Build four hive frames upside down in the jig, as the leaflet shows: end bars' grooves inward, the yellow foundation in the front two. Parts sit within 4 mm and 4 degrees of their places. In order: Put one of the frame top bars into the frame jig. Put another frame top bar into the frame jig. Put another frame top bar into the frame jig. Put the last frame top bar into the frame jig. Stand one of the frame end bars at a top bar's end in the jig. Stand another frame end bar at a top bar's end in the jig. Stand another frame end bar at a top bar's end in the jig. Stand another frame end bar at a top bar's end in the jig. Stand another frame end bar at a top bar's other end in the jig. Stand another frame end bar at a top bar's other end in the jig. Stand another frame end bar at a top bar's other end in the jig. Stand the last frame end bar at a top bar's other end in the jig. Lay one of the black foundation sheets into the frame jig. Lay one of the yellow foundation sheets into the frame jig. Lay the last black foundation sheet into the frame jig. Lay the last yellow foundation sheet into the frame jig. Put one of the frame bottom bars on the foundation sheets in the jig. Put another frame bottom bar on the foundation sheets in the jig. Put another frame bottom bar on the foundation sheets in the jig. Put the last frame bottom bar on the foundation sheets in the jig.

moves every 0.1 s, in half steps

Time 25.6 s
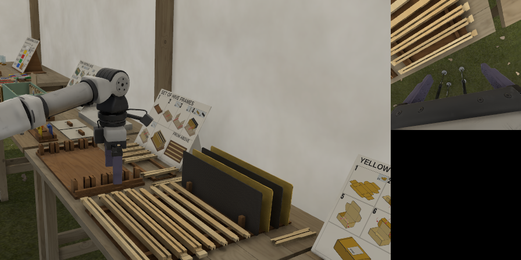C516 R453612501500600500534500406110e393569435

R500500500500500500460
R498492522510502497460
R494478553524506494460
R491456584539510488500
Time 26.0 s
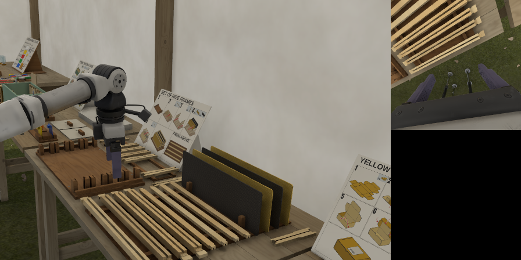C516 R452608509503599511532510406091e393570434

R489432606552512483460
R485412611560512481460
R483398607564510479466e493534488
R480388597566508478500
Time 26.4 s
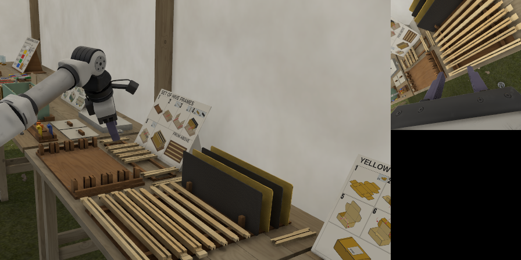C516 R449589532519584551528545415044e393576432

R478380587564508479500
R475374577565506481500
R473370567565504481500e505538497
R470370555566500483500e508544498
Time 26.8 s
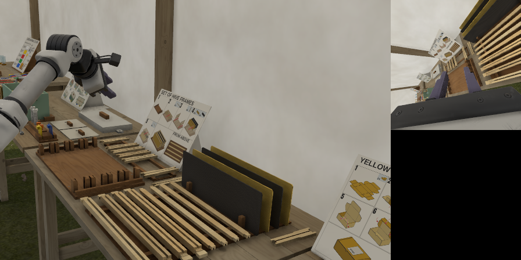C516 R444566546530554578532572438036e393584431

R466368543567496485500e509542500
R464368531568494486500e514544506
R460368519567494489500
R458370507568492491500
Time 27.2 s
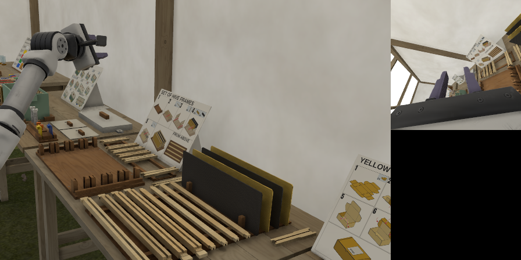C516 R436538553530509595541589479036e396592432

R456372494567488489500
R456378481566486492500
R457384471567484493500e509518509
R457392457565482494500e500514500
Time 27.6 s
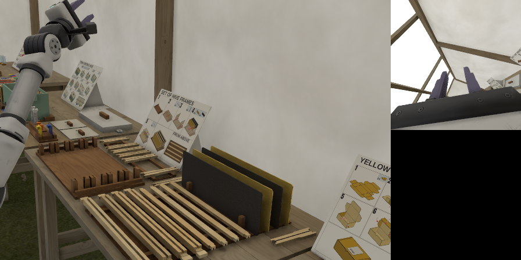C516 R426509549519457588544584531036e399598434

R458400448564480493500
R461410437564478493500
R464420429565476494500
R470432419563476495500
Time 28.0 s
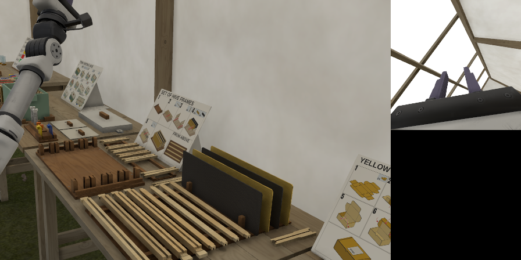C516 R418492537506425566539562568036e396595432

R478444412563476495500
R484456407563476495500
R491470403562476494500
R495486403562474494500
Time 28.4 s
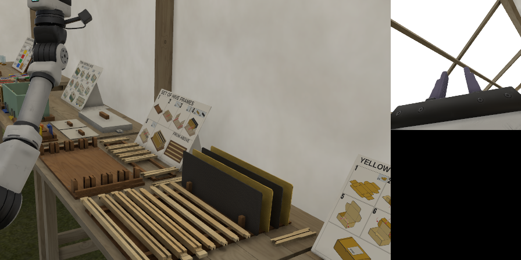C516 R414482515494402521523519595036e405603439

R501498402562474494500
R508514405562474494500
R512530407563476491500e559548580
R518546415562476489500e553544581
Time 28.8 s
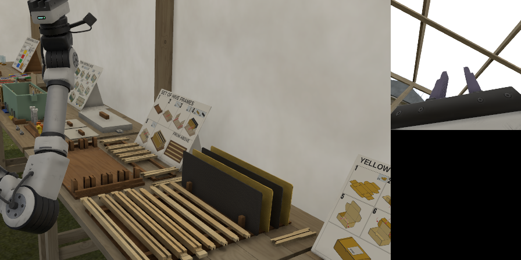C516 R416485495490404474505474596036e418614454

R519558422561476487500e548538585
R522570431563478486500e545536587
R525584441562480485500
R525596454563482482500
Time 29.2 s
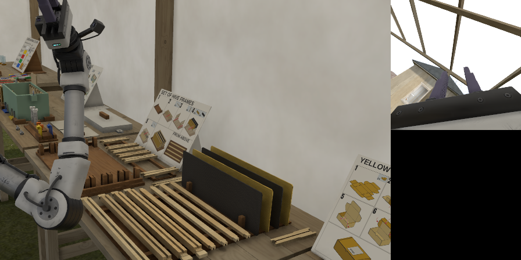C516 R421501481489426434485435575036e427622471

R528608467563482482500
R526618481564484479500e521522586
R524626494563488478500e516520580
R523632506562492476500e510526590
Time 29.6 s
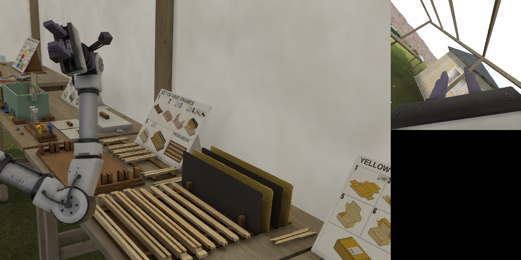C516 R426527477489465407467413537036e431628489

R525638516561494474500e502540622
R526642527561498474500e489546649
R524644537562500476500e477542656
R525642541562502476500e467530645
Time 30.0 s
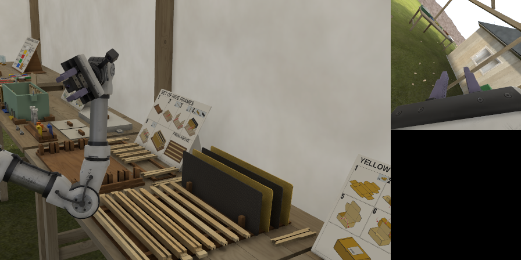C516 R431557483489511401450413496036e429638518

R525642546562504476500e460522633
R527638547559506479500e452512630
R528628548557506483500e441498639
R528626548557508483500e431478646
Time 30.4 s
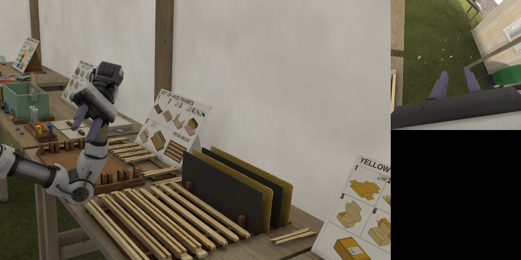C516 R436582492489549413439428467036e418641547

R529630555561508483500e426460642
R532636560564508484500e429446625
R532634564564510484500e435440603
R529630571564512484500e443438583
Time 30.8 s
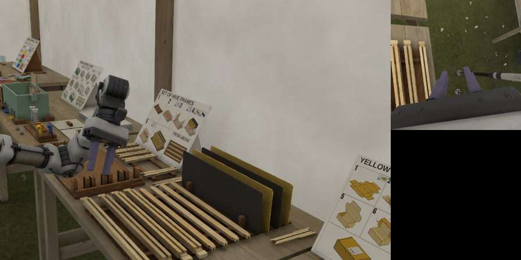C516 R443614506491586450428460444036e403631573

R527624581564514484500e445426575
R522618588562516485500e445410571
R516612593558516485500e440396566
R511606580547516486500e448398551
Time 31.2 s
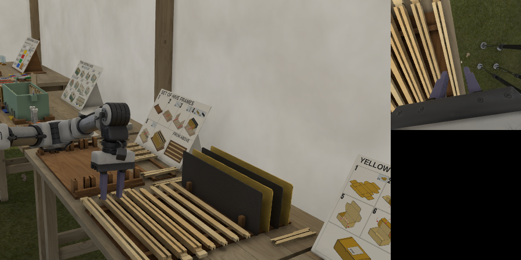C516 R447639525497600492419493442036e390613588

R505600547527510492500e464422531
R501590518e480468513
R499574503501500497500e488506504
R499552498
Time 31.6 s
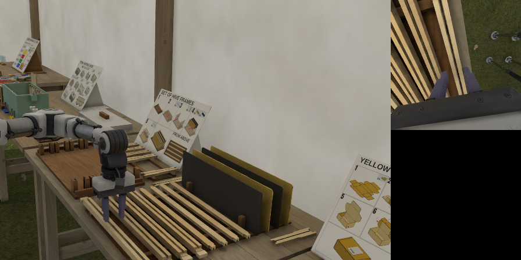C516 R448657529500600500417500444036e385605592

R499524498
hold
hold
R485490519502500499500
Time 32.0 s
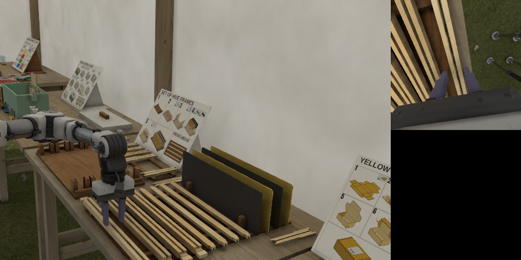C516 R447659529500600500417500444036e384607592

R472484540
R469492544
R477506533
R489510517500502500500
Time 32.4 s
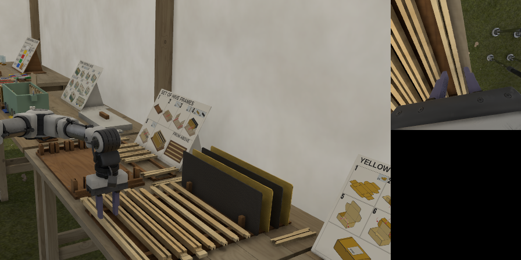C516 R442658537501600500417501445036e374606596

hold
hold
hold
R514492476
R526488456e556488481
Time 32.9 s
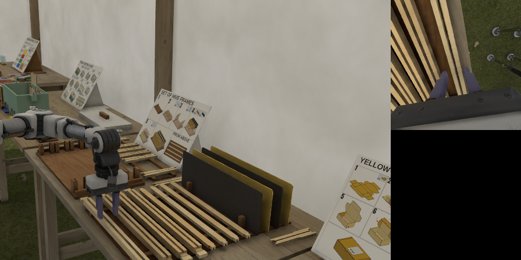C516 R442658537501600500417501445036e376606595

R528498455
R520510469
R512510484
hold
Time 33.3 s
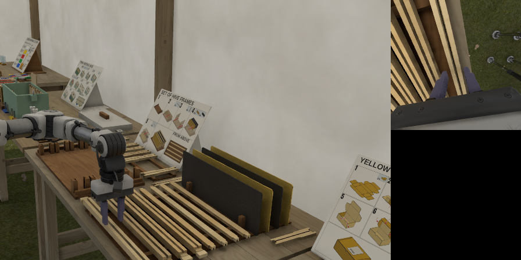C516 R447658529501600501416501445036e384606592

hold
hold
R500518500
R500538500
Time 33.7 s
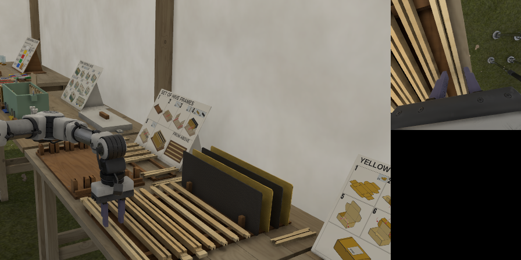C516 R447661528501600500416501445036e384607592

R500542500
R498534501500500500464
R498520501
R500506500
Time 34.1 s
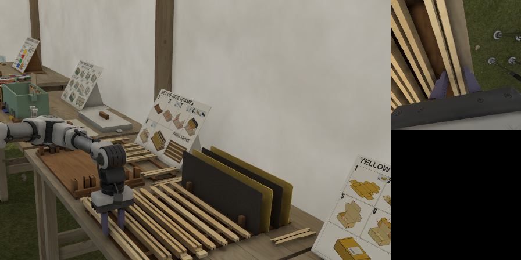C516 R447667528501600500416501445031e383611592

hold
hold
hold
R499494503
R494472510503498501500
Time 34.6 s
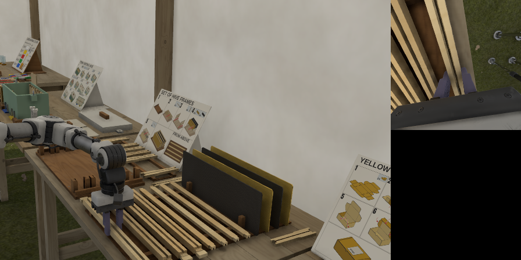C516 R447667528501600500416501445025e383611592

R486450524504498503500e488464511
R464442556507500505500e458454523
R444448587510502506500e427458528
R436460605508500507500e402466530
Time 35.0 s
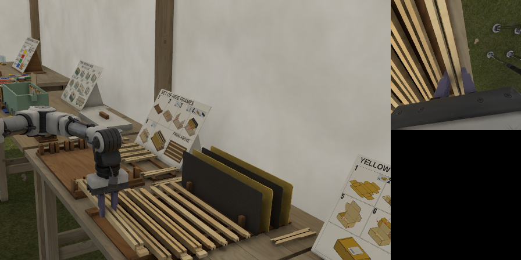C516 R440656540498600506416502445025e374603596

R434472610508500507500e393470526
R434478613507500505500e386478516
R435482612505500504500e387484509
R436486614e385486501
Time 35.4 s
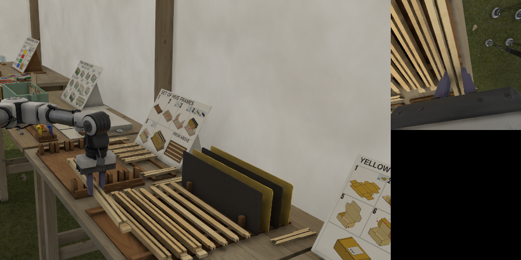C516 R426650563495599510416501445025e350598600

R436494614e385494494
R438492613e393494487
R438496613500500500500e404502481
R438498613499500498500e411500478
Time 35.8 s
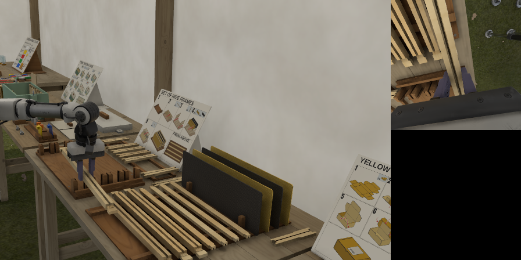C516 R412649588494599509416500445025e327597597

R435500612498500496500e418502474
R435500612496498497500e432508475
R435500612496498497500e445500478
R436504609496500497500
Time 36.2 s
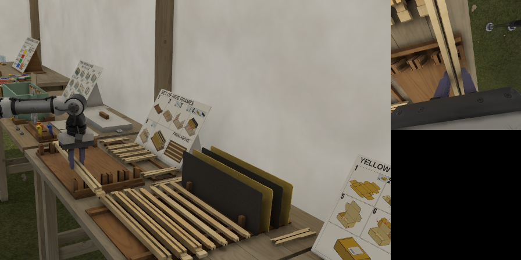C516 R398649611496600506417500445025e312598592

R436500609496500497500
R433502609496500497500e475504486
R434504606496500497500e484502491
R444506589498500496500e494500497
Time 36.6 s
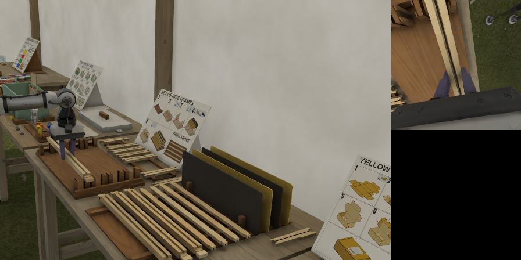C516 R383650635499600502416500445025e306599589

R456508569499498498500e497500499
R466510550
R476514536500500500500
R487510518
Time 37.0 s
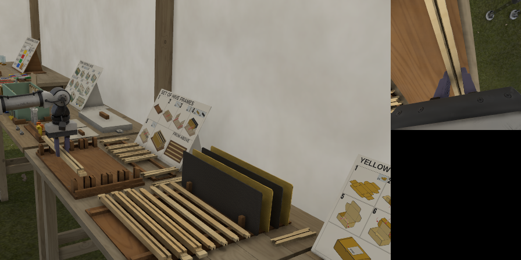C516 R376652645500600501417500445025e306600589

R497504506
hold
hold
R501510497497500499500
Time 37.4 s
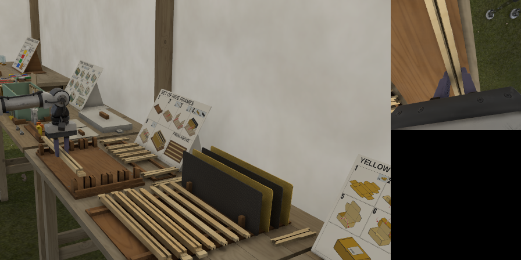C516 R375653647500600501417500445025e306600589

R501518497
R501520497
R500516500
R500522500
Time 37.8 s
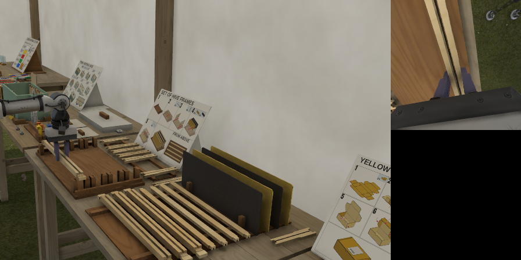C516 R375657647500600500417500445025e306602589

R500530500
R500542500
R500546500e501520497
R500538500e502512499
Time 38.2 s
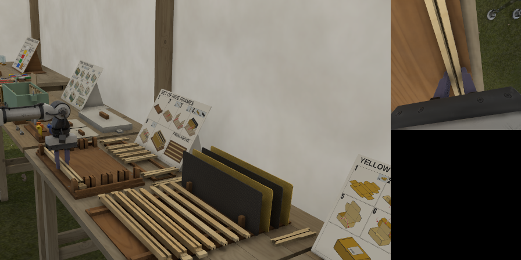C516 R375666647500600500417500445025e307607588

R500526500
R500514500
hold
hold
R500500500
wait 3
R500500500500500500511
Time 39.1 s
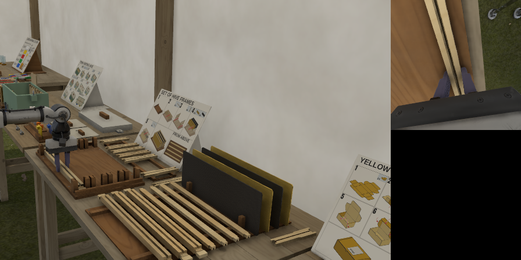C516 R375668647500600500417500445025e307608588

hold
hold
hold
hold
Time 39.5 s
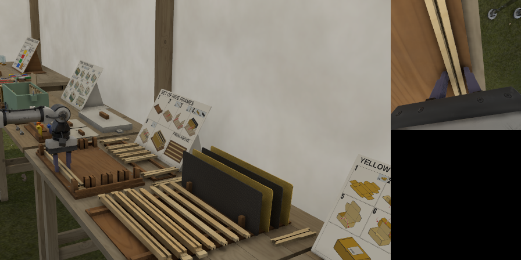C516 R375668647500600500417500445036e307608588

hold
R500490500
R504464498
R516444483
R541446449
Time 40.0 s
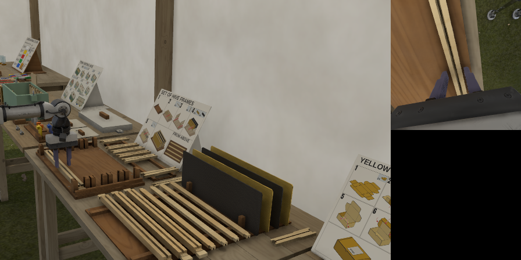C516 R376661645500600500417500445036e307605589

R565458418e505482504
R578468404e514486509
R579476398e523488513
R582482395e534498516
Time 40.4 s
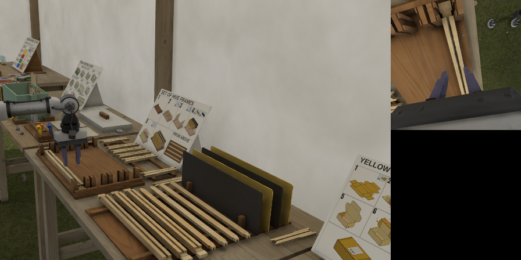C516 R389655629500600501417500445036e309602590

R582486395e542502518
R580490396e553498522
R580494396e555498522
R579494394e571500523
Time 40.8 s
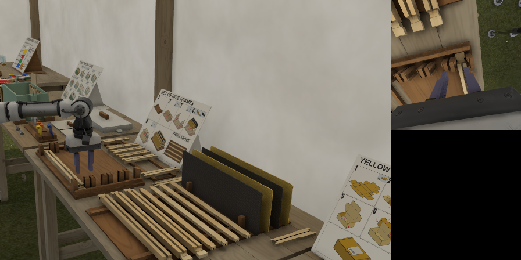C516 R409652604500600501417500445036e320602595

R579494394e578500522
R579498394e587502519
R579500394e593500516
R579502394e603500510
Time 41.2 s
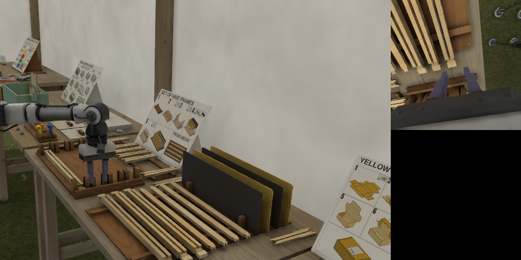C516 R426651581500600501417500445036e339601599

R577504395e607504504
R577506395e610502498
R576510393e614506488
R577512395e618506479
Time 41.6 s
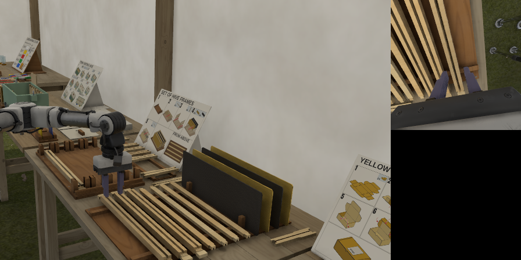C516 R441652562500600501417501445036e363602599

R572514402e612506472
R560516418e593508470
R547518436e570508474
R533522455
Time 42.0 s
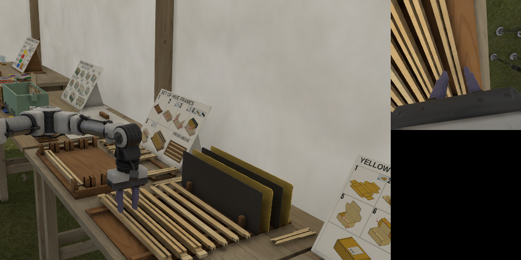C516 R456655542500600501417500445036e384603593

R521520471
R509512486
R503502496
hold
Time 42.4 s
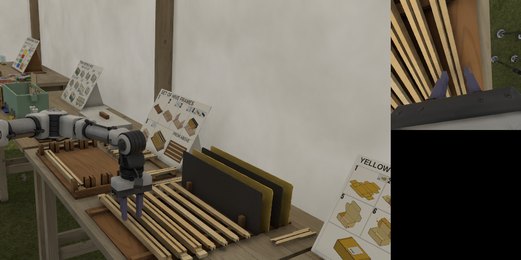C516 R460659537500600500417500445036e388605591

hold
R501518502
R501536502
R500542500
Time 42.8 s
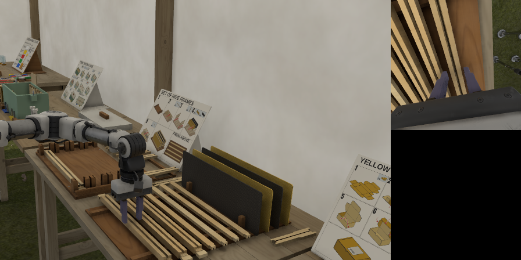C516 R460662537501600500417501445036e387607591

R500534500500500500464
R500518500
hold
hold
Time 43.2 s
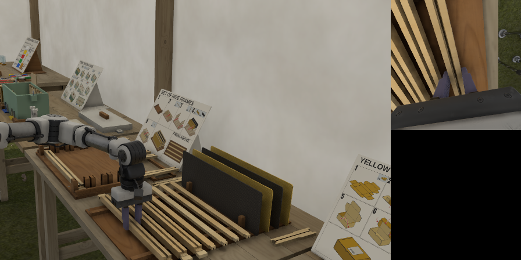C516 R460667537500600500417500445025e387609590

hold
hold
R498496501
R491474514503500501500e496478505
R480450534506500503500e481458515
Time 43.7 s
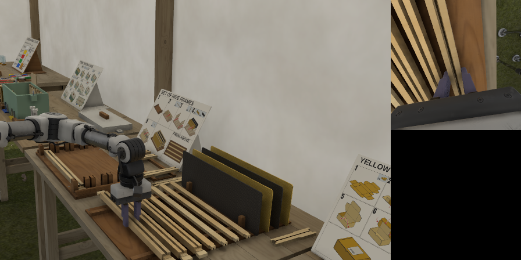C516 R459665538500600501417501445025e387608591

R459446567510502506500
R439456598511502508500
R430468615508500507500
R428476619505500504500e394474527
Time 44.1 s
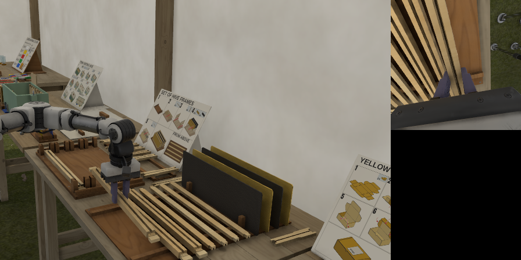C516 R445655560496600508416501446025e372600597

R428482620e391476520
R428486620
R430488619
R432490618499500498500e399492498
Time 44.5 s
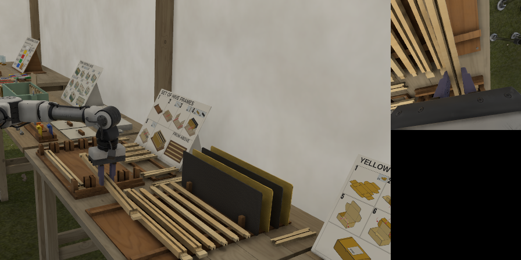C516 R432652582495600508416500446025e348598600

R432494618497500499500
R433496620496500497500
R433498620496498497500e427504487
R433496620495498496500e441500487
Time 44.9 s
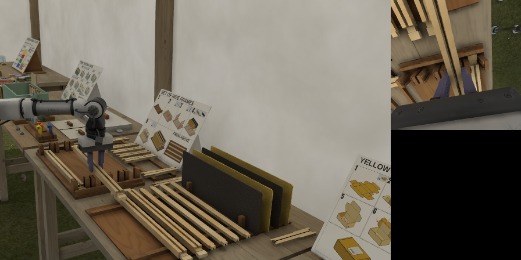C516 R415651611497600505416500446025e329598598

R432496618e449502486
R432500618496498497500e459500488
R432504618496498497500e476500493
R432504618496500497500e486502496
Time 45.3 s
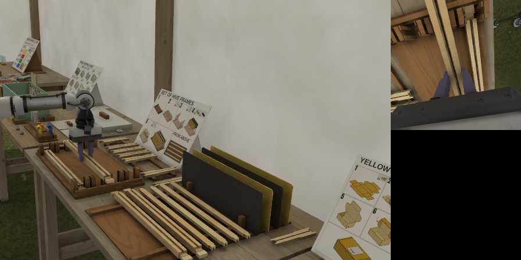C516 R400651636500600500416500445025e321598595

R435504612499500498500e497502499
R441508602e505500502
R458514577e511502503
R475518550e511504503
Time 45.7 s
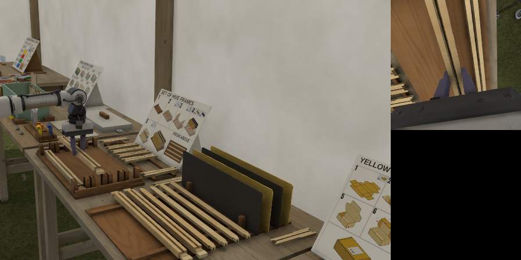C516 R389653654500600499416500445025e321599595

R490512524
hold
hold
hold
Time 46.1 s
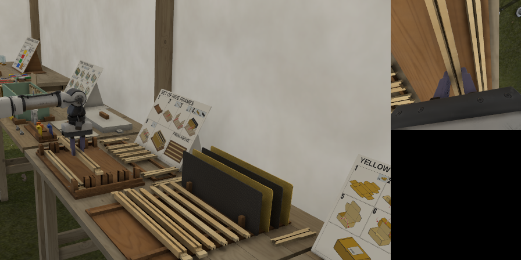C516 R388654657500600500416500445025e322599596

R500522500
R499544498
R501554497
R502550499
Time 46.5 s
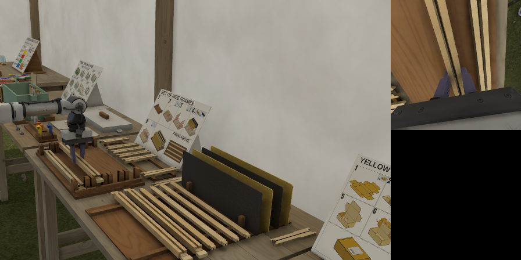C516 R388663657500600500416500445025e322603595

R500540500
R500526500
R500512500
hold
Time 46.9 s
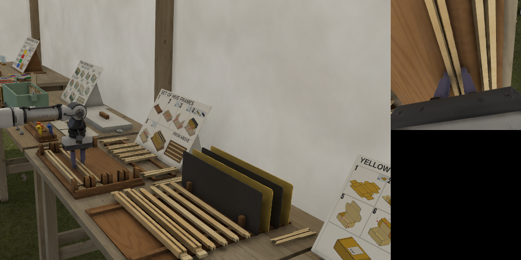C516 R388668657500600500416500445025e323607595

hold
R500502500500498500511
Re501494502
hold
R500502500500500500500
hold
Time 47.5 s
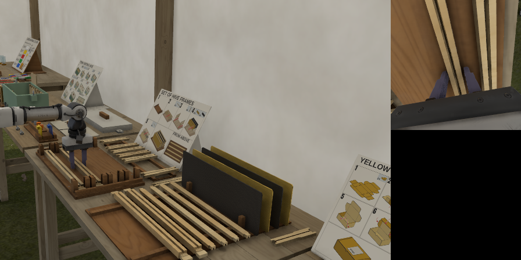C516 R388668657500600500417500445036e323606595

hold
R502486499
R503458496
R518442474
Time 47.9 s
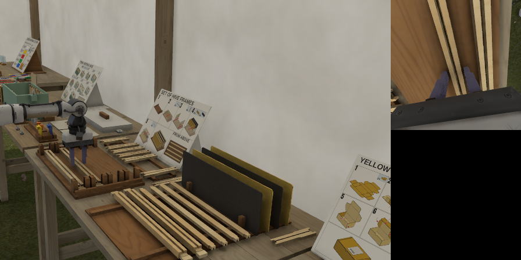C516 R389662656500600500417500445036e322604595

R543446441e490474499
R562460412e496480500
R571470400e509488504
R575476394e514494504
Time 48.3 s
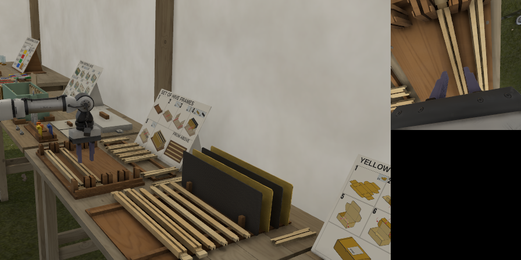C516 R402654638500600501417500445036e322600596

R575482394e524496507
R575488394497500499500e534500509
R576492393e540500510
R576494393e547500511
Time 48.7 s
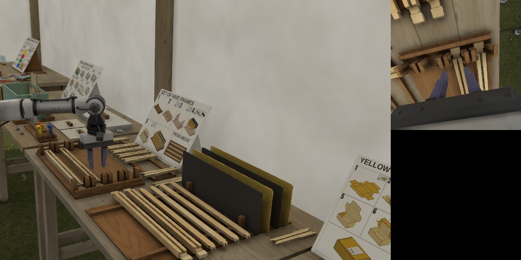C516 R416652618500600500417501445036e329599597

R575498394e556502511
R575498394e567502510
R575504394e575504508
R575506394e580504505
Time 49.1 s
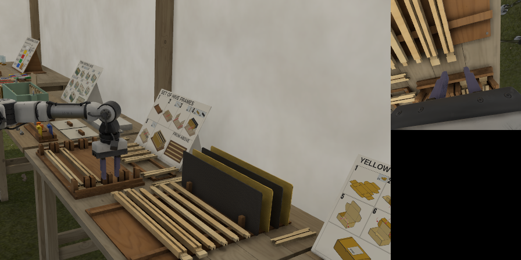C516 R434652592500600500417500445036e343600600

R575506394e589506500
R575506394e593506495
R575506394e595504490
R573508395e598504484
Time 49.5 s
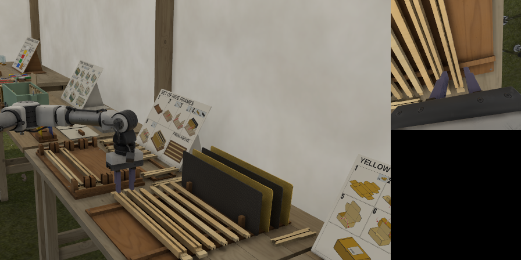C516 R451653570500600500417500445036e363601599

R574510397e605502475
R571512400e604502469
R566512408
R552514424500500500500
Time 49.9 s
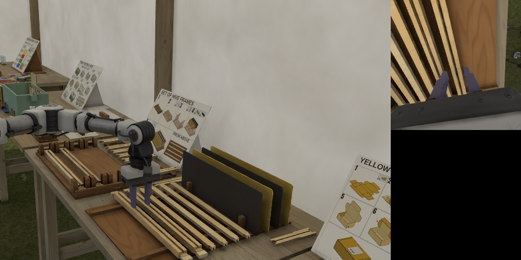C516 R464656551500600500417500445036e384601593

R537518446
R521516471
R508508489
hold
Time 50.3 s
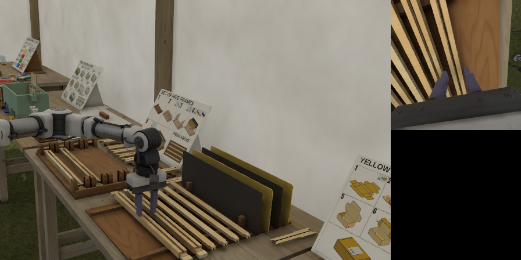C516 R469658544500600500417500445036e392603589

hold
R500518500
R501536502
R501542502e499514498
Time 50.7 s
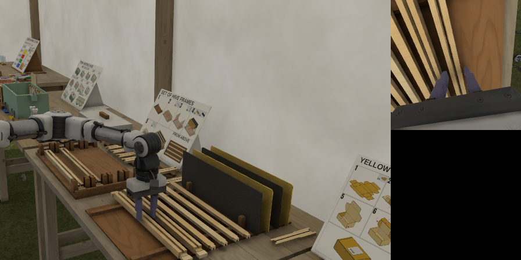C516 R470663544500600500417500445036e392606589

R500534500500500500464
R499518498
R500506500
hold
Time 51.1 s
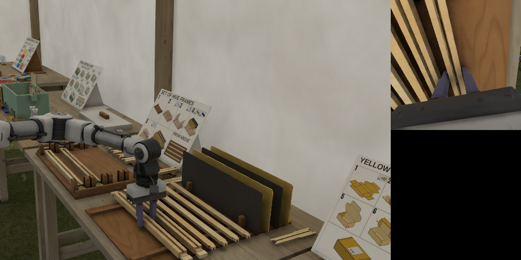C516 R470667544500600500417500445026e392607589

hold
hold
R498496501
R495470507502500499500
R489444522
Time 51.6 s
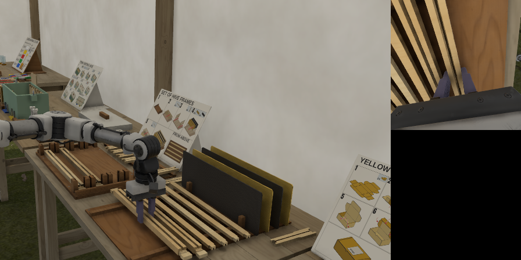C516 R469663545501600501417501445025e391606589

R471438556504500503500
R453446589e437462531
R442460608504500503500
R439470615504500503500
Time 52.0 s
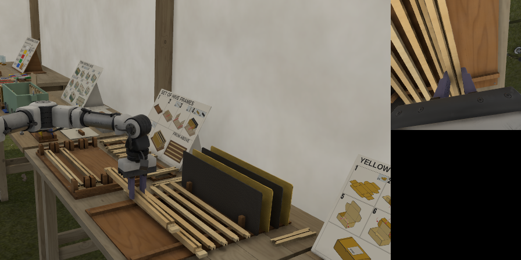C516 R460653561499600503416501445025e378599595

R439480615e413488524
R439486615501500502500e415488519
R437490616e415490514
R437492616e419492510
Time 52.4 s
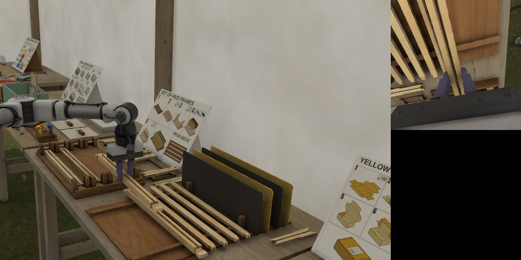C516 R445650589498600503416500445025e359597599

R437494616e428498505
R437496616e430498501
R437500616e438496499
R437502616e446500497
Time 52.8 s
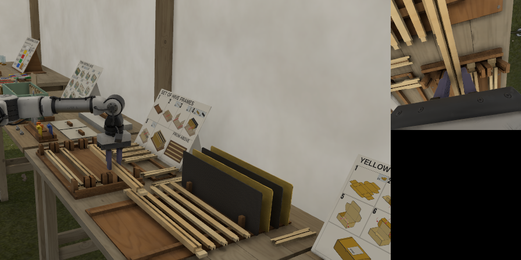C516 R431649613498600503416500445025e345596600

R439502615500500500500e455500497
R439502615499500498500e466498496
R436506614e473506496
R437504616499498498500e486500499
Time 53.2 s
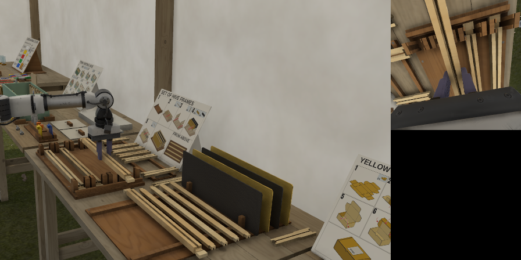C516 R419649635499600502416500445025e337597599

R438510613e498504501
R442508611499500498500e504498500
R448512594
R458514575
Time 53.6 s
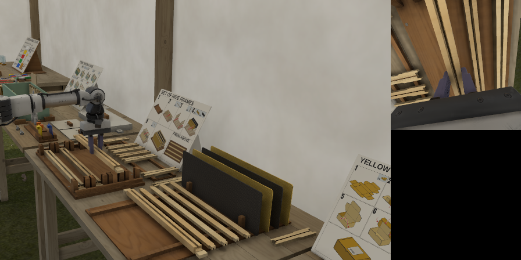C516 R405652659500600500416500445025e338597599

R473516555
R482518539500500500500
R490512519
R498504505
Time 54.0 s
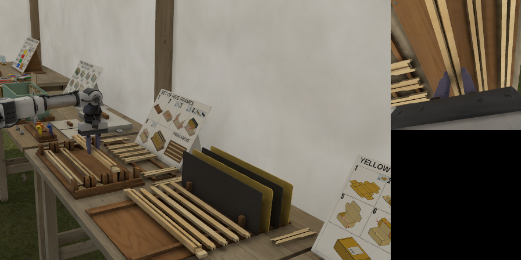C516 R402655666500600500416500445025e341599600

R500500500
hold
hold
R500504500
R502510499500498500500
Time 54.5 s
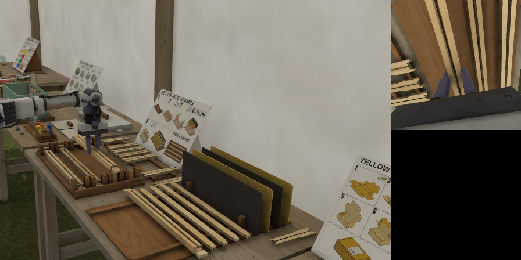C516 R402656666500600500416500445025e341599600

R502522499
R500532500
R500542500
R500544500e502514499
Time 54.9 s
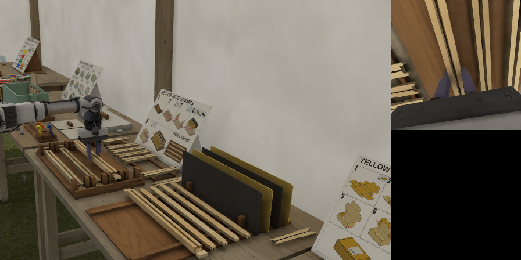C516 R402663666500600500417500445025e342603599

R500538500
R500526500
R500514500
hold
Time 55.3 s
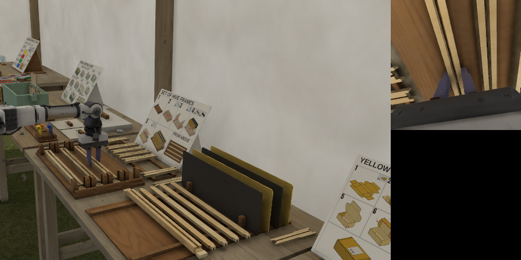C516 R402668666500600500417500445025e342605599

hold
R500502500500500500511
hold
hold
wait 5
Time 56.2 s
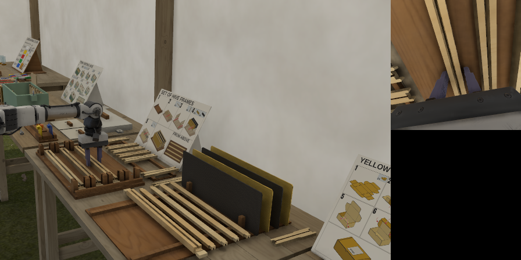C516 R402668666500600500417500445036e342605599

R498488492
R493462479
R482444450
R470448411
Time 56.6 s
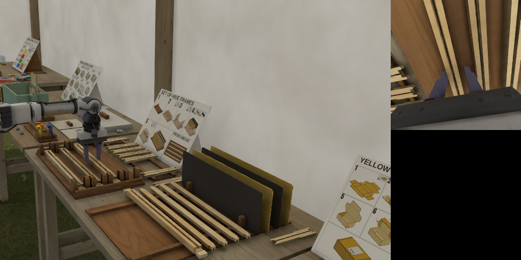C516 R402662663502600502417502444041e336603599

R450454373e386486475
R451454372e393480469
R457464378e407484466
R462466382e423490467
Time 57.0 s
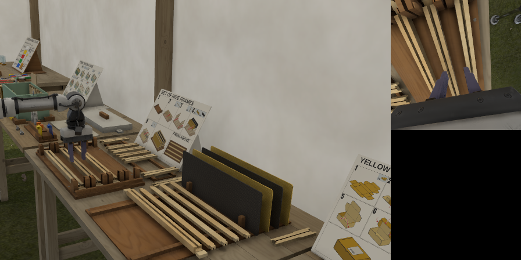C516 R392654639500600502417501445036e313600592

R466466398e438488470
R473476421
R484486454
R494494480
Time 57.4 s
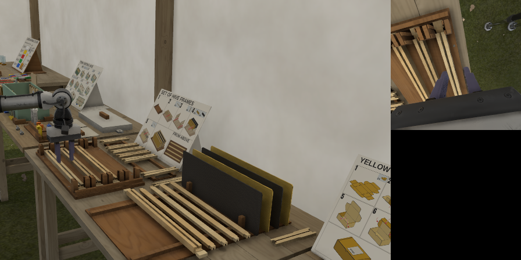C516 R386648620500600501417501445036e302598587

hold
hold
hold
hold
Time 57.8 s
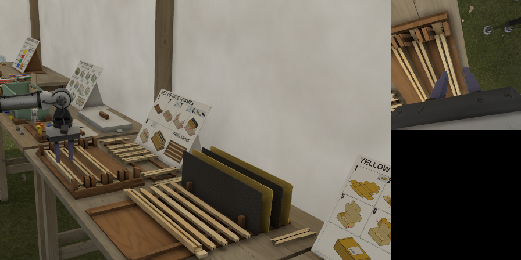C516 R386647619500600500417500445036e302598587

B501503500
B503507501
B505512502
B506515502
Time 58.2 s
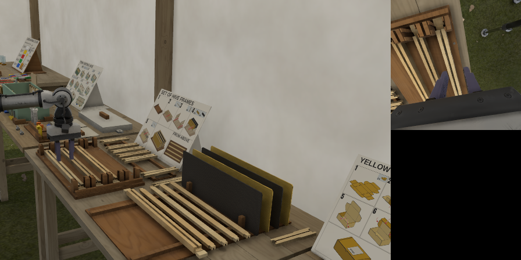C516 R385647623500600500417500444036e302598590

B508518502
B509521503
B510525503
B512528504
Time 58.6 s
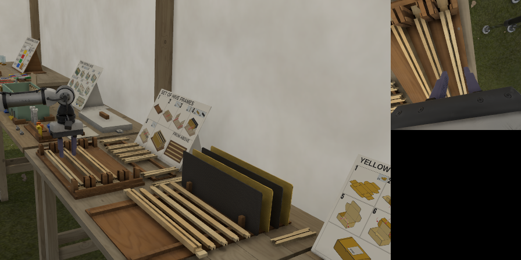C516 R385647634500600500417500444036e302598599

B513531504
B514534504
B515536504
B516538505
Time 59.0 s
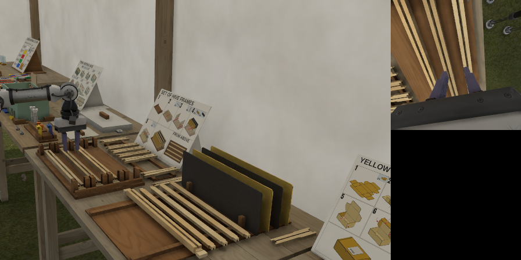C516 R384647649500600500418500443036e301598615

B516540506
B517541506
B518543505
B519544505
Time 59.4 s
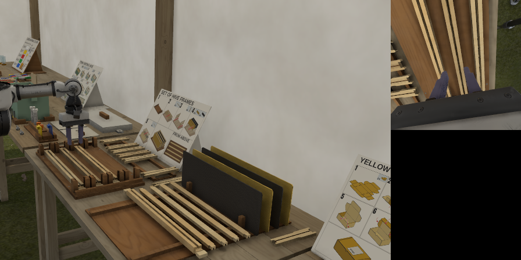C516 R382647672500600500419500441036e300598634

B519545506
B519545506
B518545506
B518545506
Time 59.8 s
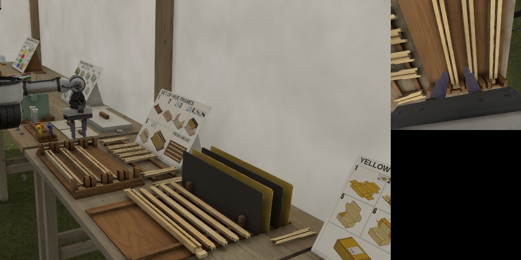C516 R380647692500600500420500440036e298598655

B518545506
B518544506
B518542505
B518541505
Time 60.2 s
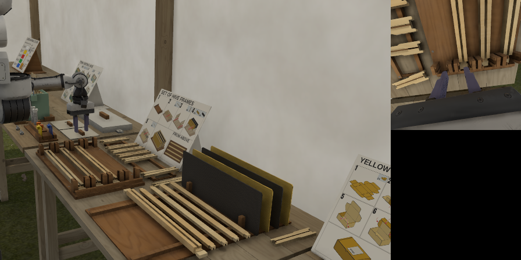C516 R377647714500600500421500439036e296598676

B517539505
B515537505
B514535505
B513533504
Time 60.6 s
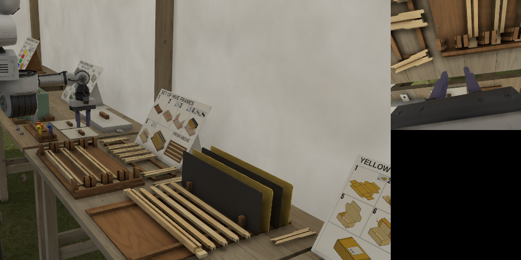C516 R375647733500600500422500437036e294598693

B513530504
B511527503
B510523503
B508520503
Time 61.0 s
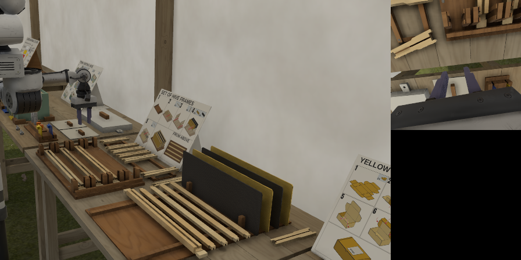C516 R373647747500600500423500437036e293598706

B507517503
B506513502
B504509501
B502506500
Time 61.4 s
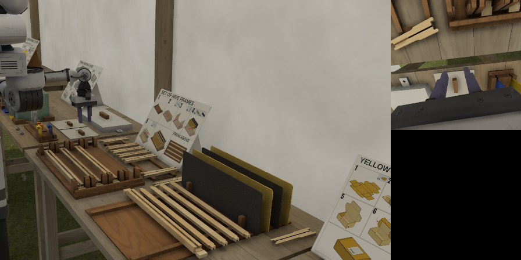C516 R372647754500600500423500436036e292598713

hold
hold
hold
R518498470
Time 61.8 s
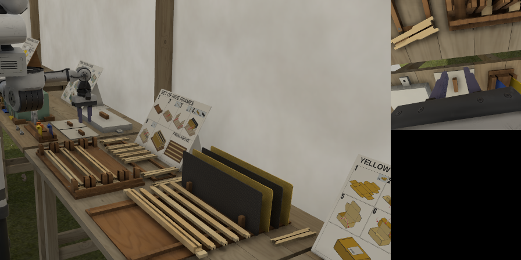C516 R372647753500600500423500436036e292598713

R535498438
R551498409e515498510
R562498392e523496517
R564500382e533498523
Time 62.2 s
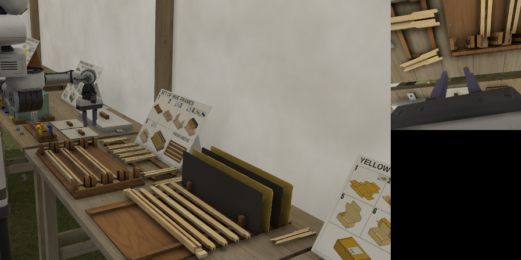C516 R384647733500600501423500436036e295598715

R564500379e547500529
R564500379500502500500e557498535
R566500378e576498541
R566504378498502501500e593496543
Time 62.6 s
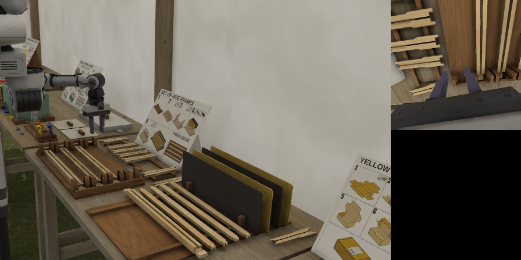C516 R398647707500600502422501437036e307597723

R564502379e610490541
R564504379
R564504379500502500500
R565504381e652494520
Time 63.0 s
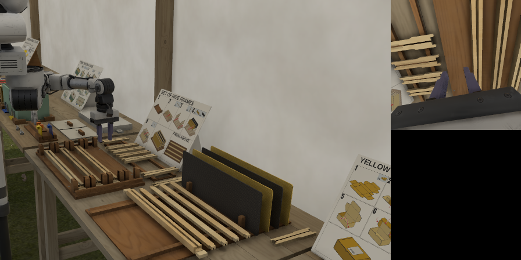C516 R410648685499600502422501438036e334596731

R564504379e659490505
R564504379498502501500e663494490
R563506380e663500474
R563508380500502500500e659502458
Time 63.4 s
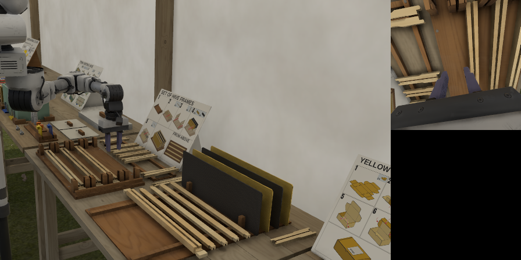C516 R424649659499600502421500439036e369594729

R563508380e654502440
R563508380499502498500e641500429
R564508379e629500419
R564508379499504498500e618502411
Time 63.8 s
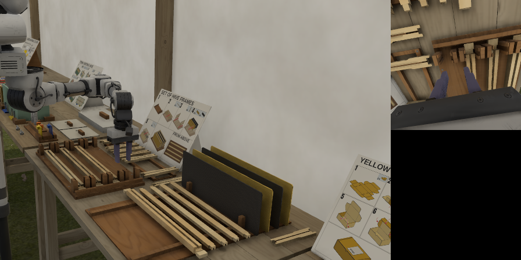C516 R439651630499600502420501440036e401594714

R563510380e608504401
R563510380e594502397
R563508380497502499500e583502392
R563508380
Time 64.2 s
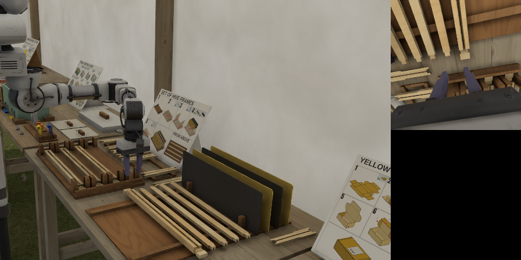C516 R453653604499600501419500442036e422595691

R565508381499502498500
R565508381499504498500e553502378
R564508379e541498378
R564506379e532502374
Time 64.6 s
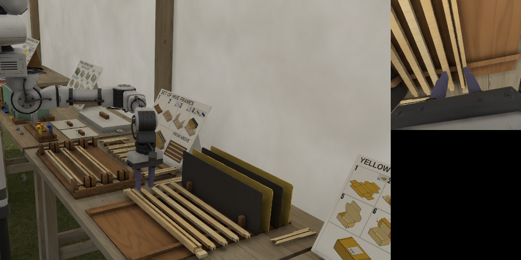C516 R466654578499600501418500443036e434596665

R564508382498502496500
R561508390498504496500
R555510400e500502382
R542514425
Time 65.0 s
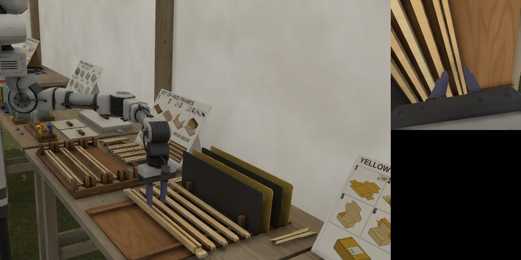C516 R477656554499600500417499444036e437597637

R529516453
R519514481
hold
R504500503
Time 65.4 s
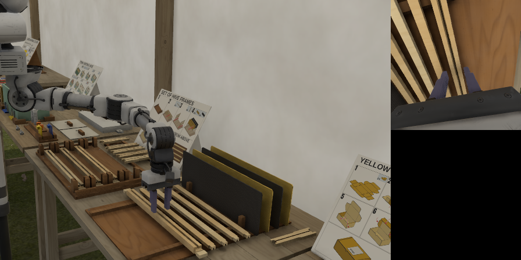C516 R480658550500600500417500444036e436598628

hold
hold
hold
R510492481
R522486461
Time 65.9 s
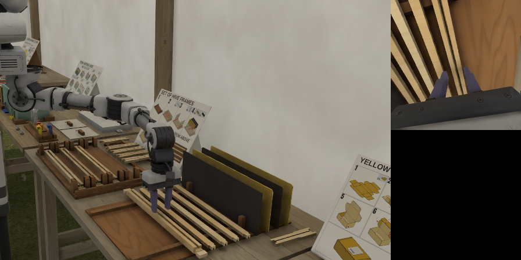C516 R481658549500600500417500444036e436598626

R528488451
R530496454500502500500
R524506464
R517514477499500498500
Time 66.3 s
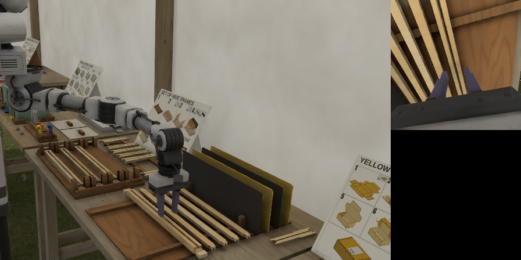C516 R487657539499600500416499445036e432597610

R509512488
hold
hold
hold
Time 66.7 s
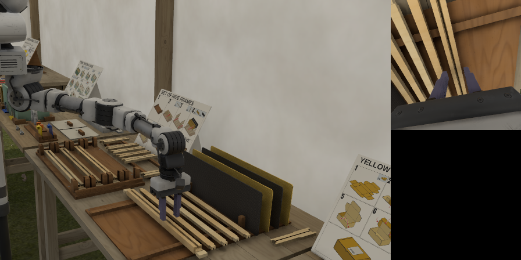C516 R488658538500600499417499445036e430598607

R500480500
R499464498
R499470498
hold
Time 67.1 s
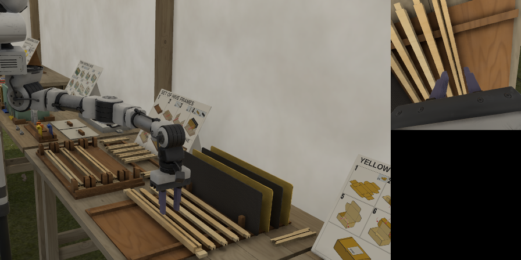C516 R488653538500600499417500445036e431596608

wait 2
R500500500
B499497502
B498490504
B496482508
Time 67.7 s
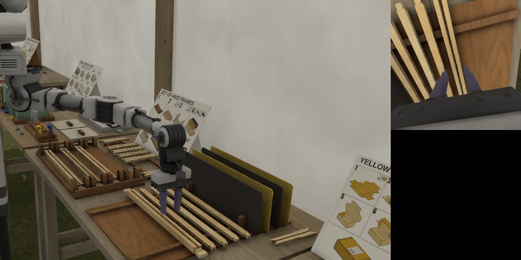C516 R488653538500600499417499445036e431596607

B495475511
B494470513
B493465515
B493462516
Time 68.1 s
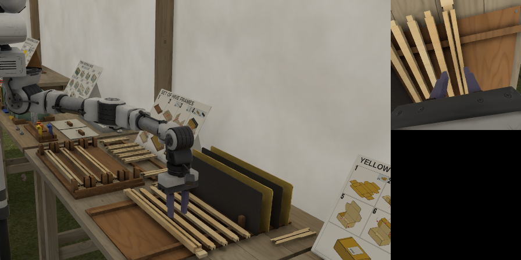C516 R495653532500600499419499441036e434596599

B493460517
B492460517
B492461517
B493463516
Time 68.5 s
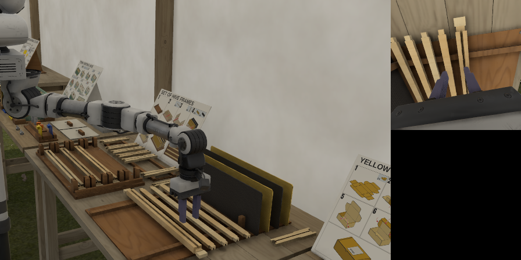C516 R502653527500600499422499438036e440596590

B494467515
B495472513
B495478510
B496484507
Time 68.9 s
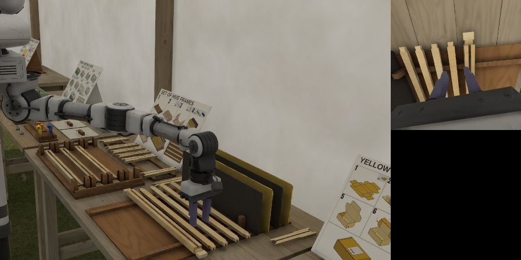C516 R510653522500600499425499434036e444596583

B498491504
hold
hold
hold
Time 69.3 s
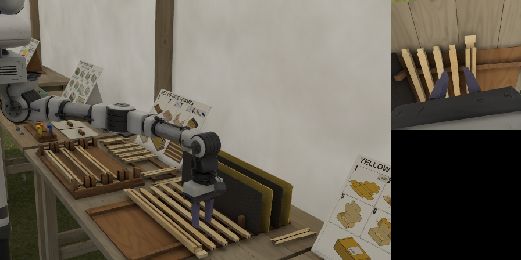C516 R511653521500600499425499434036e445596582

hold
hold
hold
R481506481500510500500
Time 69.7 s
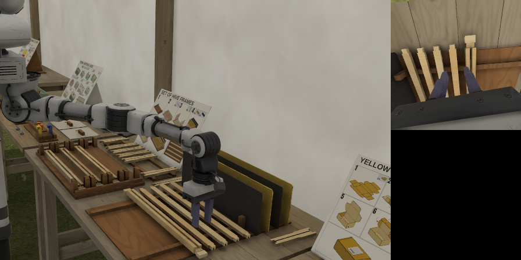C516 R511653521500600499425499434036e445596582

R465514460500518500500
R465522460500520500500
R476526472500516500500
R488518486
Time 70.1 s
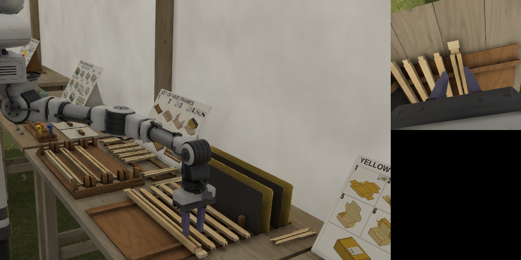C516 R505657514500600499417500444036e444598581

hold
hold
R486494524
R467490549e521494589
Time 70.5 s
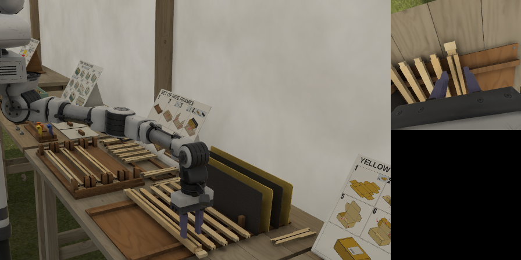C516 R504658513500600499417500445036e445599584

R452490576
R439492590
R435498599
R435504599e489506627
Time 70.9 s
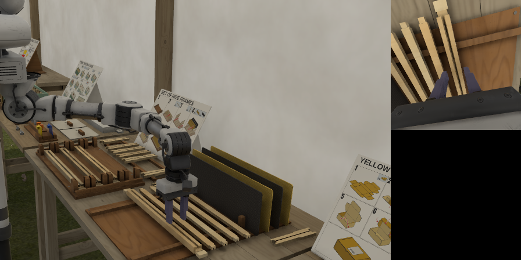C516 R492656533501600500417501445036e447600611

R443502588e485500603
R454500570
R466506550
R478510535
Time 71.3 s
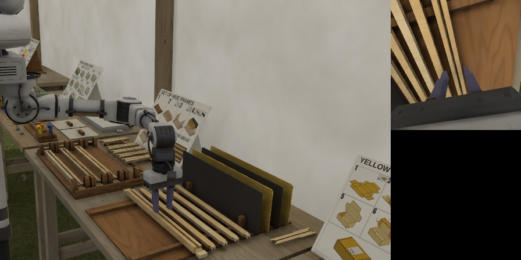C516 R482657547501600500417501444036e443601630

R487510518501502502500
R497504506
hold
hold
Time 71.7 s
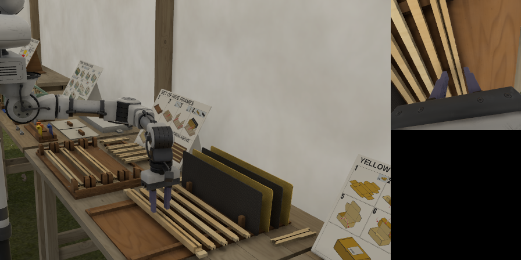C516 R480658550500600500416500445036e443602632

R506490490
R512486480
R512496480
R509510488
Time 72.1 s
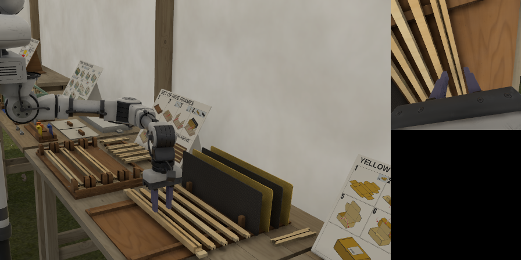C516 R482657547500600500416500445036e444601629

R506512494
hold
hold
hold
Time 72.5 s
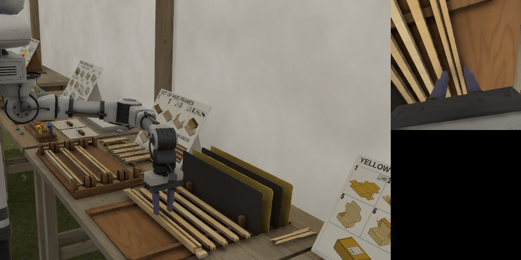C516 R483658546500600500416500445036e444602628

R506492490
R512486480
R512496480e507488476
R509510486e502496487
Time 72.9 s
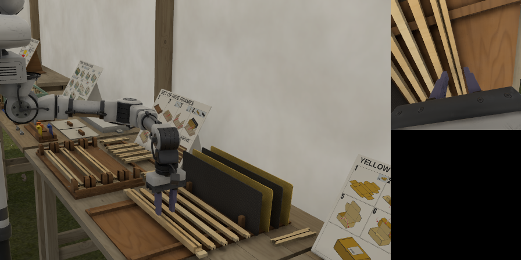C516 R484657543500600500416500445036e445600624

R503510494
R501504497
hold
hold
R488492520
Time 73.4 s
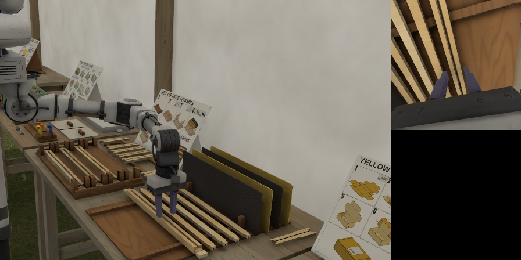C516 R485658543500600500416500445036e445601623

R477486537
R475496538
R481510528
R490512515
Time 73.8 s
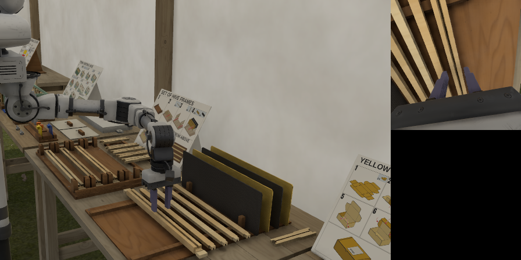C516 R481657549501600500416500445036e443601632

hold
hold
R507492487
R514486479
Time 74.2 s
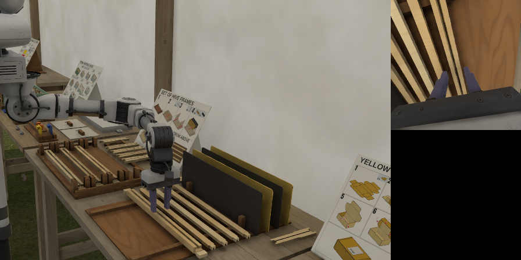C516 R480658550500600500416500445036e443602631

R514496479
R510510485
R505512493
hold
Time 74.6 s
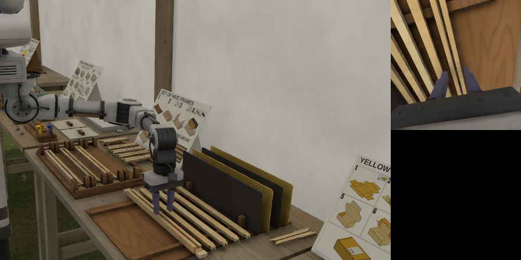C516 R483658546500600500416500445036e444602627

hold
hold
R508492489e503490489
R514486479e507484478
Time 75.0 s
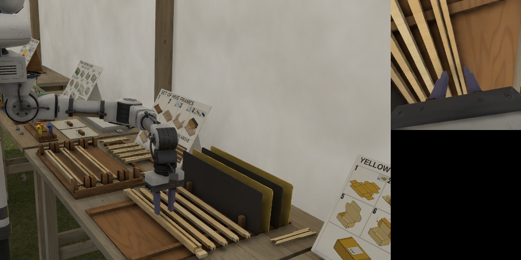C516 R484657545500600500416500445036e444601627

R512496480
R508510489
R503510494
hold
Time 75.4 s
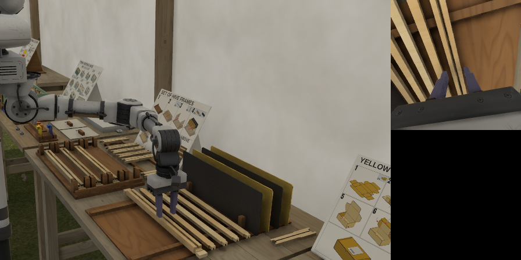C516 R485658542500600500416500445036e445601623

hold
hold
R491492516
R480486531
R479496532
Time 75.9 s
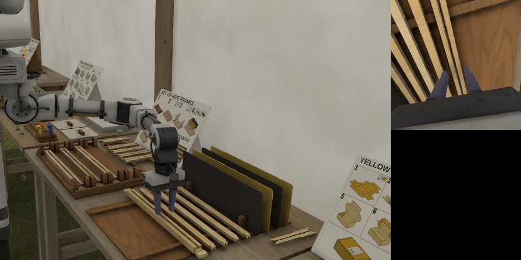C516 R484657544500600500416500445036e444600627

R485510522
R492512511
hold
hold
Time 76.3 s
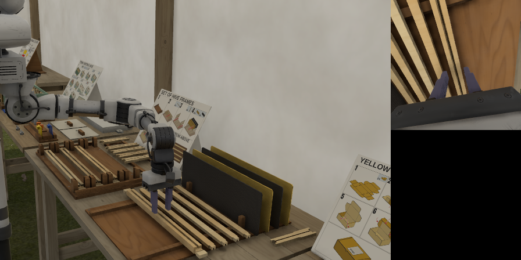C516 R481658548501600500416500445036e443602630

hold
R508492489
R515486478
R514496476
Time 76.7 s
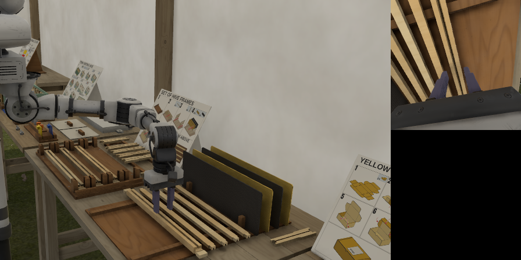C516 R483656546500600500416500445036e444601628

R509510484
R505512493
hold
hold
R500500500
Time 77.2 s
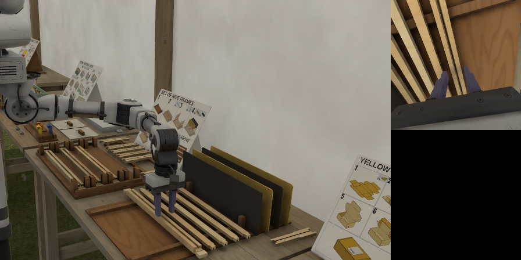C516 R484658544500600500416500445036e445602625

R502498499
R508492489e503486489
R512486480
R510496481
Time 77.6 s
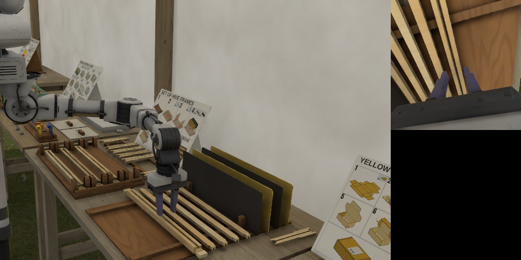C516 R486656541500600500416500445036e445600623

R509510486
R504512495
hold
R500500500
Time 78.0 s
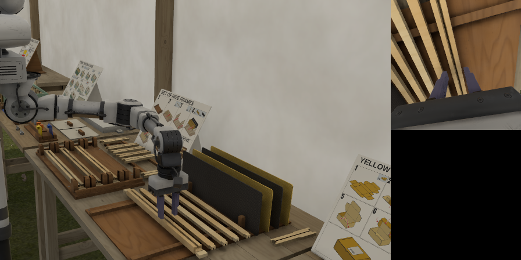C516 R486658540500600500416500445036e446601621

hold
R501498497
R508492489
R513486482
R511496483
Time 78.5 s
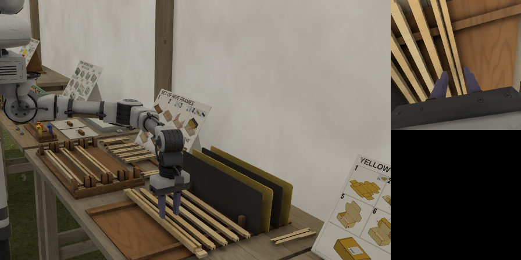C516 R488656538500600500416500445036e446600618

R509510486
R505512493
hold
hold
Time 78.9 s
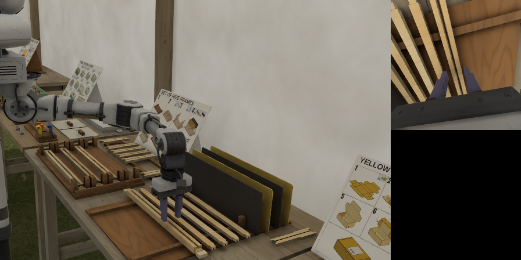C516 R489658536500600500416500445036e446601616

R486492521
R474486541
R466490555e488496563
R463498554e485496565
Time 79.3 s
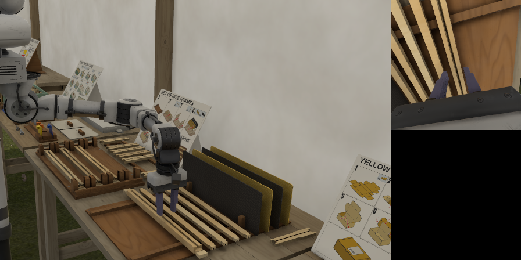C516 R484656544501600500416500445036e445600625

R471508543
R481514528
R491510514
R497504504
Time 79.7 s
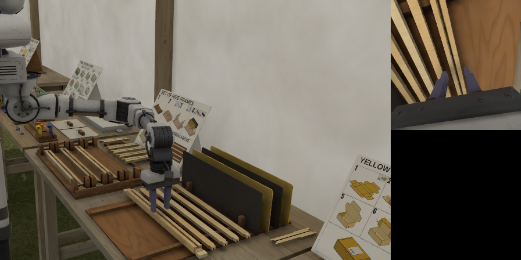C516 R480658550501600500416500445036e443601632

R499500498502500499500
hold
R500500500500500500500
R501504502
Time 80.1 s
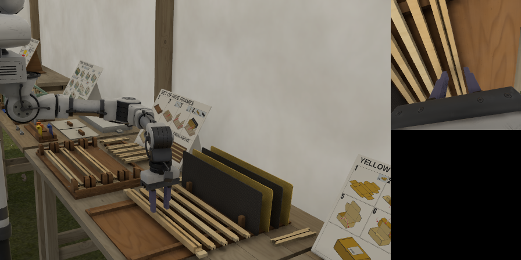C516 R480658550501600500416501445036e443601632

R501518502
R500536500
R500540500
R500534500498500501464
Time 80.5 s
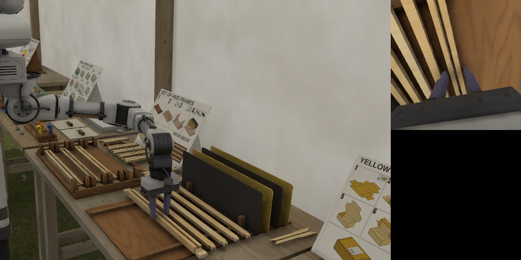C516 R480663550501600500416501445036e442605632

R500520500
hold
hold
hold
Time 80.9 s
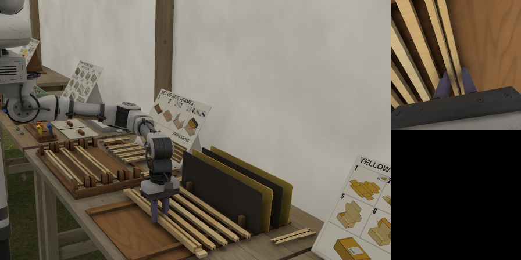C516 R480667550500600500416500445025e442606632

hold
R499494503
R495474512503500501500e501478506
R487450527506500503500e497466520
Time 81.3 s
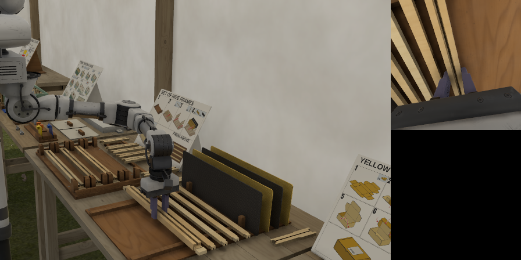C516 R479663552500600501416501445025e442605633

R471444561507500505500e485466549
R456454592508500507500e472474574
R446466611508500507500e461480587
R444472614508500507500e450484593
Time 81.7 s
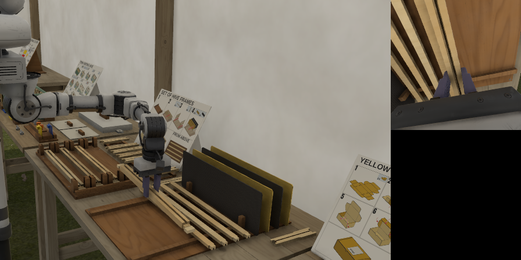C516 R469654572496600507416501445025e436599647

R442478615e439488594
R442482615504500503500e425488602
R440488616e414496598
R442490615500500500500e402496596
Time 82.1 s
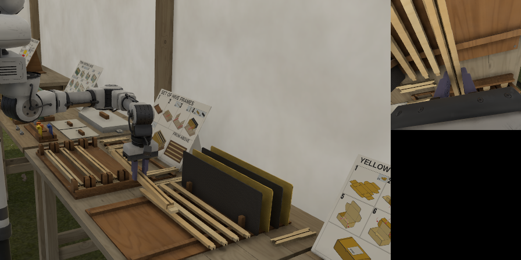C516 R457650596495600509416501445025e421597668

R444492614e392498590
R442496615497500499500e382504580
R443496613e372506574
R443500613496500497500e360504564
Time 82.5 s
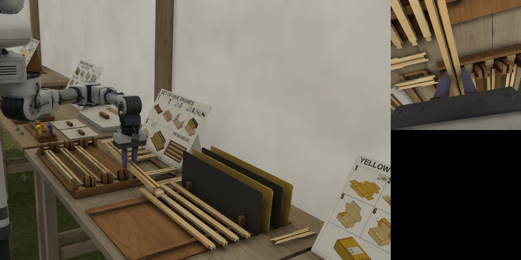C516 R444650620497600507416501445025e395597686

R444500614496500497500
R442500615495500498500
R441500614495500498500
R443504613496500497500e356504507
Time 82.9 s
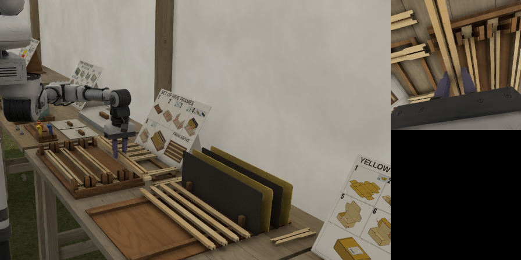C516 R431650645499600503416500446025e363600694

R443506613
R444508612497498499500
R448510605496498497500
R453512594e411504478
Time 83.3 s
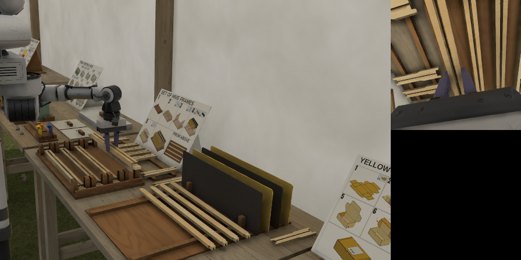C516 R419652668500600500416500445025e335602692

R466518568
R480520543
R491514521
hold
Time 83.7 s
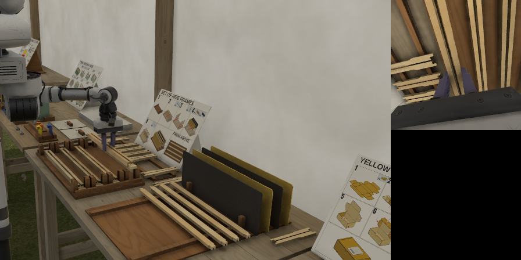C516 R415655676500600500417500445025e327603689

hold
hold
hold
R499520498
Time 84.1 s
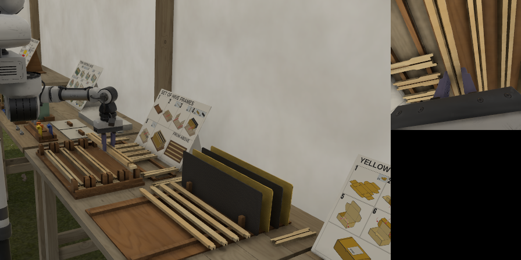C516 R415655676500600501417500445025e327603689

R499540498
R500550500
R500548500
R500538500
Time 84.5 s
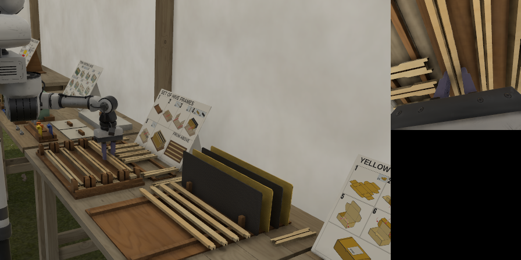C516 R415666676500600500417500445025e326608688

R500526500
R500514500
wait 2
R500500500500500500511
hold
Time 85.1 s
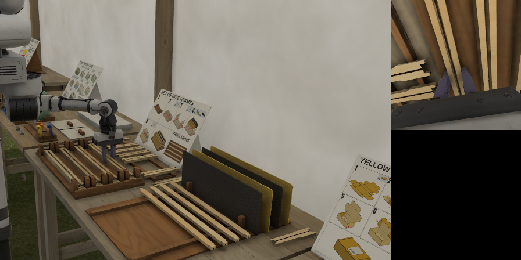C516 R415668676500600500417500445025e326610688

hold
hold
hold
hold
R500496500500500500506
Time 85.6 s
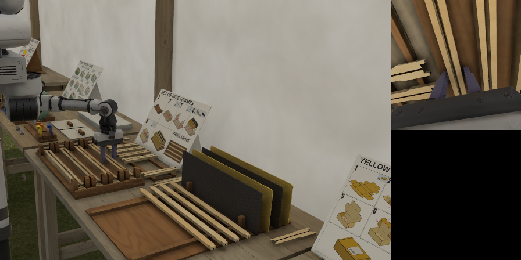C516 R415668676500600500417500445036e326610688

R500474500500496500500
R501452506503488501500
R507452530507470505500e520464512
R513466554510450510500e536462517
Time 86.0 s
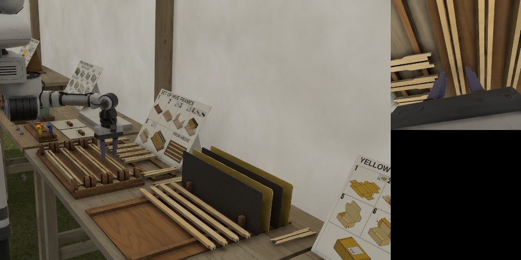C516 R416661678499600503423501436042e328606689

R517480575509440513500
R520488584510438515500
R522492588509436516500
R520496584507436517500e562466514
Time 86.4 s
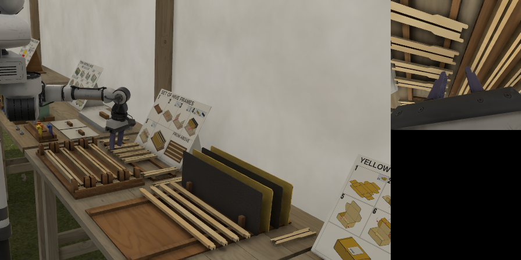C516 R419657693488599506454500411042e339601692

R518498584507438517500
R520498583505438518500e569464510
R519502581501438518500
R521500582500438516500
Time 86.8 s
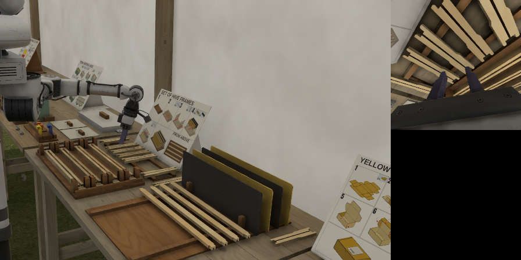C516 R424657711473596499500499400042e353595695

R517502570499446514500
R512506557498454513500
R509510543499462510500e557484496
R504512529498468508500e548482497
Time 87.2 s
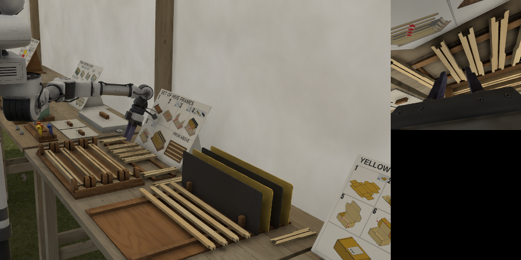C516 R427658726466593483541499409042e368595694

R501510518499474507500
R499514507498478505500
R499510503499488503500
hold
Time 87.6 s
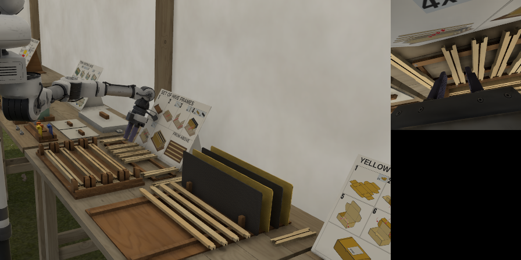C516 R427660728466591477555499416042e373596693

R500500500500500500500
hold
hold
R494516497
R487532493
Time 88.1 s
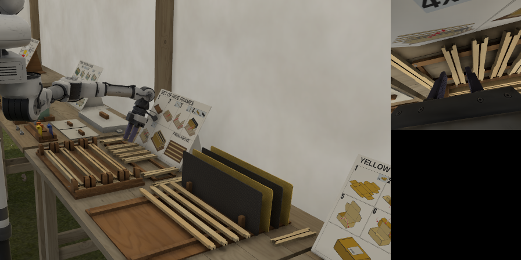C516 R427660728466591477555499417042e372596693

R486534491
R489526492500500500460
R494516497500500500460
R497506499500500500460
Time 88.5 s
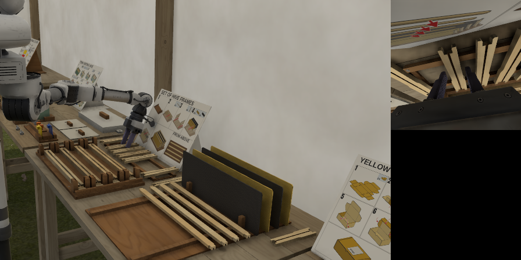C516 R425667727465591476555499417042e369599694

R500500500
R500500500500500500472
hold
R500496500
R500476500504494495500
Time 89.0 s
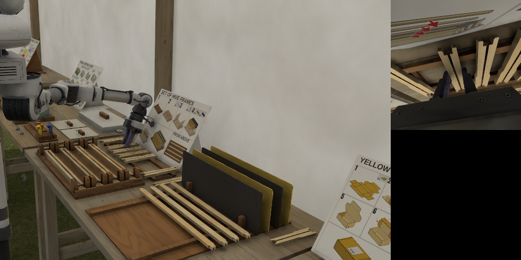C516 R425667727465591476555499417027e369599694

R500454500508486489500
R491444500515474478500e422464508
R484444500525462471500
R475446500531456470500
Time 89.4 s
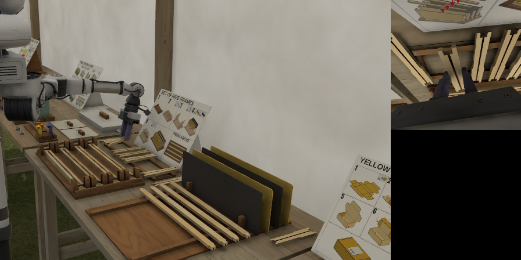C516 R423658727479596482566500425027e354593695

R470452500532454471500
R468458499535456472500
R465462498537456476500
R461464496540456481500
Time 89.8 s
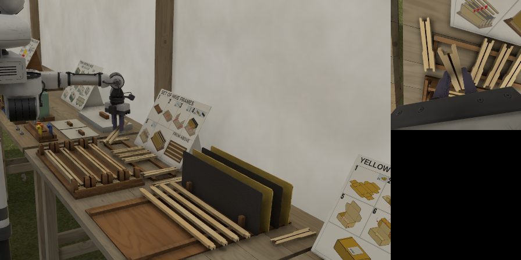C516 R416647726504600509589501455027e329588690

R459466495542456484500e424468468
R457468496541456487500e438464470
R454468495541456492500
R453470493543456495500
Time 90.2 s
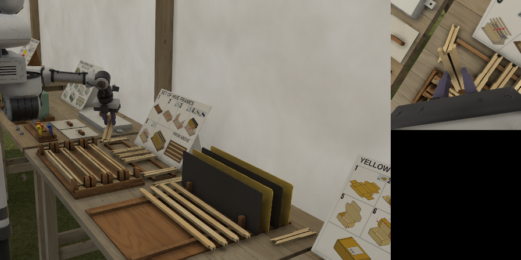C516 R407640725505591541599501487027e316581684

R452472492545454499500
R450474491545454503500
R449476489544456506500
R453480489539460509500e535474511
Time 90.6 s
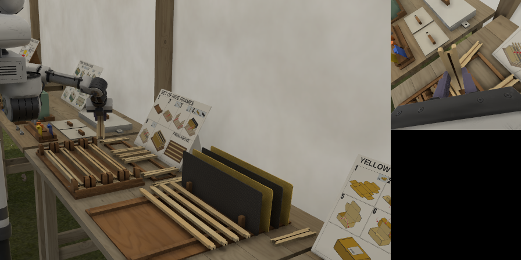C516 R397635723489575565599501516027e315576683

R459484491533464510500e542478514
R468490495528470510500e548468513
R475494495524474510500e550464512
R479496495519478510500e550480512
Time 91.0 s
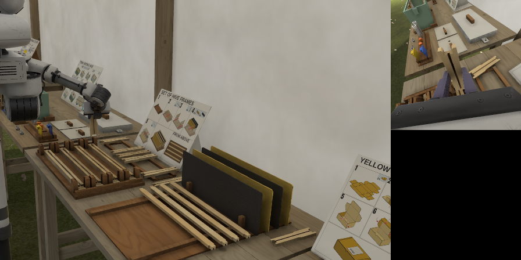C516 R389631721466555576591500542027e325569685

R482500496516478509500e546494514
R485504497515480510500e548494513
R490506499514484509500e549486510
R496504497507490505500e532488505
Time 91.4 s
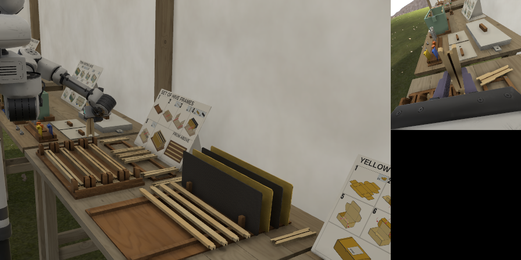C516 R386632721451543576584500554027e334567688

hold
R500500500500500500500
hold
hold
R498502501
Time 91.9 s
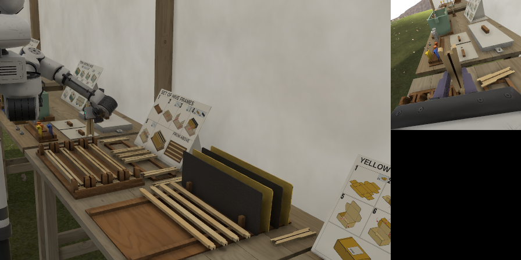C516 R386632721450542576583500555027e336566688

R497502504503502501500
R497506504
R500512500
R500520500
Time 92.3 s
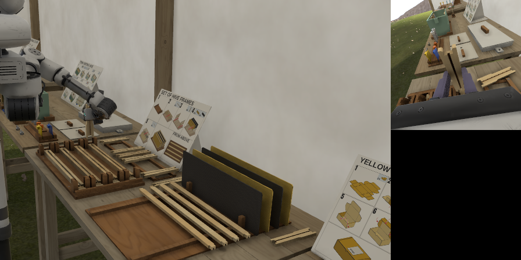C516 R385633721450541577584500554027e336567688

R500528500
R500538500
R500544500e512526509
R500540500e511522508
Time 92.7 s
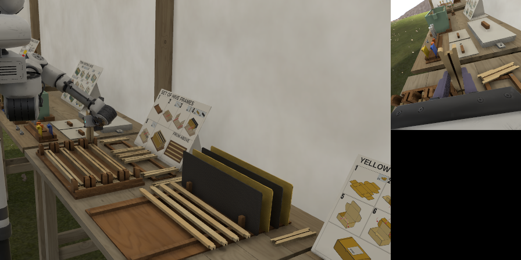C516 R385642721450541577584500555027e338573690

R499532498e506518506
R500518500e502512504
R500506500e501504502
hold
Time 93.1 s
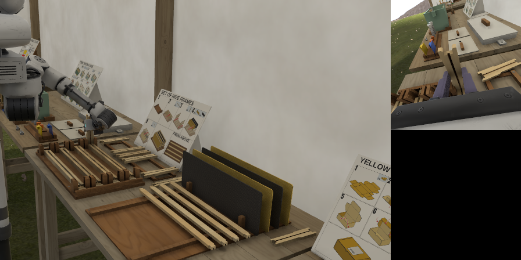C516 R385645721450541577584500555027e339575691

hold
R500500500500500500515
hold
hold
hold
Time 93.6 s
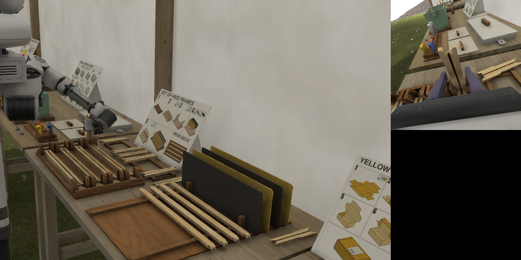C516 R385645721450541577584500554042e339575691

R501498497
R509484486e512478498
R516466475e528454494
R517438477e516440487
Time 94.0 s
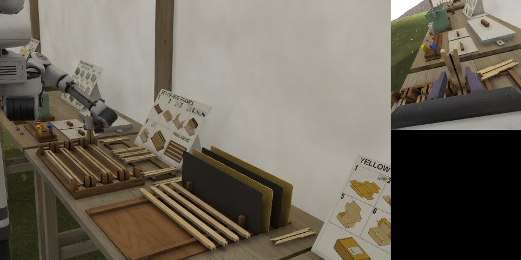C516 R386643719451541577584499554042e341571690

R509416484e496438480
R503408494e482442475
R499416498e480446475
R500436500e481456478
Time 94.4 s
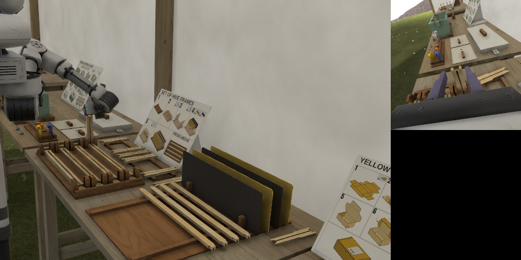C516 R388624716451541577584500554042e339558685

R501456502
R501478502
hold
hold
R500500500
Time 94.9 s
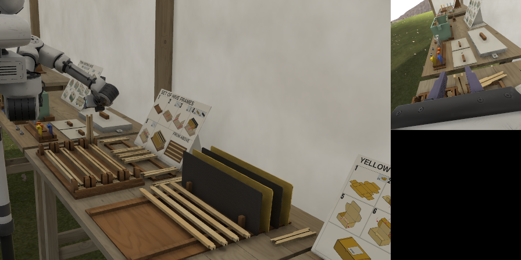C516 R388618716450541577584500554042e338554683

B500501500
B502505500
B506512500
B511520499
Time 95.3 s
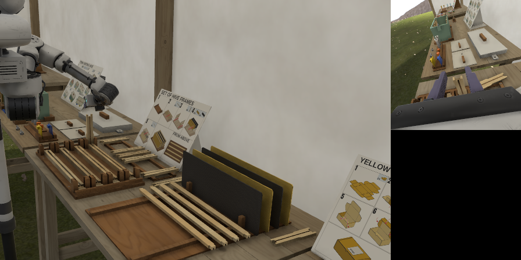C516 R388618719450541577584500554042e337554686

B515527499
B518533499
B520537499
B521539499
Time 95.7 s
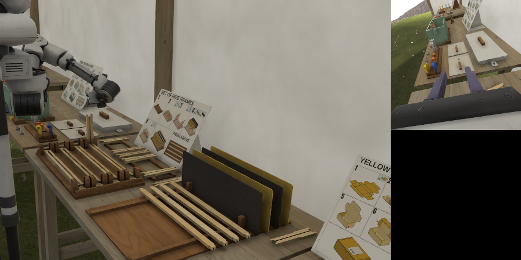C516 R387618736451541577584500554042e336554701

B520537500
B518534500
B516530499
B513523499
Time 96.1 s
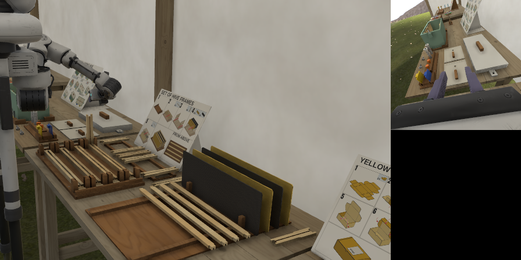C516 R385618752451541577584500554042e335554718

B509515499
B504507500
hold
hold
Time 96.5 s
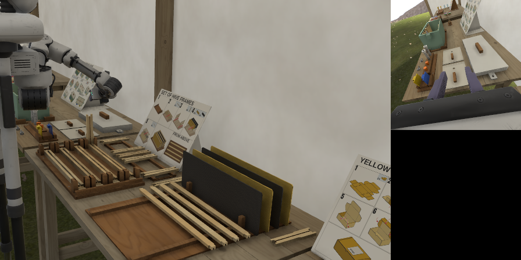C516 R385618755451541577584500554042e334554723

hold
hold
hold
R517508507490510494500e481516503
R534518513477520487500e463530504
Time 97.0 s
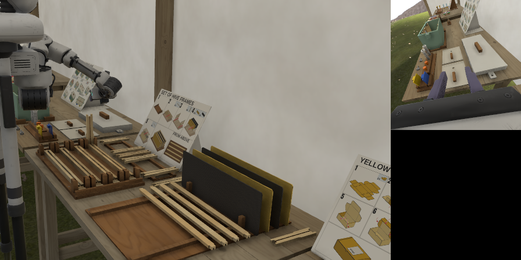C516 R387619755454544577586500551042e333556723

R543528517466528484500e450542504
R552538520458534482500e445540500
R555546518455538483500
R554548516453540484500
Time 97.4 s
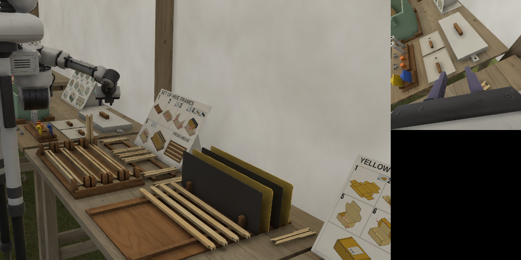C516 R397626760478569569595501530042e323564723

R551550514450540488500
R547550511451540493500
R545550508451538497500
R542550507452538499500
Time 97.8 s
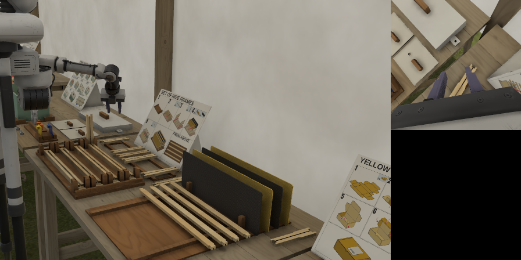C516 R406635762497589546600501505042e320575725

R540550506451538501500
R536550503451538506500e549544524
R533548503451540510500e565536524
R531548504453540514500
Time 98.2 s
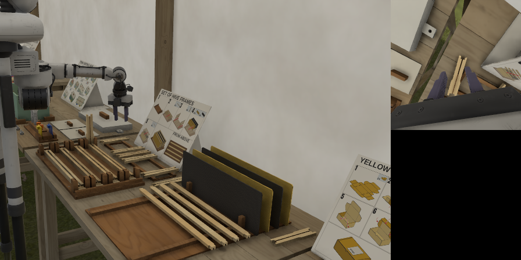C516 R414646763502599511597501477042e330585730

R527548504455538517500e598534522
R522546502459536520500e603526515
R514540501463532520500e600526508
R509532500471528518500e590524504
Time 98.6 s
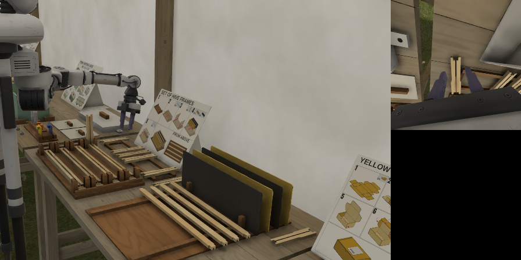C516 R420656764488597478587500450042e351592734

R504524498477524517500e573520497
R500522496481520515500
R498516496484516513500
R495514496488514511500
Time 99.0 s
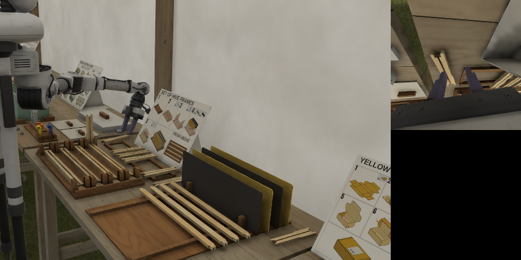C516 R421662763471588464577499436042e365597733

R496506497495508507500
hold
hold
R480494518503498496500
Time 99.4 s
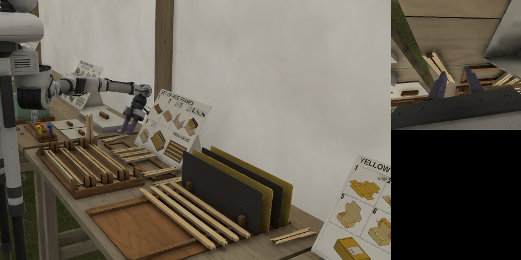C516 R420662763467587463574500433042e368597732

R459490533508496493500
R455498531510496493500
R467508518508498493500
R482510509504500495500
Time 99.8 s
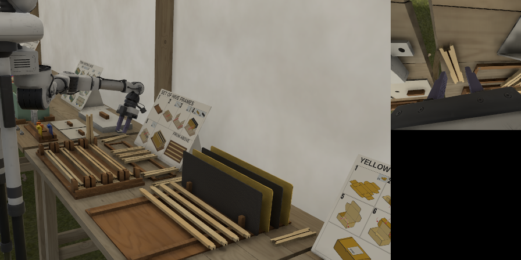C516 R412662768472590467576500435042e358596734

hold
hold
hold
R494516494e490500499
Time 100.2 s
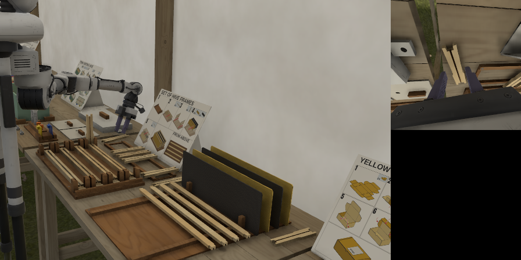C516 R411663769472590468576500434042e357597734

R490532490e489508501
R489534488
R492528489500500500460
R494516494500500500460
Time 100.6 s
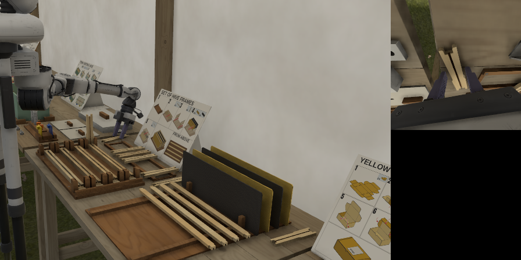C516 R409670766472590468576500434042e354599734

R498506496500500500460
R500500500500500500462
hold
hold
R500496500
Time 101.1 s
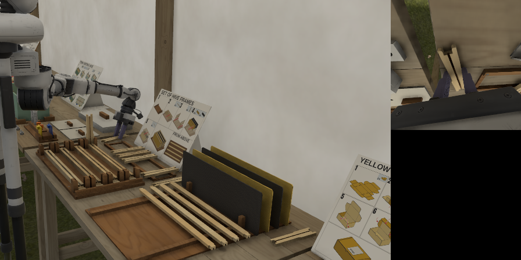C516 R409670766472590468576500434027e354599734

R500470500
R500436500
R500404500
R500384500e495414496
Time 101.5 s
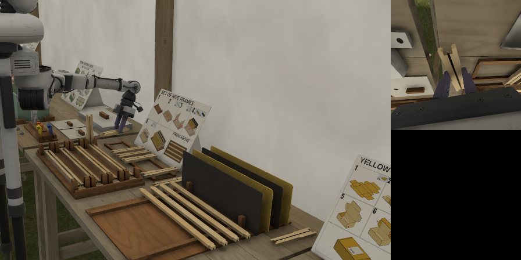C516 R409661766472591468576500434027e352594734

R500374500e504388491
R500370500e509398486
R500376500e506426486
R501386502e506446486
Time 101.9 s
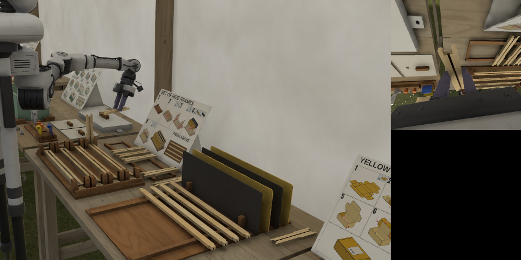C516 R409631766472591468575500434027e353573731

R500412500e508460489
R500440500
R500470500
hold
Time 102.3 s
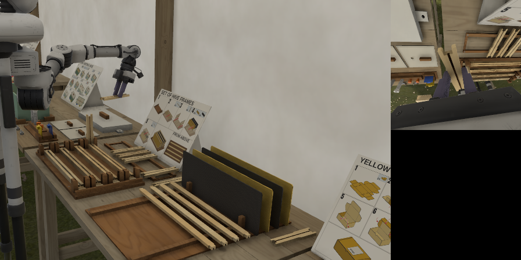C516 R409616766472590468575500434027e354567730

R500500500
hold
hold
B499498501
B498495504
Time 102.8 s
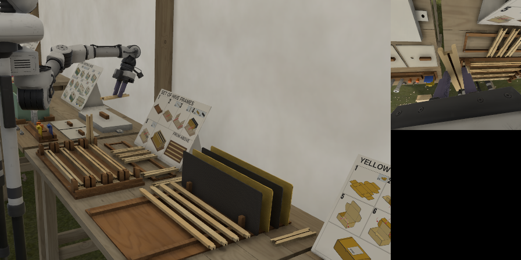C516 R409617766472590468575500434027e354567729

B498491507
B497487509
B496483511
B495480514
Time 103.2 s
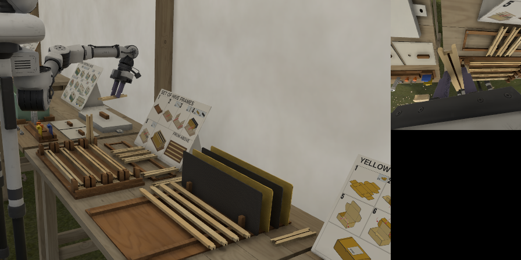C516 R407617763473590467577500436027e353567726

B494477516
B493474518
B493471521
B493469523
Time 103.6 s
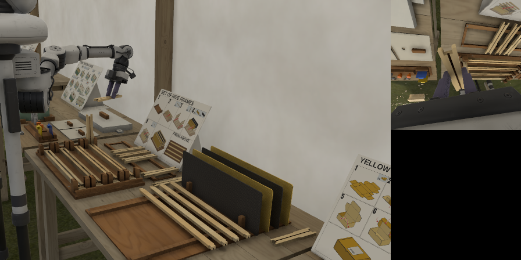C516 R401616757475590465581500441027e351567718

B492466525
B491463526
B490461528
B490459529
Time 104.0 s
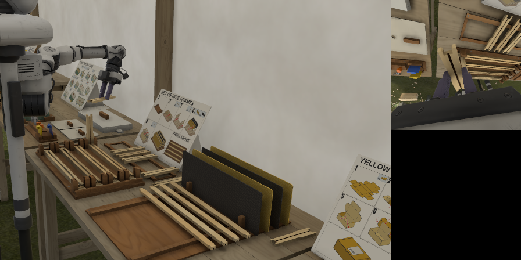C516 R395616749478590463585500448027e348567706

B490458530
B490457531
B490456532
B489455532
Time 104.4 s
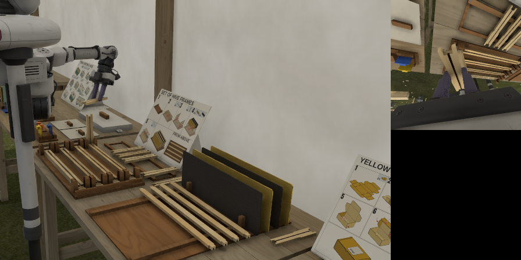C516 R389616739481590462590500456027e346567692

B489454532
B489454532
B489455533
B489455532
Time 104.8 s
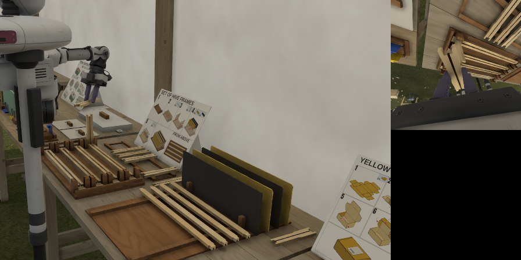C516 R384616729485590460593500464027e345567677

B490456532
B490457531
B490459529
B491461528
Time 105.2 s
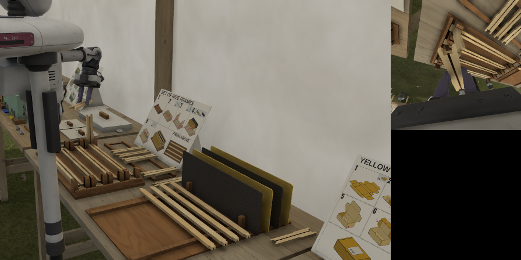C516 R379616718488590459596500473027e345567662

B491462527
B491464526
B492467523
B493470521
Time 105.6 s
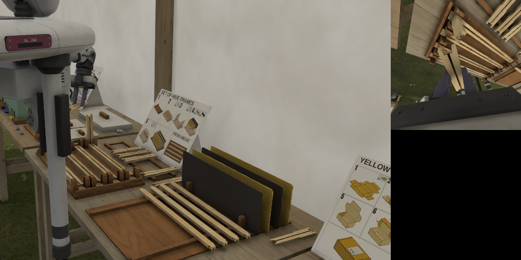C516 R376616708492590458598500481027e347567651

B493473519
B494476518
B495479515
B496483513
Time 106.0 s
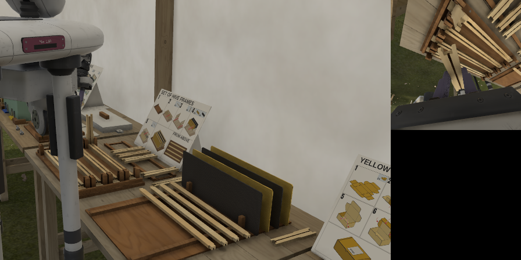C516 R375616702494590458599500486027e348567643

B496486510
B497490508
B498493505
hold
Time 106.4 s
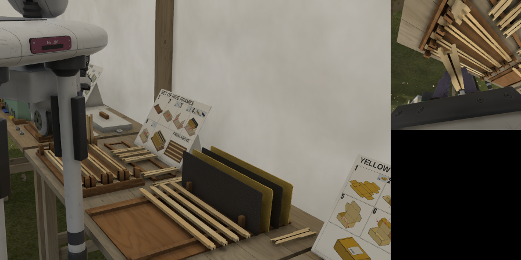C516 R374616699495590458599500488027e349567639

hold
hold
hold
hold
R502500504515492499500
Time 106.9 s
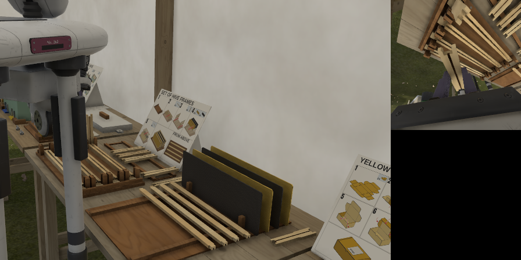C516 R374616699495590458599500488027e349567639

R504502507530484497500
R504506516546480498500
R505512527555476497500
R505518531559474500500e436504441
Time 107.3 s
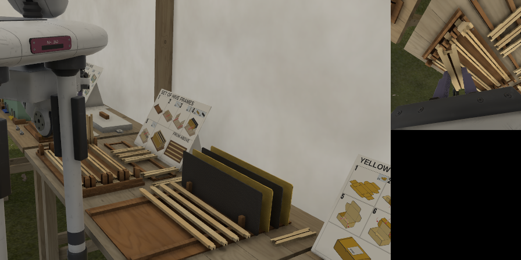C516 R375618703499599487600501502027e338563629

R504520528559474504500e444504442
R499522523561474508500e448514446
R497522520560474511500e454520452
R496522518559474513500e466514462
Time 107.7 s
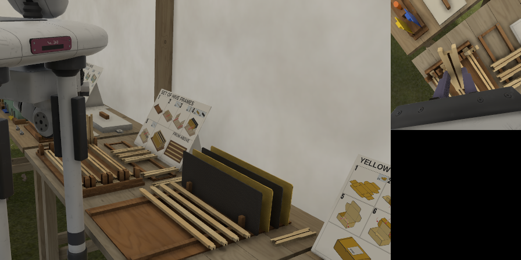C516 R375623708492595530597501523027e327566617

R495522516559474516500e482500475
R494522510556474520500e494496489
R492522507554476521500e503502505
R492520507547478520500
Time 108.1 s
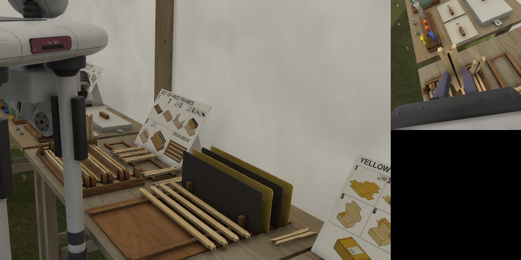C516 R374627711474576560592501539027e325567615

R493516504536482517500
R495514503529484516500
R494512501526486515500
R496512500524488514500
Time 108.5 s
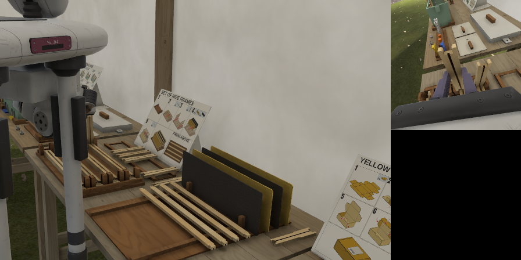C516 R372631711455551573585500552027e328571621

R497512499520492512500e515512524
hold
R500502500504498503500
hold
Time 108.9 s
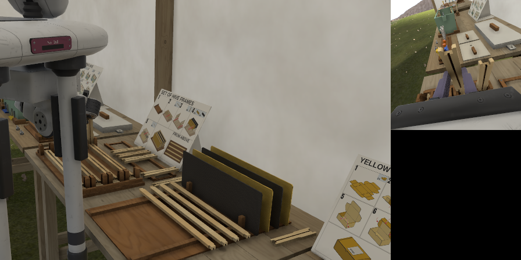C516 R372632711450541576583500555027e330573624

hold
hold
hold
R499504503
R499510503499500498500
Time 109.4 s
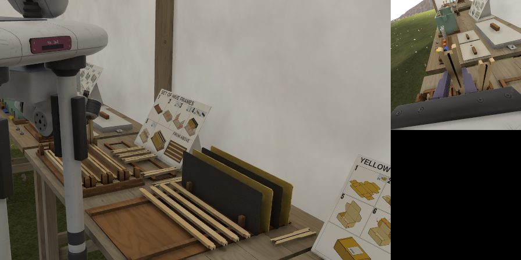C516 R372633712449541576583500556027e330573625

R500518500
R500526500
R500538500
R500546500e504526512
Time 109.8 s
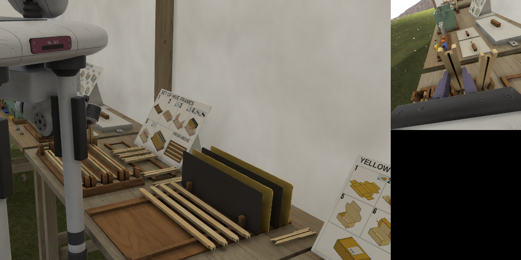C516 R372638712450542576583500556027e330577626

R500542500e507522512
R500532500e505516509
hold
R500506500
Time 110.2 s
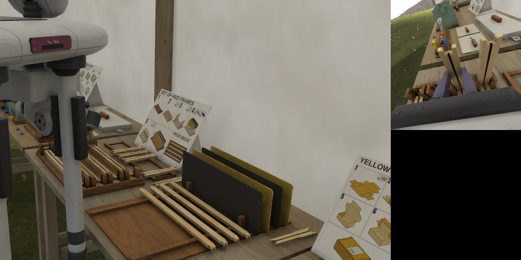C516 R372645712450542576583500556027e331581628

hold
hold
R500500500500500500515
hold
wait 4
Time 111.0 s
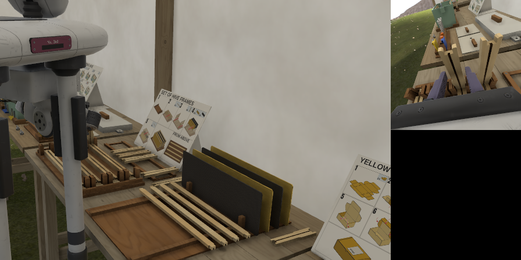C516 R371645712450542576583500556042e331581627

R508494489
R522484473497502499500
R535484468487514493500
R546494480475528486500e478468468
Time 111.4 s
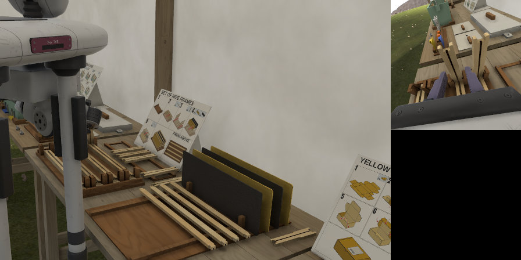C516 R376643707454546576585500552042e330579626

R558504494465538482500e484462470
R570510503460544485500e496468484
R575514509457544487500e509470500
R576516511456544490500e518476513
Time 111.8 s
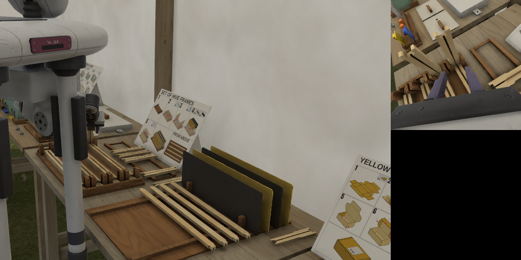C516 R392645708485573566598501520042e329572623

R576516511457544491500e529480525
R576516511457546496500
R573514513457544500500
R570514512455544506500
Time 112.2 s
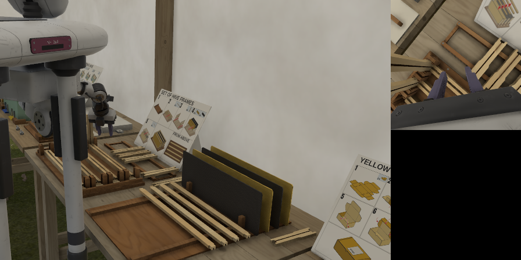C516 R408649710504591541599501487042e337570630

R569516510455544509500
R568518509456546510500
R567518510458546516500
R562518510460544519500
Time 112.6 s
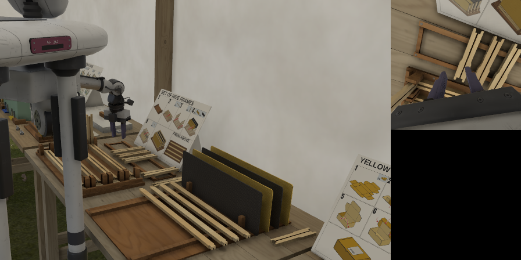C516 R422652713503600508589500455042e354577645

R560520511462544523500
R555520514466544525500
R547518511470540525500e639528539
R534514509476534522500e621522521
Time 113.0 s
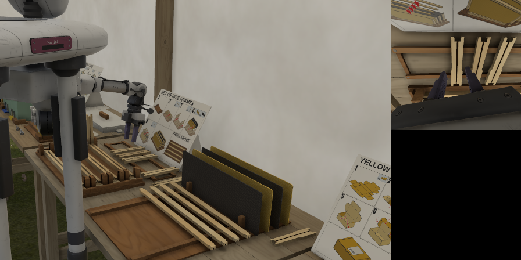C516 R433656715485598484571499430042e382584656

R522512507482528521500
R514514504487524518500
R508512502489520517500
R501510502490516515500
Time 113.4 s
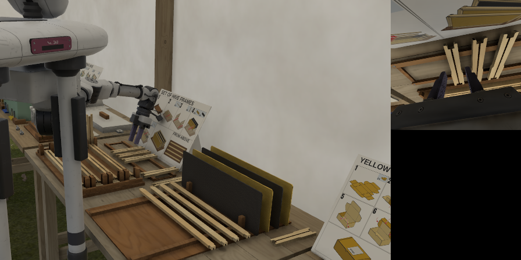C516 R436659716470592477559499419042e400589657

R498508501494512510500
R498504501498506505500
hold
hold
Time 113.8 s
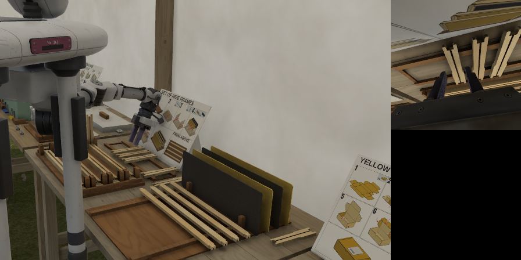C516 R436660716465591476555499417042e405591657

R495516496
R489532492
R486536491
R489528492500500500460
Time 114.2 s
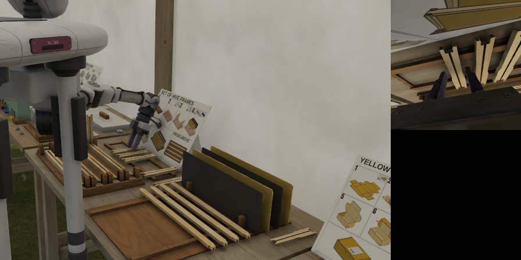C516 R434665715465591476555499417042e402593657

R495516496500500500460
R497506499500500500460
hold
R500500500500500500460
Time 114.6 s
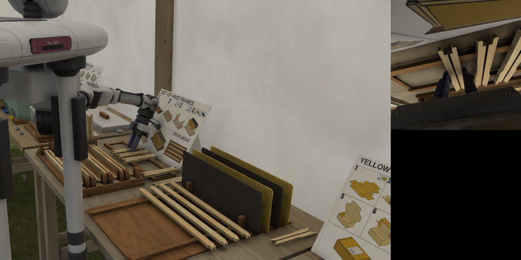C516 R433667714465591476555499417027e401594657

hold
R500494500
R497474499503494494500
R493450499509484486500e444454498
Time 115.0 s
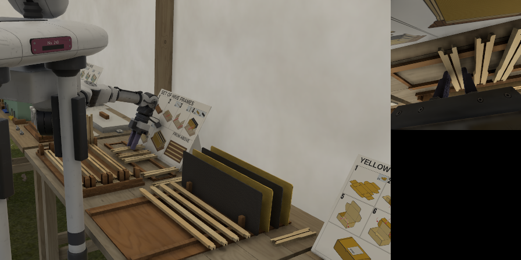C516 R433664714469592477558500418027e399593657

R478434496519470476500
R459432492527458470500
R440438485532452467500
R430444476536452469500e331440434
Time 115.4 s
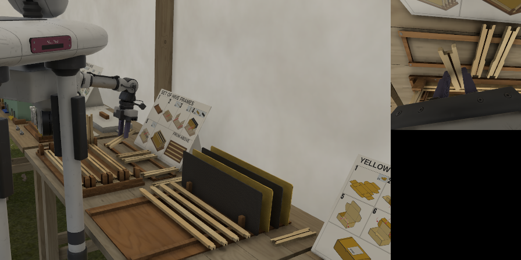C516 R423650712493600493580501440027e371579652

R422452469538452473500e342442417
R418458467540452476500e357448404
R413466465541452480500e375452395
R410470464542454484500e390472393
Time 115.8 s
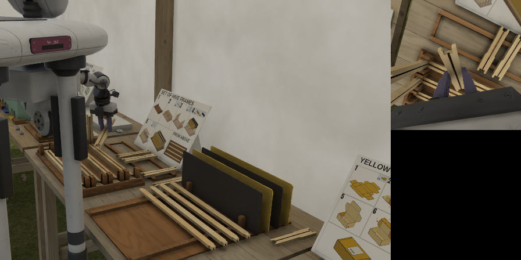C516 R405642704506597524596501472027e340568633

R410472467544454490500e402492394
R408474472546454493500e417500397
R405478479546454498500e430520408
R401478485546454500500e443532419
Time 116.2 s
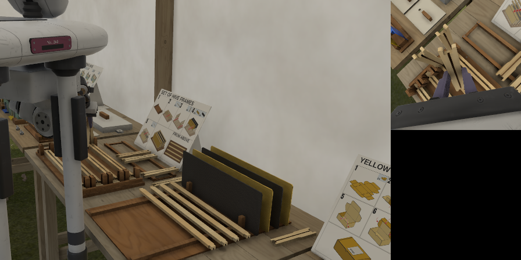C516 R387637699498585553600502501027e322568611

R401480497548452504500e462530441
R404480507546454509500e476526463
R416484513541458512500e486526487
R430488517536464512500e496528505
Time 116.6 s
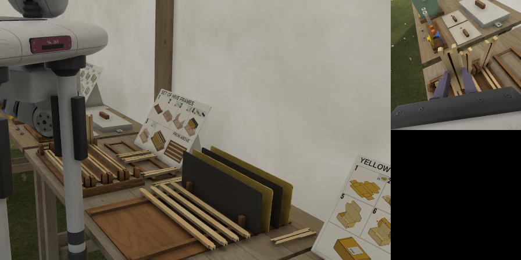C516 R366632700470560574593500537027e315574601

R448494517530470513500e504526520
R465500514523476513500e508522527
R479504511517480511500
R485506506515482510500
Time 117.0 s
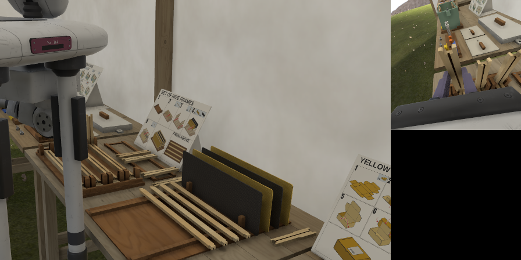C516 R358632702453544576585500553027e317579606

R492504502508490507500
R498500501504496503500
R500500500
hold
hold
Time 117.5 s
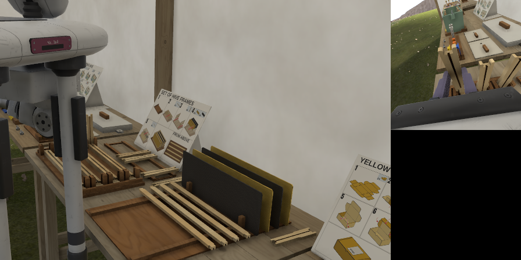C516 R358632703449541576583500556027e318581609

hold
R500518500
R500536500
R500546500e499524507
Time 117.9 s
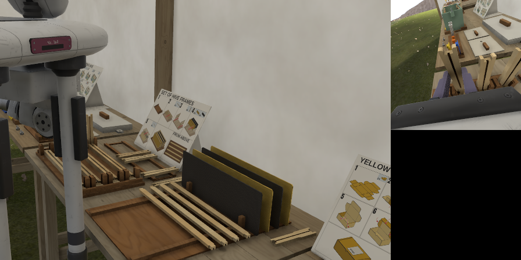C516 R358637703449541576583500556027e318584609

R500546500e503524510
R500540500e502518508
R500532500
R500518500
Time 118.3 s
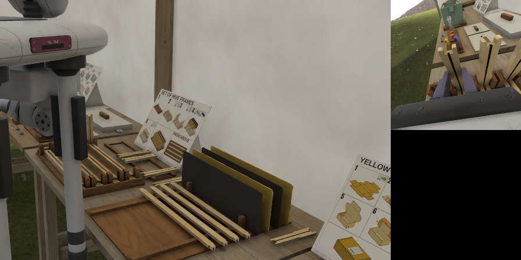C516 R358645703449541576583500556027e318588611

hold
hold
R500502500500500500515
hold
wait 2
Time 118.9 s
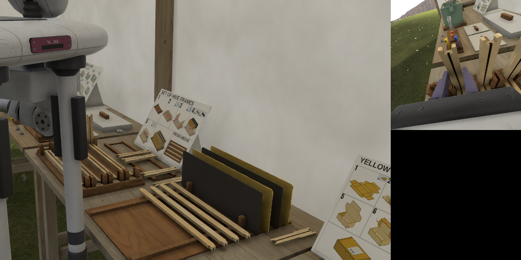C516 R358645703449541576583500556037e318589611

hold
hold
R508492489499502498500
R522482473496504497500
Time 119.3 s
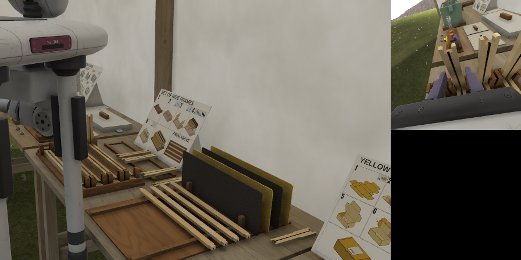C516 R359644701450542576584500555042e318589611

R539482467488512495500
R559492479475528488500e495466482
R575506491465538482500e501456488
R589512500459542483500
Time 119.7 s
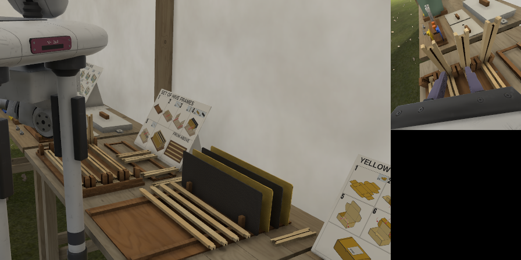C516 R372644697471560574593501536042e317582608

R599516506457544487500
R601518509456546490500e530464538
R599516510455546492500e538466550
R595514508457544496500e547474559
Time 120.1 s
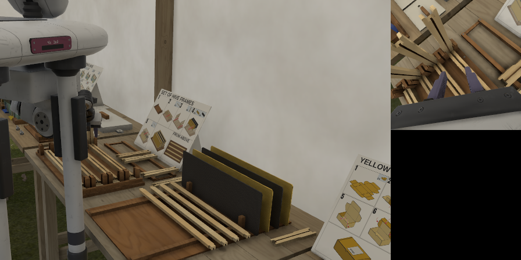C516 R394647699497583555600501503042e323575616

R594516506457544500500
R591518505456544503500
R590516506456544508500
R587516505457544512500
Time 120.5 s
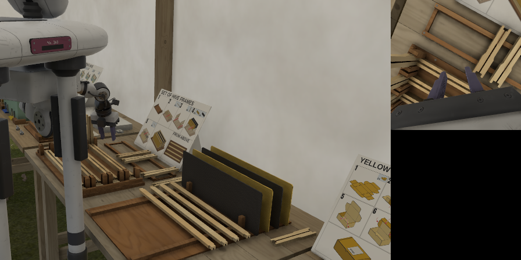C516 R413651701507597525596501471042e336575631

R587516505458544516500
R585516506459544517500e616520581
R583516507462544523500e633518574
R582516508464544526500e649522565
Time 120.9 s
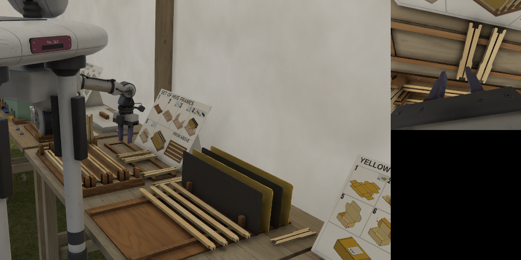C516 R429654702498600498583500444042e361579649

R574518506469540526500
R557514505474534523500
R540514506481528519500
R525512505487524518500
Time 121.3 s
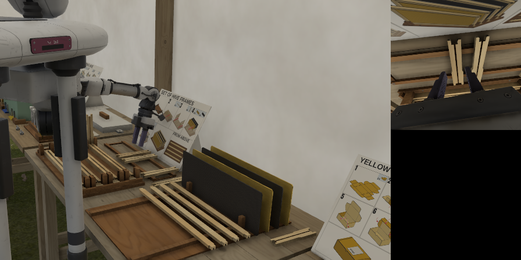C516 R443658703477595479564499423042e388585657

R514512501489520517500
R507510501490518515500
R502508499494512510500
R500504500498506505500
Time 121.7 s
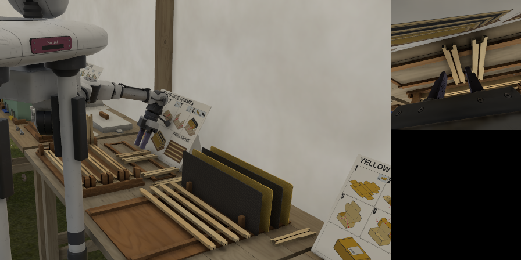C516 R444659703465591476555499417042e399589657

R498502501
hold
hold
R494516497
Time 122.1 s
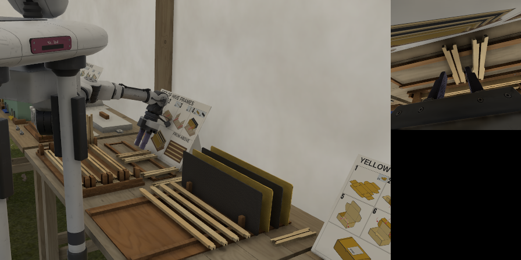C516 R444660703465591477555500416042e400589657

R489532492
R486536491e487508500
R489528492500500500460
R493516495500500500460
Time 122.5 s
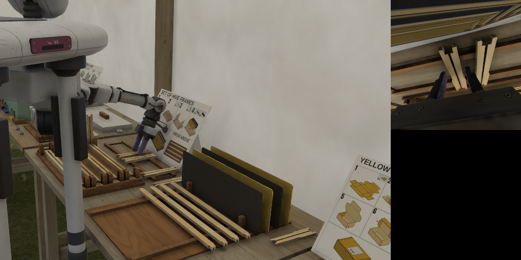C516 R441667702465591477555500416040e397591657

R498506496500500500460
R500500500500500500467
hold
hold
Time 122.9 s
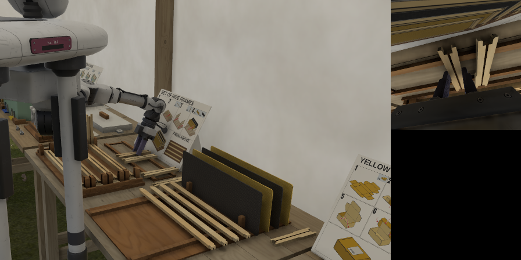C516 R441667702465591477555500416027e397591657

R500496500502498499500
R498474501503494494500
R494450501508486489500
R473436501516472480500
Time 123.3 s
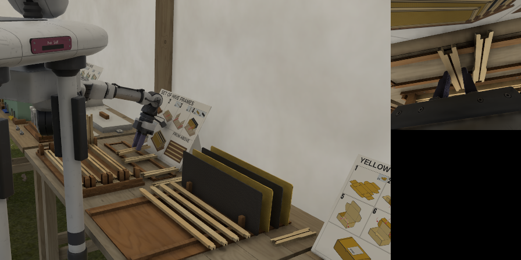C516 R440660702472594479561500421027e392588657

R452434499525462471500e366444475
R431440494530456468500e342442456
R421448488533454469500e342448438
R413456486536452474500e349456422
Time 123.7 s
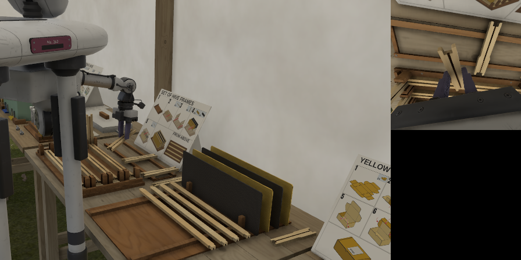C516 R428649700495600495581501441027e361576648

R408462481536452478500e364464412
R405468479535454481500e376466401
R403474475537454485500
R400478474540452490500
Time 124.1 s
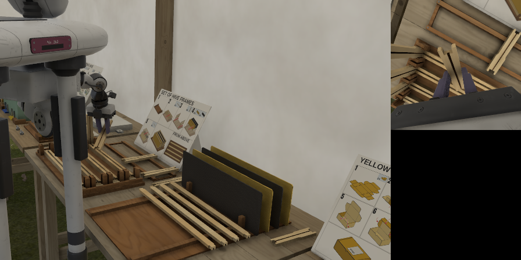C516 R404641695505596527597501477027e335568627

R400482474539452493500e415504396
R399482477541454496500e426518401
R394484480541454501500
R391484484543454504500
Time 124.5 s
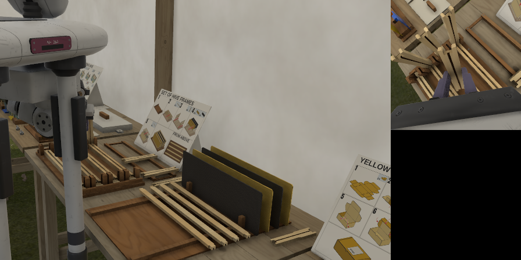C516 R385638691495585552600501508027e319569606

R390484489543454509500
R387480497545456512500e473518442
R384478504545458517500e482520458
R393480512540464519500e483526473
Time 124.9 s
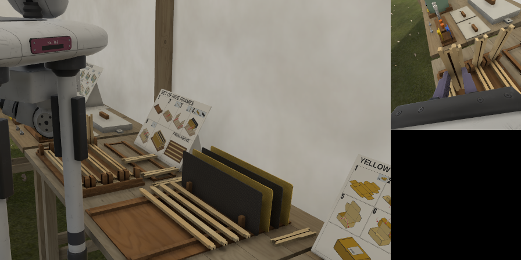C516 R358633689465559573590500543027e313573592

R407484518535470518500e490528490
R429496520526478515500e493526499
R450504518518486513500e498524508
R474504512
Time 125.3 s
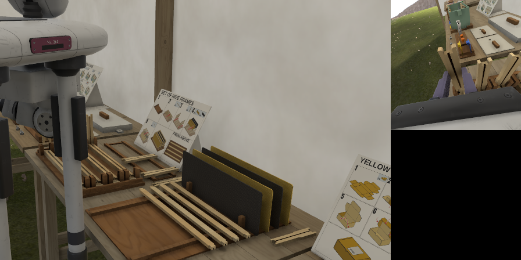C516 R344632693450542576583501555027e311579591

R491502505504498503500
hold
hold
R502516499
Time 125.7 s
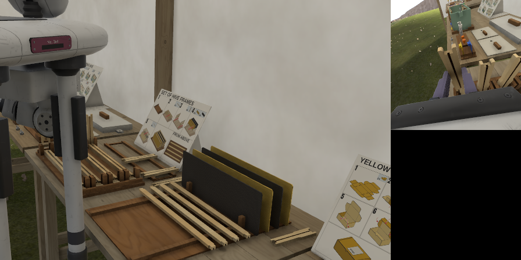C516 R344632693449541576583500556027e311580591

R500534500
R500546500e502528512
R500550500e503528514
R500542500e500526509
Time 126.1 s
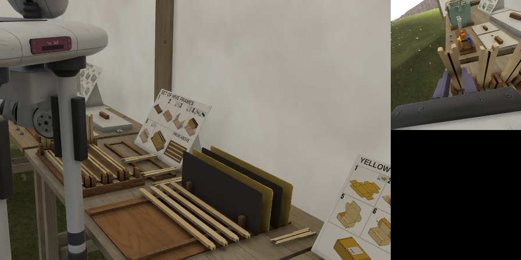C516 R344642694449541576583500556027e311585593

R500530500e502522508
R500518500e499510503
hold
hold
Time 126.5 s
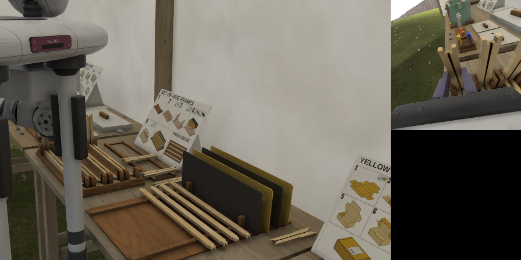C516 R344645694449541576583500556027e311588594

hold
R502500499500500500515
hold
R500500500
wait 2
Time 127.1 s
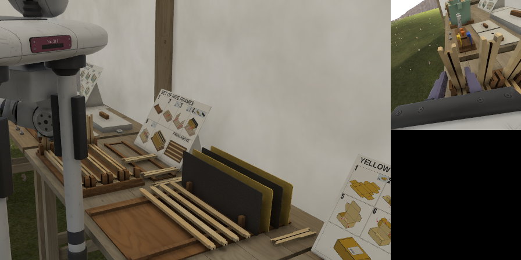C516 R344645693449541576583500556039e311588594

R500500500
R503498496
R516488480497502499500
R538482466494506497500
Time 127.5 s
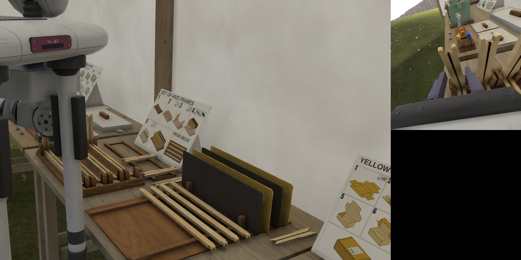C516 R345644692450542576584500555042e311587593

R575490478481520490500e505470504
R608506499468532483500e513460529
R624516511461540482500e523458547
R625520512457544484500e529460555
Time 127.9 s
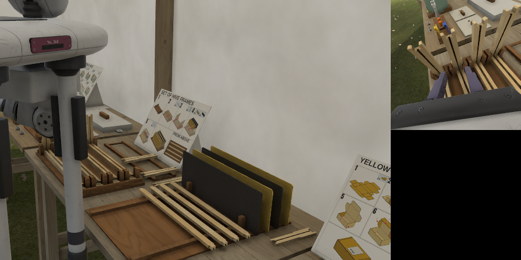C516 R366645690470561574593501537042e313580598

R621520510455544488500e536460562
R617518507454544491500e541462567
R613516503456544494500e547468570
R607516501456544499500e554476575
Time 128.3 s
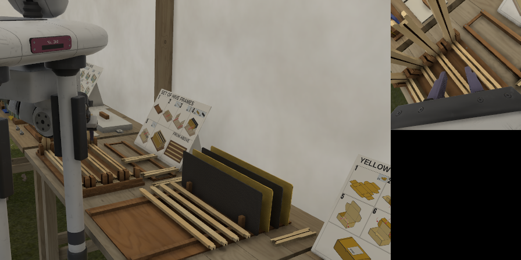C516 R391649692496584554600502504042e322572612

R606514499455546501500e561488580
R606514498457546505500e571500585
R604514494457544509500e580512589
R605514493457544514500e592520591
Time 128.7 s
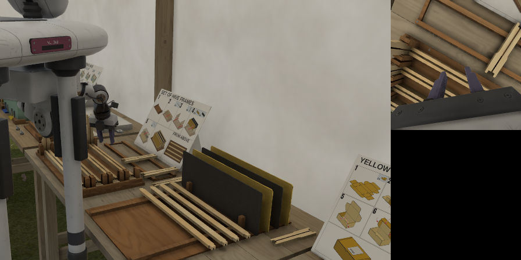C516 R411652691506596528597502474042e337572631

R606514495458546516500e614524593
R605516496460546519500e629528587
R602514500463544524500e644528577
R598514500466542525500e652530563
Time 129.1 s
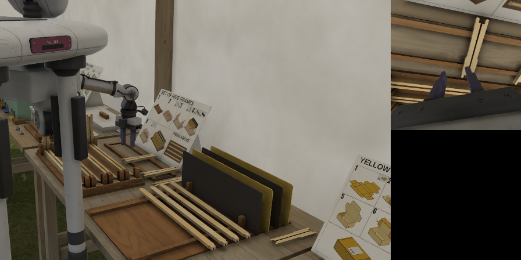C516 R436655691495600493580500440042e364578650

R580514500474536523500e637528544
R560512502479530520500e616522526
R539510501485524519500
R528512501489522517500
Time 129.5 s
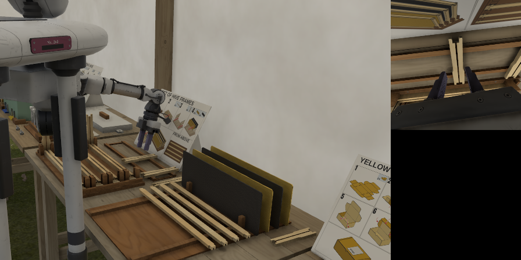C516 R450657691476595479564499423042e390583656

R516512500490518515500
R507510501491516512500
R502506499495510507500
R500502500
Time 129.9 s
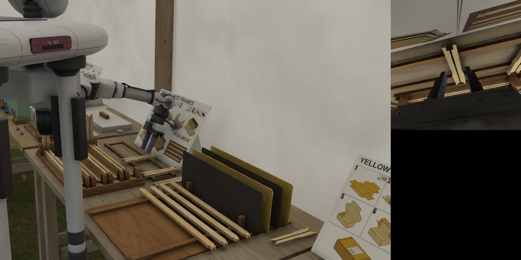C516 R452660691466591476555499417042e399586657

hold
hold
R494516497
R488532491
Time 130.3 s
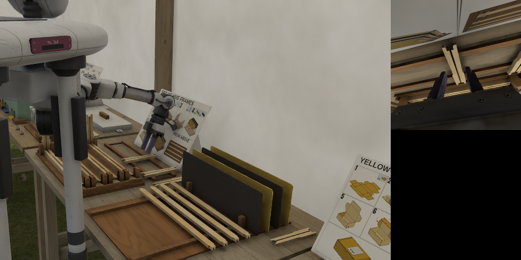C516 R452661691465591477555499416042e399586657

R485536490
R489528492500500500460
R494516497500500500460
R499506498500500500460
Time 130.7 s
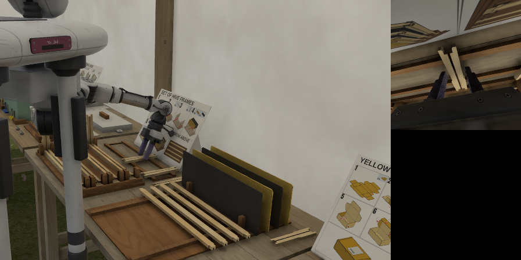C516 R450667689465591476555499416041e396589657

R500500500500500500460
hold
hold
R500496500
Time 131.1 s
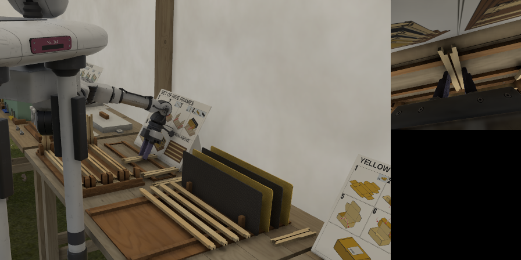C516 R450667689465591476555499416027e396589657

R500480500504506495500e487474498
R501460497508514489500
R501452486512526475500
R501456472515538465500
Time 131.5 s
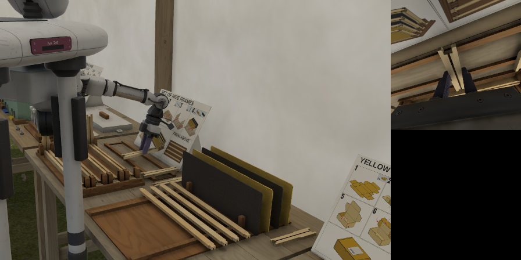C516 R450659687475596488542500409027e389583656

R499460460515544460500
R500460450513544457500
R500462445508544455500e388494465
R501464443505544454500
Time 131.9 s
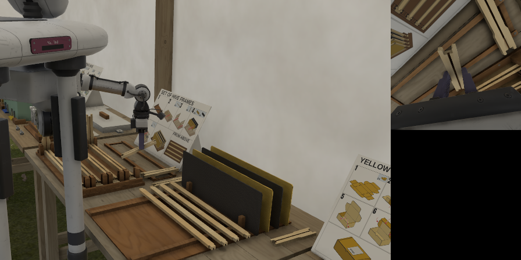C516 R450651676504600501510501400027e365578650

R501466438500544454500
R499466435496544454500
R498466433491544455500
R498466433490544456500e427570453
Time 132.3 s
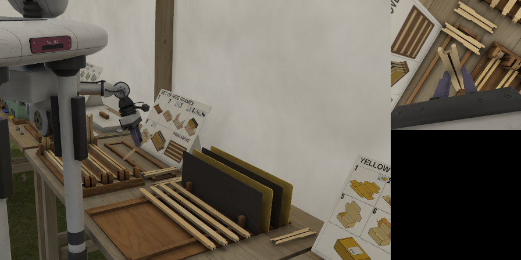C516 R449643662536593492477501403027e345588640

R497466431486546457500e440576455
R495468428482546458500e459586461
R494470426478544459500e472592465
R492472427476544463500e485588472
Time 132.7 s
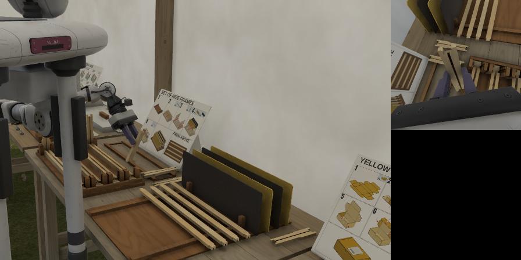C516 R448636647555576466447501415027e335605632

R491474432476542468500e502574483
R491480441476536472500e507562487
R493488454479530477500
R494494464483524484500
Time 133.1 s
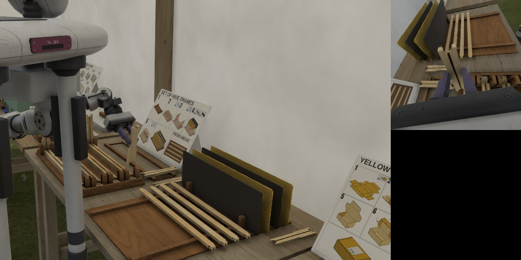C516 R446633635557558441427502431027e335619628

R495496473482522487500
R495498478483522489500
R495504482485520490500
R498506488488516491500
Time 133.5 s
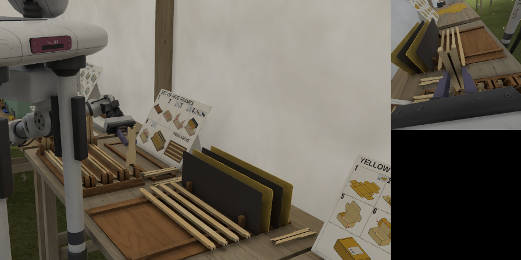C516 R445633631551546427418501443027e339626629

R499504494492508493500
hold
hold
hold
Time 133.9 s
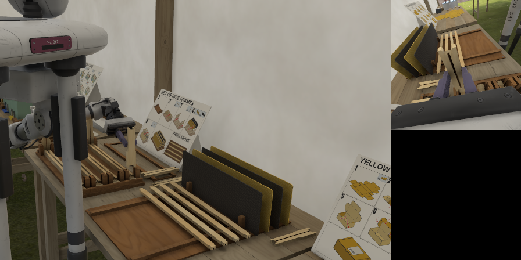C516 R445633630551543425417501445027e341628629

R500516500500502500500e500500500
R500534500e500508496
R502546499e501518490
R502548499e501522488
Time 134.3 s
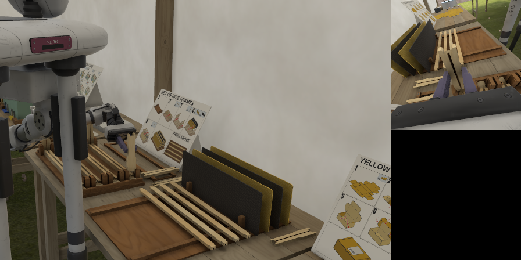C516 R445639630550542424416501445027e341630628

R500542500
R498532501
R500516500
hold
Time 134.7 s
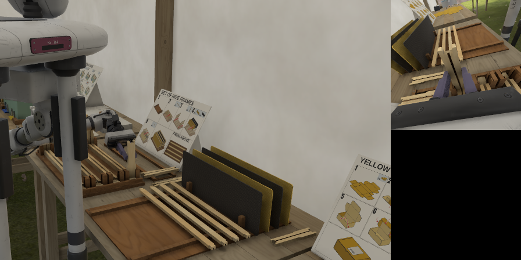C516 R445646630550542424416501445027e341634626

R500500500
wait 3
R500500500500500500515
hold
hold
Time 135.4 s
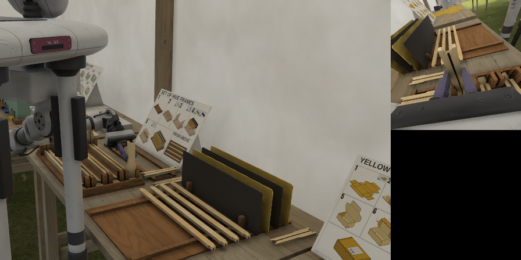C516 R445646630550542424416501445034e341634626

hold
hold
hold
R494494510501498502500
R482486530504496503500
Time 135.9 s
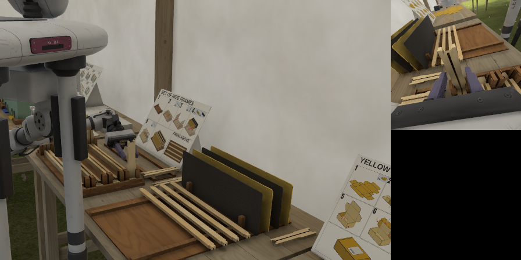C516 R445645631550543425417501445042e341633626

R483484545511486508500
R501494547523470517500e470452500
R517504545531458529500
R529510546533454532500
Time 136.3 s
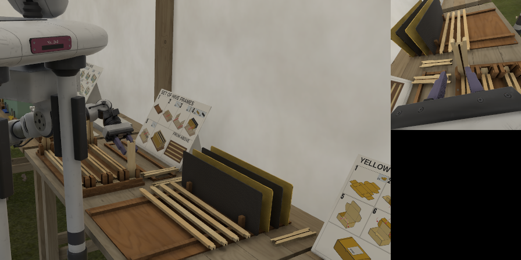C516 R444644641556560443429500430042e336624627

R537514544530454534500
R542516541527454538500
R544516535524454540500e530404552
R546516530520454541500e551396561
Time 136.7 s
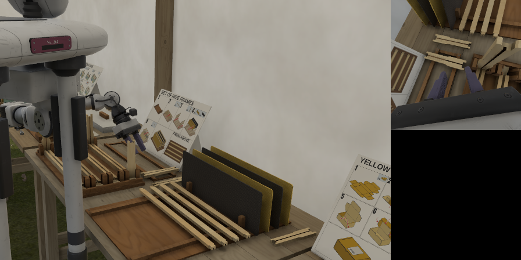C516 R452647649552581472452501412042e339607635

R546516525517454543500e577396567
R545516521512454543500e599404565
R545516517509454545500
R545518512504454546500
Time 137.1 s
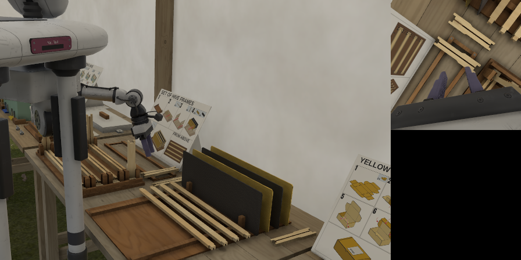C516 R462650654529596496484500401042e359587649

R543518509500454546500
R541518505498452547500
R539516501494456544500
R536516499491462539500e617494510
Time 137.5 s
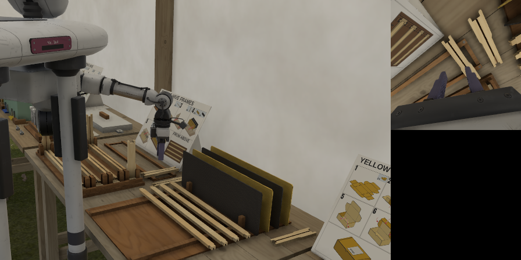C516 R472654655492600498523500403042e388580656

R526516497490466533500e592500503
R519512497491474525500
R512512496493478520500
R507512496492478518500
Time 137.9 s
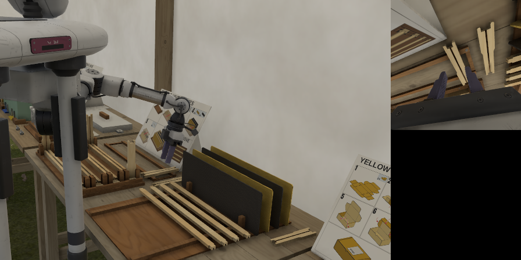C516 R476657655475596489541500409042e405582656

R504512495491480516500
R502512495491482516500
R500508496493488513500
hold
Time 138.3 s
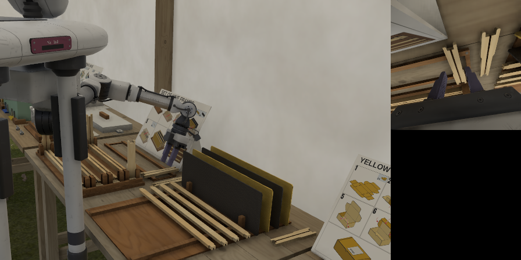C516 R477659654465591477554500416042e411585656

R499502498500498500500
hold
R500500500
R496508497
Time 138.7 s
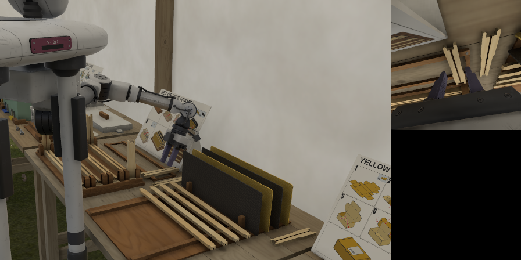C516 R477660654465591477555500417042e411586656

R492524493
R488534491
R489532492e492512502
R490522494500500500460e494504501
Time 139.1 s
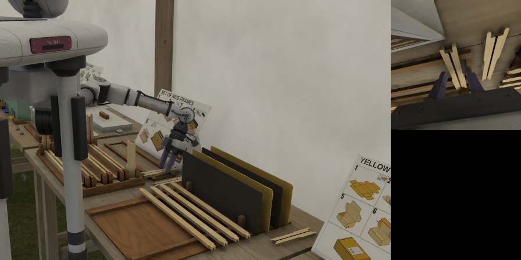C516 R475665652465591477555500417042e409588656

R494510497500500500460
R500502500500500500460
R503500501500500500467
R500500500
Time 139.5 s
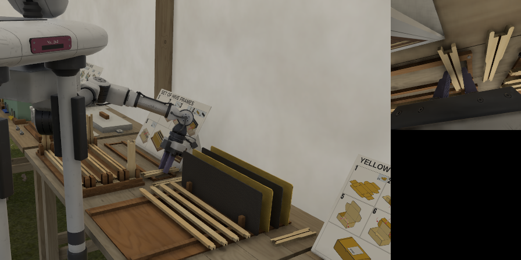C516 R474667652465591477555500416027e409588656

hold
R499488503503504496500
R500470504504510491500
R494456510510522481500
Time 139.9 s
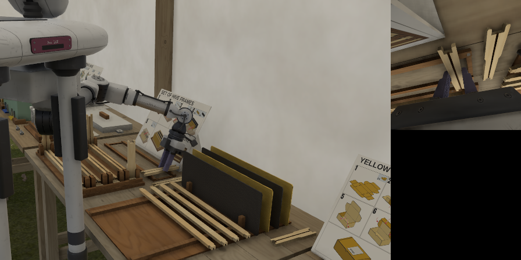C516 R474665652466592479553500415027e407587657

R483452518515536469500
R470450521517544459500e391456495
R458450518515546456500e365462486
R443448508509546454500
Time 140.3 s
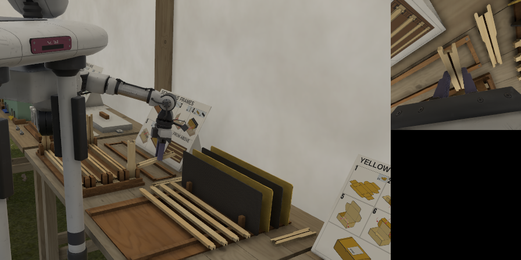C516 R468654656490600498524500403027e386578655

R435448497505546454500
R427448483502548453500
R420450470498548454500
R415452457493546454500
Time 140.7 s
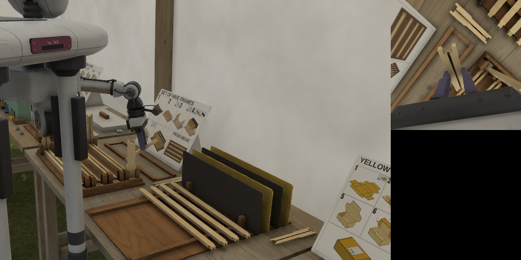C516 R453642653524597498489501401027e349583643

R415456444489546454500e357584391
R416460432483548457500
R417464422480548459500
R421472413475548459500e441606395
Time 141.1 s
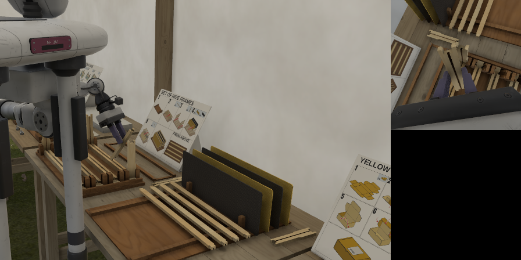C516 R434634638550583477456501410027e324603619

R427480407472548461500e463600406
R440488410469546464500e483588427
R453496421470542470500e498574449
R467502438473536476500e506556469
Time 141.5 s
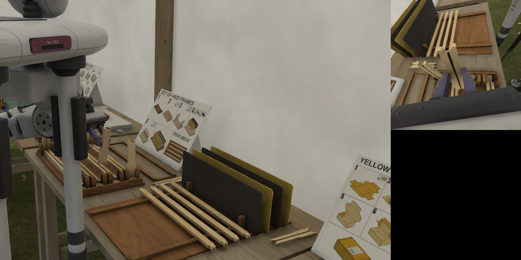C516 R421631620557561445430502429027e318622602

R478508455477528483500
R487510468480524488500
R493512479483520489500
R496510488487514493500
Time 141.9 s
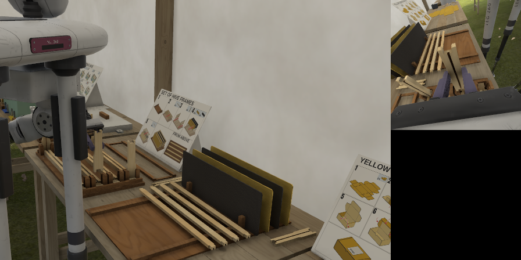C516 R418632613552547429419501441027e321630599

hold
R500500500498502501500
R500500500
hold
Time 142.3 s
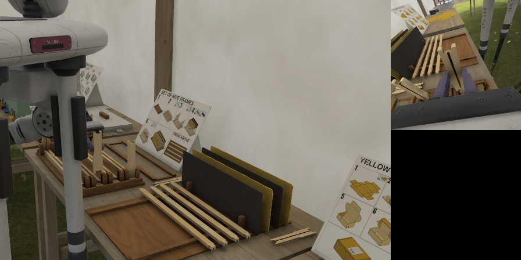C516 R418633612550543425417500445027e322631600

R500510500
R500526500499500498500
R500540500
R500548500e504518486
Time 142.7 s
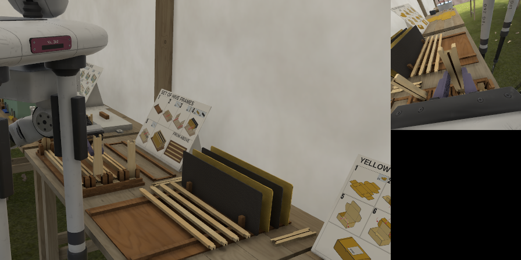C516 R418638612550542425417501445027e323634598

R500546500e503512489
R500538500
R500524500
hold
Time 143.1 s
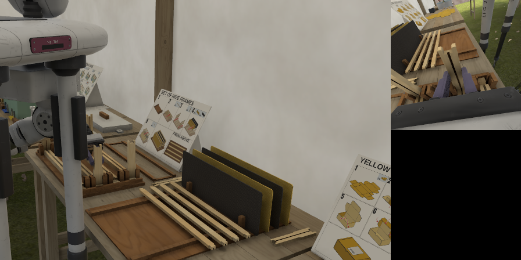C516 R418646612550542425417501445027e323637596

R500502500
hold
hold
R500500500500500500515
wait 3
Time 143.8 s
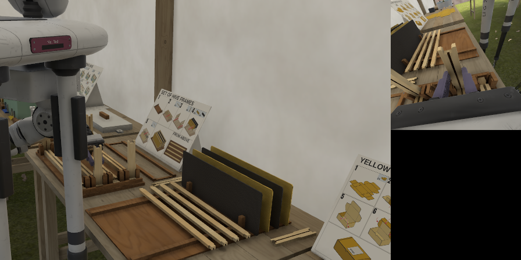C516 R418646612550542425417501445034e323637596

hold
hold
R492494511503502501500
R479482529504504503500
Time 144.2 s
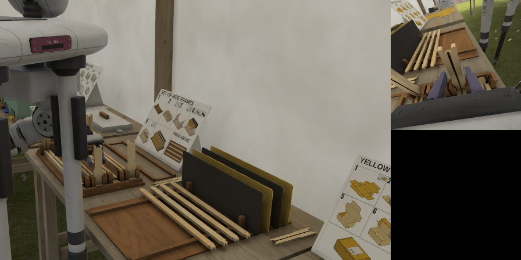C516 R418646612550542425417501445042e323637596

R480470538511514508500
R491460534525528514500e504416591
R512450526536540517500e512382616
R530440518540546515500e540382624
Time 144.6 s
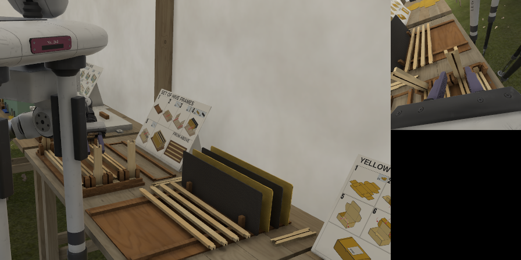C516 R415637620531559426408501462042e324621614

R549438510542546511500e566402619
R563444503543544509500e578390608
R575454496544544506500
R584466491546544500500
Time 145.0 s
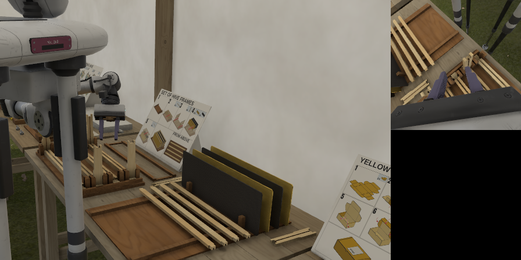C516 R426626621505580440400500491042e341598638

R592484489546544496500e610410570
R596500489544544492500e614416556
R595518492544544490500
R593538495544544485500
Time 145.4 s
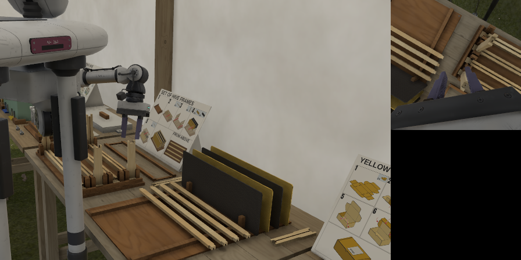C516 R448625619492597475404500529042e366583651

R588556503541544480500e590492524
R582570508540544476500
R573584517540544474500
R564596529538544470500e522536507
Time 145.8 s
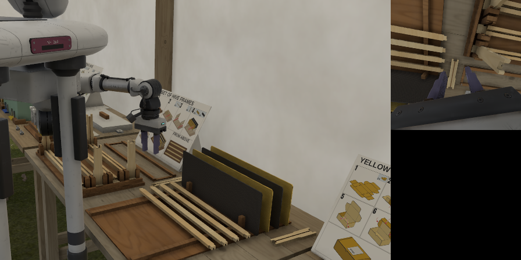C516 R466639621504600506419500559042e383584656

R553598535533542469500e496548502
R544596535527540470500e477556499
R534584529522534473500
R524564523515524478500
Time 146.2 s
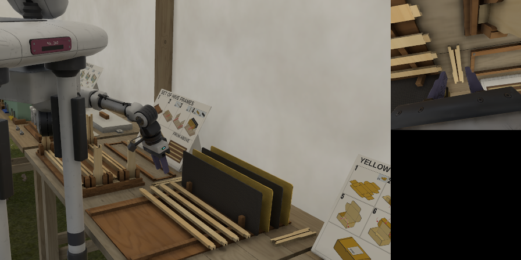C516 R476656627526594521438500578042e381594656

R512536514509514486500
R503518505
hold
hold
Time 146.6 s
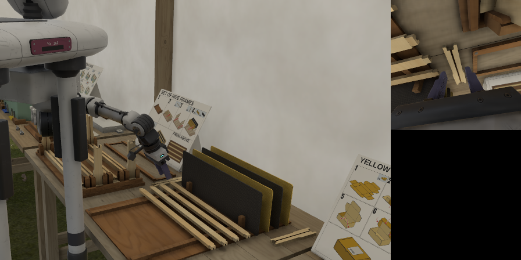C516 R479663630535591524445500584042e378597655

hold
R498500501
hold
R499500503
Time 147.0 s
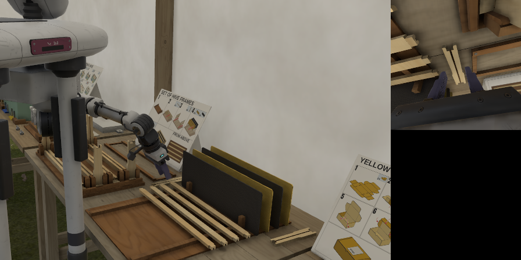C516 R479663630535591524445500583042e378597655

hold
hold
hold
R506518503
R511532508
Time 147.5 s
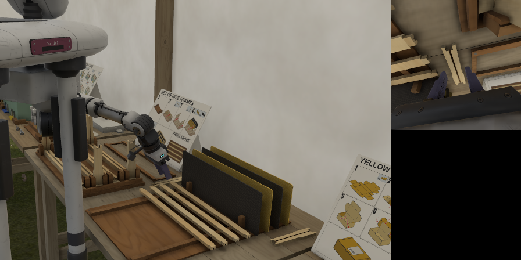C516 R479664630535591524445500583042e378598655

R514536509
R511528508502500499460
R507516505502500499460
R503506501500500500460
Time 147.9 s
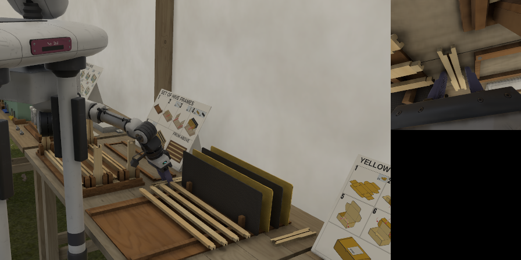C516 R481670632536590524445500583042e380602656

hold
R500500500500500500461
hold
R500494500
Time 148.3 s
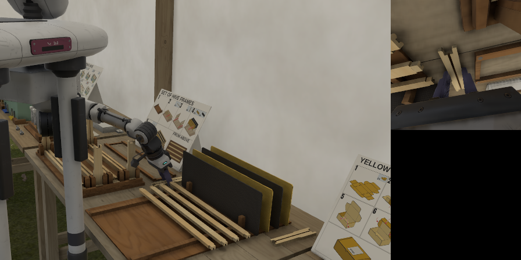C516 R481670632536590524445500583027e380602656

R497468499497496504500
R493436499495490507500
R480408501488480516500
R467390502482470521500
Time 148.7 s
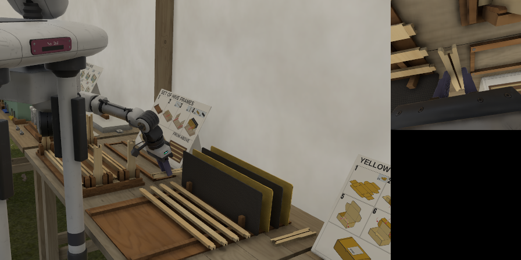C516 R479658632529593522438500579027e381594656

R452382503478464523500
R437386502475460525500e479432491
R423392501472458524500e465440485
R412400497469458523500e447454481
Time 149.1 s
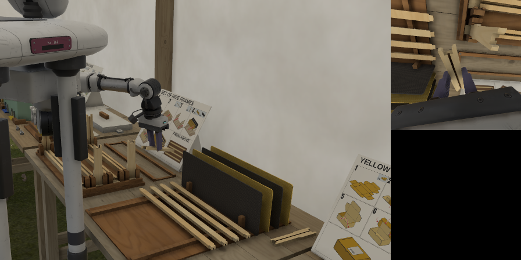C516 R466634632508599510419500558027e376580654

R401412494464456522500e429470474
R392420490462454518500e418482467
R387434484459454517500e400492458
R384446478457456514500e387476438
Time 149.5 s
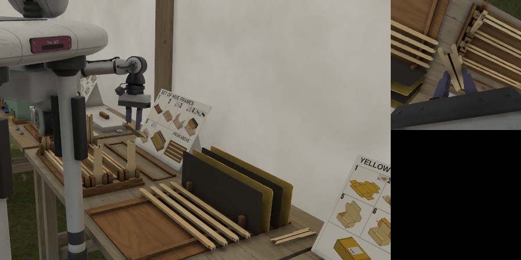C516 R444617629496599484404501529027e359576647

R385462471456456510500e380486424
R387476463454456507500e381518419
R393496458451456501500e386548411
R401512451450458500500e390564400
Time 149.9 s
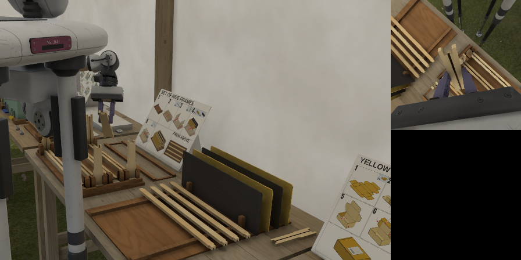C516 R420611621502588452400501497027e333579629

R416528445450460495500e401576392
R430540442452460492500e414586383
R449554443455460488500e433592379
R468560449458462486500e450590382
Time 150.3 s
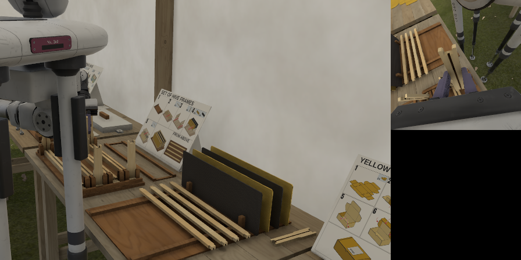C516 R405620609526565429406501467027e315596605

R485556463466468487500e470576402
R496548475475476488500e486562428
R500542487484482491500e494550446
R502536495487484493500e499540460
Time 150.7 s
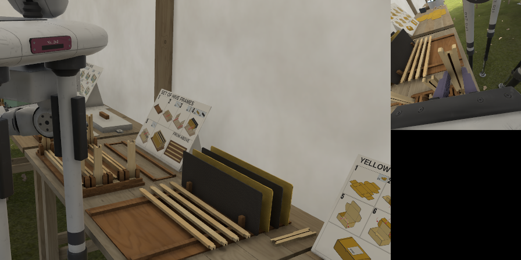C516 R404630603545547424414501449027e311611587

R502522499493490495500e498520476
hold
hold
hold
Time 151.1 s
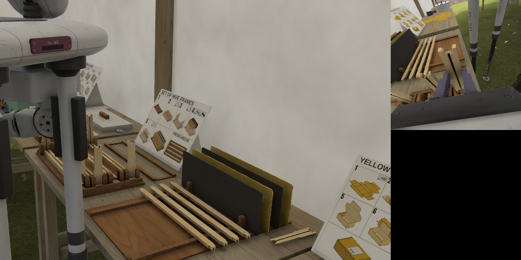C516 R404633603550543425416501445027e310613584

hold
R501504497498500501500
R501510497
R500518500
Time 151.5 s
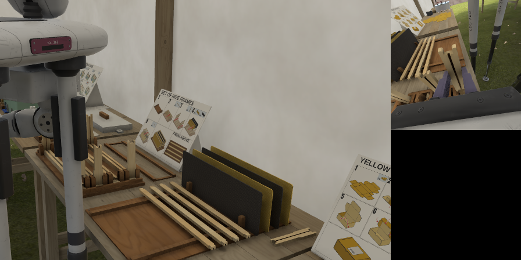C516 R404634602550543424416500445027e310614584

R500528500
R500538500
R500546500
R500542500e502512495
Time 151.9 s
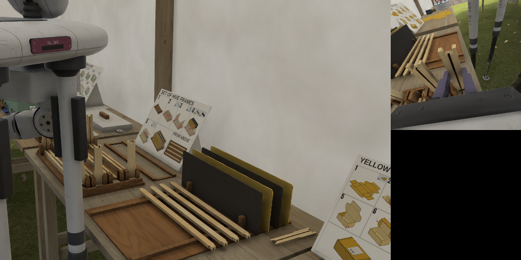C516 R404643603550542424416500445027e311619583

R500530500
R500516500
R500506500
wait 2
R500502500501500502515
hold
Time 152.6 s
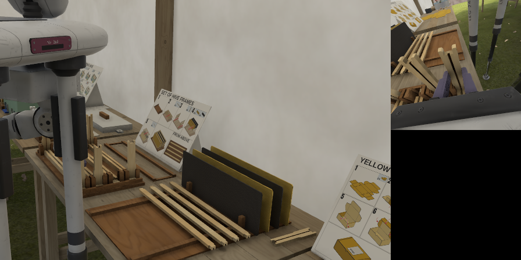C516 R404646603550543424416500445027e312619583

hold
hold
hold
R500498500
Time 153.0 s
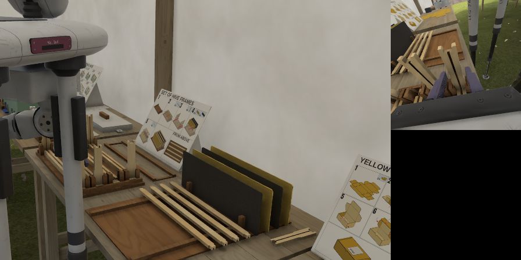C516 R404646603550543424416500445042e312619583

R494488510
R486470524499500498500
R483444527
R487414518e491456514
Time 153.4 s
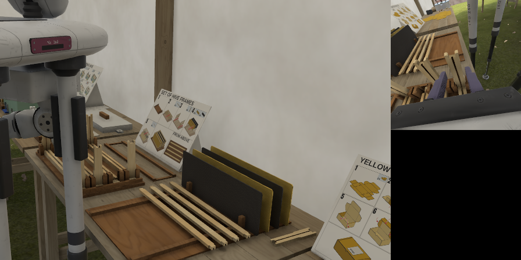C516 R401637607550542424416500445042e311617585

R493396508e490442515
R498394501e491440512
R502410499e494452510
R502432499e498466508
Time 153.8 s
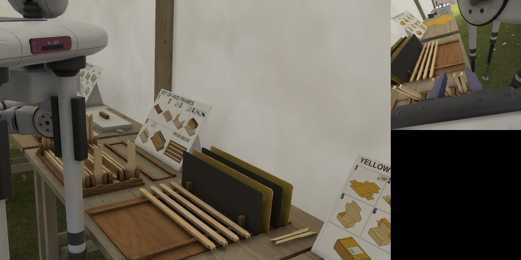C516 R401617607549543425416500445042e310605587

R500460500
R500484500
R500496500
hold
hold
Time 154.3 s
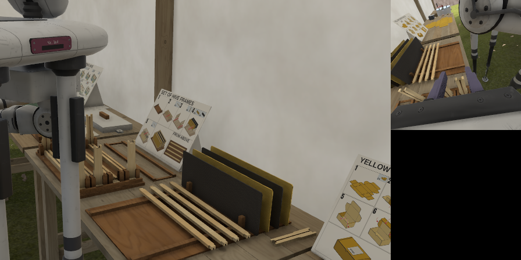C516 R401613607550543424416500445042e309602588

B497499496
B486495484
B471491467
B458487451
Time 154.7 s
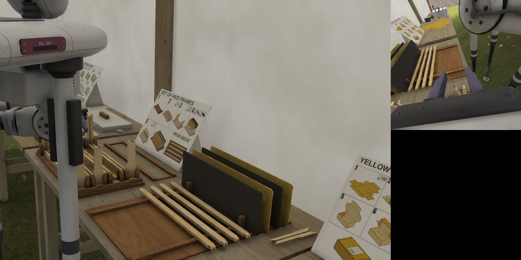C516 R406614597545542421413500451042e313602585

B449484441
B446483438
B448484441
B456487449
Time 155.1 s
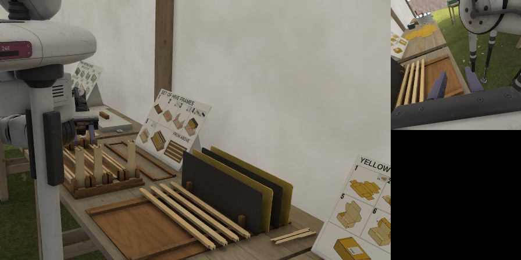C516 R418613566530543415405500467042e324602572

B468490462
B483494479
hold
hold
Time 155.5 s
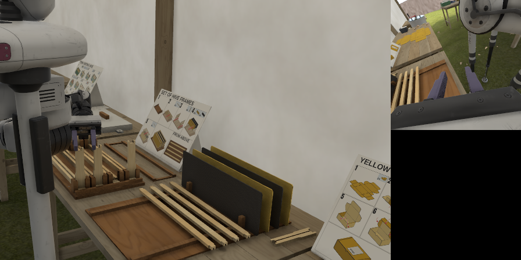C516 R421613556525543413404500473042e328602566

hold
hold
hold
hold
hold
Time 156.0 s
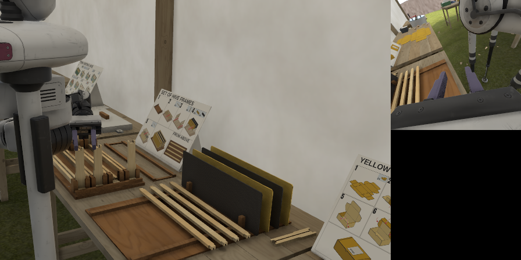C516 R421614557525542413404500472042e328602566

R531508490513508502500
R564516479526516506500e550470575
R592528469539526509500e582444610
R607538463548530508500e623430627
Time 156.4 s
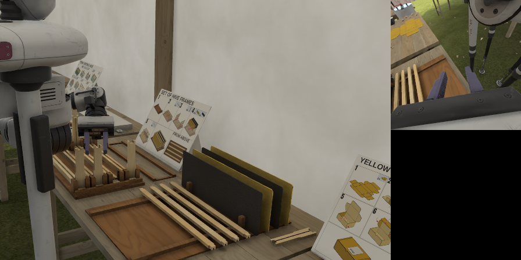C516 R432617554514557419401500483042e338596580

R617542460555534505500e652424627
R621542462556534499500e680412607
R624542465557534496500e695408584
R625540467555532493500e706406550
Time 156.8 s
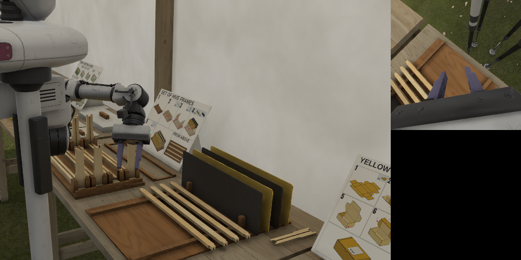C516 R458626546495585447400500509042e375578604

R629536469555534488500e708412520
R630534471554534487500e708442497
R632532470554534482500e698470480
R632534472552534479500e686500466
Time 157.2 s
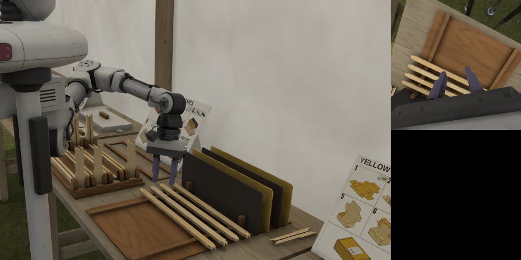C516 R485633540494599486406499534042e419566605

R633534469550534475500e671498446
R635536468548534472500e656506434
R636538465549534469500e639516430
R633542465547534465500e623514420
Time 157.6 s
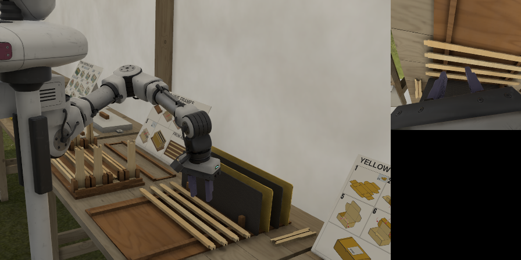C516 R514641533513597520418500557042e453568592

R632546467544534463500e605510416
R632550470540534460500e589516420
R630558475537534459500e577528427
R625562483535532459500
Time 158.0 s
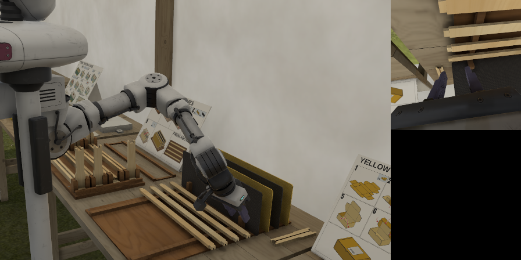C516 R542651527545580540434500575042e473572575

R606560495527528462500
R587552505522524470500
R564540513515518478500
R544530515509512484500
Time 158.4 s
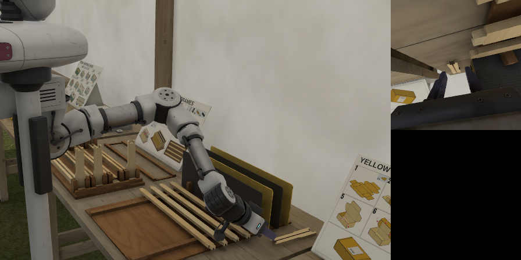C516 R562662527567561542447499585042e481581568

R525516512
R508506507
hold
hold
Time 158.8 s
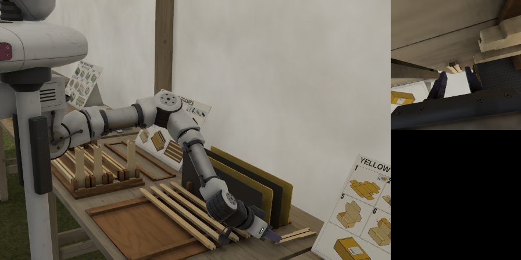C516 R565664528571557542449500586042e481584568

R506504499
R514510497500502500500
R519514501e508508489
R521518509e505508493
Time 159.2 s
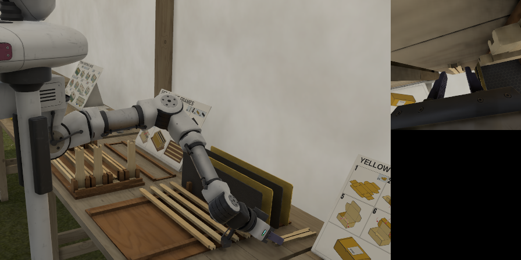C516 R567666528571557541450500587042e482585567

R518514513
R515512510499500498460
R509506504501500497460
R503504501500500500460
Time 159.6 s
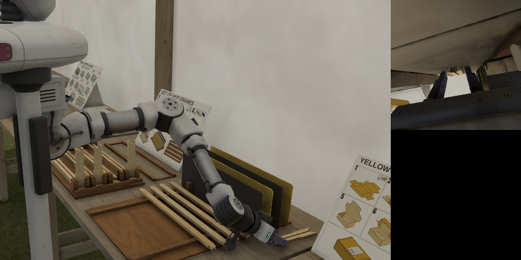C516 R570669530571557541450501587042e483587566

R500500500500500500464
hold
hold
R500494500
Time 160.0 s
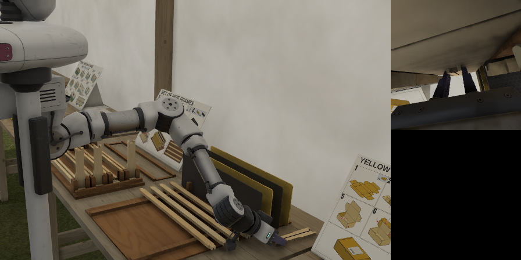C516 R570669530572557541450500587027e483587566

R499468498
R496434497
R491400496e482430509
R483380493500498500500e477416508
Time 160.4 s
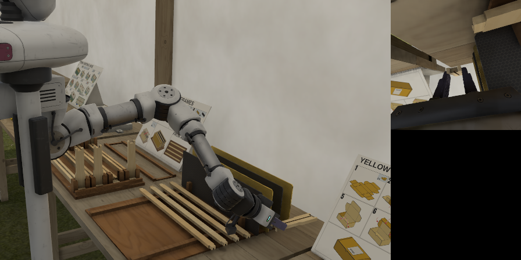C516 R569652529572556541450501587027e480578568

R468374488499496503500e469424514
R451380490499492503500e464454531
R432390500497488506500e460480544
R416402513492482511500e459494550
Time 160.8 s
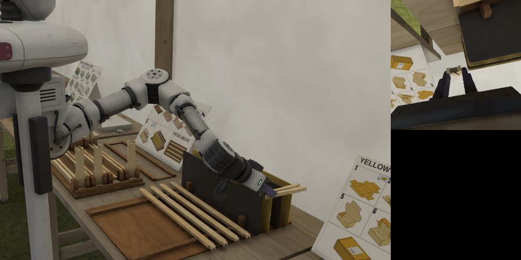C516 R557628528567560544445501583027e473567574

R402418530491476516500e455498551
R391436547486470521500e447488549
R386454562480466522500e435484553
R386466571478462523500e426484556
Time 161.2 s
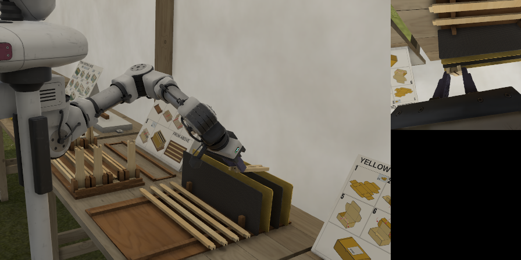C516 R533615539547574548428501569027e461565585

R388478579477462524500e412482556
R388488583472460524500e402496559
R390492587468460522500e394516564
R393496587467460520500e387528561
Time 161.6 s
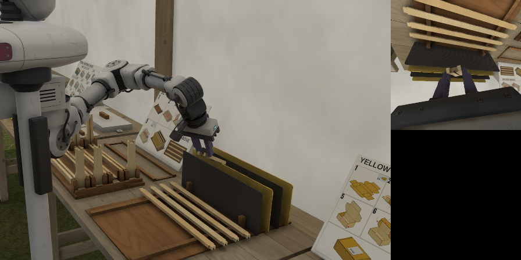C516 R512612554525587542413500550027e440564598

R395500588467462518500e369508548
R395504588465460514500e358506536
R397504587463460511500e357526529
R400506588462462509500e355518512
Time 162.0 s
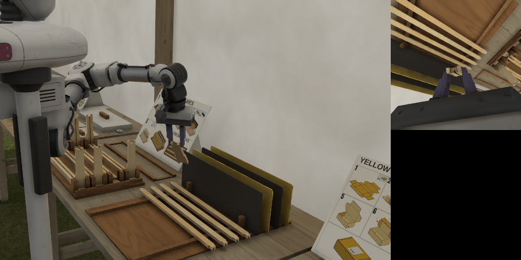C516 R487613574505598519402501520027e411568606

R402508589463462507500e357518500
R403508586463462504500e367540494
R404510583462462502500e378554488
R407512584462462500500e383542477
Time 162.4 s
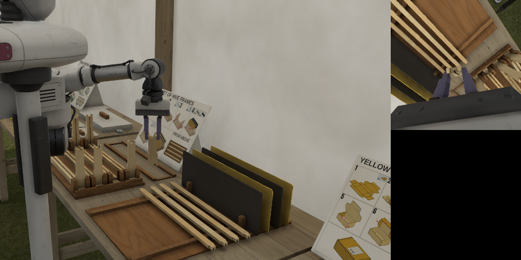C516 R466615592501600492400500492027e381575605

R407512584461464496500e393542469
R406512582464464492500e405554467
R408516582464464492500e413534461
R408518579465464489500e425518458
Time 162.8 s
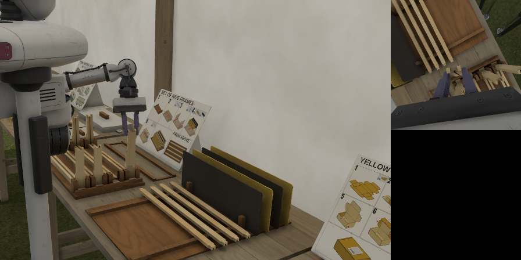C516 R446618610513593466406500465027e360584598

R417518570468466488500e436530462
R429518559475470486500e452540469
R448522542481478490500e472536481
R467520527485484492500e482530487
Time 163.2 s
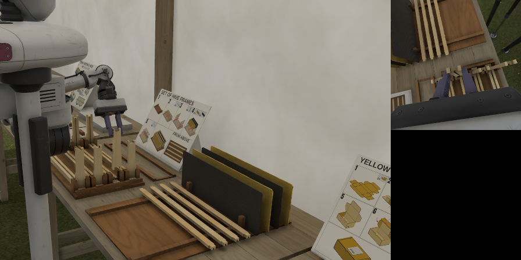C516 R432622621529584454415500447027e349592591

R484512513
hold
hold
hold
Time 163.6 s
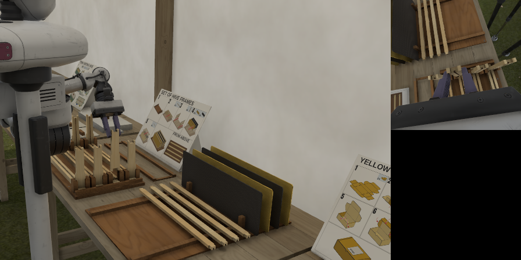C516 R431623622531582452416500446027e348594590

R500500500
hold
R499510498
R499526498502498499500
R499540498
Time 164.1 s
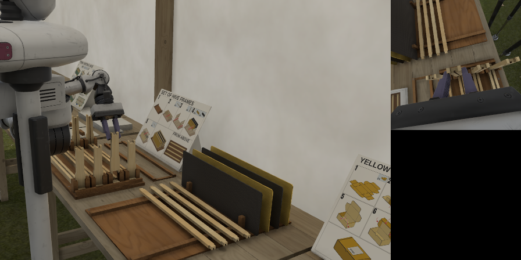C516 R431625622531583453416501445027e348595590

R499546498e495520496
R500544500
R500536500
R500524500
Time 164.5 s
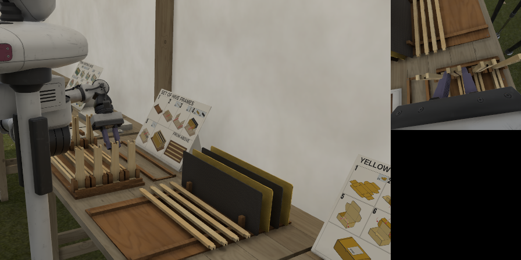C516 R431634622532583453417501445027e347600589

hold
R500502500
hold
hold
R500502500500500500515
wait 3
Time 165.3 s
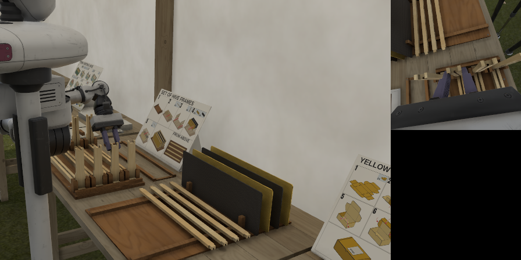C516 R431635622532582453417501445031e347601589

hold
hold
R497486506500500500478
R491460516501500502500
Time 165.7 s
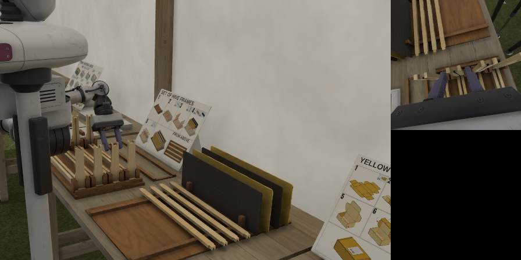C516 R431635622532582453417501445042e347601589

R510444506506500503500
R550444480511500508500
R585458454516500512500e534440525
R605474446518500513500e547440532
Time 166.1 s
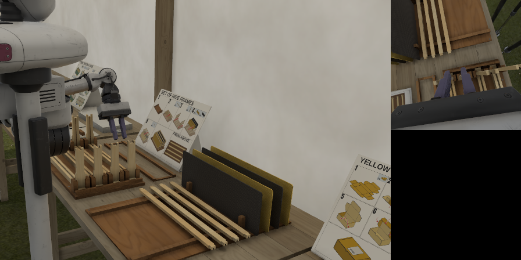C516 R437624620528586458417501445023e351591593

R610488443517500511500e564452538
R614496446516500512500e576456541
R614506446516500512500e588462541
R616510446516500509500e600458537
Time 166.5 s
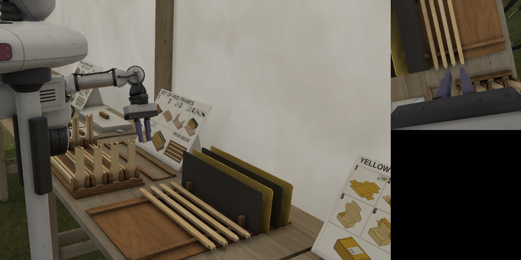C516 R464623607518594471416499445020e367581601

R616512449516500509500e611460533
R614514450515500510500e623462527
R614514450515500510500e630466518
R616514449516500509500e635472509
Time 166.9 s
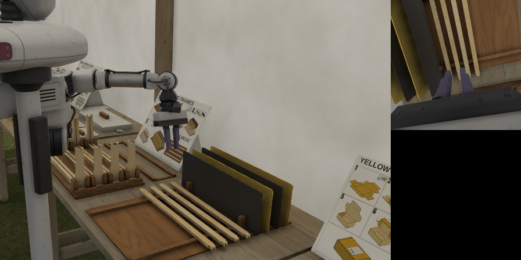C516 R486625598511597481416499445020e393573607

R616514449516500509500e640474498
R614512450516500509500e645478486
R605510455515500510500e633482476
R589508459514500509500e615490472
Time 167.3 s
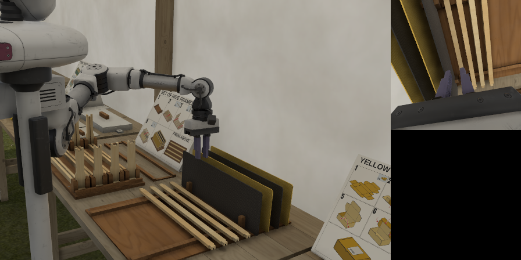C516 R513628586502600493416498445020e423568605

R571512467510500506500e588496473
R551516477507500505500
R529512487505500502500
R511506494
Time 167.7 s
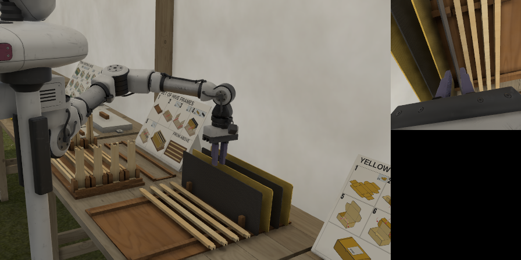C516 R524630580498600499416498445020e438568600

hold
R501500502500500500500
hold
R500500500
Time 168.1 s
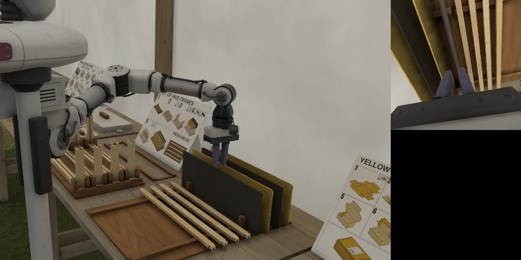C516 R525631580499600499416498445020e438568600

R497512499
R497532499
R498546501
R498546501e500516504
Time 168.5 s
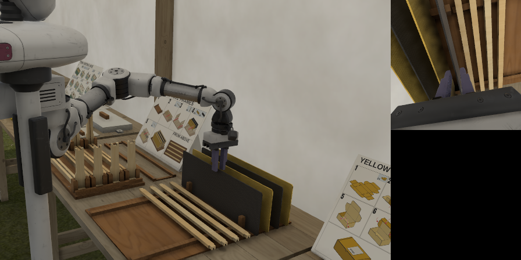C516 R525636580498600499416498445020e438572601

R497532499500500500480
R497514499
R500504500
hold
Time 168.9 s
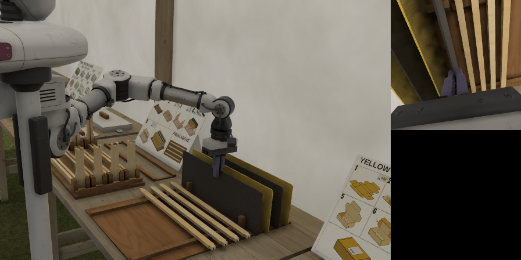C516 R525641580498600499416498445003e439573601

hold
hold
R500482500
R500452500
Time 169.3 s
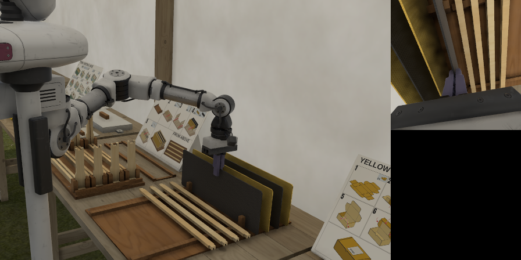C516 R525640580498600499416498445002e438572601

R492428507
R475420520e468458499
R452426542e442458506
R426434565e417468515
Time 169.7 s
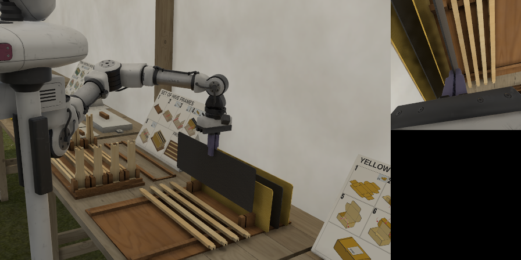C516 R517622586499600500416499445002e432565601

R407442577e401498524
R403446582499502498500e399512523
R403452582e400504513
R401452583e402494503
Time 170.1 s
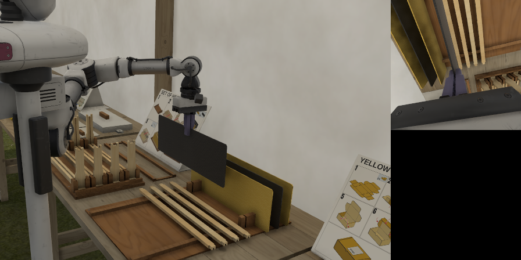C516 R496611604500600499416499446002e410564605

R400454584e410492496
R397456583498500501500e412496493
R396458581e416494488
R396460581500500500500e419484480
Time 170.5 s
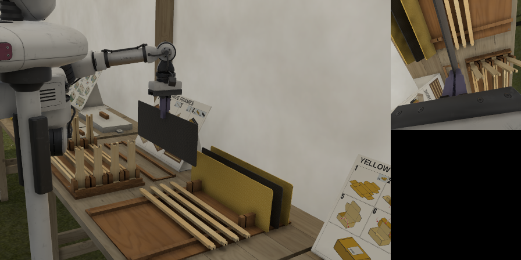C516 R474602621500600498416499446002e390563604

R393464580e423482475
R391468579e430492476
R390472578e436500478
R389478576e440504478
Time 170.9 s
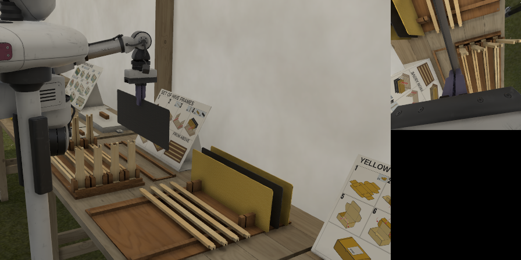C516 R450595638500600498416499447002e375561599

R386482575502498499500e446506479
R385488573e451508481
R382494572e458508482
R381502571e464510483
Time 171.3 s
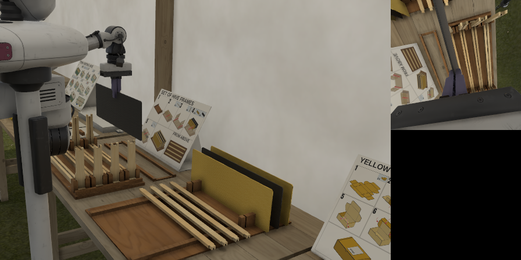C516 R425593653501600499416500446002e365563595

R387508565503498501500e468512488
R397514558e474512489
R414520546e480514493
R440522532501500502500e486514496
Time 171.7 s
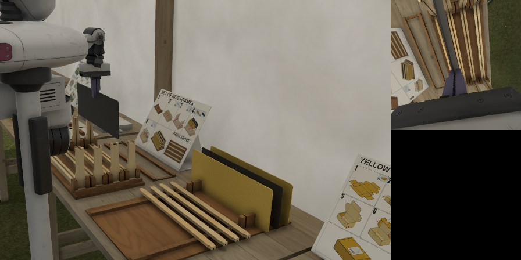C516 R404597664501600499416500445002e359566592

R467518520
hold
R498502501
hold
hold
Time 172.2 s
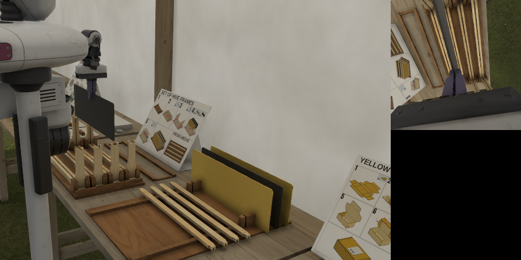C516 R402598666500600500416500445002e358567592

hold
hold
R504498498
hold
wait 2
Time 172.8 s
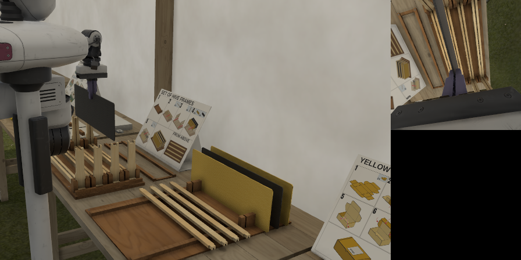C516 R402598666500600500416500445002e358567592

R500504500
R500508500
R498510501
R498512501
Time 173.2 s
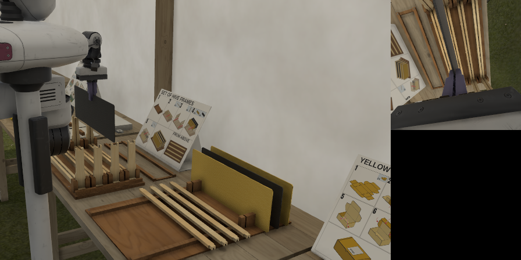C516 R402600666500600500416500445002e357568592

R499518498
R499528498
R500550500e486520496
R500572500
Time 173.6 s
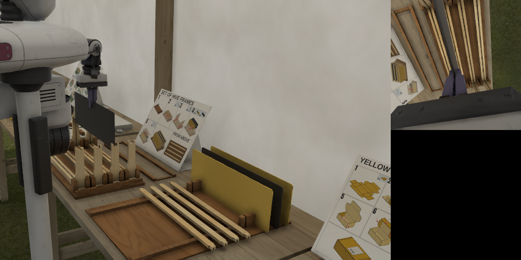C516 R402607666500600500416500445002e356572592

R500586500
R500594500e484548500
R500592500502500499500e487540500
R500582500
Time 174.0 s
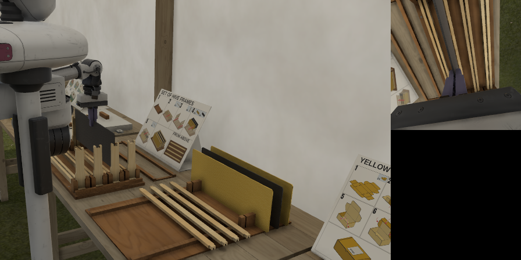C516 R402628666500600501416500445002e352581592

R500562500
R500544500
R500522500
hold
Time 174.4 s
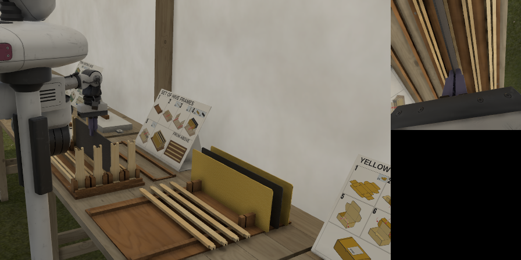C516 R402636666500600501416501445002e351587592

hold
R500500500500500500518
hold
hold
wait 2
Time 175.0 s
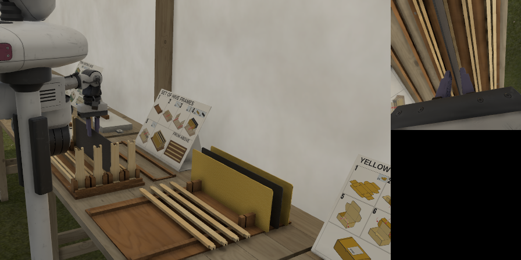C516 R402636666500600501416501445020e351587592

hold
R502484499
R502456499
R521440489e507466501
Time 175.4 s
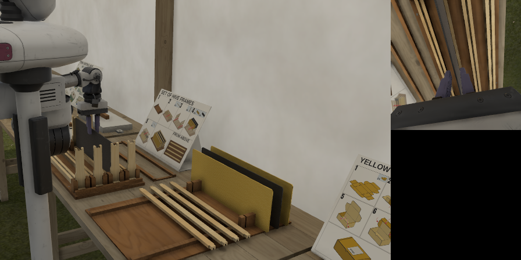C516 R402632666500600501416501445020e351585592

R558448469e514466506
R589464450e523476513
R606480440e526486515
R612488438e533486519
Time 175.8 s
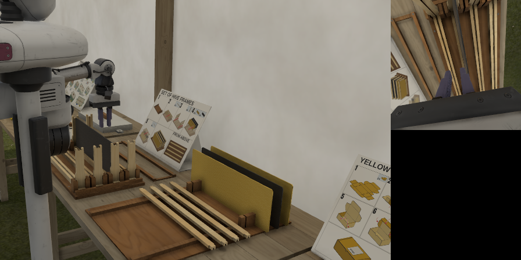C516 R419624657500600501416500445020e355579594

R614494434e543490525
R614500434498500501500e548494526
R613502432e556494529
R613502432e561494529
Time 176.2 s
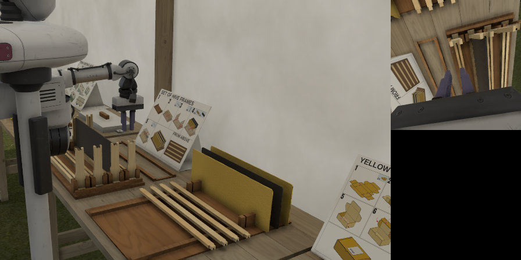C516 R443623643499600501416500445020e366577600

R612504433e567494527
R611506431e573494526
R612506430e581494524
R612506430e587494522
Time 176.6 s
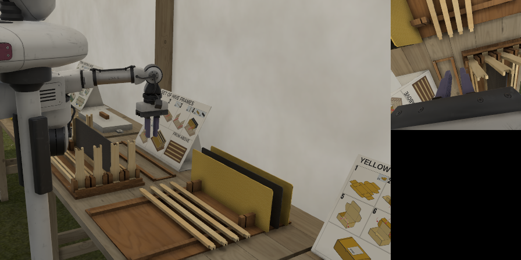C516 R467624628499600501416500445020e381576605

R610508430e594494518
R610506430e601498514
R610506430500500500500e602500509
R610506430e606502502
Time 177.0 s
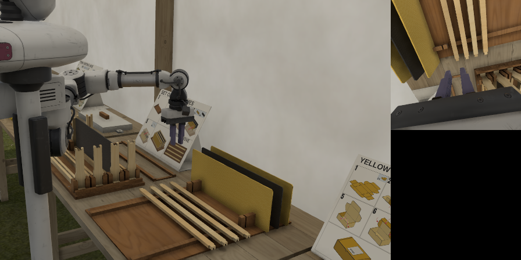C516 R491626613499600500416499445020e402575608

R610506430e608498494
R610506430e609500487
R610506430e611500479
R603508431e604504474
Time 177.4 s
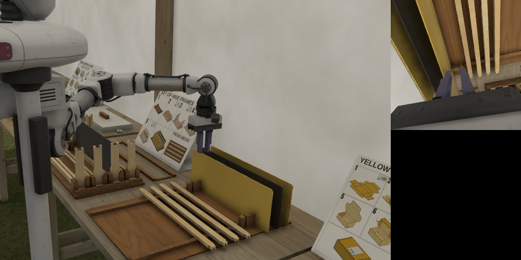C516 R515627598499600500416499445020e427575606

R596510437498500501500e597506468
R577512449e581508470
R555514463e556510477
R530514479501500497500e526506488
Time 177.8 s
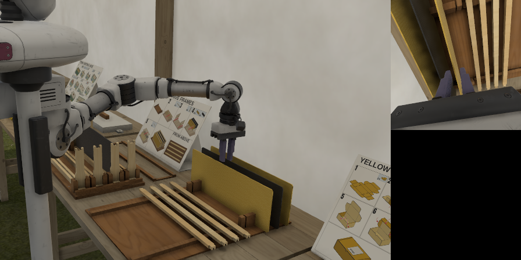C516 R532630587498600499416498445020e444577600

R511508492e505502497
Re498502501
hold
hold
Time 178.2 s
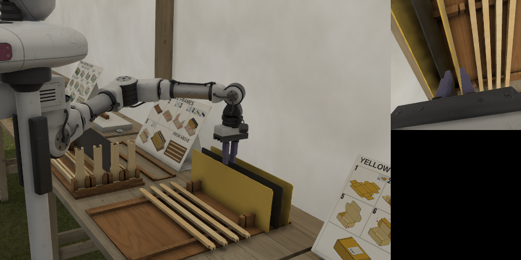C516 R534631586499600500416499445020e445577599

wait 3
R501498502
hold
R500500500
hold
R500504500
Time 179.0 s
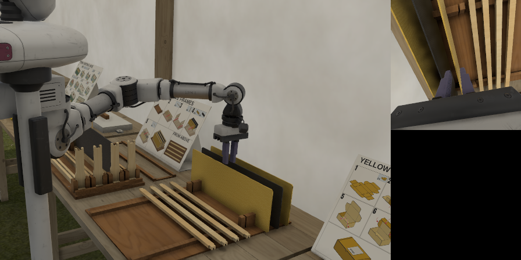C516 R534630586499600500416499445020e445577599

R498522501
R497540499
R499546498
R499540498498500501480
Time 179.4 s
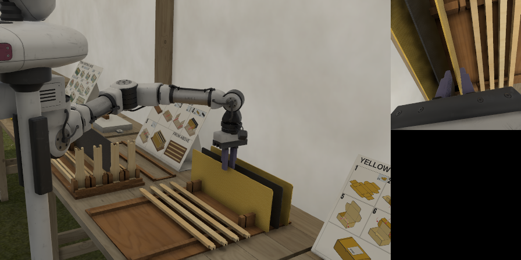C516 R533637586499600499416499445020e445581600

R500524500
R500508500500500500500
hold
hold
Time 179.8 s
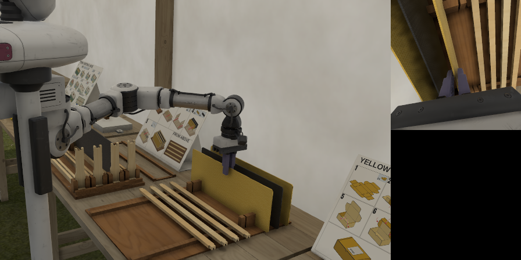C516 R533640586499600499416498445003e445583600

hold
R500494500
R500468500e498474496
R496438502
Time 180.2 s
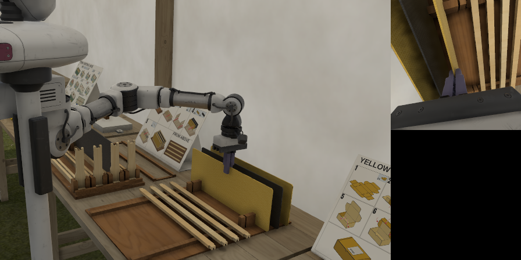C516 R533638586499600499416498445002e445581600

R482420509503500501500
R463420520
R431426537502500504500e441458516
R406434553504500503500e412458522
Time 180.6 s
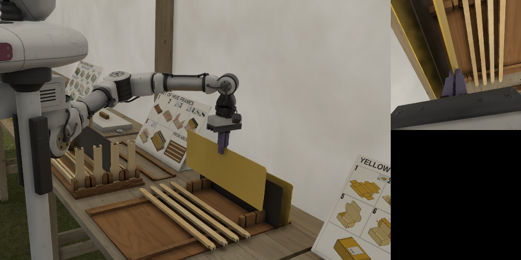C516 R528623589498600500416499445002e438572602

R392440561505502504500e400464522
R389444560505502504500e396472517
R386448559505500504500e397472510
R385452560504500503500e391476504
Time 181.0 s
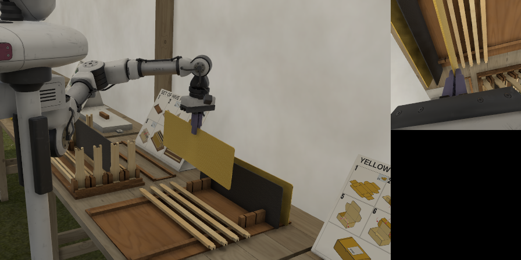C516 R502610602496600505416499446002e415565605

R386454562504500503500e393482499
R384456563e396486492
R383460561502500504500e398490487
R383462561e399494482
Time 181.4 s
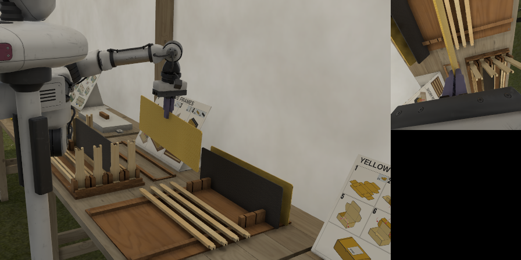C516 R480601614495600506416499446002e393562604

R383466561503500501500e402498478
R380470560e404504474
R378476561e412508472
R380480560e416494461
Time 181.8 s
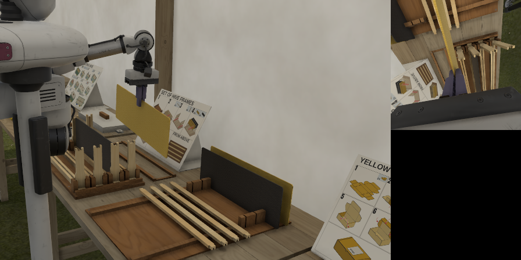C516 R451594628494600508416499446002e372563598

R379484558497500499500e421484454
R377486559e429494457
R377494559499498498500e435512464
R379500558496498497500e445518470
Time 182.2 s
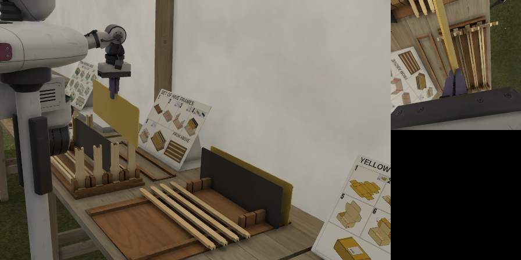C516 R425591640495600506416500446002e357563590

R378506556495498496500e452500465
R379512554496498497500e459496465
R388516549496498497500e469506476
R403522543496500497500e478518489
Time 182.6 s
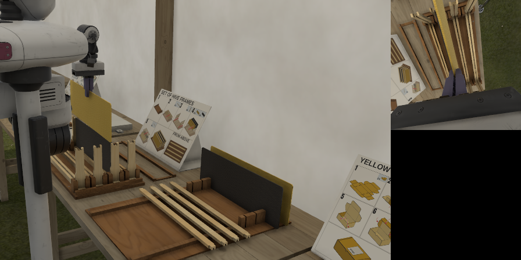C516 R399594652499600502416500445002e348564583

R428526534496500497500e486518494
R454524520
R480514509
R495504503
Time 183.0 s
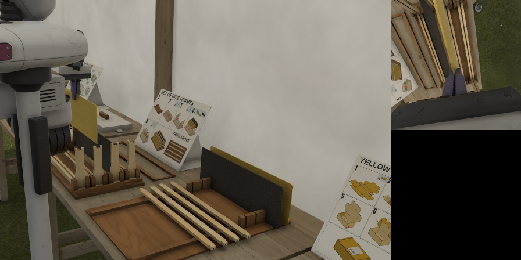C516 R388598657500600500416500445002e345567582

hold
hold
R502508499
R502518499
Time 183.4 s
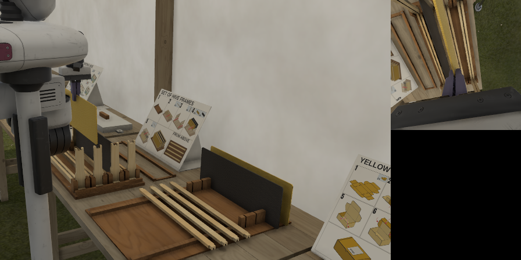C516 R388599657500600501416500445002e345567582

R500524500
R500530500
R500550500
R500572500e486534499
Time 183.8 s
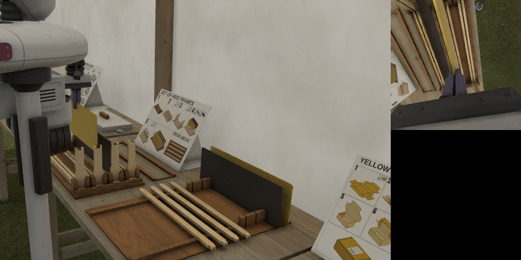C516 R388607657500600501416500445002e343572582

R500588500e485538497
R500594500e485546497
R502590499e487548498
R500582500e489542497
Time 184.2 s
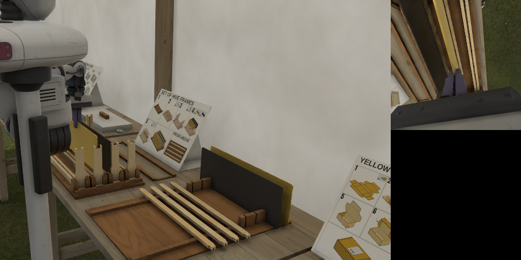C516 R388626657500600501416500445002e340581582

R500564500e496530500
R499542498
R499520498
R500506500
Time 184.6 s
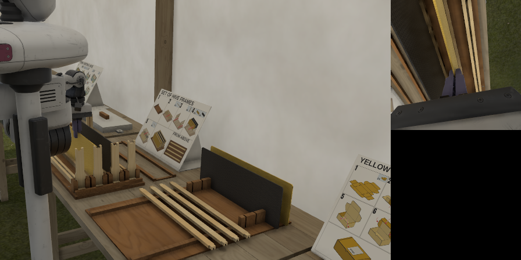C516 R388636657500600500416500445002e339586582

hold
hold
R500502500500500500518
hold
hold
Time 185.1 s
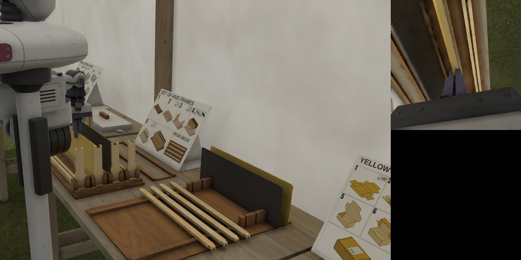C516 R388636657500600500416500445002e340586582

hold
hold
hold
R500482500
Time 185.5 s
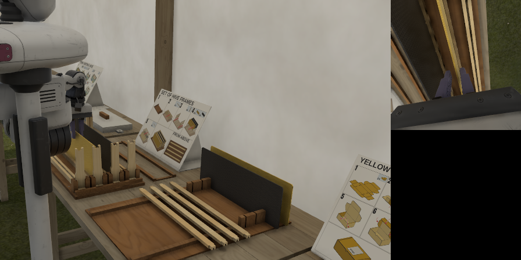C516 R388636657500600500416500445020e339586582

R500454500
R522442490
R559450475e515470510
R592464460e519474515
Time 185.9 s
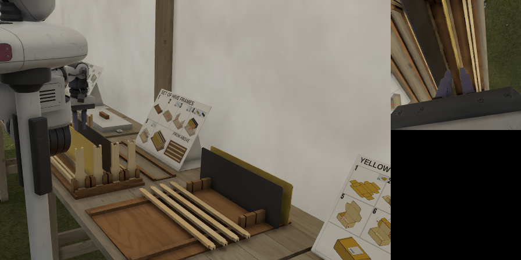C516 R394626654500600500416500445020e341581583

R610476452e528478523
R617488448e537484530
R622492448e544488535
R622496448e553490540
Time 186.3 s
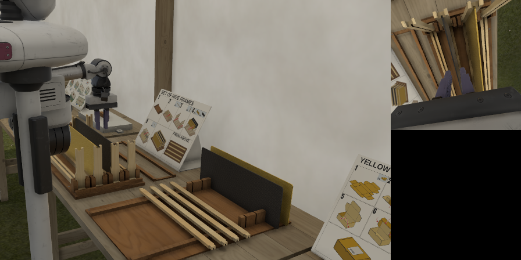C516 R415623645499600501416500445020e349578589

R620498449500500500500e558488539
R619500447e565488540
R619500447e575490542
R620502449e581492541
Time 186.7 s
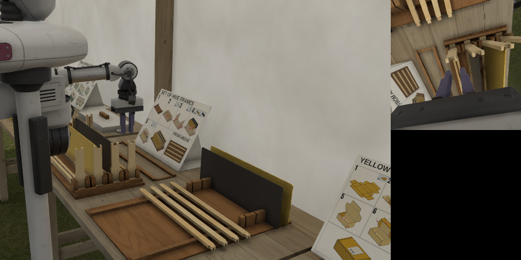C516 R444623633499600501416500445020e363575598

R620504449e589492538
R620504449e596490535
R620504449498500501500e600492530
R622506448e605498525
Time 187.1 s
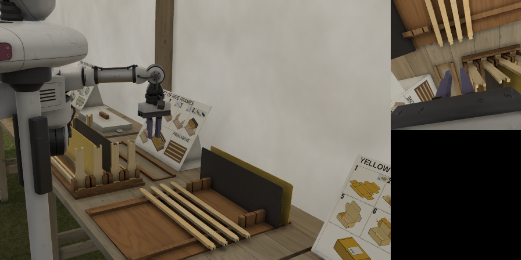C516 R470623622499600500416499445020e383573605

R620508449e610498518
R619506447e610498511
R619506447e613500503
R620508449e615500495
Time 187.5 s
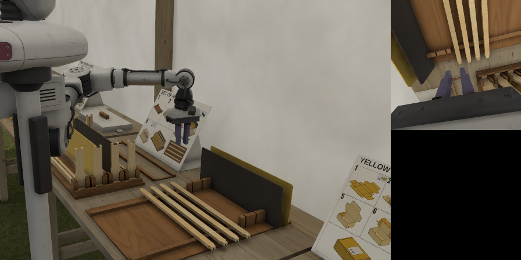C516 R496625611498600500416499445020e408573608

R620508449e618502487
R620506449e618508479
R620508449e618512470
R613510453e610510464
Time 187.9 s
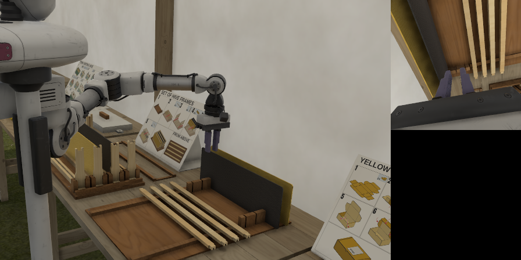C516 R522626600498600499416498445020e434574603

R603512456e603512458
R583514464e582514463
R557518476500500500500e559514470
R533514489e533508482
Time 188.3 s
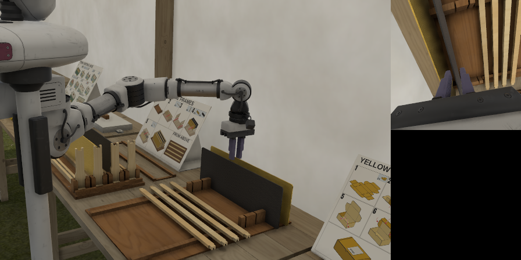C516 R541629592498600499416498445020e452577595

R514508497
hold
hold
R498522501
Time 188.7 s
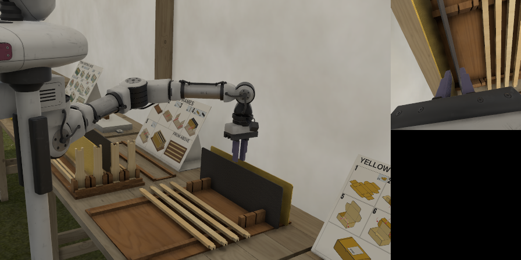C516 R542630592498600499416498445020e454577594

R497542499
R498550501
R500540500500500500480
R500524500
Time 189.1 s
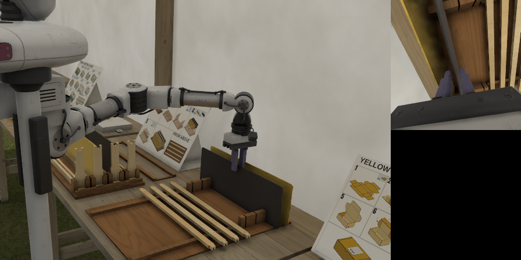C516 R542640592498600499416498445020e453582596

hold
R500500500
hold
hold
R500494500
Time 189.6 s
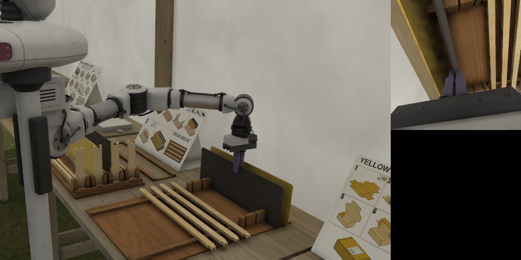C516 R542641592498600499416498445002e453583596

R500466500e498478496
R496438502e495464496
R480426513e478462505
R456432528499498498500e454466520
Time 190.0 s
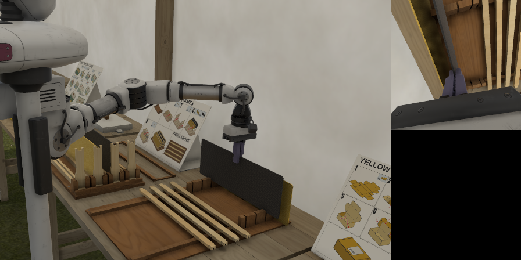C516 R541630593499600499416499445002e451577596

R424450548497498499500e421474535
R399464566496498497500e398482543
R389474576495496498500e386490541
R387476577495496498500e386492532
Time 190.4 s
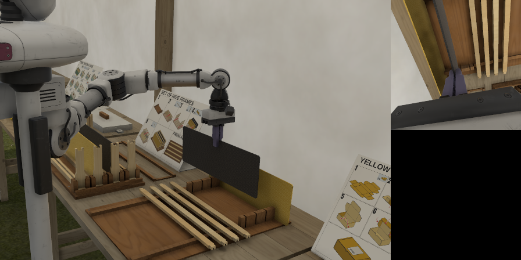C516 R521622605501600497418499443002e431573604

R387474577496498497500e388492524
R387472577496498497500e390496516
R389470576497496499500e402494507
R390470578497496499500e408496502
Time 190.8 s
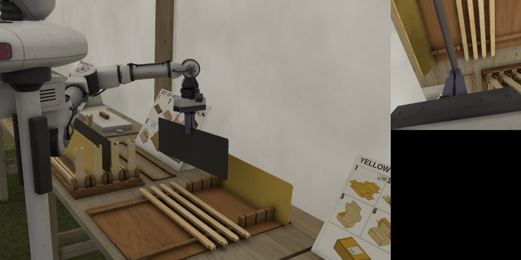C516 R500617620503600495418499442002e408571608

R390470578e414494496
R390468578497498499500e417492490
R390468578e428494489
R390468578500500500500e433494486
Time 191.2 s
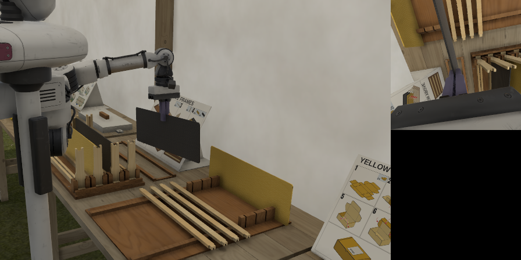C516 R473609638504600493419499441002e390570606

R390468578e445492486
R389466576503500501500e451490485
R387468577e458490486
R387470577504502503500e467488486
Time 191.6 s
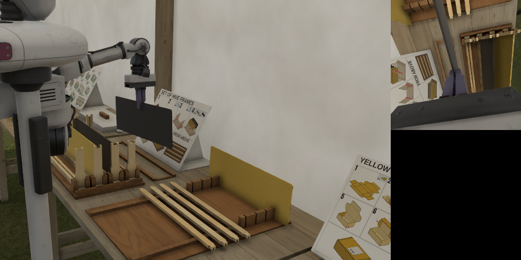C516 R449602654504600494419500441002e379569603

R386472575505504504500e475488486
R389476571506504503500e478490489
R403484561506504503500e485492492
R422492549506502503500e491494496
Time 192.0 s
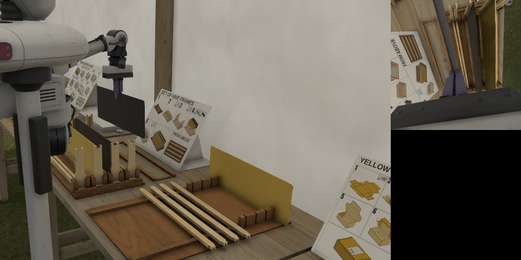C516 R425597669502600497417500444002e375567601

R442502536505502504500
R457508525504502503500
R476506515
R492502507
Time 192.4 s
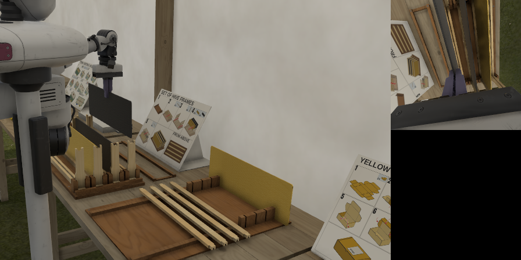C516 R416598675500600500417500445002e373567600

hold
R502500499501500502500
hold
hold
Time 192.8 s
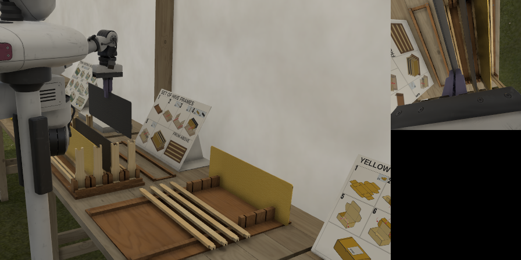C516 R416598675500600500417500445002e373567600

R500508500
R500516500502500499500
R500524500
R499530498
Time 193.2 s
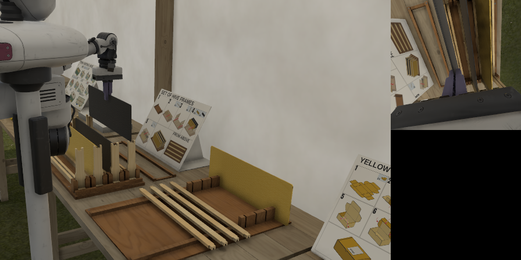C516 R416601675500600501417501445002e372569600

R500550500e487520500
R500572500e483530502
R500588500e481540503
R500594500e481548503
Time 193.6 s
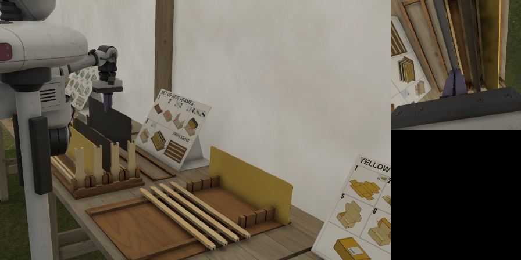C516 R416616675500600501417500445002e368576600

R499590498e482546501
R499582498e487540500
R500562500
R500544500
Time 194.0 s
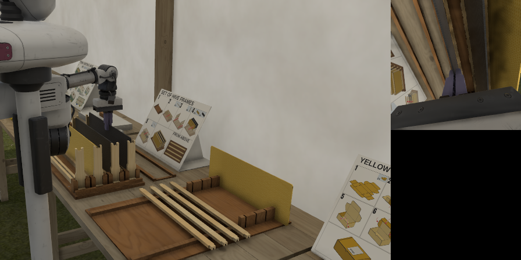C516 R415632675500600501417500445002e365584601

R500520500
R500506500
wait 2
R500500500500500500518
hold
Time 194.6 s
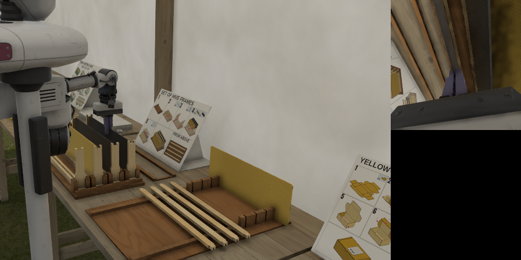C516 R415636675500600501417501445002e365586601

hold
hold
hold
hold
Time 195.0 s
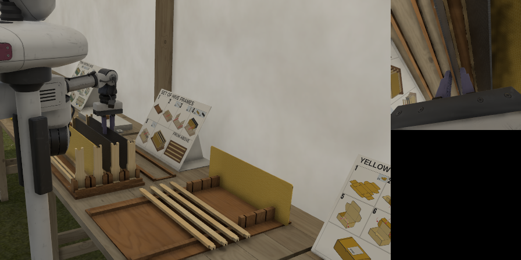C516 R416636675500600501417501445020e365586601

R500484500
R500454500
R520440487
R560448468e514470501
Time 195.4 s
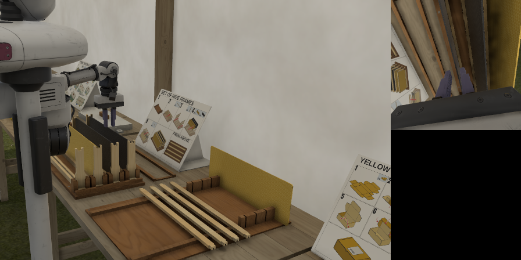C516 R417628674500600501417501445020e366583601

R593464450e524474507
R609480441e533482512
R614490437e540490515
R615498436e548492517
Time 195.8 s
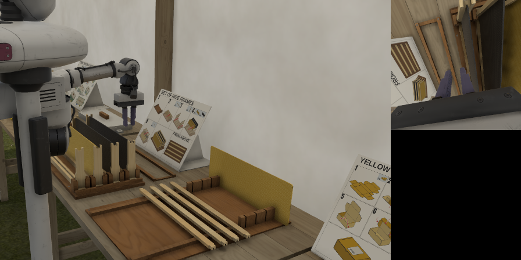C516 R442623661500600501417500445020e372579603

R617500435e556498520
R616504433498500501500e562498519
R616504433e569496518
R614504434e571496514
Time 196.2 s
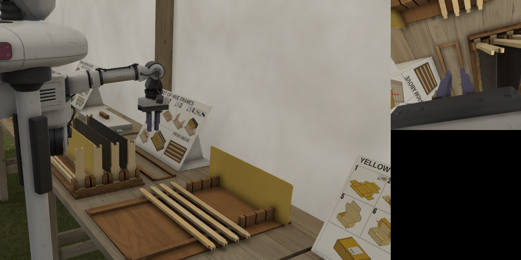C516 R467624647499600501417500445020e385578607

R613506432e577500513
R613508432e583502510
R614508434e590500506
R613506435e591502501
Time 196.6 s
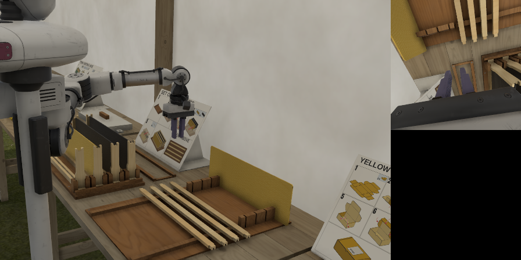C516 R488625634499600500417499445020e403577609

R613506432e597500495
R613506432498502501500e603502488
R613506432e603502481
R613506432e608502473
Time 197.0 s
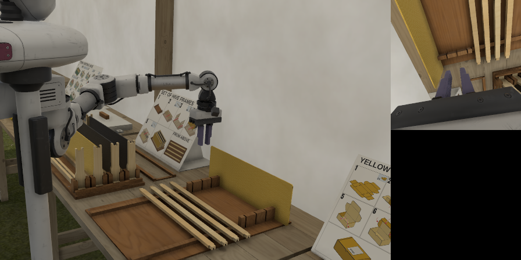C516 R513626620498600499416498445020e426578607

R613506432e606504465
R613506432e609506457
R610506434e607508449
R601508439e599508444
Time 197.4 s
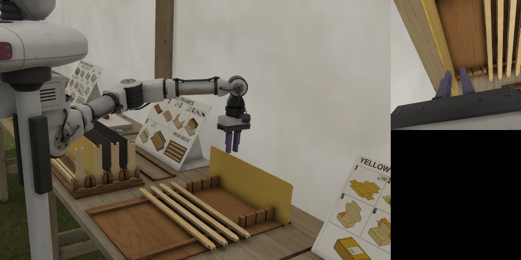C516 R537628605498600499416498445020e449579597

R583512451e581508447
R557514467
R533512482
R512508493
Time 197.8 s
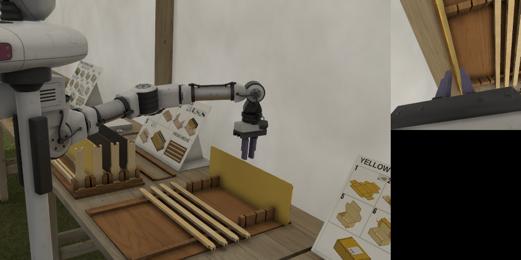C516 R551630597498600499416498445020e463581589

hold
hold
hold
R501520502
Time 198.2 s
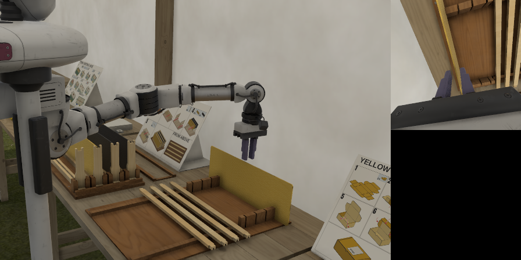C516 R551631597499600499416498445020e463581589

R500542500
R498550501
R498540501500500500480
R500522500
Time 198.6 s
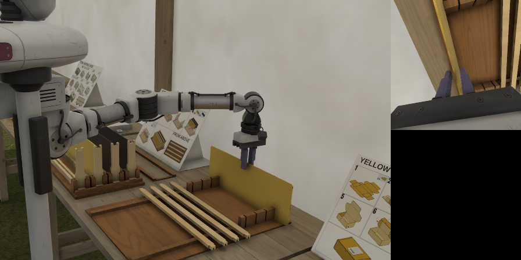C516 R551639598499600499416498445020e462586590

hold
hold
hold
R500500500
R500494500
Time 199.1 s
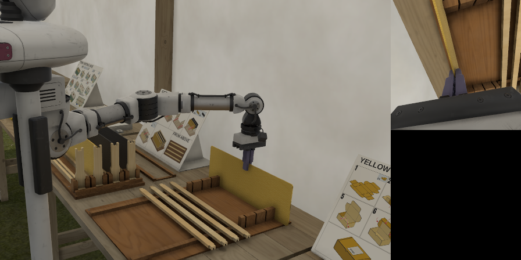C516 R551640598499600499416498445002e462586590

R500470500e501478497
R498440501e500464496
R486422503e492460502
R469420510e469458514
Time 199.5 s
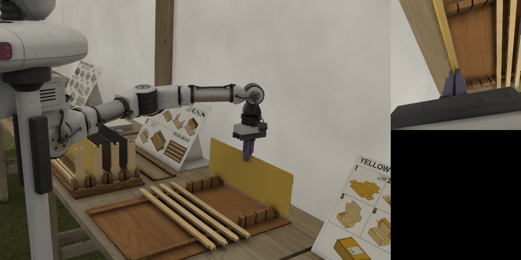C516 R550630598499600499416499445002e461580590

R435424523
R406428532
R389438539501500502500e398466551
R385444539e391466543
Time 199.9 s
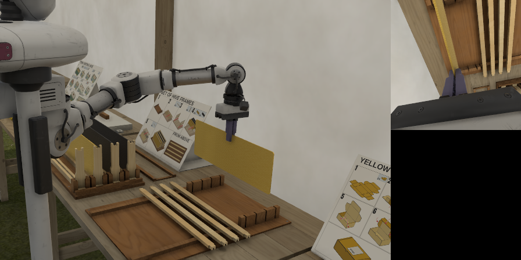C516 R532615604499600500416499446002e444572599

R384450538e392472535
R382454538e388476528
R380460539e389480521
R379462540e389484514
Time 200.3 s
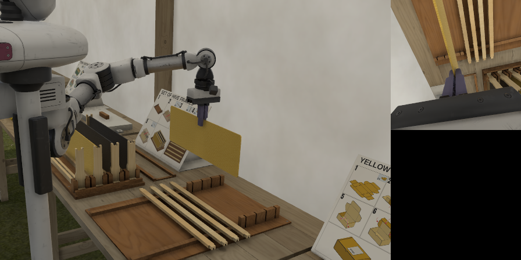C516 R510606611499600501416499446002e420567605

R378466539501500502500e388490508
R376468540e389492501
R375472538e390494493
R375474538e390496486
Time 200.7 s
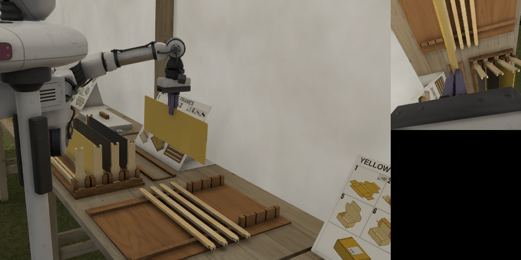C516 R480599620498600502416499445002e396565605

R375476538e394500480
R373480539e392482465
R373484539e396480458
R374484536500500500500e403494459
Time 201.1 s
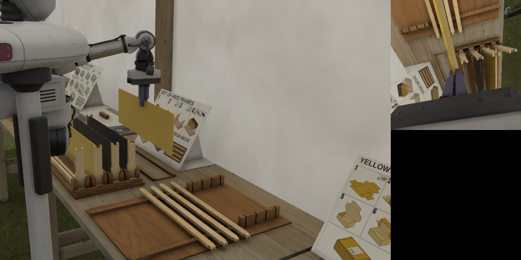C516 R457595627498600502416499446002e373562599

R373488534e411510462
R372492537e414500451
R374494536e422488444
R373494534e430496447
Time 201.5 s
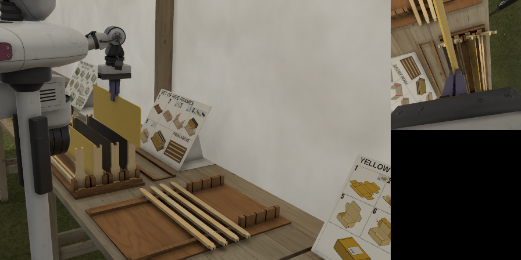C516 R426592635498600502416499446002e355562588

R373498534500498500500e436512453
R373502534499498498500e443502449
R372506533e450490445
R376510531500500500500e457500455
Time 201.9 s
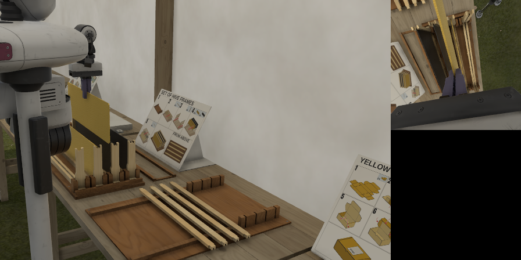C516 R399593642499600501416500445002e343562577

R385514528e464516467
R398518525e472520477
R424522518e480518484
R451520510e487512489
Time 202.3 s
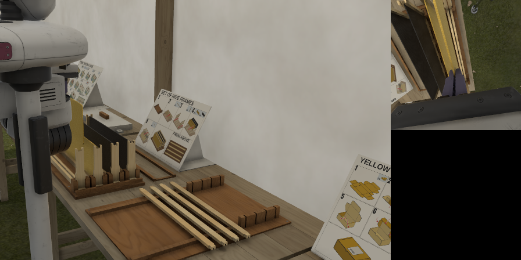C516 R379596647499600501416500445002e336566572

R478514505500500500500
R494504501
hold
hold
hold
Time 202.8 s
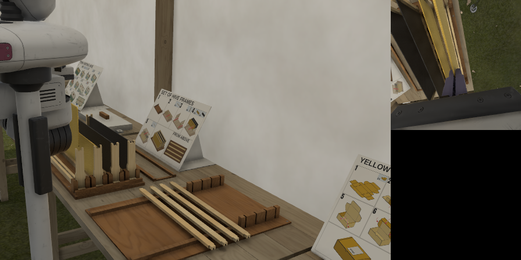C516 R374598647499600501416500445002e335567571

R500508500
R500518500
R500524500
R502530499
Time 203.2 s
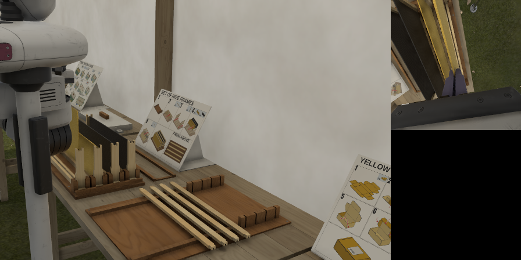C516 R374602647499600501416500445002e335569571

R500550500e489524497
R500572500e486534496
R500588500e486540496
R500594500e486548496
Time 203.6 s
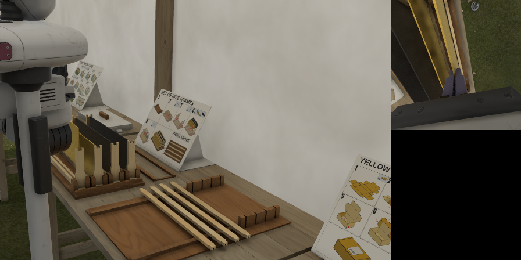C516 R374616648499600501416500445002e332576570

R500590500e490544499
R502582499e492540498
R501562497e496530500
R499542498
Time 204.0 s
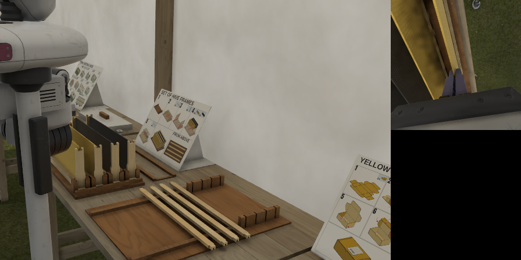C516 R374634648499600501416500445002e330585570

R500522500
hold
hold
R500500500500500500518
hold
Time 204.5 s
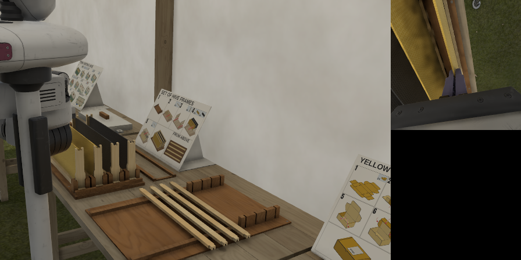C516 R374636648499600501416500445002e330586570

hold
hold
R500496500
R500470500
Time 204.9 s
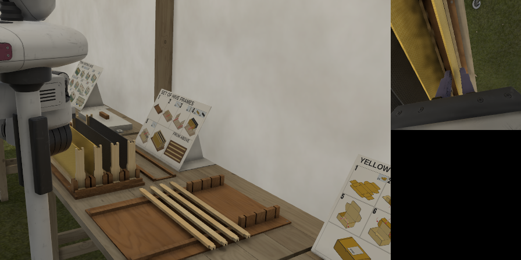C516 R374636648499600501416500445020e330586570

R506442494500500500510
R535434472e503464496
R566446446e501466493
R588464428e502472495
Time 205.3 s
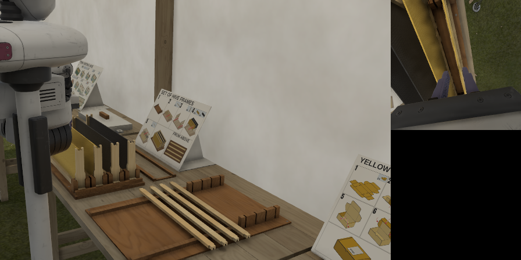C516 R381624642499600501416500445030e330580569

R600478419e505480502
R605490416e510484510
R607498415e518486520
R606504414e523486526
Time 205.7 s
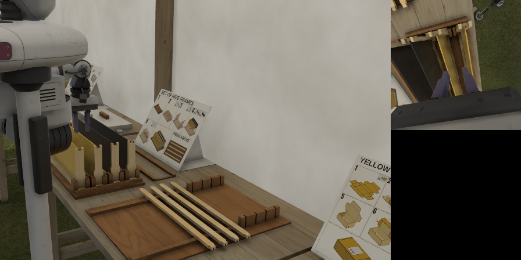C516 R403621624499600501416500445030e332576571

R606508414e530486534
R608512414e539482543
R607516415e550480550
R606520414e561484558
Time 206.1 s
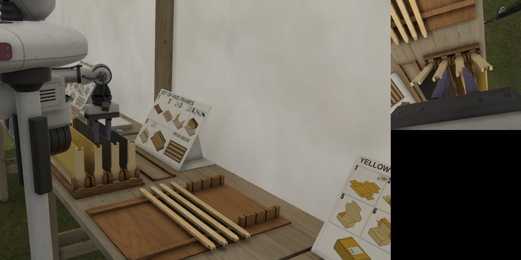C516 R423623609499600502416500445030e341571579

R607524415e573486563
R605530416e585486565
R603534417e597488566
R603538417e612490565
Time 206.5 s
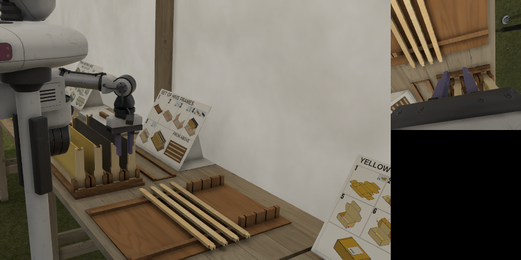C516 R448630589499600502416500445030e359568593

R601544418e625494560
R601550421e635500552
R599556422e637506544
R595562424e643522534
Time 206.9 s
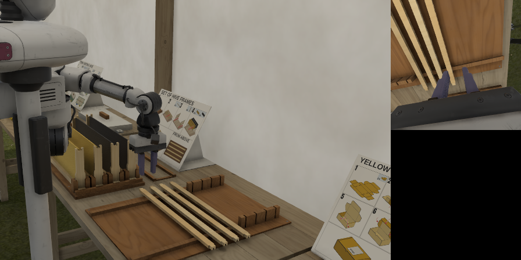C516 R467639574499600501416500445030e387567605

R591568428e638528524
R576568439e622532512
R560564452e598536504
R542556468e567536502
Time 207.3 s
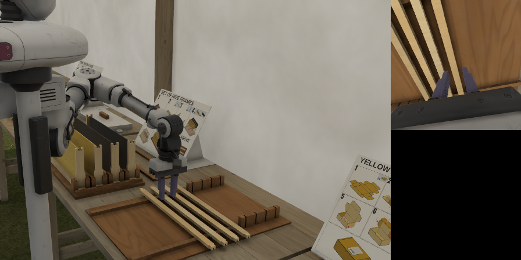C516 R486654559499600501416500445030e414574608

R526546481e541528501
R511526492e520512499
hold
hold
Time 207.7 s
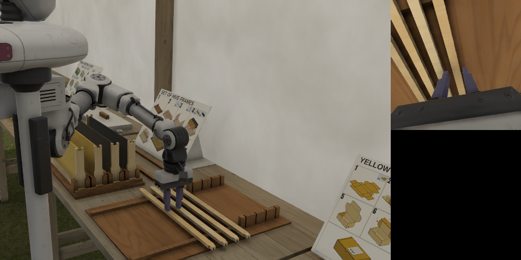C516 R489660556500600501416500445030e420578608

hold
R500516500
R500532500
R500536500
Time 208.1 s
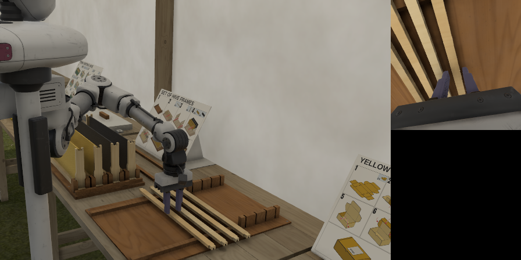C516 R489664557500600501416501445030e420580608

R500528500500500500470
R499514498
hold
hold
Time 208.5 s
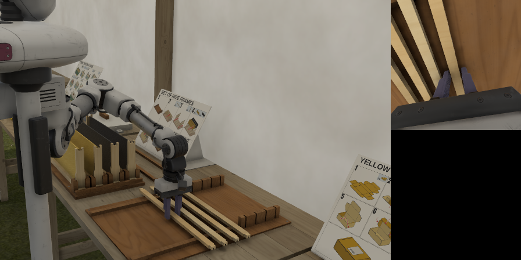C516 R489667556500600501416501445026e421582608

R500500500
hold
R498496501
R496470505
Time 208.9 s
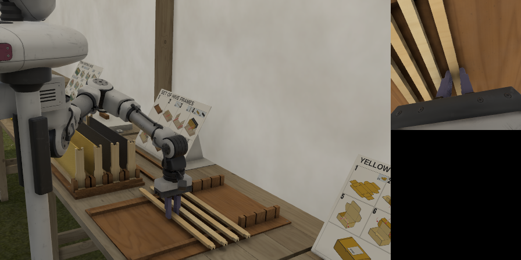C516 R489667556500600501416501445018e421582608

R488440511504500503500e482456496
R470416528510502506500e466432491
R449404544515504510500e446422488
R434408558516504512500e423444492
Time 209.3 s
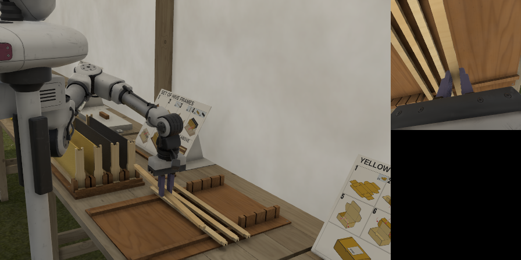C516 R481648563495599509415501447018e413569607

R425416568515504510500e404474495
R419426573512504509500e391484491
R416432580511502508500e382476479
R413442583e374480468
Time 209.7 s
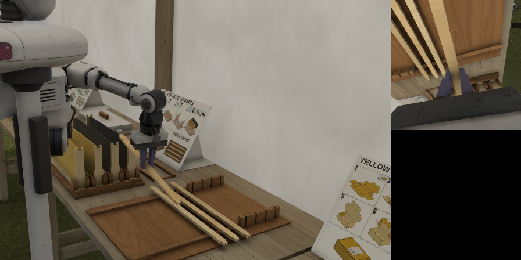C516 R463633579490598518414501449018e390564604

R412450586504500503500e370492461
R413458588e376504455
R412464590500500500500e385514451
R412472590497500499500e396522449
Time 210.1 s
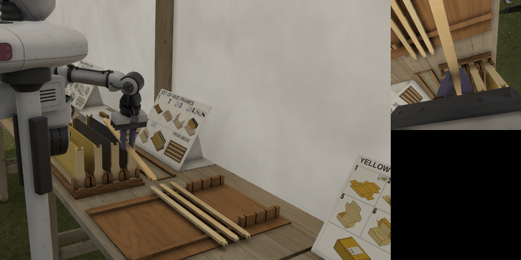C516 R444624598490598517414500449018e363564594

R412478590495500498500e409524449
R413482592494498497500e423512446
R412486593494498497500e437510450
R412492593494498497500e449518459
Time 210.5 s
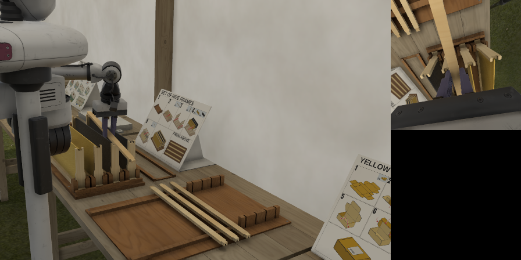C516 R427621615492599512414499448018e346568583

R414498594493498495500e459526470
R414502594493496495500e471526479
R414504594494496497500e480526488
R414508594494498497500e489526497
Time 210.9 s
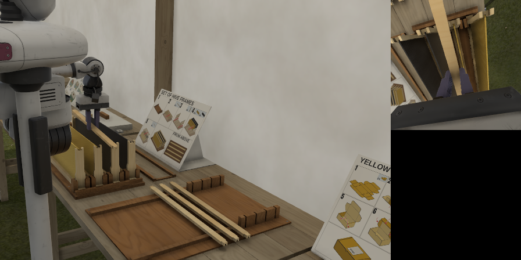C516 R406621637496600505416500446018e339574578

R416512593495498496500e497522504
R424518586496498497500e502520508
R434520576497498499500e510514515
R452522555
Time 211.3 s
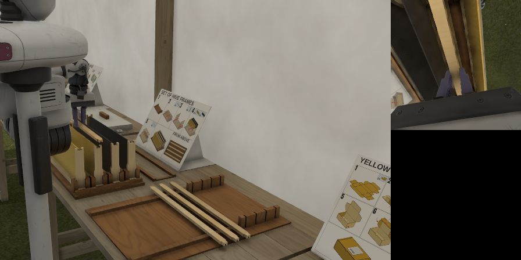C516 R390624654499600501416500445018e339578580

R470522537
R487514518
R498506505500500500500
hold
hold
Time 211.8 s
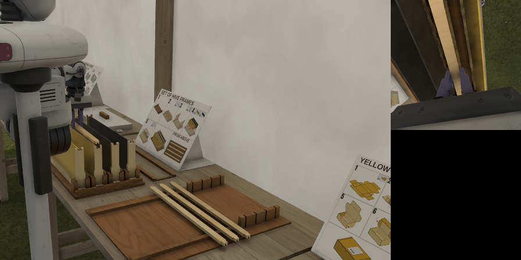C516 R388627657499600502416500445018e340580581

R500510500
R502518499
R503516496
R504506495
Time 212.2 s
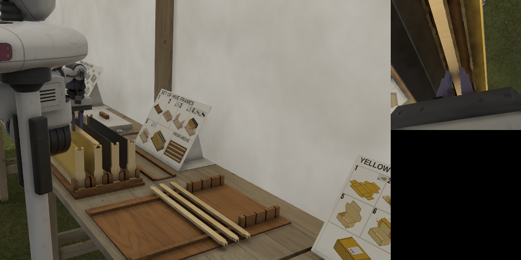C516 R388629657499600502416500445018e340582581

R504504495
R502508499499500498500
R498510501
R498508501497500499500
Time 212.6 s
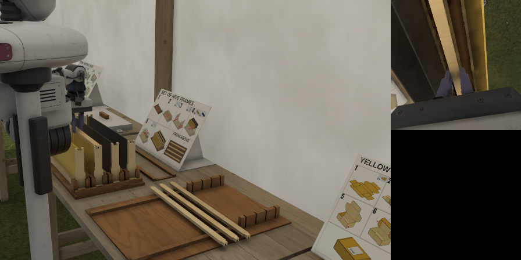C516 R388631657499600501416500445018e340583581

hold
R501500502500500500500
hold
R500500500
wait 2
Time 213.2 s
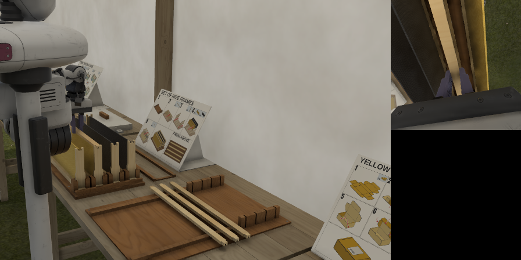C516 R388631657499600501416500445018e340583582

hold
R499500498
hold
hold
hold
R500502500500500500512
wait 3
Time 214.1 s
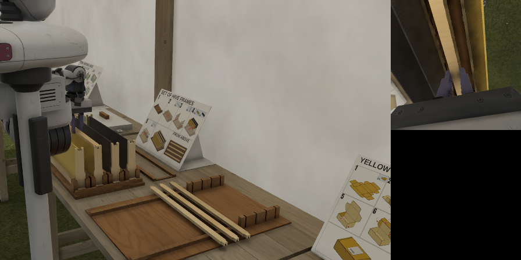C516 R388631657500600501416500445018e340583581

hold
hold
R504484495
R513456486e504470498
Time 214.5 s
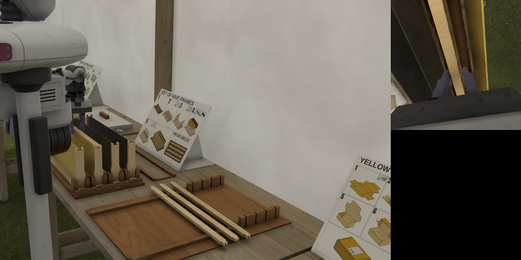C516 R388631656500600500416500445030e340583581

R536444465e502464495
R568456436e497472490
R593474416e500482496
R602488407e509482504
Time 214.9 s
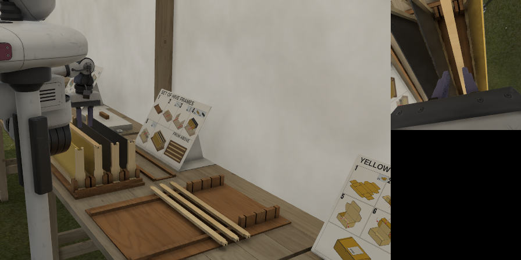C516 R401621644499600501416500445030e340577580

R604496406e515484510
R604506406e521488518
R605512407e528492526
R606518409e540492535
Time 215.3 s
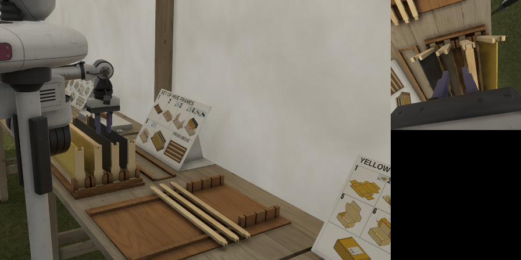C516 R423622624499600502416500445030e344574584

R606524409e550492541
R604530410e561494546
R602534411e572498550
R602538411e585498552
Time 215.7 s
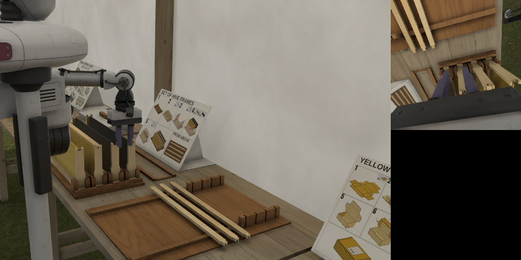C516 R445628605499600501416500445030e357572593

R603542413e596500553
R601546414e604504551
R598550416e615510545
R597552418e623514538
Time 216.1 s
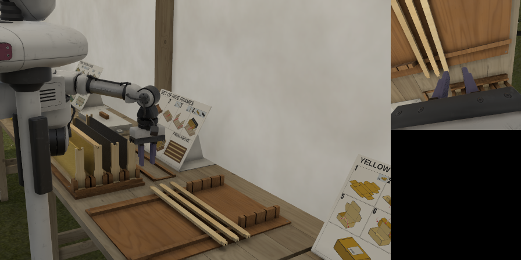C516 R465637589499600501416500445030e380572604

R597556418e630520530
R597560418e634526521
R589562425e627534511
R579560435e610532502
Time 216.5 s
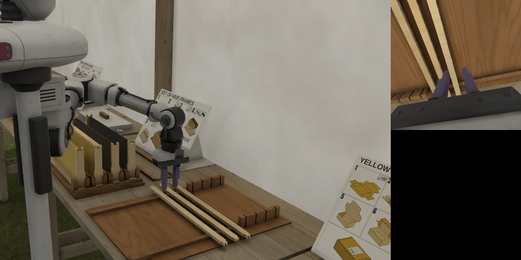C516 R485649572499600501416500445030e408578609

R561554449e587530496
R543544466e559526496
R525530482
hold
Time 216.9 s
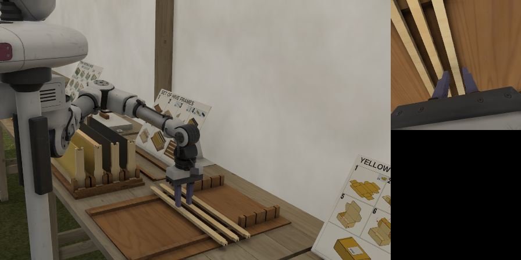C516 R498660562500600501416500445030e423583608

R502502499
hold
hold
R500516500
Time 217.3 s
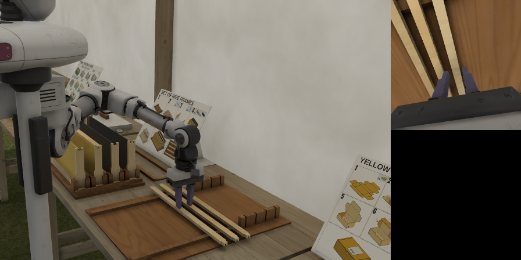C516 R498660562500600501416501445030e423583608

R498532501
R500534500
R500528500500500500470
hold
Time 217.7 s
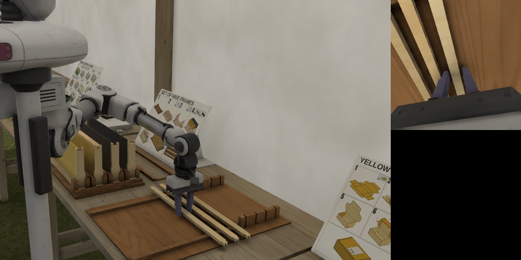C516 R498667562500600501416500445030e424587608

R500504500
hold
hold
hold
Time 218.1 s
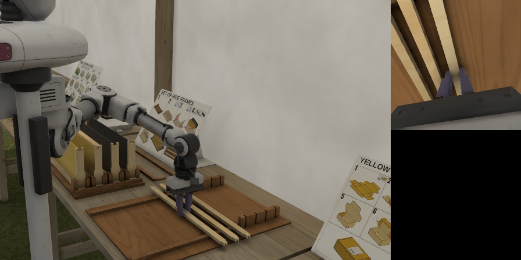C516 R498667562500600501416501445018e424588608

R498496501
R494472506503500501500e493474499
R485442515506500503500e486454499
R468418533511500508500e470438498
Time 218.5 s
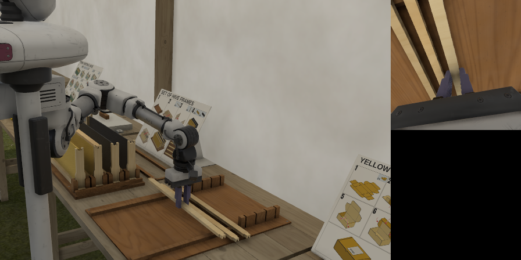C516 R495659564498600504416501445018e422583608

R449408553516500512500e452426496
R436410566518500513500e437428493
R428416573517502511500e424434489
R423426580515500510500
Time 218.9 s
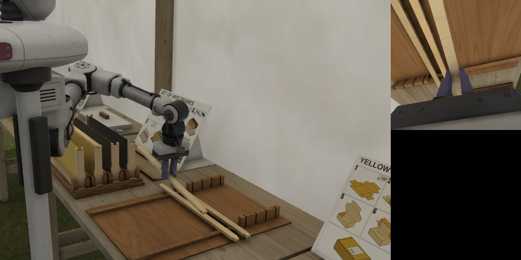C516 R481640578491598517416501446018e409568607

R420434584512500509500e403486493
R420442588508500507500e396506492
R420450591505500504500e393498483
R418456592e395494475
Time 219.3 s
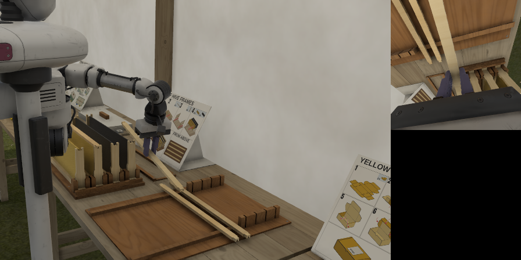C516 R464628597487597521416500446018e387566604

R418462592e400498470
R416470593500500500500e405506467
R417478595497500499500e411512466
R417482595494500497500e423508462
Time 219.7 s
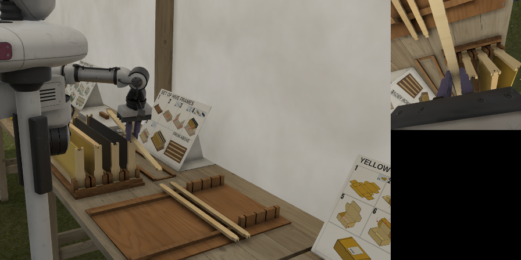C516 R446622617487597519416500446018e366567597

R417486595493500495500e432504462
R417490595493498495500e444510469
R417494595493498495500e455520476
R417498595493500495500e466526484
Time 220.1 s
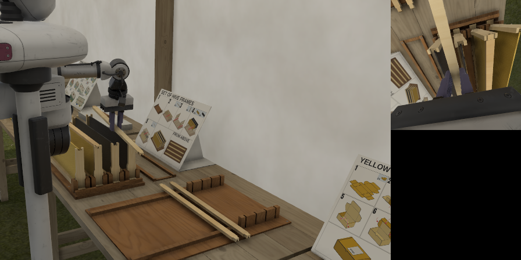C516 R428620637491599513416500445018e353569590

R417502595492500493500e476524490
R416506593490500494500e487522498
R418510592490500494500e495524503
R429516584493498495500e506522511
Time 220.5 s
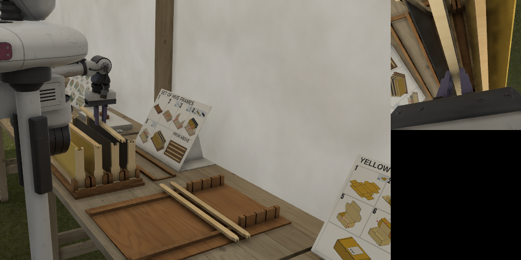C516 R410621657497600504416500445018e350575589

R442520570495498496500e508520511
R459524550496500497500
R473524530
R490516515
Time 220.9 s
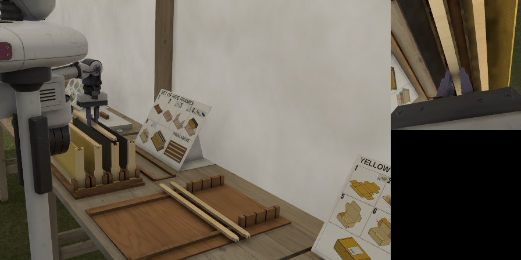C516 R402626666499600502417500445018e352579591

R498506505
R503500501500500500500
R502500499
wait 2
R502510499
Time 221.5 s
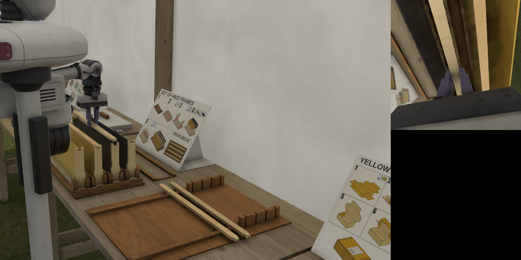C516 R401627666499600502417500445018e352580592

R504518498
R503516496
R502506495
R503506496
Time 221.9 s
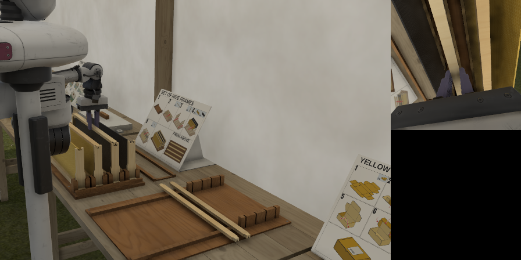C516 R402629666499600502417500445018e351581591

R502508499497500499500
R500510500
R498508501
hold
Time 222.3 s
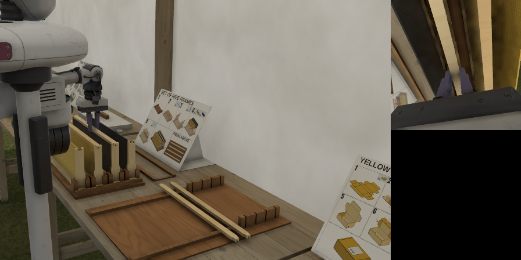C516 R402631665499600500417500445018e351582592

hold
hold
R500500500500500500512
hold
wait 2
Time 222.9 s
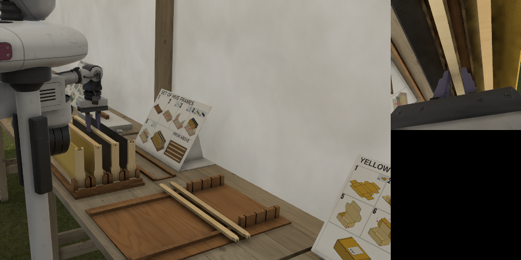C516 R402631665499600500416500445030e351583592

hold
hold
R504486495
R513460486e504472498
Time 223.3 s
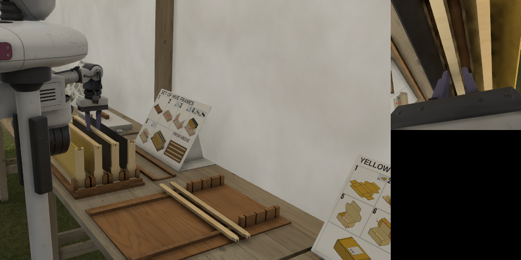C516 R403629665499600500417500445030e351582592

R537448464e502466495
R570456435e502470495
R590472415e504480498
R597484407e508484502
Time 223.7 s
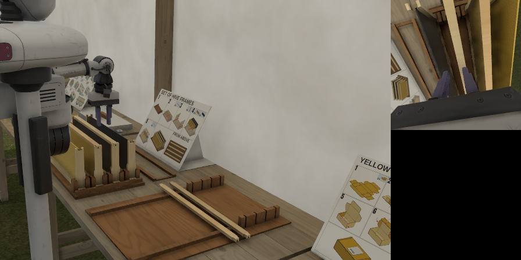C516 R418621650499600501416500445030e352576591

R599494406e516488509
R601502405e526490515
R601512405e534494520
R599520406e541498526
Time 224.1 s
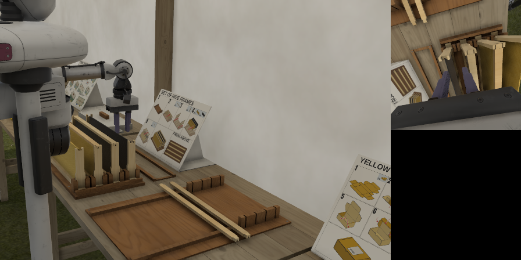C516 R439622631499600501416500445030e357573594

R597526407e550500530
R598532408e558500532
R597538409e568502534
R597542409e575506534
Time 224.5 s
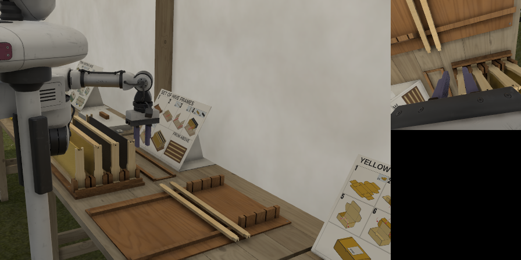C516 R460629611499600501417500445030e369573600

R595548410e584512534
R593550411e594514531
R591552412e598516527
R590554413e603520522
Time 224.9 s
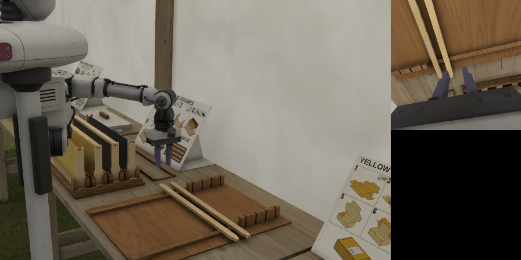C516 R478639595499600501417500445030e390576607

R589556416e611524515
R589560416e617528507
R582558420e609530500
R571554430e596530493
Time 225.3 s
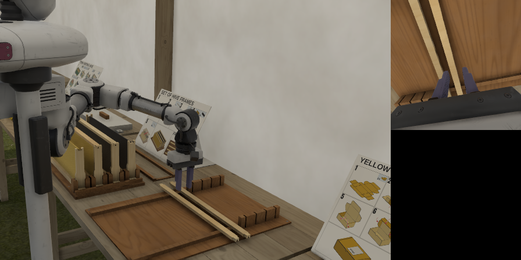C516 R497652577499600501417500445030e414581609

R557546446e573528492
R539540463e553524492
R523528479e531516495
hold
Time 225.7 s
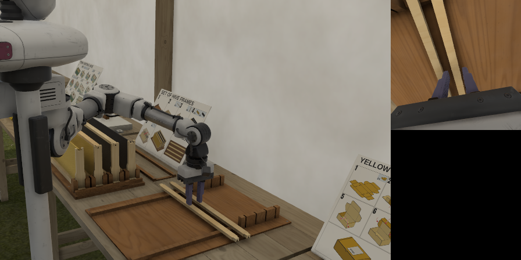C516 R506660568499600501417500445030e427586607

R502502499
R500500500499498498500
hold
hold
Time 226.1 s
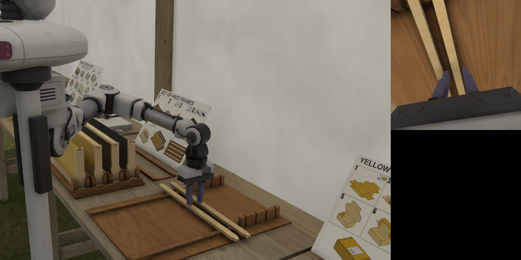C516 R506660568500600501417500444030e427587607

R500514500
R500530500
R500534500
R500528500500502500470
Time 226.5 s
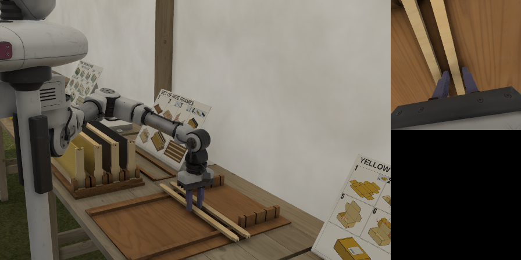C516 R506666568500600500417500444030e427589608

R499516498
hold
hold
hold
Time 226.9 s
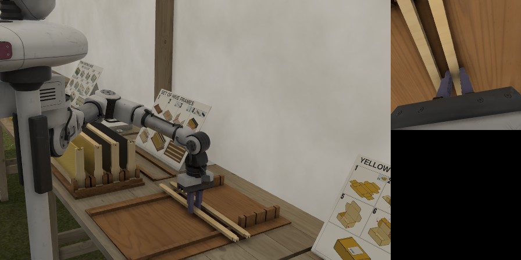C516 R506667568500600500417500445018e428591608

hold
R499496503
R493470513
R483444527e471464504
R466428555e445454507
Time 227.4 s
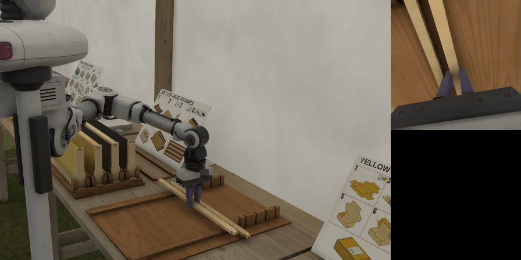C516 R505661571500600500417500445018e424587608

R450424579503502501500e416452509
R438426595e407462505
R432432598e404466499
R431438601501500502500e409472495
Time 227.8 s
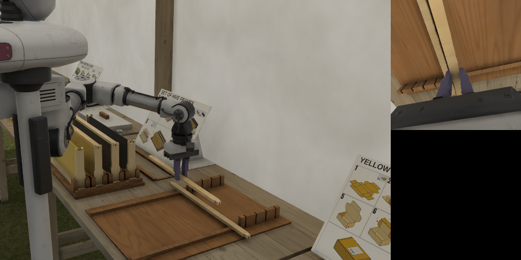C516 R492646589500600502416501446018e405578609

R430442601501502502500e413476490
R425448602e415480486
R423452601e421484484
R421458602e429488482
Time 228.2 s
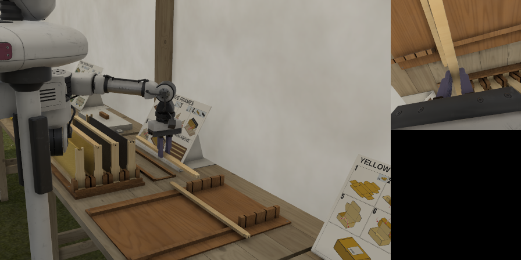C516 R478635608499600502415500447018e386574606

R419462603501500502500e435492480
R416466602e442496481
R414470601e449496482
R412476602e454498482
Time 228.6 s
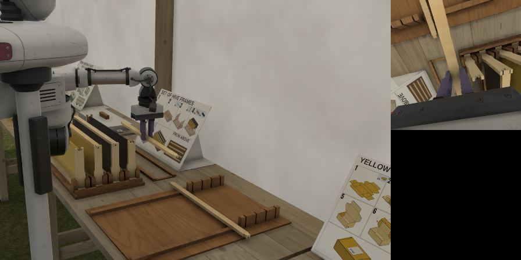C516 R460627630499600502415500447018e373573602

R409480601e462502484
R408484599e471504488
R407488598e476504490
R405494599503498501500e486506496
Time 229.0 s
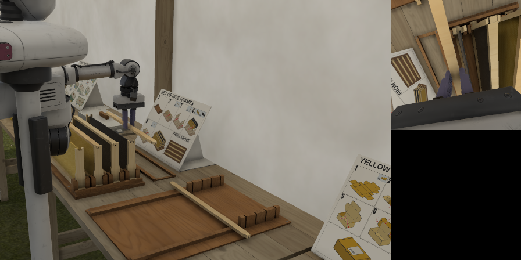C516 R438623654499600501415500447018e367574599

R407500593e489510497
R418506580500498500500e498510501
R431512567500498500500e501512502
R450518547e502512504
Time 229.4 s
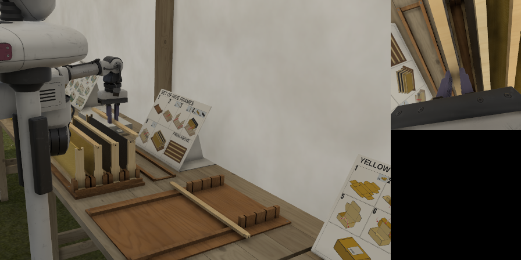C516 R420623671500600501416500446018e366576600

R467522531503498501500
R484516517
hold
hold
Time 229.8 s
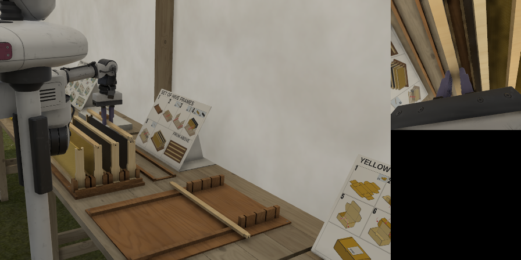C516 R415627676499600502417500445018e366578600

hold
hold
hold
R501510497
R503518496
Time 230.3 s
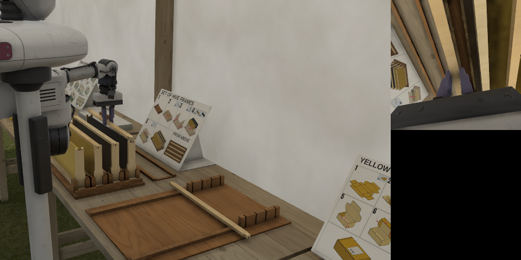C516 R415627675499600502417500445018e366579600

R503516496498500501500
R503508494
R503506496497500499500
R502508499
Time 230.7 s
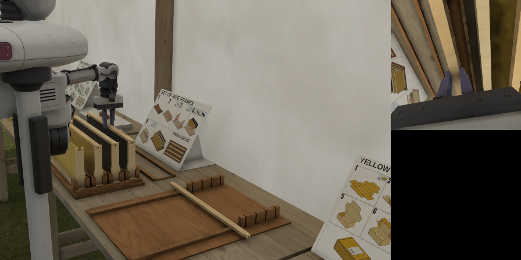C516 R416630674499600501417500445018e366580600

R500508500499500498500
R498508501
hold
hold
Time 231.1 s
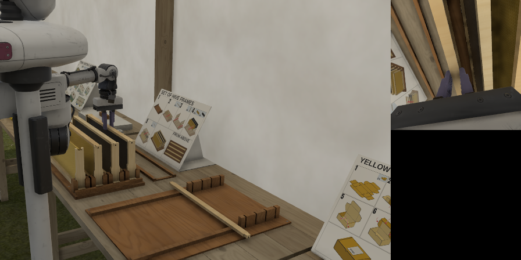C516 R416631674500600500417500445018e365581600

hold
R500500500500500500512
hold
hold
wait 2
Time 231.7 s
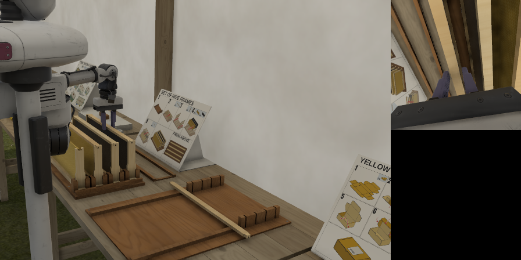C516 R416631674500600500417500445030e366581600

hold
R505486497
R514460488e503476496
R540452469e504468495
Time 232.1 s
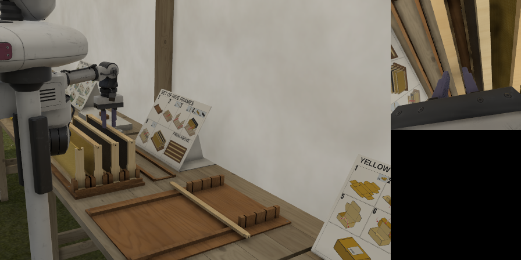C516 R417629674500600500417500445030e366579600

R574464444e508474498
R599482426e513484502
R606498418500502500500e520490507
R605508416e523494508
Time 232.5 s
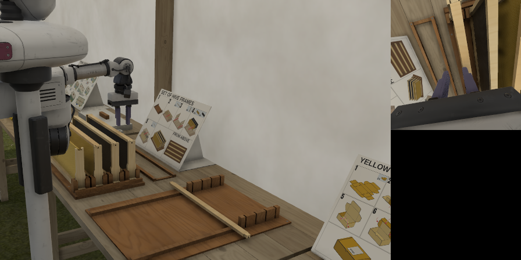C516 R436623659500600501416500445030e368575600

R601516414500500500500e529498512
R599524410e535504515
R595530410500500500500e538506516
R592534410e545506517
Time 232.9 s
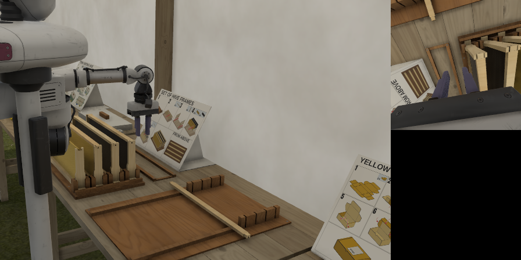C516 R455627643499600501416500445030e376575603

R591538408e552506517
R588540405e555514518
R586542406e560518518
R583544405e568516516
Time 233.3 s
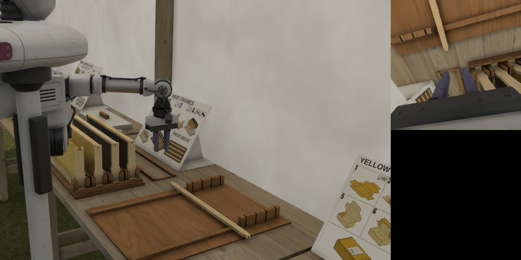C516 R476636621499600502416500445030e388577607

R582546404e577514513
R581544402e578516510
R579544403e585520506
R579544403e590520502
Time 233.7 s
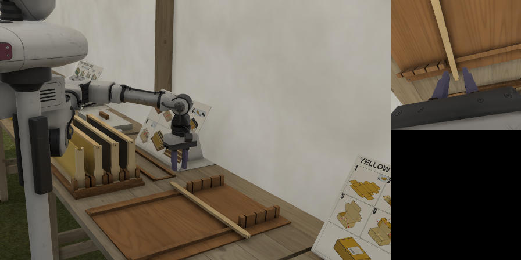C516 R494646600499600502416500445030e405580609

R578546401499500498500e596524496
R574544406e593524491
R566540417e584522487
R551536434e568522486
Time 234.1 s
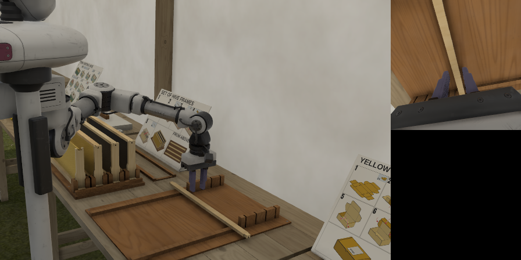C516 R508654582500600501416501445030e425585608

R536530453e546518489
R522522473e526512493
R508512489
hold
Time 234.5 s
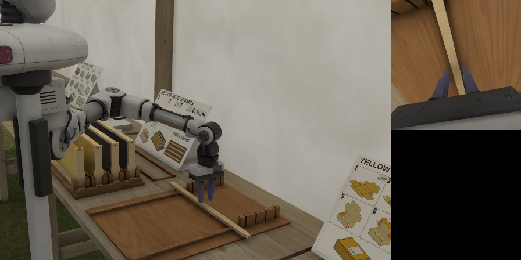C516 R515660574500600501416501445030e433588606

hold
hold
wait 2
R501498502
hold
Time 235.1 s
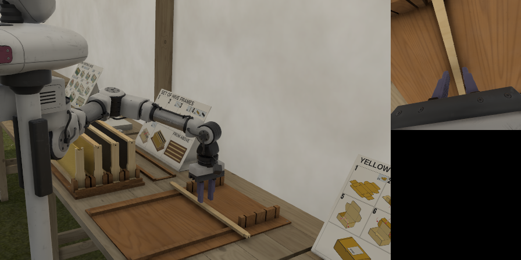C516 R515660574500600501416501445030e432588606

hold
hold
R500516500
R500532500
R500536500
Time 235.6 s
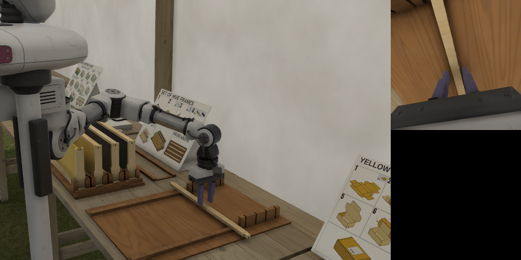C516 R515662574500600501416501445030e433590606

R500528500500500500470
R500516500
hold
hold
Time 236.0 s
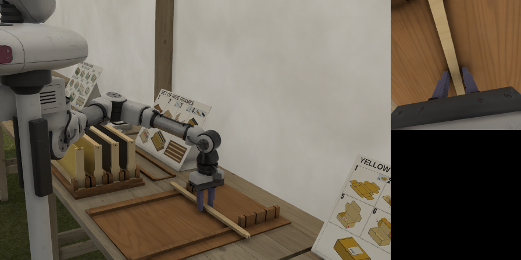C516 R515667574500600501416501445030e433592606

hold
hold
R498494501
R491468505
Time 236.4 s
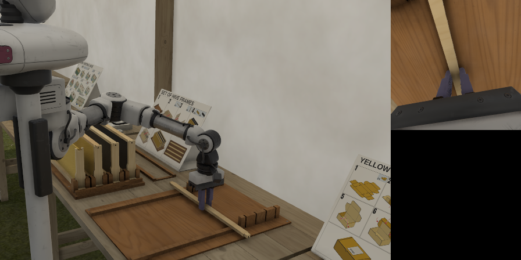C516 R515667574500600501416501445018e433592606

R479436511503502501500e480460504
R449418527507508505500e452436508
R417416545511512508500e430434508
R399424557512512509500e405440508
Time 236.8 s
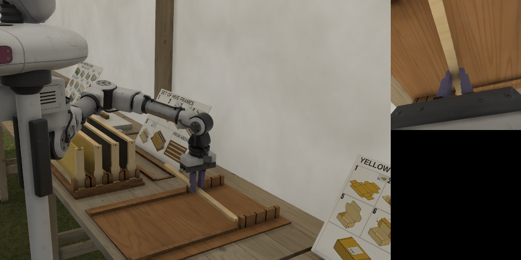C516 R507654578498600505414501448018e423581608

R392430561512510509500e394440502
R388438562512508509500
R386442563511508508500
R385448564510506506500e376466480
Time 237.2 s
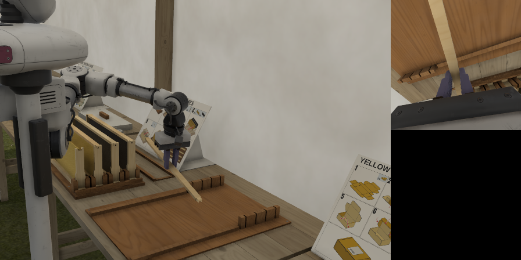C516 R484639591493599515411501455018e399571607

R383452565507504505500e370468470
R381456566505504504500e370480461
R381460566504502503500e375490454
R381464566e380498446
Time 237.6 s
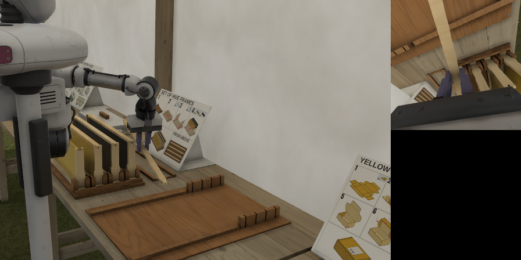C516 R456628606491598520409501458018e371566599

R381468566501498502500e389504442
R380472564498496501500e399512439
R380476564497496499500e411512436
R378480565496494500500e419518439
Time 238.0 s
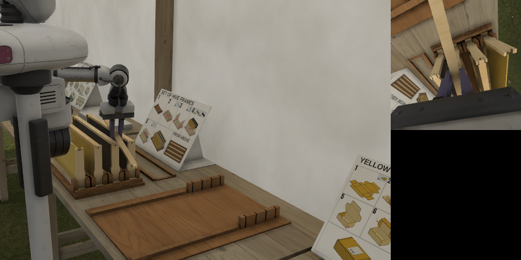C516 R430622620491598519410500456018e349568585

R378486565495494498500e433522443
R380492564494492497500e442524447
R380496564491492496500e453524455
R379502563491492496500e465524464
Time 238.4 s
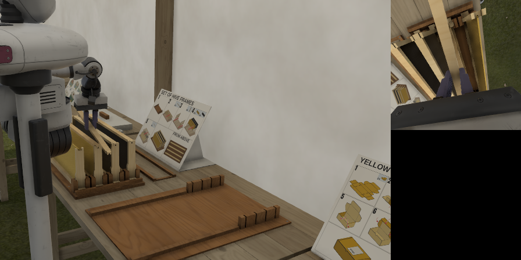C516 R404619633493599512412500452018e336574574

R380510560490490494500e470526470
R387518556490490494500e482524483
R402524550490492494500e489524492
R429530536494496497500e495520498
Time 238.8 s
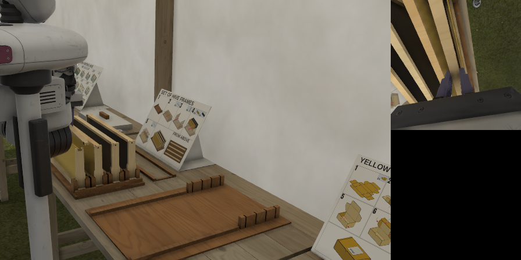C516 R380623645498600504416500446018e331579570

R455528522496498500500
R481518510498498501500
hold
hold
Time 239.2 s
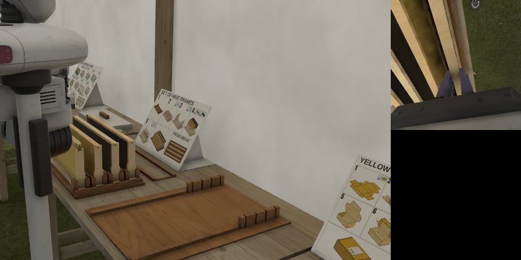C516 R374627648498600502416500445018e331581570

hold
hold
hold
R500510500
R502520499
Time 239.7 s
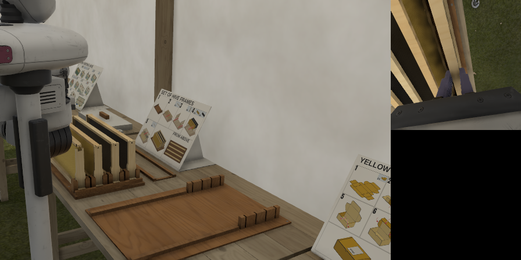C516 R374628648498600502416499445018e331582570

R503516496
R503506496
R503504496499500498500
R502508499496500497500
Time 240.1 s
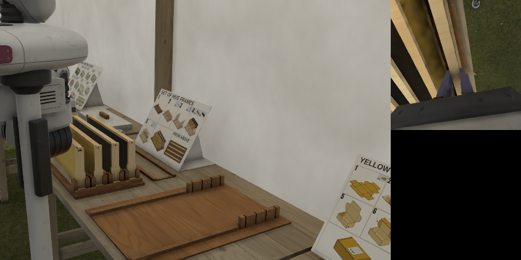C516 R375630647499600501416500445018e330583570

R500510500
R498508501
R498504501
hold
hold
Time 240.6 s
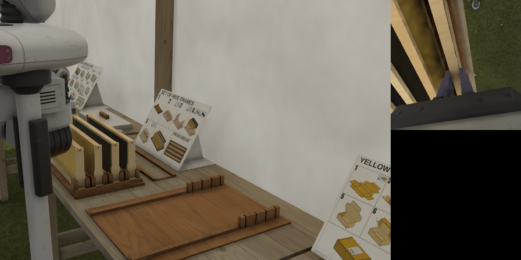C516 R374631648499600501416500445018e331584570

R500500500500500500512
hold
hold
hold
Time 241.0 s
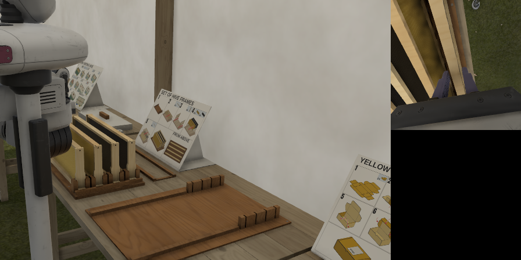C516 R374631648499600501416500445030e330584570

hold
hold
R501482497500500500540
R503450489e502470495
R506418477e500454487
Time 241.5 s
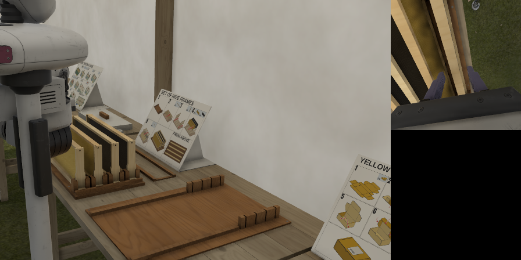C516 R375627647499600501416499445058e331582569

R509396461e498448479
R509400459e499448478
R509422466
R507454478
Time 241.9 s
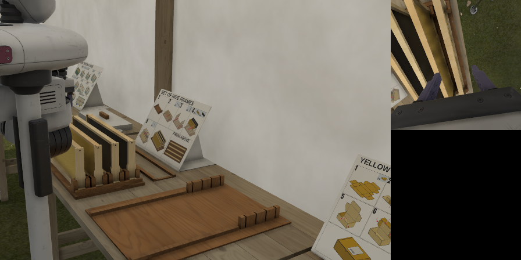C516 R376609639499600501416500445070e330571565

R501482490
R499496498
hold
hold
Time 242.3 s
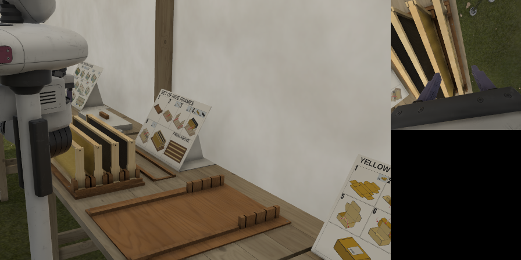C516 R377604637499600501416499445070e330570565

hold
hold
hold
hold
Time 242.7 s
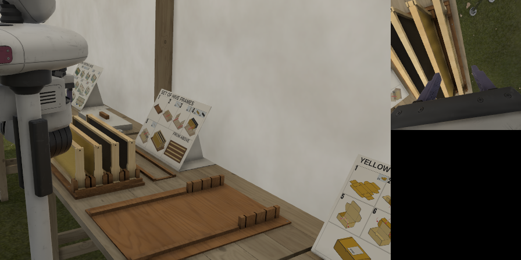C516 R377604638499600500416499445070e330570565

hold
hold
hold
hold
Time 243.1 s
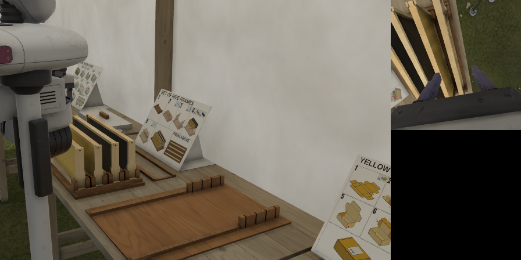C516 R377604638499600500416499445070e330570565

done
